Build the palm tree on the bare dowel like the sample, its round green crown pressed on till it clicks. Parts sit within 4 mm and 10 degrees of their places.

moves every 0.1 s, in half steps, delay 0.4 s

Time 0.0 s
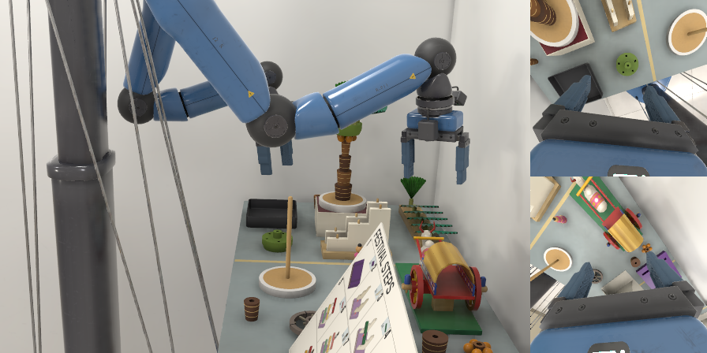C517 R580594557510599502583493444094e500564546 L506618651513599492448500415094e421576643

hold
L501498498500504500500
L503494497498512499500
L507492494496520498500
L508490491495526498500
L508486491492530499500
L508486492494532499500
L508486492495532498500
L507486490493530495500
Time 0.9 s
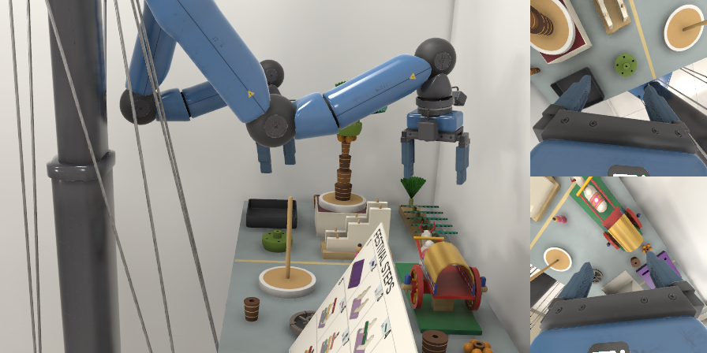C517 R580594557510599502583493444094e500564546 L508617650513598486434498425094e423577643

L503488493495524496500
L502490495496518498500
L502494496498512499500
hold
hold
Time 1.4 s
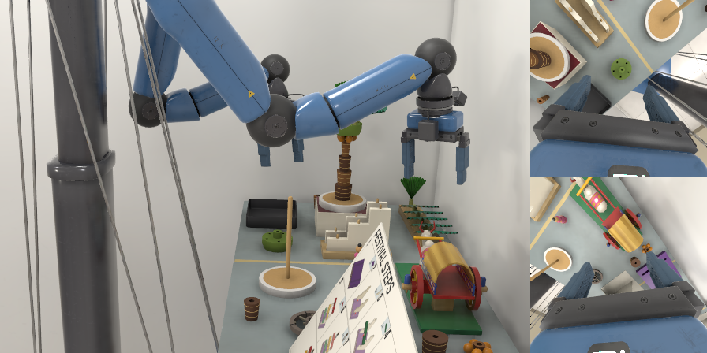C517 R580594557510599502583493444094e500564546 L509613648510597478416497446094e428578643

B500501502
B503509512
B508521529
B512534545
B514542556
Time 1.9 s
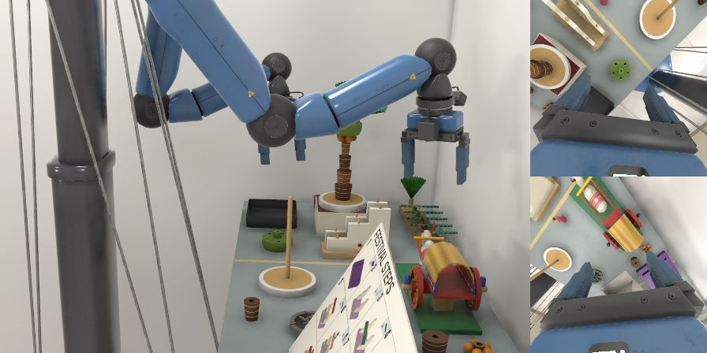C517 R580594557510599502583493445094e500564547 L510613647510597477414497449094e429579643

R505500519 B515544559
B514540553
B510531541
B505517524
hold
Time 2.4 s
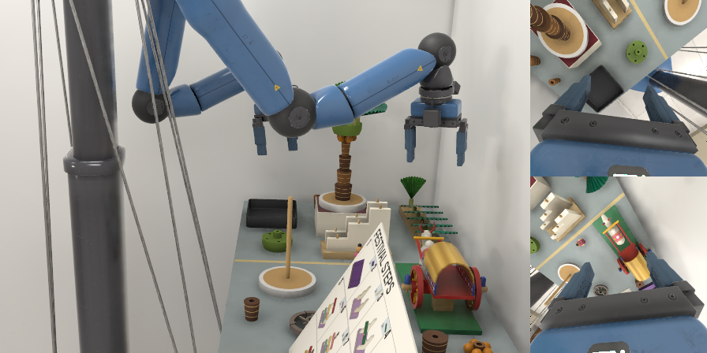C517 R591594609509600504592493462094e513564578 L505613684514597479426496433094e427579660

hold
hold
hold
hold
hold
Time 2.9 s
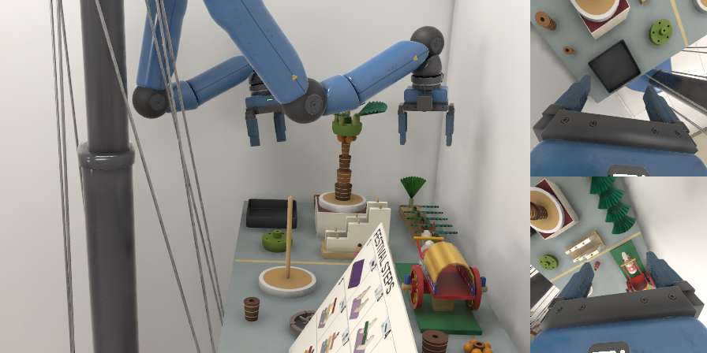C517 R591594624509599504594493467094e517564594 L501613694515597480430497429094e425579669

hold
hold
hold
hold
R501504498 L501504498 B500500500
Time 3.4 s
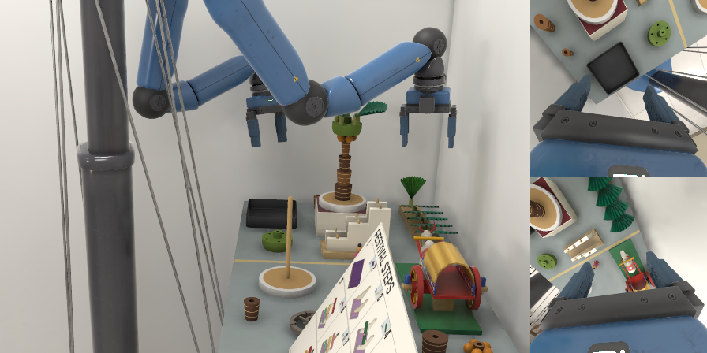C517 R592594625509600504594493467094e517564594 L501613694515597480430496429094e425579669

R500516504e500516500 L501516503e500516500
R499532506e500534500 L500534504e500534500
R498544504e500542500 L498544504e500542500
R501546498e498542499 L500546500e498540499
R500542496e500540500 L499542497e500540500
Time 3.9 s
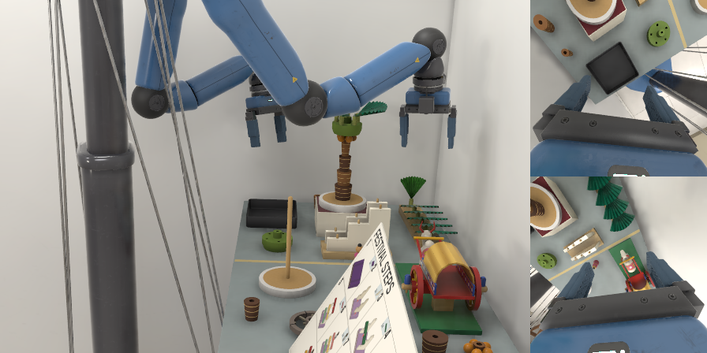C517 R592595623509599505594493467094e517565593 L501614693515597481430497429094e425580669

R499532497e502538501 L499530497e502542501
R500516500e504524502 L500514500e504528502
hold
hold
hold
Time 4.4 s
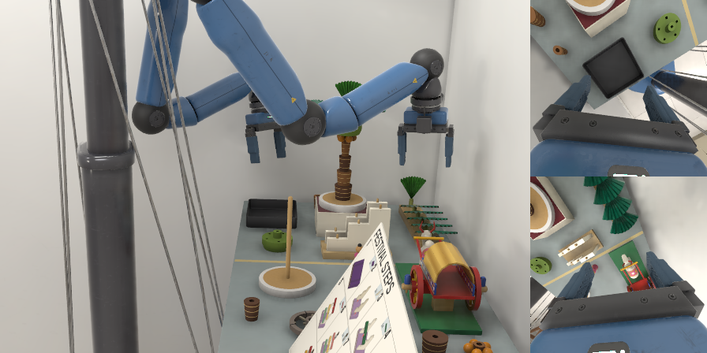C517 R592608624509600505594493467094e517577594 L501626693515597481430497429094e425591669

hold
R504504476501508494471 L499500497
R509510449503514488500
R512514429505520483500
R513516414505526478500
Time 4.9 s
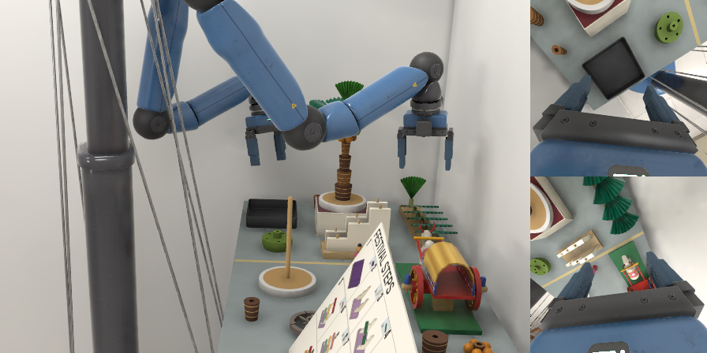C517 R592607624509599504594493467094e517578594 L501626694515597481430497429094e425592669

R514516408505530478500
R512516407505530478500 L500500500
R510516406506530476500
R510514408508530477500
R507510409507530479500
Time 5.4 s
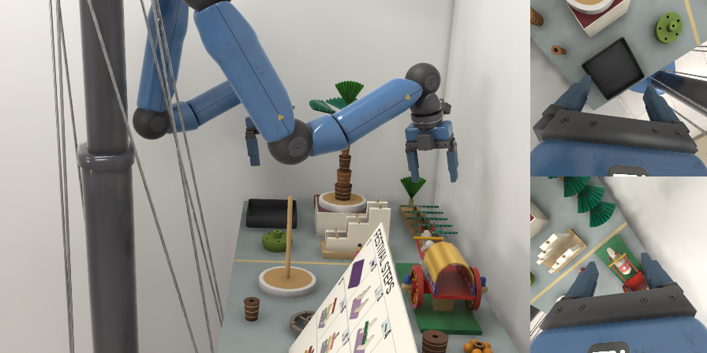C517 R595611604526596505583480448065e508585584 L501626693515597481430497429094e425592669

R504510410507530479500
R502510411507530479500
R501508413507530479500
R498504414507530479500
R496504415507530479500
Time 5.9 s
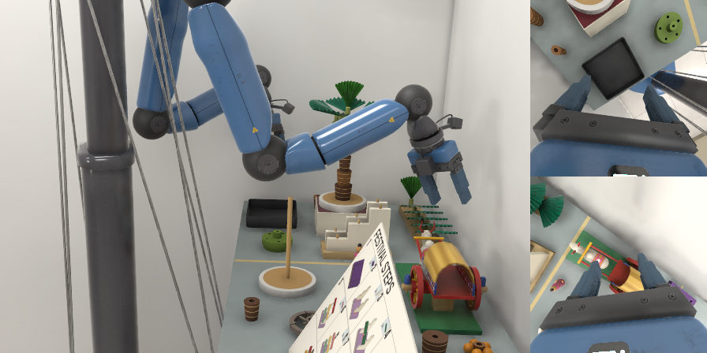C517 R597615576548588500556469423065e495591575 L501626694515597481430497429094e425592669

R493504416506532481500
R491502415508532482500
R489502415508532482500
R489502415508532482500
R487504416508532482500
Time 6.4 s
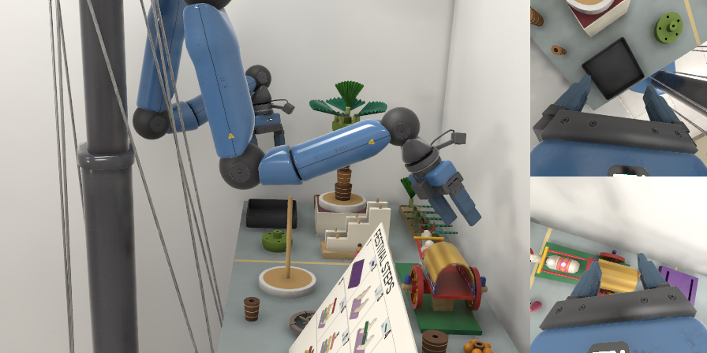C517 R596617552563577490525468409065e485593571 L501626694515597481430497429094e425592669

R484510417507532484500
R479526419509532484500
R472544424508532486500
R462566442509528489500
R453584462511524490500
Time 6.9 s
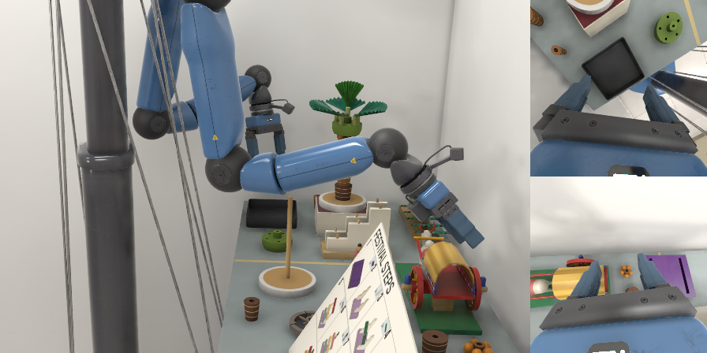C517 R593618531569568477494473404065e478594570 L501626694515597481430497429094e425592669

R449588486516518489500
R447584505521512492500
R458566510520508494500
R473546508516506494500
R488522503510504498500
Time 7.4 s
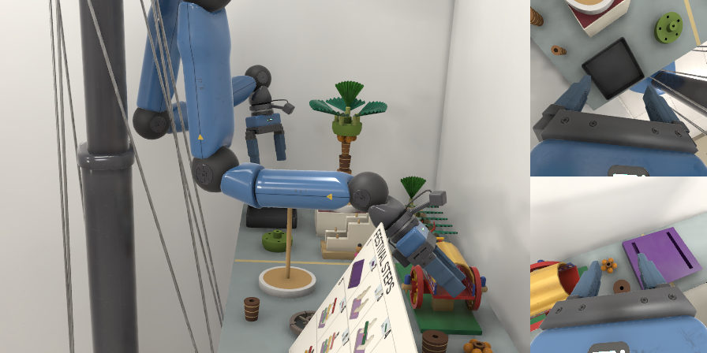C517 R582637517570563467468487406065e470595573 L501626693515597481430497429094e425592669

R496506500
R500500500
hold
R499502502
R503518499
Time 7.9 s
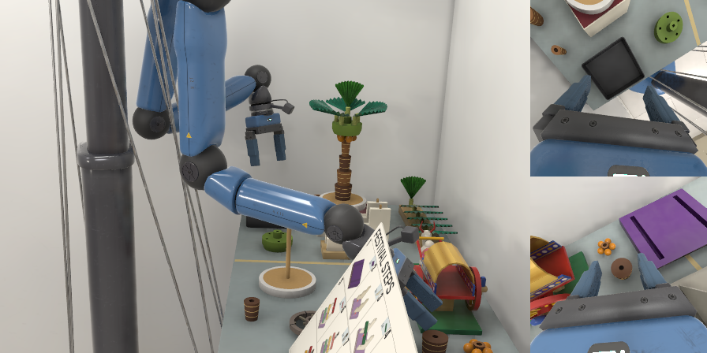C517 R576647519571564472463500407065e466595575 L501626694515597481430497429094e425592669

R508534497
R511540494
R511542494
R509538495
R508528497
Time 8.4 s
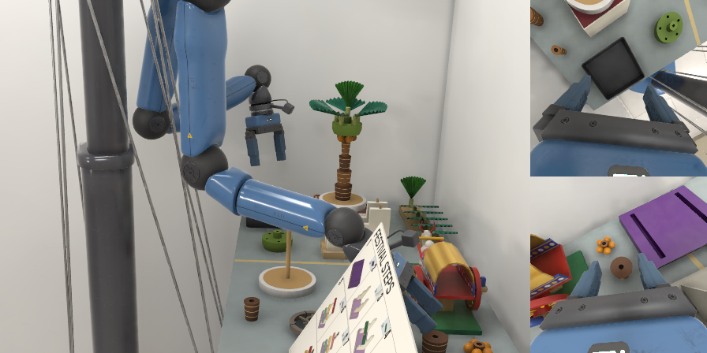C517 R576652519571565472463500407065e467595574 L501626694515597481430497429094e425592669

R503514497
R500504500
hold
R500500500500498500460
R500500500500498500460
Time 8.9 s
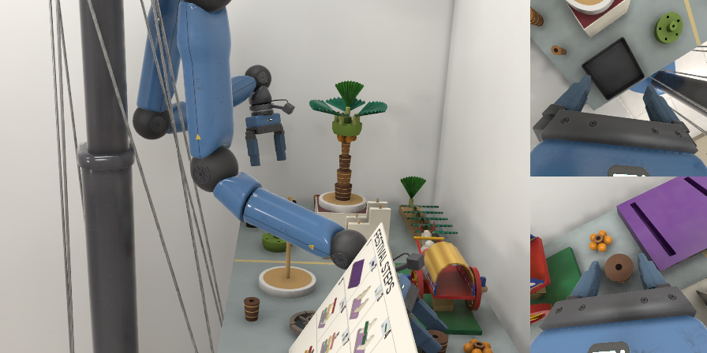C517 R579660518571565472463500407065e472595572 L501626694515597481430497429094e425592669

R500498500500500500460
R500498500500500500460
R500500500500500500460
R500500500500500500490
R500500500500500500490
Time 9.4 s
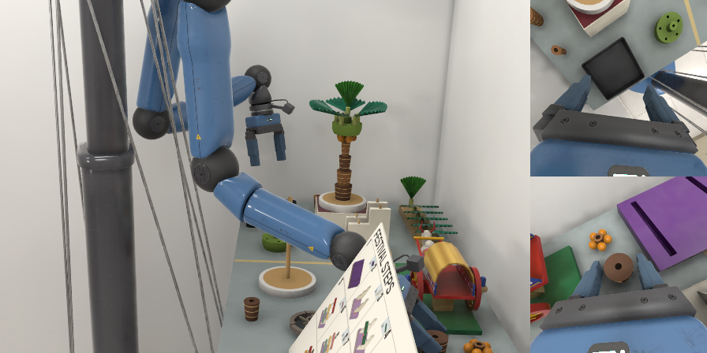C517 R579660518571564472464500407047e472595572 L501626694515597481430497429094e425592669

R500500500500500500490
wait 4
R500482500 L504494500502494496500
R500460500 L507488499502488495500
R496442505 L510484498501486492500
R491434516498496504500 L512482499502484490500
R480434541498486510500 L510484498502484490500
R467438564497478516500 L507488499501488494500
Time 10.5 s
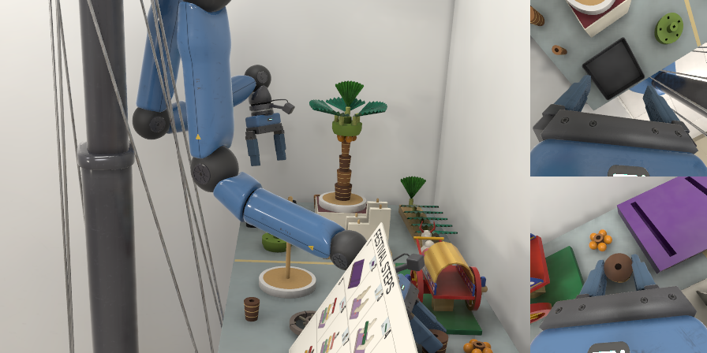C517 R579656518571564472464500407045e471595572 L502625693518597482433499425094e424592669

R465442576497474516500
R464444582499472517500
R469448587499470517500
R473452591502468516500
R477458597505468513500
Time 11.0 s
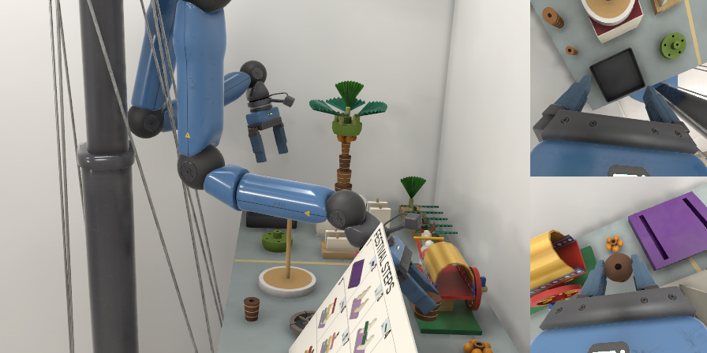C517 R573640528568570479475495403045e461595577 L504622693526595486442504418094e421591668

R481462599504468511500
R482466597505468509500
R480470592506470507500
R483478573505476502500
R489486554504484502500
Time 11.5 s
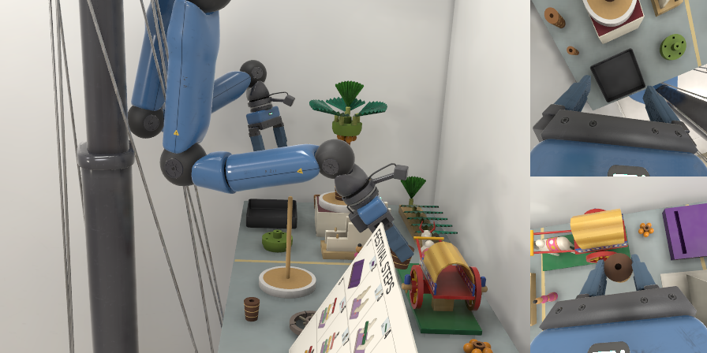C517 R565626556560580500507494400045e454594578 L504622693526595486442504418094e421591668

R494492528502492501500
R499498508
hold
hold
B500500499
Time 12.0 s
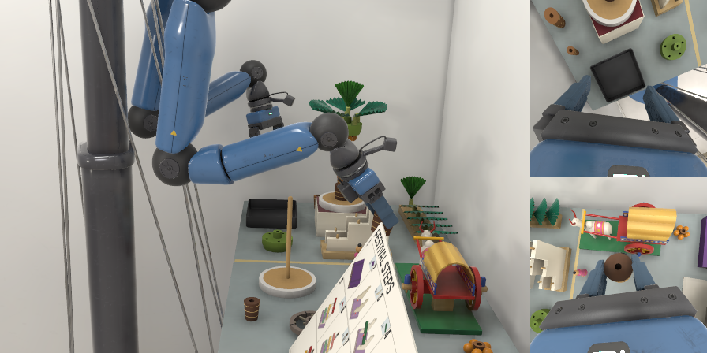C517 R561620573556582512525498403045e452593576 L504622693526595486442504418094e421591668

B496499492
B488498478
B479497462
B472496449
B467495439
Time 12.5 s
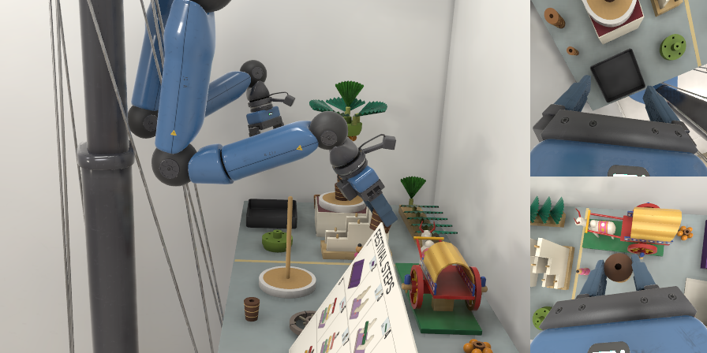C517 R560621571556582512523498403045e451593576 L505622692526595485441503419094e421591668

B465495434
B464495432
B466495434
B469496441
B474497451
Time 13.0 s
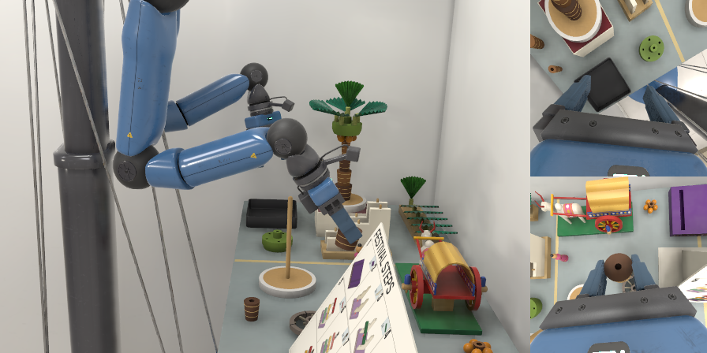C517 R528620539558581500502498400045e426593569 L502622669522595480425504434094e416591665

B481497464
B490498479
hold
hold
hold
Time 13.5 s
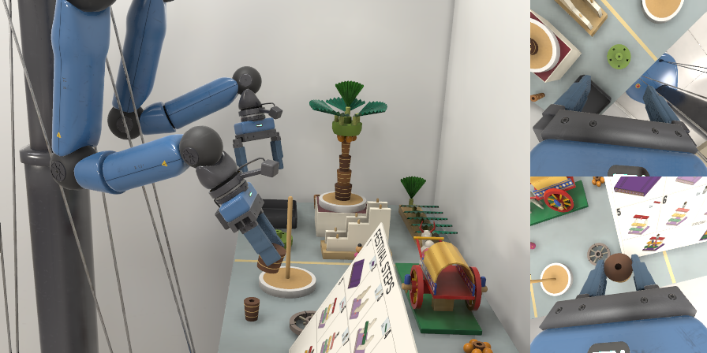C517 R498620520557581489484498401045e400593567 L495621652518595476414504449094e410591663

hold
hold
L494496499
hold
hold
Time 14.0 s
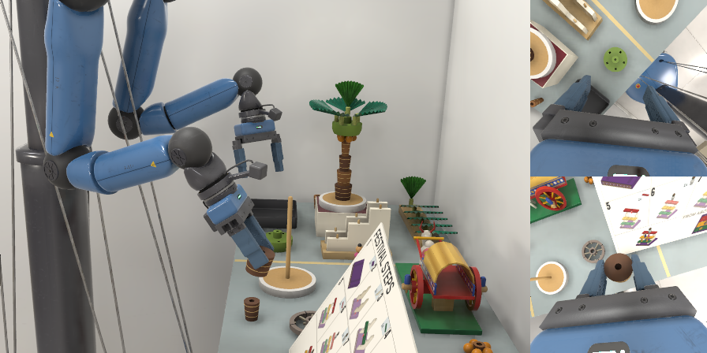C517 R498621519556582488482498402045e399593567 L497622651518596476414503450094e410591663

hold
R505494524501494498500
R505488548502486496500
R504482571503478493500
R504478587506472492500
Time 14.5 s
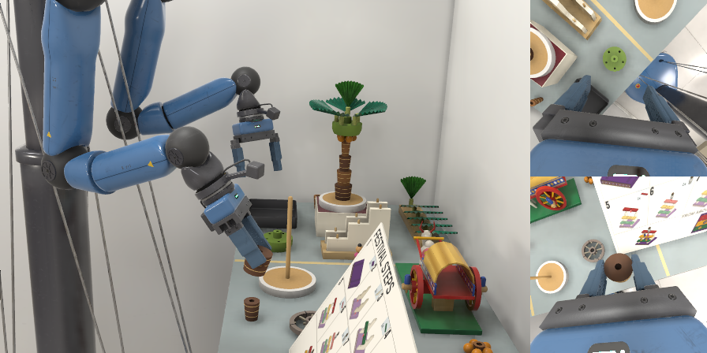C517 R497620519557582488482498402045e399593567 L496622651518595476414504450094e410591663

R502476595506470492500
R503476597505470489500
R503476597506470487500
R502476595506468487500
R502474595504468486500
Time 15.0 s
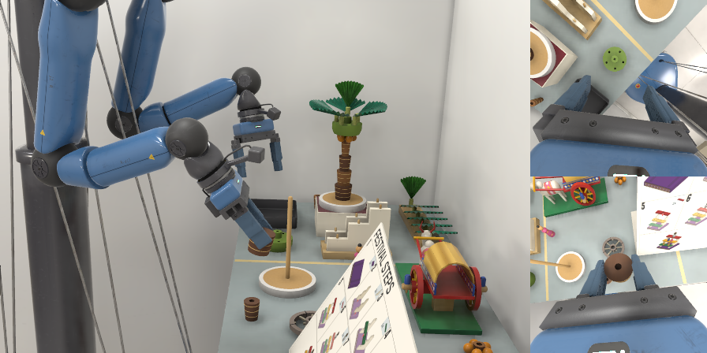C517 R498615539562578503503501400045e392592568 L496622651518595476414504450094e410591663

R500476594503470488500
R499476591501470487500
R501478583501472487500
R500482565502478490500
R500488546503484493500
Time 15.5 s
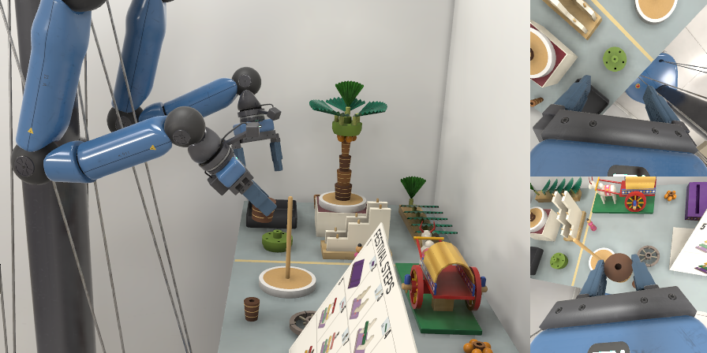C517 R499608567567570526534502406045e384590563 L496622651518595476414504450094e410591663

R500494524502492496500
hold
hold
hold
R521500511
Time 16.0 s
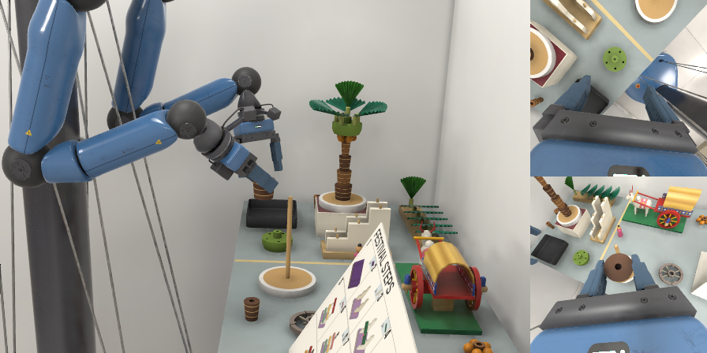C517 R499605581567565537548500412045e383590558 L496622651518595476414504450094e410591663

R542500525
R553498530
R553500530
R542504525
R528510516
R514514508
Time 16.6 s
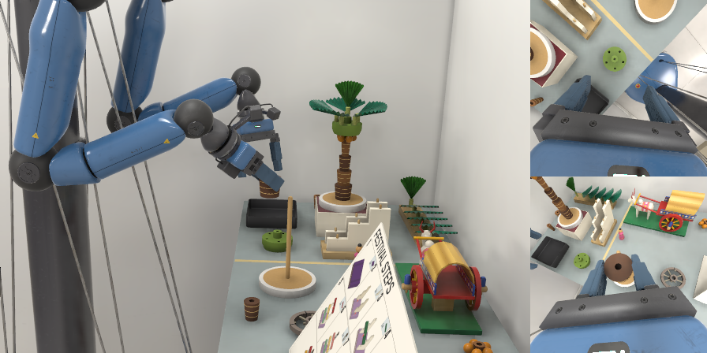C517 R506605585567565537548500412045e392592557 L496622651518595476414504450094e410591663

R504518502
R498520499
R498518499
R500510500
hold
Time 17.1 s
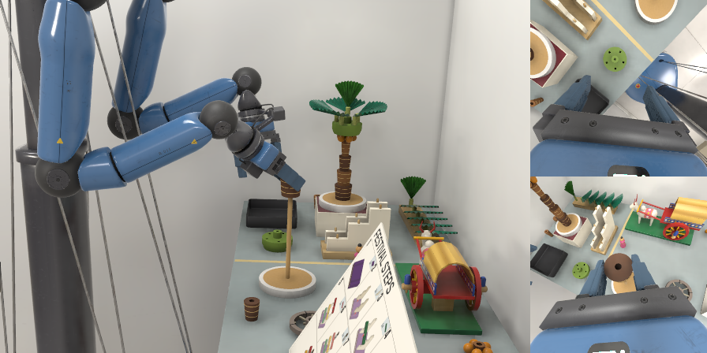C517 R513608589567565537548500412045e399594556 L496622651518595476414504450094e410591663

hold
hold
R500522500
R500546500
R500568500
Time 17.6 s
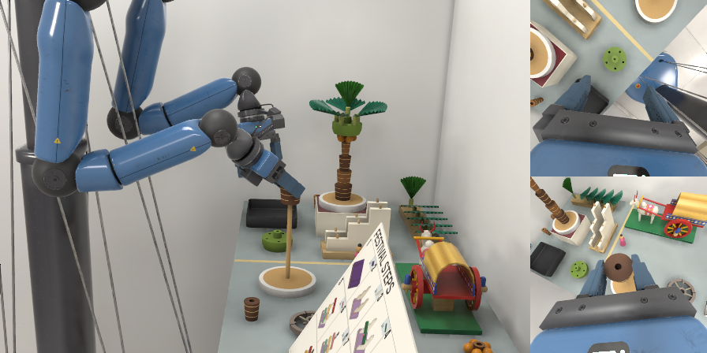C517 R513611589567565537548500412045e398594556 L496622651518595476414504450094e410591663

R500580500
R501586498
R501586498
R500586500
R500584500
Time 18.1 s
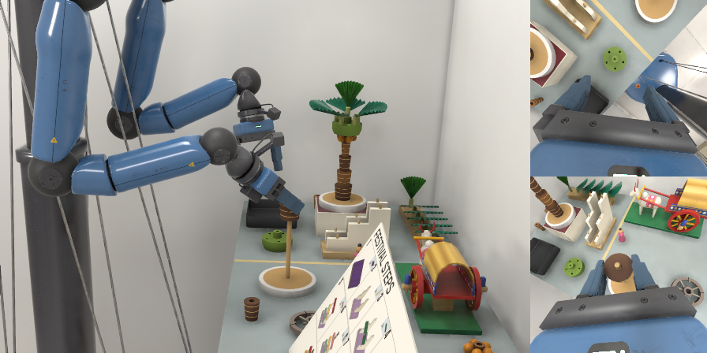C517 R513625589567565537548500412045e395593556 L496622651518595476414504450094e410591663

R501576498
R499566497
R499548497
R500532500498500499520
R500516500
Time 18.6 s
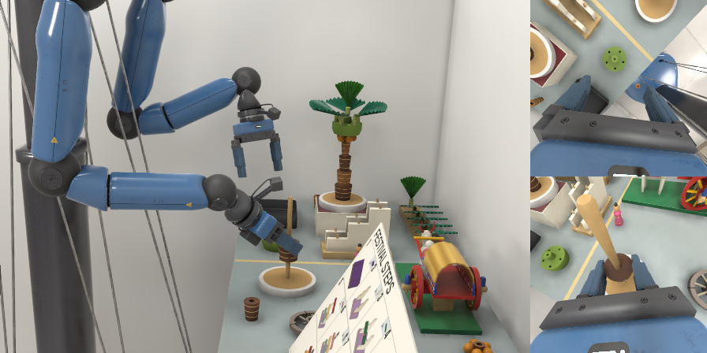C517 R513650589567564537548500412045e397594556 L496622651518595476414504450094e410591663

hold
hold
hold
hold
hold
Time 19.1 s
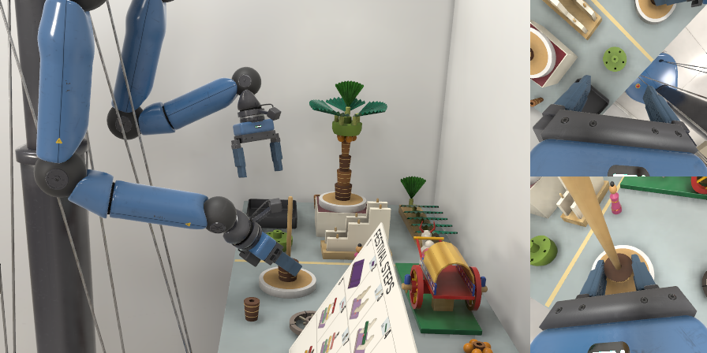C517 R513656589567564537548499412048e399594556 L496622651518595476414504450094e410591663

hold
R481486489 L513500521499496502464
R460470476 L526500544496492505500
R450458465 L535502565491488505500
R454448456499502502500 L538504582491486500500
R478438440499506506500 L533508593489480495500
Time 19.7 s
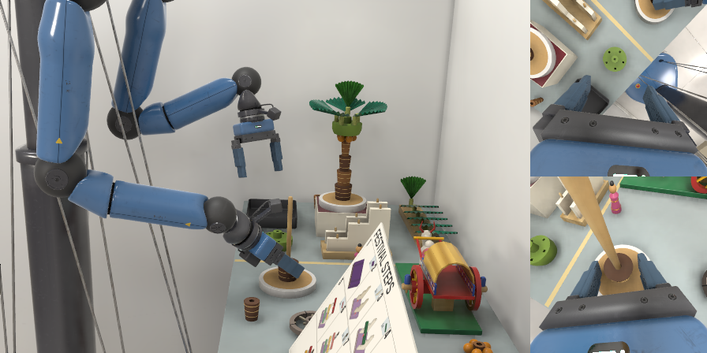C517 R513656588567564537548499412065e397593556 L496622652518595476414503450094e411592662

R505430428499510508500 L526510594489474491500
R517426420498512510500 L526512586491470490500
R518426418498512510500 L529514574492468488500
R517428420496510509500 L535516565494466489500
R516432424496510509500 L541516557495464491500
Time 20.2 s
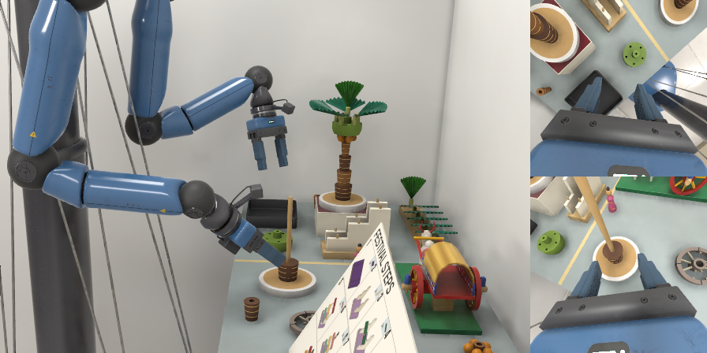C517 R503641575566566535546501411065e386591561 L505623673522593470422498437058e425594659

R514444438497508507500 L550520550496464494500
R510460456498506504500 L558526547497466497500
R506480476499504502500 L567530547499466497500
R503494493 L575532544501464498500
L578534541503464499500
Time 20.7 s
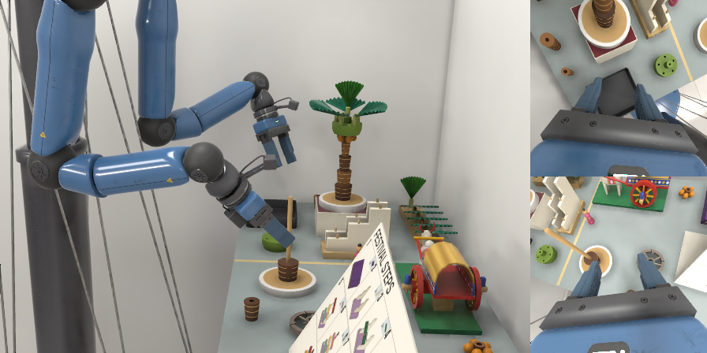C517 R507622555564573527537502407065e396593564 L515627692540588473446499416058e431595661

L582536538503464499500
L584536537502464501500
L586534538502464501500
L584534537503464499500
L581532535501466498500
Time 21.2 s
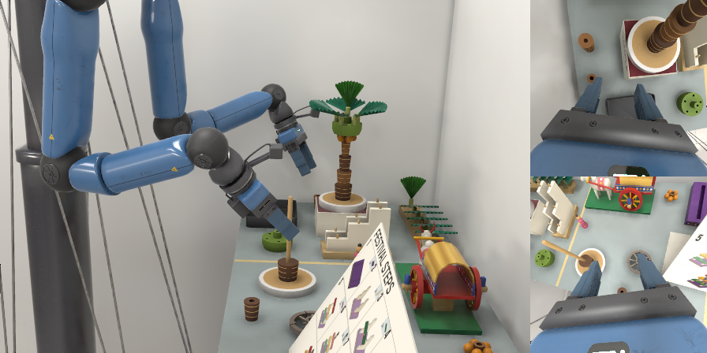C517 R508618550563574525535502406065e399594564 L537637705548587489479499402058e442595669

L564526528501474498500
L544516519503482499500
L522508510503490499500
hold
hold
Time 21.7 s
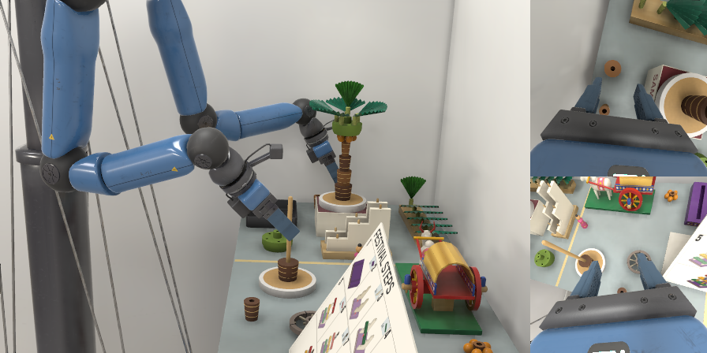C517 R508618550563574525535502406065e399594564 L558646714549587503509499400058e459591676

hold
L504518500
L508538501
L510546502
L507544503
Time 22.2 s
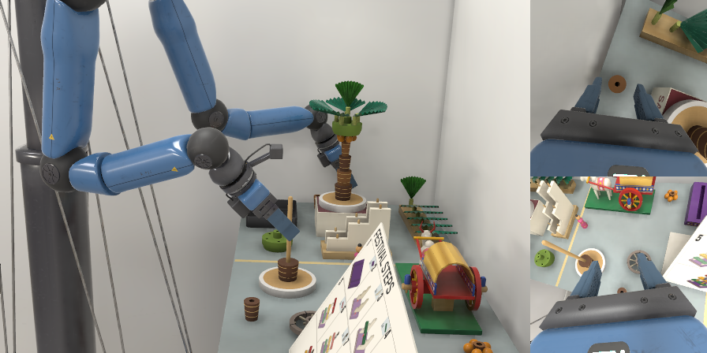C517 R508618550563574525535502406065e399594564 L562647716549587507515500401058e461590677

L505538502
L504530500
L503516499
L500504500
hold
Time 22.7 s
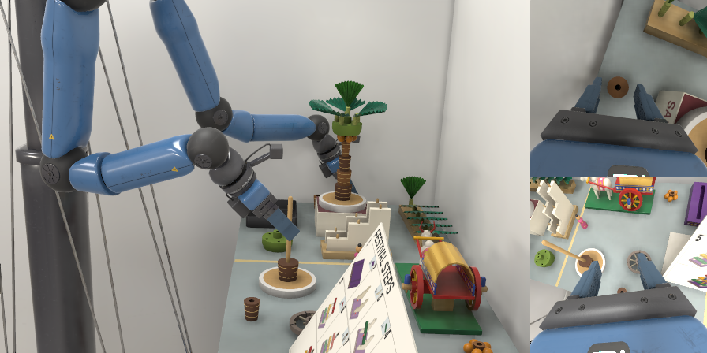C517 R508618550563574525535502406065e399594564 L564659717549587507515500401058e465589679

L500500500498500499460
L500500500498500499460
L500498500500498500460
L500498500500498500460
L498500499500500500462
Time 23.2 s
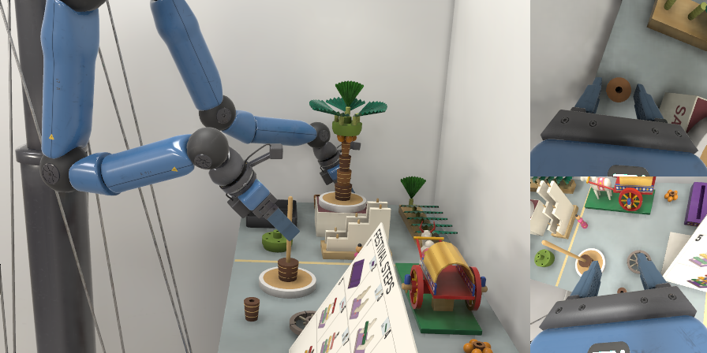C517 R508618550563574525535502406065e399594564 L565661716549587507515499401058e466588679

hold
hold
hold
hold
hold
hold
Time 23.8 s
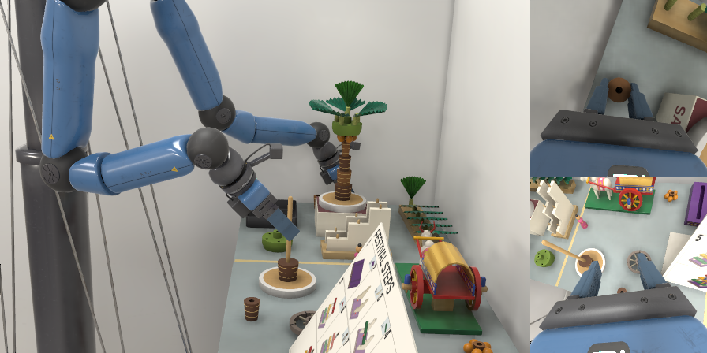C517 R508618550563574525535502406065e399594564 L565661717550587507515500401036e466588679

L500480500
L500458500
L496440494498502499500
L487428485494502499500
L468424464480504500500
L451428443470508500500
L442436433465510500500
L441444431464510502500
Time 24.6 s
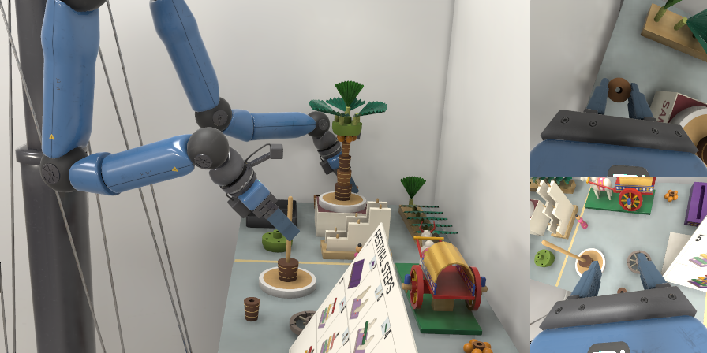C517 R508618550563574525535502406065e399594564 L563649715550587505514498401036e462590677

L440450428464510502500
L438456427462510501500
L436462426462512503500
L435466424463512504500
L435472419463512504500
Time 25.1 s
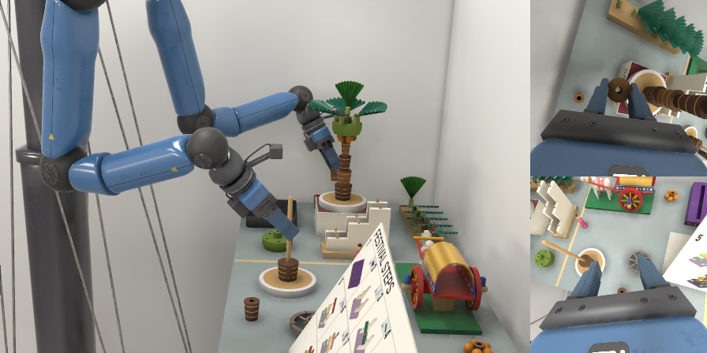C517 R508618550563574525535502406065e399594564 L548631698549584475507468406036e450593673

L434476412463514504500
L436482407470516504500
L440488404475516502500
L443494401482520501500
L447498401489522500500
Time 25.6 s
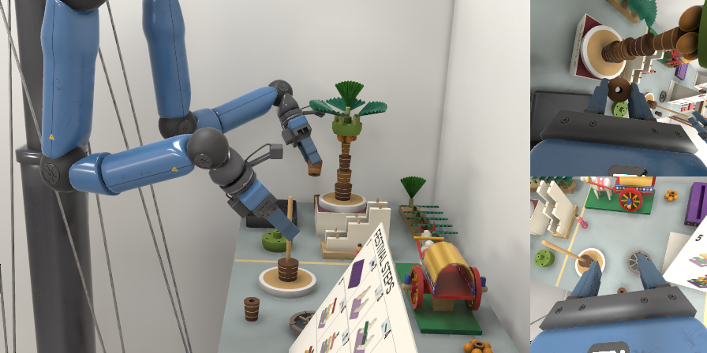C517 R508618550563574525535502406065e399594564 L528622674541570441498436423036e439595667

L455500399497524497500
L460500402506526492500
L468496409512528488500
L476492420515528485500
L483488429519526482500
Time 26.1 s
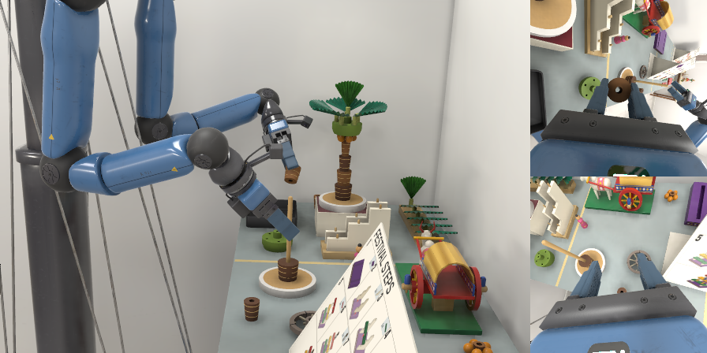C517 R508618550563574525535502406065e399594564 L514621649529563428485429431036e425594660

L489486436520524480500
L493484440520524480500
L495482446519524482500
L496478448519524482500
L498478449520524480500
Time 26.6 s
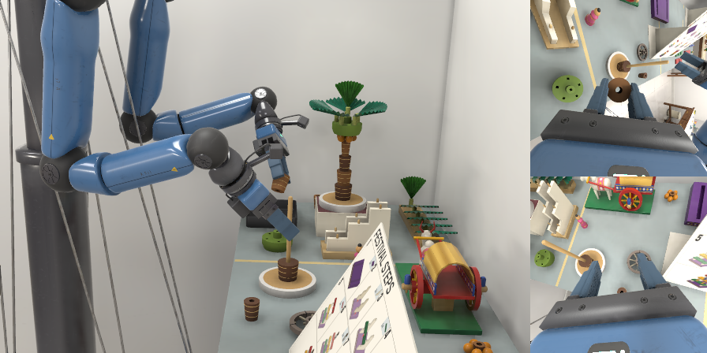C517 R508618550563574525535502406065e399594564 L508619627521571433458445428036e417593663

L499478452520524480500
L499478452519524482500
L498478454519524482500
L498476454519526482500
L500476454519524482500
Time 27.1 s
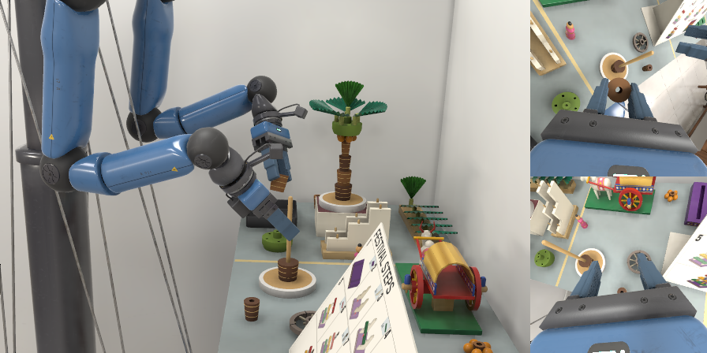C517 R508618550563574525535502406065e399594564 L507612611521580444431471434036e423594668

L499478458518522484500
L499482467515518487500
L499486478510514491500
L499492488
L499498497501502498500
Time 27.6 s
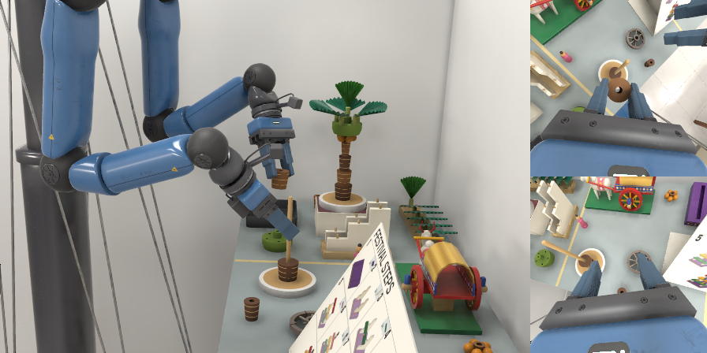C517 R508618550563574525535502406065e399594564 L507606599523586454415495448036e434595665

hold
hold
L512500483
L522500466
L525500458
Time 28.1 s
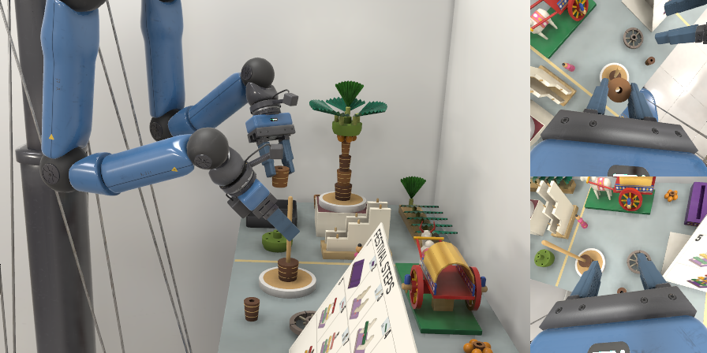C517 R508618550563574525535502406065e399594564 L506605597524586456412500452036e437595663

L522502459
L516508474500498500500
L507514490
L501516498
L498516499
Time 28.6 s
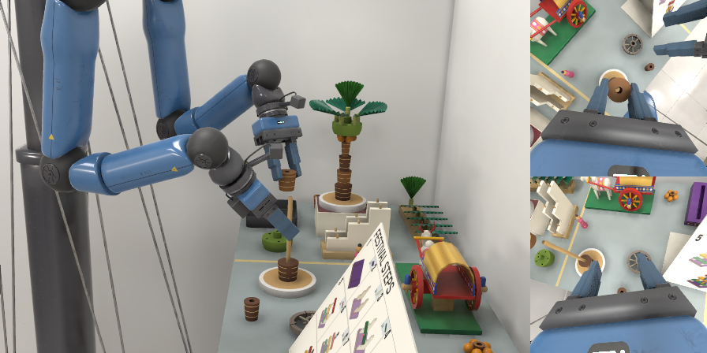C517 R508618550563574525535502406065e399594564 L512606588524587456412499452036e443594658

L498516499
L500516500
hold
hold
hold
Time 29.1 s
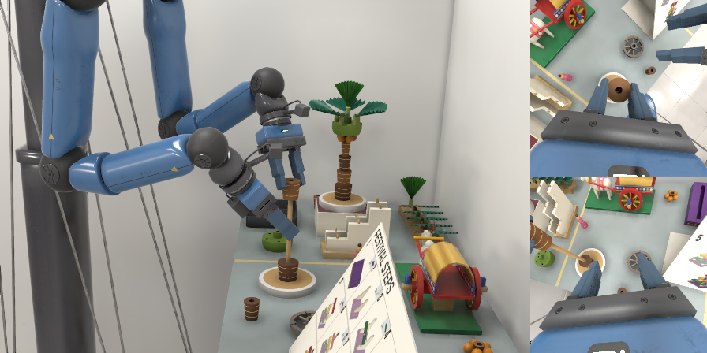C517 R508618550563574525535502406065e399594564 L512610587524587456413499451036e442594658

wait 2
L500522500
L500548500
L500566500
L499578502
L499584502
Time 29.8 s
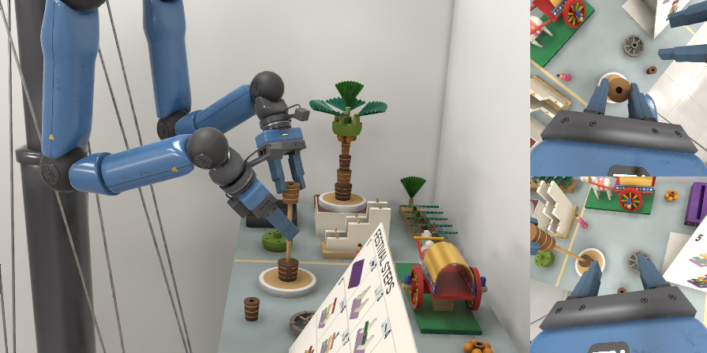C517 R508618550563574525535502406065e399594564 L512613587524587456413499451036e441595659

L500584500
L500576500
L500564500
L499548502
L499532502500500500521
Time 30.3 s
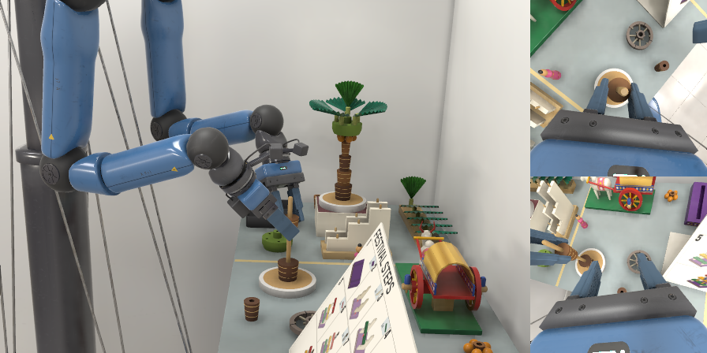C517 R508618550563574525535502406065e399594564 L512635587524587456413499451036e437595663

L500514500
L500504500
hold
hold
hold
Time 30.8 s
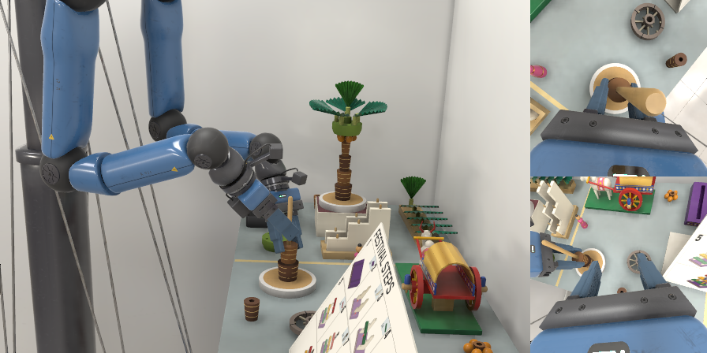C517 R508618550563574525535502406065e399594564 L512646587524587456413499451043e436595663

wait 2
R487520499498504505485 L491486516
R473544497498510510500 L481474533
R458564497496514514500 L475466548
R447578496493516516500 L478458556500498500500
R445584496492518518500 L500454561500492500500
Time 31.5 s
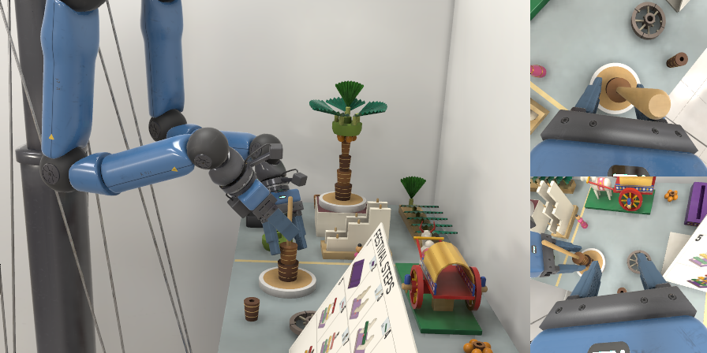C517 R507620550562575523533502406065e398594564 L512645588524587456413499451057e435595664

R450580495493516516500 L524452565498488499500
R462564497494512513500 L538452569497484501500
R475546498496508509500 L541452570499482502500
R488524497 L540452568500482500500
R496506498499502502500 L536456562498484499500
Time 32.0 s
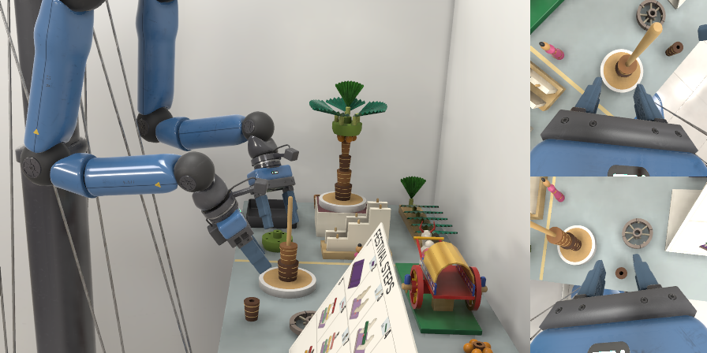C517 R493643549552585510518500402050e387591567 L511632606527586457416499446057e426594669

L529466550497488501500
L522476536500492500500
L512488516
L503496503500498500500
hold
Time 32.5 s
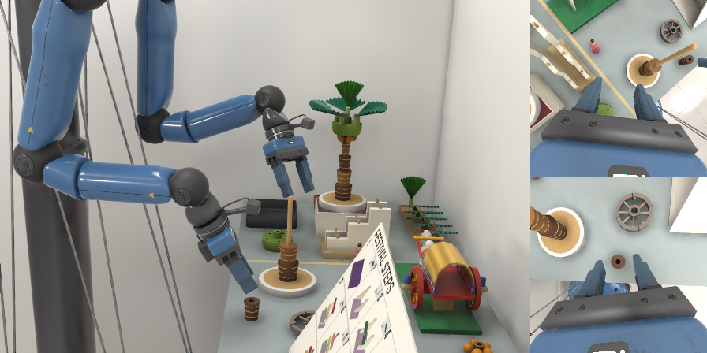C517 R491647549549587507515500401050e385590566 L520621622532585459425497434057e427595666

hold
R503518503
R507538505
R508546506
R507546505503500499500
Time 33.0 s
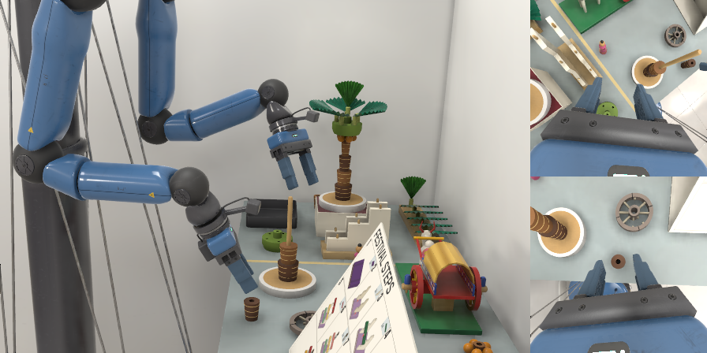C517 R491647549549587507515500401050e385590566 L521620623533585460426497433057e428595666

R505540502
R504532500
R504518502
hold
hold
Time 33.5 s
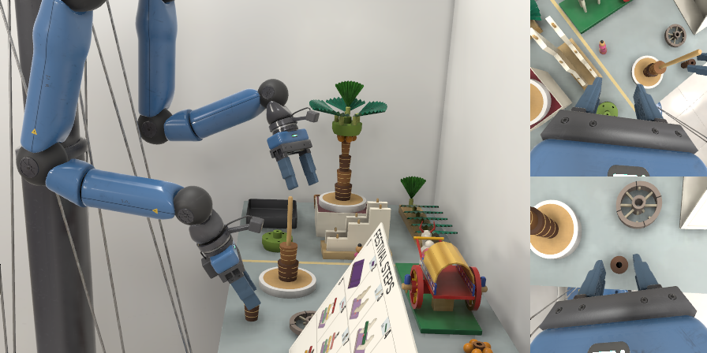C517 R493659550550586508515501401050e388591565 L521620623533585460426497433057e428595666

R498498499500500500460
R498500499500500500460
R500500500500500500460
hold
R500498500500500500460
R500498500500500500467
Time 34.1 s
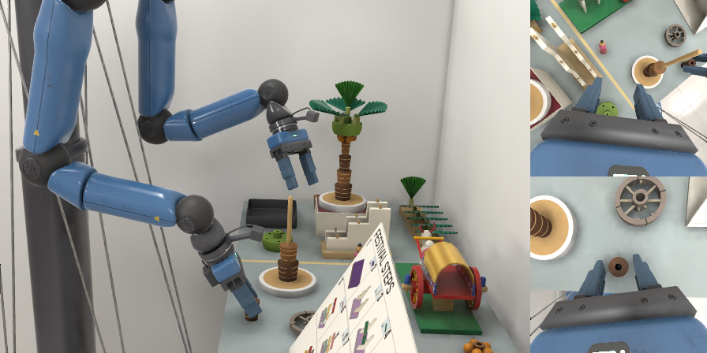C517 R493661550550586508515501401050e389591565 L521620623533585460426497433057e428595666

hold
R500500500
hold
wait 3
R500480500
R500456500
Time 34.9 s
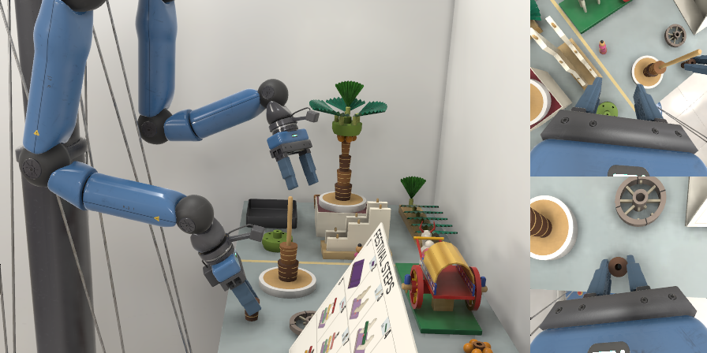C517 R493661550550586508515501401031e389591565 L521620623533585460426497433057e428595666

R497436503
R496422509499496502500
R497412527499488502500
R499406543502480501500
R508408556502474501500
R522414564502470501500
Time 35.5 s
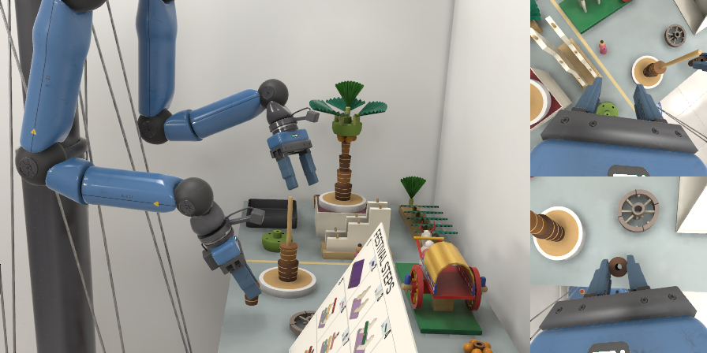C517 R493648551549587508516500401031e386591565 L521620623533585460425497433057e428595666

R531418568502468501500
R535420570500466500500
R538424569501466498500
R537428566503468499500
R529442554503476499500
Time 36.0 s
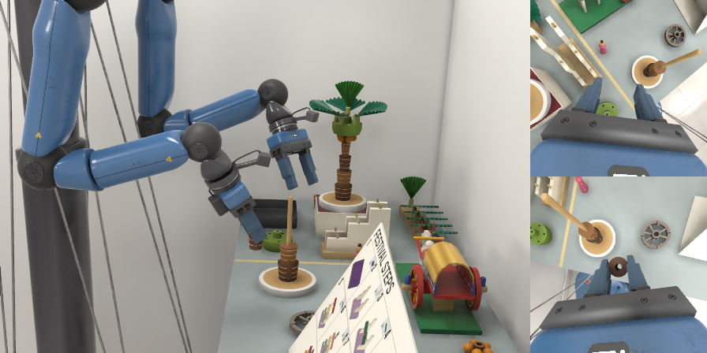C517 R496623566545587520539501408031e393593560 L521620623533585460426497433057e428595666

R518460538500482500500
R508478521500490500500
hold
hold
hold
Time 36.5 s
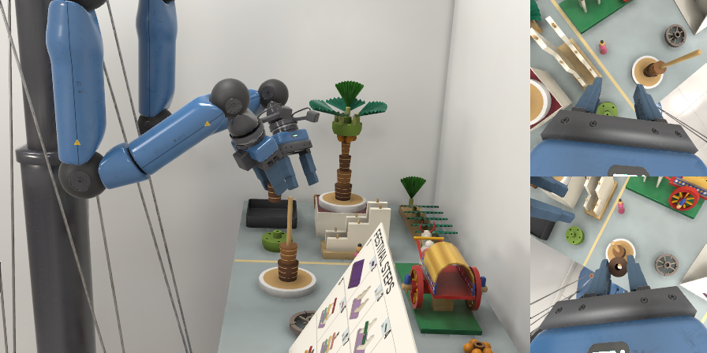C517 R505605582539587531562501422031e412595558 L521620623533585460426497433057e428595666

hold
R520500515
R537502529
R537506529
R527512523
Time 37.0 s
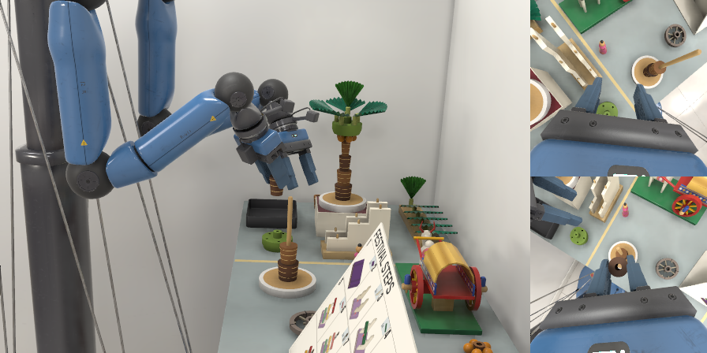C517 R505605582539586532562501422031e413595558 L521620623533585460426497433057e428595666

R515516511
R503518503
R498518499
R498518499
R498512499
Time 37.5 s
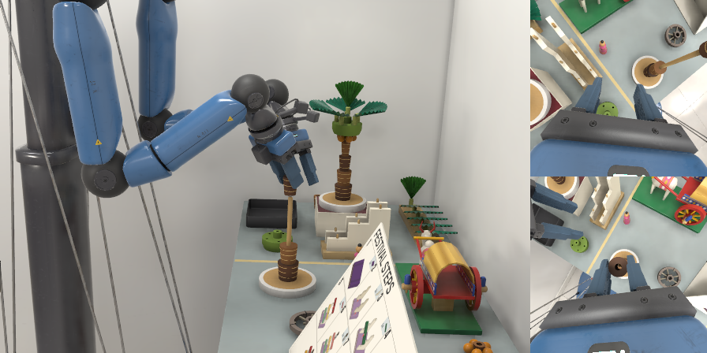C517 R513608589539587532562501422031e420595559 L521620624533585460426497433057e428595666

R500504500
hold
hold
hold
hold
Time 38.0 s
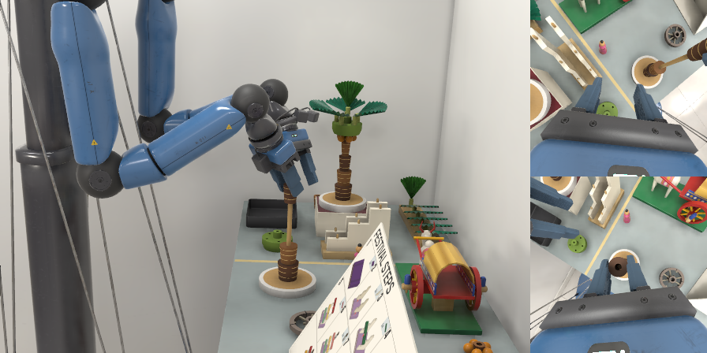C517 R512611588539586532562501422031e418595559 L521620623533585460426497433057e428595666

R500498500
R500498500
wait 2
R500520500
R500546500
R498566499
R498576499
R500574500
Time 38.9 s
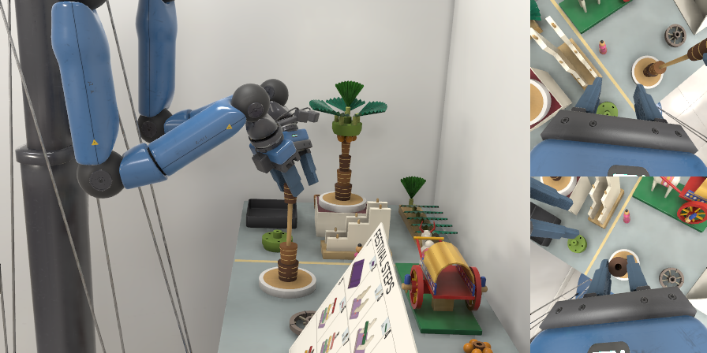C517 R513613588539586532562501422031e417595559 L521620623533585460426497433057e428595666

R500564500
R500546500
R498530499500500500519
R498514499
R500504500
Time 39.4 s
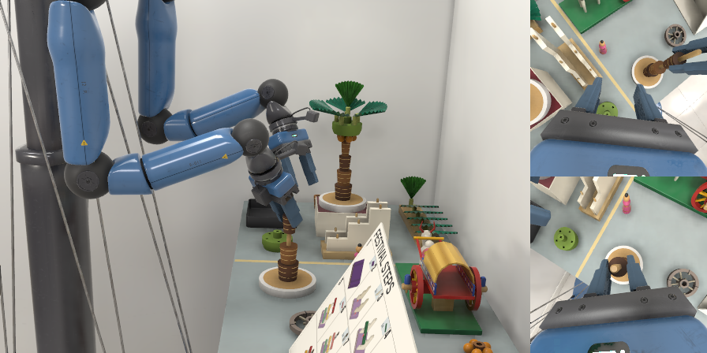C517 R512634588539586532562501422031e412595558 L521620623533585460426497433057e428595666

hold
hold
hold
hold
hold
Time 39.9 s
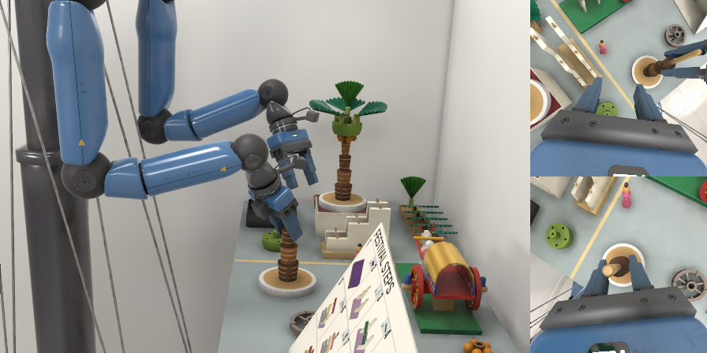C517 R512636588539586532562501422050e411595558 L521620623533585460426497433057e428595666

R484484486 L491502525505496504485
R468468473 L481508553509492508500
R460456461 L471512577513486510500
R465448450499504497500 L464514591515482511500
R484448432501512498500 L465516600517480512500
R501454422502518501500 L470520605518480510500
R510464432502518501500 L478530604516476507500
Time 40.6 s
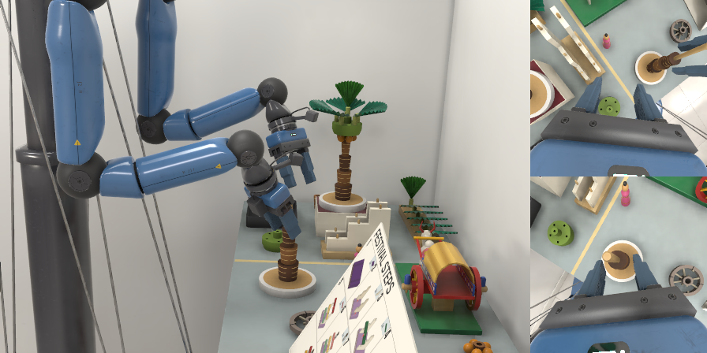C517 R508632584539586532562501422050e406595558 L519621631531588465429497430053e425594666

R509476449500514500500 L492536603515474505500
R506488472 L506538601512470503500
R501496492500502500500 L520538598507468499500
L532536597502466495500
L542532595500464491500
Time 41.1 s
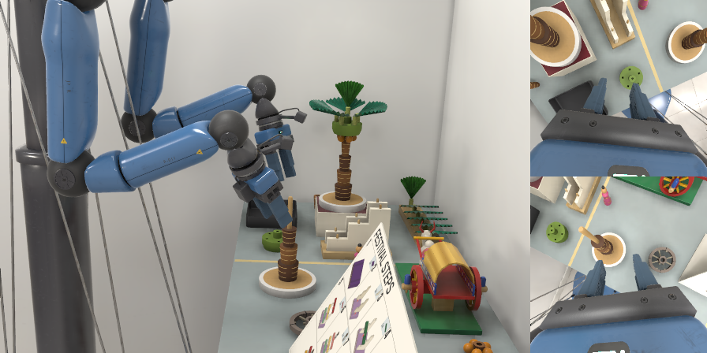C517 R505620567543586528552501415050e405595559 L511627659528595484444503417042e417593662

L548528591499464488500
L548526589499466488500
L549526587497466488500
L550526585496466485500
L549526583496468485500
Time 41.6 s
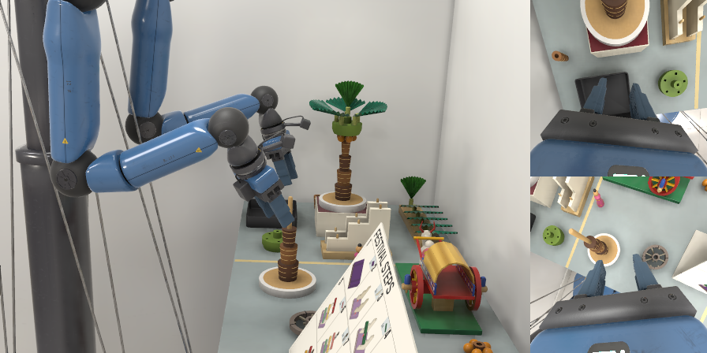C517 R506619565544586527550501414050e405595560 L520638688536593497476506403042e425594660

L545524576495470487500
L536518562496474489500
L526512544497482492500
L515506522498490495500
hold
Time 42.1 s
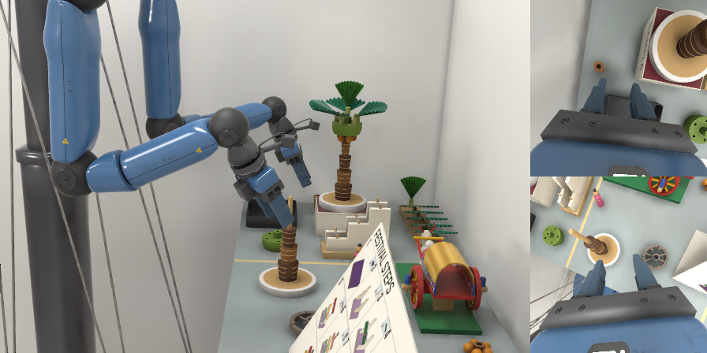C517 R506619565544586527550501414050e405595560 L532645708546589504504502400042e437595666

L500500500
hold
L502502501
L506518501502502501500
L510536502
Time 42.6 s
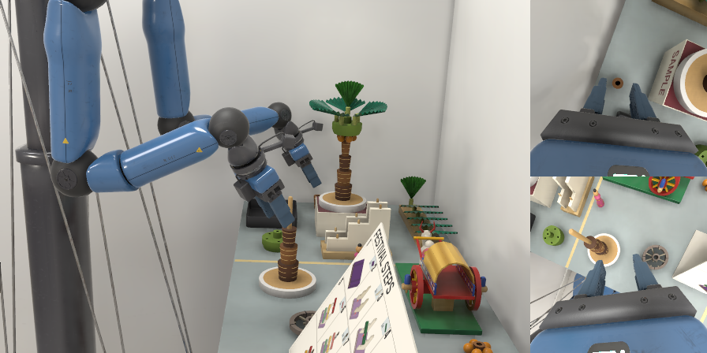C517 R506619565544586527550501414050e405595560 L536647716549587507516499401042e441595668

L510544502
L511544500501500498500
L508540501
L505532502
L502516501
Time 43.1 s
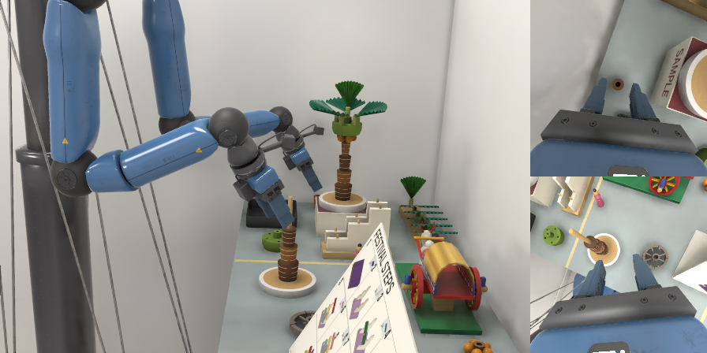C517 R506619565544586527550501414050e405595560 L538654717549587507515500401042e443595669

hold
hold
L500500500500500500460
L500500500500500500460
L500498500500500500460
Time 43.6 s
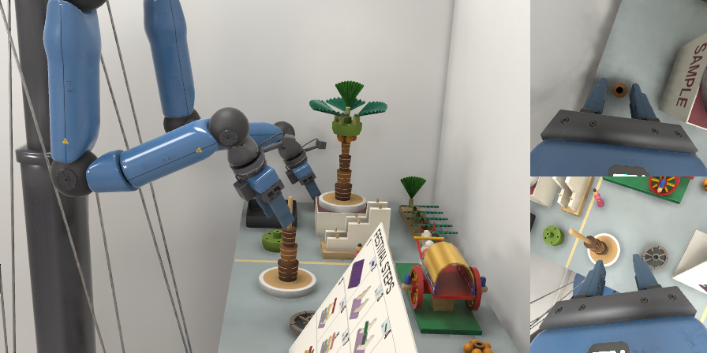C517 R506619565544586527550501414050e405595560 L540661717550586508515500401042e444594670

L500498500500500500463
L500500500
hold
hold
hold
hold
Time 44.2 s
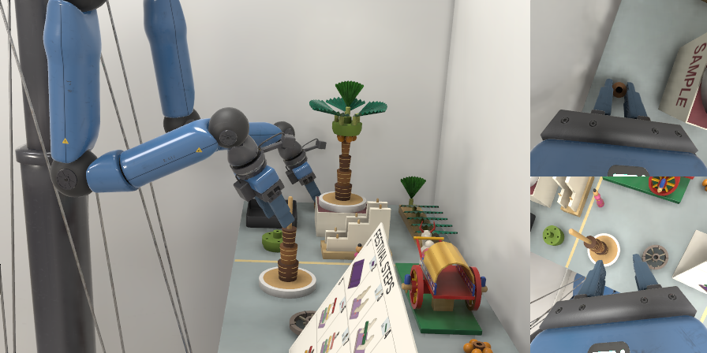C517 R506619565544586527550501414050e405595560 L540661717550586508515501401023e444594670

hold
R499498478500506500500 L500480500
R497496457500510500500 L500458500
R496496455500510500500 L495440496500504500500
R495496461500508500500 L490428487498508499500
R498496475498506499500 L480424471497520497500
R500498491 L468426458496530494500
R500500500500500500500 L463434451494534493500
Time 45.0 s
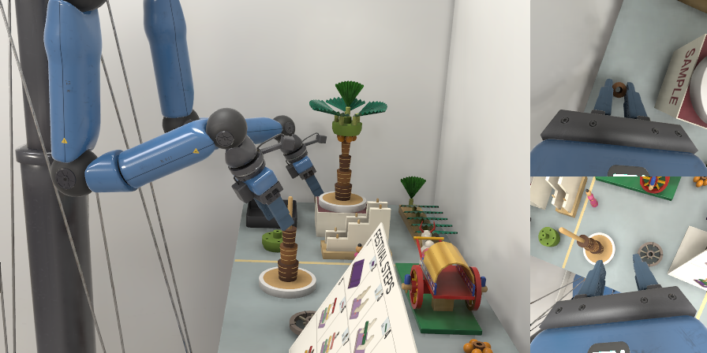C517 R505618557546586524545502411050e405595560 L539651716550586507513500401023e443594669

L462442448494536493500
L460450446494538493500
L460456446496538494500
L462462446496536494500
L463466445496536494500
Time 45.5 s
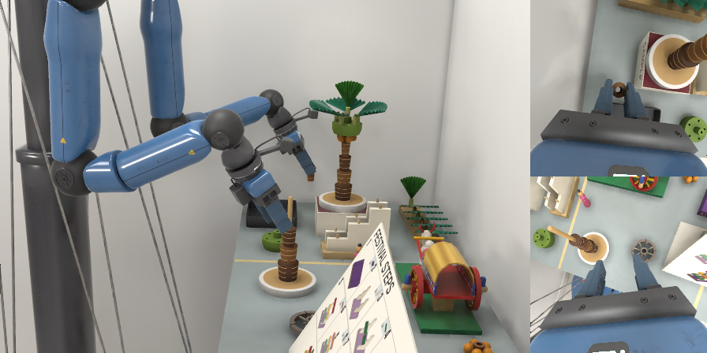C517 R505618555546586523543501410050e405595560 L531634705554584491487497401023e435595664

L464470443496536494500
L467472442496536494500
L469474436497538497500
L473476432499538497500
L478478425498536499500
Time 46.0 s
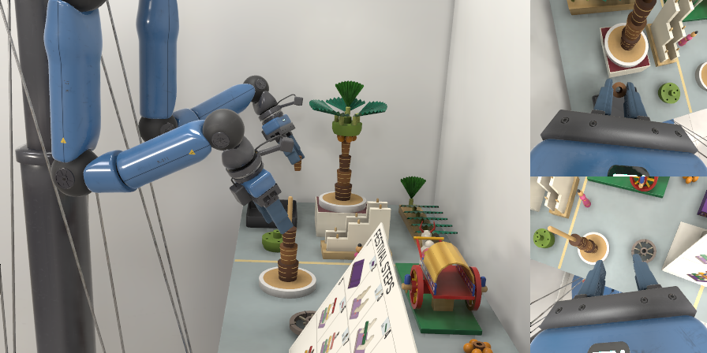C517 R505618555546586523543501410050e405595560 L520623690552580470454496411023e429595659

L482478416498536499500
L487482405499536502500
L492486398500532504500
L498488394500528504500
L501492393502524505500
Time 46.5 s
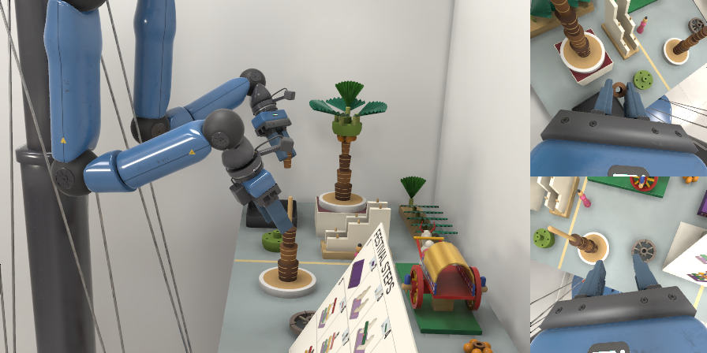C517 R505618555546586523543501410050e405595560 L513616670540578453426497433023e425594658

L501492393503520503500
L501490393503518503500
L500488395504516502500
L498486394504514502500
L497484396506510501500
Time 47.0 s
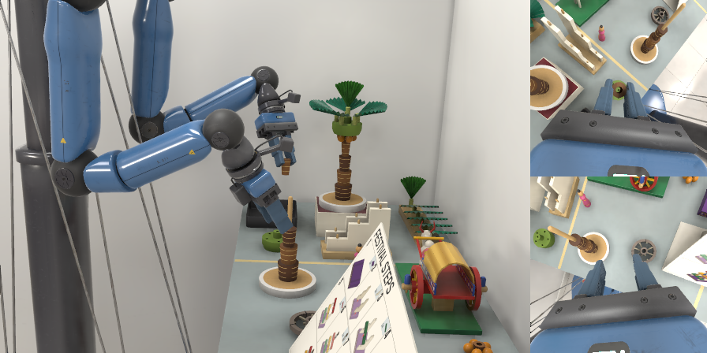C517 R505618555546586523543501410050e405595560 L512614641523581446412495454023e424594662

L495484397507508499500
L492482398508508497500
L493480405509506495500
L494484423506504496500
L495488446503504497500
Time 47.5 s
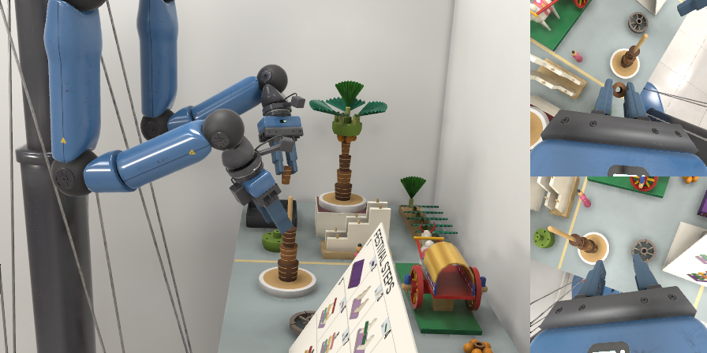C517 R505618555546586523543501410050e405595560 L510609610516585450406497466023e433595665

L499492473
hold
L500500500
hold
L502500496
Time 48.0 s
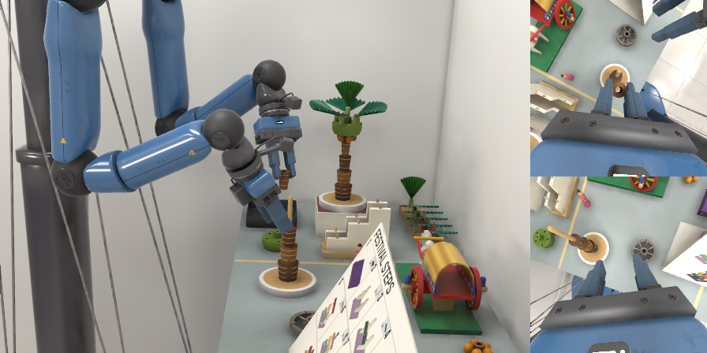C517 R505618554546586523543501410050e405595560 L509606595516587453405501469023e441595660

L509498480
L516496463497498501500
L516500463
L511510474
L506514487
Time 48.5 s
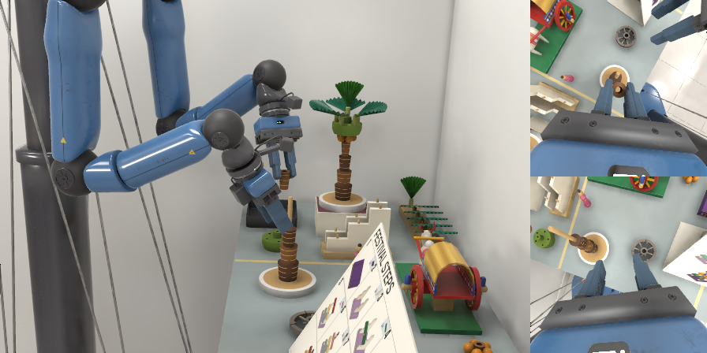C517 R505618555546586523543501410050e405595560 L509606593516587453405501469023e442595659

L501516498
L499518502
L499518502
L500510500
L500504500
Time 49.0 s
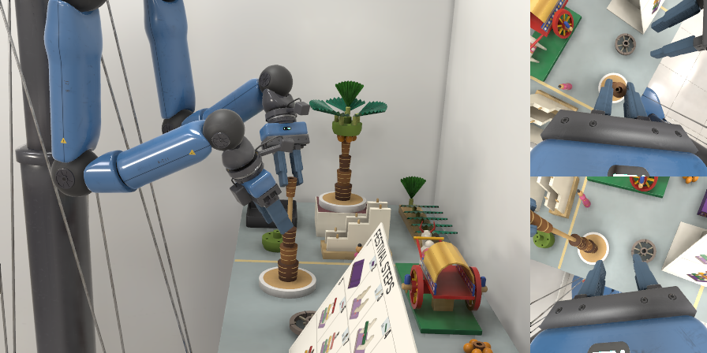C517 R505618554546586523543501410050e405595560 L512609587516586452405500468023e445594657

hold
hold
L499520502
L500542500
L500554500
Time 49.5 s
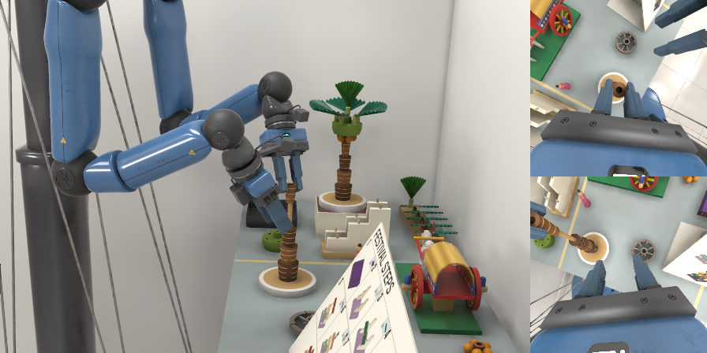C517 R505618554546586523543501410050e405595560 L512612587516586452405500468023e444594658

L499554502
L499544502
L499532502500500500520
L499516502
hold
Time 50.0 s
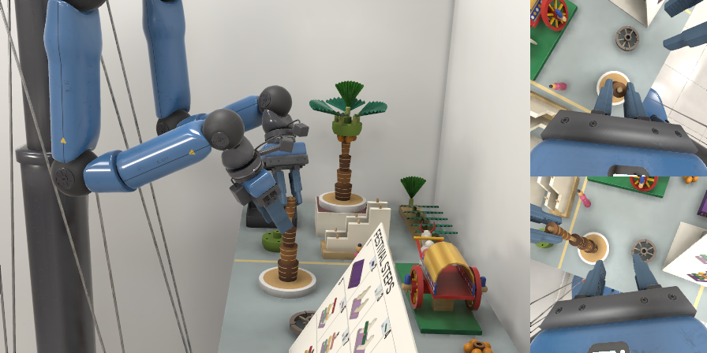C517 R505618555546586523543501410050e405595560 L512622587516586452405500468023e441595660

hold
hold
hold
hold
hold
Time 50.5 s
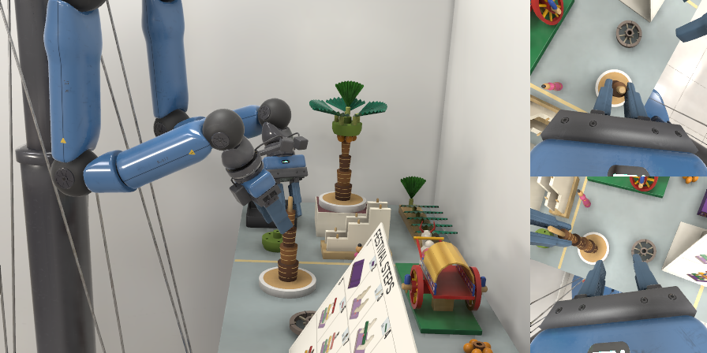C517 R505618555546586523544501410050e405595560 L512627587516586452405500468043e439595661

hold
hold
L499498497
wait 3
R490498478502508501522 L495486517
R480498452504516502500 L489472535
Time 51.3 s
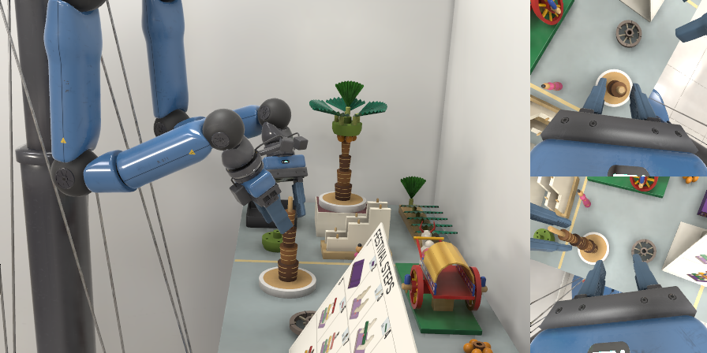C517 R505618555546586523543501410050e405595560 L512626587516586452405500468043e440595661

R470498430504522502500 L485464548500498500500
R463496416503528503500 L482462560500496500500
R459496410505530504500 L489472576500490500500
R458496405505532504500 L496486588500482500500
R458496405505532504500 L500492594500480500500
R458494407503534503500 L502492595500480500500
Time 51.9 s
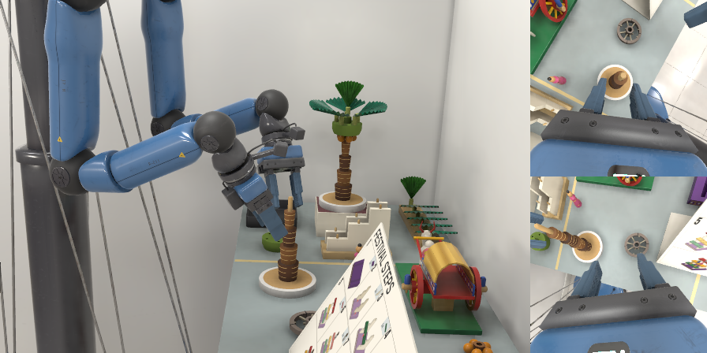C517 R500617543548586519531504405072e404594563 L510620595516586452405500467043e435595664

R456494406503534503500 L502492590500480500500
R454492406503532503500 L501492583501480498500
R458492407501532503500 L500494565501484498500
R459494414501530503500 L500496546500488500500
R469496432501524503500 L500500524
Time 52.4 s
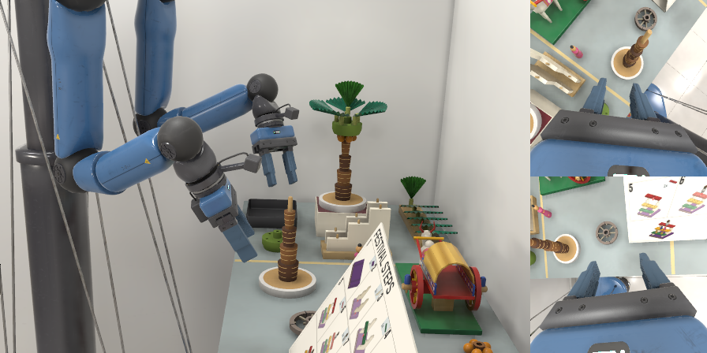C517 R488616517550586509501509400072e407595565 L509616620524586455412500452043e422594667

R480498452501516503500
R489498475499508502500 L502500501
R497498492499504502500
hold
hold
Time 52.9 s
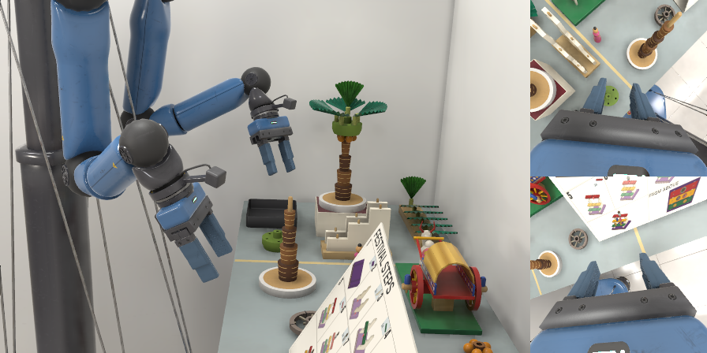C517 R477614495549587498475512404072e412595560 L509615633529585457418500443043e417593666

hold
B501500506
B504500517
R500500500 B507501530
B510502541
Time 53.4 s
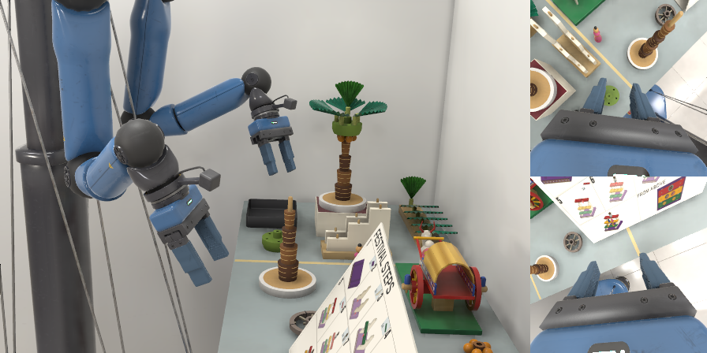C517 R477614493548588496472511405072e412595559 L509615633529586457418500443043e417593666

B512502551
B514503559
B516503566
B517503571
B517503574
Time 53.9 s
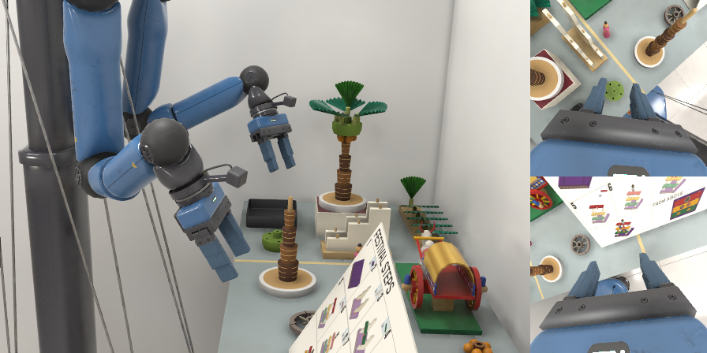C517 R495614503548588503485511402072e424595561 L510615646535586462426500433043e415593667

B517504575
B518504574
B517503571
B515503566
B514502559
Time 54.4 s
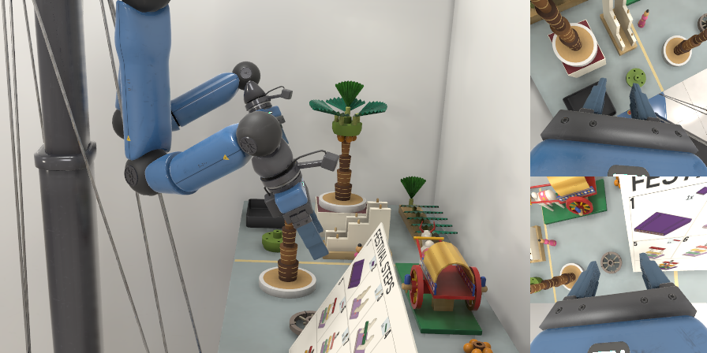C517 R529615529546588514509511401072e447595568 L508615671543586471444500417043e410593668

B512502551
B510501541
B507501530
B504501518
B501501507
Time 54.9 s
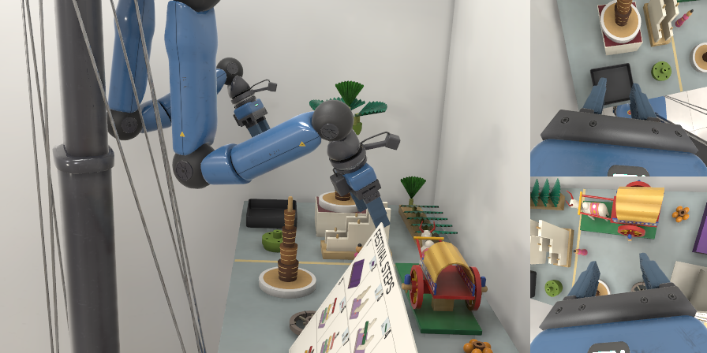C517 R555614564541588525534511407072e466595581 L499615696549586483467500406043e406593669

hold
hold
hold
hold
hold
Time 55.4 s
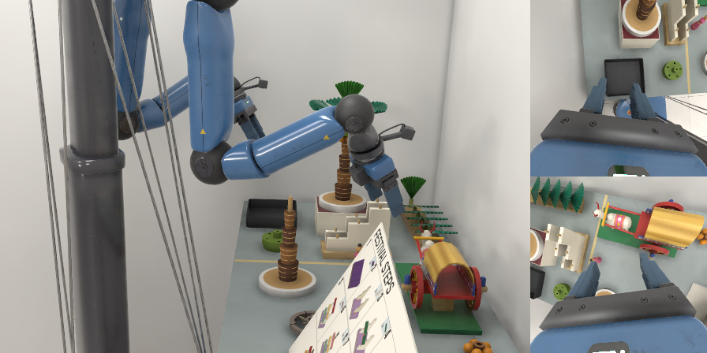C517 R562614576539588528541511410072e470595584 L495615704550586487475500403043e404593669

hold
hold
hold
R504510476495502502500
R510522448489506506500
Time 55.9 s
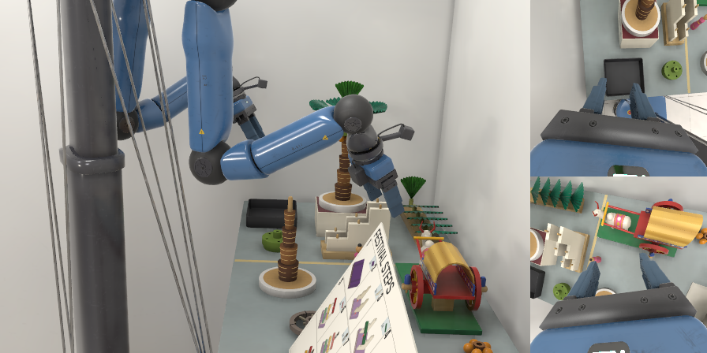C517 R562614576539588529541511410072e470595584 L495615703550586487474500403043e404593669

R517532427483508508500
R520540410481508509500
R521544402479510508500
R522544400479510508500
R523542403480510506500
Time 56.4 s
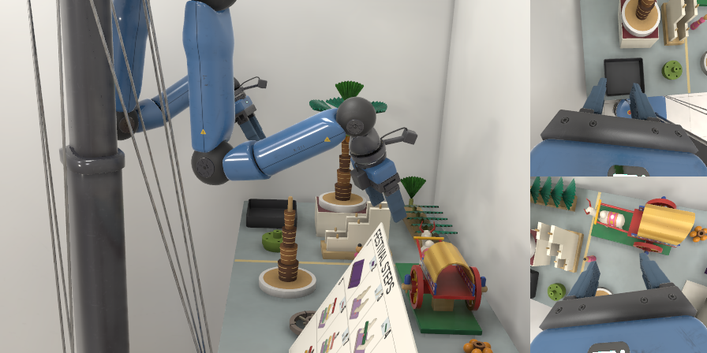C517 R563619566536591520538506408072e474595583 L495615703550586487474500403043e404593669

R525542404481512505500
R531544404485516504500
R537544409489520500500
R547542422494524493500
R555540439501528487500
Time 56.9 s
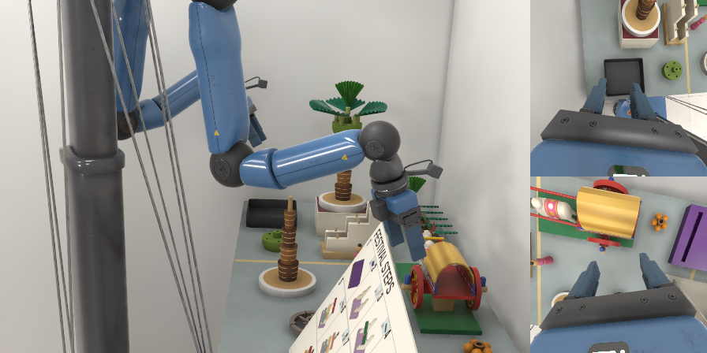C517 R569630542531595502530493405072e484594577 L495615703550586487474500403043e404593669

R560536458506532485500
R560532478509532484500
R559530495512530483500
R557530503514528484500
R546524505510522487500
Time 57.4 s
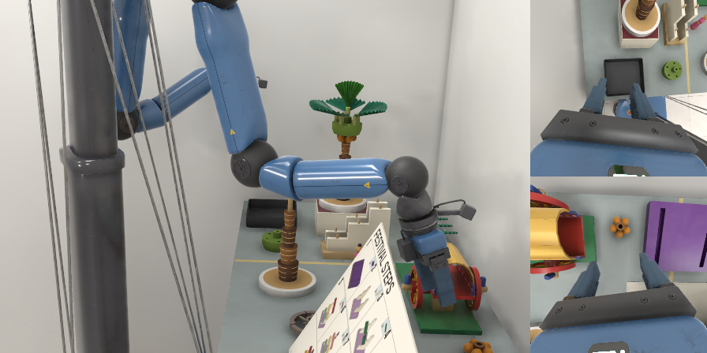C517 R581642521534594491508488401072e495590568 L495615703550586487474500403043e404593669

R533516505507516490500
R517508505
hold
hold
hold
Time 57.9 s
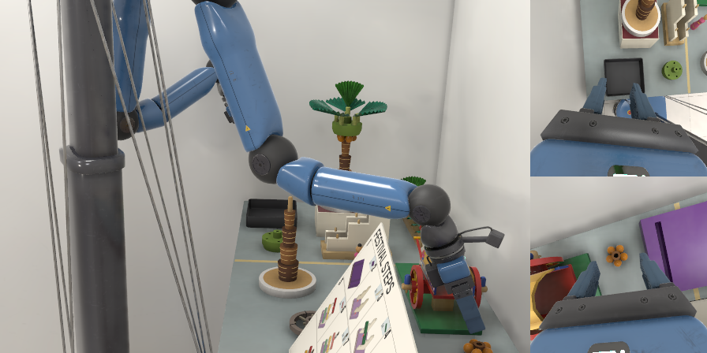C517 R595650519543590491482499402072e502587565 L495615703550586487474500403043e404593669

R504518502500502500500
R506538501500504500500
R507546499502504501500
R509544500
R507540499501502498500
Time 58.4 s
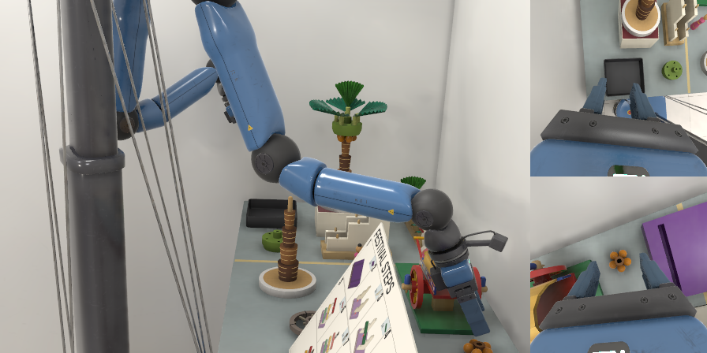C517 R597651520545589491480500402072e503587565 L495615703550586487474500403043e404593669

R504532500
R500516500
hold
hold
R500500500500500500460
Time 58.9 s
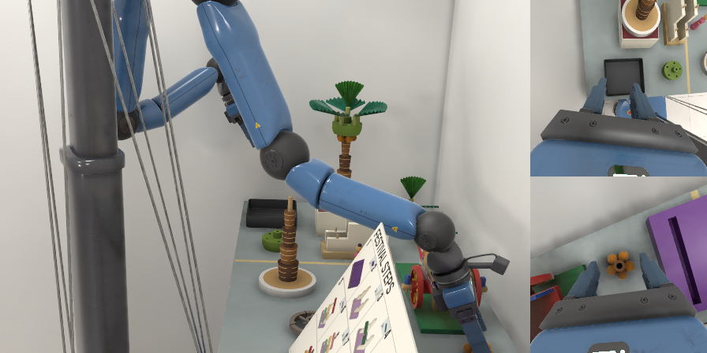C517 R599664520545589490477501403072e508584563 L495615703550586487474500403043e404593669

R501500498500500500460
R501498498500500500460
hold
hold
R499500502500500500460
R499500502500500500490
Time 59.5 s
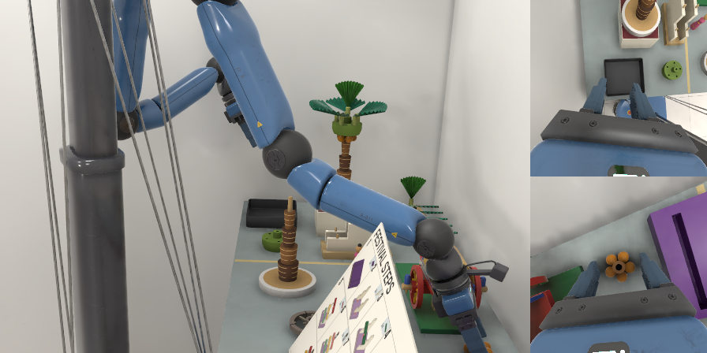C517 R599664520545589490477501403072e508584563 L495615703550586487474500403043e404593669

R500500500500500500490
R500500500500500500490
hold
hold
hold
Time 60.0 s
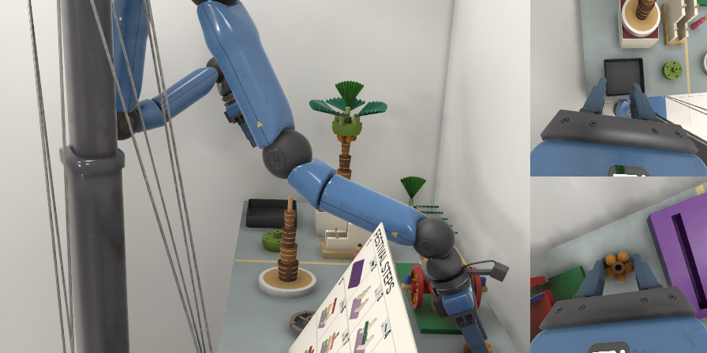C517 R599664520545589490477501403052e508584563 L495615703550586487474500403043e404593669

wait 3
R500502500
hold
hold
R500484500
R500464500
R500444500499498502500
R495432502499496502500
R483420504500484500500
R471416507502472501500
R467414516501468503500
R463414525501466503500
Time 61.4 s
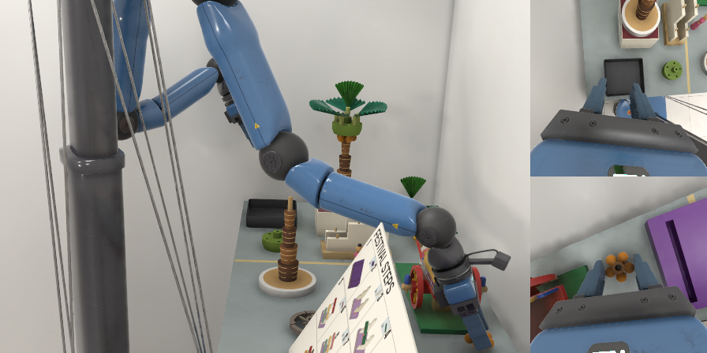C517 R599653520544589490479500402052e505586565 L495615703550586487474500403043e404593669

R462418536499464502500
R461428550499464502500
R461444568501466503500
R463460584501466503500
R464476593501466503500
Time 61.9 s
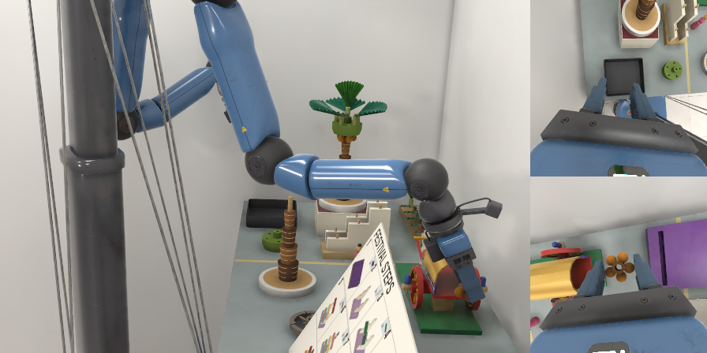C517 R589630525544590503508500400052e497589567 L495615703550586487474500403043e404593669

R466486598504466502500
R468492599504468502500
R468496599501468503500
R467498595501470503500
R470498589504472502500
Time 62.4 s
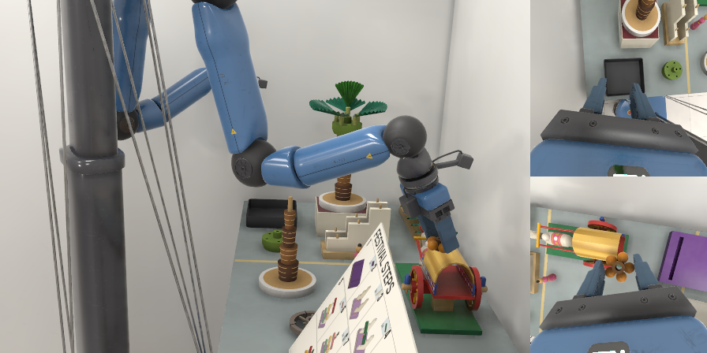C517 R580620545540590515536500407052e490592574 L495615703550586487474500403043e404593669

R478498571504478502500
R485498550502484501500
R491500525
hold
R500500500
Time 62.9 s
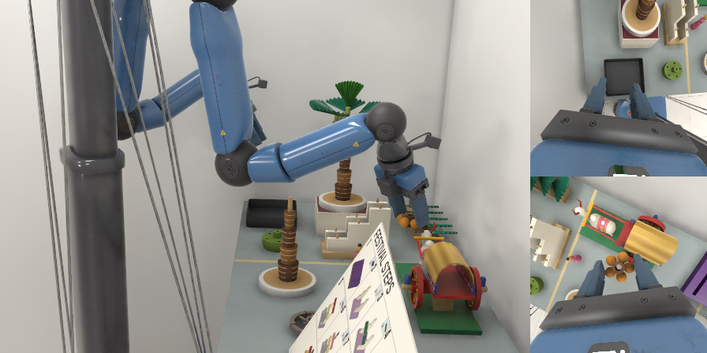C517 R571618571532591527560502420052e482594580 L495615703550586487474500403043e404593669

hold
R500498500 L500498500
R500488500e500490500 L500490500e500490500
R500472500e500474500 L500474500e500474500
R501460498e503462499 L500458500e500462500
R501454498e503458499 L498452499e502460501
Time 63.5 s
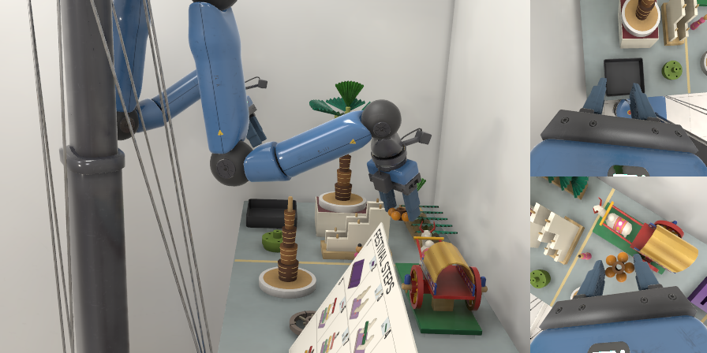C517 R570618576531591529564503423052e481594581 L495615703550586487474500403043e404593669

R500454500e503460499 L498454499e502460501
R500462500e500460500 L500462500e500460500
R498476499e495466502 L502476501e496464498
L500492500
R500500500
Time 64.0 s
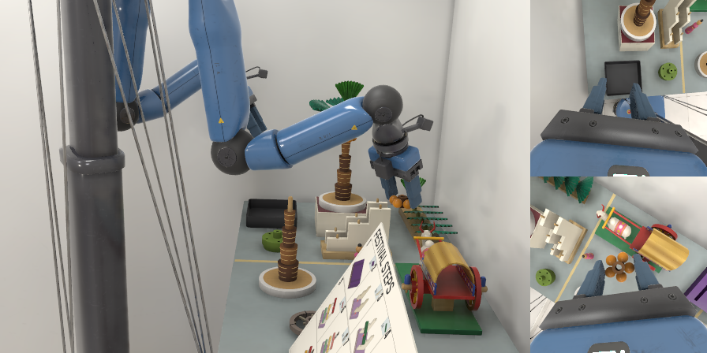C517 R570607575531591529564502423052e482585581 L495604703550586487474500403043e405584669

hold
hold
hold
B499499500
B497495500
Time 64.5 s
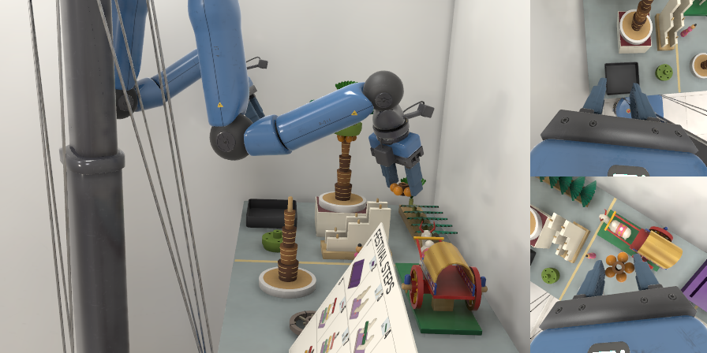C517 R570605575531591529564502423052e481581581 L495601703550586487474500403043e404579669

B493488500
B489481499
B486476499
B483471499
B481467499
B479464499
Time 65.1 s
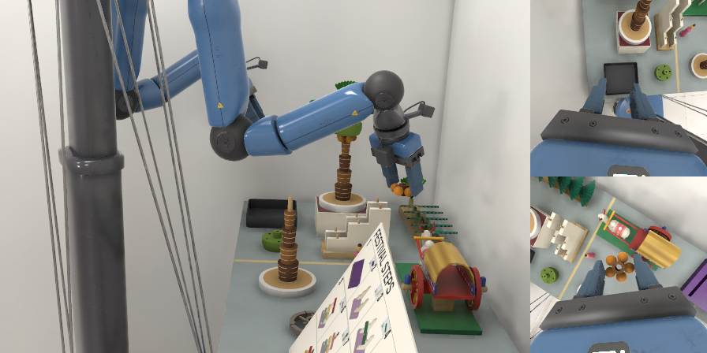C517 R570604571531591528564502423052e481581575 L495601699550586486474500403043e404579663

B478462499
B477461499
B477461499
B478462499
L500500500 B480464499
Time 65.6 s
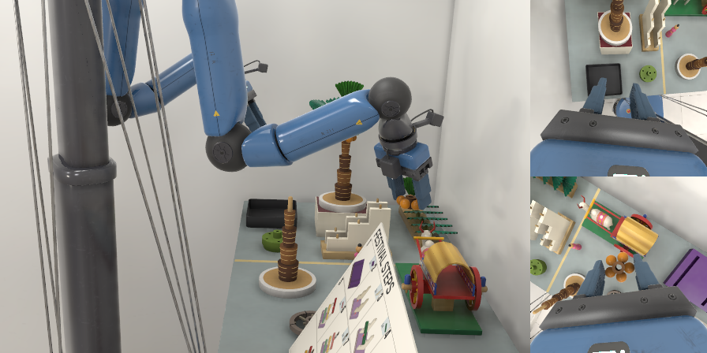C517 R569605548531591529564502423052e480581554 L495601676550586487474500403043e404579642

B481467499
B483472500
B486477500
B490482499
B493488499
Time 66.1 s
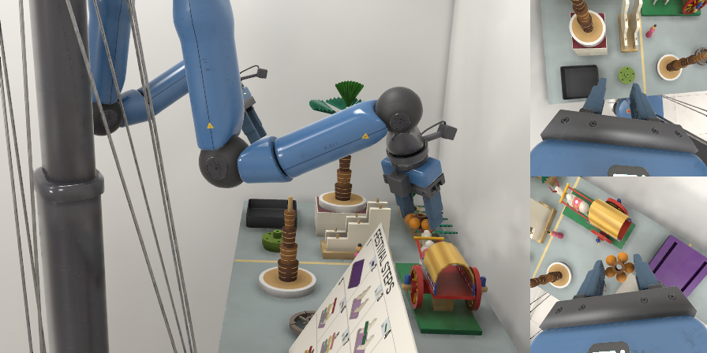C517 R568605525531591529563503423052e479581530 L494601653550586487474500404043e403579618

B497494500
hold
hold
hold
hold
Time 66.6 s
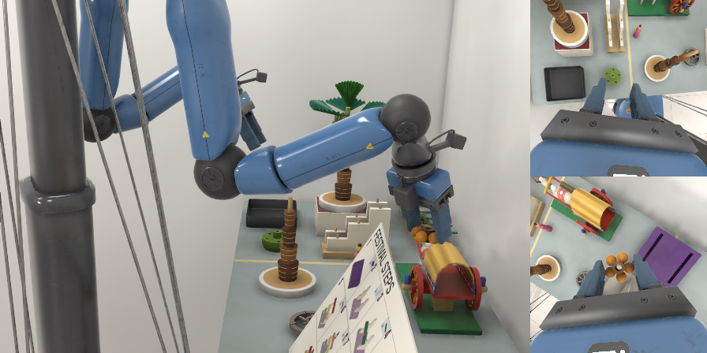C517 R568605512531591529563503423052e479581519 L494601641550586487474500404043e403579608

hold
hold
hold
hold
hold
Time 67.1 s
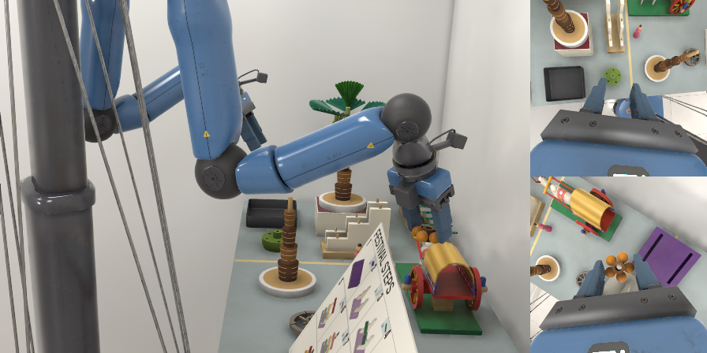C517 R568605514531591528563502423052e479581520 L494601642550586486474500404043e403579608

R489498526500492500500
R476498551500482500500
R461500568500474500500
R448502578502468501500
R441504579502464501500
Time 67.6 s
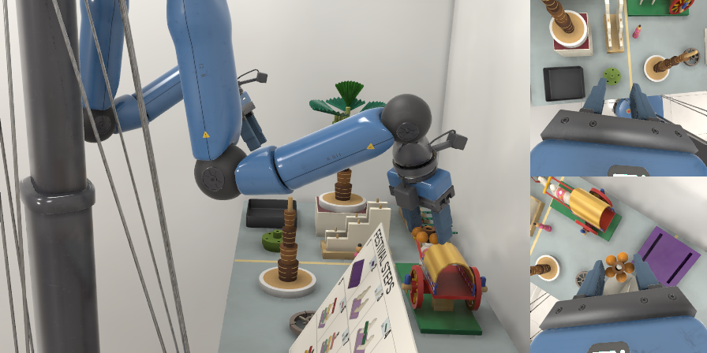C517 R568605514531591529564502423052e478581520 L494601642550586486474500404043e403579608

R438506578502464501500
R437506573502464501500
R436504570502464501500
R435504568502464501500
R434506567503464499500
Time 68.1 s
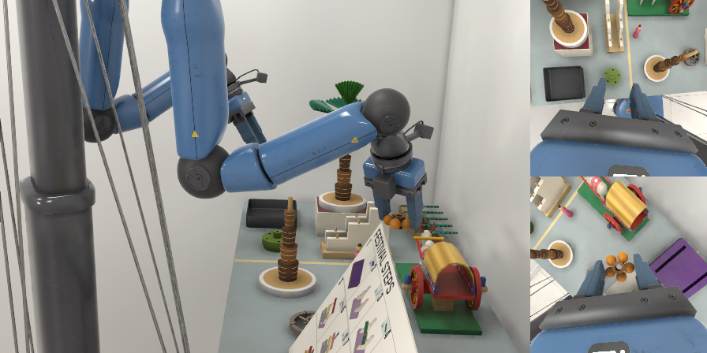C517 R555605534522591536583502444052e467581523 L494601642550586486474500404043e403579608

R434506567503464499500
R435504568503464499500
R435504568503464499500
R434504565503464499500
R438504562504464500500
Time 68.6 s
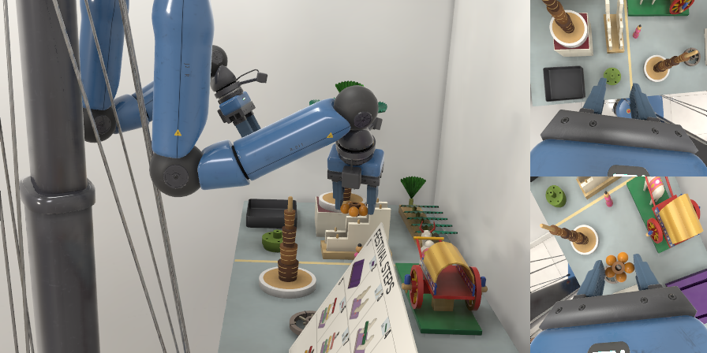C517 R537607553508590542597502475052e456580521 L494601642550586486474500404043e403579608

R442504558504468500500
R454504545503474499500
R467502531503482499500
R482500516502490501500
hold
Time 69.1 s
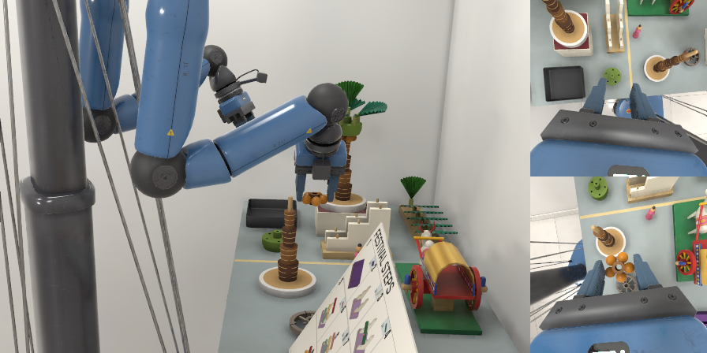C517 R519608571494590544600501510052e452579515 L494601642550586486474500404043e403579608

R502500501
hold
R500500504
R496500520
R494498539
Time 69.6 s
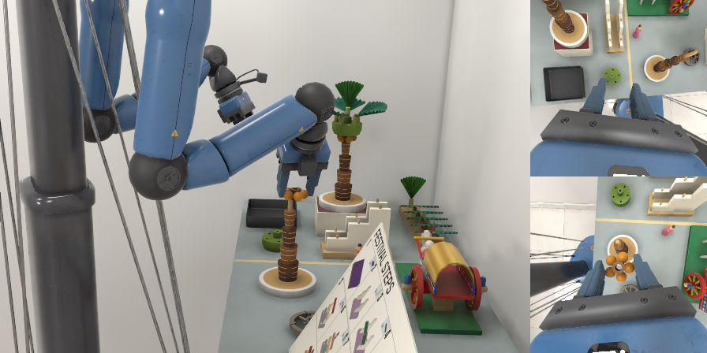C517 R513609577489589544598501522052e452579514 L494601642550586486474500404043e403579608

R494498548
R493500547
R495508533
R497516516
R499518506
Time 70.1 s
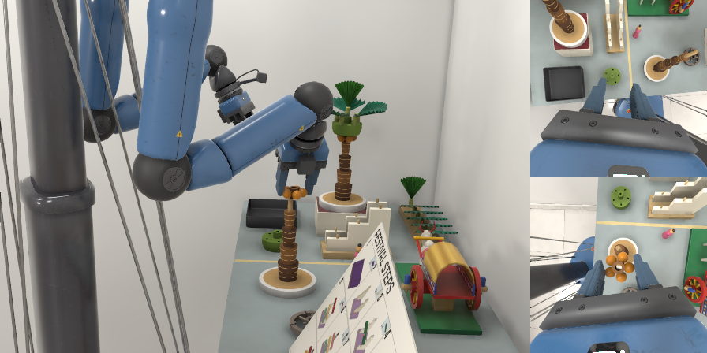C517 R512609584490589544598501521052e456580514 L494601642550586486474500404043e403579608

R500516500
R499516497
R501516498
R502510501
hold
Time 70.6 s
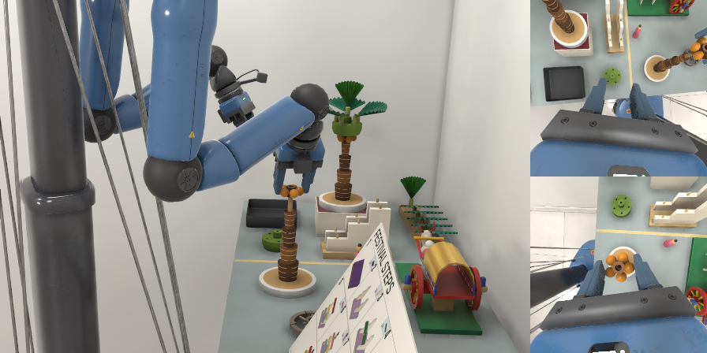C517 R512612589489589544598501521052e458580514 L494601642550586486474500404043e403579608

R500500500
hold
R500502500
R500510500
R500520500
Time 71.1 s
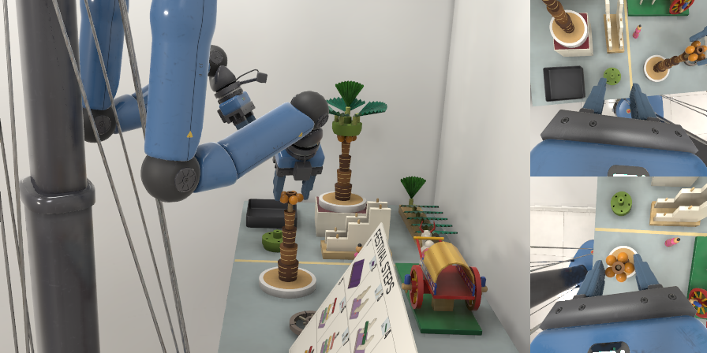C517 R511615589489589544598501521052e457580514 L494601642550586486474500404043e403579608

R500524500
R500520500500502500520
R500510500
R500502500500500500500
hold
hold
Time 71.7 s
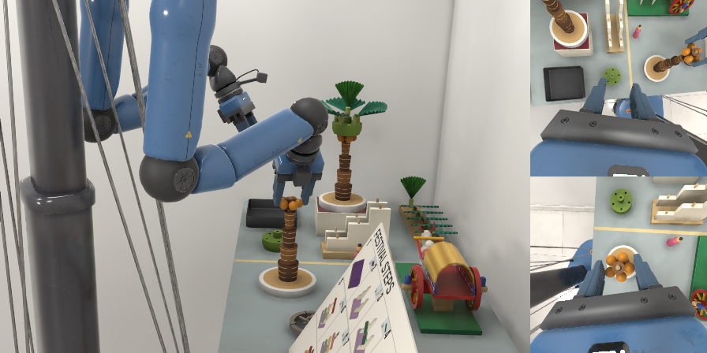C517 R511619589489589544598501521052e457580513 L494601642550586486474500404043e403579608

hold
hold
hold
R501482492 L501504498502508501497
R505466485 L503510499506518501500
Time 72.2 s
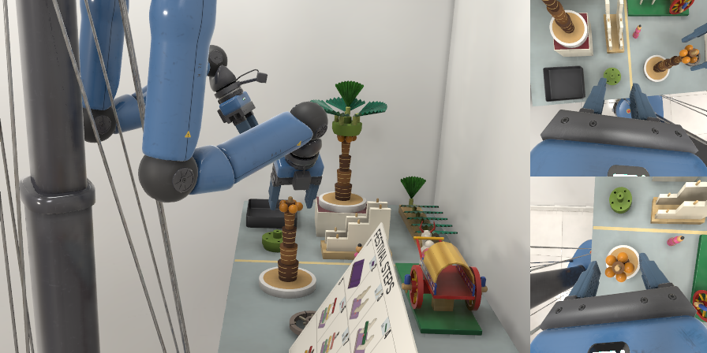C517 R511620589490589544598501521072e457580513 L494601642550586486474500404043e403579608

R505464483 L505514498508528501500
R504470486 L506516496510534502500
R501482492 L506520496512534503500
L507520499512534503500
L505520498510536502500
L505520498510536502500
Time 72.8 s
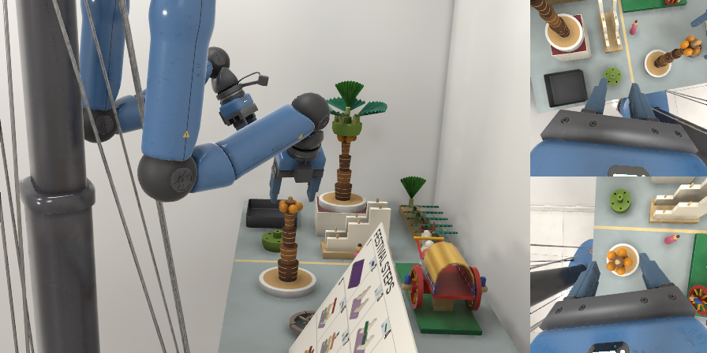C517 R512613586490589544598501521072e456580513 L495604641547587483458504409040e406580610

L505520498509536504500
L505520498509536504500
L505520498507536503500
L505520498507536503500
L505518498508536501500
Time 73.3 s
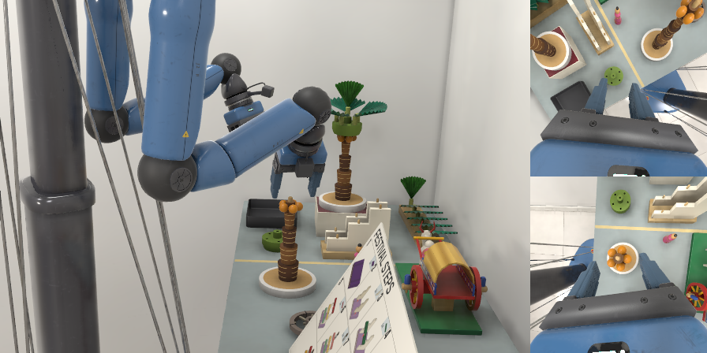C517 R512612585490589544598501521072e456580514 L497610641536590477427512432040e411581614

L505520498508536501500
L505520498507538503500
L505520498507538503500
L504518500507536503500
L504520500507536503500
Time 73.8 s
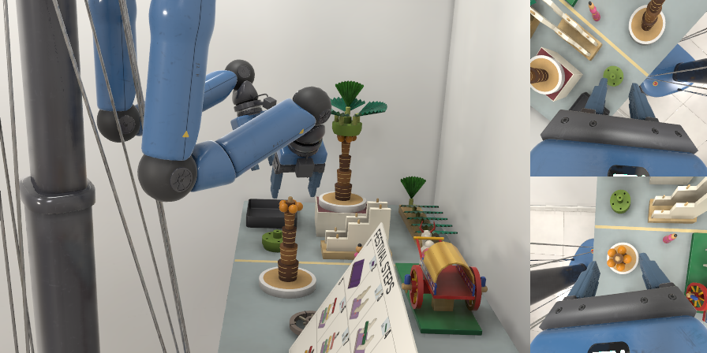C517 R512612585490589544598501521072e456580514 L499616640525593473408514462040e416581617

L504520500507536503500
L503520499507536505500
L505518498505536504500
L504518500505536504500
L504518500505536504500
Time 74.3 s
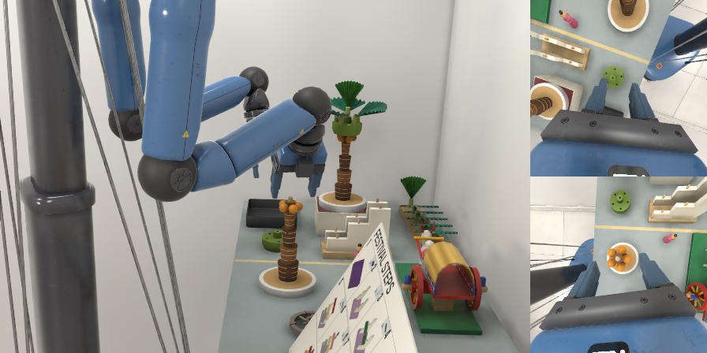C517 R512612585490589544598501521072e456580514 L500621640514595473401513495040e422581620

L504518500505536504500
L506518501505536504500
L505518502505538504500
L504518502505538504500
L504518500505536504500
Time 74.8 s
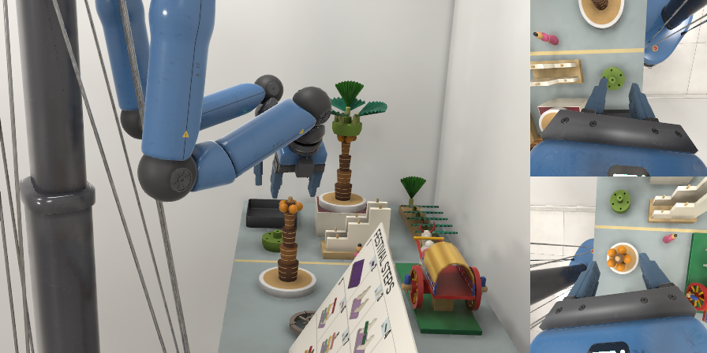C517 R512612585490589544598501521072e456580514 L501626639500597475405508530040e429580623

L504516500504536506500
L504516502502536505500
L504516502502536505500
L504514502502536505500
L504514502501538507500
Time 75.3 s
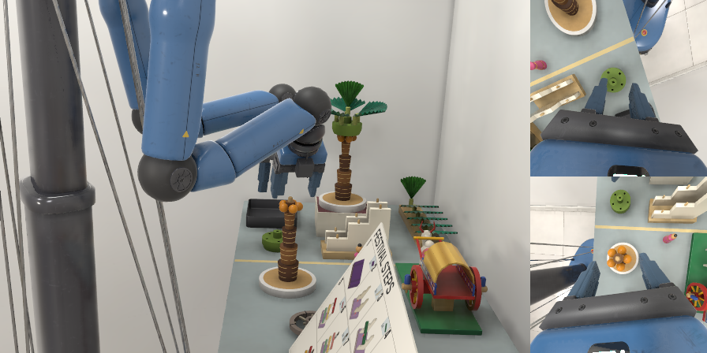C517 R512612585490589544598501521072e456580514 L503632640487597482424501565040e435579624

L504514502503538508500
L504512502501536507500
L504512502501536507500
L505510502501536507500
L504510502500536509500
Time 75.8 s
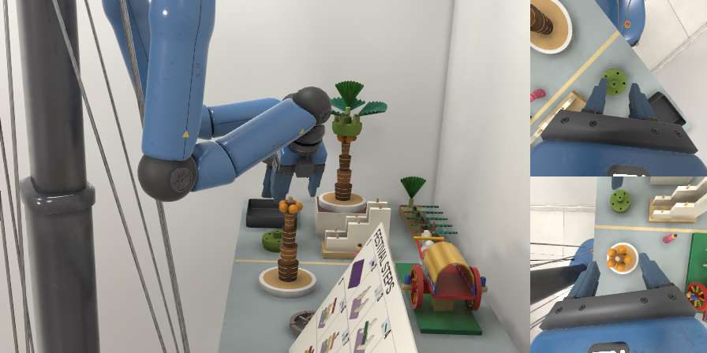C517 R512612585490589544598501521072e456580514 L504636640475596491452496587040e441578624

L504510502499536508500
L504510502499536508500
L504510502498536510500
L505508502498536510500
L504508502498536510500
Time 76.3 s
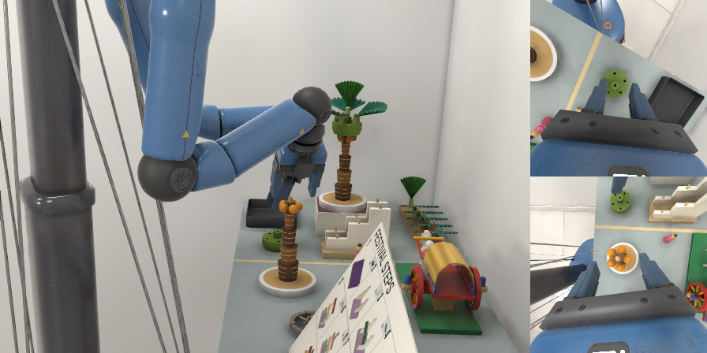C517 R512612585490589544598501521072e456580514 L505639641467594500482493598040e447576624

L504510502498536510500
L504508502498534510500
L504508502496532509500
L504506502497526507500
L503504499498518505500
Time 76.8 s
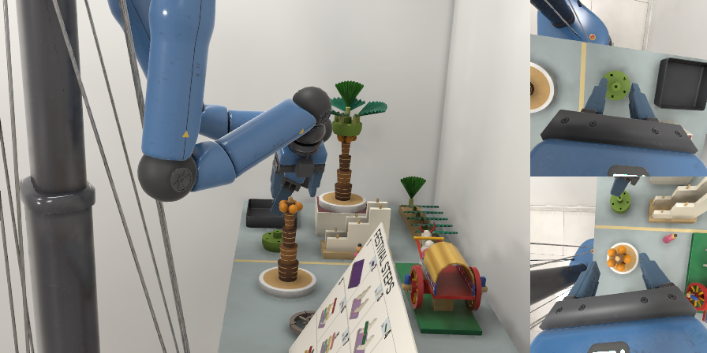C517 R512612585490589544598501521072e456580514 L506642641460591512521496598040e452574623

L500502500498510504500
hold
hold
hold
hold
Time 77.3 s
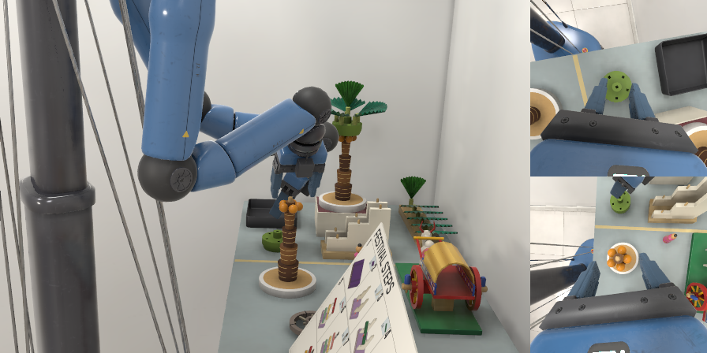C517 R512612585490589544598501521072e456580514 L507644642457588519541500591040e455573622

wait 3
L497520501
L497540501501500498500
L497546501
L497544501
L497540503
L497532503
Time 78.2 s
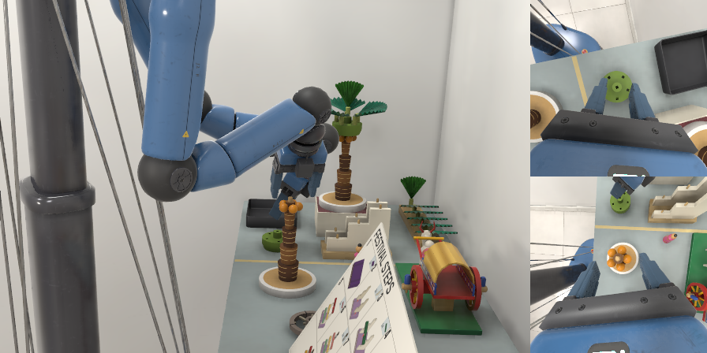C517 R512612585490589544598501521072e456580514 L506648642457588519541500591040e455573622

L497518501
hold
hold
L500500500502500501460
L500500500
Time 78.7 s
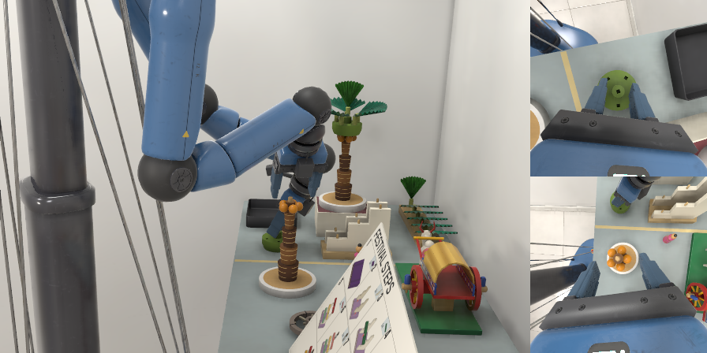C517 R512612585490589544598501521072e456580514 L505658642457588519541500591040e459571623

L500498500500500500500
hold
hold
hold
hold
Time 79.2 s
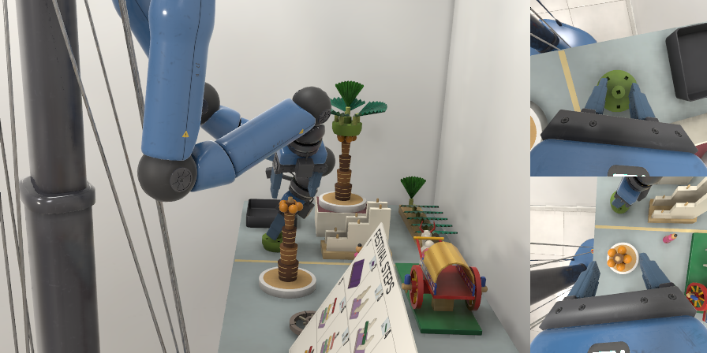C517 R512612585490589544598501521072e456580514 L506658642457588520541499591040e459571622

hold
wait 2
R511492490500508500500 L500480500
R526486481502516501500 L500458500
R539484471502522501500 L499444497501494498500
R548484466501528498500 L496440494502488496500
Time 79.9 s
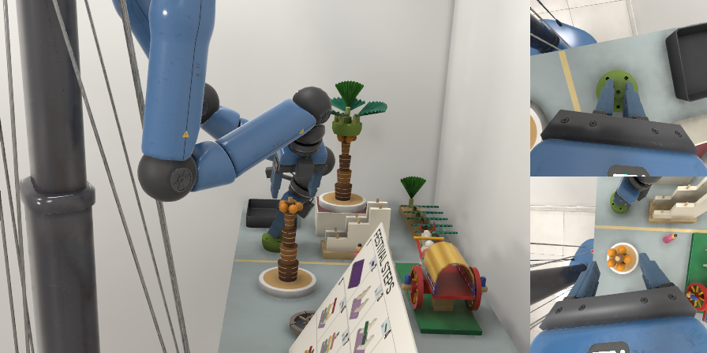C517 R513612585490589544598501520072e456580514 L505657642457588520541500591020e459571622

R553486464501532498500 L497454488502480495500
R555488463503534499500 L496476483504470491500
R557488464503532499500 L496488483502466490500
R556490466503532499500 L497490481502466490500
R554490467502532496500 L497488481503464488500
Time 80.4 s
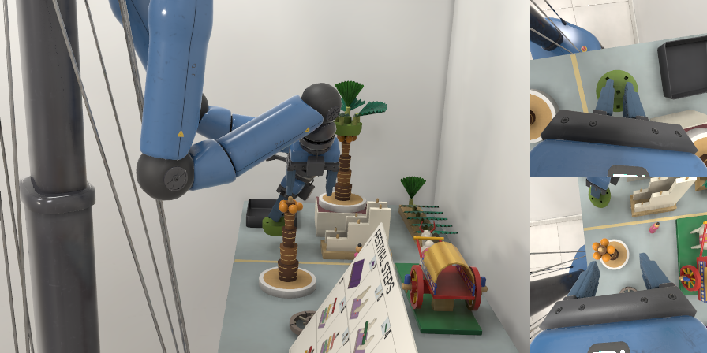C517 R523608577500588547600501498072e455580516 L505645641459590517533497594020e452574622

R549490467502528496500 L495488481502464490500
R538492473503522499500 L495486481500466489500
R525496483501516498500 L495486481500466489500
R513498490501508498500 L497488481500464491500
R503498497500504500500 L497488481500464491500
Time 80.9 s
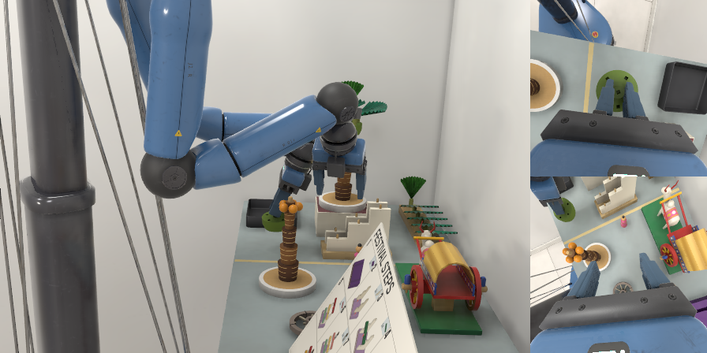C517 R539605568516587547595500469072e457580519 L504641636465593506499493600020e446576622

L497486481500466491500
L495484481500466491500
L495484481499464493500
L497482481497464492500
L495482481497466492500
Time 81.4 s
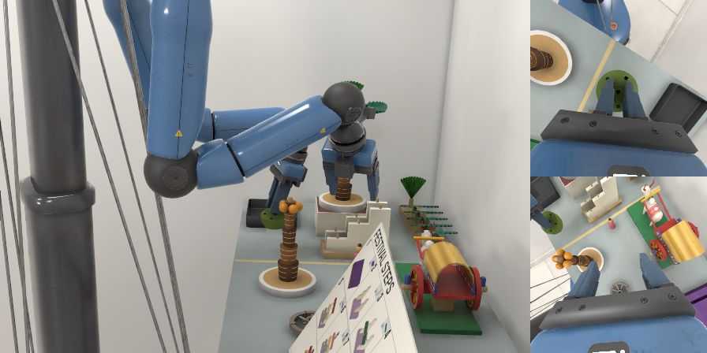C517 R542604565520586546592500461072e457580520 L503638630473596496466494594020e440578621

R500500500 L495482481498466495500
L495480481498464495500
L497478481496464494500
L495480481495464496500
L495478481495464496500
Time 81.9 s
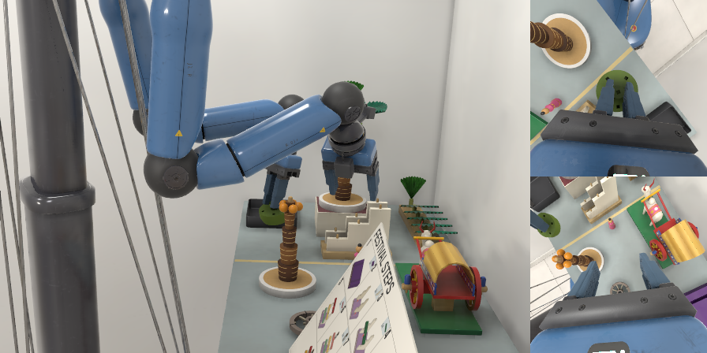C517 R542604565520586546592500461072e457580520 L502632625484598486433500574020e433580620

L495478481495464496500
L497478481495464496500
L495478482495464498500
L495476482495466498500
L495476482495464498500
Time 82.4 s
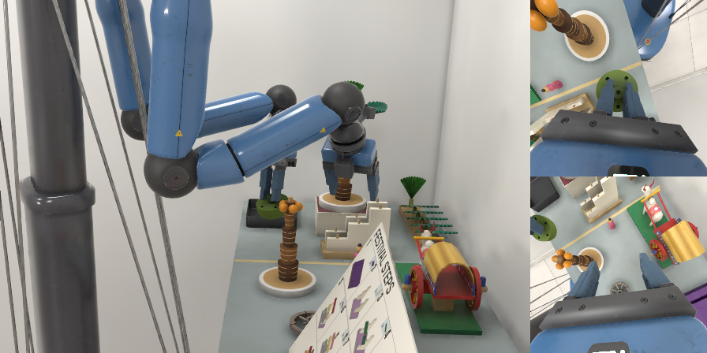C517 R542605565520586546592500461072e457580520 L501627620494598479413505550020e426581619

L495476481495464498500
L495476481495464498500
L497476481495464498500
L497478481495466498500
L497478481495466498500
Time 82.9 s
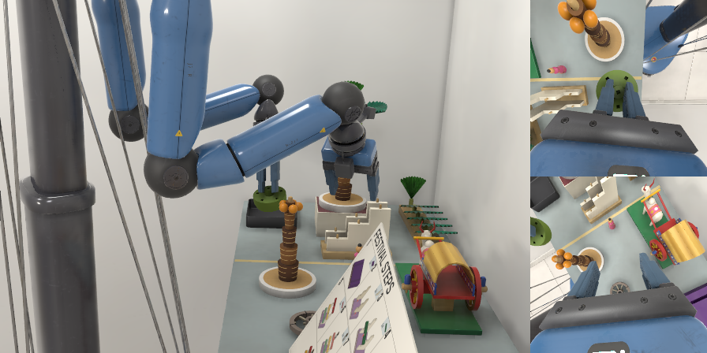C517 R542605565520586546592500461072e457580520 L500621615505596474402509517020e420581618

L497476481492464499500
L496476483492464499500
L496478483492464499500
L497480481492464499500
L498480480492466499500
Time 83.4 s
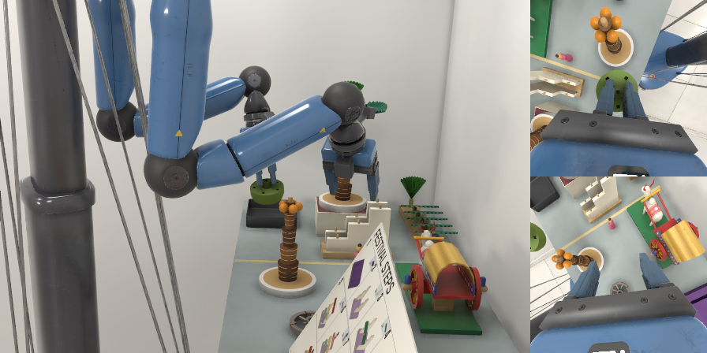C517 R542605565520586546592500461072e457580520 L499613609517594472403511478020e413581617

L498480480492466499500
L501480478492464499500
L501482478489464500500
L501482478489466500500
L501484478489466500500
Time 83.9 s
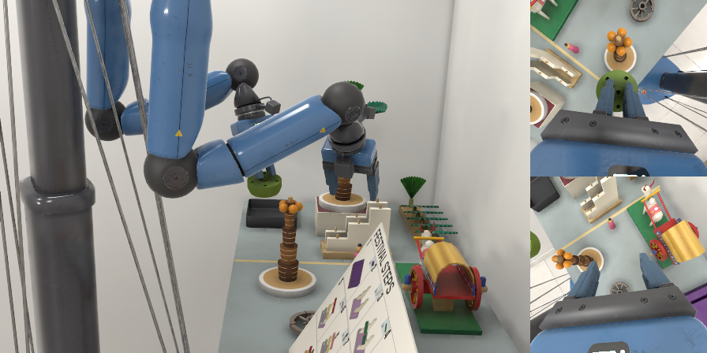C517 R542604565520586546592500461072e457580520 L498608604527592472414510449020e407581617

L503488477489466500500
L505490478489468500500
L504492482492476499500
L502494486494482499500
L501496494
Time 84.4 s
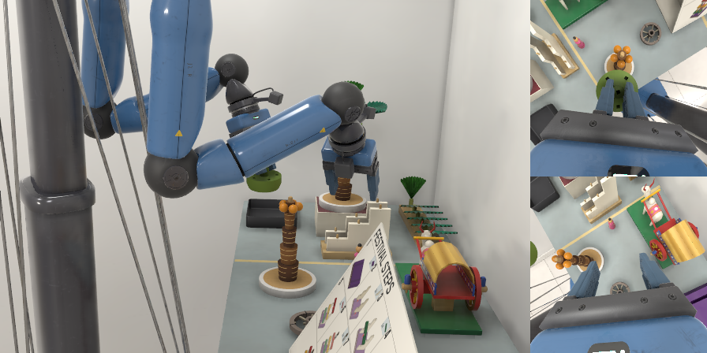C517 R542604565520586546592500461072e457580520 L499604598536590474436504423020e403580619

L501498498
hold
hold
L516498489
L533498479
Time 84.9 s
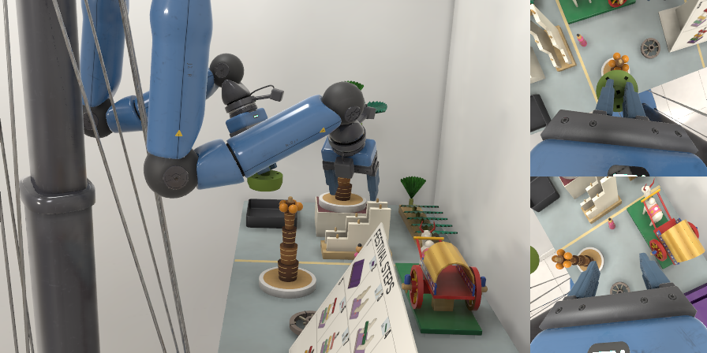C517 R542604565520586546592500461072e457580520 L499603595540588475448500415020e402580620

L544498474
L547498473
L542500475
L534504478498500499500
L518510488
L506516496
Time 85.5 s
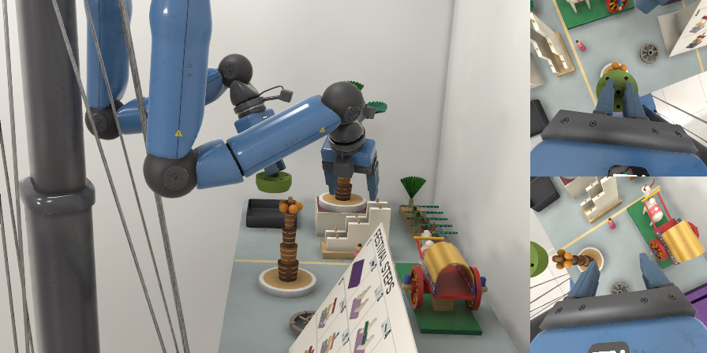C517 R542604565520586546592500461072e457580520 L508602590540588475448500415020e412581619

L500518500
L497516501
hold
hold
hold
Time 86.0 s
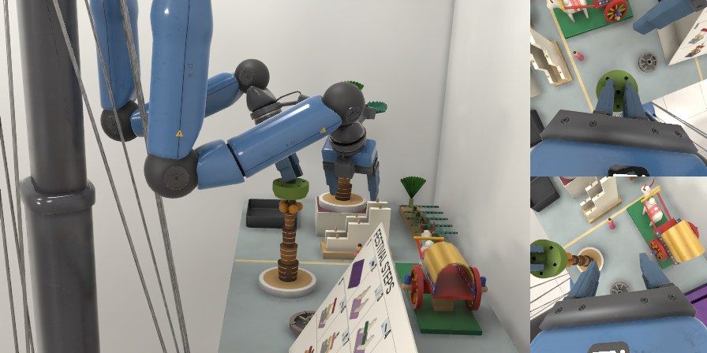C517 R542604565520586546592500461072e457580520 L513605587540588475448499415020e416581618

hold
L501506498
L501512498
L501512498
L501518498
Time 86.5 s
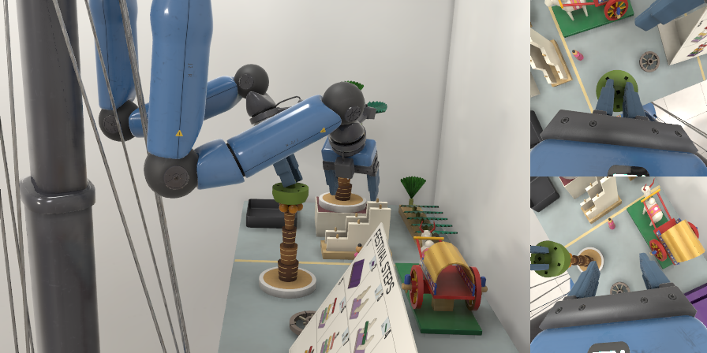C517 R542605565520586546592500461072e457580520 L513607587540588475448500415020e415581618

L503522497
L503528497
hold
L503528497
hold
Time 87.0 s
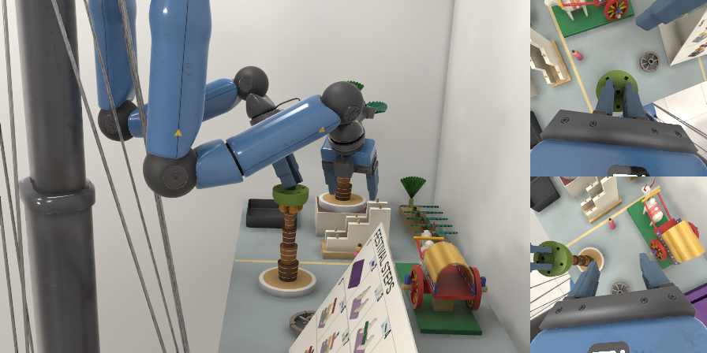C517 R542604565520586546592500461072e457580520 L513608587541588475448500415020e415581618

hold
L501516498
L501506498
L499496497
L498488499
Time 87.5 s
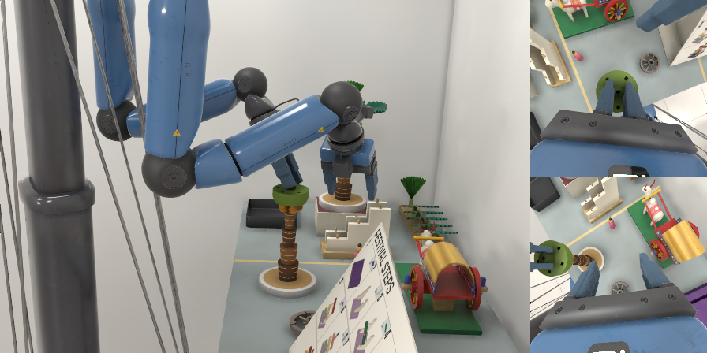C517 R541604565520586546592499461072e457580520 L513608587542587475448500415020e415581618

hold
hold
L497494501
hold
hold
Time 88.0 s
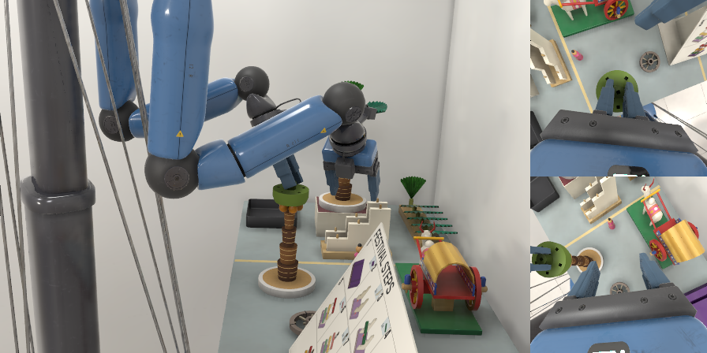C517 R543605565520586546592500461072e458581520 L513607586540588475448499415020e416581618

hold
L500500500
L498502499
L498504499
L498504499500500500520
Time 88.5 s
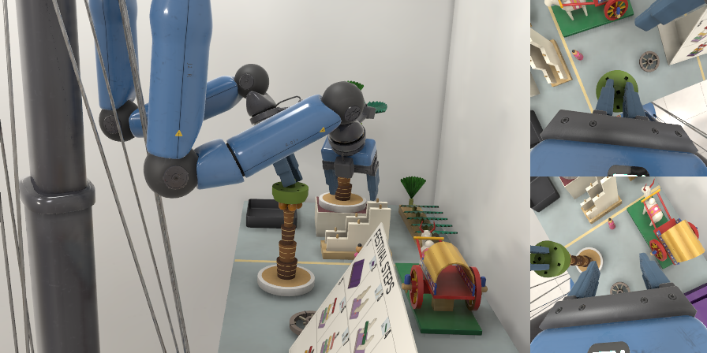C517 R542604565520586546592500461072e457580520 L513607587540588475448499415020e416581618

hold
hold
hold
hold
L500502500
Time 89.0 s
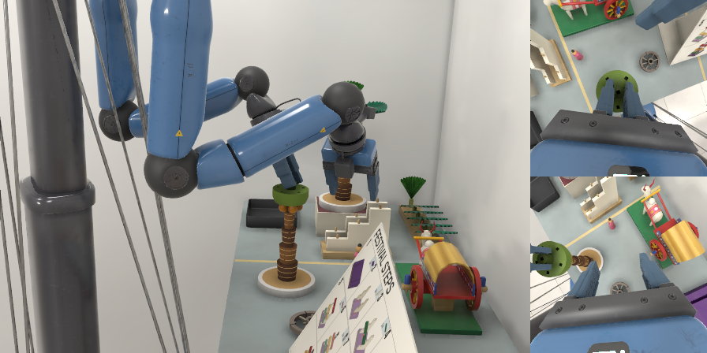C517 R542604565520586546592500461072e457580520 L513608587540588475448500415020e415581618

hold
hold
hold
R514488484500494496518 L490478507
R530474465500490489500 L482458516500498500500
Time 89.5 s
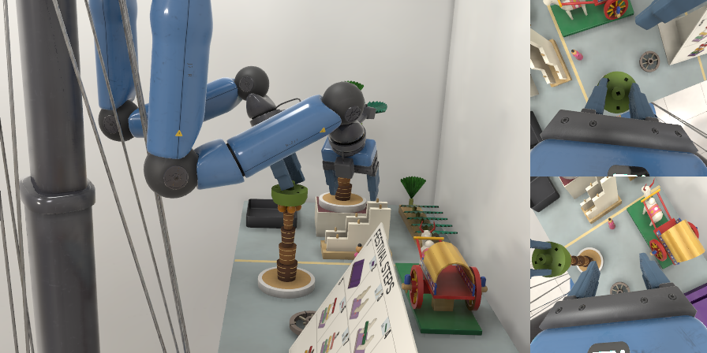C517 R542605565520586546592500461072e457580520 L513608586540588475448499415040e415581618

R545460448500488485500 L484458541499494502500
R554452436500484480500 L491470566499488502500
R556448431499482478500 L501486583500484500500
R555446430499484478500 L507500588500484500500
R555442430498486475500 L507506573500486500500
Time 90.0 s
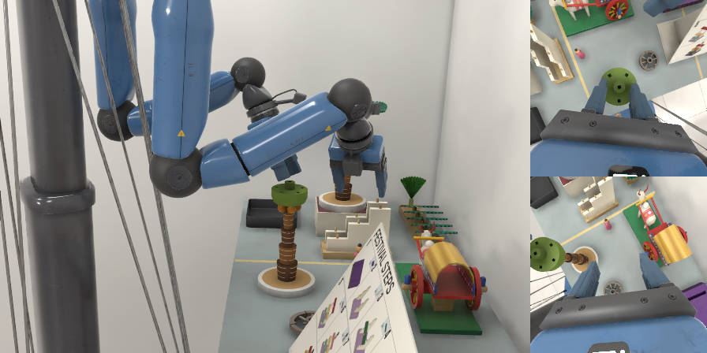C517 R549598556524584548595491469080e462581522 L510601593540588476451499413040e414581618

R553440429498486475500 L505506553501490498500
R549438428496488474500 L503504528501494498500
R549438428497488472500
R547438427497488472500
R545436428495488472500
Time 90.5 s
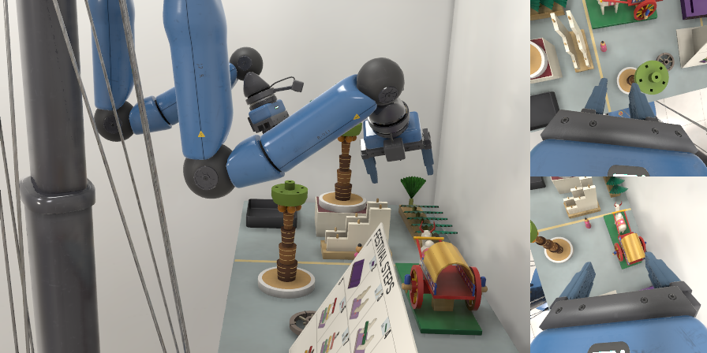C517 R563584539534579551594471482090e477581521 L512600611544588480461498408040e413581617

R544434430494490473500
R544434430496490474500
R543436432496488474500
R537438435495490476500
R530450447495492481500
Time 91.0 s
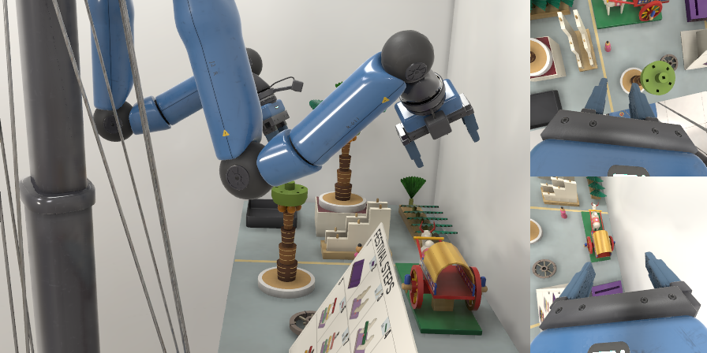C517 R577564516549569553583445495090e493577512 L512601612544588481462499408040e413581617

R520466463495494487500
R510482482497498492500
hold
hold
hold
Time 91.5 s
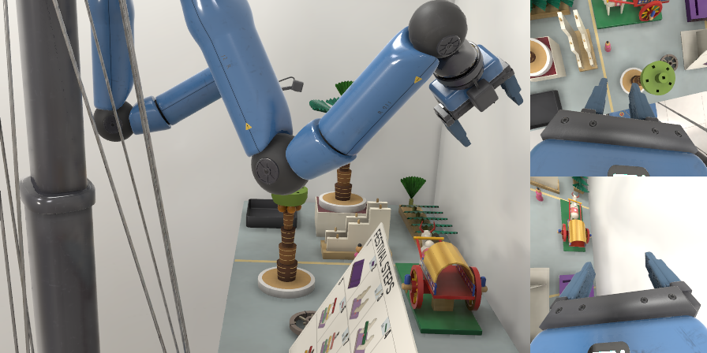C517 R585551502556562555572431505090e504571500 L512601612544588481462499408040e413581617

hold
B500500502
B501499509
B503498519
B505498529
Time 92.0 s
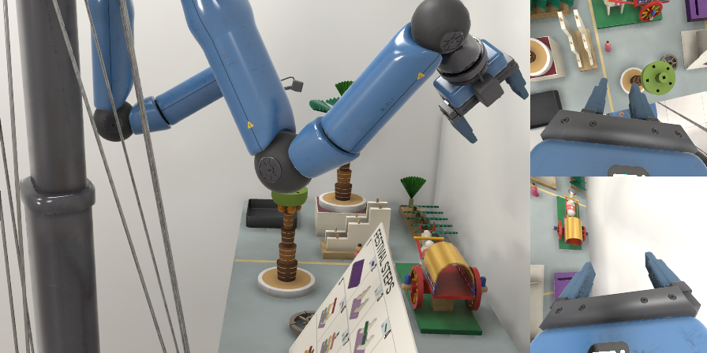C517 R585551502557562555572430504090e504571500 L512601612544588481462499408040e413581617

B507498538
R503500503 B509497546
B510497554
B510496561
B511496567
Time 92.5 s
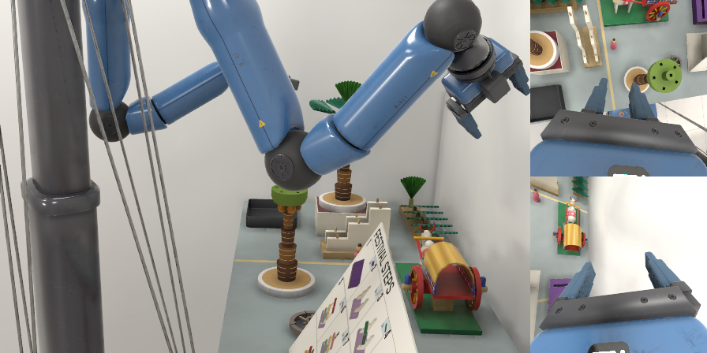C517 R592551516552562559571430510090e511571507 L509601619546588485470499405040e410581616

B512496572
B513496575
B513495577
B514495579
B514496578
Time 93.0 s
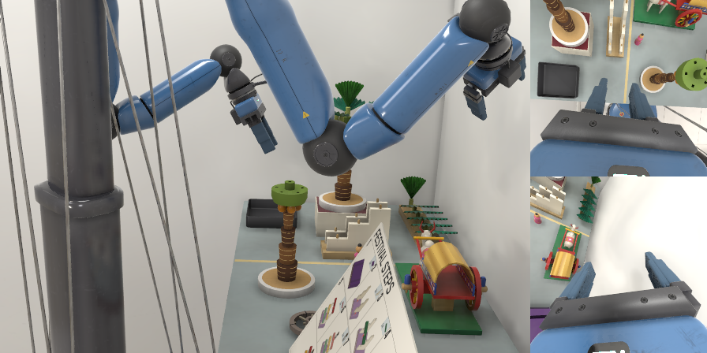C517 R604551559536562570566430527090e528571531 L499601639548588496494499400040e403581612

B513496576
B512496573
B512496570
B511496564
B510496558
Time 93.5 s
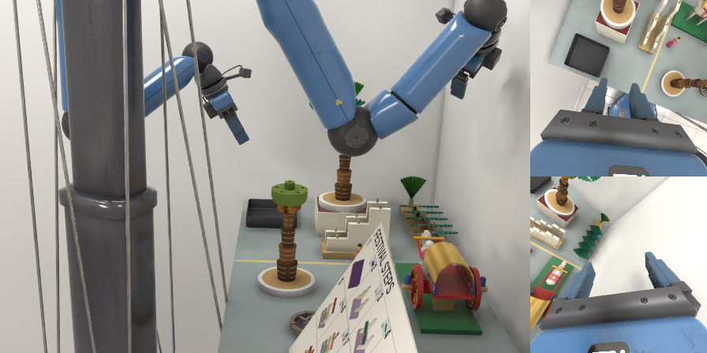C517 R604551620511562578554431547090e540571565 L478601661547588512527499404040e397581605

B509497551
B507497543
B505498534
B504498524
B503499515
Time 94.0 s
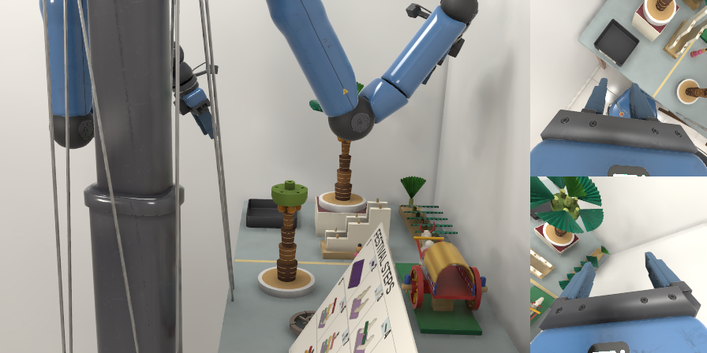C517 R591551660493562578542430558090e542571593 L459601672543588522548499412040e393581599

hold
hold
B500500500
R501502498 L500502500
R500510500e500512500 L500510500e500512500
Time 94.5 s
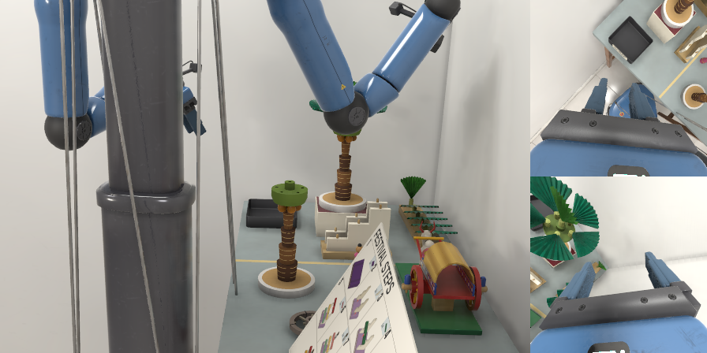C517 R586551671488562578538430561090e541571603 L453601674541588525553499415040e392581596

R499522502e502524501 L500522500e500524500
R499532502e502534501 L500532500e500536500
R500540500e498540499 L500540500e498540499
R500550500e495544498 L500550500e497540497
R500548500e495544498 L500548500e497540497
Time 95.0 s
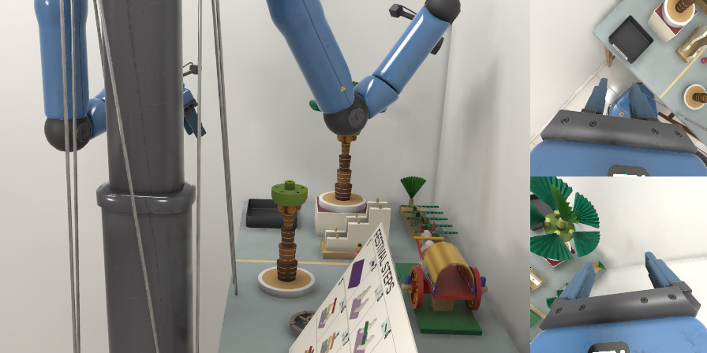C517 R586553670488562578538430561090e541573603 L453603674541588525553499415040e392584596

R498542499e498542499 L498542499e498540499
R498538499e500540500 L498538499e500540500
R500538500e500540500 L500538500e500540500
R500540500e500540500 L500540500e500540500
R501542498e500540500 L500542500e500540500
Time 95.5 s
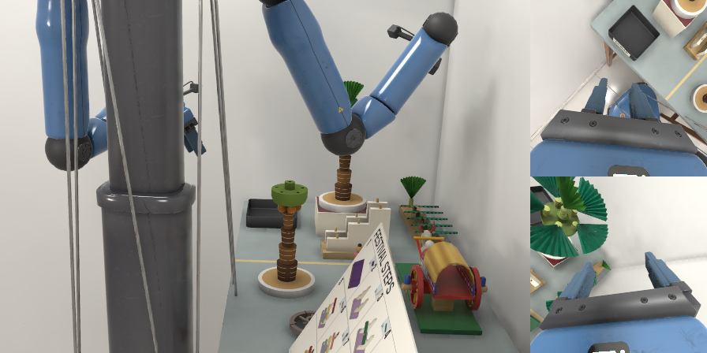C517 R586567670488562578538430561090e540585603 L453617674541588525553499415040e392595595

R501538498e500540500 L500538500e500540500
R500538500e500540500 L500538500e500540500
R500540500e500540500 L500540500e500540500
R500540500e500540500 L500540500e500540500
R500538500e500540500 L500538500e500540500
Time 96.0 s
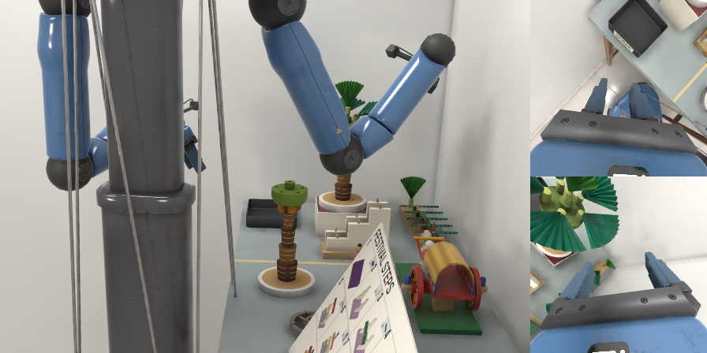C517 R586578670488562578538430561090e540596603 L453628674541588525553499415040e392606595

R500536500e502538501 L500536500e502540501
R498536499e502538501 L500536500e500540500
R498538499e500540500 L500538500e500540500
R500538500e500540500 L500538500e500540500
R500536500e504538502 L500536500e502540501
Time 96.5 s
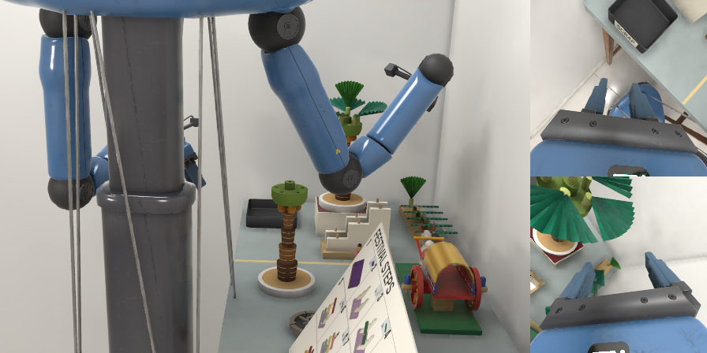C517 R586589670488562578538430561090e540607603 L453639674541588525553499415040e392617595

R500528500e507536503 L500528500e503540503
R500518500e507526503 L500518500e503530503
hold
hold
hold
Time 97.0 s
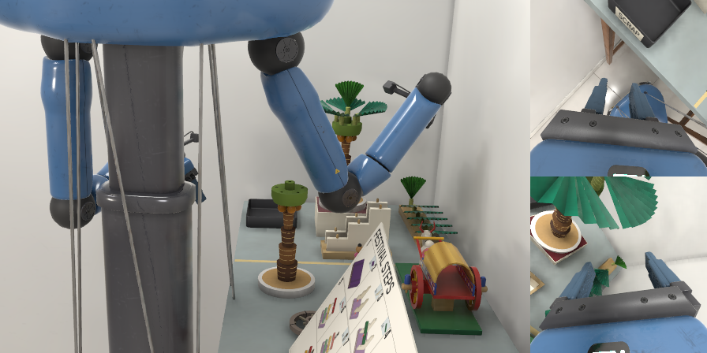C517 R586598670488562578538430561090e541618603 L453648674541588525553499415040e392628596

hold
hold
R514508504495504507500
R529518508490508513500
R543528517485512515500
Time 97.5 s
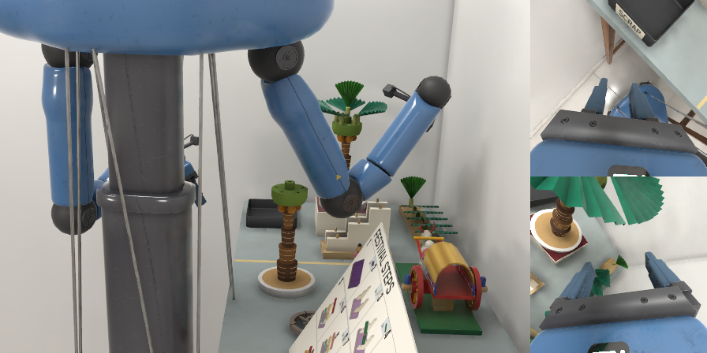C517 R586599670488562578538430561090e541619603 L453649674541588525553499415040e392630596

R549538522479516517500
R545548522475516517500
R538554523472516514500
R526558525470516509500
R516562522468514503500
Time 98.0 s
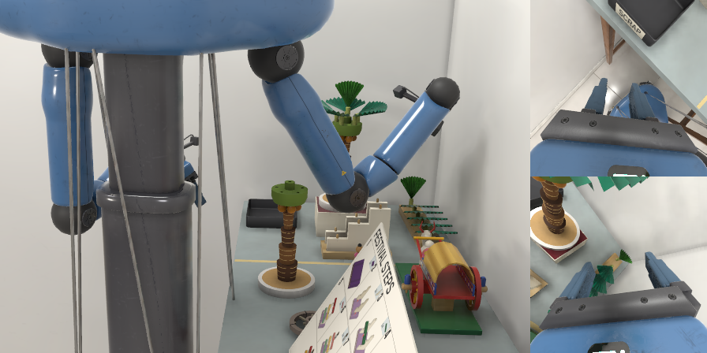C517 R595605674487569571551443564090e546616607 L454649674541588525553499415040e392630596

R510562522468512499500
R504560521466510498500
R503556519466510498500
R504554515466508498500
R504552511465508500500
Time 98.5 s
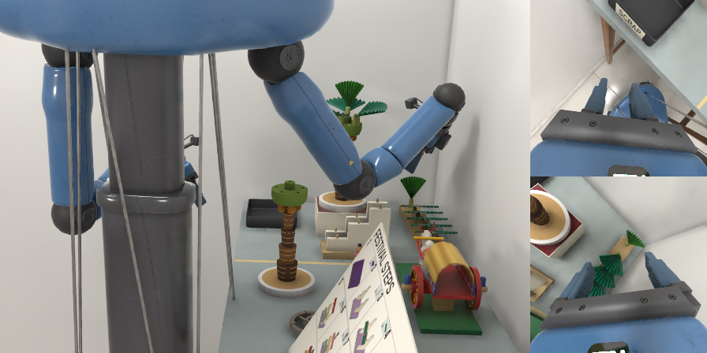C517 R602622680489586551564467570090e549612615 L453649674541588525553499415040e392630596

R505544509466508503500
R507540505467506505500
R506534501467506505500
R506528496468506508500
R504524495470504509500
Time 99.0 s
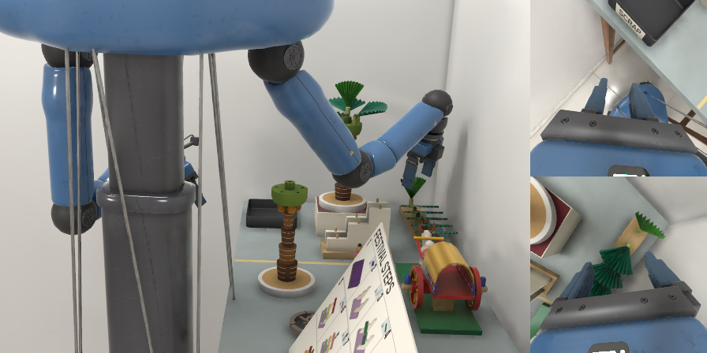C517 R603637684491598520570491571090e549606625 L453649674541588525553499415040e392630596

R503518497475504507500
R502512496483504504500
R502506496493502501500
hold
hold
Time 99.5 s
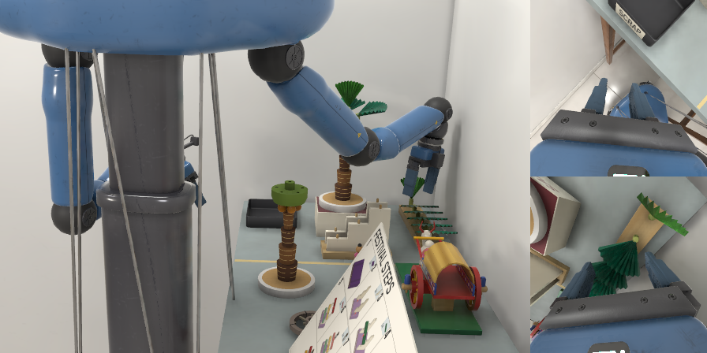C517 R604645684484598492572517567090e555595635 L454649674541588525553499415040e392630596

hold
hold
R496514505
R492530508499500502500
R491536505
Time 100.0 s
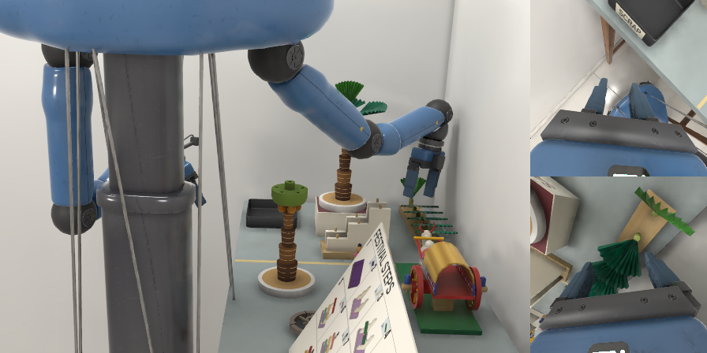C517 R605645683483598489573520566090e555594636 L453649674541588525553499415040e392630596

R493534501
R492532499
R495526498
R496514498
hold
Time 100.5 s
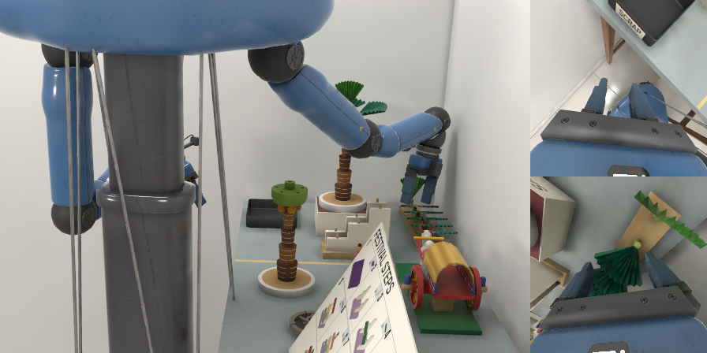C517 R603653684483598489573521565090e555594636 L454649674541588525553499415040e392630596

hold
R500498500500498500482
hold
hold
hold
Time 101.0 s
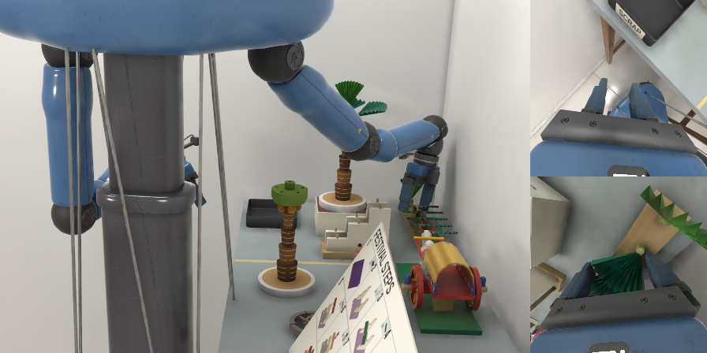C517 R602656684483598489573520565090e554595636 L454649674541588525553499415040e392630596

hold
hold
hold
hold
hold
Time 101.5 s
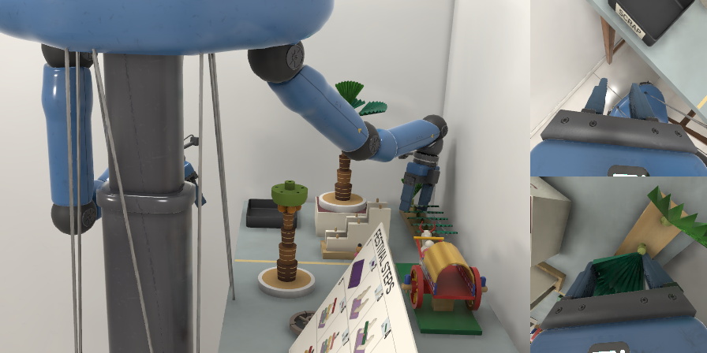C517 R602656684483598489572520566075e554595636 L453649674541588525553499415040e392630596

R499500497500500500497
hold
hold
R500500500
hold
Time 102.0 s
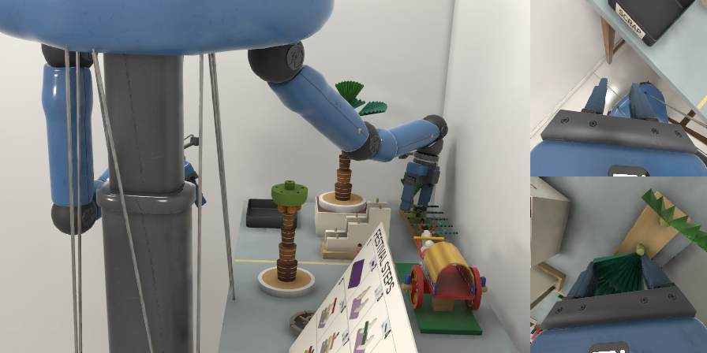C517 R602656684483598489572520566073e554595636 L454649674541588525553499415040e392630596

hold
hold
hold
hold
hold
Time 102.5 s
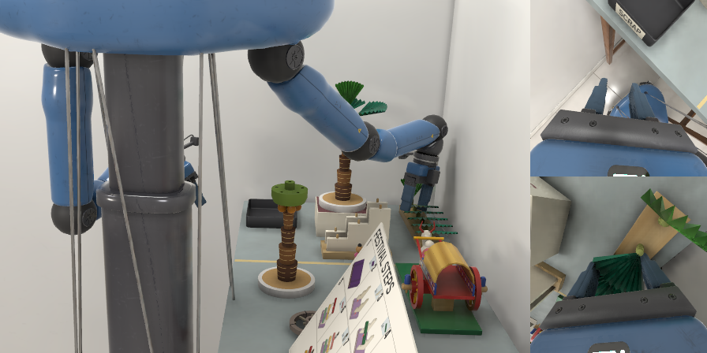C517 R602656684483598489572520566072e554595636 L454649674541588525553499415040e392630596

hold
hold
hold
hold
hold
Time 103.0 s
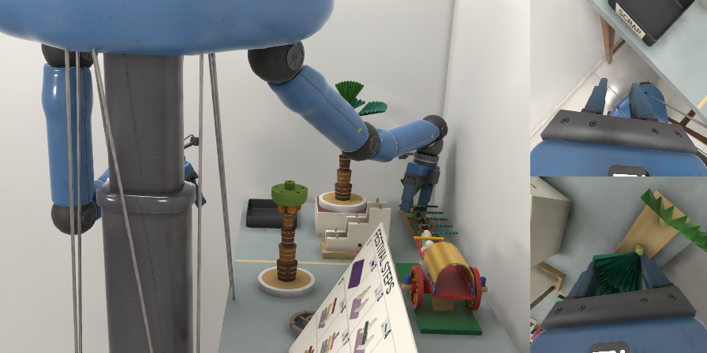C517 R602656684483598489572520566071e554595636 L454649674541588525553499415040e392630596

R500498500
hold
hold
R500496500
R501492498
R501488498
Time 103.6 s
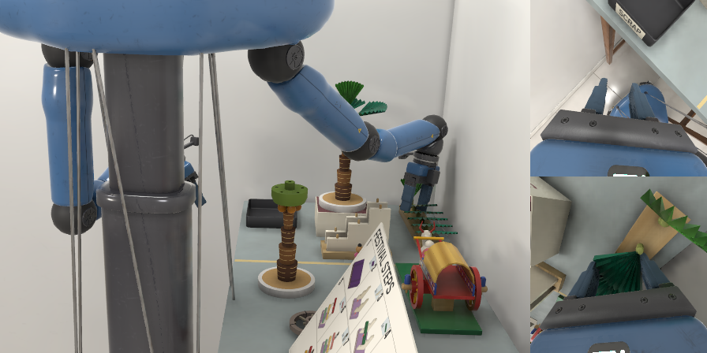C517 R602656684483598489572520566071e554595636 L453649674541588525553499415040e392630596

R501486498501502498500
R500480500
R500474500500500500500
R500468500
R500468500
R500482500
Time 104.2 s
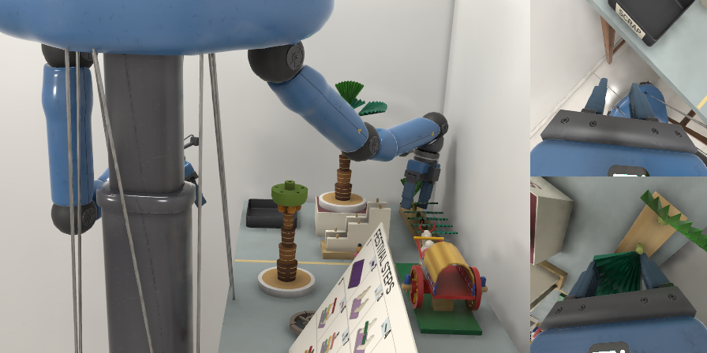C517 R602653684483598489573520566071e554596636 L454649674541588525553499415040e392630596

hold
hold
R500490500505494498500
R501480498512488497500
R502478496517482496500
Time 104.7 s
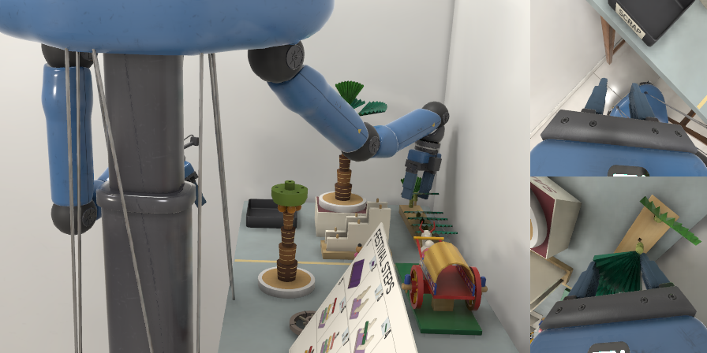C517 R602647684483598489573520566071e554595636 L453649674541588525553499415040e392630596

R503480497520476494500
R503480497523472493500
R503480497520472494500
R503480499520472494500
R503482499518470493500
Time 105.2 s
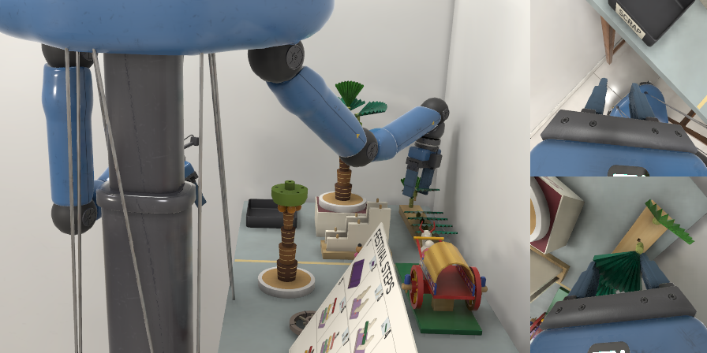C517 R603642684488599499563508577071e552600632 L453649674541588525553499415040e392630596

R505480498518470493500
R504480500516468494500
R501480503516468494500
R502480505516468494500
R501480507514468493500
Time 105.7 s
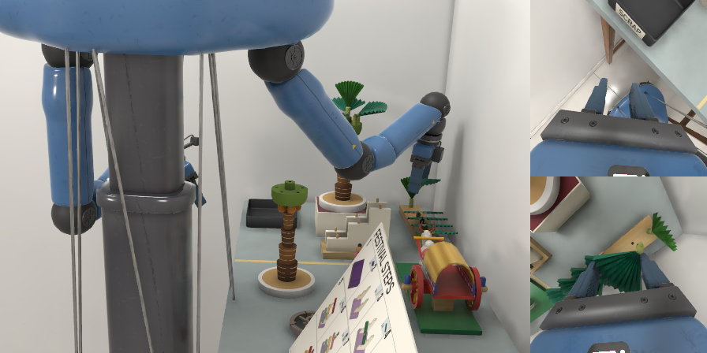C517 R604638683493599514542490590071e550605626 L454649674541588525553499415040e392630596

R499478508515468491500
R499480508515468491500
R499480508515468491500
R498478510517470492500
R496478509517470492500
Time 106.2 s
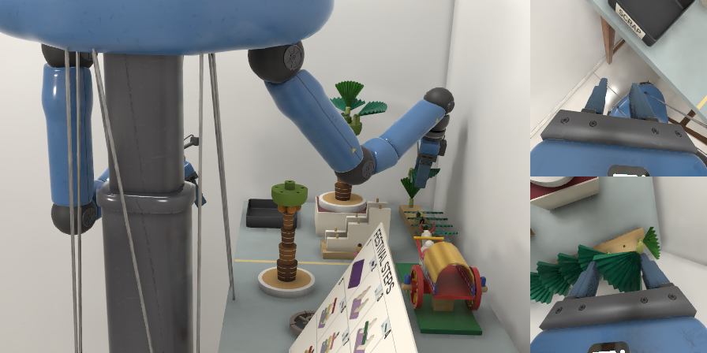C517 R604632685493596527511474596071e550607624 L454649674541588525553499415040e392630596

R496478509515468491500
R495478511516468489500
R494476513516470489500
R493476510516470489500
R493474510516470489500
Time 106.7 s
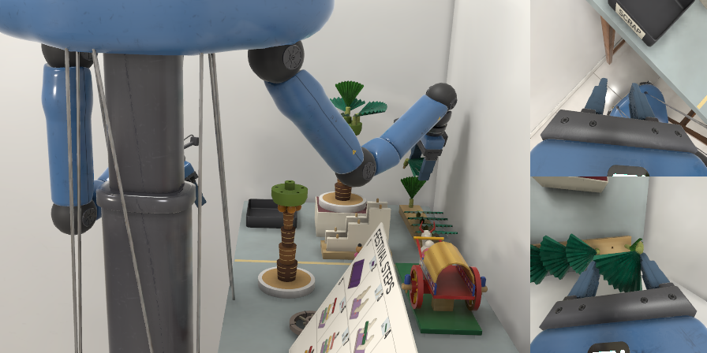C517 R604626687491591539476460588071e551607622 L454649674541588525553499415040e392630596

R491474511514470489500
R490470513515468487500
R488470512515468487500
R488468512515470487500
R485466513515472487500
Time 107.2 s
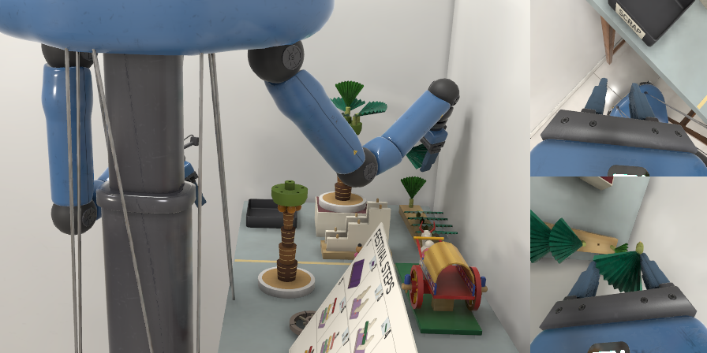C517 R602620690488587549450452572071e552607622 L453649674541588525553499415040e392630596

R485464513514472484500
R484462512512470483500
R483462514512472483500
R481464514514474484500
R485472509510478487500
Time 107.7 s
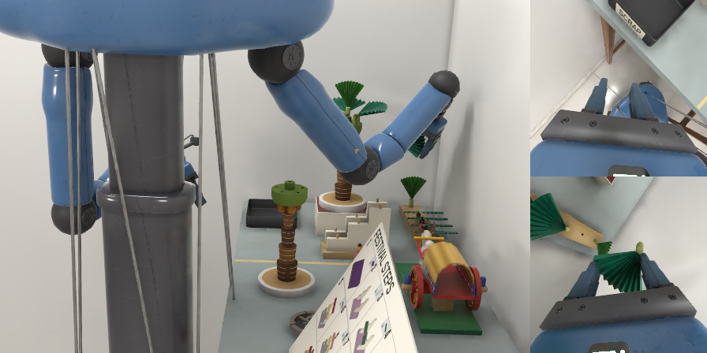C517 R598611694484581556426453548071e553605623 L454649674541588525553499415040e392630596

R489480506507486490500
R494488504504492495500
hold
hold
hold
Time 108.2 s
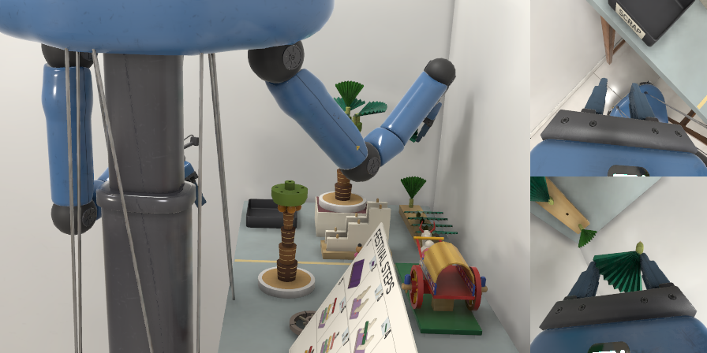C517 R594601697482578560410462522071e553604624 L453649674541588525553499415040e392630596

B498501498
B491504492
B482508484
B472512476
B464516469
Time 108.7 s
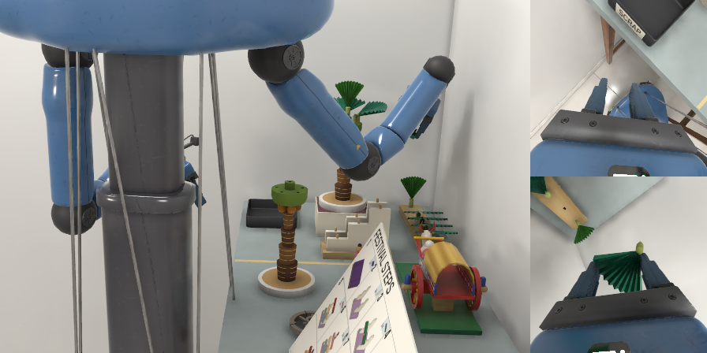C517 R594601697481577561410462521071e553604624 L454649674541588524553499415040e392630596

B456520462
B451523457
B446526453
B443527449
B441528447
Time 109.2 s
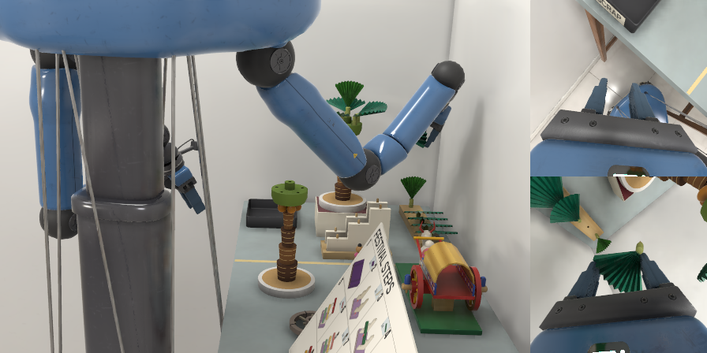C517 R596601661489577562413462531071e548604598 L454649654544588520543499410040e385630586

B441529447
B442529448
B445527450
B449524454
B454521459
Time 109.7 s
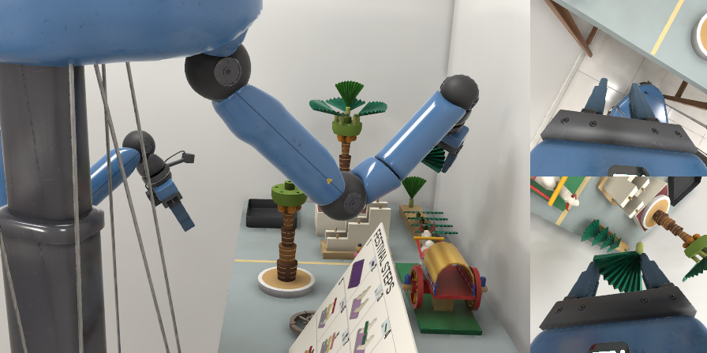C517 R591601606500577564420462546071e530604549 L450649625547588512526499403040e368630569

B460518464
B468515471
B476511479
B485506487
B494502494
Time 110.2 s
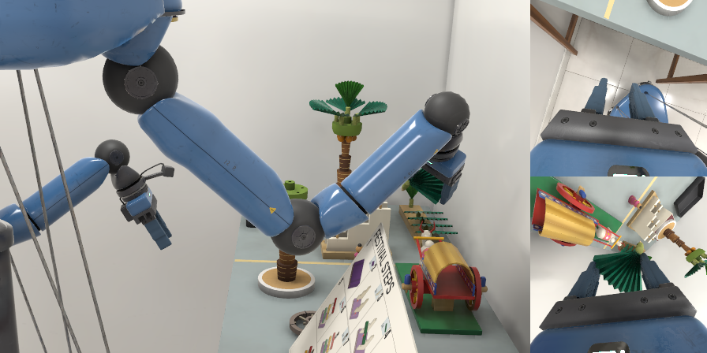C517 R576600556511577563429462559071e507604510 L441649599548588504509499400040e351630558

B495496492
B487489482
B477482470
B470477461
B466475456
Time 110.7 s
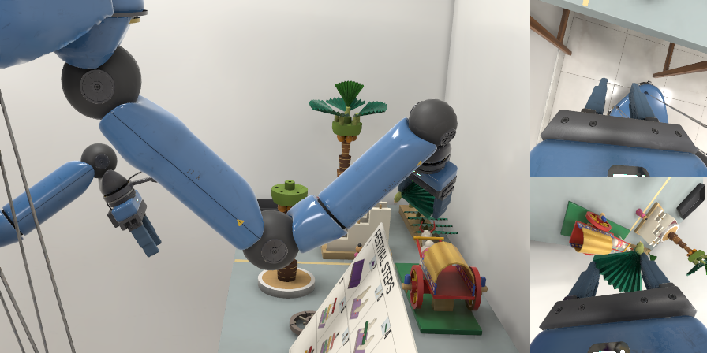C517 R572601542514577562432462563071e500604499 L438649592548588501504499400040e347630554

B466476457
B470479461
B477483469
B486490480
hold
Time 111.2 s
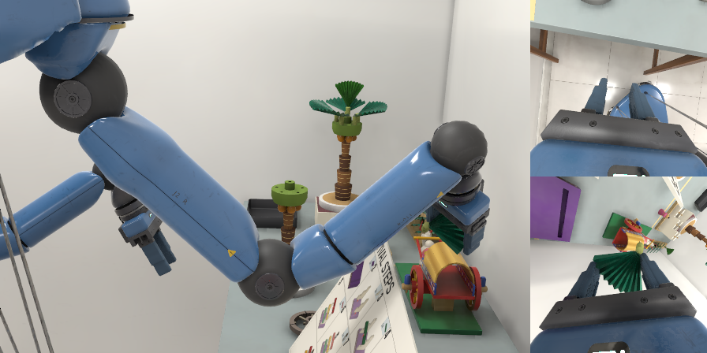C517 R574601492523577559442462572071e497604461 L450649561548588494489499401040e353630539

hold
hold
hold
hold
hold
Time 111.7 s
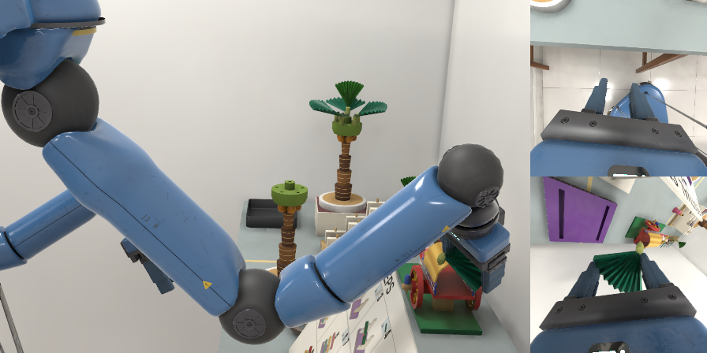C517 R572601473527577558447462576071e494604446 L453649550547588491483499401040e355630533

hold
hold
hold
hold
hold
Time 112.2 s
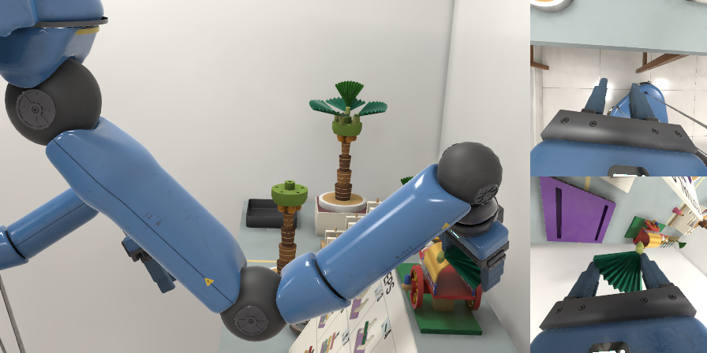C517 R573601473527577558447462576071e494604446 L453649549547588491483499401040e355630533

hold
R499502523497494497500
R497504556494486493500
R494504583491480492500
R494504598489476491500
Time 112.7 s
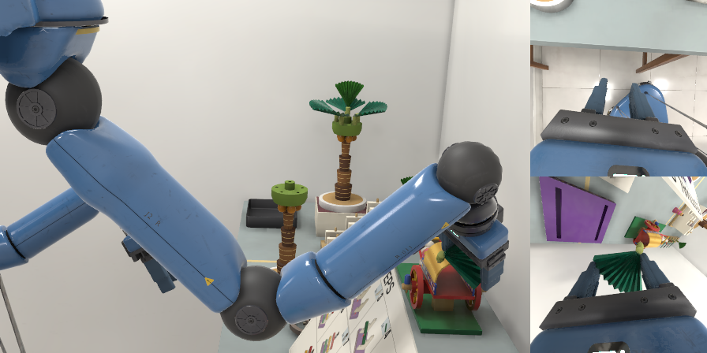C517 R573601474527577557446462576071e494604446 L453649549547588491483499401040e355630533

R491504605488474488500
R487504604488472488500
R483502604488472488500
R479500602490474489500
R475498603490472489500
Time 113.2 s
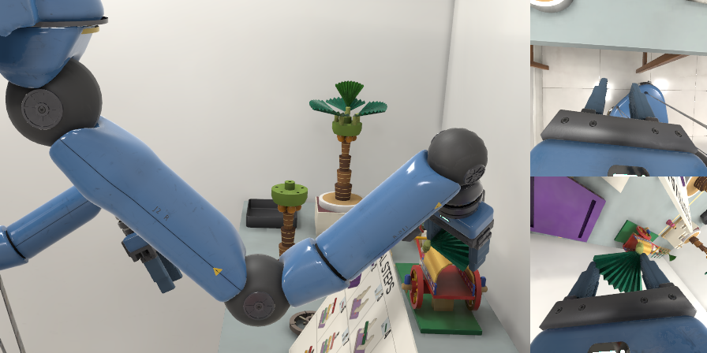C517 R571602496522580555430474567071e495603458 L453649550547588491483499401040e355630533

R469494602489472486500
R465492600489472486500
R462492597488472488500
R458490595488472488500
R457488594486470487500
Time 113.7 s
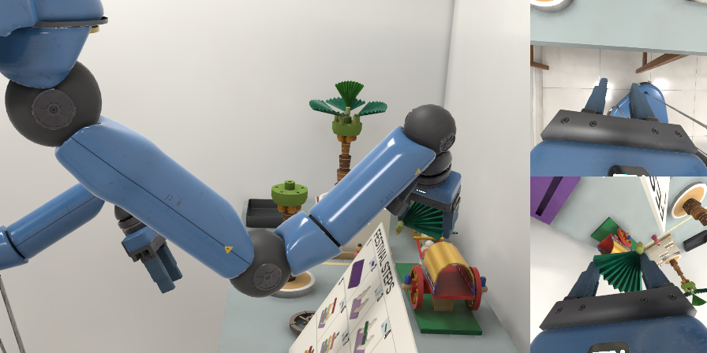C517 R564602527517585550411491545071e494600474 L453649550547588491483499401040e355630533

R457488594486470487500
R455486594487470485500
R453486593487468485500
R454486591486468487500
R453486587486470487500
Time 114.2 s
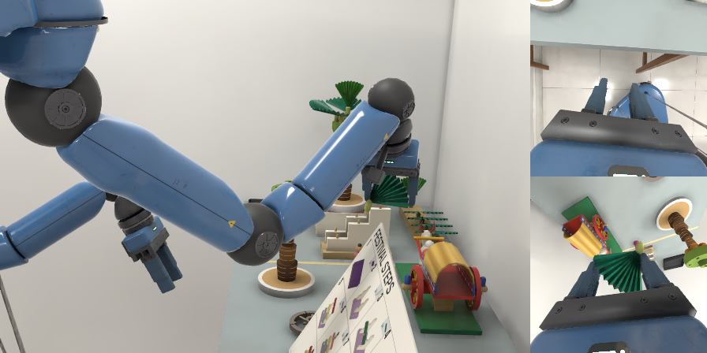C517 R553599554514589543402507518071e491595491 L453649550547588491483499401040e355630533

R452484586487470485500
R452484584486470487500
R453484582486470487500
R450486579486470487500
R447488575486470487500
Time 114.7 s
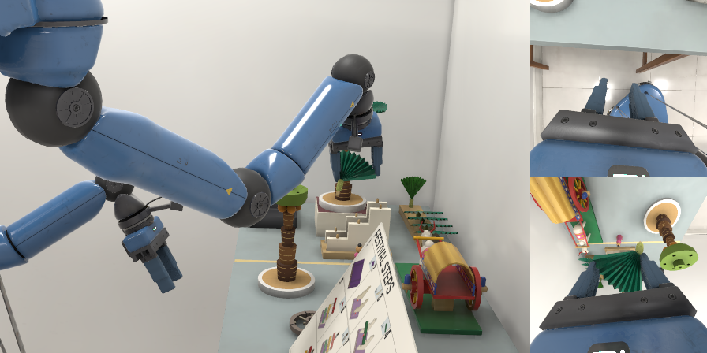C517 R541596577514592536402519490071e486585508 L453649550547588491483499401040e355630533

R445490572484468486500
R441494566483470488500
R436504553482472490500
R436512537482474492500
R447516522485480495500
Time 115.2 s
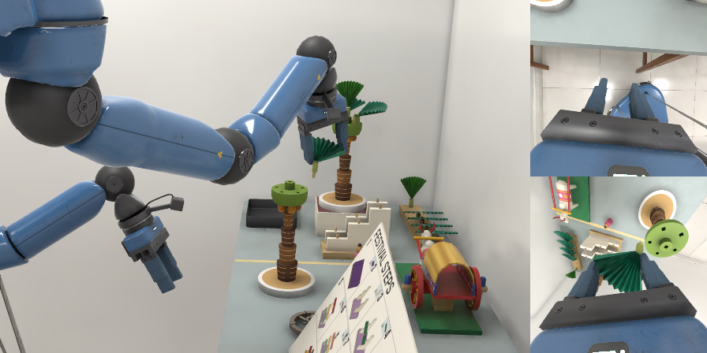C517 R527593599516595526413526458071e478571523 L453649550547588491483499401040e355630533

R463514510488486497500
R482508501494492499500
R496502500
hold
hold
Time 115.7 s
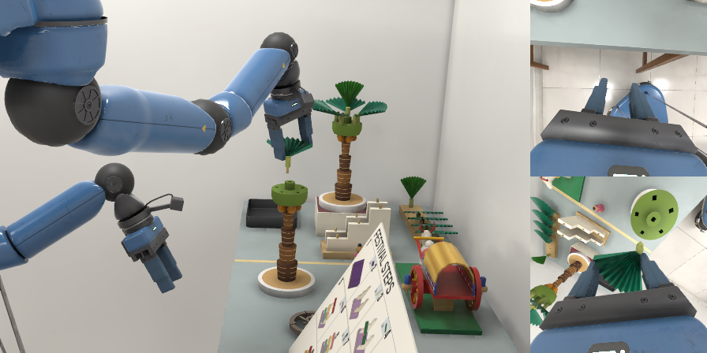C517 R512596608518597514426523437071e468564531 L453649550547588491483499401040e355630533

hold
R509506489
R519514478
R516518483
R508518492
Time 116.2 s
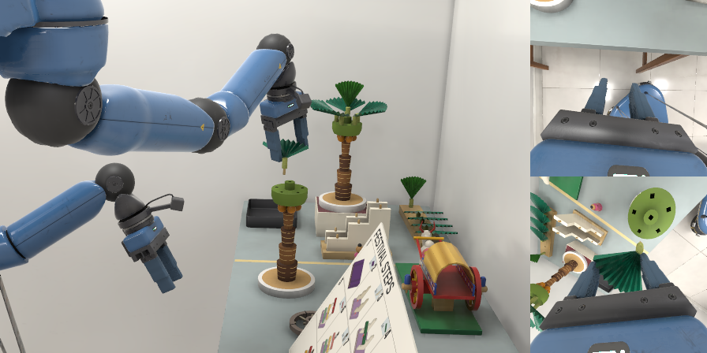C517 R511596608517598514427522436071e468564532 L453649550547588491483499401040e355630533

R501518498
R500516500
R500510500
hold
hold
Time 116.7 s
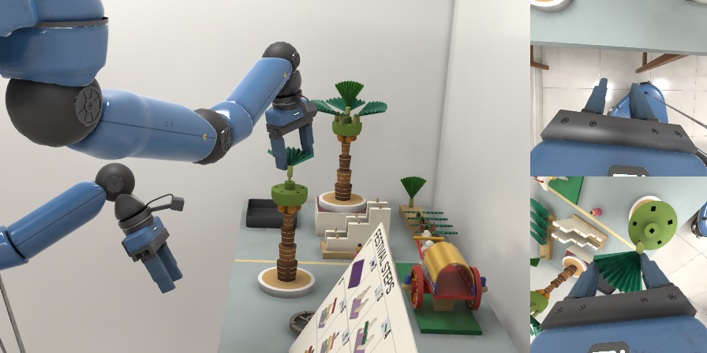C517 R514601605517598514427522436071e470568529 L453649550547588491483499401040e355630533

hold
R498500499
hold
R498502499
R500504500
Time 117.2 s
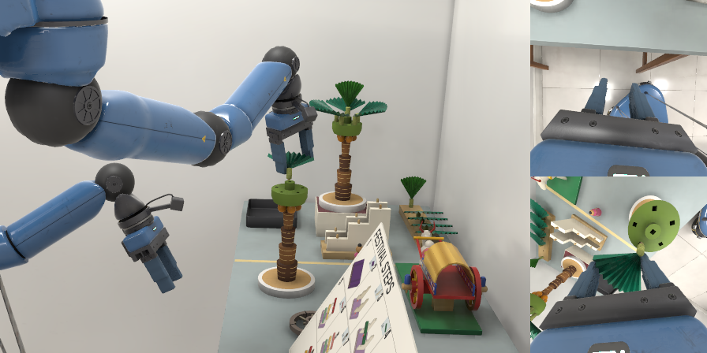C517 R515602605517598514427522436071e470569529 L453649550547588491483499401040e355630533

R500504500
hold
hold
hold
hold
R499500497
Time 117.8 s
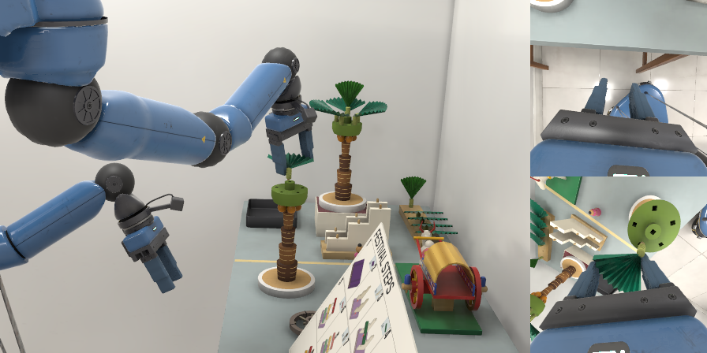C517 R514603605517598514427522436071e469569529 L453649550547588491483499401040e355630533

hold
hold
hold
R500492500
R500484500
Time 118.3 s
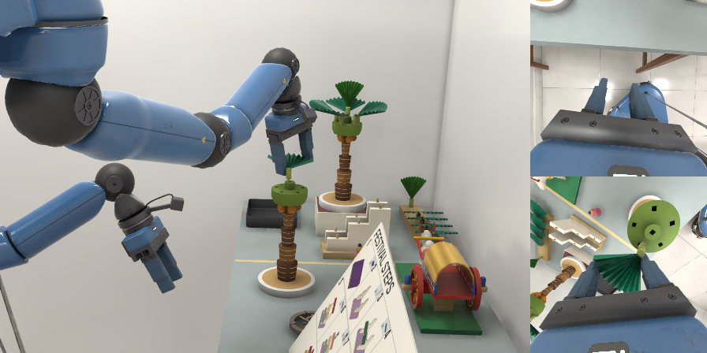C517 R514603605517598514427522436071e469570529 L453649550547588491483499401040e355630533

R500482500
R498484499
R498490499
R500496500
hold
hold
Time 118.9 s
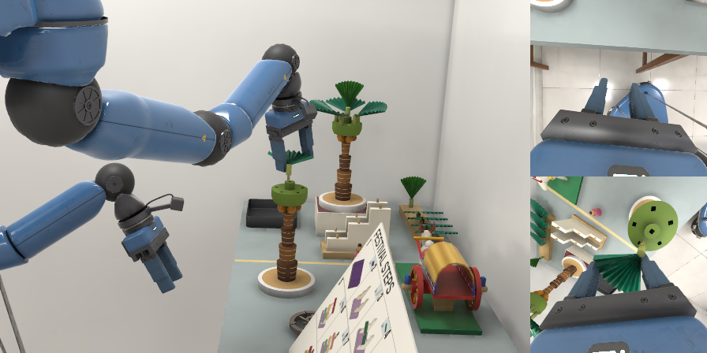C517 R514600605517598514427522436071e470568529 L453649550547588491483499401040e355630533

R500500500504498500500
R500502500510494502500
R499504502514492504500
R501504503516492503500
R501504503513492501500
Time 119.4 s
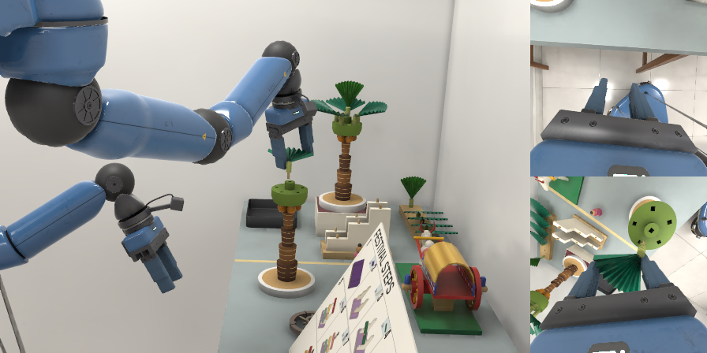C517 R514600605517597516428524435071e470569529 L453649550547588491483499401040e355630533

R502502501510494502500
hold
hold
R497500501
hold
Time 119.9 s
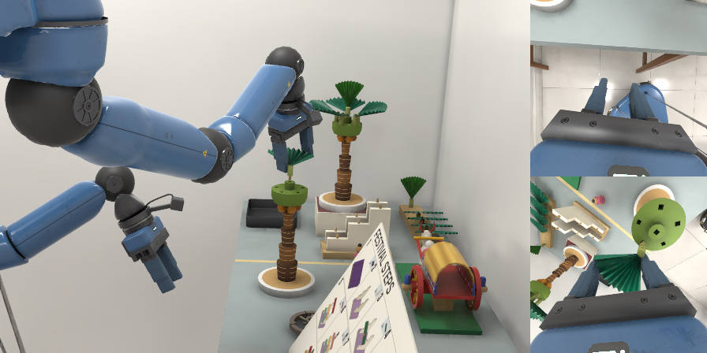C517 R515601605513595529431529434071e471576525 L453649550547588491483499401040e355630533

hold
hold
R501504498
R501510498
R500512500
R500512500
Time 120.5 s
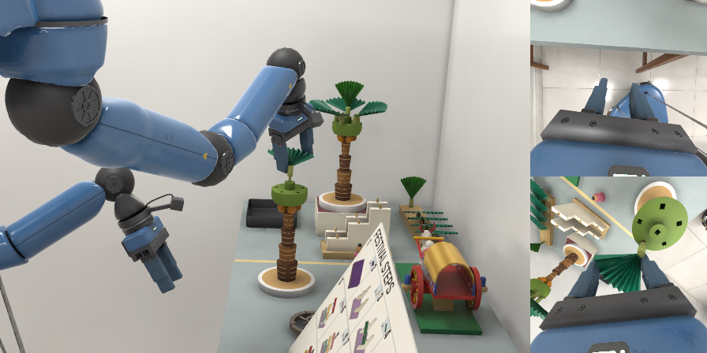C517 R514601606513595529431529434071e471577525 L453649550547588491483499401040e355630533

hold
hold
hold
hold
hold
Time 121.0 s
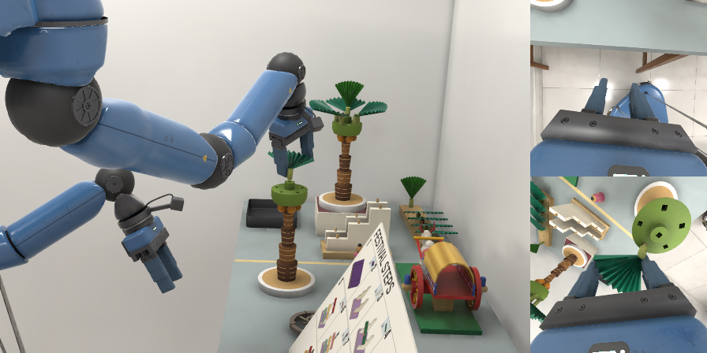C517 R515603606513595529431529434071e471578524 L453649550547588491483499401040e355630533

R500494500501500498500
R501490503502500496500
R503490503505498493500
R503492503506498492500
R502496501503500493500
hold
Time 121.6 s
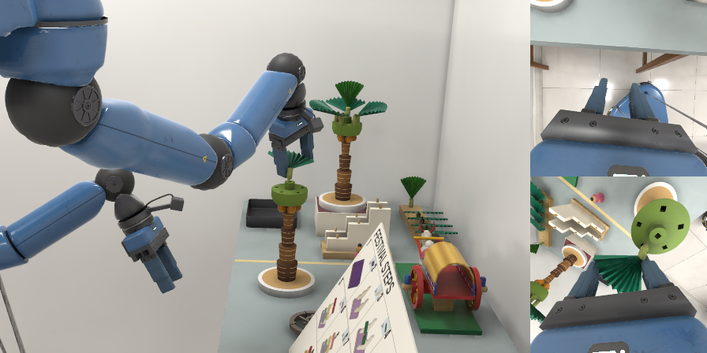C517 R515603606514595529432530434071e470578524 L453649550547588491483499401040e355630533

hold
hold
hold
R500504500
R502506501
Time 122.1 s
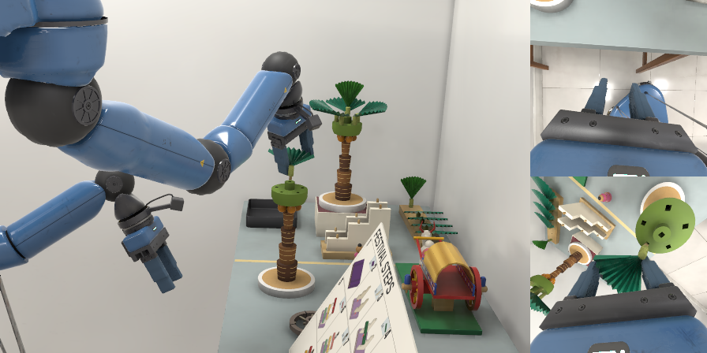C517 R515601606518593532434536434071e469580524 L453649550547588491483499401040e355630533

R502508501
R500506500
hold
R500502500
hold
hold
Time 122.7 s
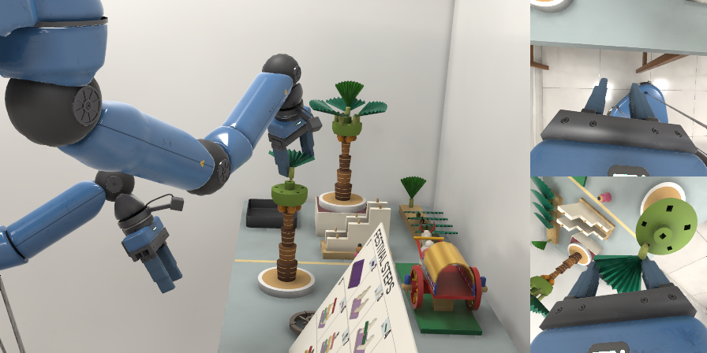C517 R515603606518593532434535434071e469580524 L453649550547588491483499401040e355630533

hold
hold
R499504497
R499510497
R498512499
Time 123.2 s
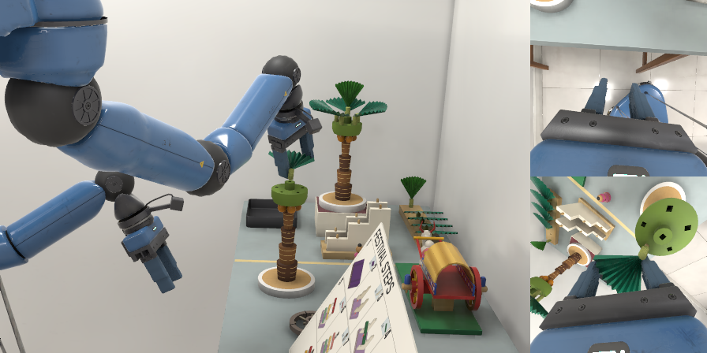C517 R515603606518593532434535434071e469581524 L453649550547588491483499401040e355630533

R498512499
hold
hold
hold
hold
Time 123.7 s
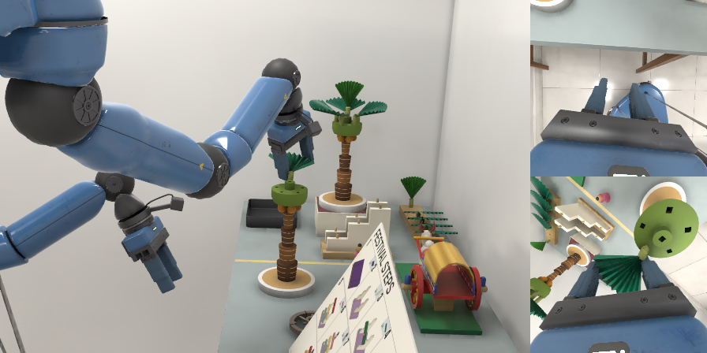C517 R515605606519593532434536434071e469582523 L453649550547588491483499401040e355630533

R499500497
R499498497499500502513
hold
hold
hold
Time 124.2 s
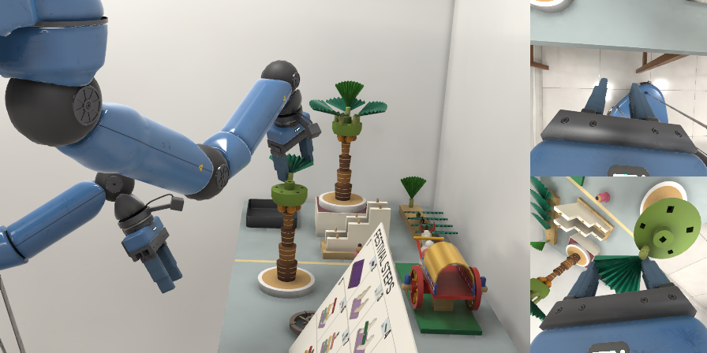C517 R515606606519593532434536434072e469582523 L453649550547588491483499401040e355630533

hold
hold
hold
hold
hold
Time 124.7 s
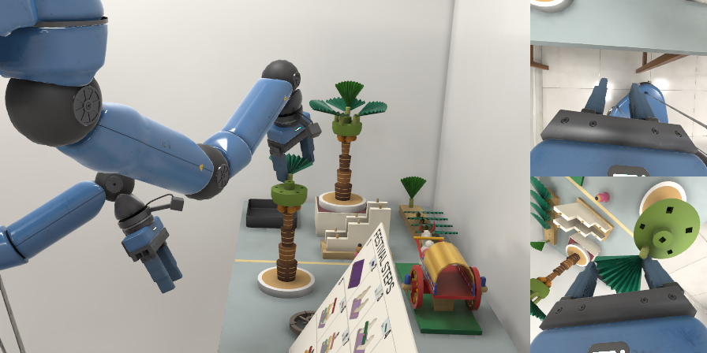C517 R515605606518593532434535434085e469582523 L453649550547588491483499401040e355630533

R501490498 L486500516500498500500
R499476493 L475500533500494500500
R495456487 L471498536500492500500
R493446477500502500505 L476498529500494500500
R507458459505512504500 L486500516
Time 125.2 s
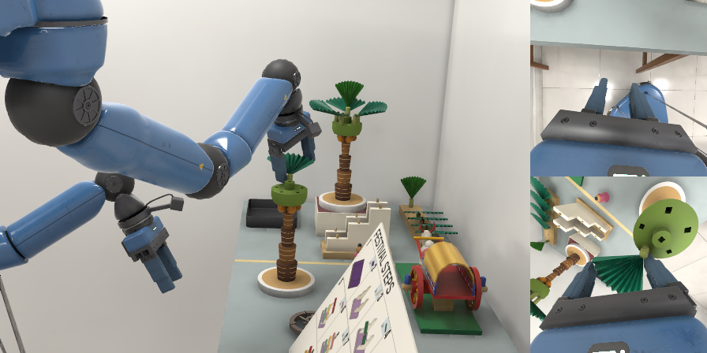C517 R515605606518593531433535434085e469582523 L452649551547588491484499401040e354630532

R525478443509522510500 L496500505
R539494436511528516500
R545502437511532516500
R545508437511532516500
R542510438511532516500
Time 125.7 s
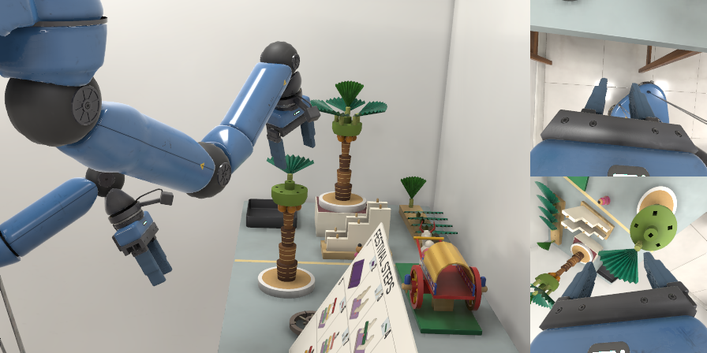C517 R515595599518593533429535440085e472584520 L446649557548588493488498401040e352629531

R543510436511532516500
R543510436511532516500
R543510436511532516500
R546510435512532516500
R546512435512530518500
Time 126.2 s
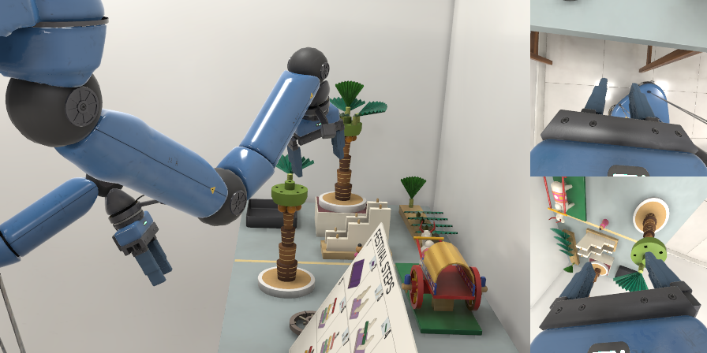C517 R529596579515591539408527471090e479592509 L447649557548588493488499401040e352629531

R543512436510530517500
R541510435510532517500
R541510435510530517500
R542510433509530519500
R543510432509530519500
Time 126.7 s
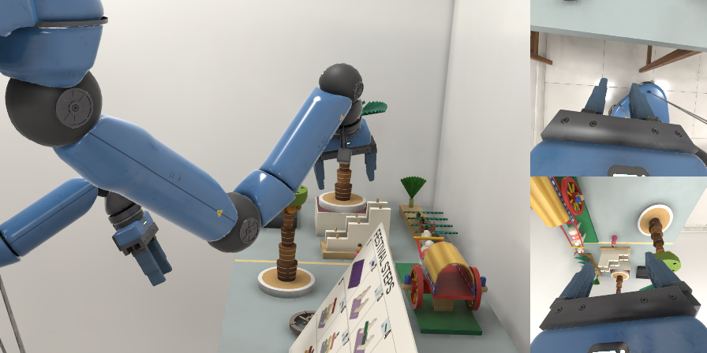C517 R540599563513589544401514500090e485597496 L447649557548588493488499401040e352629531

R541510431509530519500
R540510433511530520500
R540508433510530522500
R539508430508528521500
R539510430508528521500
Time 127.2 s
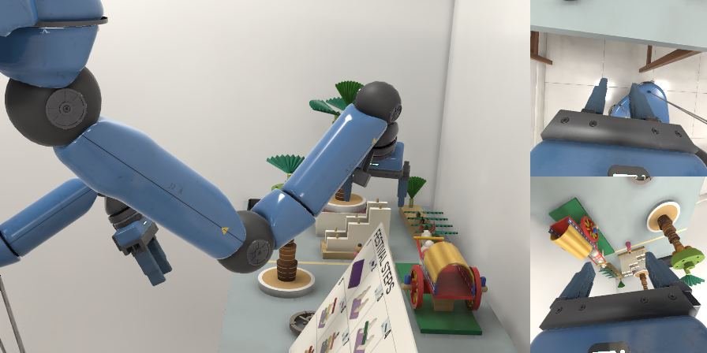C517 R553602542511586549406493532090e490600484 L447649557548588493488499401040e352629531

R538510429508530521500
R536510428508528521500
R535510430509526519500
R527508442508520517500
R518504460506514511500
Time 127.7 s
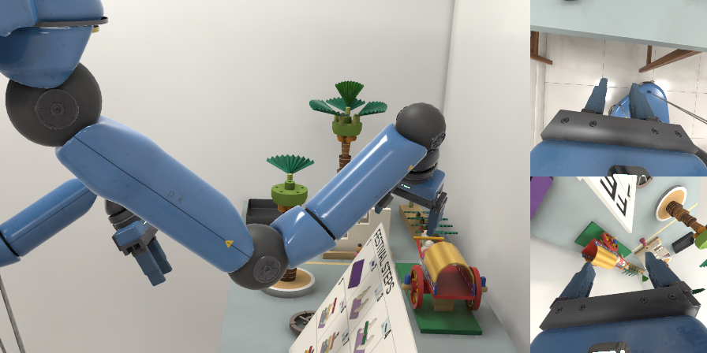C517 R563605525508584554420473553090e495600472 L447649557548588493488499401040e352629531

R509502480502508505500
hold
hold
hold
hold
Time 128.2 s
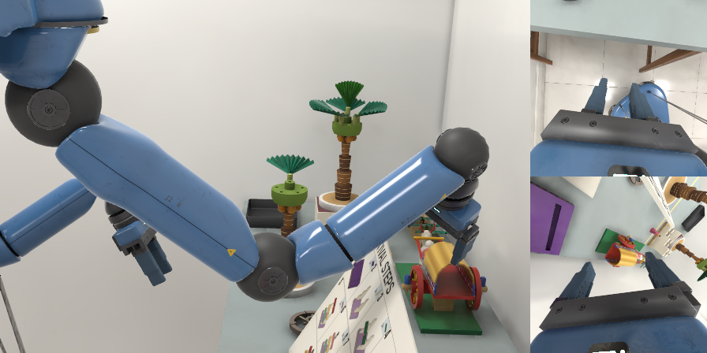C517 R570607509506581559437457565090e498599464 L447649557548588493488499401040e352629531

R500496500 L500494500
R500486500e500486500 L500486500e500486500
R500476500e500476500 L500478500e498476499
R498480499e498478499 L498480499e496478498
R498492499 L498492499
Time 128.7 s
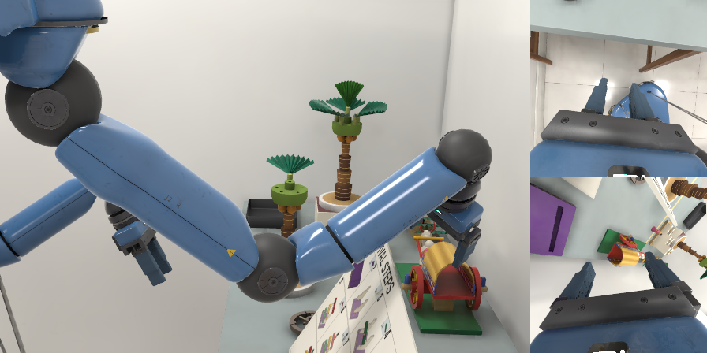C517 R570607510506581559437458565090e498599464 L447649557547588493488499401040e352629531

hold
hold
hold
hold
B501501501
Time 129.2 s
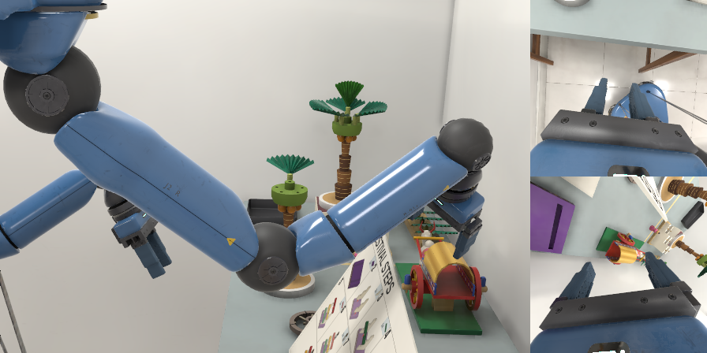C517 R570603509506581559437458565090e498595464 L447645557548588493488499401040e352625531

B507507507
B515515516
B521522523
B522524523
B517519518
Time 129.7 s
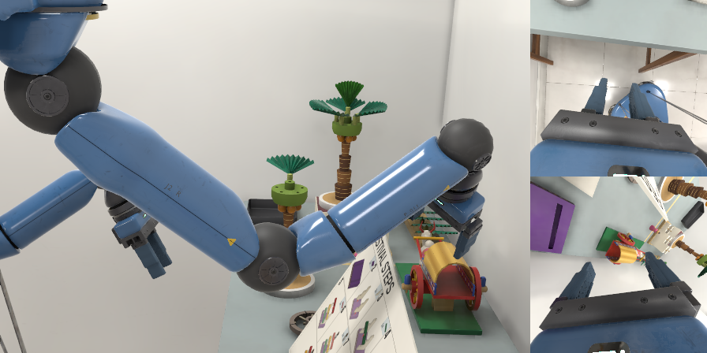C517 R570603510506581559437458565090e498595466 L446645558548588493488499401040e352626532

B508509509
B502501503
B502497501
B506497504
B510499507
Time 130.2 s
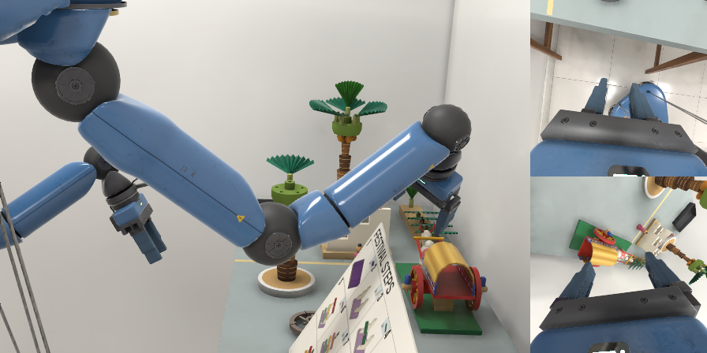C517 R567604542502581558432458560090e499595489 L441646579548588496496498400040e348626544

B515500509
B519500510
B521500512
B522499513
B525498515
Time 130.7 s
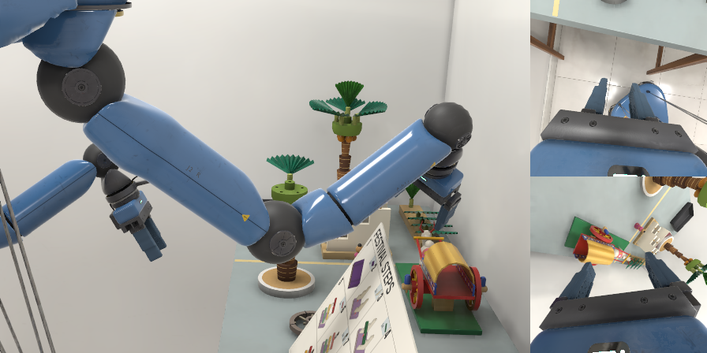C517 R570603545501581559431458559090e502595493 L443645581548588498497499400040e351626545

B527498517
B530498518
B532498519
B534498520
B535499521
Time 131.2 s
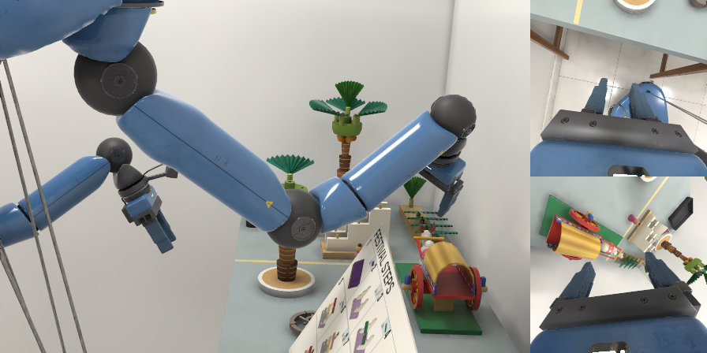C517 R577603564497581559428458555090e512595508 L447645593548588501503499400040e358626553

B537498522
B538498523
B539498523
B539498523
B539498524
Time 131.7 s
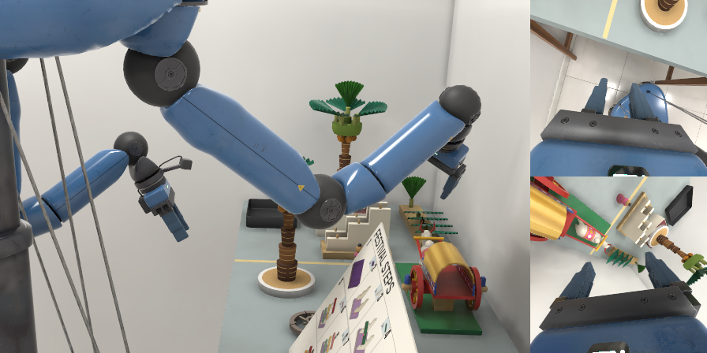C517 R584603590493581559424458550090e524595532 L453645609548588504510499401040e367626564

B539498524
B539498523
B538498523
B537498523
B536498522
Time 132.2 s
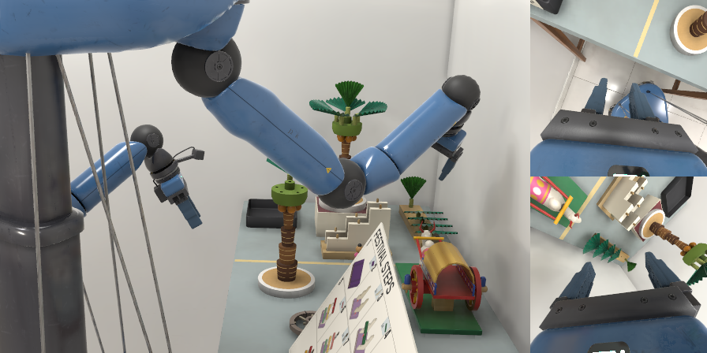C517 R590603623488581558420458542090e536595560 L458645631547588508519499402040e377626578

B535498521
B533498520
B531498519
B529499517
B527499516
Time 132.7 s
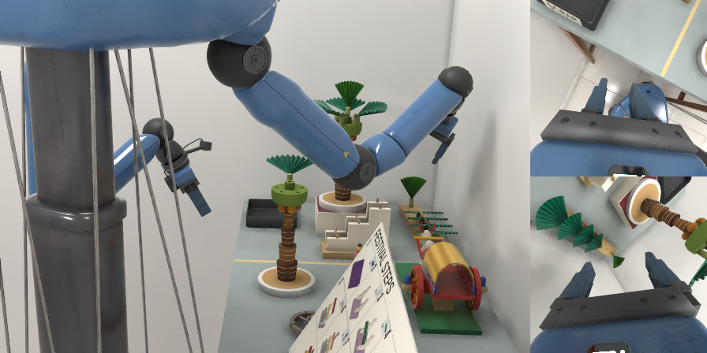C517 R593603656483581556417458535090e545595588 L461645651546588512528499404040e385626591

B524498514
B521498513
B519499511
B516499510
B512499508
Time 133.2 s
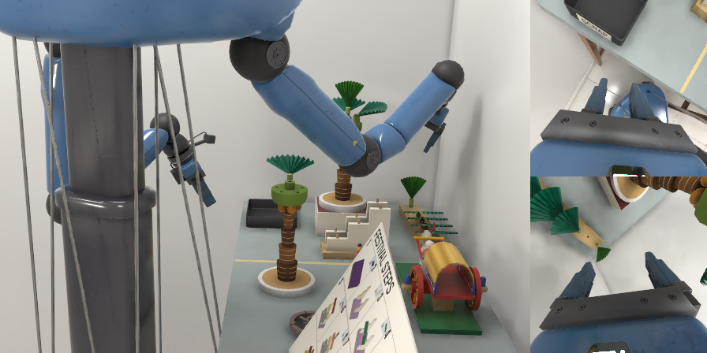C517 R594603681479581555414458530090e550595609 L462645668546588515534499406040e390626602

B509500506
B506500503
B503500501
hold
hold
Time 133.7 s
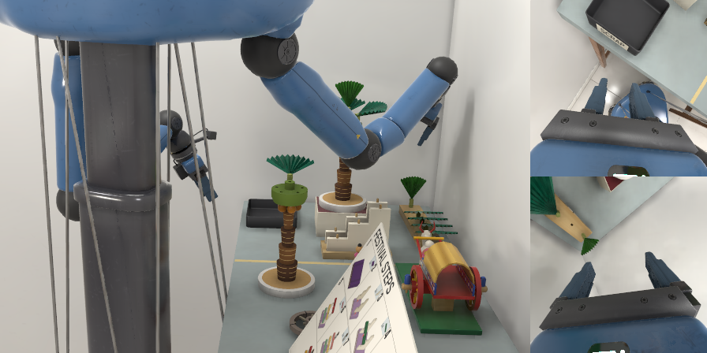C517 R593604696477581554413458526090e552595620 L462646677545588517538499407040e392626608

R505510493497508503500
R510522491492516508500
R516532488489524510500
R520538485486530511500
R518540484485532513500
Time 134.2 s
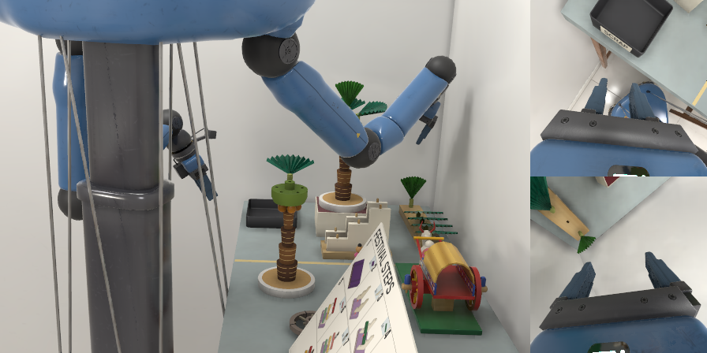C517 R593604696477581554414457528090e552595621 L462645678545588517538499407040e392626608

R514538482486532511500
R514536484484532511500
R513532486484532511500
R510530487484532511500
R508530486484532511500
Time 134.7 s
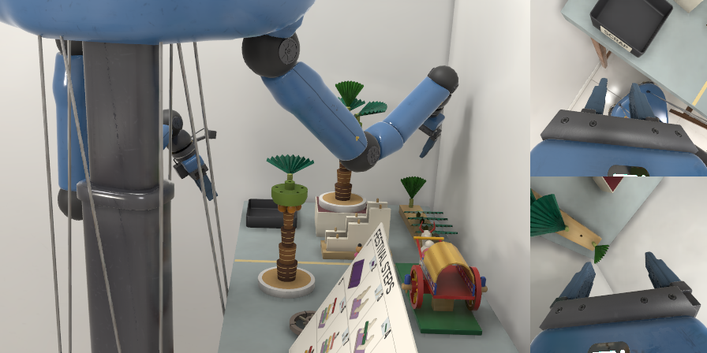C517 R598614692482585549431454555090e551598619 L462645678545588517538499407040e392626608

R508526486484532511500
R506524485483532510500
R506524485483532508500
R506522485485532509500
R504522486485532509500
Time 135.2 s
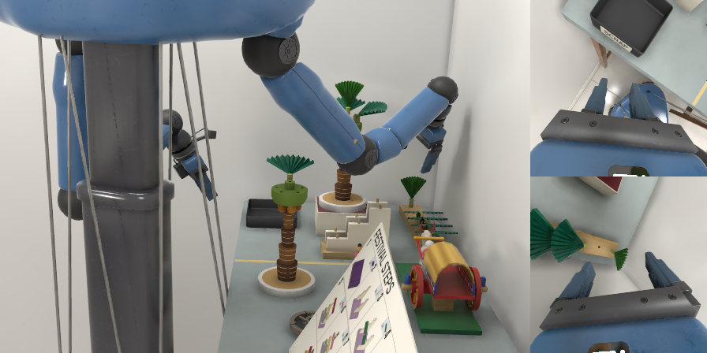C517 R601623688487590541457458580090e550599618 L462645678545588517538499407040e392626608

R504520486483532508500
R502520486483532508500
R502518486486532507500
R501518483484534506500
R500518485484534506500
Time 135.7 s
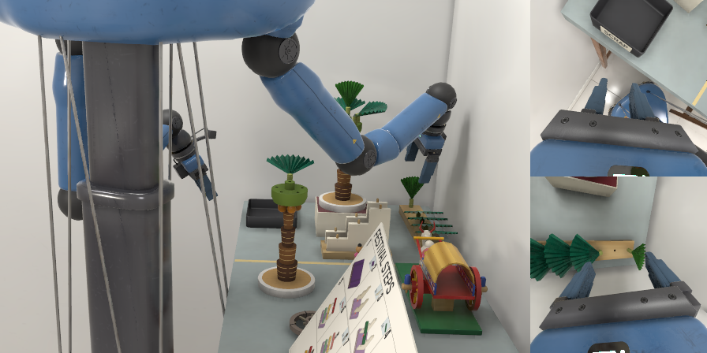C517 R602629685489595531485468593090e549599619 L462645678545588517538499407040e392626608

R500518485485532504500
R500518485483532504500
R497518486483532504500
R497516486483532504500
R499516487481532503500
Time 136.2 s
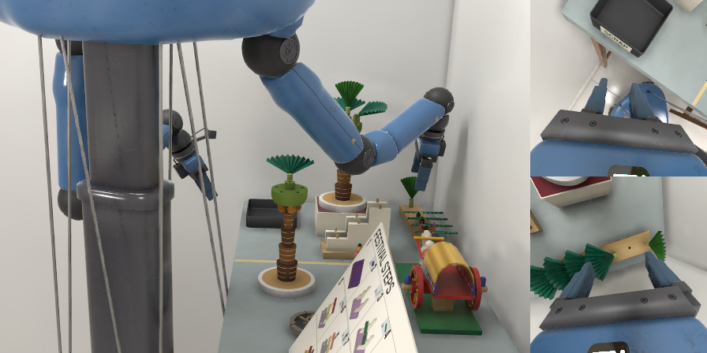C517 R603635680491598518521484596090e549599620 L462645678545588517538499407040e392626608

R499516488480532500500
R499516488478530499500
R498516490478530501500
R498516490478528501500
R498516490478526501500
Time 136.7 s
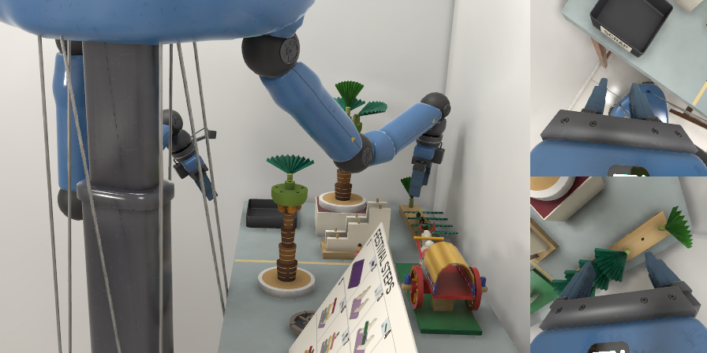C517 R602639676492600505547499588090e548597622 L462645678545588517538499407040e392626608

R499512493482520501500
R500508496487514501500
R499504497
R500500500498502499500
hold
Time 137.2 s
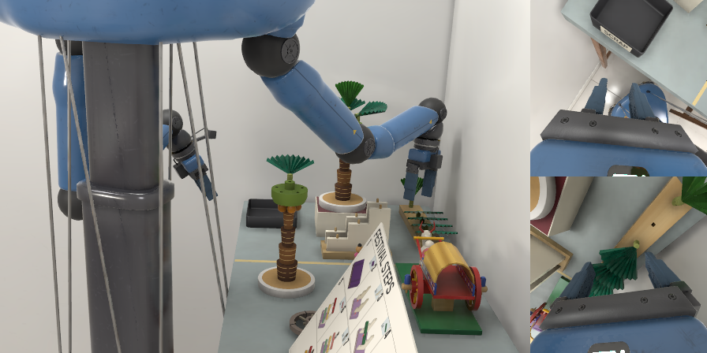C517 R602644674490598485570518569090e550592627 L462645678545588517538499407040e392626608

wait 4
R499500502
hold
hold
hold
R504514495500502500500
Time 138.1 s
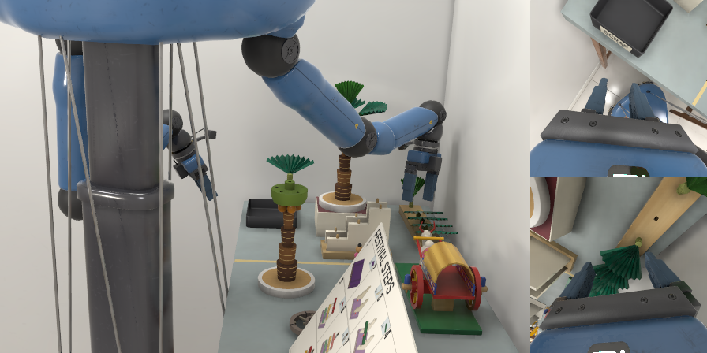C517 R602645674489598482572520566090e551590629 L462645678545588517538499407040e392626608

R507528494
R503534493502502501500
R501534494
R499532493
R498524495
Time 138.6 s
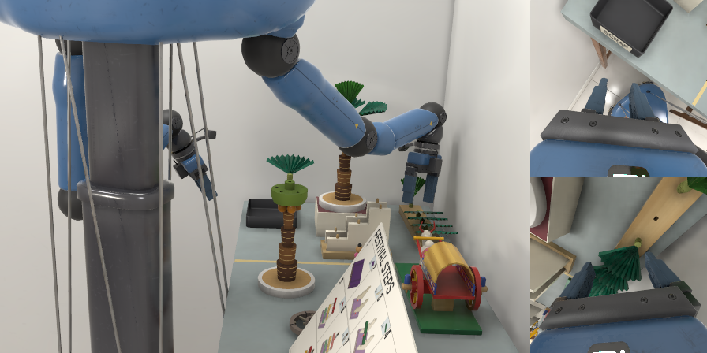C517 R603648673489598482573520566090e551590628 L462645678545588517538499407040e392626608

R499514497
R498504499
hold
R500498500500500500482
R500498500
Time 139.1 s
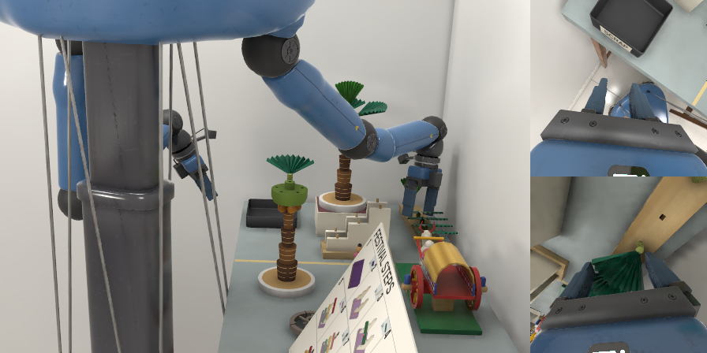C517 R602656672489598483573520565090e551591627 L462645678545588517538499407040e392626608

hold
hold
hold
hold
hold
hold
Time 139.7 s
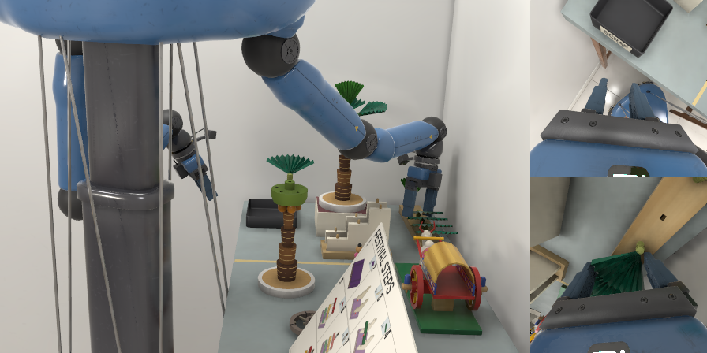C517 R602656672489598483573520565078e551592627 L462645678545588517538499407040e392626608

hold
hold
hold
hold
hold
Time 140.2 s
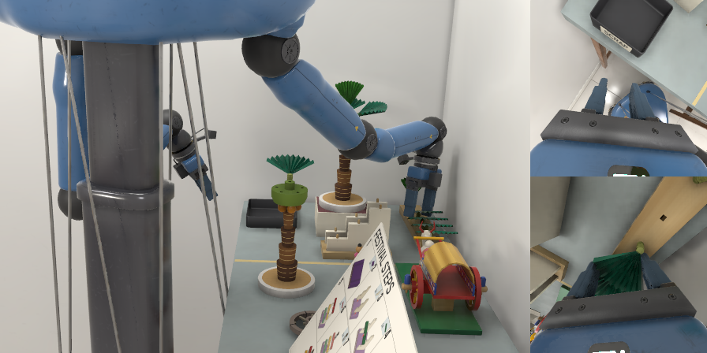C517 R602656672489598483573520565073e551592627 L462645678545588517538499407040e392626608

hold
hold
hold
hold
hold
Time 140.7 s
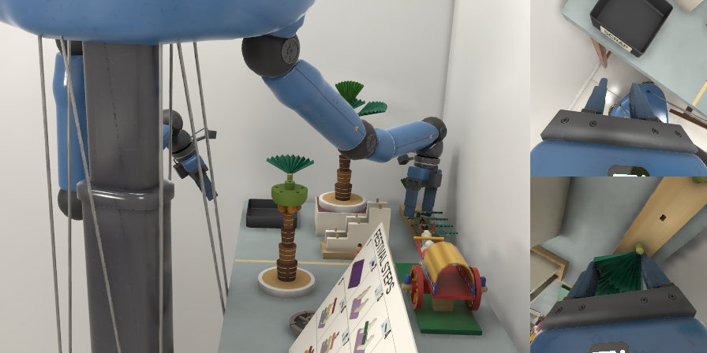C517 R602656672489598483573520565072e551592627 L462645678545588517538499407040e392626608

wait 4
R500498500
R500494500
R500488500
R500484500
R500480500
R498474499
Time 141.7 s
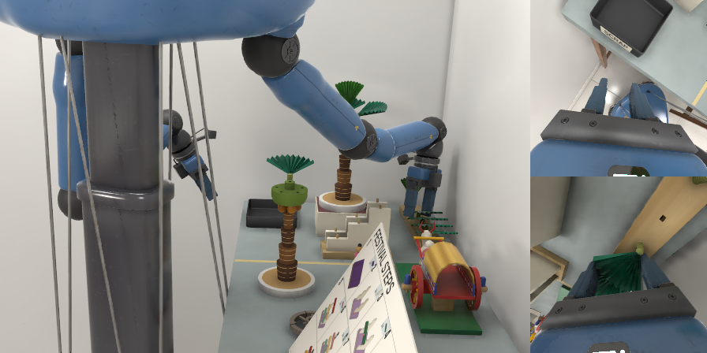C517 R602655672489598483573520565072e551591627 L462645678545588517538499407040e392626608

R499468497
R501468498
R500480500
hold
hold
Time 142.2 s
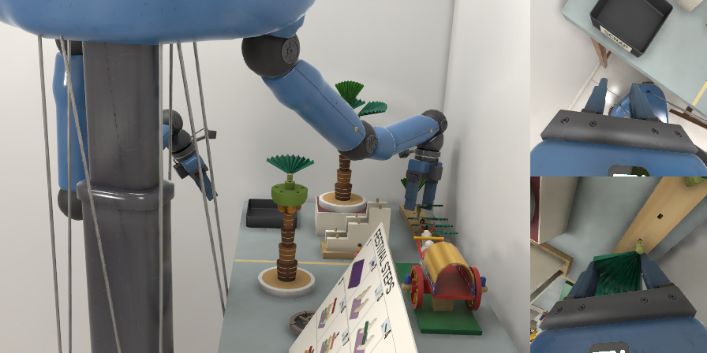C517 R602648672489598483573520565072e551592627 L462645678545588517538499407040e392626608

hold
R499482502504496500500
R499466502509492500500
R498466504515484500500
R498476510523478501500
R500480511526474500500
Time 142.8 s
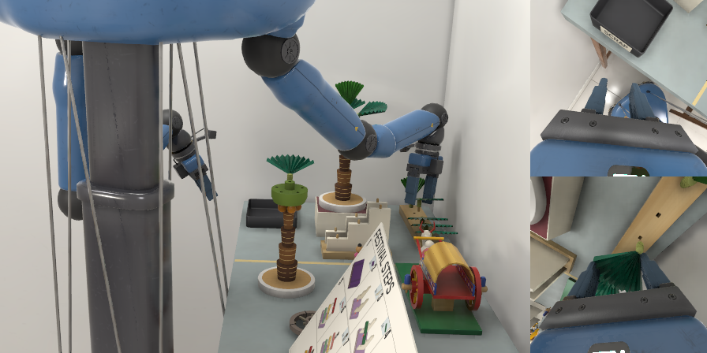C517 R602646672489598483573520566072e550592627 L462645678545588517538499407040e392626608

R500480511524472500500
R501478513522470499500
R502476516520468498500
R505472518519468495500
R506468520519468495500
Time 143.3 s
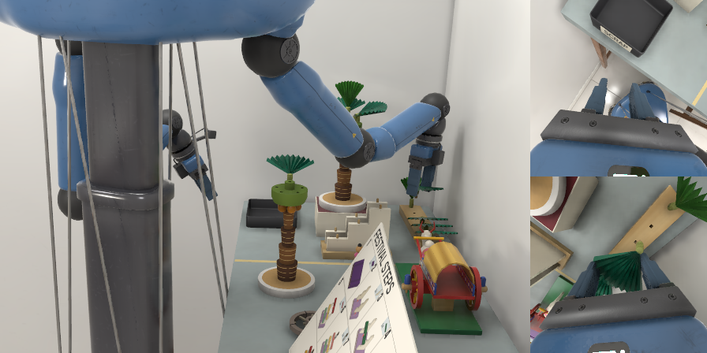C517 R602638674491600500559505581072e549597622 L462645678545588517538499407040e392626608

R508460526518468493500
R513454530517468492500
R515444535517468490500
R514434539516470489500
R510426537516470489500
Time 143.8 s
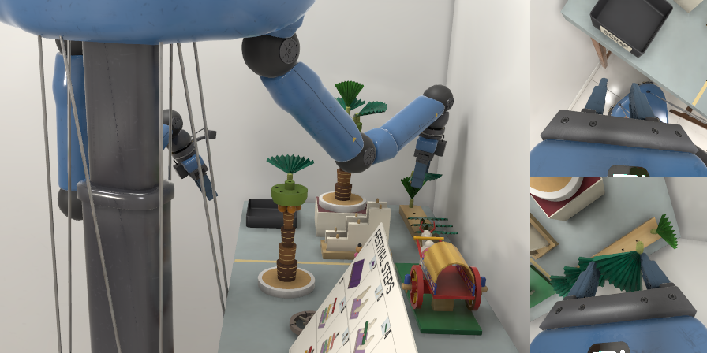C517 R603631679491598517531487594072e550597621 L462645678545588517538499407040e392626608

R503426534517468490500
R495434526519468491500
R489444521519468491500
R486452518518468493500
R483460514518468493500
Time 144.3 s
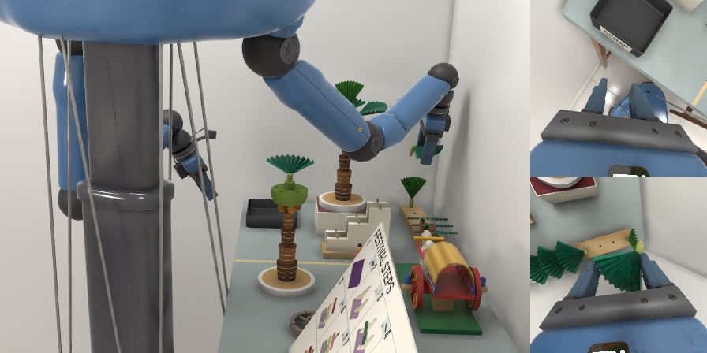C517 R607611690494595532496468595072e555590625 L462645678545588517538499407040e392626608

R481466514518468493500
R479472513518468493500
R479472513517470492500
R479474513516472494500
R482478512513476495500
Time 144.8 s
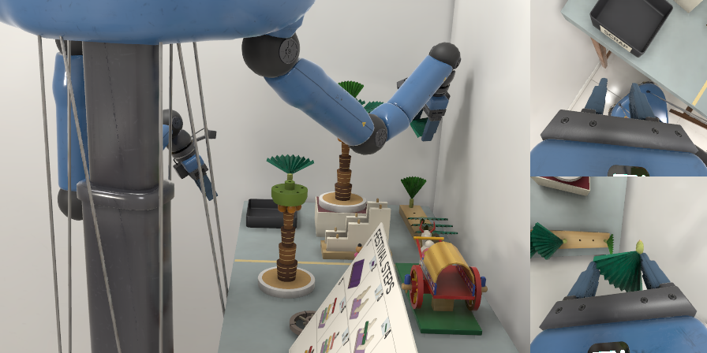C517 R603598695489588545465454581072e556588625 L462645678545588517538499407040e392626608

R488484508509482495500
R493492506
hold
R500500500500500500500
hold
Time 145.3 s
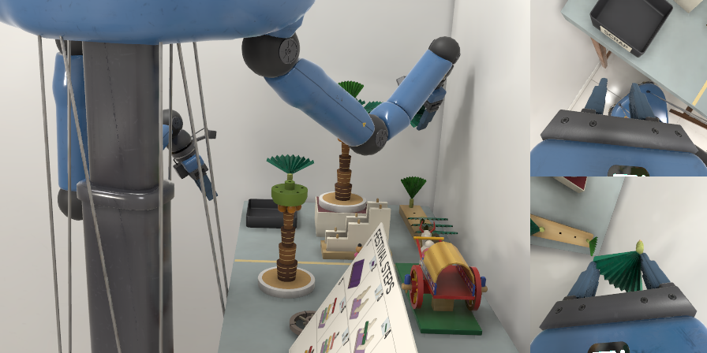C517 R598593698483583553445447565072e556588625 L462645678545588517538499407040e392626608

R501498498 L500498500
R500490500e501492498 L500490500e500490500
R500478500e500480500 L500478500e500478500
R498474499e498474499 L500474500e500472500
R499482497e499482497 L498482499e498480499
hold
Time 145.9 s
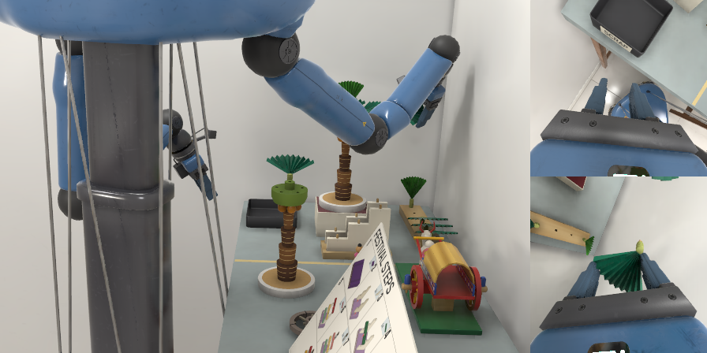C517 R598591698482583553443447563072e556587625 L462644678545588517538499407040e392625608

R500500500
hold
hold
hold
hold
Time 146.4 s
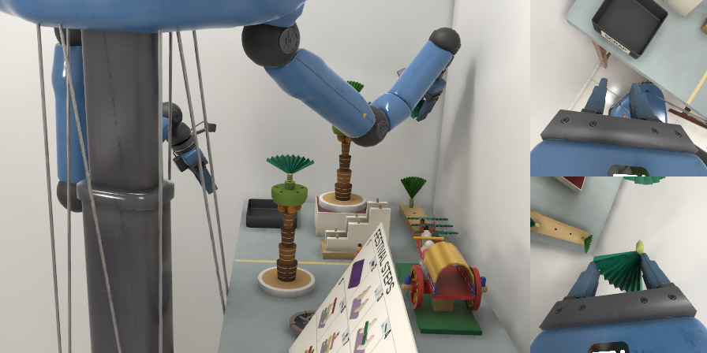C517 R597587698482583553443447563072e556583625 L462641678545588517538499407040e392621608

B499501498
B495503491
B488507481
B482512471
B476516462
B471519454
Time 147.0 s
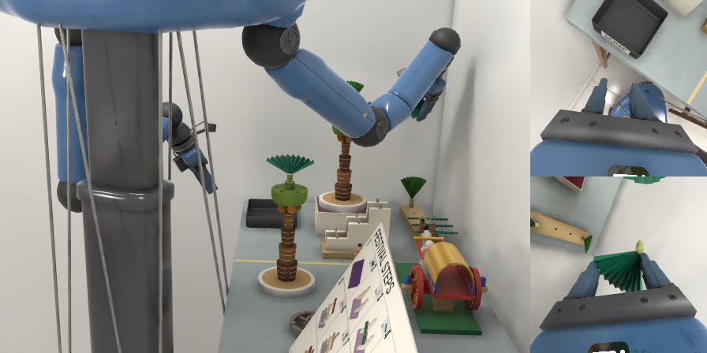C517 R598588696483583553444447564072e556583623 L462641677545588516537499407040e392621608

L497498497 B467522446
B464525439
B460527433
B457529429
B456532425
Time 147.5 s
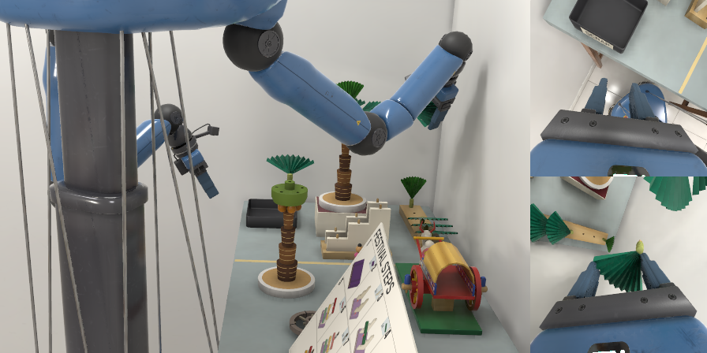C517 R601587661491583556454447572072e548583595 L464641663547588509522499402040e384621606

B454533422
B453533421
B453533422
B455533423
B456531425
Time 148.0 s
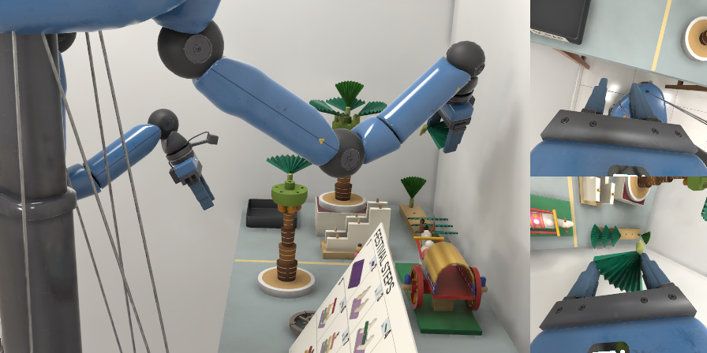C517 R595588604505583556474447581072e524583550 L463641641548588498497499400040e369621606

R501500503500500500500 B458529429
B461527434
B464525440
B468521447
B473518455
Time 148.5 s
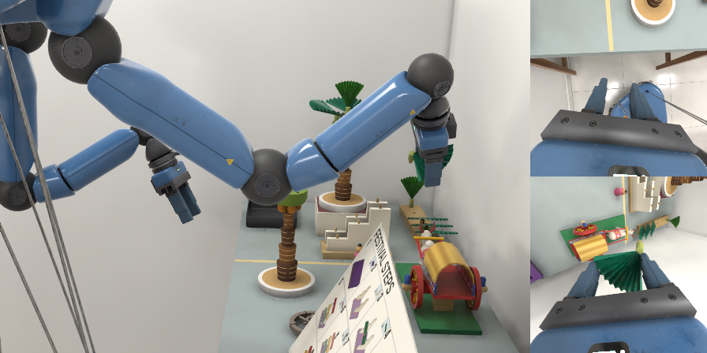C517 R565587537523582552501447585072e486583511 L452641614545588482465499406040e354621610

B478514464
B484510473
B490506482
B495503492
hold
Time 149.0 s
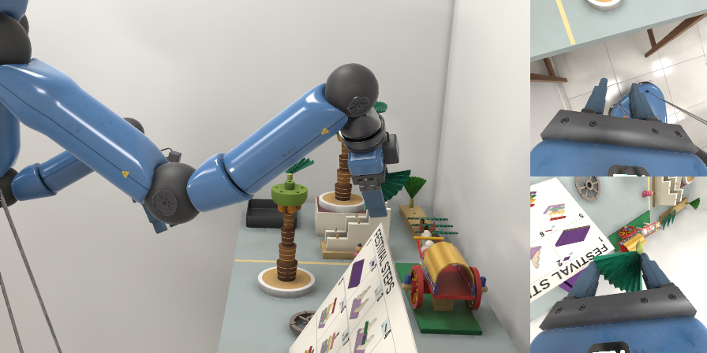C517 R538587503533582546517447583072e455583493 L441641600541588474448499415040e345621615

hold
hold
hold
hold
R500500520495494498500
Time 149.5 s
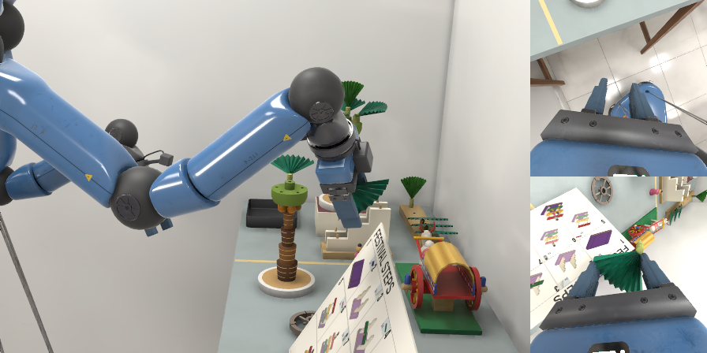C517 R533587498534582545520447582072e450583490 L440641598540588473445499416040e343621616

R506504542488486497500
R510508561484478497500
R512510573482474496500
R509510578480474496500
R507508579478472495500
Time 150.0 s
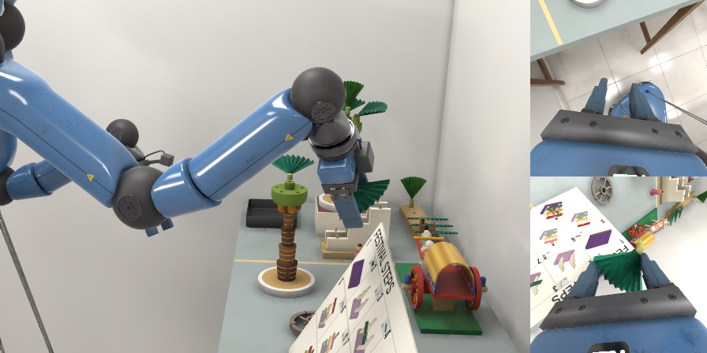C517 R534588501533583544516449584072e451583493 L440641598540588473445499416040e343621616

R506506581478472495500
R504504580480472496500
R502504581480472496500
R499504582478472495500
R497504582478472495500
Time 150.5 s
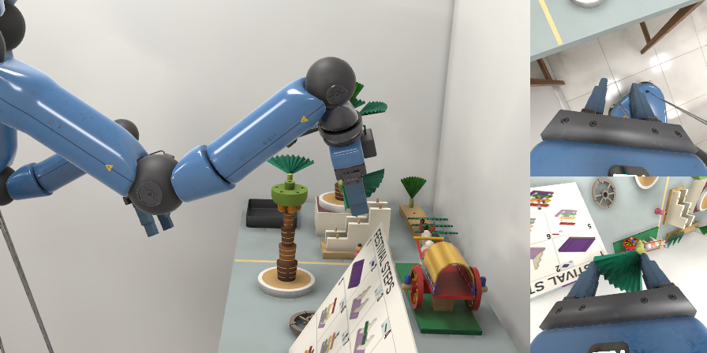C517 R537591524526590534490468594072e455581507 L440641598540588473445499416040e343621616

R495504581479472497500
R493502580479472497500
R493500580480472496500
R492502579480472496500
R492502579479470497500
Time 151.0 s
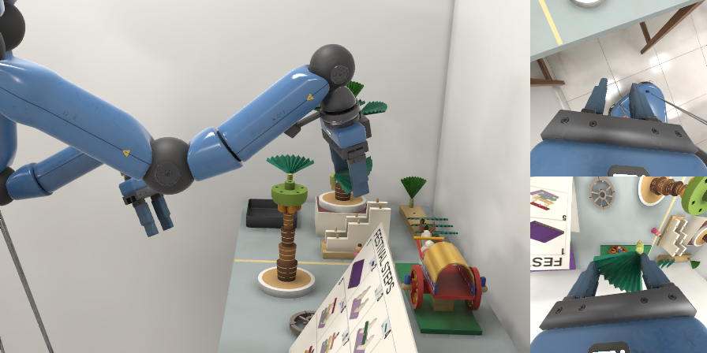C517 R537592546521595521463488592072e456577523 L440641598540588473445499416040e343621616

R490500578479470497500
R491502577480472496500
R489504576482472496500
R487506575482472496500
R485508570482472496500
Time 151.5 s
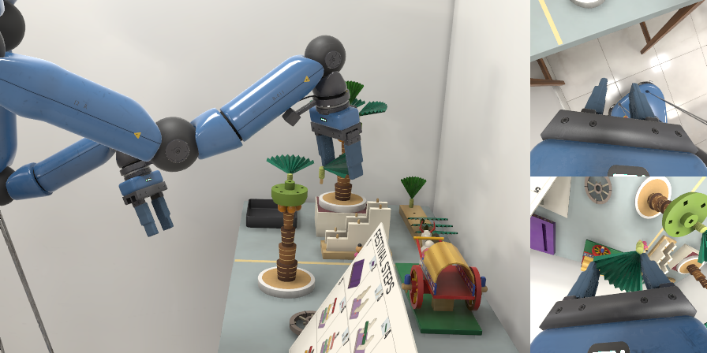C517 R535593569520598508438507578072e456571540 L440641598540588473445499416040e343621616

R485510565482472496500
R488510553486478498500
R490506537490486498500
R495502517
R498500504500498500500
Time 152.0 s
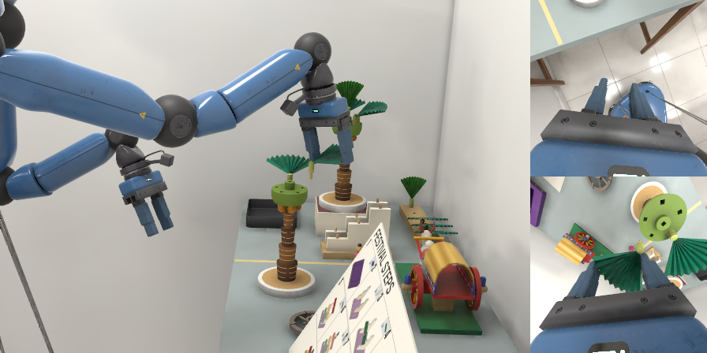C517 R532594587522597497422520559072e452564554 L440641598540588473445499416040e343621616

hold
hold
R500500500500500500500
R498500499
R497506488
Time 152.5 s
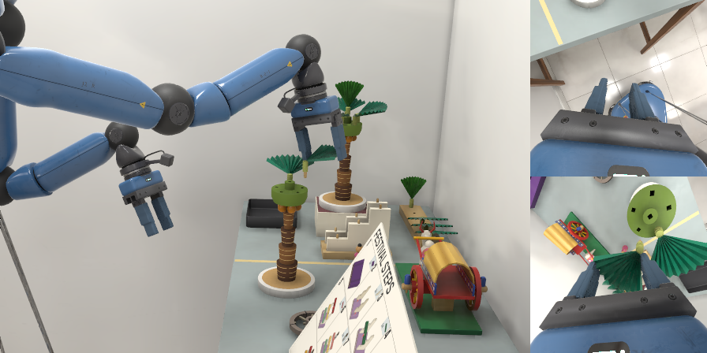C517 R530596594524597493417524550072e451562557 L440641598540588473445499416040e343621616

R493514475
R495520481
R500518491
R499510497
hold
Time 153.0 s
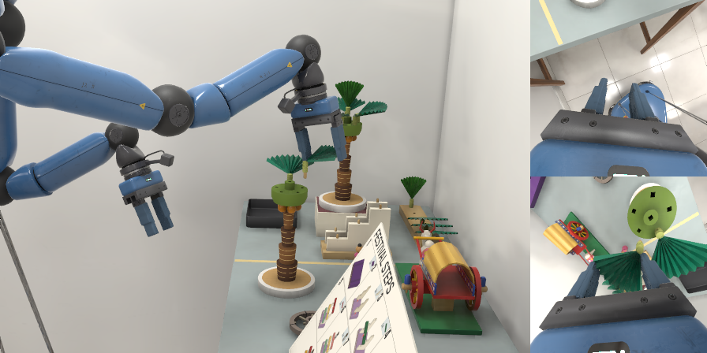C517 R529598591524597493417524550072e450566556 L440641598540588473445499416040e343621616

hold
hold
hold
R501504498
R501508498
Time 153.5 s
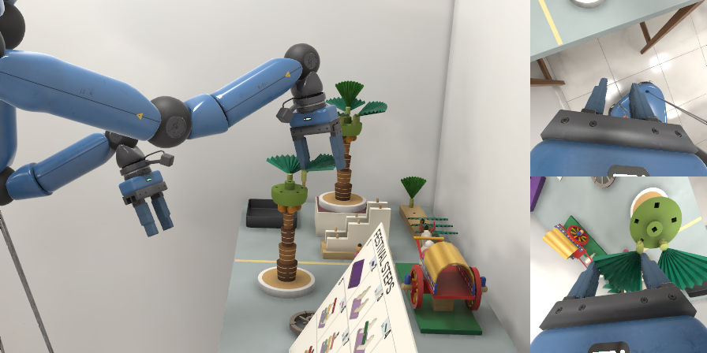C517 R529600590524597493417524550072e450568555 L440641598540588473445499416040e343621616

R500510500
R500508500
R498506499
hold
hold
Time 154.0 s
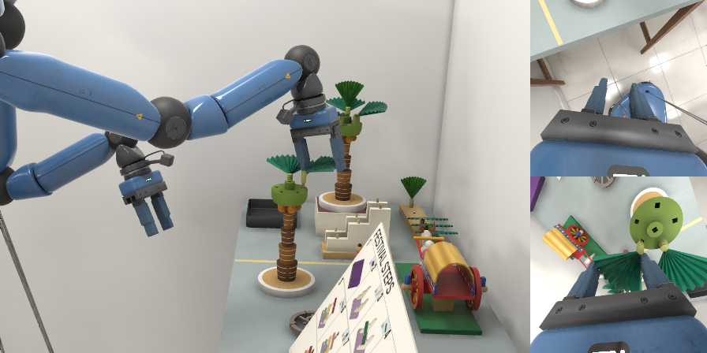C517 R529601590524597493417524550072e450568555 L440641598540588473445499416040e343621616

hold
R500504500
R500510500
R498514499
R497514501500498500512
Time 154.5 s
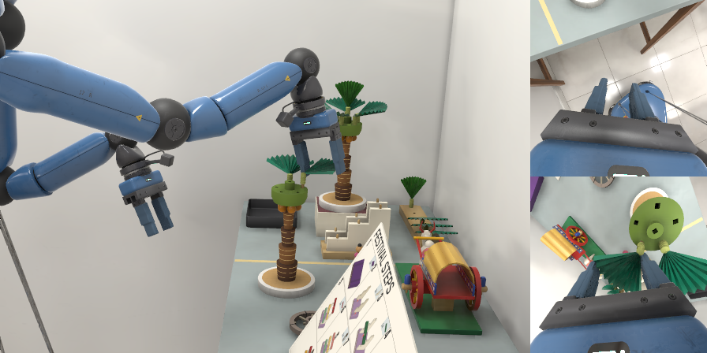C517 R529602590524597493417524550072e450569554 L440641598540588473445499416040e343621616

hold
R499502502
hold
hold
hold
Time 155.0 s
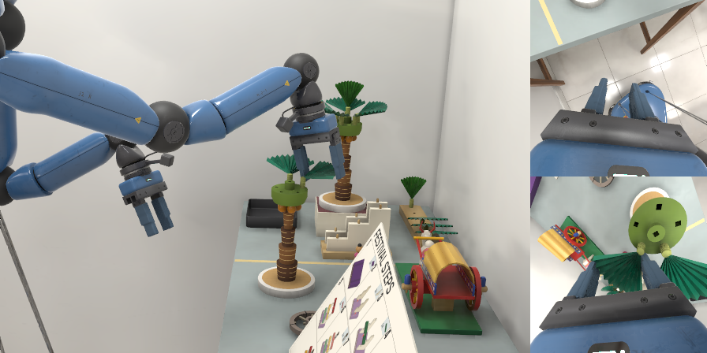C517 R529605590524597493416524549072e449570554 L440641598539588473445499416040e343621616

hold
hold
hold
hold
R500498500
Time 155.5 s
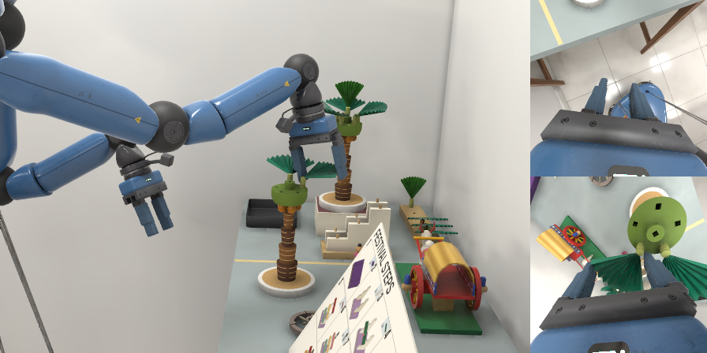C517 R529605590524597493416524549084e449570554 L440641598540588473445499416040e343621616

hold
hold
hold
R498488499 L488506503503498499500
R496474498 L478514506503496497500
R490456502 L476514505503496497500
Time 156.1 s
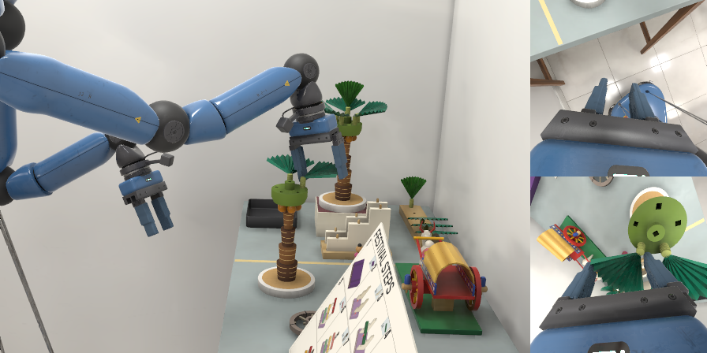C517 R529605590524597493416524549085e449570554 L440641598540588473445499416040e343621616

R485444500502502501505 L478510506503496497500
R494452480510512498500 L488506503503498499500
R506470457517522496500
R514486443521526496500 L501500498
R521494437523528497500
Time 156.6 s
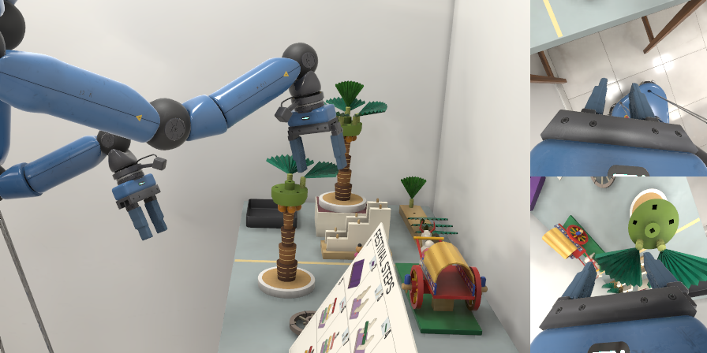C517 R527595590524597494417524551084e450568555 L435644600542588477448502415040e336620617

R519498436522528499500
R515496437522528499500
R513496436524530500500
R513498436524528500500
R514498434523528501500
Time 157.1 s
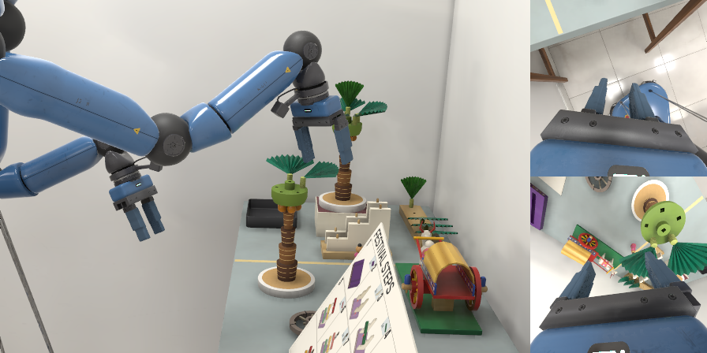C517 R531592575527596506432514572089e451575544 L435644599542588477448502415040e335620617

R510500432524528504500
R508498432524528504500
R506498431524528506500
R506496431524528506500
R504496432523528508500
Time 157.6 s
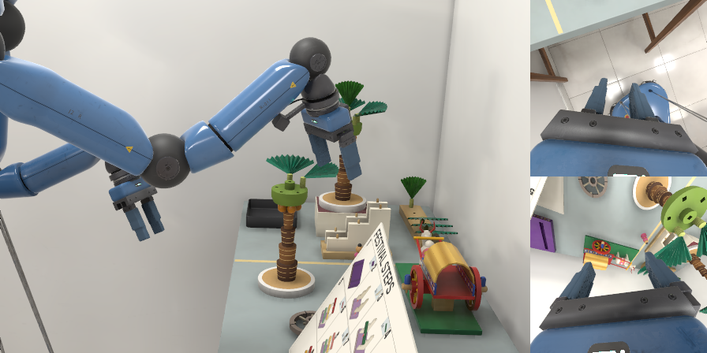C517 R534591557530593521455495589089e452581529 L435644600542588477448502415040e335620617

R502496431525526509500
R502496431525526509500
R501496428524528510500
R499494428522526510500
R498494429521526511500
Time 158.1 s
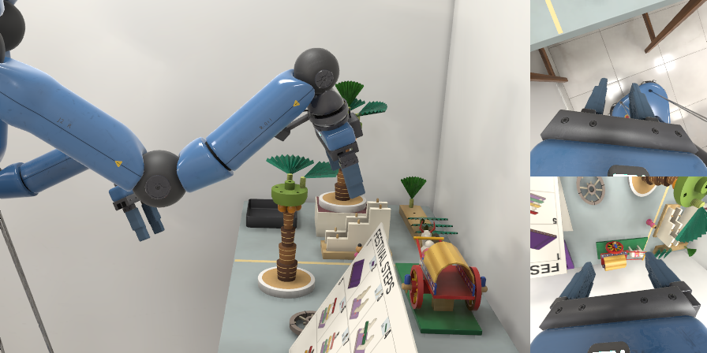C517 R535590536531588535484469594089e452584515 L435644600542588477448502415040e335620617

R498494429523526512500
R496494429523526512500
R496492429523526512500
R496492429522526514500
R494492428522526514500
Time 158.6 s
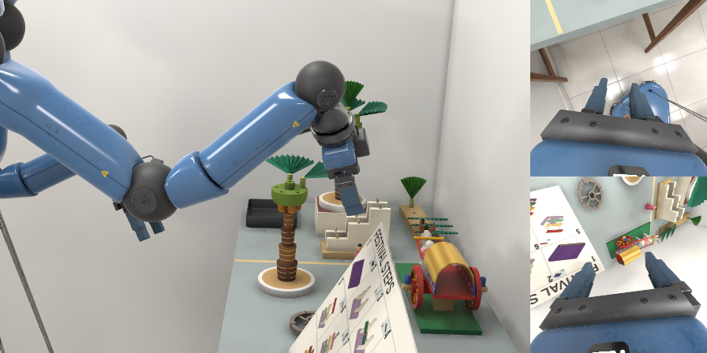C517 R535589518533583545509450586089e451585501 L435644600542588477448502415040e335620617

R494490428522526514500
R494490428522526514500
R492492429521524516500
R492492429521524516500
R493490431521524516500
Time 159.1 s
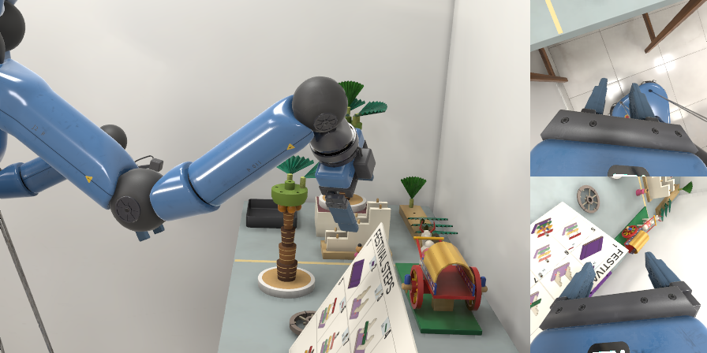C517 R534587498535577554536436568089e449583488 L435644600542588477448502415040e335620617

R491490435520522515500
R492492448516518514500
R494494463511514509500
R499498482
R500498496501502503500
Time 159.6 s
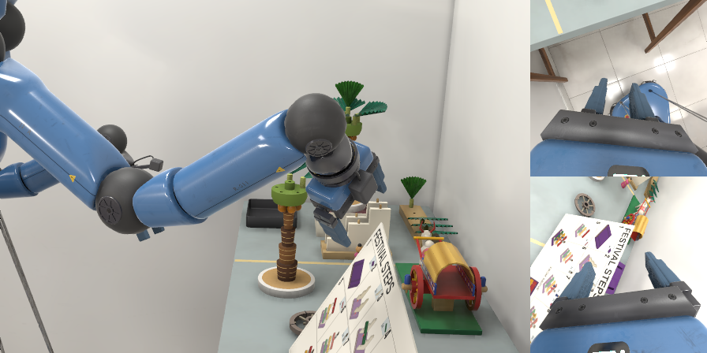C517 R531584477537570562561432541089e447579476 L435644599542588477448502415040e335620617

hold
hold
hold
hold
hold
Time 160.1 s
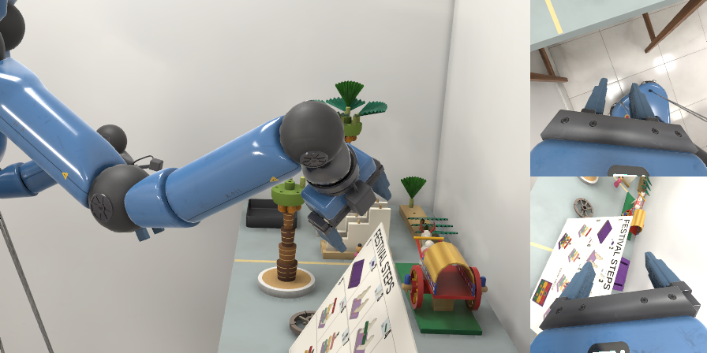C517 R531584473537569563565433535089e446577473 L435644600542588477448502415040e335620617

L503500499
hold
L500500500
R500500500
hold
B501500501
B504501504
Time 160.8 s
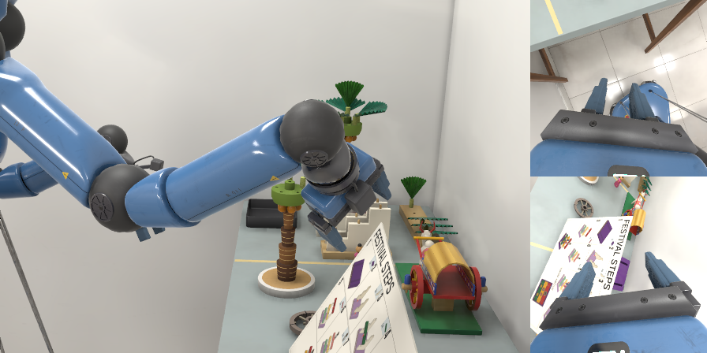C517 R531584473537569563565433535089e446577473 L435644599542588477448502415040e336620617

B508502508
B511503513
B515504517
B519505521
B522506525
B524507529
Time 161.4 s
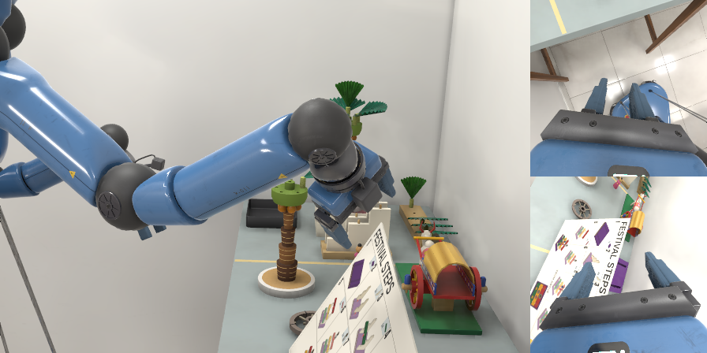C517 R537584481535568564564433537089e451577477 L437644604543588478450502413040e337620618

B527508532
B530509534
B533510537
B534510540
B536511542
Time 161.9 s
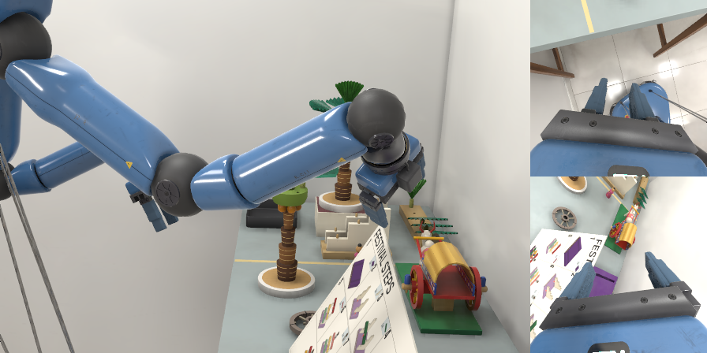C517 R554584505529569567560433543089e470577495 L443644619544588482459502409040e342620624

B537511543
B538511544
B538512545
B539512545
B539512545
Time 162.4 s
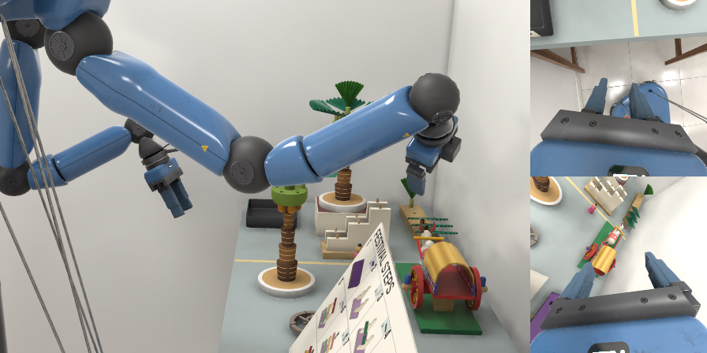C517 R579584555517569571552433553089e495577526 L450644647547588490475502403040e349620634

B538511545
B537511544
B536511542
B534511539
B532510537
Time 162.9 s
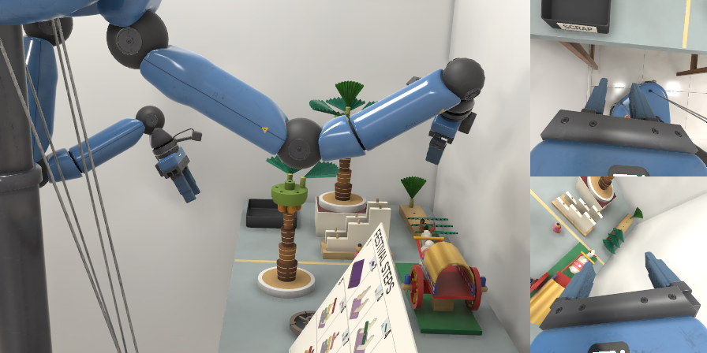C517 R593584603506569572543433560089e518577565 L452644674548588498491502400040e354620645

B530509535
B528508533
B525507529
B522506525
B518505522
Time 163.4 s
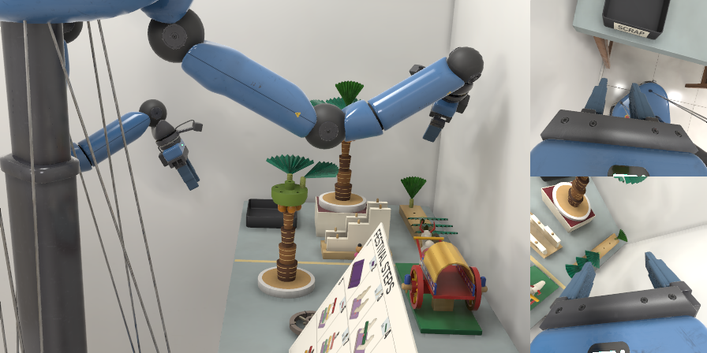C517 R600584655494569572532433567089e531577602 L449644702548588505507502400040e357620657

B515504518
B511503513
B508502509
B504501505
hold
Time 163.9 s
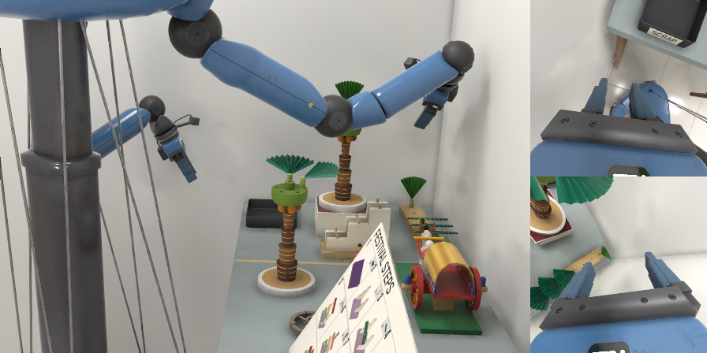C517 R600584681488569572527433569089e536577625 L446644715547588509515502401040e358620663

hold
R499508493498506505500
R500522489493514510500
R504534486489520515500
R505542485486524518500
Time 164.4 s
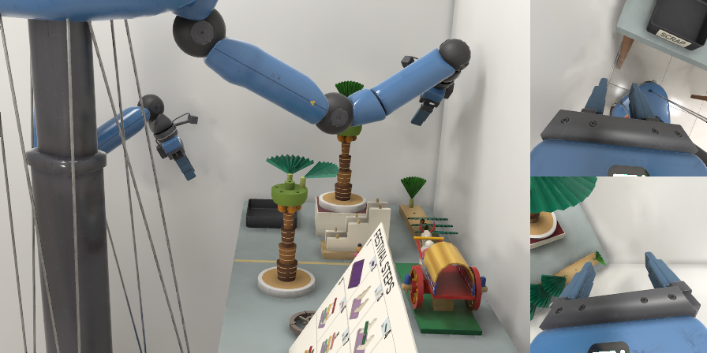C517 R600584686487569571526433569089e537577630 L445644717547588510517502401040e358620665

R503544484487528520500
R502542481487528520500
R502544481485528520500
R501544483485528520500
R501542483488528519500
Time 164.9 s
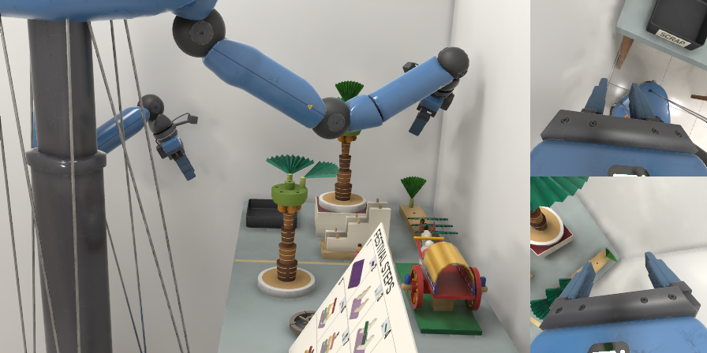C517 R601593682490574567549445568089e535581629 L445644717547588510517502401040e358620665

R501544483488528519500
R501542483486530518500
R501542483486530516500
R503542484488530517500
R503542484488530517500
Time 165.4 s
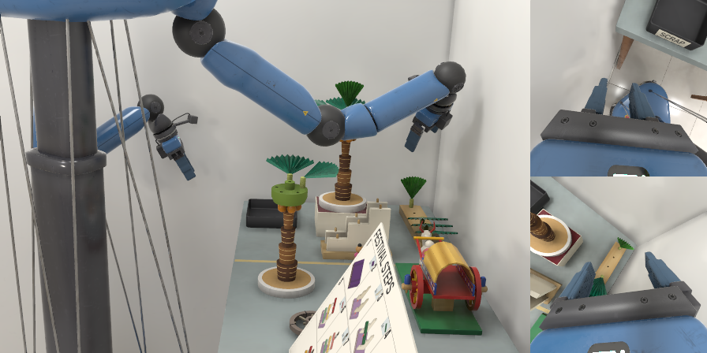C517 R601606677492580559575465557089e532585628 L445644717547588510517502401040e358620665

R501540483486530516500
R501540483486530516500
R503540484487530514500
R503540484487532514500
R500538485487532514500
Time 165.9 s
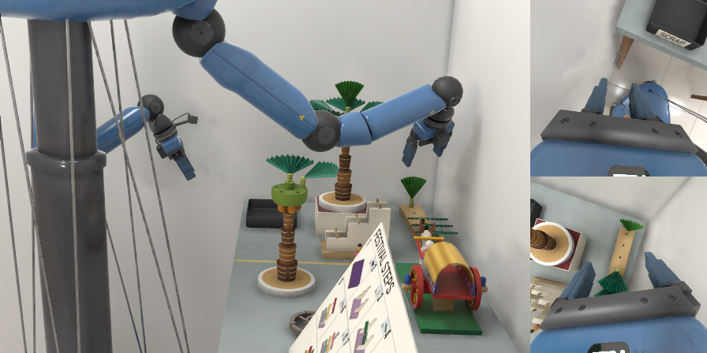C517 R602617672495586551592485535089e529588628 L445644717547588510517502401040e358620665

R500536485488532512500
R501536483486532511500
R503536484487532510500
R505532485486532507500
R505528485485534504500
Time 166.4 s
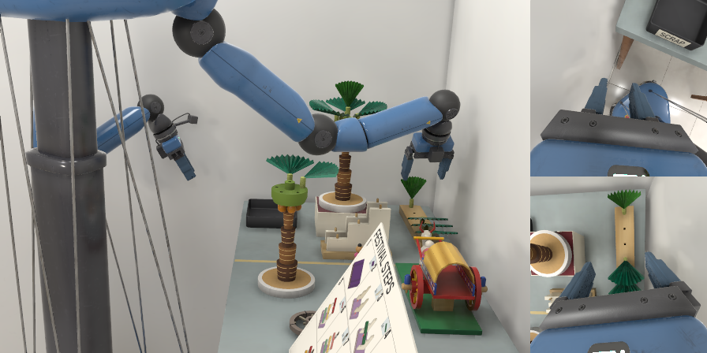C517 R602630668496591540600503503089e528590628 L445644717547588510517502401040e358620665

R507524488487534501500
R508522491486532496500
R508518491486532492500
R507516490488532488500
R505514489489532484500
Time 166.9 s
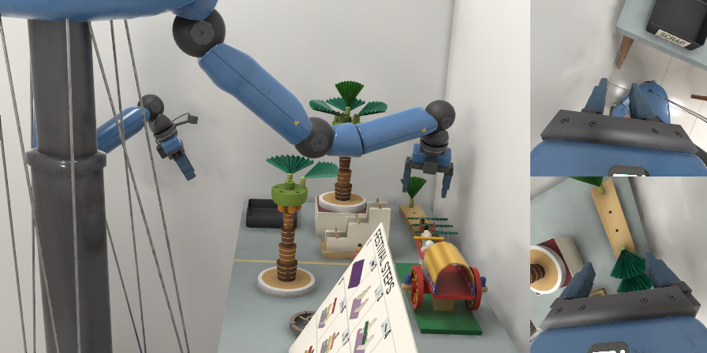C517 R604637664502595530596506474089e525592629 L445644717547588510517502401040e358620665

R504514491490532483500
R502512490492530483500
R500512489494528484500
R500510491495522487500
R501506494496516489500
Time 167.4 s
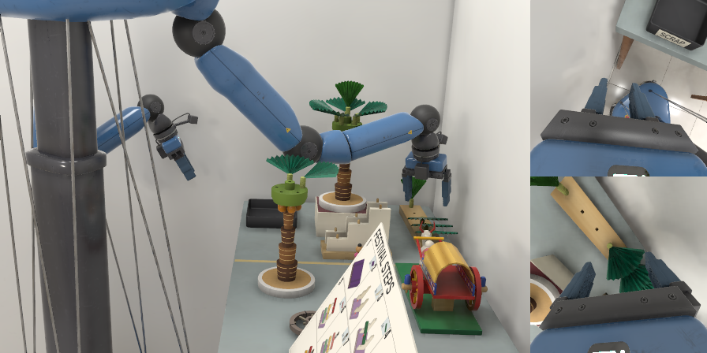C517 R606642661522596514581489443089e518599631 L445644717547588510517502401040e358620665

R500502496498508495500
hold
R500500500500500500500
hold
hold
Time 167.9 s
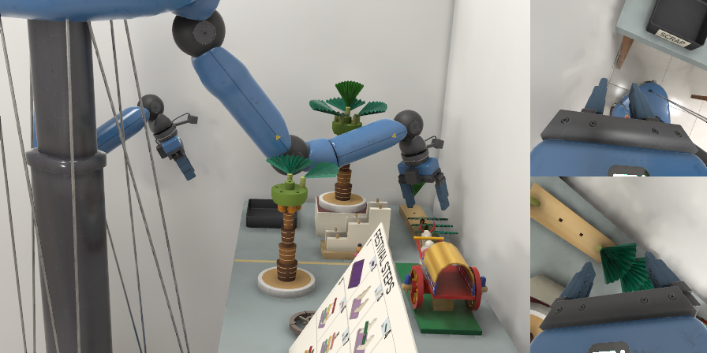C517 R606644659533594506570480432089e512603631 L445644717547588510517502401040e358620665

hold
R497500501
hold
hold
R500500500
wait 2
R504516500
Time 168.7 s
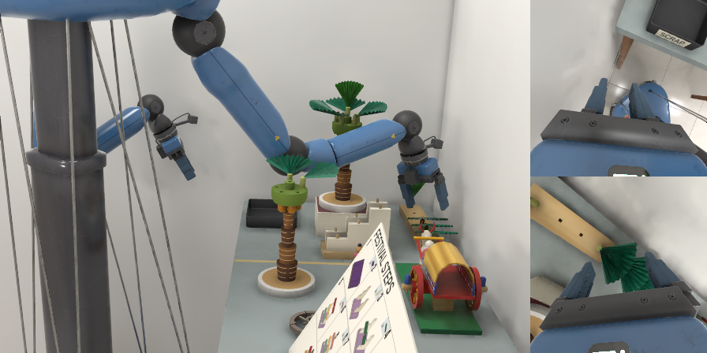C517 R606644659533594506570480432089e512604631 L445644717547588510517502401040e358620665

R508532501500498500500
R511538500
R513536501
R512532503
R508526501
R504514502
hold
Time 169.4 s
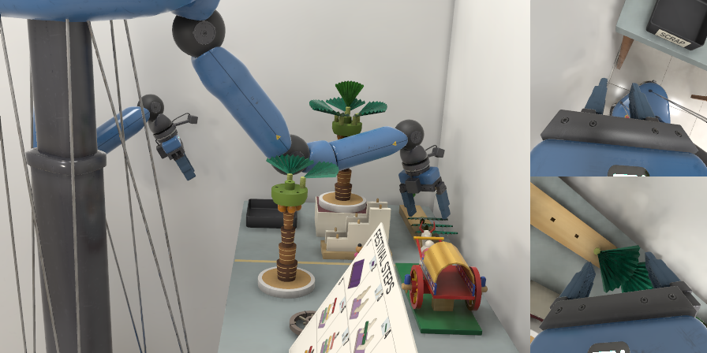C517 R608652659532594506571480432089e513603631 L445644717547588510517502401040e358620665

R500498500
R500498500500500500483
hold
R498500499
hold
hold
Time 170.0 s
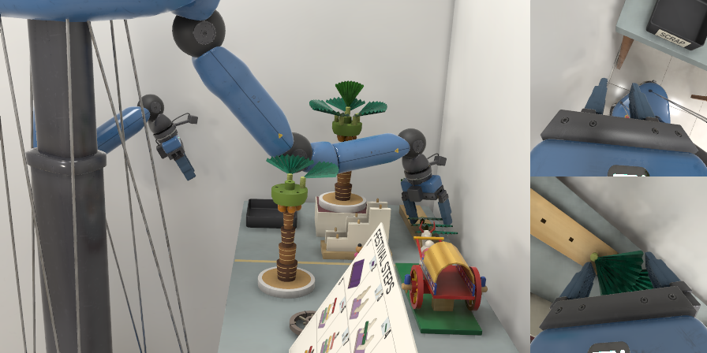C517 R609656660533594507571480432089e514602631 L445644717547588510517502401040e358620665

R500500500500500500495
hold
hold
hold
hold
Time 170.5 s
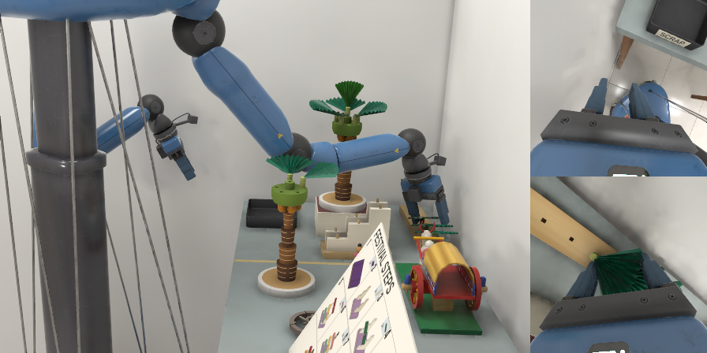C517 R609656660533594507571480432073e514602631 L445644717547588510517502401040e358620665

hold
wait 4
R501498498
hold
hold
hold
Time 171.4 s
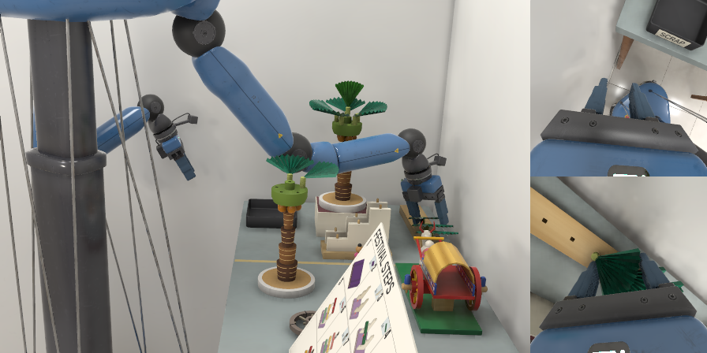C517 R609656660533594507571480432071e514602631 L445644717547588510517502401040e358620665

hold
hold
hold
hold
R501496498500498500500
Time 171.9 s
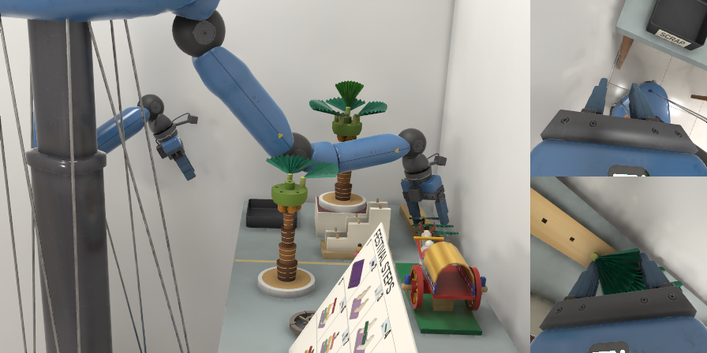C517 R609656660533594507571480432071e514602631 L445644717547588510517502401040e358620665

R501494498
R500490500
R498484499
R498478499
R500474500
R500472500
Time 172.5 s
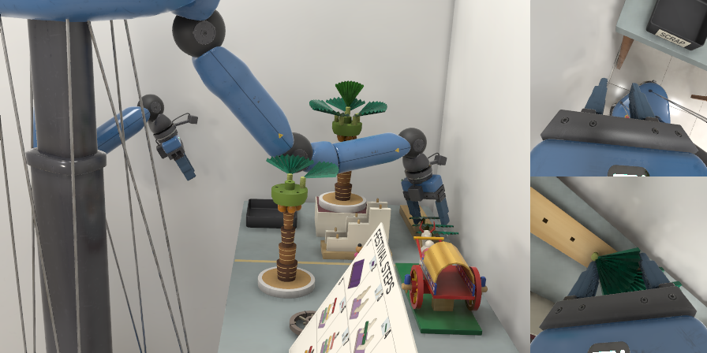C517 R609655660532594507571480433071e514602631 L445644717547588510517502401040e358620665

R499470502
R490474502
R483480504
R488490503
hold
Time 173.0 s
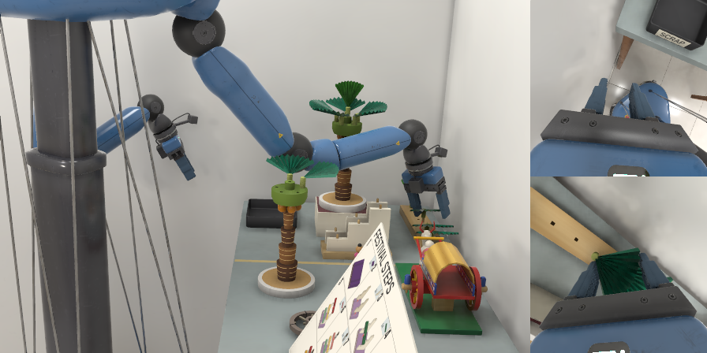C517 R609649659533594507571480433070e514602631 L445644717547588510517502401040e358620665

hold
R500500500
hold
L497500501
R499494502503494503500 L488500501500498500500
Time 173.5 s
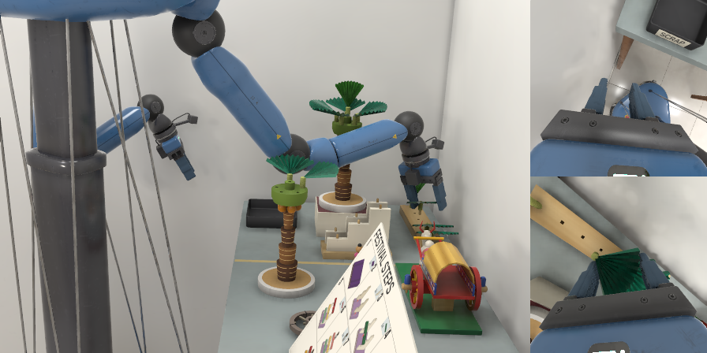C517 R607645660533594507571480433070e513603631 L445644717547588510517502401040e358620665

R498490504505486509500 L479502504500496500500
R498484505505478513500 L476502505502494501500
R495482507508474517500 L481502505
R494484508508472517500 L488502501
R492486508509470515500
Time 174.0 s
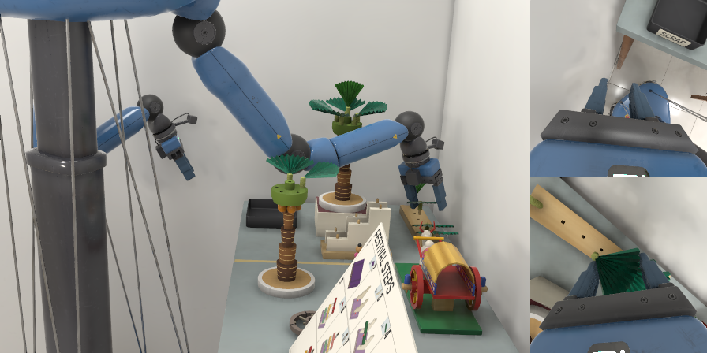C517 R607644661529595510575484436070e514602631 L442644718546588511519502402040e357619663

R493486506509470515500
R492486503509470515500
R488480503510468513500
R486470503512468512500
R481454503512470507500
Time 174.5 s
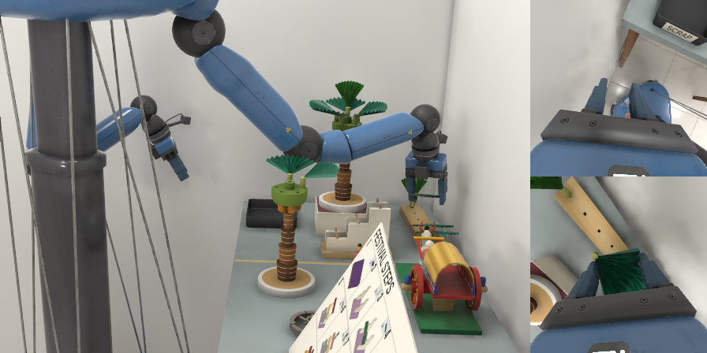C517 R605640663512597522590498456070e522595630 L440645718546588512520503402040e356619661

R477440503513472501500
R481444503510476498500
R487458501505484498500
R494478499503492499500
R498494499
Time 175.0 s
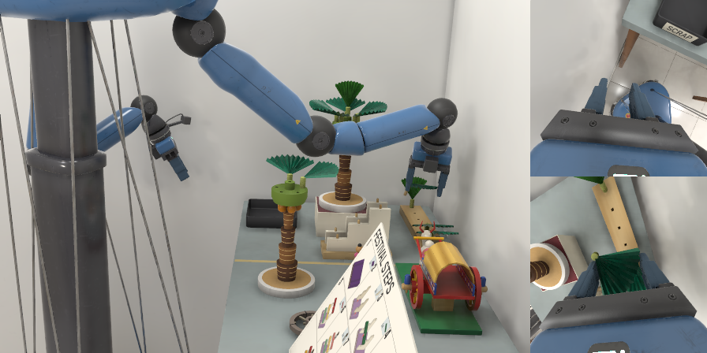C517 R601631664495594533598510485070e527591628 L440645718546588512520503402040e356619661

hold
hold
R500496500 L499496502
R500488500e502486501 L499488502e498488499
R500476500e500474500 L500476500e496474498
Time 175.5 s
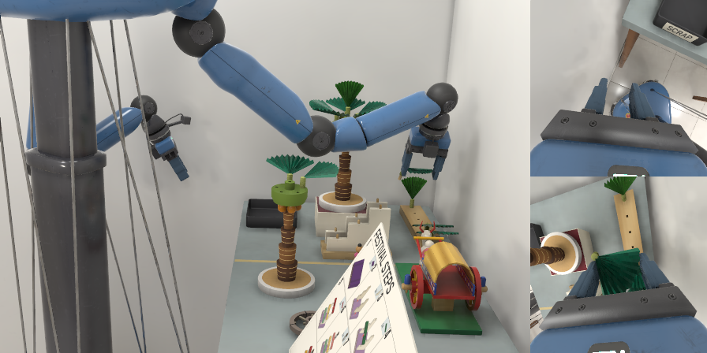C517 R599624664493593536599509496070e527590628 L440645718546588512520503402040e356619661

R498464499e500462500 L501464498e496462498
R498454499e502456501 L498454499e498458499
R500446500e504452502 L498446499e502458501
R500448500e504456502 L500448500e501460503
R498456499e502458501 L502456501e500460500
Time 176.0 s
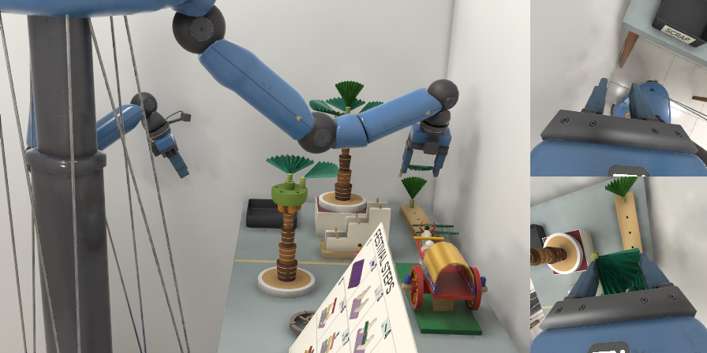C517 R599620664493593536599509496070e527585628 L440641719546588512520503402040e356614661

R500460500e500458500 L500460500e498458499
R500460500e500458500 L500460500e498458499
R500456500e502458501 L500456500e498458499
R498458499e502458501 L500456500e498458499
R498456499e502458501 L498458499e498458499
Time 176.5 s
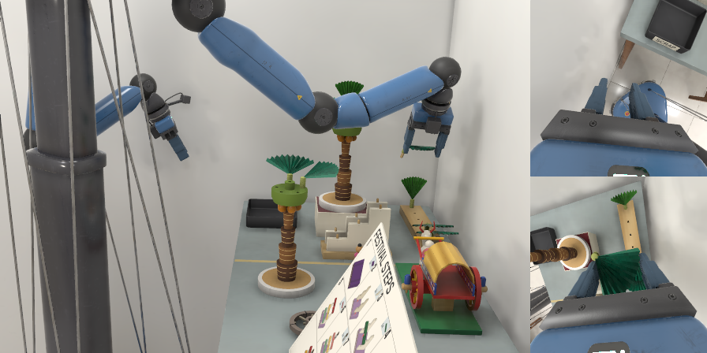C517 R599606664493593536599509496070e528573628 L440627719546588512520503402040e356602662

R500460500e500458500 L498460499e496458498
R500460500e502458501 L500460500e498458499
R500458500e502458501 L500458500e498458499
R500460500e500458500 L500460500e498458499
R500466500e500460500 L500466500e497458497
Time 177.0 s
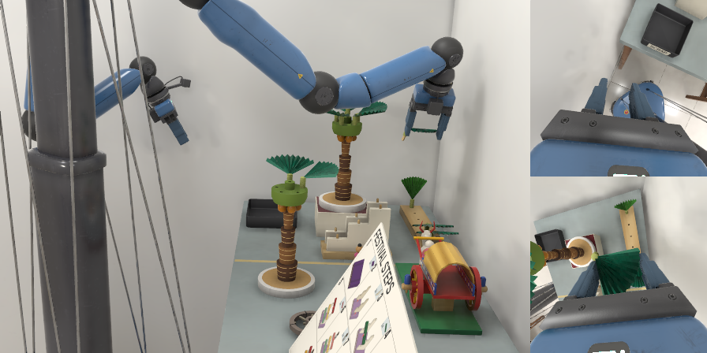C517 R599595664493593536599509496070e528561628 L440615718546588512520503402040e356590662

R498478499e498470499 L500478500e495468496
hold
hold
hold
hold
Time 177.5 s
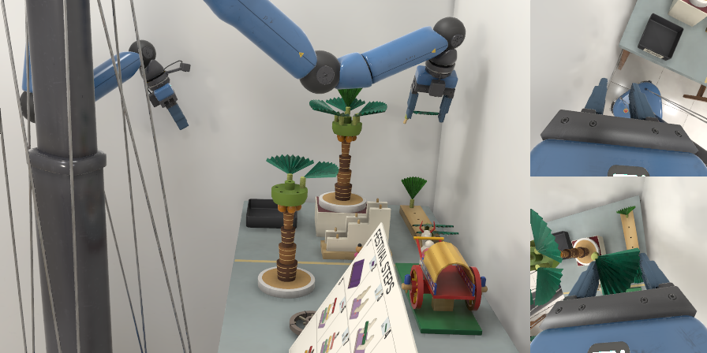C517 R599584664493593536599509496070e527551628 L440605718546588512520503402040e356579661

hold
hold
hold
B496504494
B490510483
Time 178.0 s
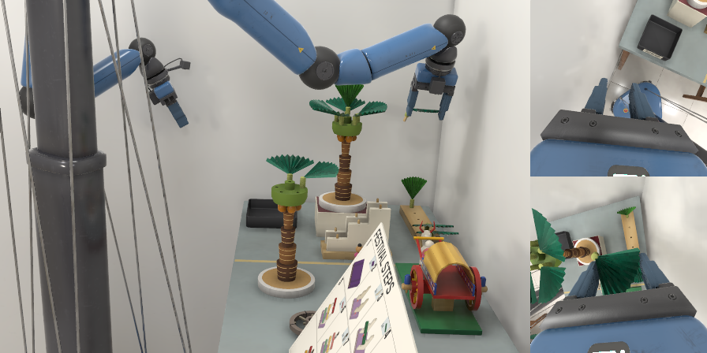C517 R599584664493593536599509496070e527551628 L440605718546588512520503402040e356579661

B483518470
B477525459
B472531451
L490496498501498498500 B469535444
B467538439
B466539437
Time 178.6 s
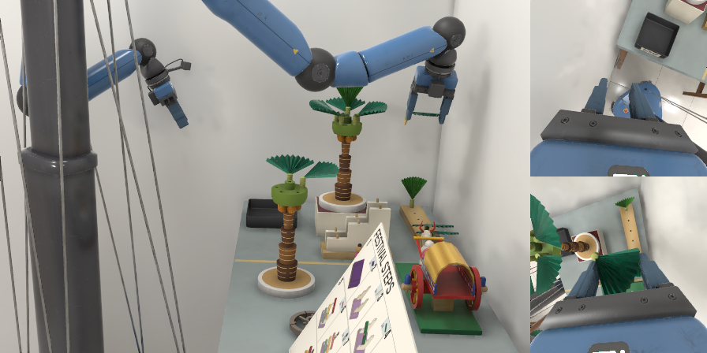C517 R595585650494593536599510489070e517550616 L439605715546588509514503401040e349579664

B466539438
B468537441
B471533446
B475528453
B479523462
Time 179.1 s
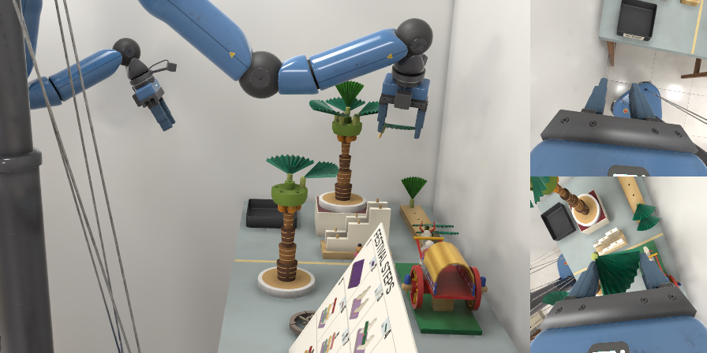C517 R566584604503593537594509467070e484551588 L429605703548588499492503400040e331579674

B485516473
B492508485
hold
R509506500
hold
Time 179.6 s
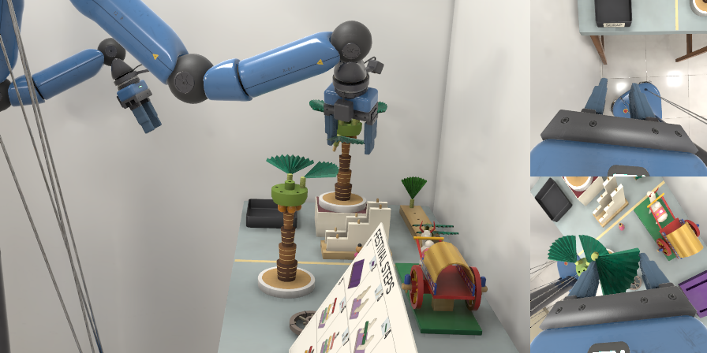C517 R537583574510593535587509451070e456551574 L421605695547588490474503403040e320579683

hold
hold
hold
hold
hold
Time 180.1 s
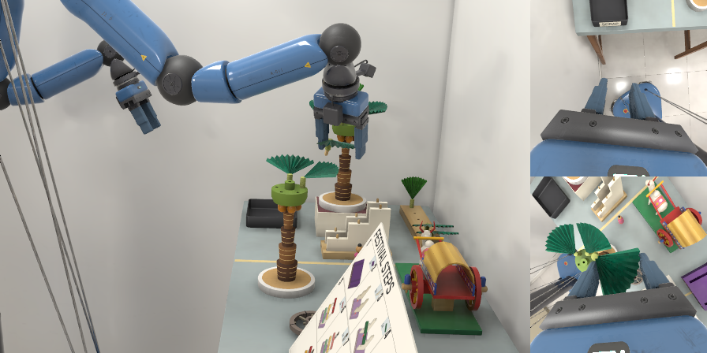C517 R536585571510593535586510449070e456551573 L422605695547588490473503404040e320579684

hold
hold
hold
hold
R489502500497494497500
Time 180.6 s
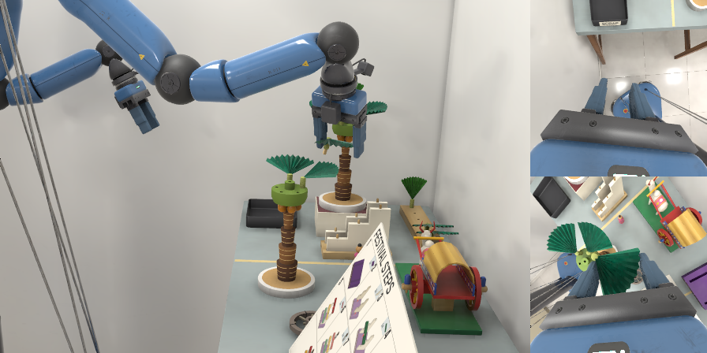C517 R535584572511593535586509449070e455551573 L420605695547588490473503404040e319579684

R481510498493488490500
R476518496490482487500
R472524494489476484500
R469528497490474483500
R468530499488476482500
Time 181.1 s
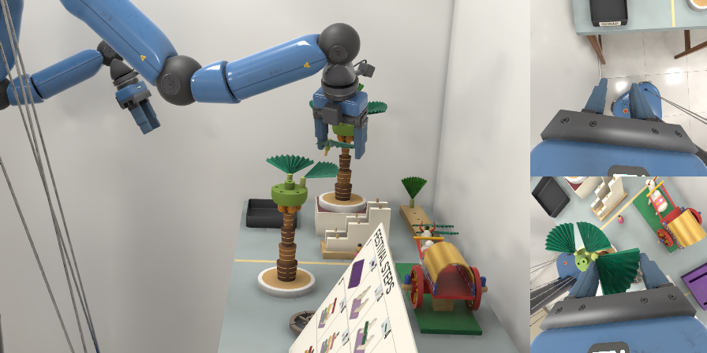C517 R533585571512594533588505453070e453553574 L421605695547588490473503404040e320579684

R467530501488476484500
R471528502489478484500
R477522503490482487500
R482516501493488490500
R491508500
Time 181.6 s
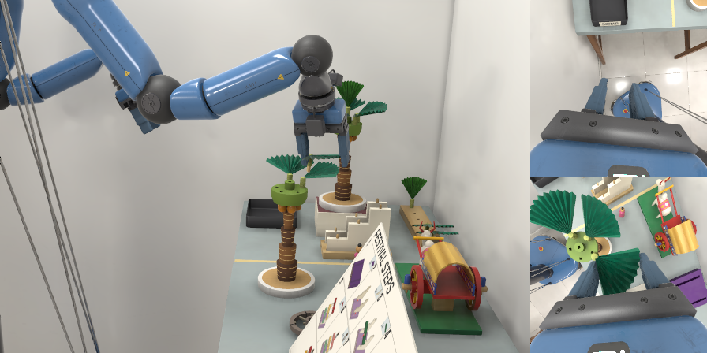C517 R526592570520594527595488473070e441564577 L421605695547588490473503404040e320579684

R497502501
R500500500500500500500
R500500500
hold
R500500504
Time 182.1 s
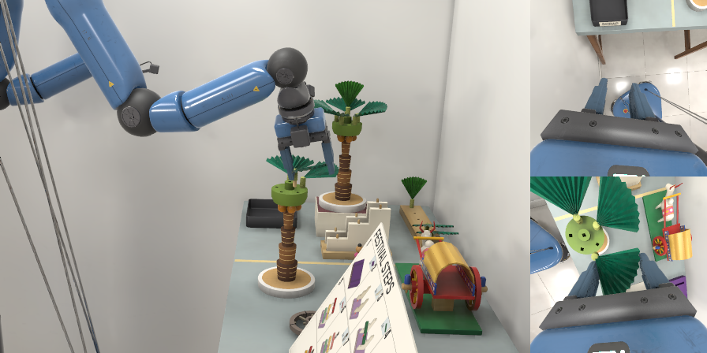C517 R521597571525594524596478485070e435568579 L421605695547588490473503404040e320579684

R508506517
R515512526
R513516521
R505518509
R501512503
hold
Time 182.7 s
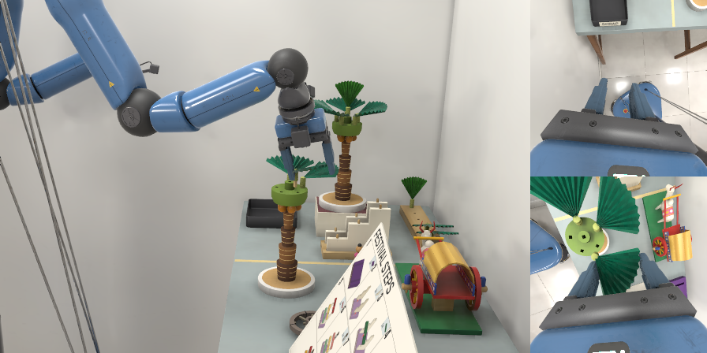C517 R523598574525594524596478485070e435568580 L421605695547588490473503404040e320579684

hold
hold
hold
hold
R500504500
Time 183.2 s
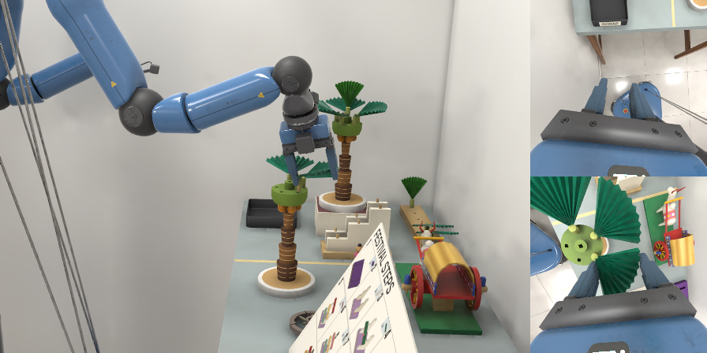C517 R524601575525594524596478485070e435569581 L421605695547588490473503404040e320579684

R499508497
R499508497
R500508500
hold
hold
hold
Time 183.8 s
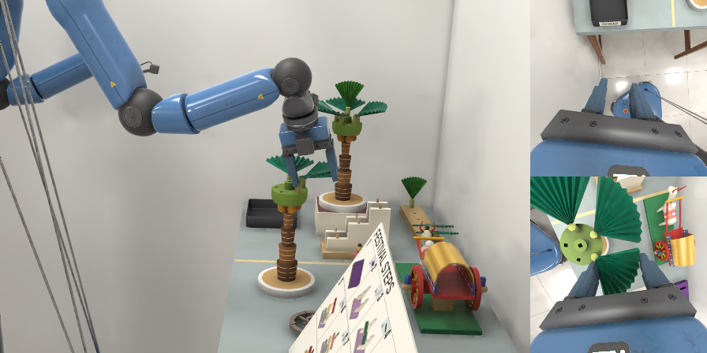C517 R523602575525594524596478485071e435569581 L421605695547588490473503404040e320579684

R500504500
R500510500
R498514499
R497514501
hold
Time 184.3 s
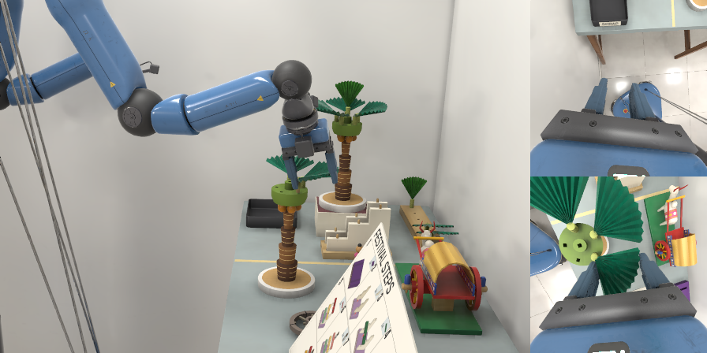C517 R524603575525594524596478485071e434569581 L421605695547588490473503404040e320579684

hold
hold
R500502500
hold
hold
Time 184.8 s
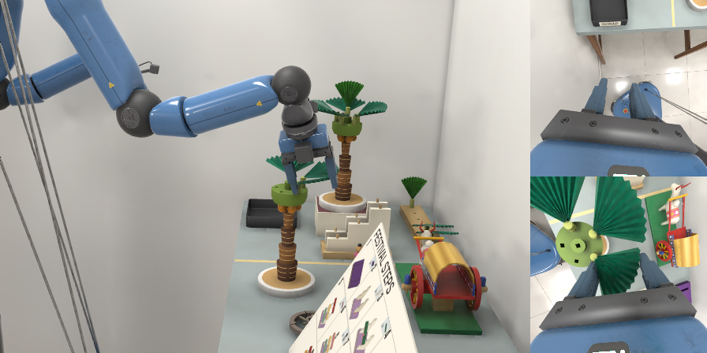C517 R523605575525594524596478485071e434569581 L421605695547588490473503404040e320579684

R500500500500500500514
hold
hold
hold
hold
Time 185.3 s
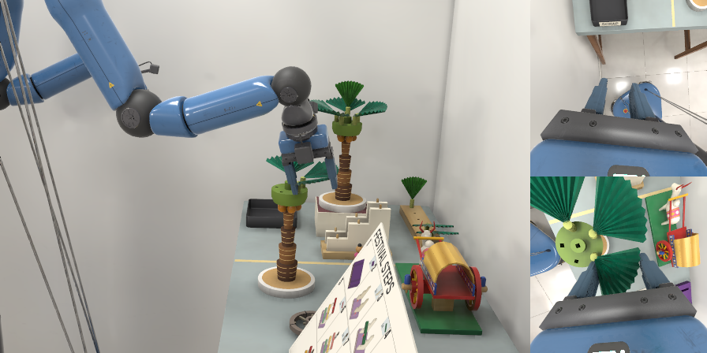C517 R523606575525594524596478485071e434569581 L421605695547588490473503404040e320579684

hold
hold
hold
R499488497
R496474494
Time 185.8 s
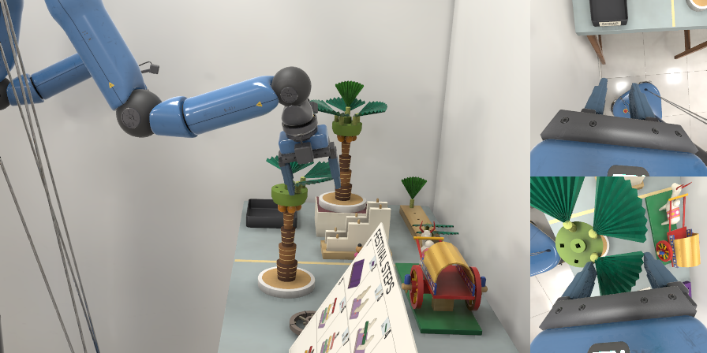C517 R523606575525594524596478485085e434569581 L421605695547588490473503404040e320579684

R490458489
R485446489500502500505
R487446505504512502500
R490454524507524505500
R495470537508532508500
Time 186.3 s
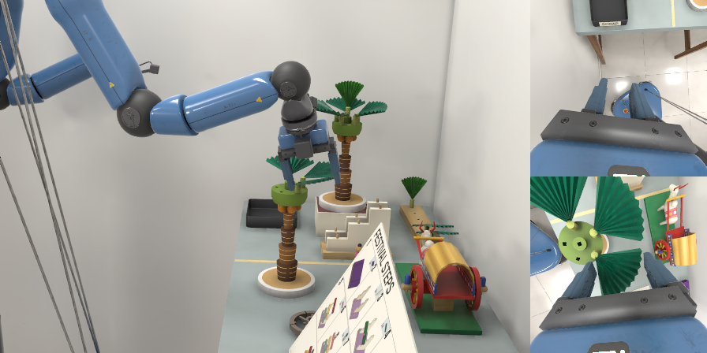C517 R522599574525594524596478485085e434569581 L421605695547588490473503404040e320579684

R499482543509534508500
R500490544509534508500
R500494544509534510500
R500496544509534510500
R499494541509532508500
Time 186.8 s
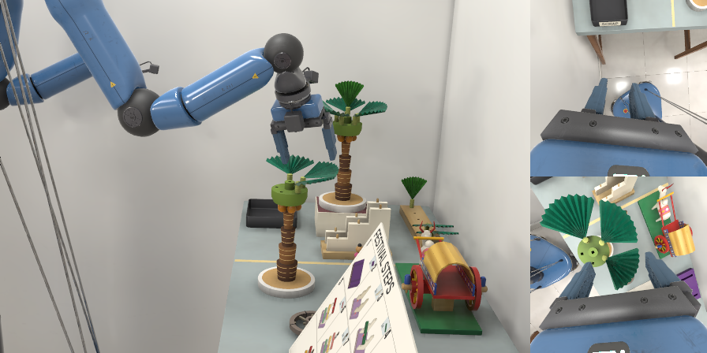C517 R520590580526594523591484462090e434569583 L421605695547588490473503404040e320579684

R498496534508524508500
R500496526506516507500
R501498513503510503500
hold
hold
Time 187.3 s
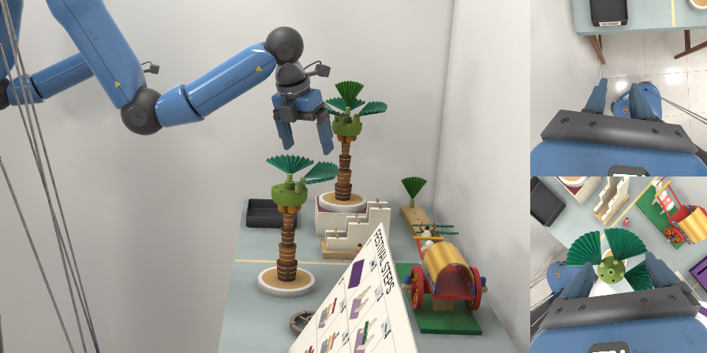C517 R520589592525594523577495436090e435569587 L421605695547588490473503404040e320579684

hold
B501499501
B504496503
B510492506
B515488510
R507504499 B520485513
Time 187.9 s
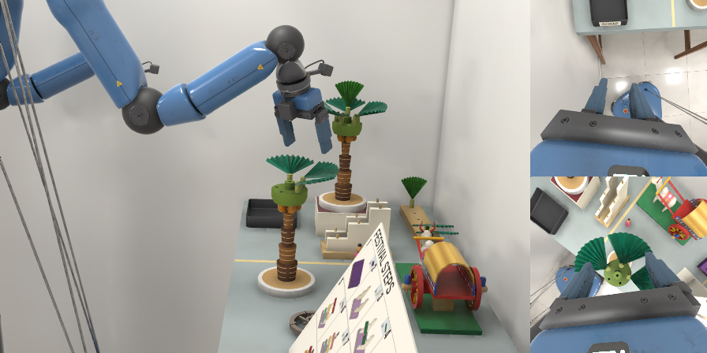C517 R521588594525594523574497433090e435569588 L421605695547588490473503404040e320579684

B524481515
B529478517
B532475520
B534474522
B535472523
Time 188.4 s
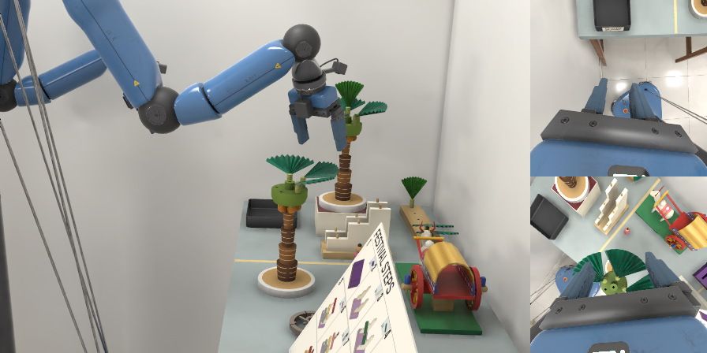C517 R535588599524594524577497436090e448569590 L431605696547588492477503403040e329579681

B537471524
B538471525
B539471525
B538471524
B536472523
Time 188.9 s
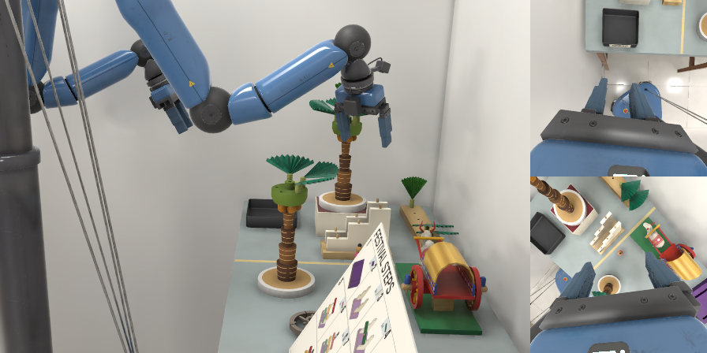C517 R559588611522594526582497443090e475569595 L448605699548588496485503401040e349579675

B534474521
B531476520
B528478518
B524481515
B520485513
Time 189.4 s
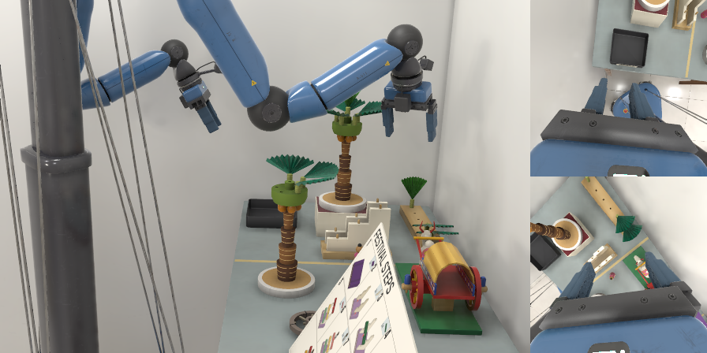C517 R587589627519594528587497450090e504569603 L467605704548588500494503400040e370579671

B514489510
B510492507
B505496503
hold
hold
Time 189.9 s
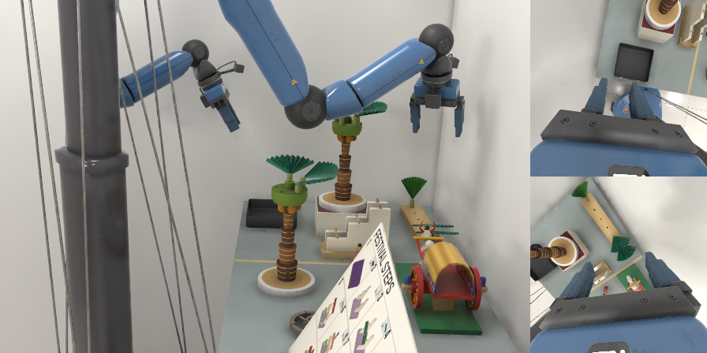C517 R603589638517594529590497456090e521569609 L479605708548588503500503400040e384579670

hold
hold
hold
R504506502
R505526504498504499500
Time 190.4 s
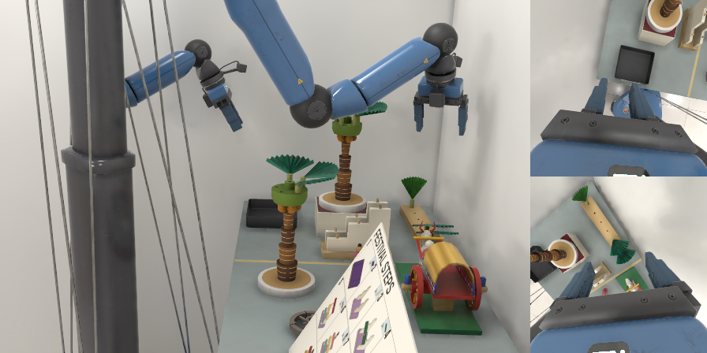C517 R603588639518594529590497456090e523569610 L479605708548588503500503400040e385579670

R506548507496508498500
R507572510495512498500
R510590513493514497500
R509600515493516495500
R509604515492516494500
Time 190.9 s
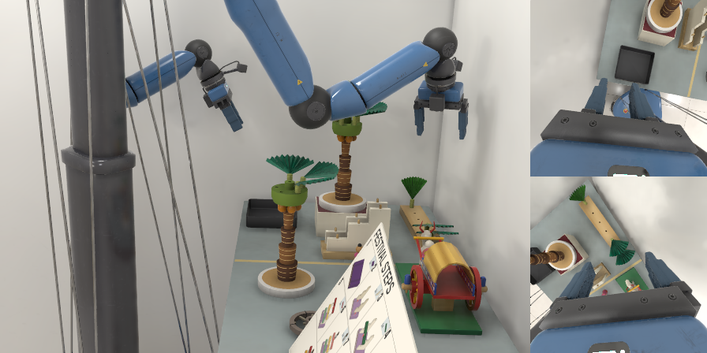C517 R604594640519594527588496453090e521570610 L480605709548588503500503400040e385579670

R506604516492516494500
R503602514492518494500
R501600513491516492500
R501592512491514492500
R500574509494512493500
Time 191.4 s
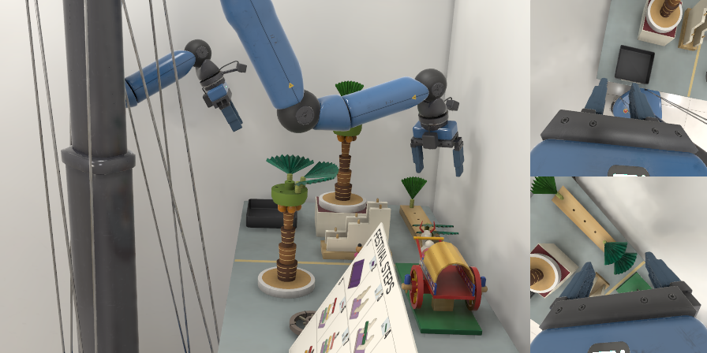C517 R606621644525595517580489442090e515573612 L479605709548588503500503400040e385579670

R501550507496508494500
R500526504
hold
hold
hold
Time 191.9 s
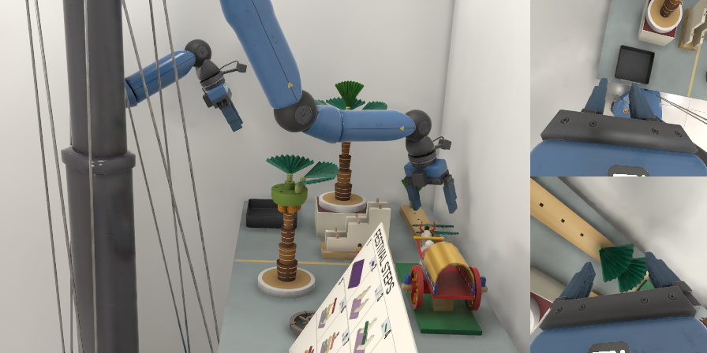C517 R607644646532594507572480433090e514573615 L479605709548588503500503400040e385579670

R500516500
R503532499
R506536501501502503500
R508536501
R510532502500500500500
R508526501
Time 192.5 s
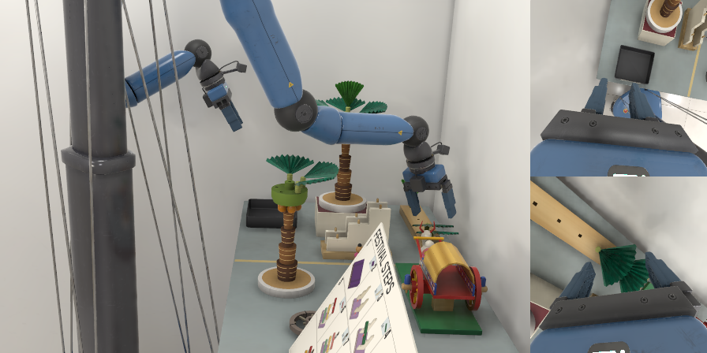C517 R607648647533594507572480433090e515572616 L479605709548588503500503400040e385579670

hold
R500502500
hold
R500500500500500500483
hold
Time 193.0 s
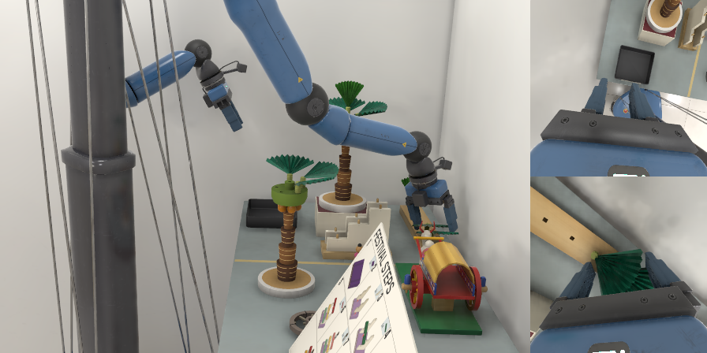C517 R609656647532595507571481433090e521569618 L480605709548588503500503400040e385579670

hold
hold
hold
R500498500500500500493
hold
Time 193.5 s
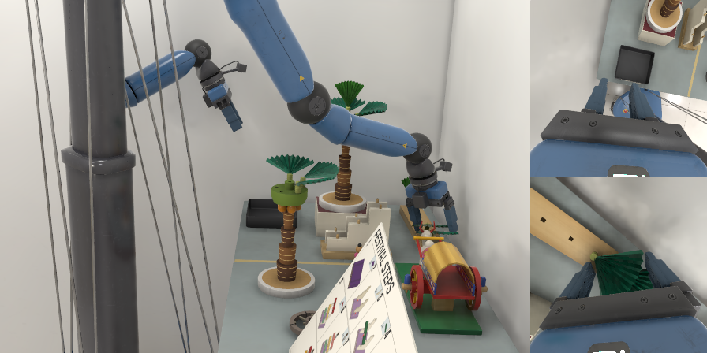C517 R609656647532595507571481433086e521569618 L479605709548588503500503400040e385579670

hold
hold
hold
hold
hold
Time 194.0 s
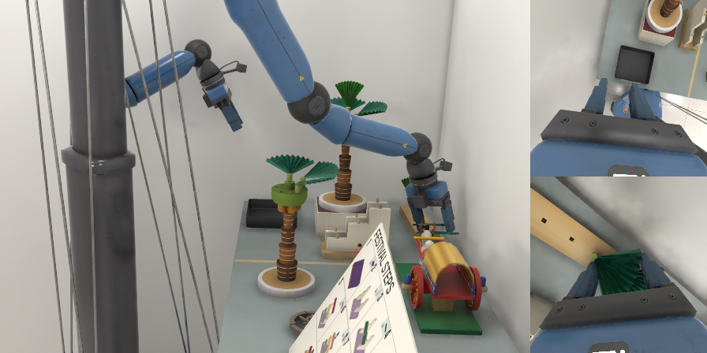C517 R609656647532595507571481433071e522569618 L479605709548588503500503400040e385579670

hold
R500500500501500498503
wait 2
R500498500498500499500
R500498500498500499503
R500500500
hold
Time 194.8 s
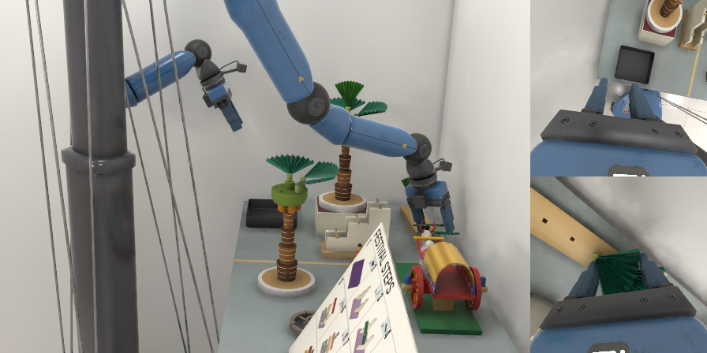C517 R609656647532594507571481432070e521569618 L479605709548588503500503400040e385579670

hold
R500500500500500500497
R500498500500500500496
R500498500500500500490
R500500500
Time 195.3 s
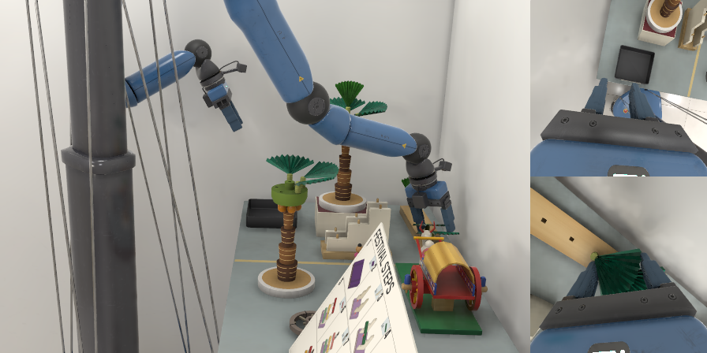C517 R609656647533594506571480433074e521569618 L479605709548588503500503400040e385579670

R500500500500500500503
hold
hold
hold
hold
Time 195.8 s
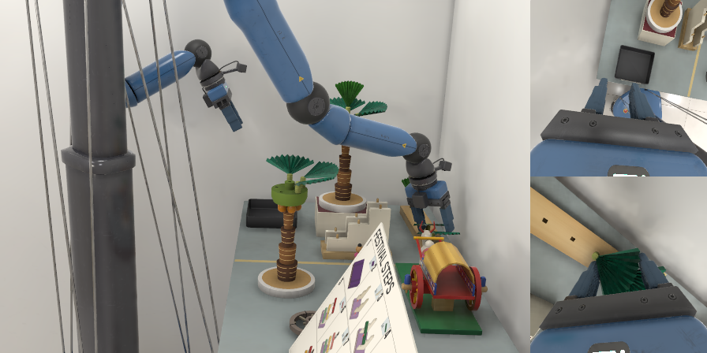C517 R609656647533594506571480433067e521569618 L479605709548588503500503400040e385579670

hold
hold
hold
R500500500500500500497
hold
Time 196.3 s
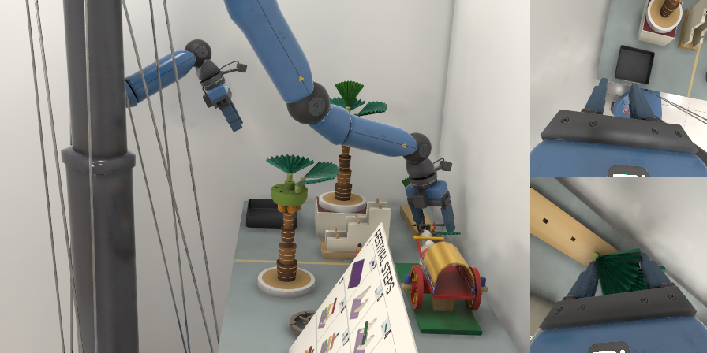C517 R609656647533594506571480433073e521569618 L479605708548588503500503400040e385579670

R500500500500500500509
R500500500500500500490
hold
hold
hold
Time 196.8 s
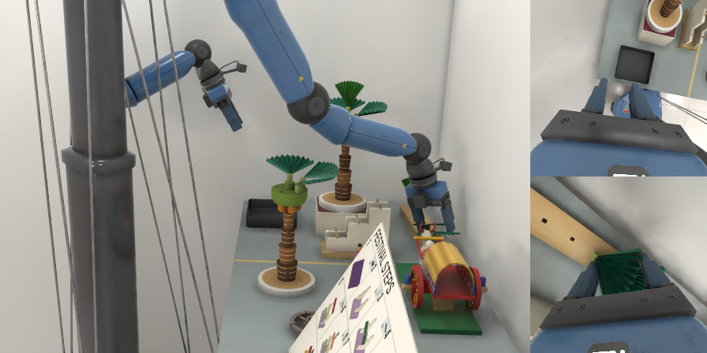C517 R609656647533594506571480433072e521569618 L479605709548588503500503400040e385579670

R500498500500500500503
hold
hold
hold
hold
hold
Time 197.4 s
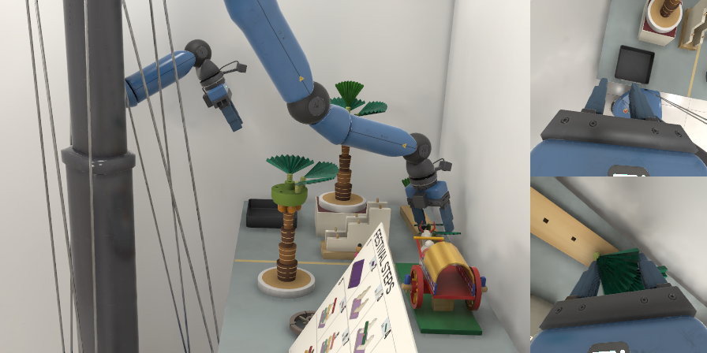C517 R609656647533594506571480433068e521569618 L479605709548588503500503400040e385579670

hold
hold
hold
hold
hold
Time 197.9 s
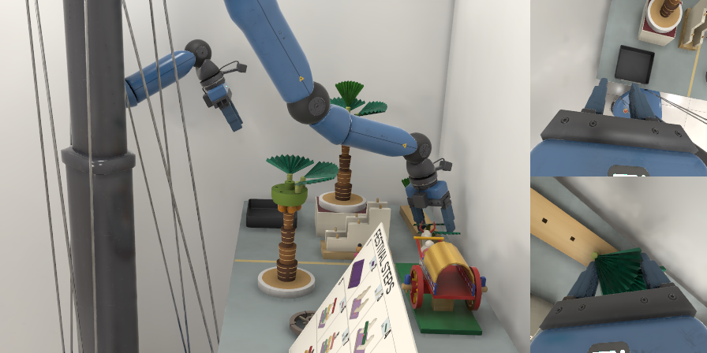C517 R609656647533594506571480433072e521569618 L479605708548588503500503400040e385579670

hold
hold
hold
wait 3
R500498500
R500496500
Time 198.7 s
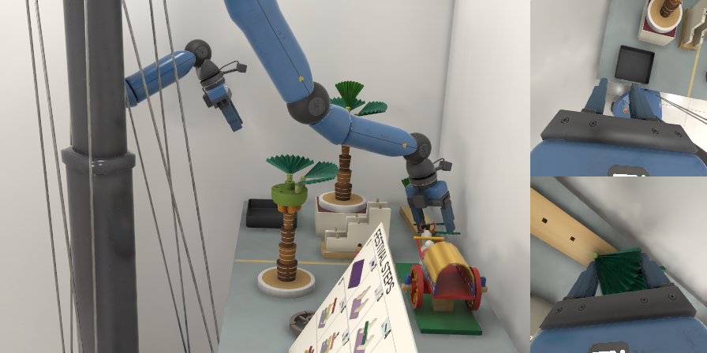C517 R609656647533594506571480433072e521569618 L479605709548588503500503400040e385579670

R500490500
R498484499
R498478499
R500474500
R500472500
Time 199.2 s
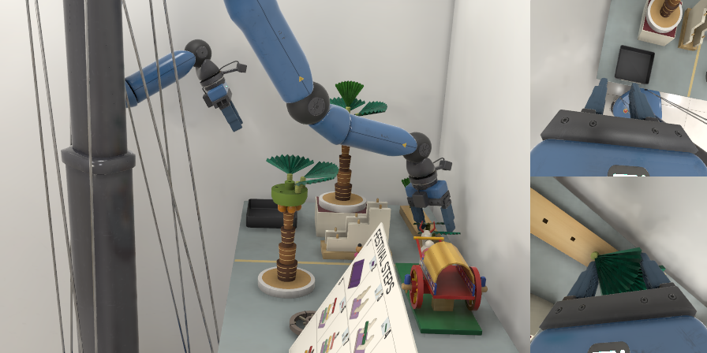C517 R609654647533594506571480433072e521569618 L479605709548588503500503400040e385579670

R498472499
R490474502
R483480504
R486490503
hold
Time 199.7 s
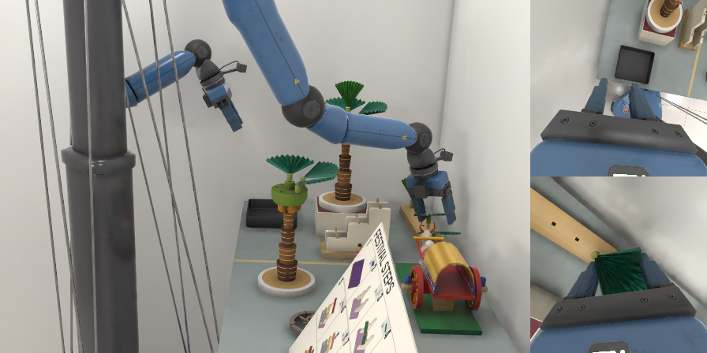C517 R609648647533594506571480433072e518571617 L479605709548588503500503400040e385579670

hold
hold
hold
hold
hold
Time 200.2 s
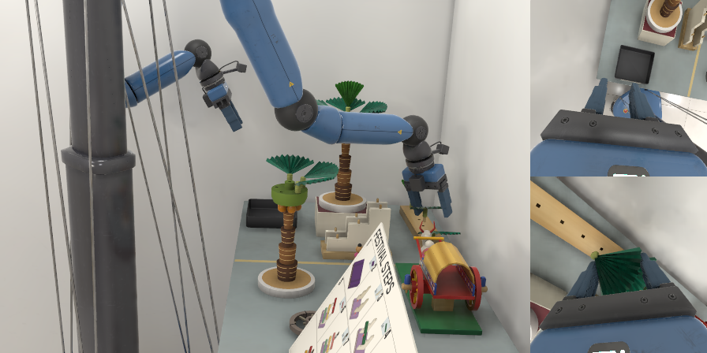C517 R607645648533594506571480433072e515572616 L479605709548588503500503400040e385579670

R497478488502502501500 L483502504502496501500
R493456471503504503500 L470504509503494499500
R489440449506508507500 L478504506
R484432432507512510500 L493500501500498500500
R480430426508512508500
R478432425508514506500
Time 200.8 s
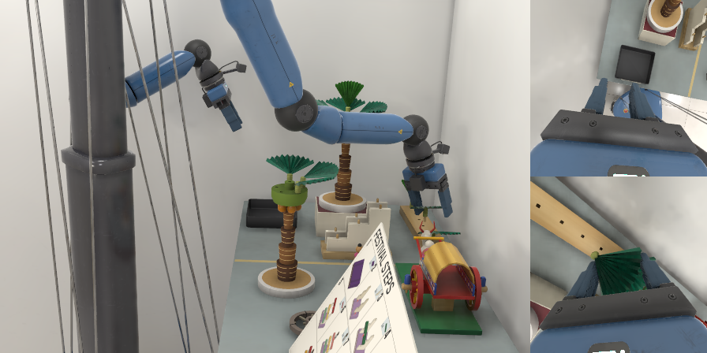C517 R606641645532595507570482431072e513574614 L476605710548588505502504400040e382578668

R475432422507514503500
R469434421506514501500
R465436421507516499500
R463438420506516496500
R459440419502516495500
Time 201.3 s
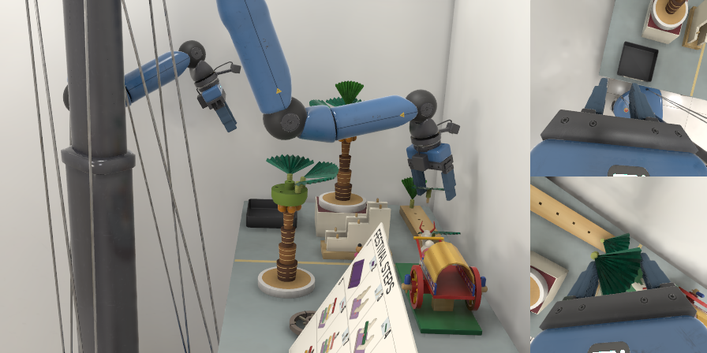C517 R601621625528595511562491422072e506577607 L476606710548588505503504400040e382578667

R458442421503516493500
R459442425503516493500
R461446429501516492500
R468456443501514494500
R476470459500510496500
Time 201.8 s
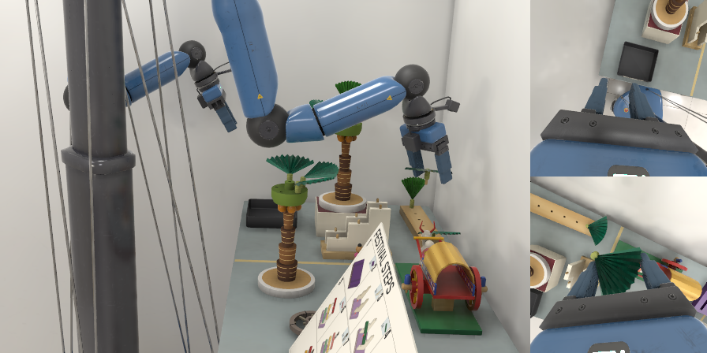C517 R590604603534593512550493414072e496579601 L475606710548588505503504400040e382578667

R488486477
R497496492500502500500
hold
hold
hold
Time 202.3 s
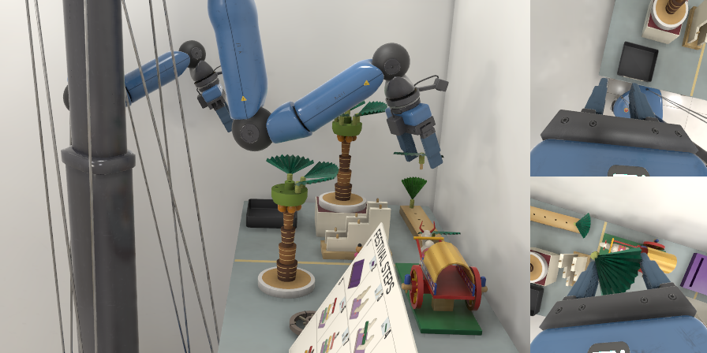C517 R582594590540591509540491409072e491580599 L475605710548588505503504400040e382578667

hold
L498500499
hold
hold
hold
hold
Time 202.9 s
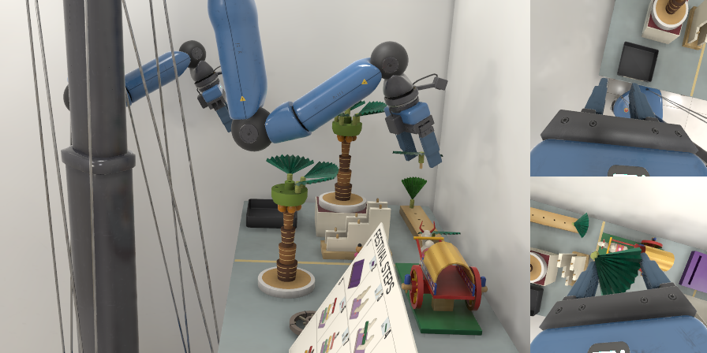C517 R582594589540591509540491409072e491580599 L475606710548588505503504400040e382578667

B499501501
B498503502
L497498501 B497504502
B496505503
B495506504
B495507504
B495507504
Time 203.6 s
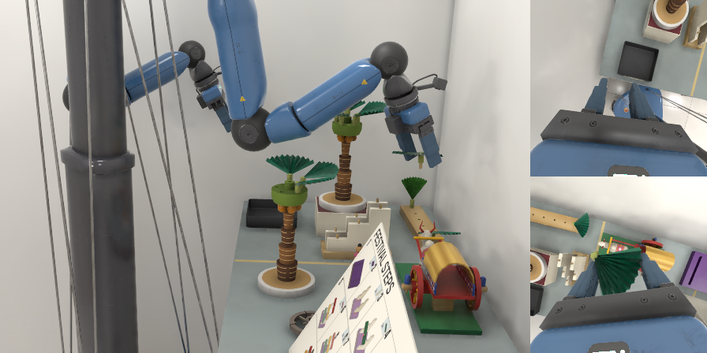C517 R581594590540591509540491409072e490580600 L474606710548588505504504400040e381578667

B494507505
B494508506
B494508505
B494508505
B494507505
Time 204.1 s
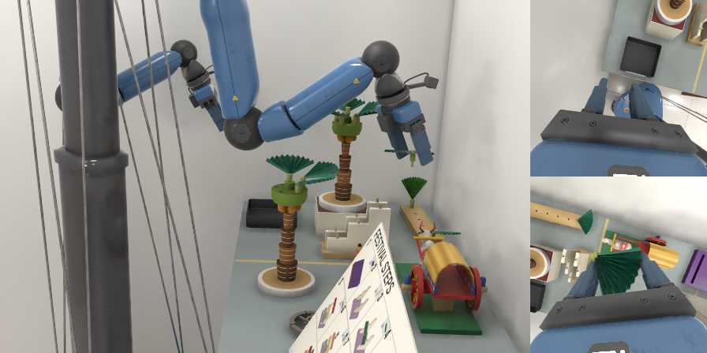C517 R577594593540591509541491409072e486580602 L468605712548588506505504400040e375578667

B495506504
B496506503
L503500499 B497505503
R502500501 B497504503
hold
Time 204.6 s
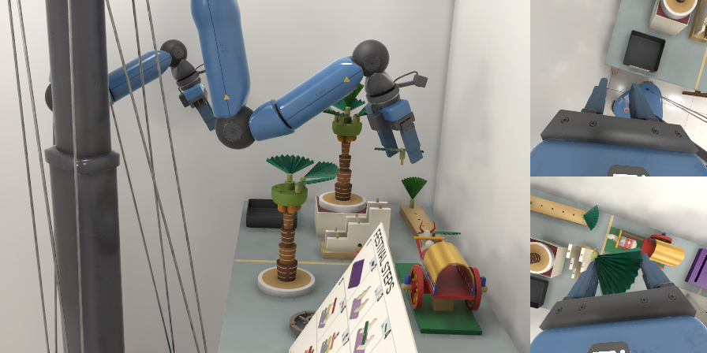C517 R572594597540591510543491410072e481580603 L460605713548588507507504400040e369578667

B499501501
hold
B499501501
B498503501
B497504502
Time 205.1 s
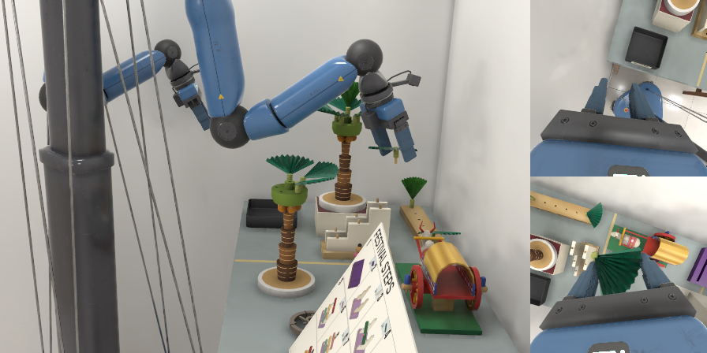C517 R570594599540591510544491411072e479580604 L458606714547588507508504400040e367578667

B496505503
B495506504
B494507505
B494508505
B494508505
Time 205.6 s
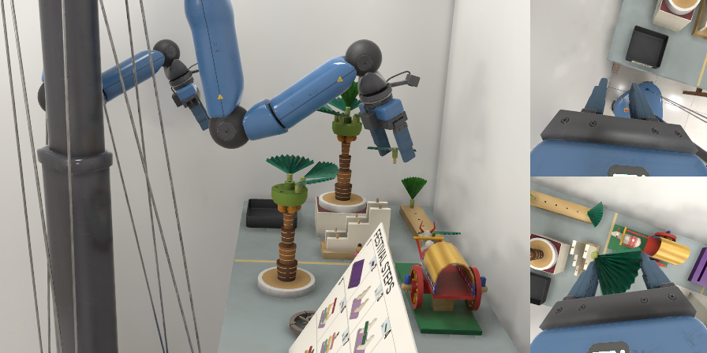C517 R569594600539591511545491411072e477580605 L456606714547588508509504400040e365578667

B494508505
B494508505
B494507505
B495507505
B495506504
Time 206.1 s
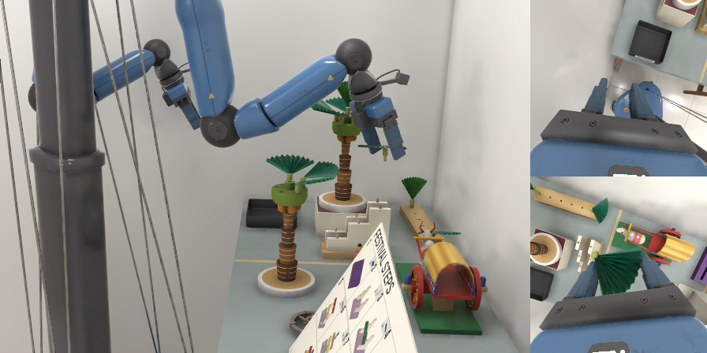C517 R564594604539591512546491412072e472580607 L448605716547588509511504401040e358578666

B496506503
B497504503
B498503502
B498502501
hold
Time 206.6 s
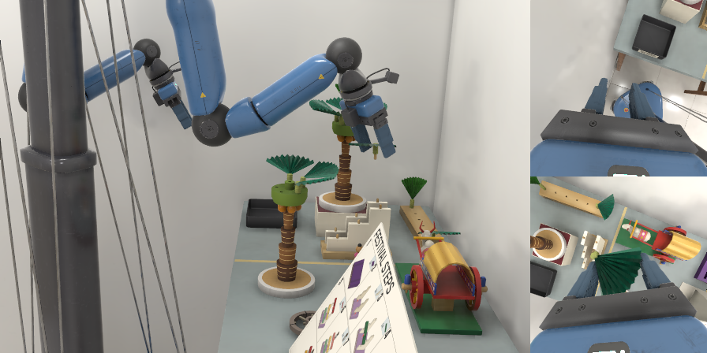C517 R560594606539591512548491413072e468580608 L443605717547588509512504401040e353578666

B499501501
B499502501
B498503502
B497504503
B496505504
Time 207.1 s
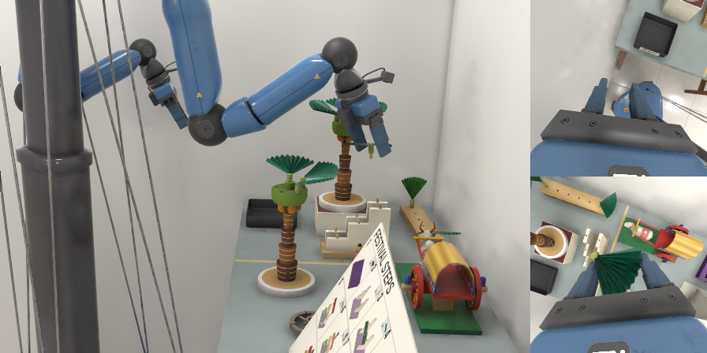C517 R558594607539591512548491413072e467580608 L440605717547588510513504401040e352578665

B495506504
B495507504
B494508504
B494508505
B494508505
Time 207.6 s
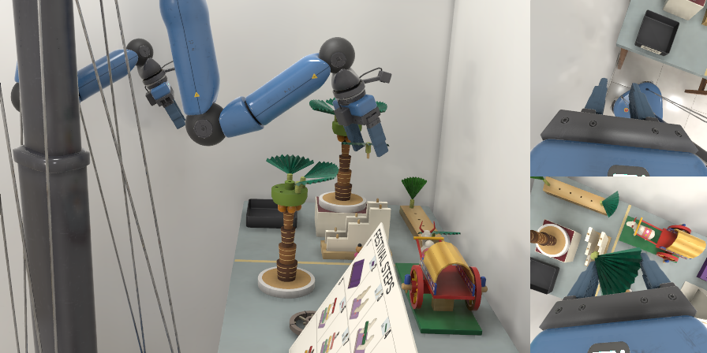C517 R556594609539591513549491413072e464580609 L437606718547588510514504401040e348578665

B494507505
B494507505
B494507505
B495507504
B496506504
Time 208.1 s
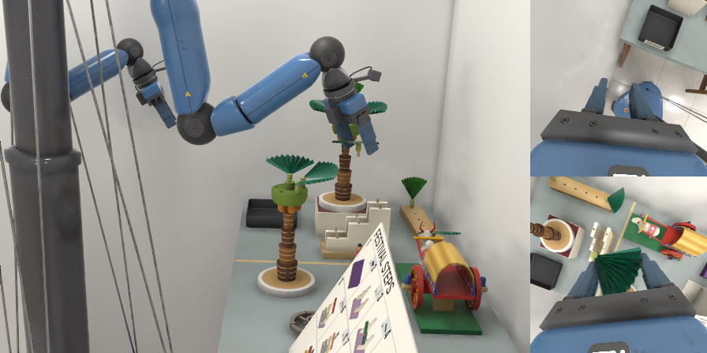C517 R551594612539591513551491414072e459580611 L430605719547588511516504401040e342578664

B497505503
B497503502
B498502501
hold
B500501501
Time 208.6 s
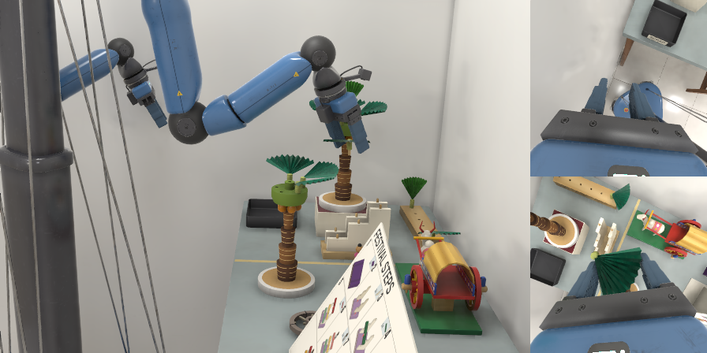C517 R546594615538591514552491415072e455580612 L424605719547588512517504402040e337578664

B499501501
B498503502
B497504503
B496505503
B495506503
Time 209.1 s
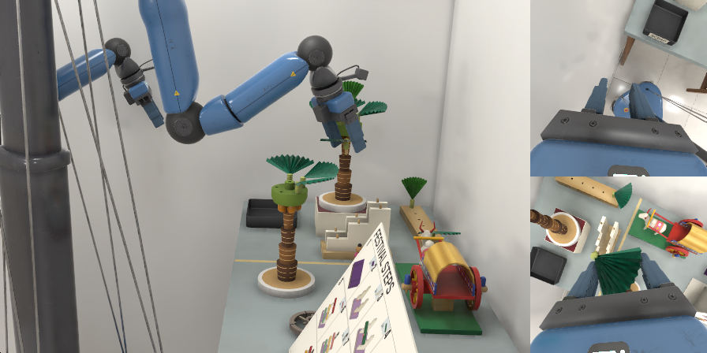C517 R545594616538591514552491415072e454580612 L422605719546588512518504402040e336578664

B495507504
B494507505
B494508505
B494508505
B494508505
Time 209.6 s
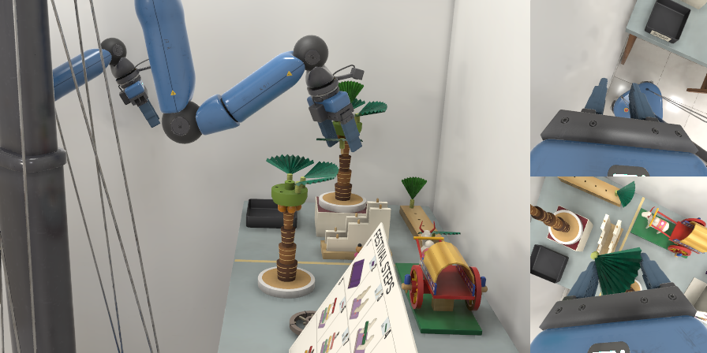C517 R542594618538591515554491416072e450580613 L417605720546588513519504402040e332578663

B494507505
B495507505
B495507504
B495506504
B496504503
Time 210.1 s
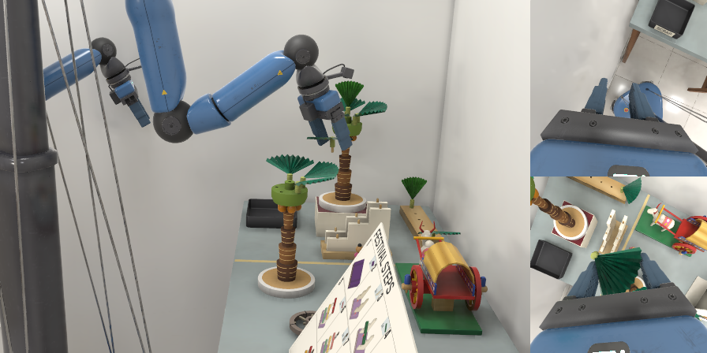C517 R537594621538591515555491417072e445580614 L411606720546588513521504402040e326578662

B498503502
B498503501
hold
B499501501
B499502502
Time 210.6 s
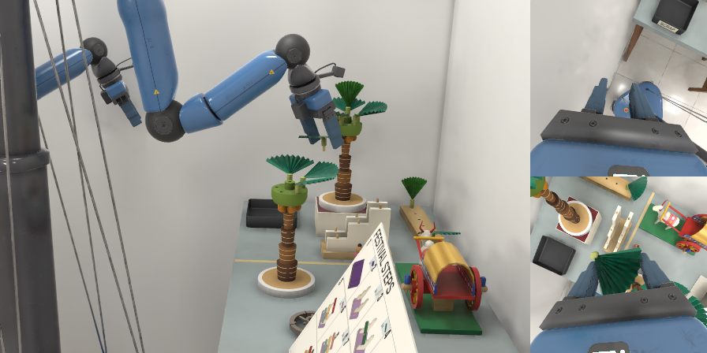C517 R533594623538591516556491418072e442580615 L405605721546588514522504403040e322578661

B497504503
B495506504
B494507505
B495507504
B496506503
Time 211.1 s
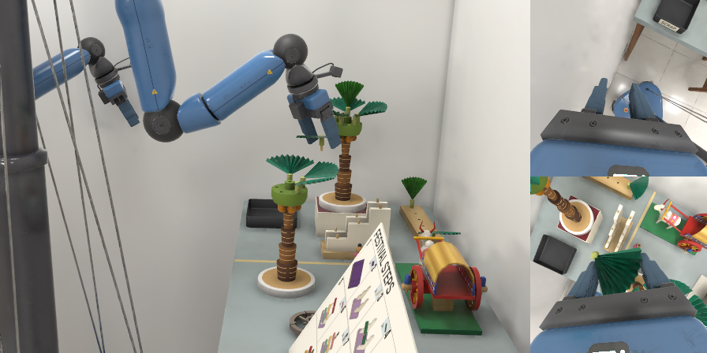C517 R532594624537591516557491418072e440580616 L403606721546588514523504403040e320578661

B497503502
hold
hold
hold
hold
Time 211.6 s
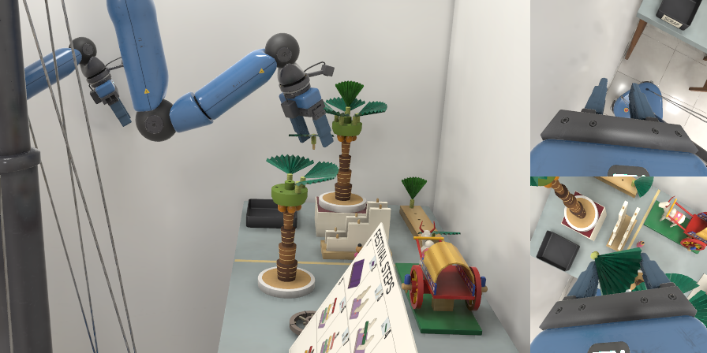C517 R527593626538591517558491419072e436580616 L397605721546588515524504403040e315578660

hold
hold
hold
hold
hold
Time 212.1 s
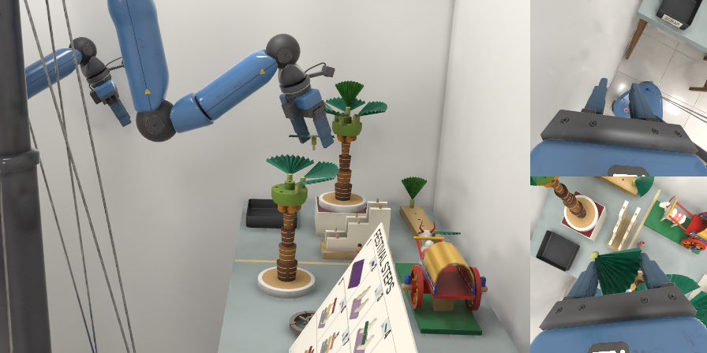C517 R528594626537591517558491419072e437580616 L398606721545588515524504403040e316578660

hold
hold
hold
R491488481503504499500
R486474457503510497500
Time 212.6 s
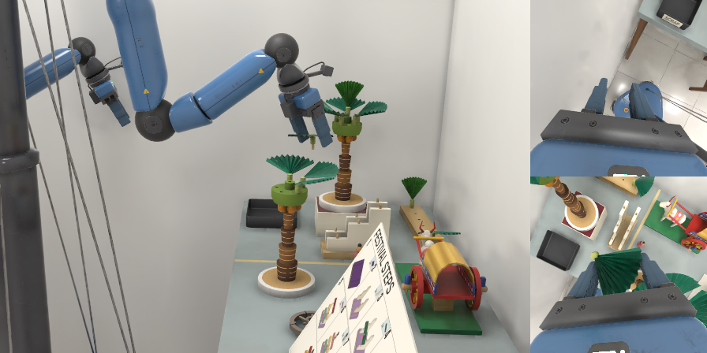C517 R527594626537591517558491419072e436580616 L398605721546588515524504403040e316578660

R481466435506516496500
R474466419509518495500
R469470410507520494500
R467476407505522498500
R465492406502522501500
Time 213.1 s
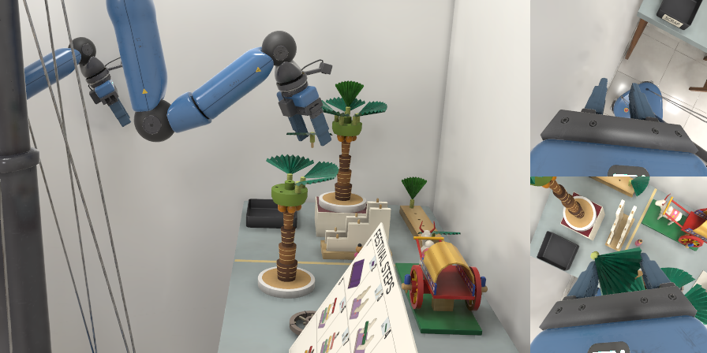C517 R525589617540590517552493415072e435580615 L398606721546588515524504403040e316578660

R463508405497522503500
R455522408490522507500
R445532415486522511500
R441538426482520516500
R441538441481518518500
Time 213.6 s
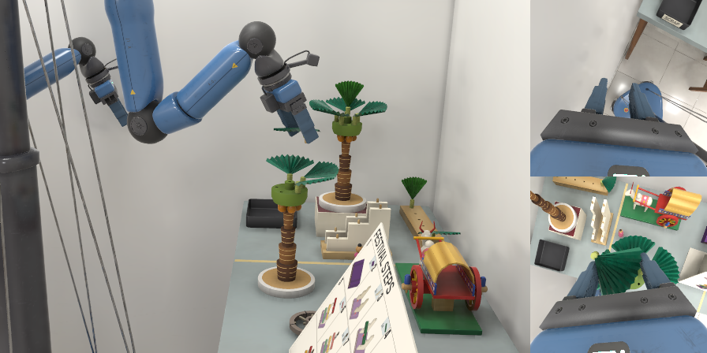C517 R516585594545588513536495407072e431581612 L398605721546588515524504403040e316578660

R453534462483516514500
R469528480485510509500
R486518492491504505500
hold
hold
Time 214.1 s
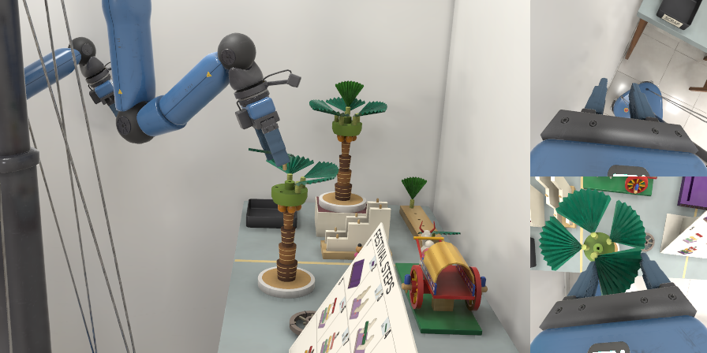C517 R501594574535594493519486403072e424581616 L398605721546588515524504403040e316578660

hold
hold
hold
R512506499
R524514495500502500500
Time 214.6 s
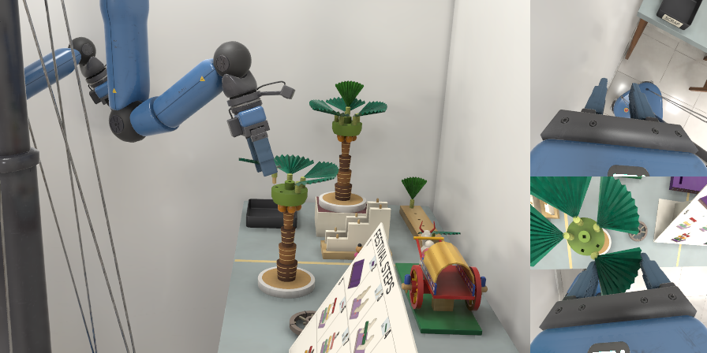C517 R499597572531594487516481403072e422581617 L398605721546588515524504403040e316578660

R521518496
R510518498
R500512500
hold
hold
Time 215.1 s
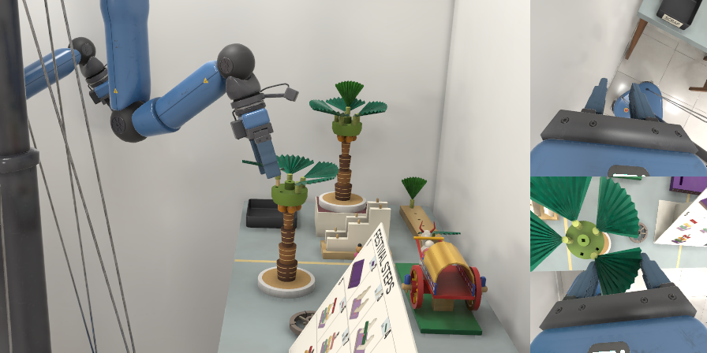C517 R502599572531594487515481403072e423581616 L398605721546588515524504403040e316578660

R500498500
hold
hold
R503500499
hold
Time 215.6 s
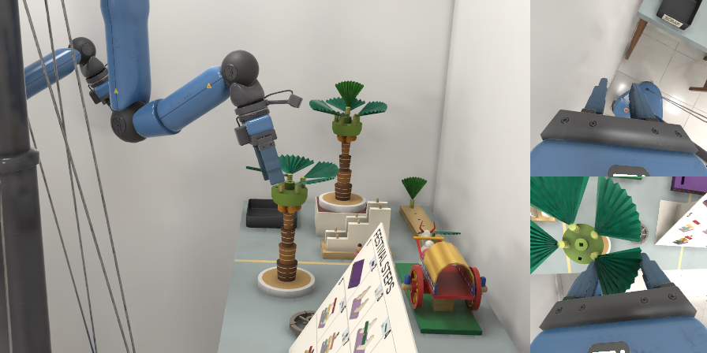C517 R502601572531594487515481403072e423581617 L398605721546588515524504403040e316578660

hold
R500500500
hold
hold
R498502499
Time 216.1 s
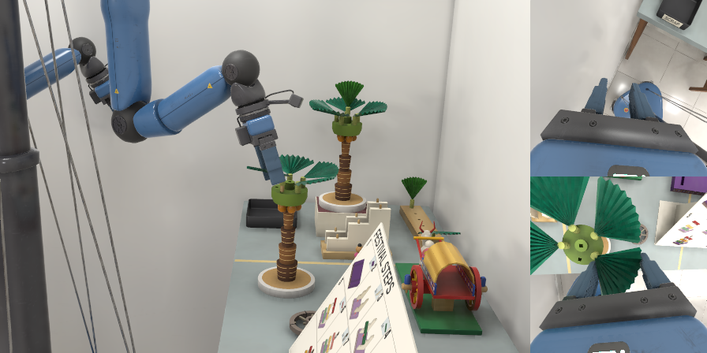C517 R503601572531594487515481403072e423581616 L398605721546588515524504403040e316578660

R497506501
R497510501
R500510500
hold
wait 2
R500506500
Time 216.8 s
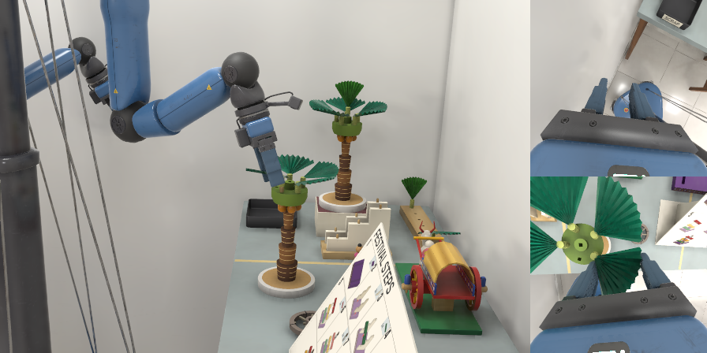C517 R502602572531594487515481403073e422581617 L398605721546588515524504403040e316578660

R498512499
R498514499
R500512500500500500512
R499508502
hold
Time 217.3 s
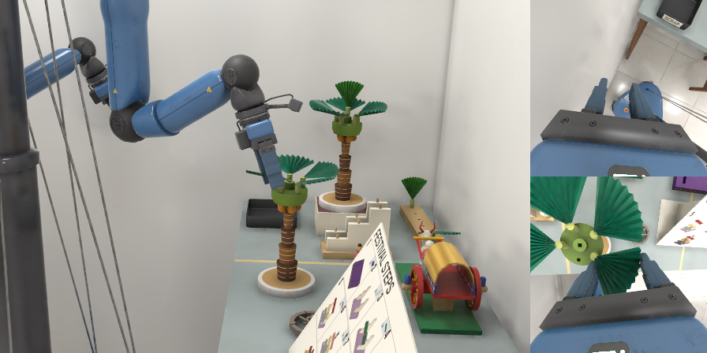C517 R502604572531594487515481403072e421581617 L398605721546588515524504403040e316578660

hold
hold
hold
hold
hold
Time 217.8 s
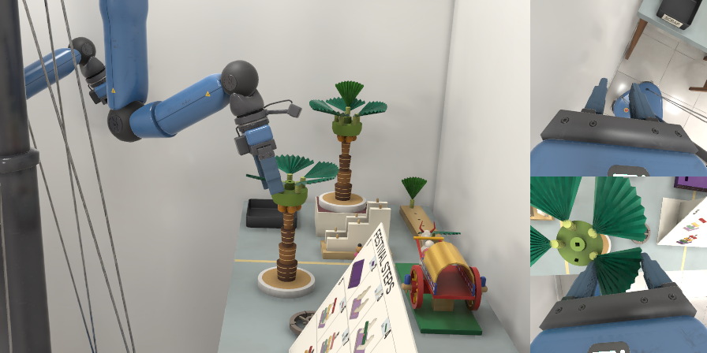C517 R502606572531594487515481403084e421581618 L398605721546588515524504403040e316578660

hold
R498488499 L486504498502498501500
R494476499 L473506497504496500500
R486460503 L481504498
R483446508500498500505
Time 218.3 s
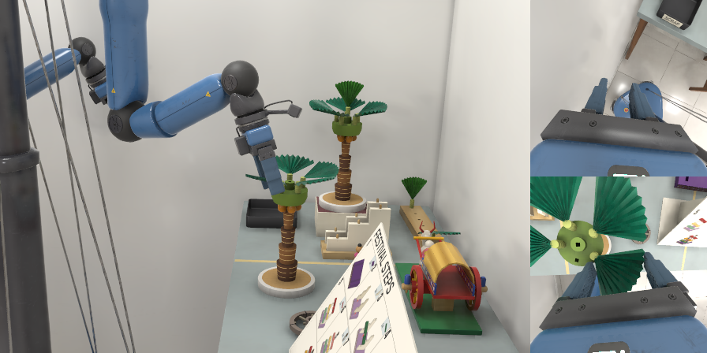C517 R502606572531594487515481403084e421581618 L398606721546588515524504403040e316578660

R501448522497486501500 L498500499
R522460536494472499500
R535472539492466499500
R540480539491464500500
R542484538492464499500
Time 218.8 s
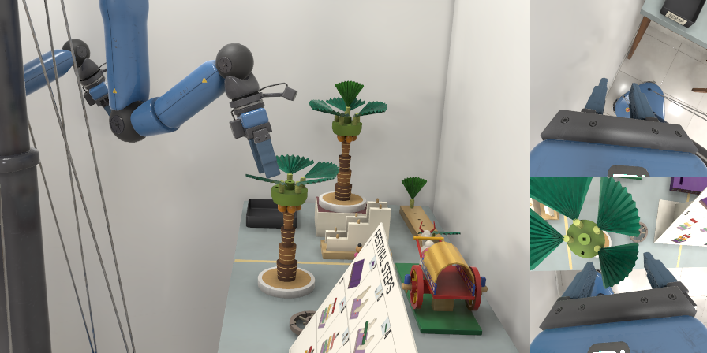C517 R501594575532594488522480405089e423581616 L394606720545587518526506404040e313576656

R540486537492464499500
R540486537492464499500
R540488539492464499500
R541488540492464499500
R541490540492464499500
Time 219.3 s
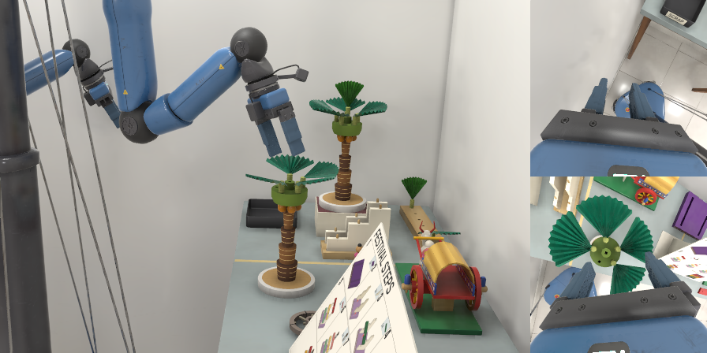C517 R512589586537593491553472420089e429581614 L394606720545587518526506404040e313576656

R541490540490464498500
R540490539490464498500
R538490538491466500500
R536492538493468501500
R530494531494474499500
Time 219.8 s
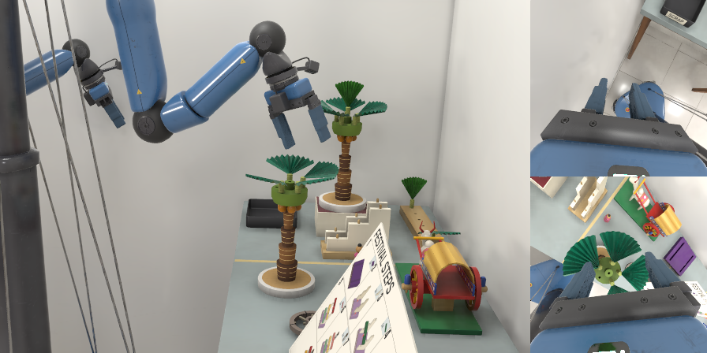C517 R522586596539592496574465443089e437580613 L394606720545587518526506404040e313576656

R521496522496482498500
R509498510498490499500
hold
hold
R500500500
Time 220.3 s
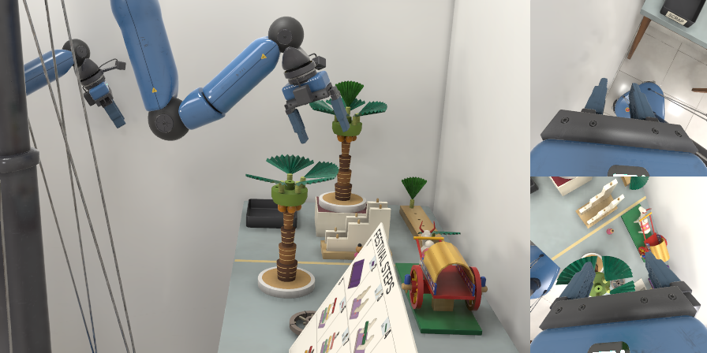C517 R531584605540592500587462467089e445579613 L394606720545587518526506404040e313576656

hold
L502500501
hold
hold
hold
B501497500
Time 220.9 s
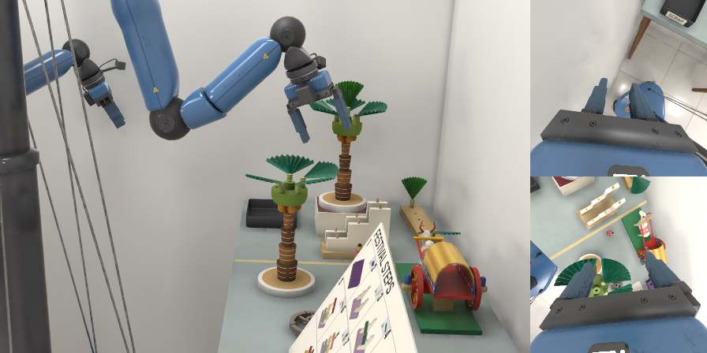C517 R532584605540592500587462469089e445579613 L394606720545587518526506404040e313576656

B505489500
B511478500
B516468500
B520459500
B523451500
B526446500
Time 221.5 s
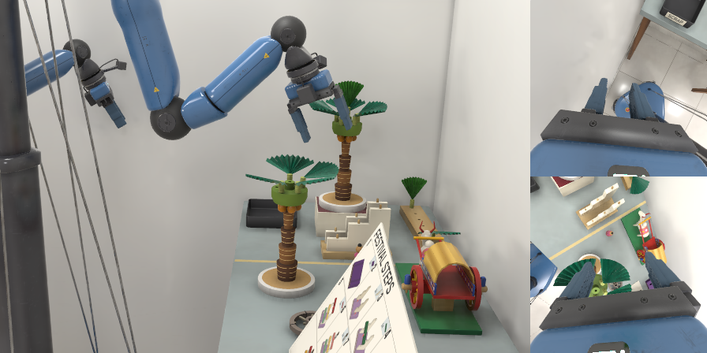C517 R535583605541591500587461469089e450579613 L398606720546587518526506404040e318576655

B527444500
B527444500
B526445500
B524450500
B521456501
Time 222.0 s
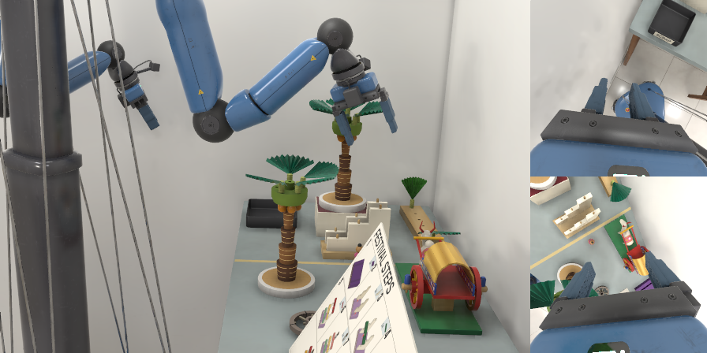C517 R567585600540592501587462469089e480579608 L430606715545587518526506404040e348576651

B518464500
B513473500
L493498501 B508484500
R488492501
hold
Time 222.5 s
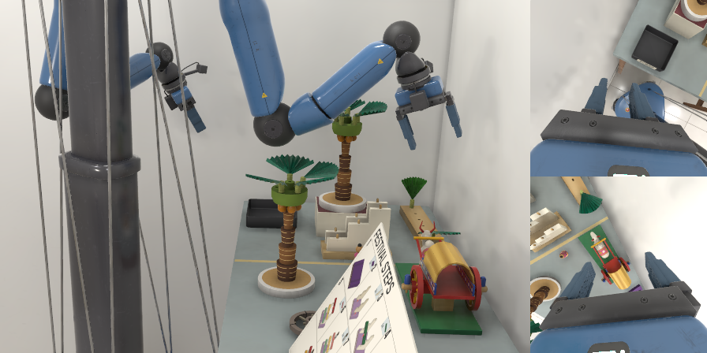C517 R597585596540592501587463469089e509579604 L459607711545588518526506404040e377576647

hold
hold
hold
hold
R507518510498494505500 B500500500
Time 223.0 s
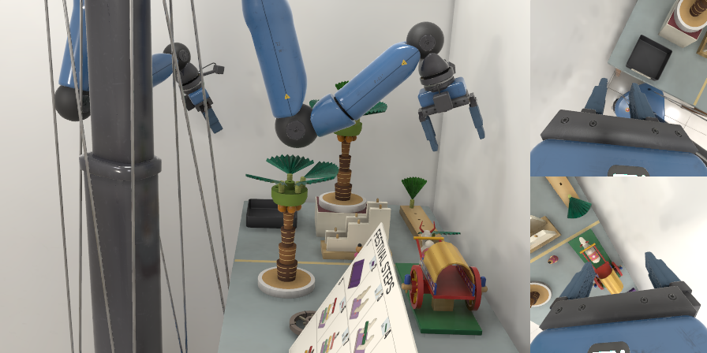C517 R600584596540592501587462469089e513579604 L463606711545587518526506404040e381576646

R504530521494486508500
R501540533493478512500
R500550539491474516500
R503558543490472518500
R505564544489470519500
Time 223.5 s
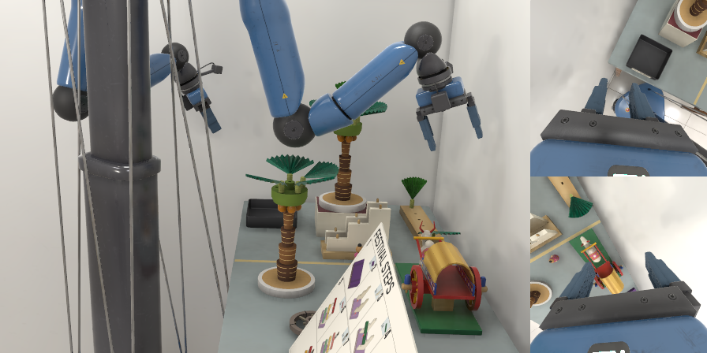C517 R601587597537593501589464472089e513579604 L463606710545587518526506404040e381576646

R507564544490470518500
R505564544491470516500
R500564544491470516500
R498562545491470516500
R497564547490470513500
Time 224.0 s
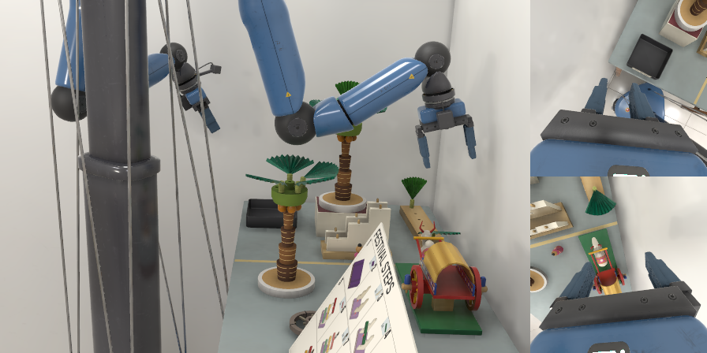C517 R601602608522598500598478500089e516578607 L462606711545587518526506404040e381576646

R500566546490470513500
R500564544492470514500
R502564540492470514500
R503562538492468514500
R504558537493470516500
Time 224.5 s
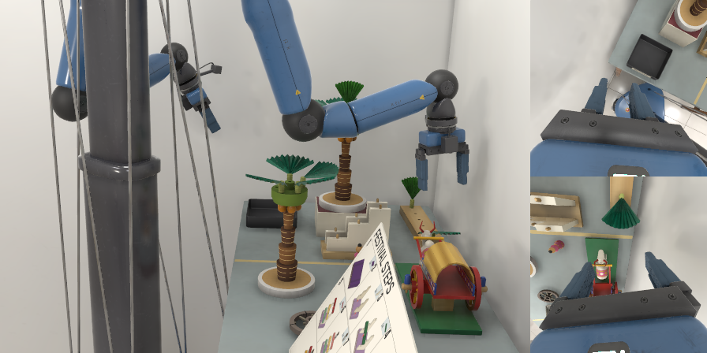C517 R602621621508599494595494529089e520576612 L462606711545587518526506404040e381576646

R506550531493472516500
R508544527493474516500
R506536520496478514500
R505524513498486510500
R501510507498492504500
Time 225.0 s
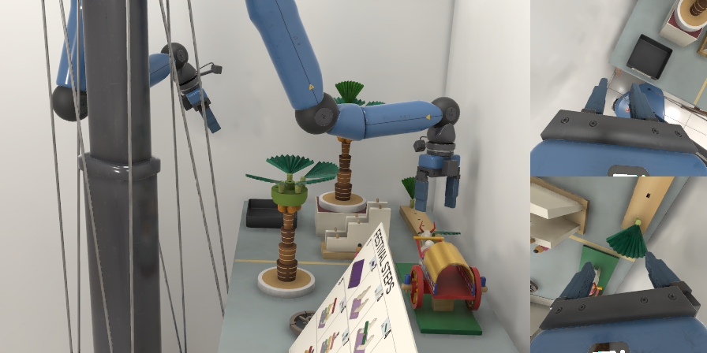C517 R603638632496599487582511556089e530572618 L463606711545587518526506404040e381576646

R501502503500498500500
hold
hold
hold
hold
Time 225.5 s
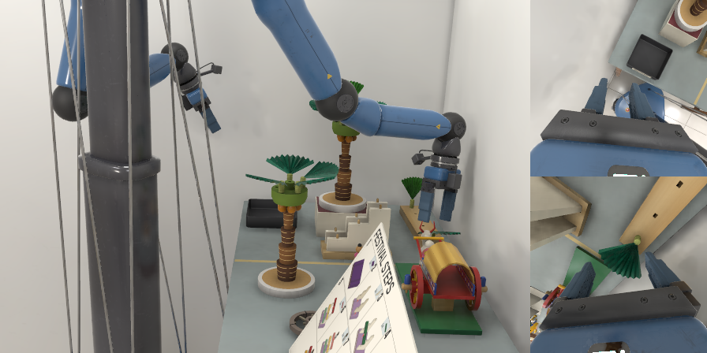C517 R604645636489598482572520567089e537567622 L463606711545587518526506404040e381576646

R498500499
hold
R497498501
hold
hold
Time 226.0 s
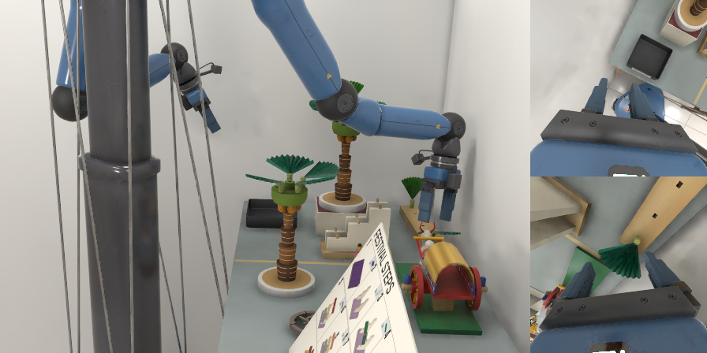C517 R604645636489598482572520566089e537567622 L463606711545587518526506404040e381576646

hold
R503514499
R503530497
R500534496
R497534497
R497530497
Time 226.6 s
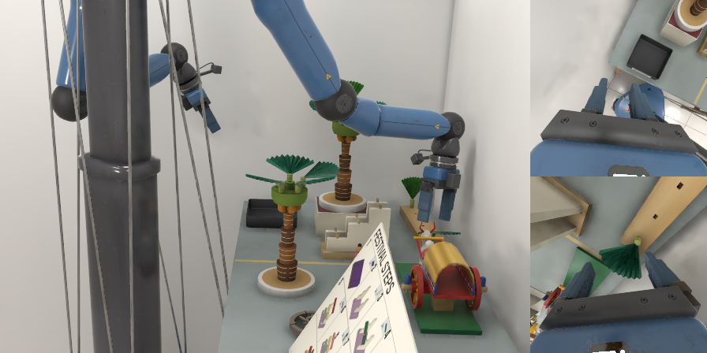C517 R604646636489598482572520566089e537567622 L463606711545587518526506404040e381576646

R498524495
R497514497
hold
hold
R500498500500498500483
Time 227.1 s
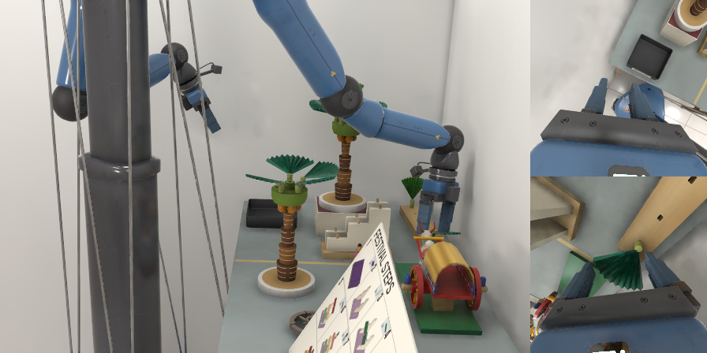C517 R604655635489598482572520566089e541565622 L463606711545587518526506404040e381576646

hold
R500500500
hold
hold
R500500500500500500494
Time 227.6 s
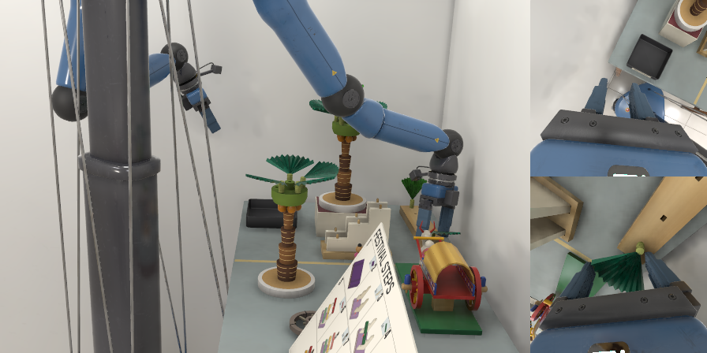C517 R603656635489598482572520567084e541565622 L463606711545587518526506404040e381576646

hold
hold
hold
hold
hold
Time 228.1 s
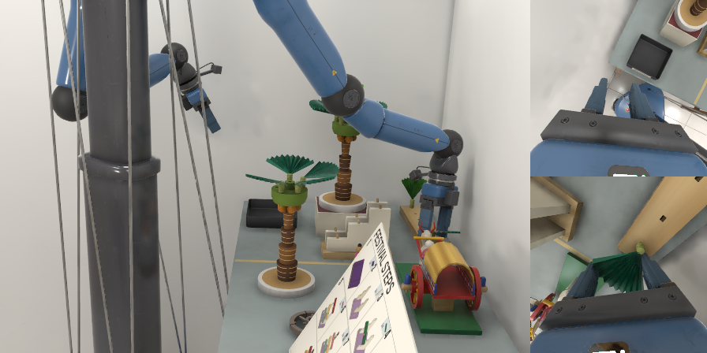C517 R603656635489598482572520567072e541565623 L463606711545587518526506404040e381576646

hold
hold
hold
hold
R500498500
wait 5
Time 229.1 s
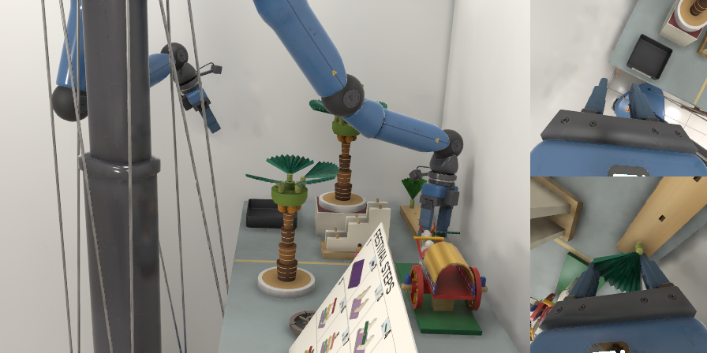C517 R604656635489598482572520567070e541565623 L463606711545587518526506404040e381576646

hold
R498498499
R498494499
R500490500
R500486500
R500480500
R500474500
R500468500
R498468499
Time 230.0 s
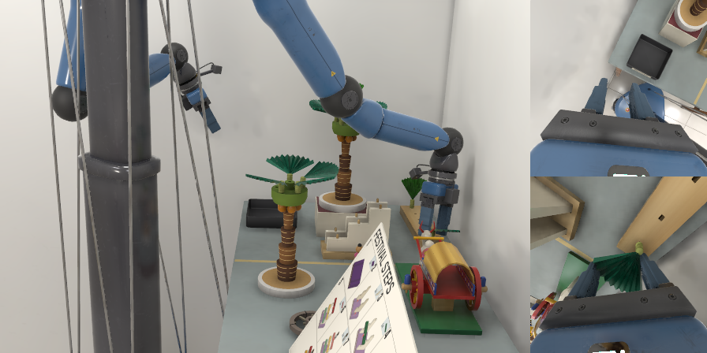C517 R603653635489598482572520567070e540566622 L463606711545587518526506404040e381576646

R498480499
R500492500
hold
hold
R498480504503496499500
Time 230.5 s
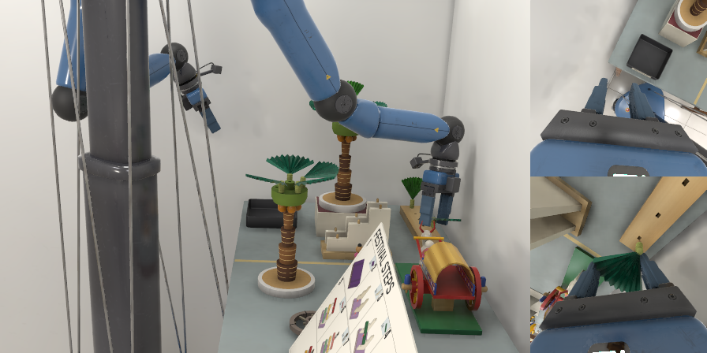C517 R603646635489598482572520567070e536568621 L463606711545587518526506404040e381576646

R498460510504490500500
R495456517509480500500
R494458524513470499500
R492462527515468500500
R495462531517466501500
R498462530515466500500
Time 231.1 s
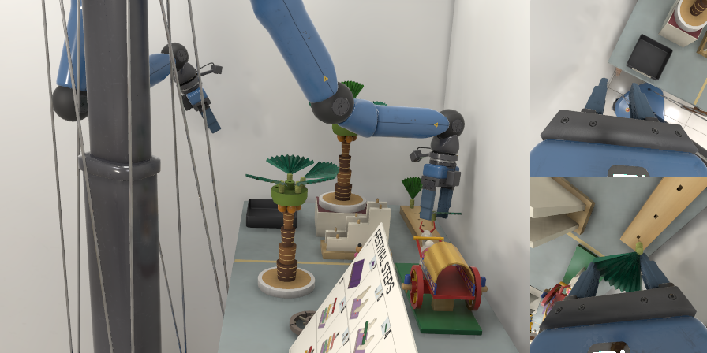C517 R603641636490598484568518571070e533570620 L463606711545587518526506404040e381576646

R501462529515466500500
R500460530516466498500
R502460531516468498500
R502462531516468498500
R503460534516468498500
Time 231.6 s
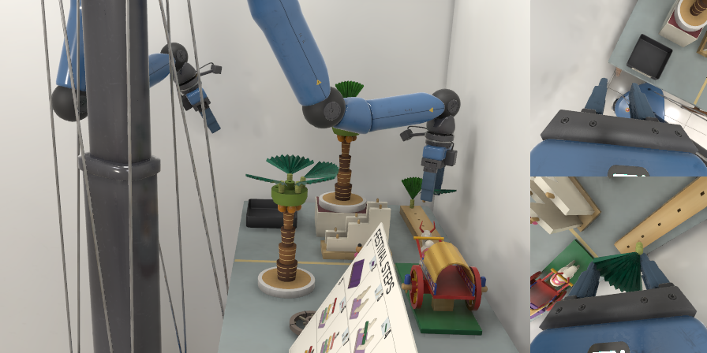C517 R602630644494600497541506591070e530572620 L463606711545587518526506404040e381576646

R501460533516466498500
R500462535517466496500
R497462536516468494500
R497460538516468494500
R493460541516466494500
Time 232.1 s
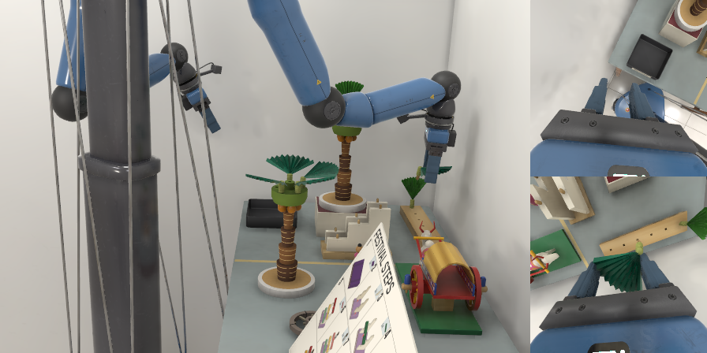C517 R602619653495599510510490599070e531571621 L463606711545587518526506404040e381576646

R492460542514466493500
R490460544514468493500
R488458547515468491500
R485458548514466489500
R484458547514466489500
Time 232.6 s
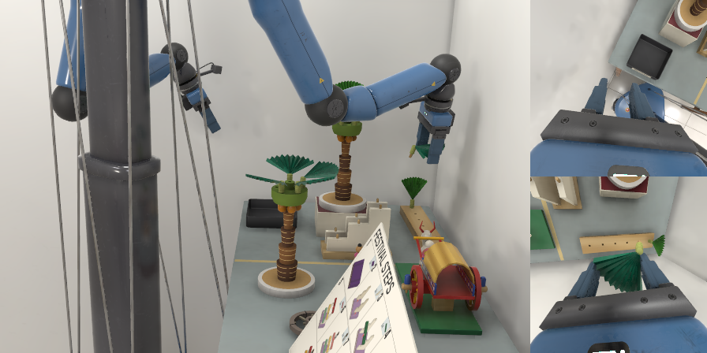C517 R601607665495597525474475593070e532570622 L463606711545587518526506404040e381576646

R484460547513468490500
R484458547513468490500
R484458547512468488500
R482458547513468486500
R480460546515468487500
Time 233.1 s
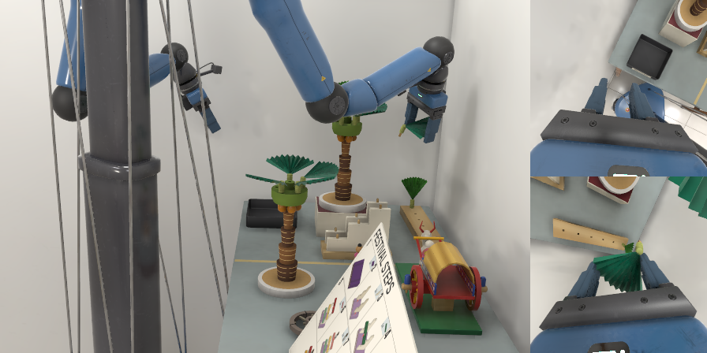C517 R598597677495594535446468578070e533569626 L463606711545587518526506404040e381576646

R480460546513468486500
R480460546513468486500
R478460545513468486500
R476460544513468486500
R474460543513468486500
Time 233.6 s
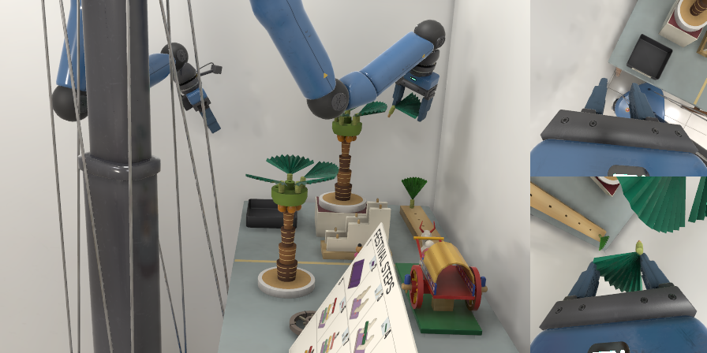C517 R593585690494590544421469553070e533568630 L463606711545587518526506404040e381576646

R474460543511468485500
R474460543511468485500
R476462540511470485500
R477464538511472485500
R480470531510476487500
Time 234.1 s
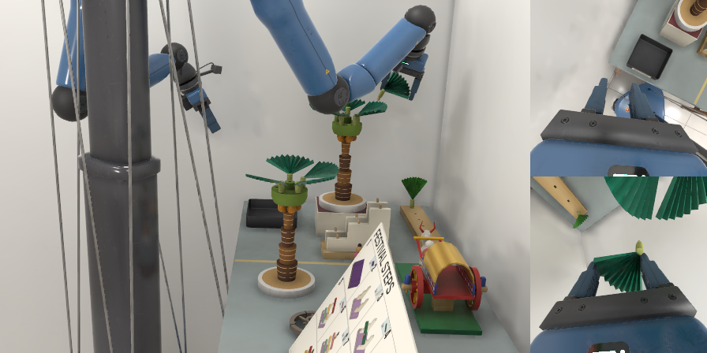C517 R586573704492585552404478520070e534565635 L463606711545587518526506404040e381576646

R485480520506484492500
R494488508503492497500
hold
R500500500
hold
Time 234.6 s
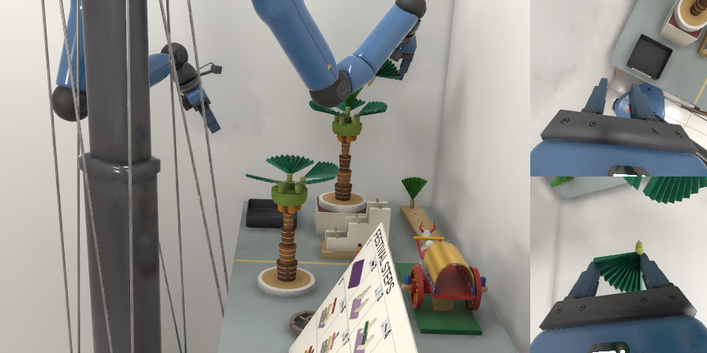C517 R580565713489581557401490495070e535563640 L463606711545587518526506404040e381576646

hold
B496500496
B488499489
B478498480
B469497472
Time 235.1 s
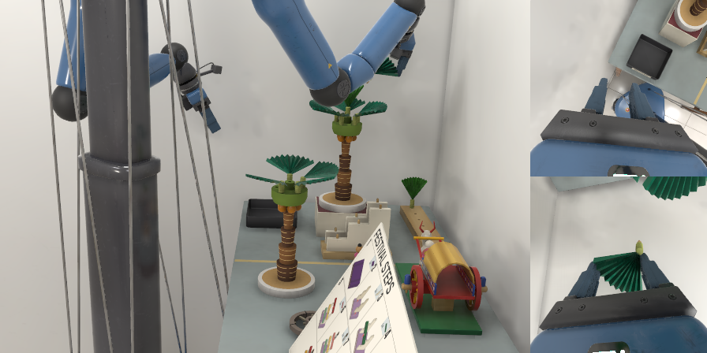C517 R580564713488581558401490494070e535563640 L463606711545587518526506404040e381576646

B461496465
B455496459
R497494492501500498500 B449496453
B443497448
B439497444
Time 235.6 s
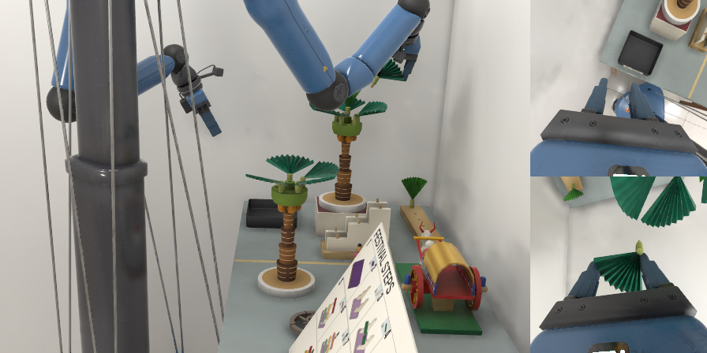C517 R581564685494581558401490504070e530563620 L464607694547587513516506401040e377576639

B436497441
B434496439
B432496437
B432496437
B434497438
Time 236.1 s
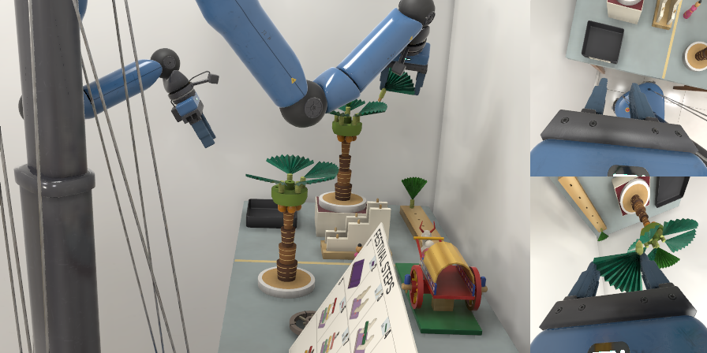C517 R575564631505581558403490522070e510563574 L461607663548587504497506400040e364576624

B437497441
R499500508 B440496444
B444496449
B449497454
B456497459
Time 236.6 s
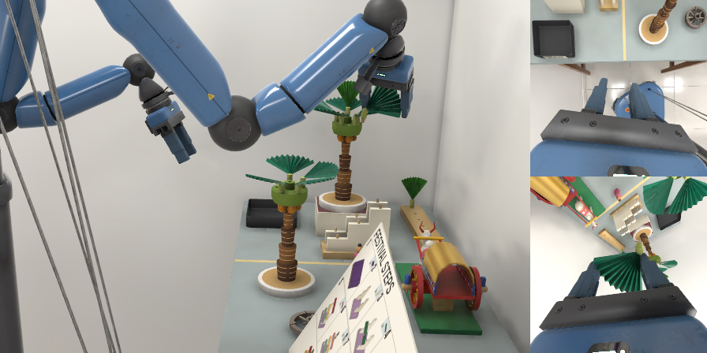C517 R549564561521581555412490547070e476563526 L448606620548587491471506404040e346576610

B464497465
B472497473
B479498481
B488498489
hold
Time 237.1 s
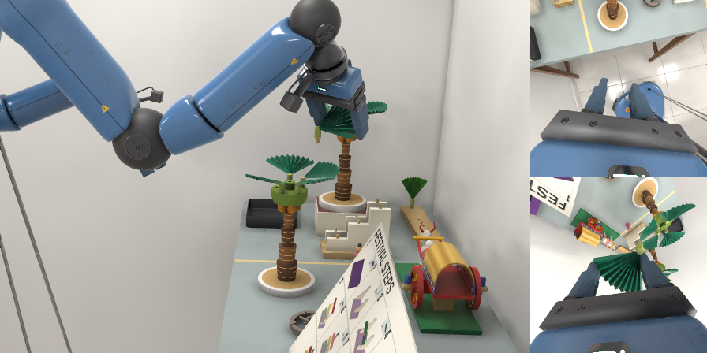C517 R524563522529581551421491560070e445563498 L434606597546587484457506410040e332576603

hold
hold
hold
hold
hold
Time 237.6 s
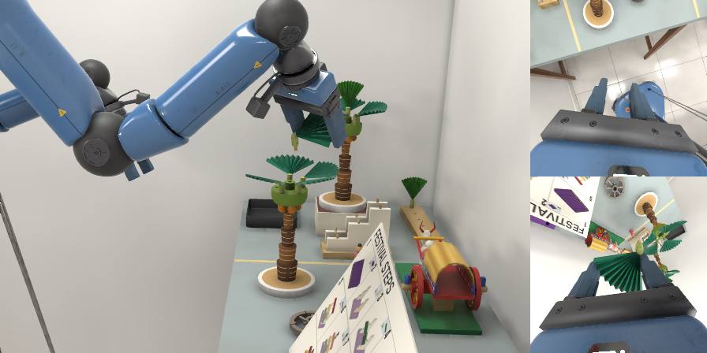C517 R520564516531581550422491562070e437563493 L432606594546587482454506411040e328576601

hold
hold
hold
hold
hold
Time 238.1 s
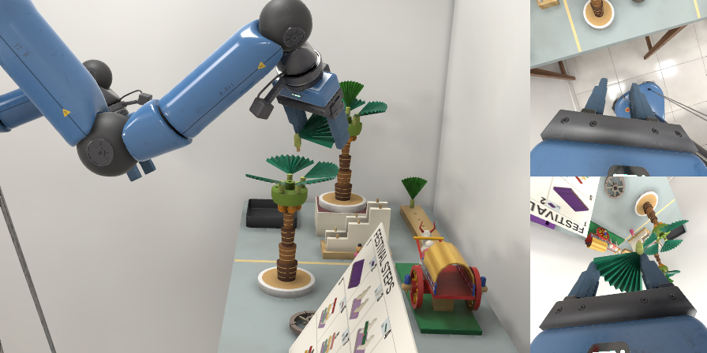C517 R520564516531581550422491562070e437563493 L432606594545587482454506411040e328576601

hold
hold
R496500509499492497500
R495504522496484494500
R495506533493476490500
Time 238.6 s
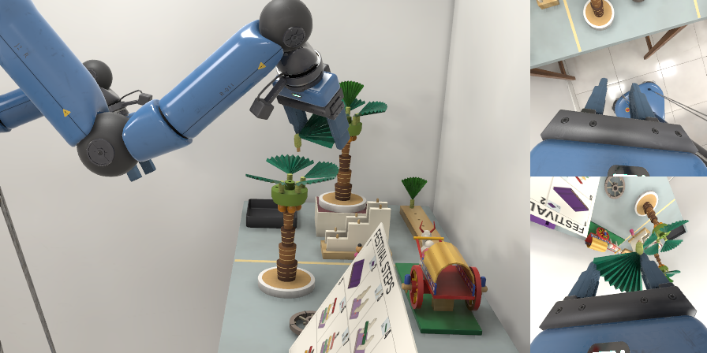C517 R520564517530581550422490562070e437563493 L432606594545587482454506411040e328576601

R493508541492470488500
R492508544492468488500
R490508544492466488500
R489508541494466489500
R491508542494468489500
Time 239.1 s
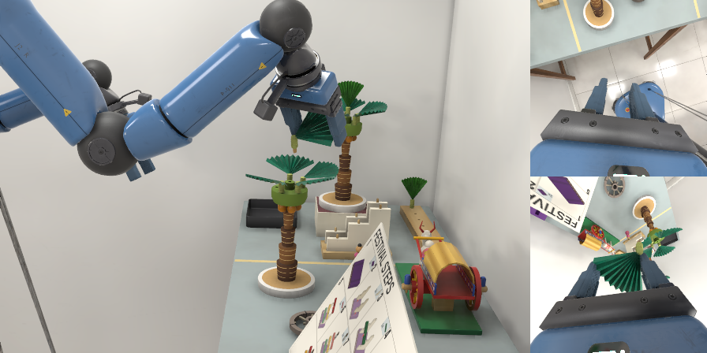C517 R519565523527581552412499548070e437563495 L432606594545587482454506411040e328576601

R491508542492468488500
R491508542492466488500
R490508544494466489500
R490508544495468487500
R490508544495468487500
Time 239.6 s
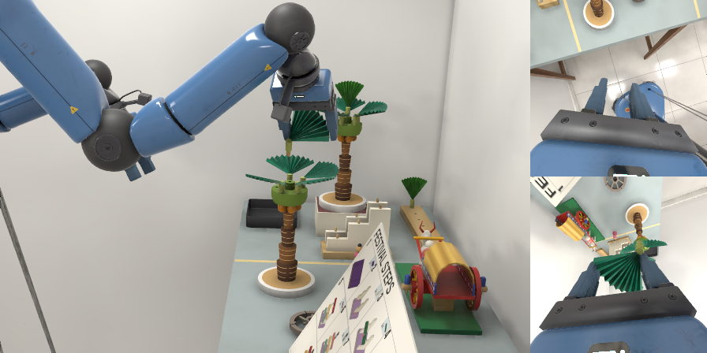C517 R516568536519583553402513514070e438563500 L432606594545587482454506411040e328576601

R490508544494466489500
R491508542494466489500
R489510541494468489500
R489508541494468489500
R491508542494466489500
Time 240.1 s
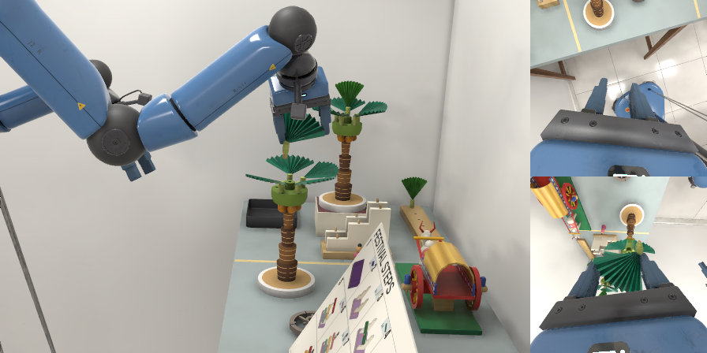C517 R514570547512584553404523485070e439562506 L432606594545587482454506411040e328576601

R491508542494466489500
R489508541494468489500
R487508540494466489500
R488510538494466489500
R488510538494466489500
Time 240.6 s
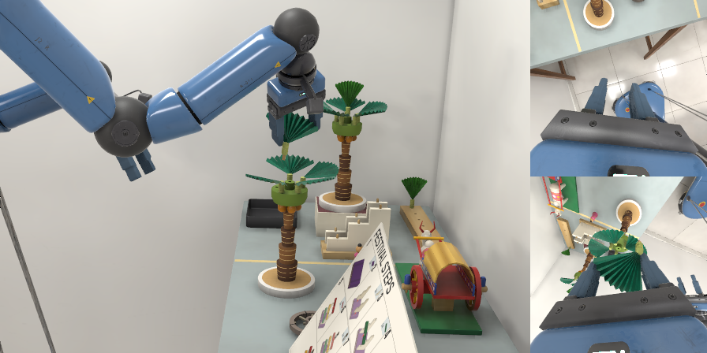C517 R511573559504586551417531454070e440560512 L432606594545587482454506411040e328576601

R488510538493466490500
R488510538495466491500
R488510536495468491500
R487512536493466490500
R485514535493466490500
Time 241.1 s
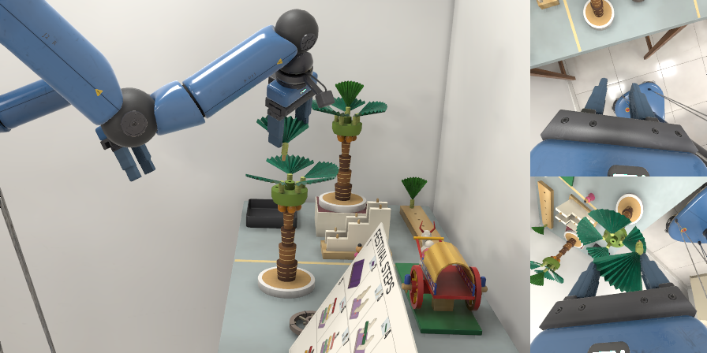C517 R508576570497589546441535428070e441557519 L432606594545587482454506411040e328576601

R485514535495466491500
R486516533495466491500
R485518530495466491500
R482520531494466493500
R481522529492466492500
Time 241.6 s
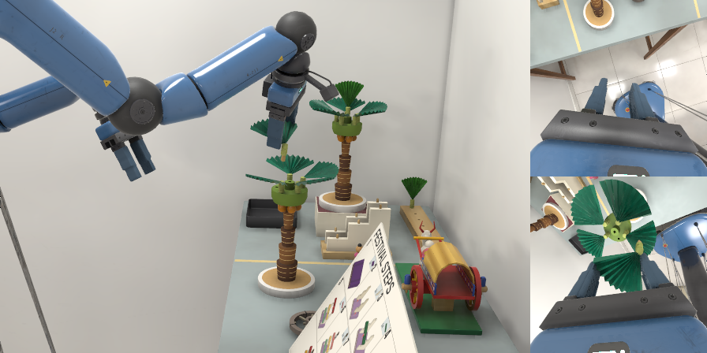C517 R504580580491592539471534411070e442554525 L432606594545587482454506411040e328576601

R480524526492466492500
R479528523493466495500
R478530521493466495500
R476532520493466495500
R475532517495468496500
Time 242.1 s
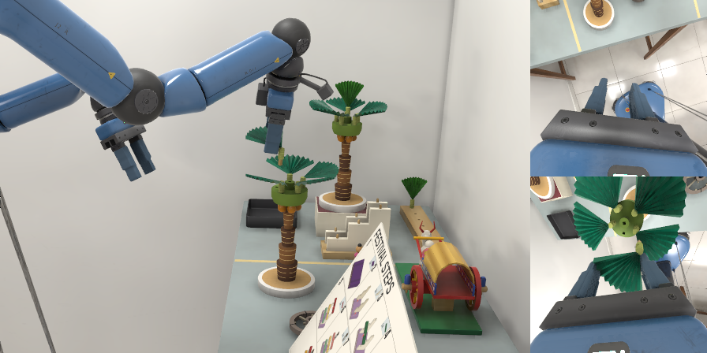C517 R499587589486595527508529405070e441551532 L432606594545587482454506411040e328576601

R479526513495474498500
R483520508496482498500
R491510505
R497504501500498500500
hold
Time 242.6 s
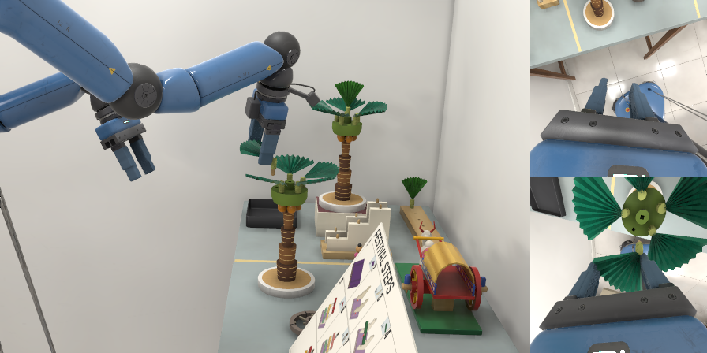C517 R493594593482597518534523409070e439550537 L432606594545587482454506411040e328576601

R501498498
R502500501
R511506509
R521512516
R517516512
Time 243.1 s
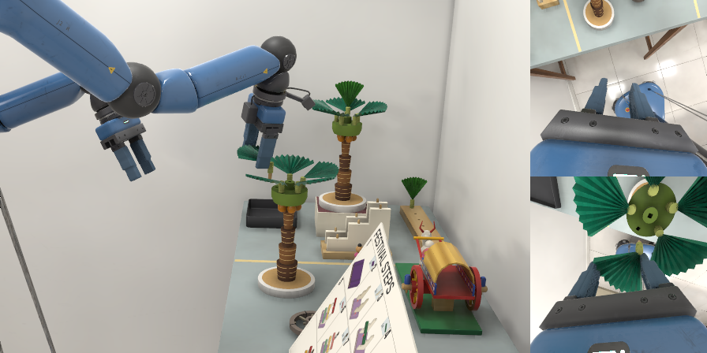C517 R492596594482597517538523410070e438550538 L432606594545587482454506411040e328576601

R507518505
R502512501
hold
hold
hold
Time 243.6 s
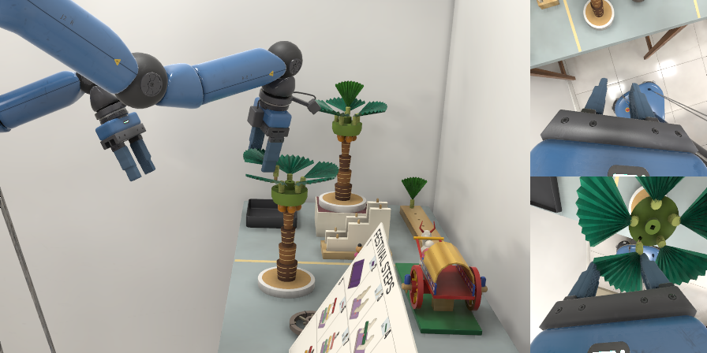C517 R495600597482597517538523410070e441546540 L432606594545587482454506411040e328576601

hold
hold
R501500503
R501498503
R502498501
hold
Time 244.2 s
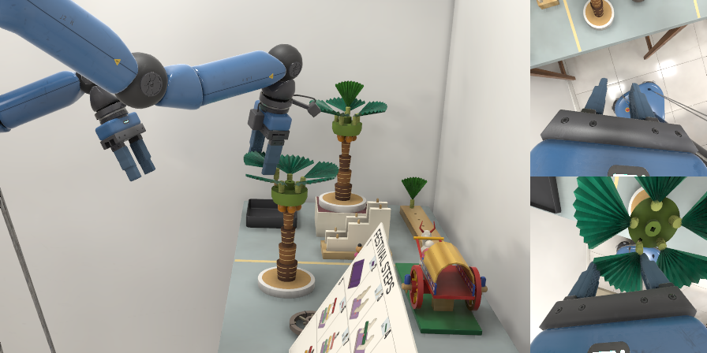C517 R495600597482597517538523410070e441546540 L432606594545587482454506411040e328576601

hold
R498504499
R498508499
R498510499
R500508500
R500506500
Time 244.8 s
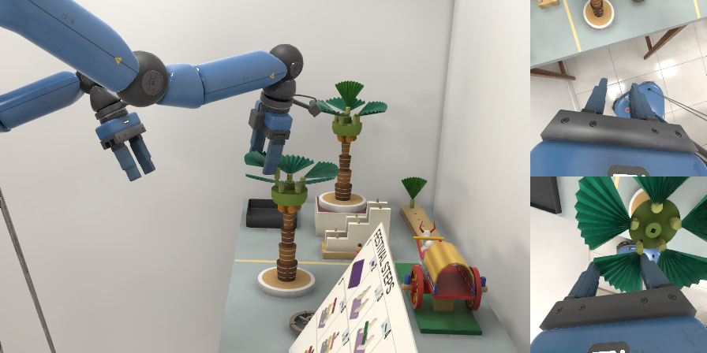C517 R496600597482597517538523410070e441545540 L432606594545587482454506411040e328576601

R500502500
hold
hold
R500504500
R500510500
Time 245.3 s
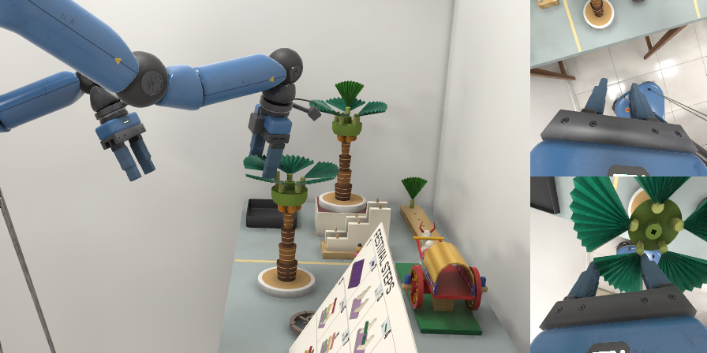C517 R495602597482597517538523410071e441546540 L432606594545587482454506411040e328576601

R500512500
R500512500500500500514
hold
hold
hold
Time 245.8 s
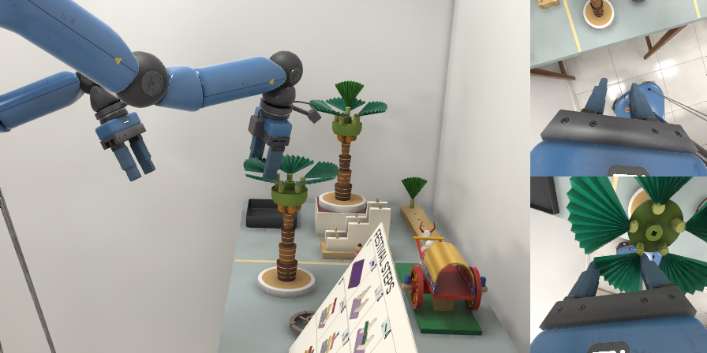C517 R495604597482597517538523410071e441545540 L432606594545587482454506411040e328576601

R498500499
hold
hold
hold
R502488501
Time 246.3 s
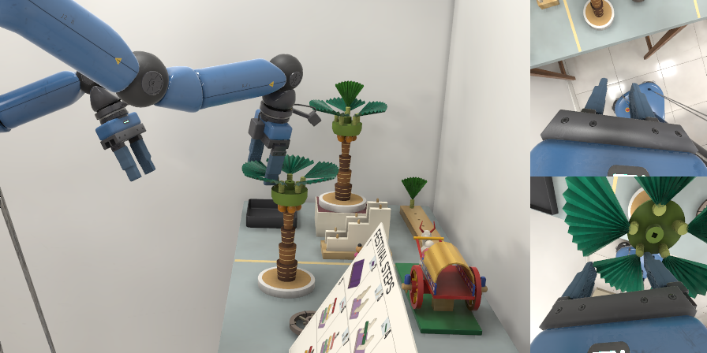C517 R495605597482597517538523410085e441546540 L432606594545587482454506411040e328576601

R503474499
R507456494
R510446487500502500495
R512448477504514502500
R509456469507526505500
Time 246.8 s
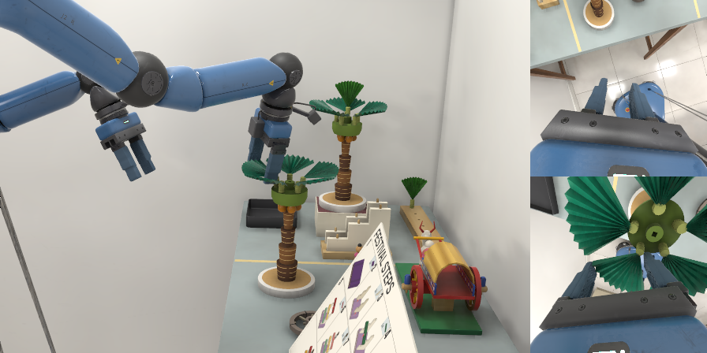C517 R496601597482597517538523410085e441545540 L432606594545587482454506411040e328576601

R507468464508532506500
R506476466508534506500
R503480464508536508500
R502480466509536508500
R502482466510534507500
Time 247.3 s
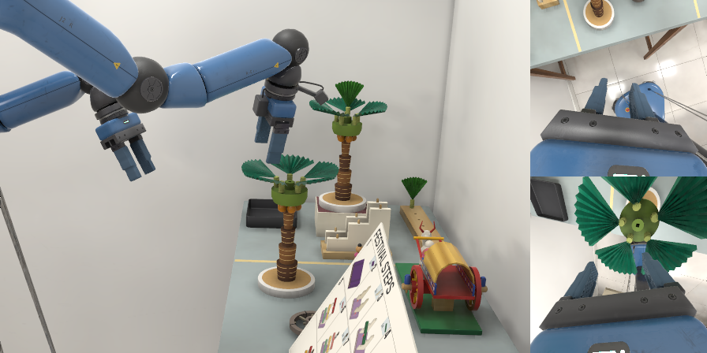C517 R499590590483596524522527406080e442549534 L432606594545587482454506411040e328576601

R503484464510534507500
R503486462511534509500
R502486461511534509500
R502486461509534508500
R500486461509534510500
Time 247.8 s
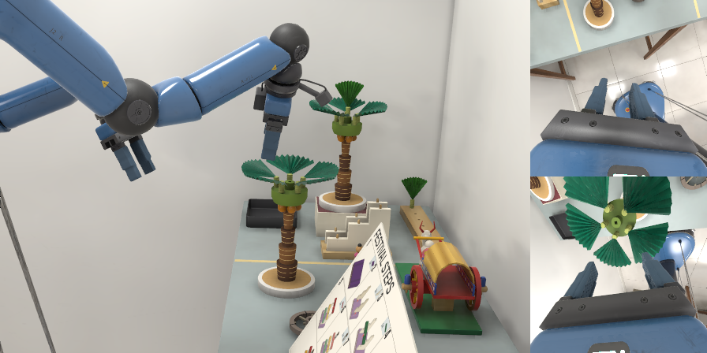C517 R499584579488591539484537409080e439557525 L432606594545587482454506411040e328576601

R501486459510534511500
R501486457510534511500
R499486458510534511500
R497486457510534511500
R498486455510532513500
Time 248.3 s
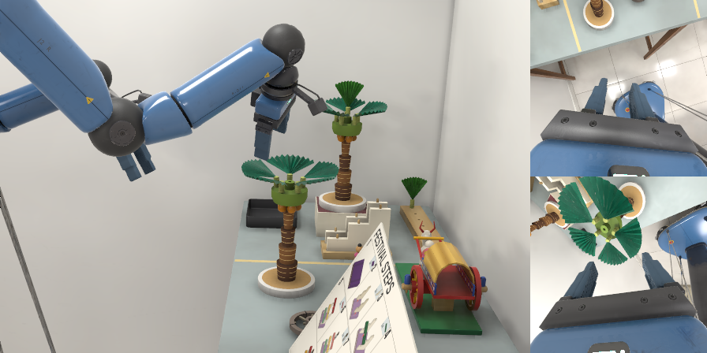C517 R500581569494586550455542422080e434563516 L432606594545587482454506411040e328576601

R500486456510532513500
R498486455510532513500
R498484455510534513500
R498484455510534513500
R498484455510532513500
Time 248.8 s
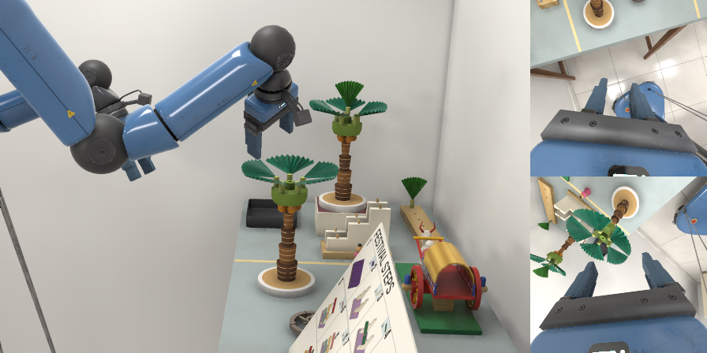C517 R499577557503581559428542445080e429568508 L432606594545587482454506411040e328576601

R498486454510532513500
R498486454510532513500
R496486455511532516500
R498486455511532516500
R498486454511532514500
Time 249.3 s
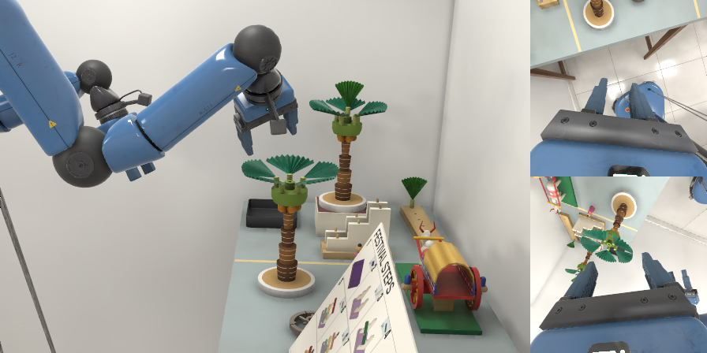C517 R499572544513576564410536476080e424571501 L432606594545587482454506411040e328576601

R497486453511532514500
R497484453511532514500
R498484454511532516500
R498486455511532516500
R496486455511530514500
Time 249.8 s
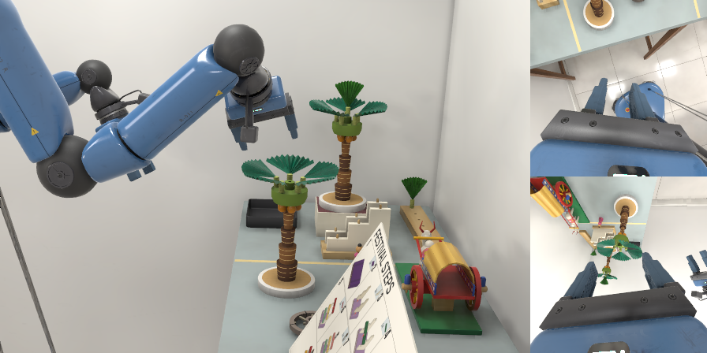C517 R498568530524571566403522512080e420573496 L432606594545587482454506411040e328576601

R497484453513530515500
R497484453513532515500
R496484455513532515500
R496486455513530515500
R496486455513530515500
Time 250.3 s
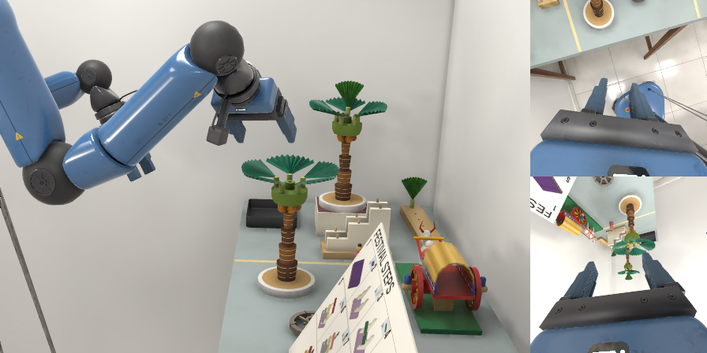C517 R497564518533568566408507540080e416575491 L432606594545587482454506411040e328576601

R497484457513530515500
R497484457513530515500
R496486459511528514500
R495488467510522511500
R497490477508516508500
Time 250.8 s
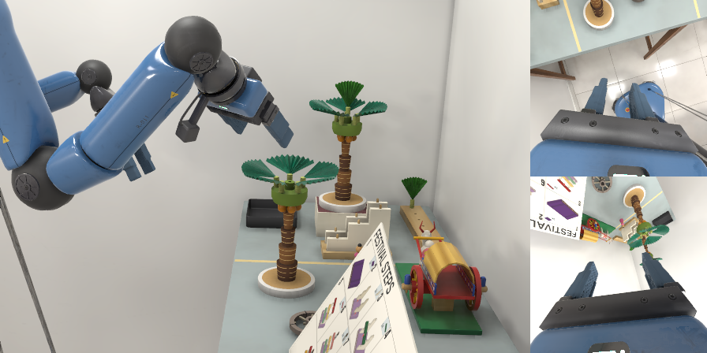C517 R496560505544565563425488565080e414575487 L432606594545587482454506411040e328576601

R499496488503508503500
hold
R500500500
R502500501500500500500
B501500500
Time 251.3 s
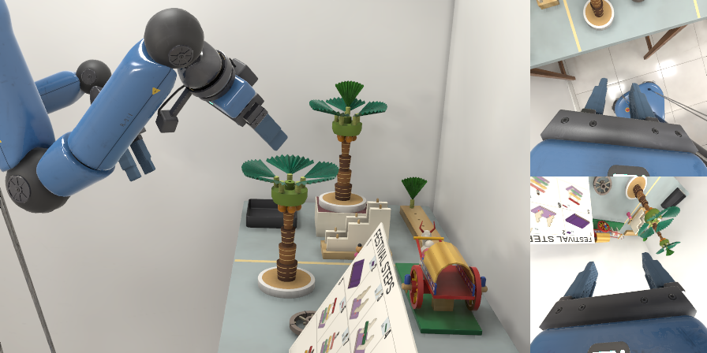C517 R495557497549564559440476576080e413575485 L432606594545587482454506411040e328576601

B503500503
B505499507
B508498512
R502500501 B512498516
B515497521
B518496525
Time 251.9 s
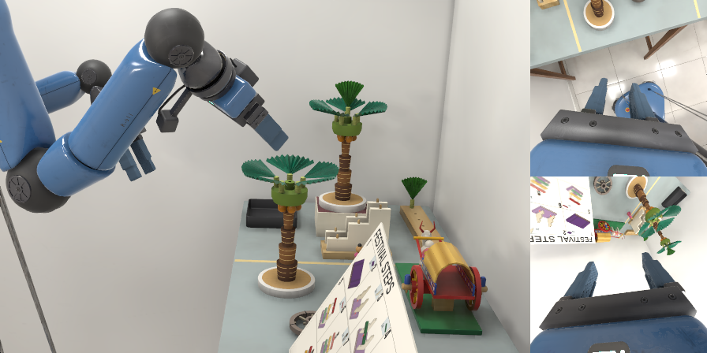C517 R496557499549564560439476575080e415575486 L432606595546587483455506411040e329576601

B521496530
B525496534
B527495538
B530495541
B532495545
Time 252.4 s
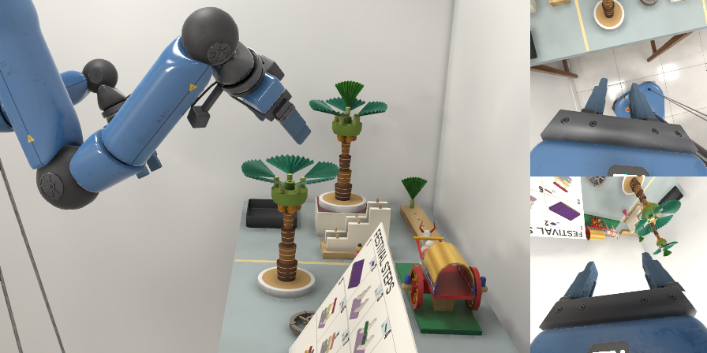C517 R507557510544564563433476571080e429575492 L436606601547587486462506408040e333576600

B534494548
B536494550
B538494552
B539494555
B540494557
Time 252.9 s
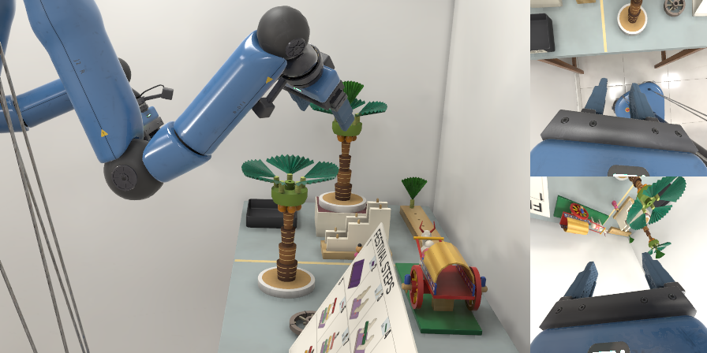C517 R527557537533564569423476559080e454575507 L443606616548587494477506403040e341576598

B541494558
B542493558
B542493559
B542494559
B542494559
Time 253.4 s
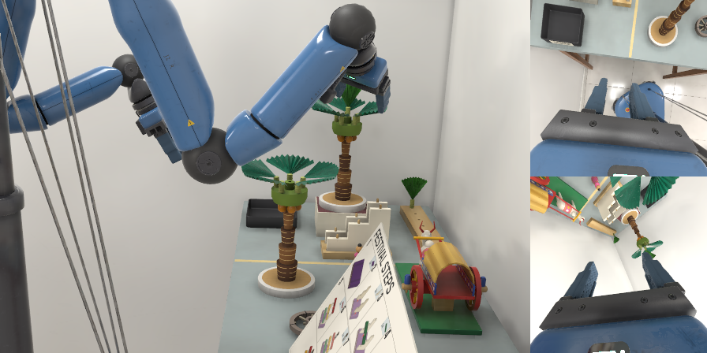C517 R549557582516564575411476540080e481575533 L448606638548587505500506400040e352576598

B541493558
B540493556
B539494555
B538494553
B537494551
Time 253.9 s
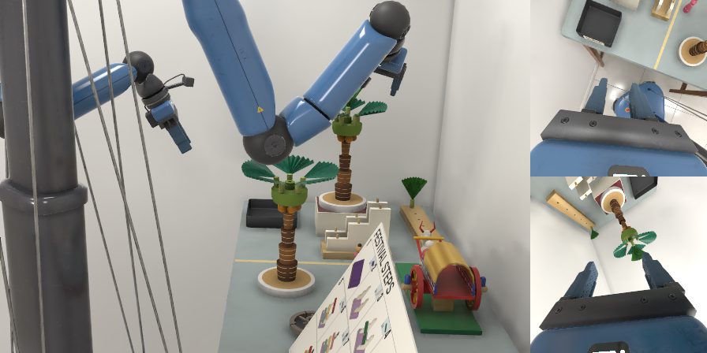C517 R558557625501564577405476521080e504575566 L448606659546587515520506402040e364576600

B535494548
B532495546
B530495542
B527495539
B525495535
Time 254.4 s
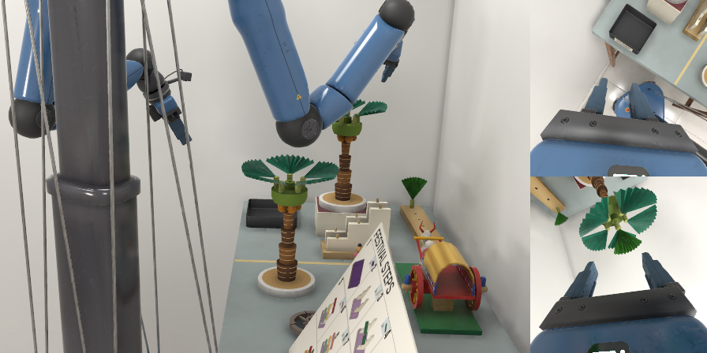C517 R559557669485564575403476501080e518575600 L444606680542587524540506409040e374576604

B522496531
B519497526
B515497522
B512497517
B509498513
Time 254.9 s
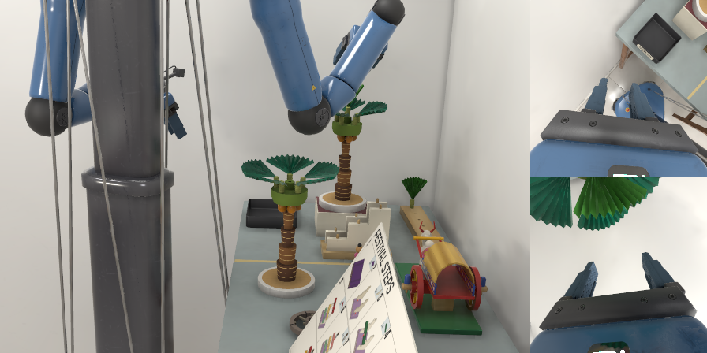C517 R553557703473564572404476485080e523575625 L438606695538587531554506416040e380576609

B506499508
hold
hold
hold
R512500483498508504500
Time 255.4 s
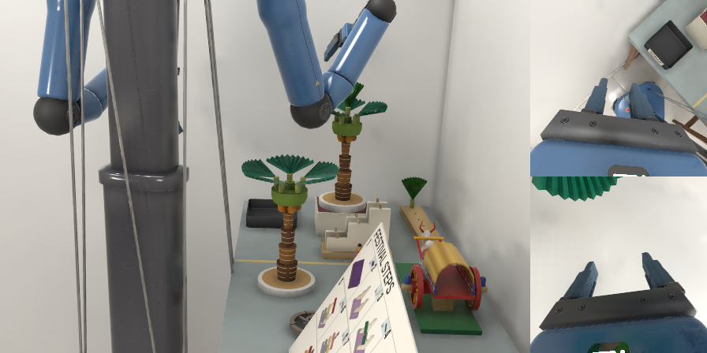C517 R549558715468564570405476479080e524575636 L435606700536587533559506420040e382576611

R525504472499516508500
R539510460498522514500
R548514451496528518500
R552522451495528522500
R554530456496526524500
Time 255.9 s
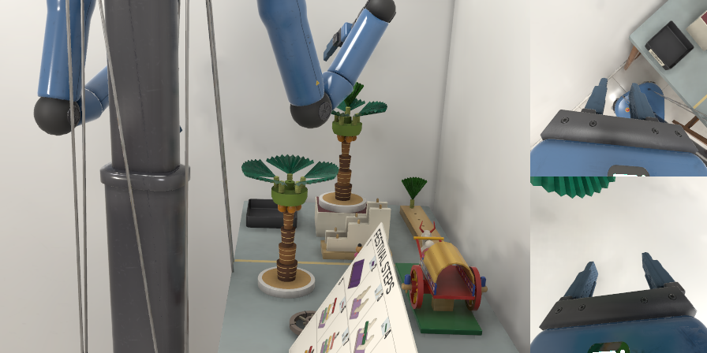C517 R552558712471563572405473485080e524576634 L435606700536587533559506420040e382576611

R555536463497524527500
R556538468497524527500
R555542469496522529500
R555544469496522529500
R557544470496522529500
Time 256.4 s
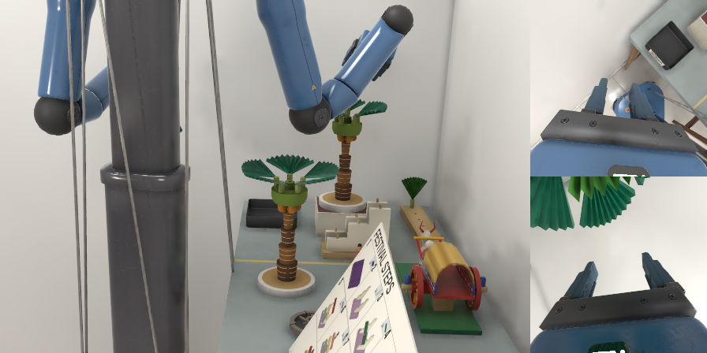C517 R564564700476561576411455507080e523577626 L435606700536587533559506420040e382576611

R556544472496520529500
R553546473498520530500
R551548474498522530500
R547550477497522527500
R543552482497522527500
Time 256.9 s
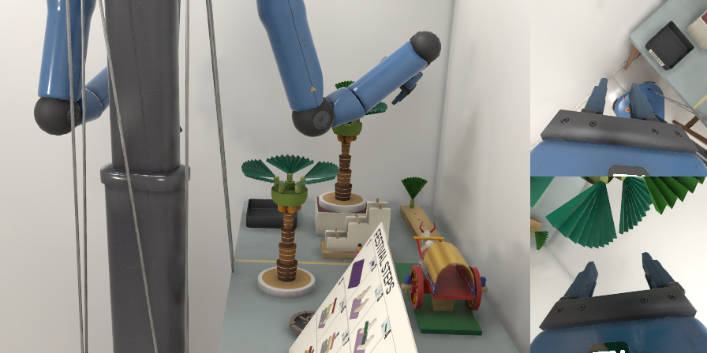C517 R581577691475555579433431527080e526577622 L435606700536587533559506420040e382576611

R537554486497524527500
R531554489498526525500
R527554494499528523500
R522552499499528523500
R519550502498526525500
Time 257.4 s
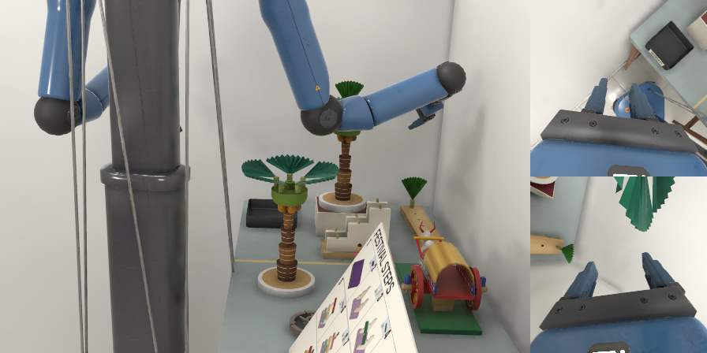C517 R594591685478550584462416540080e530576620 L435606700536587533559506420040e382576611

R517548505500526526500
R516546509498526525500
R511544509498526525500
R509540510499526523500
R508540512499528523500
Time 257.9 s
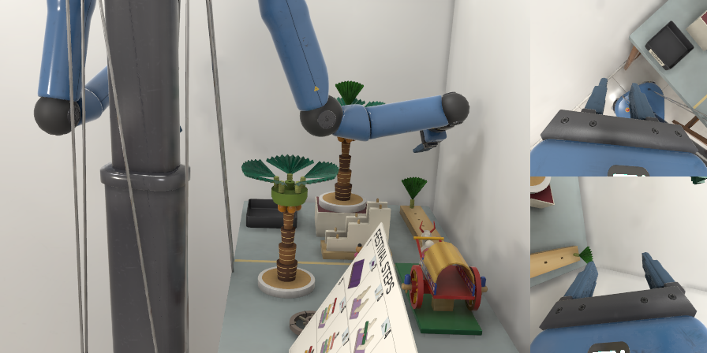C517 R600606685488546588495411546080e529576619 L435606700536587533559506420040e382576611

R505538513499528523500
R505538513499528523500
R505536513500526524500
R505536513500526524500
R505536513500528524500
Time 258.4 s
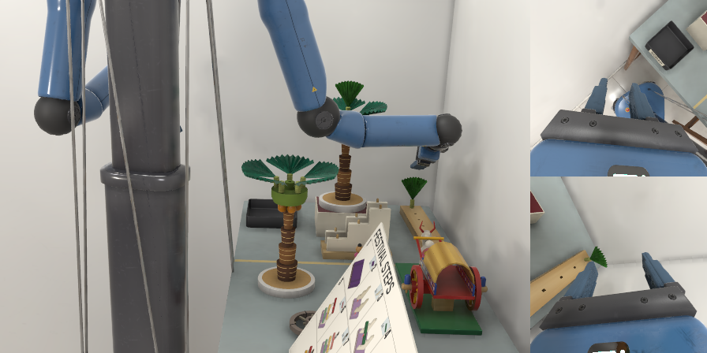C517 R603616688498546589524414545080e526577620 L435606700536587533559506420040e382576611

R505536513501528522500
R504536515503528523500
R504534515503528523500
R504534515504530521500
R505532513504530521500
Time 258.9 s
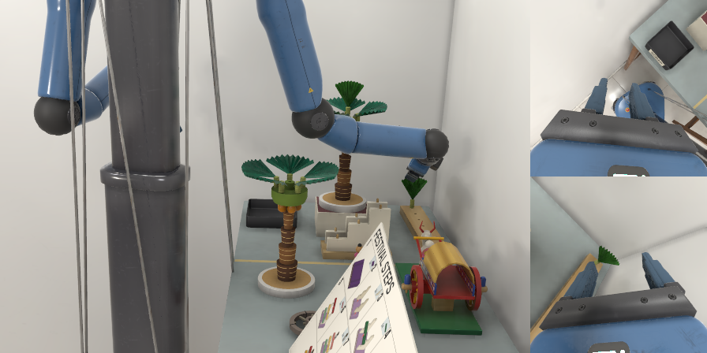C517 R604628692512547588557424533080e524578621 L435606700536587533559506420040e382576611

R506530516505528519500
R506530516505526518500
R505524513504522515500
R503514508502516510500
R502506505502508505500
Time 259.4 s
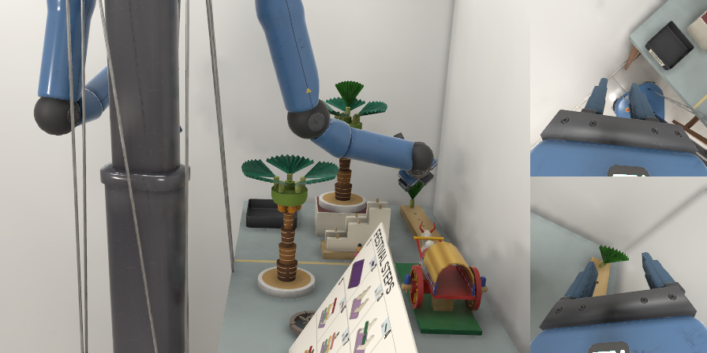C517 R606637697526547584578438511080e522578622 L435606700536587533559506420040e382576611

hold
hold
hold
hold
R503508512498500499500
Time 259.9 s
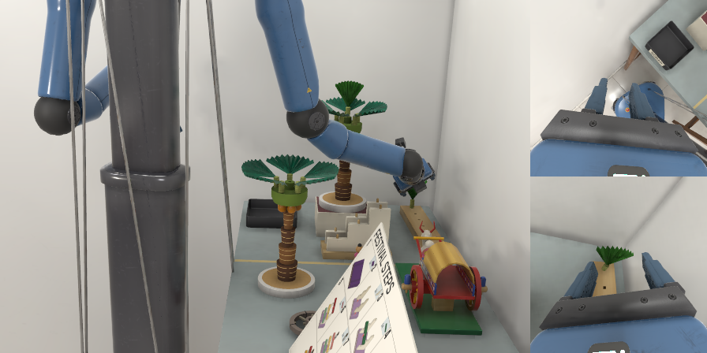C517 R607641699532547582583445499080e522578623 L435606700536587533559506420040e382576611

R507516525
R508516527
R508516526499498502500
R507514523
R506510520
R503506512
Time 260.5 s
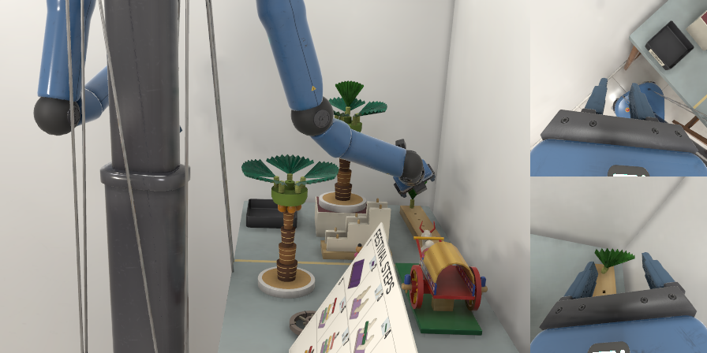C517 R608644704532548582583445500080e526577626 L435606700536587533559506420040e382576611

hold
hold
R499498497500500500481
hold
hold
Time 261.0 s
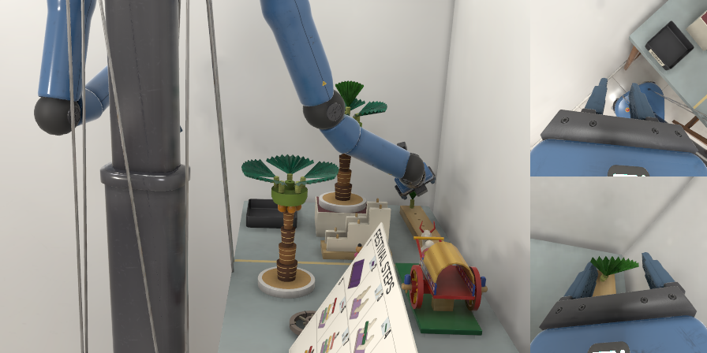C517 R610646707531548582584445501080e531574630 L435606700536587533559506420040e382576611

R502500501
R500500500500500500497
hold
R500500500
hold
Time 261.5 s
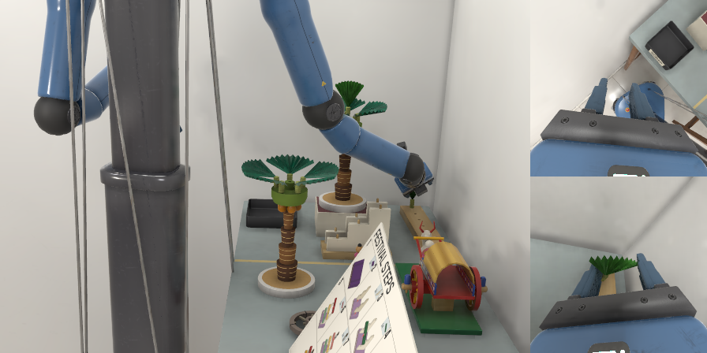C517 R609646707531548582584445501062e531574629 L435606700536587533559506420040e382576611

hold
hold
hold
hold
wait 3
R502498501501502498500
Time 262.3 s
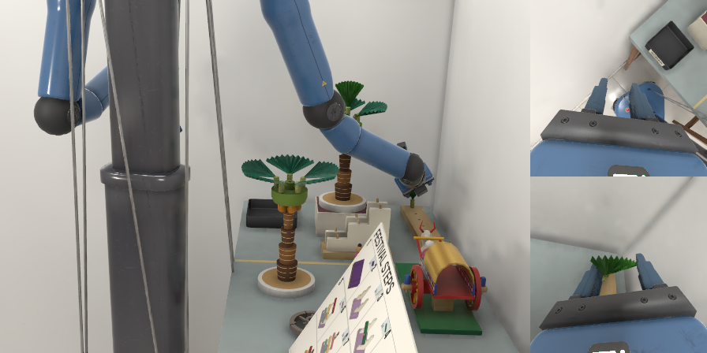C517 R609646707531548582584445501060e531574630 L435606700536587533559506420040e382576611

hold
hold
hold
hold
hold
R499500497
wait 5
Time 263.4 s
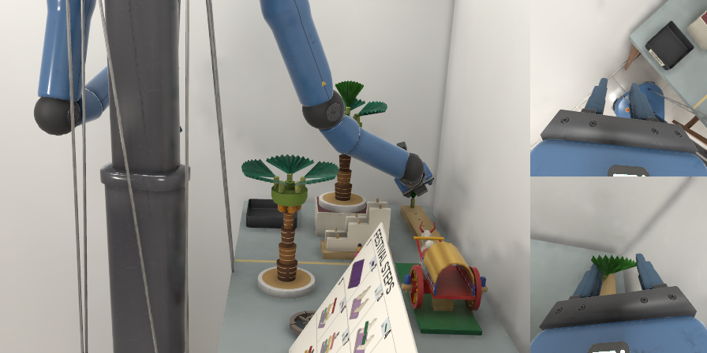C517 R610646707532548582583445500060e531574629 L435606700536587533559506420040e382576611

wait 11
R500496500
R500494500
R500490500
R500486500
R500480500
R498476499
R496474498
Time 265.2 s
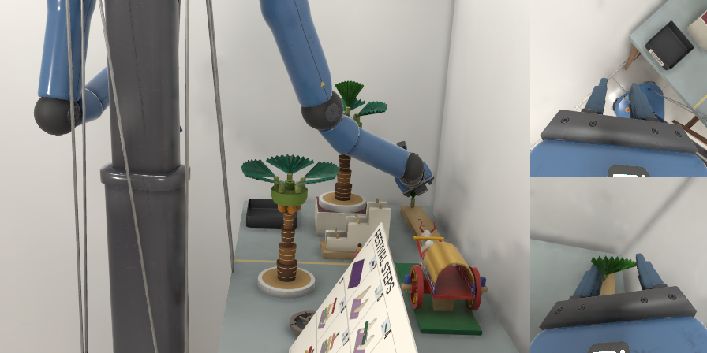C517 R610645707532548582583445500060e530575629 L435606700536587533559506420040e382576611

R492474499
R485476500
R480480500
R482486501
R484494502
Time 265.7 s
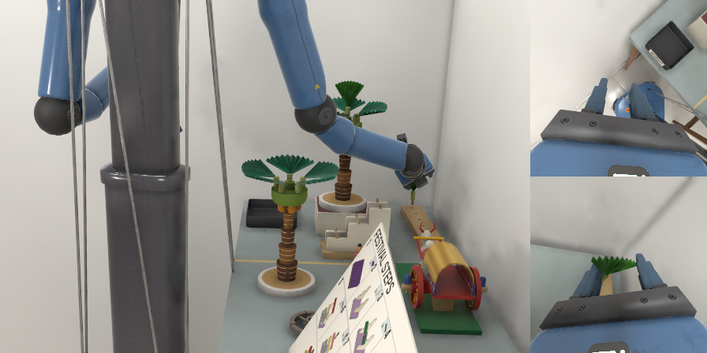C517 R609639707532548582583445500060e525577627 L435606700536587533559506420040e382576611

hold
R498500499
hold
hold
R500476491502494501500
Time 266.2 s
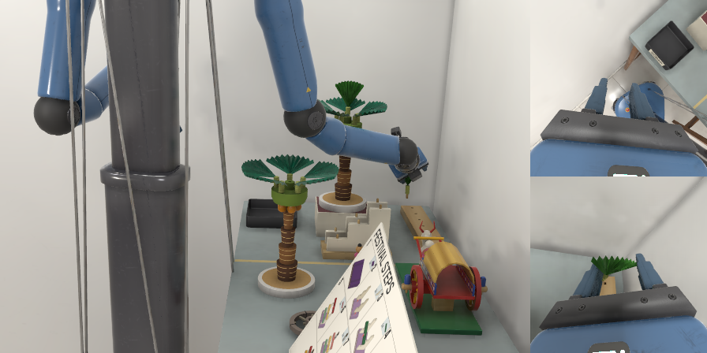C517 R605636707532548582583445500060e520578625 L435606700536587533559506420040e382576611

R499450482506488501500
R499428473509482500500
R498414471509478500500
R496404474507478499500
R494400478503478497500
R492400483502480496500
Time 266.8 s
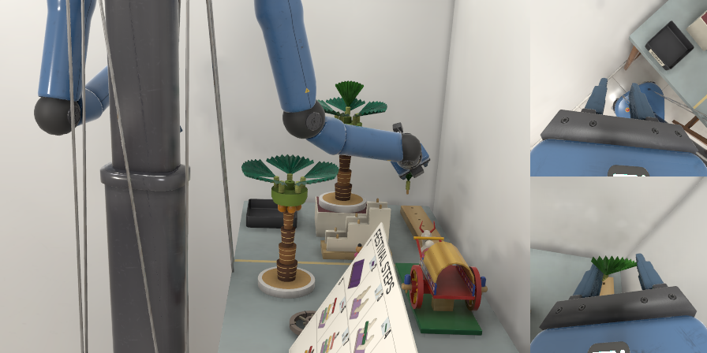C517 R605629704527546585583445503060e519579622 L435606701536587533559506420040e382576611

R490400489500480496500
R489402491501482494500
R489408491501482494500
R490428493500486496500
R493450497500490496500
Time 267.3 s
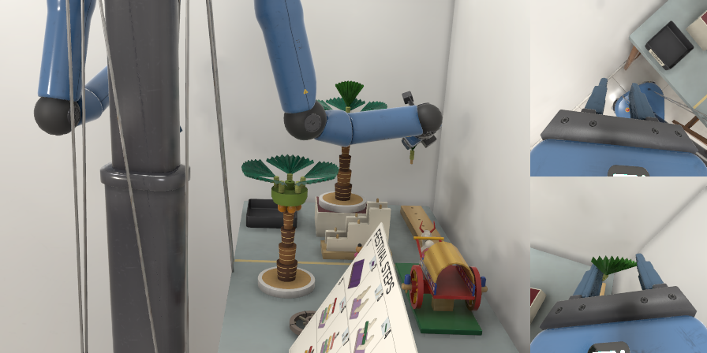C517 R602599698509542590579442519060e521578621 L435606700536587533559506420040e382576611

R496474498
hold
hold
hold
hold
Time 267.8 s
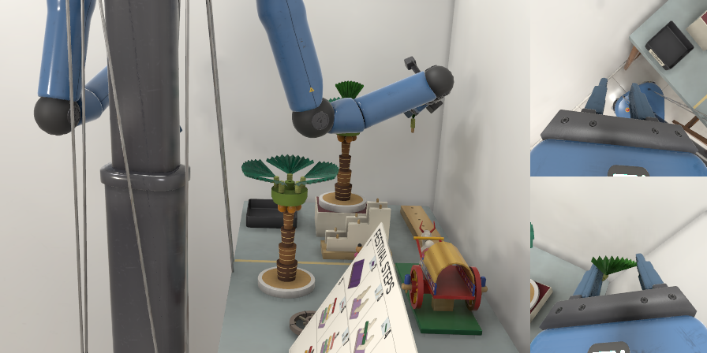C517 R600582696501542591574439528060e525577621 L435606700536587533559506420040e382576611

B499501498
B495505492
B490511484
B485518476
B481523469
B477528462
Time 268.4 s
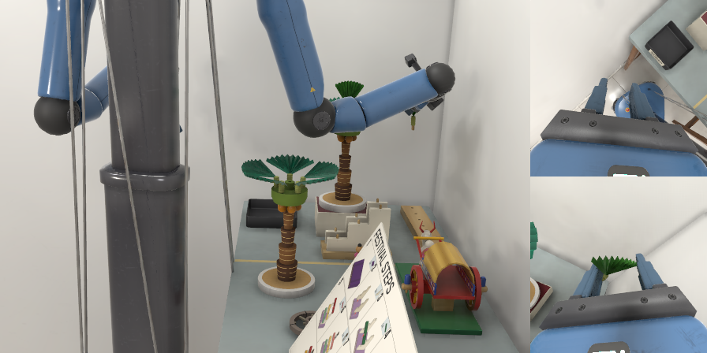C517 R601583693502542591575439527060e525577620 L435607700536588532558506419040e381576611

B474532456
B472535451
B470538448
R499500502 B469540445
B468541443
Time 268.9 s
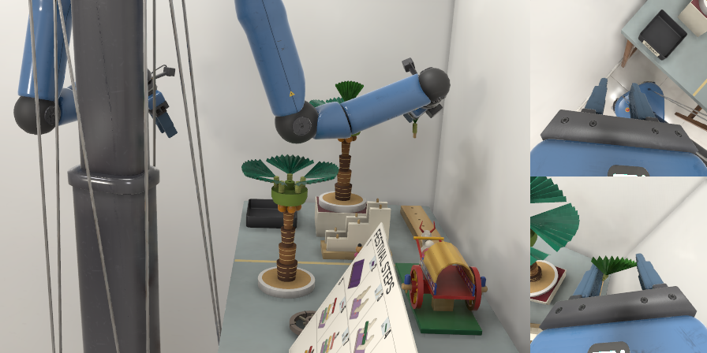C517 R595582665513542590577439517060e510577602 L431606693540587528548506412040e367576611

B468540443
B468540445
B469538448
B472535451
B475532455
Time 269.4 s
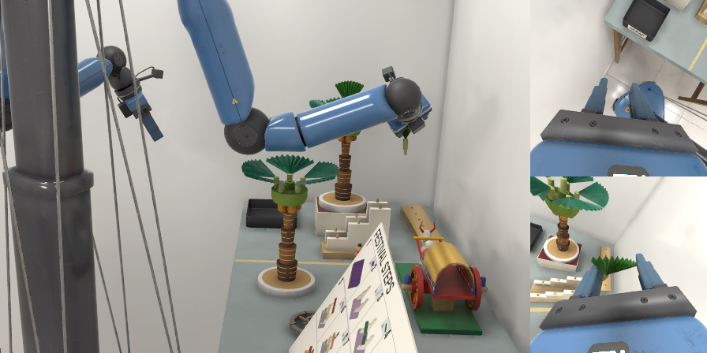C517 R575582616534542584579439499060e482577577 L423606681545587518526506404040e344576616

B478528461
B481523468
B485517475
B489512482
B494506491
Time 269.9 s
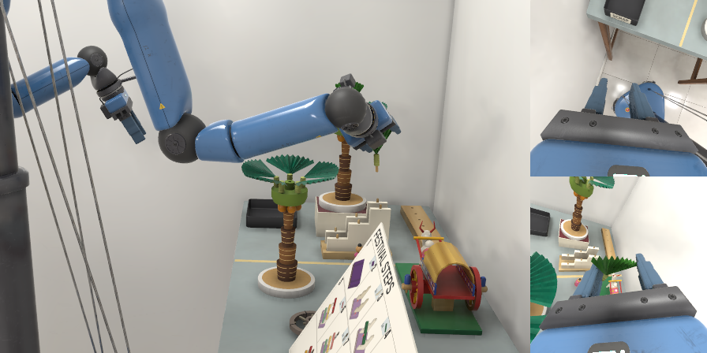C517 R555582586547542578578438486060e453577561 L415606675548587510510506401040e325576624

hold
hold
hold
hold
hold
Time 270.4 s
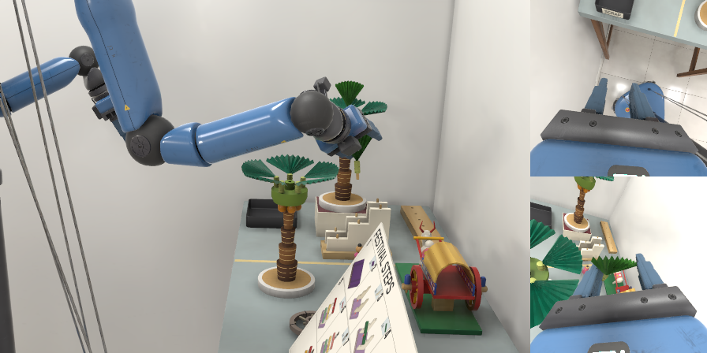C517 R547582576551542575577438482060e444577556 L412606673548587508505506400040e319576627

hold
hold
hold
hold
hold
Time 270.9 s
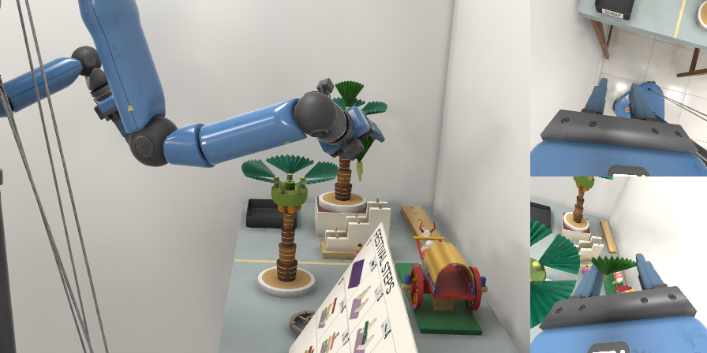C517 R548582577551542575577439482060e444577556 L413606673548587507505506400040e319576627

hold
hold
hold
R485478504500500504500
R467456512501498512500
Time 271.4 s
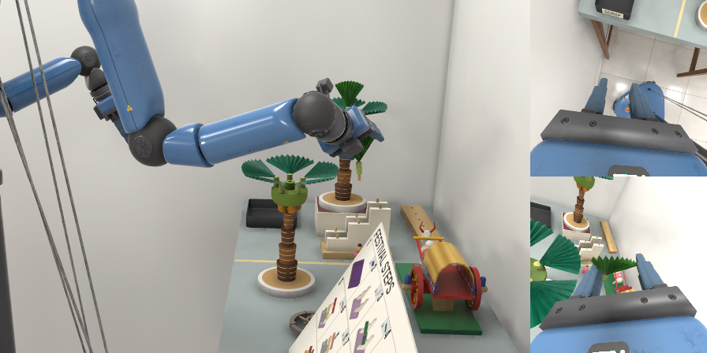C517 R548582577551542575577439482060e444577556 L413606673548587507505506400040e319576627

R444448519502496516500
R423454525501494518500
R406480531500490515500
R398510534498486510500
R400530533497484501500
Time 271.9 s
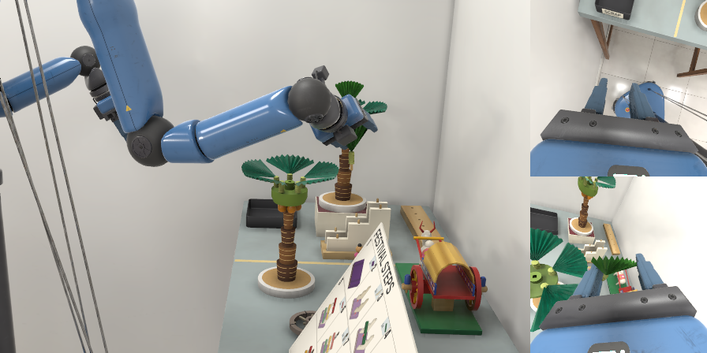C517 R539573580546546576582446483060e442578557 L413606673548587508505506400040e319576627

R410538531497484492500
R430536524498486490500
R452526516500488491500
R476514509
hold
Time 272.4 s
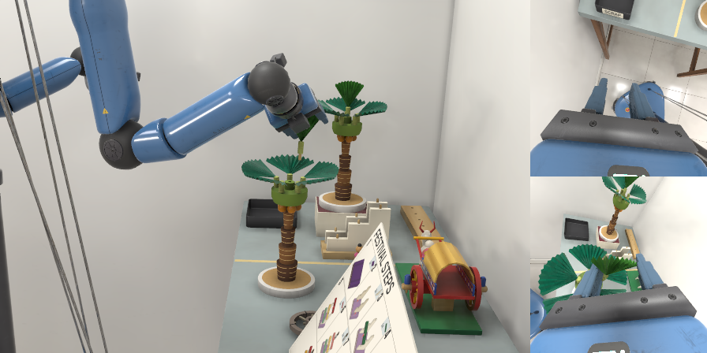C517 R513578588536549580585447494060e424581563 L413606673548587508505506400040e319576627

R500500500
hold
hold
R513508499498500499500
R526518500
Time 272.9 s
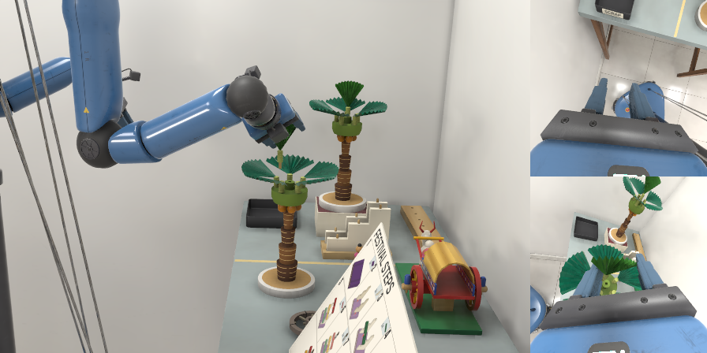C517 R508581590534548581583445498060e417581565 L413606673548587508505506400040e319576627

R527520499
R522520499
R513518499
R503516499
R498510499
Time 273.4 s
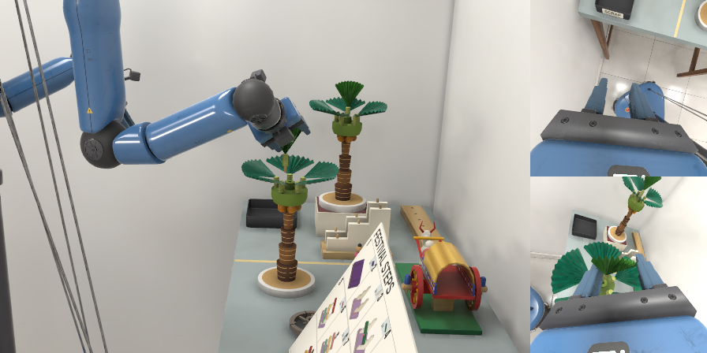C517 R512584590534548581583445498060e420581564 L413606673548587507505506400040e319576627

hold
hold
hold
hold
hold
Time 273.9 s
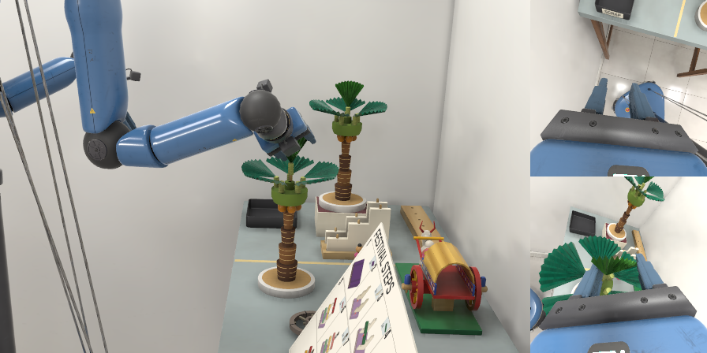C517 R514587590534548581583444498060e421581564 L413606673548587507505506400040e319576627

hold
R502498501
hold
R500500500
hold
hold
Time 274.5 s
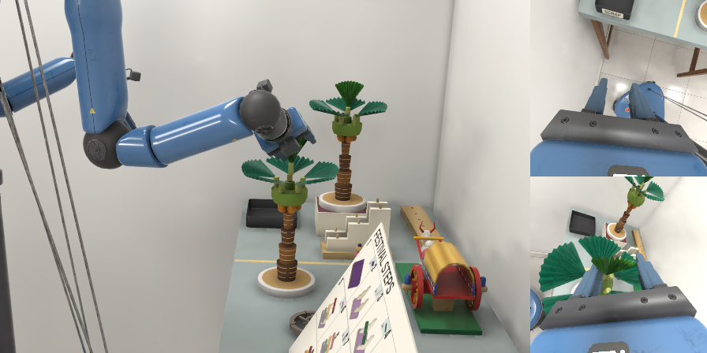C517 R514587590534548581583445498060e421581564 L413606673548587508505506400040e319576627

hold
R498502499
R497506501
R499510502
R500510500
R500506500
hold
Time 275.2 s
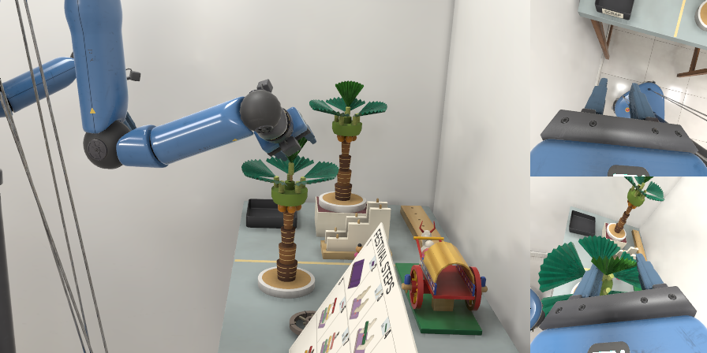C517 R514588590534548581583444498060e420581564 L413606673548587507505506400040e319576627

hold
R500506500
R500510500
R498512499
R498510499500500500517
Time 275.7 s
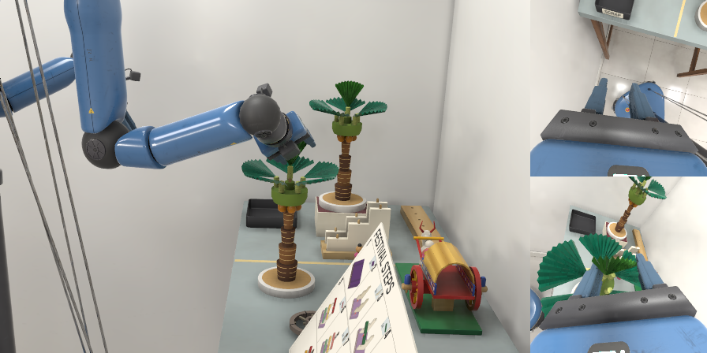C517 R514589590534548581583445498060e420581564 L413606673548587508505506400040e319576627

R500506500
hold
hold
hold
hold
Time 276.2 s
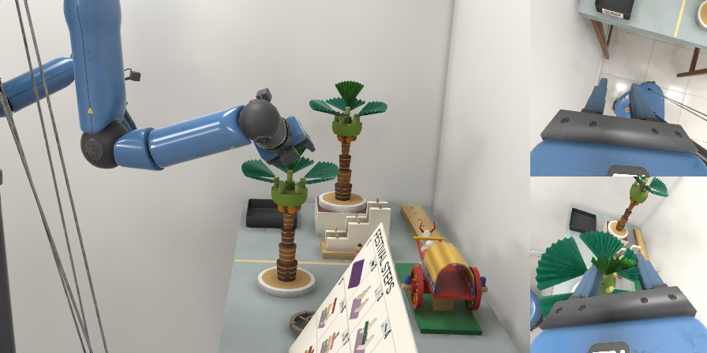C517 R514592590534548581583445498075e419581564 L413606673548587507505506400040e319576627

R492490483
R485478465
R481472454
R480470450500502500500
R484468436500508500500
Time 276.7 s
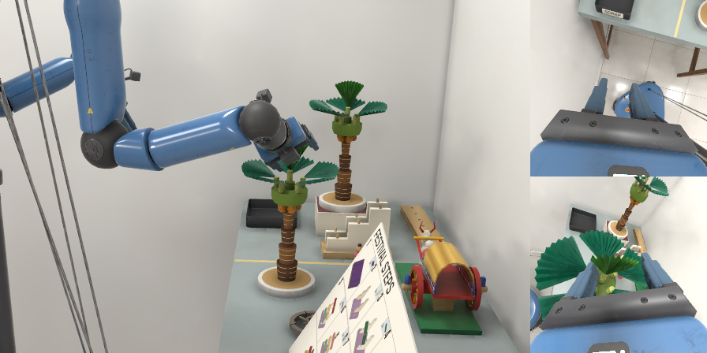C517 R514591589534548581583445498077e419581564 L413606673548587507505506400040e319576627

R492468424500514500500
R497468416500522500500
R502470409500528500500
R504472410500528500500
R505472415500528500500
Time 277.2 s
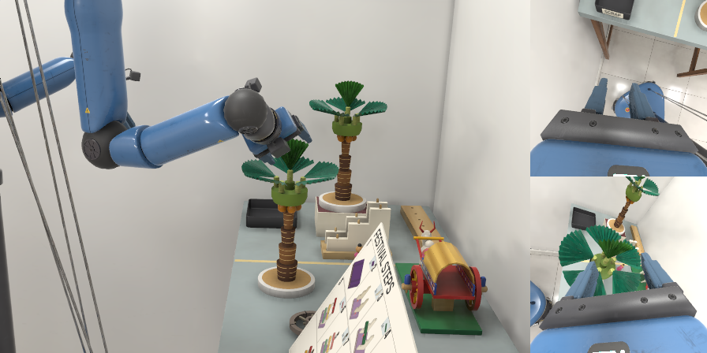C517 R509583572539548578583444493077e421581563 L413606673548587507505506400040e319576627

R504476430500524500500
R504484451500516500500
R502492475
R501498494500502500500
hold
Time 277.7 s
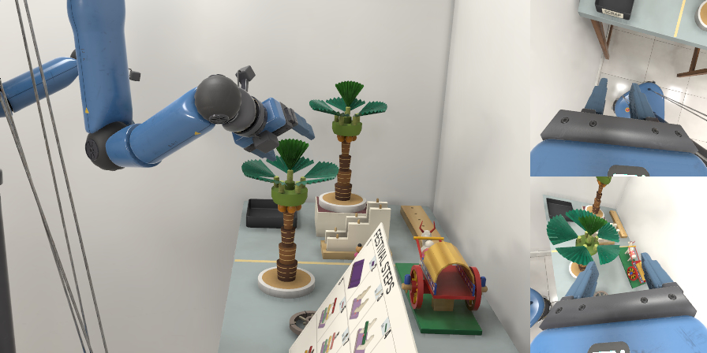C517 R510575549557548566578444472077e423581560 L413606673548587507505506400040e319576627

hold
hold
hold
hold
hold
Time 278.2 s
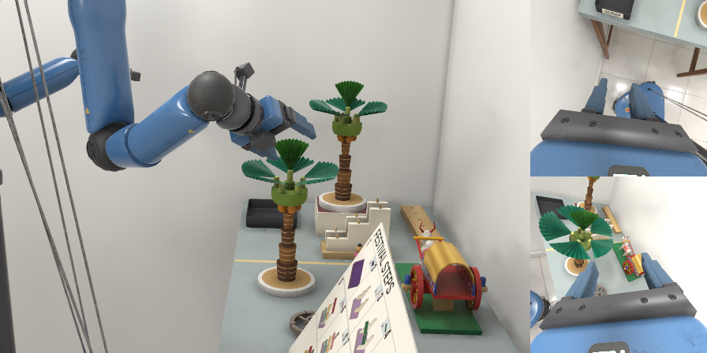C517 R510574546560548564577444470077e424581559 L413606673548587507505506400040e319576627

hold
hold
hold
hold
hold
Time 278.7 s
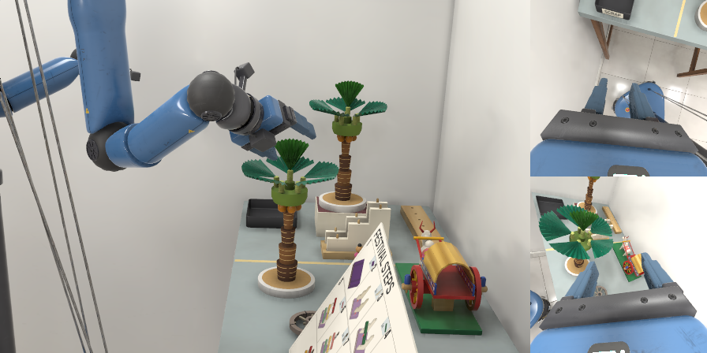C517 R510574546560548564577444470077e424581559 L413606673548587508505506400040e319576627

hold
hold
hold
hold
hold
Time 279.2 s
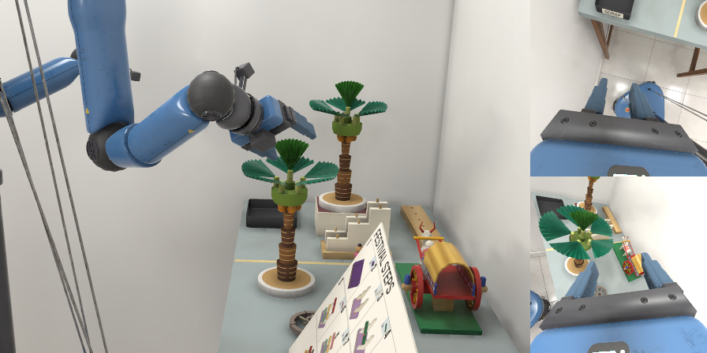C517 R510574546560548564577444470077e424581559 L413606673548587507505506400040e319576627

done
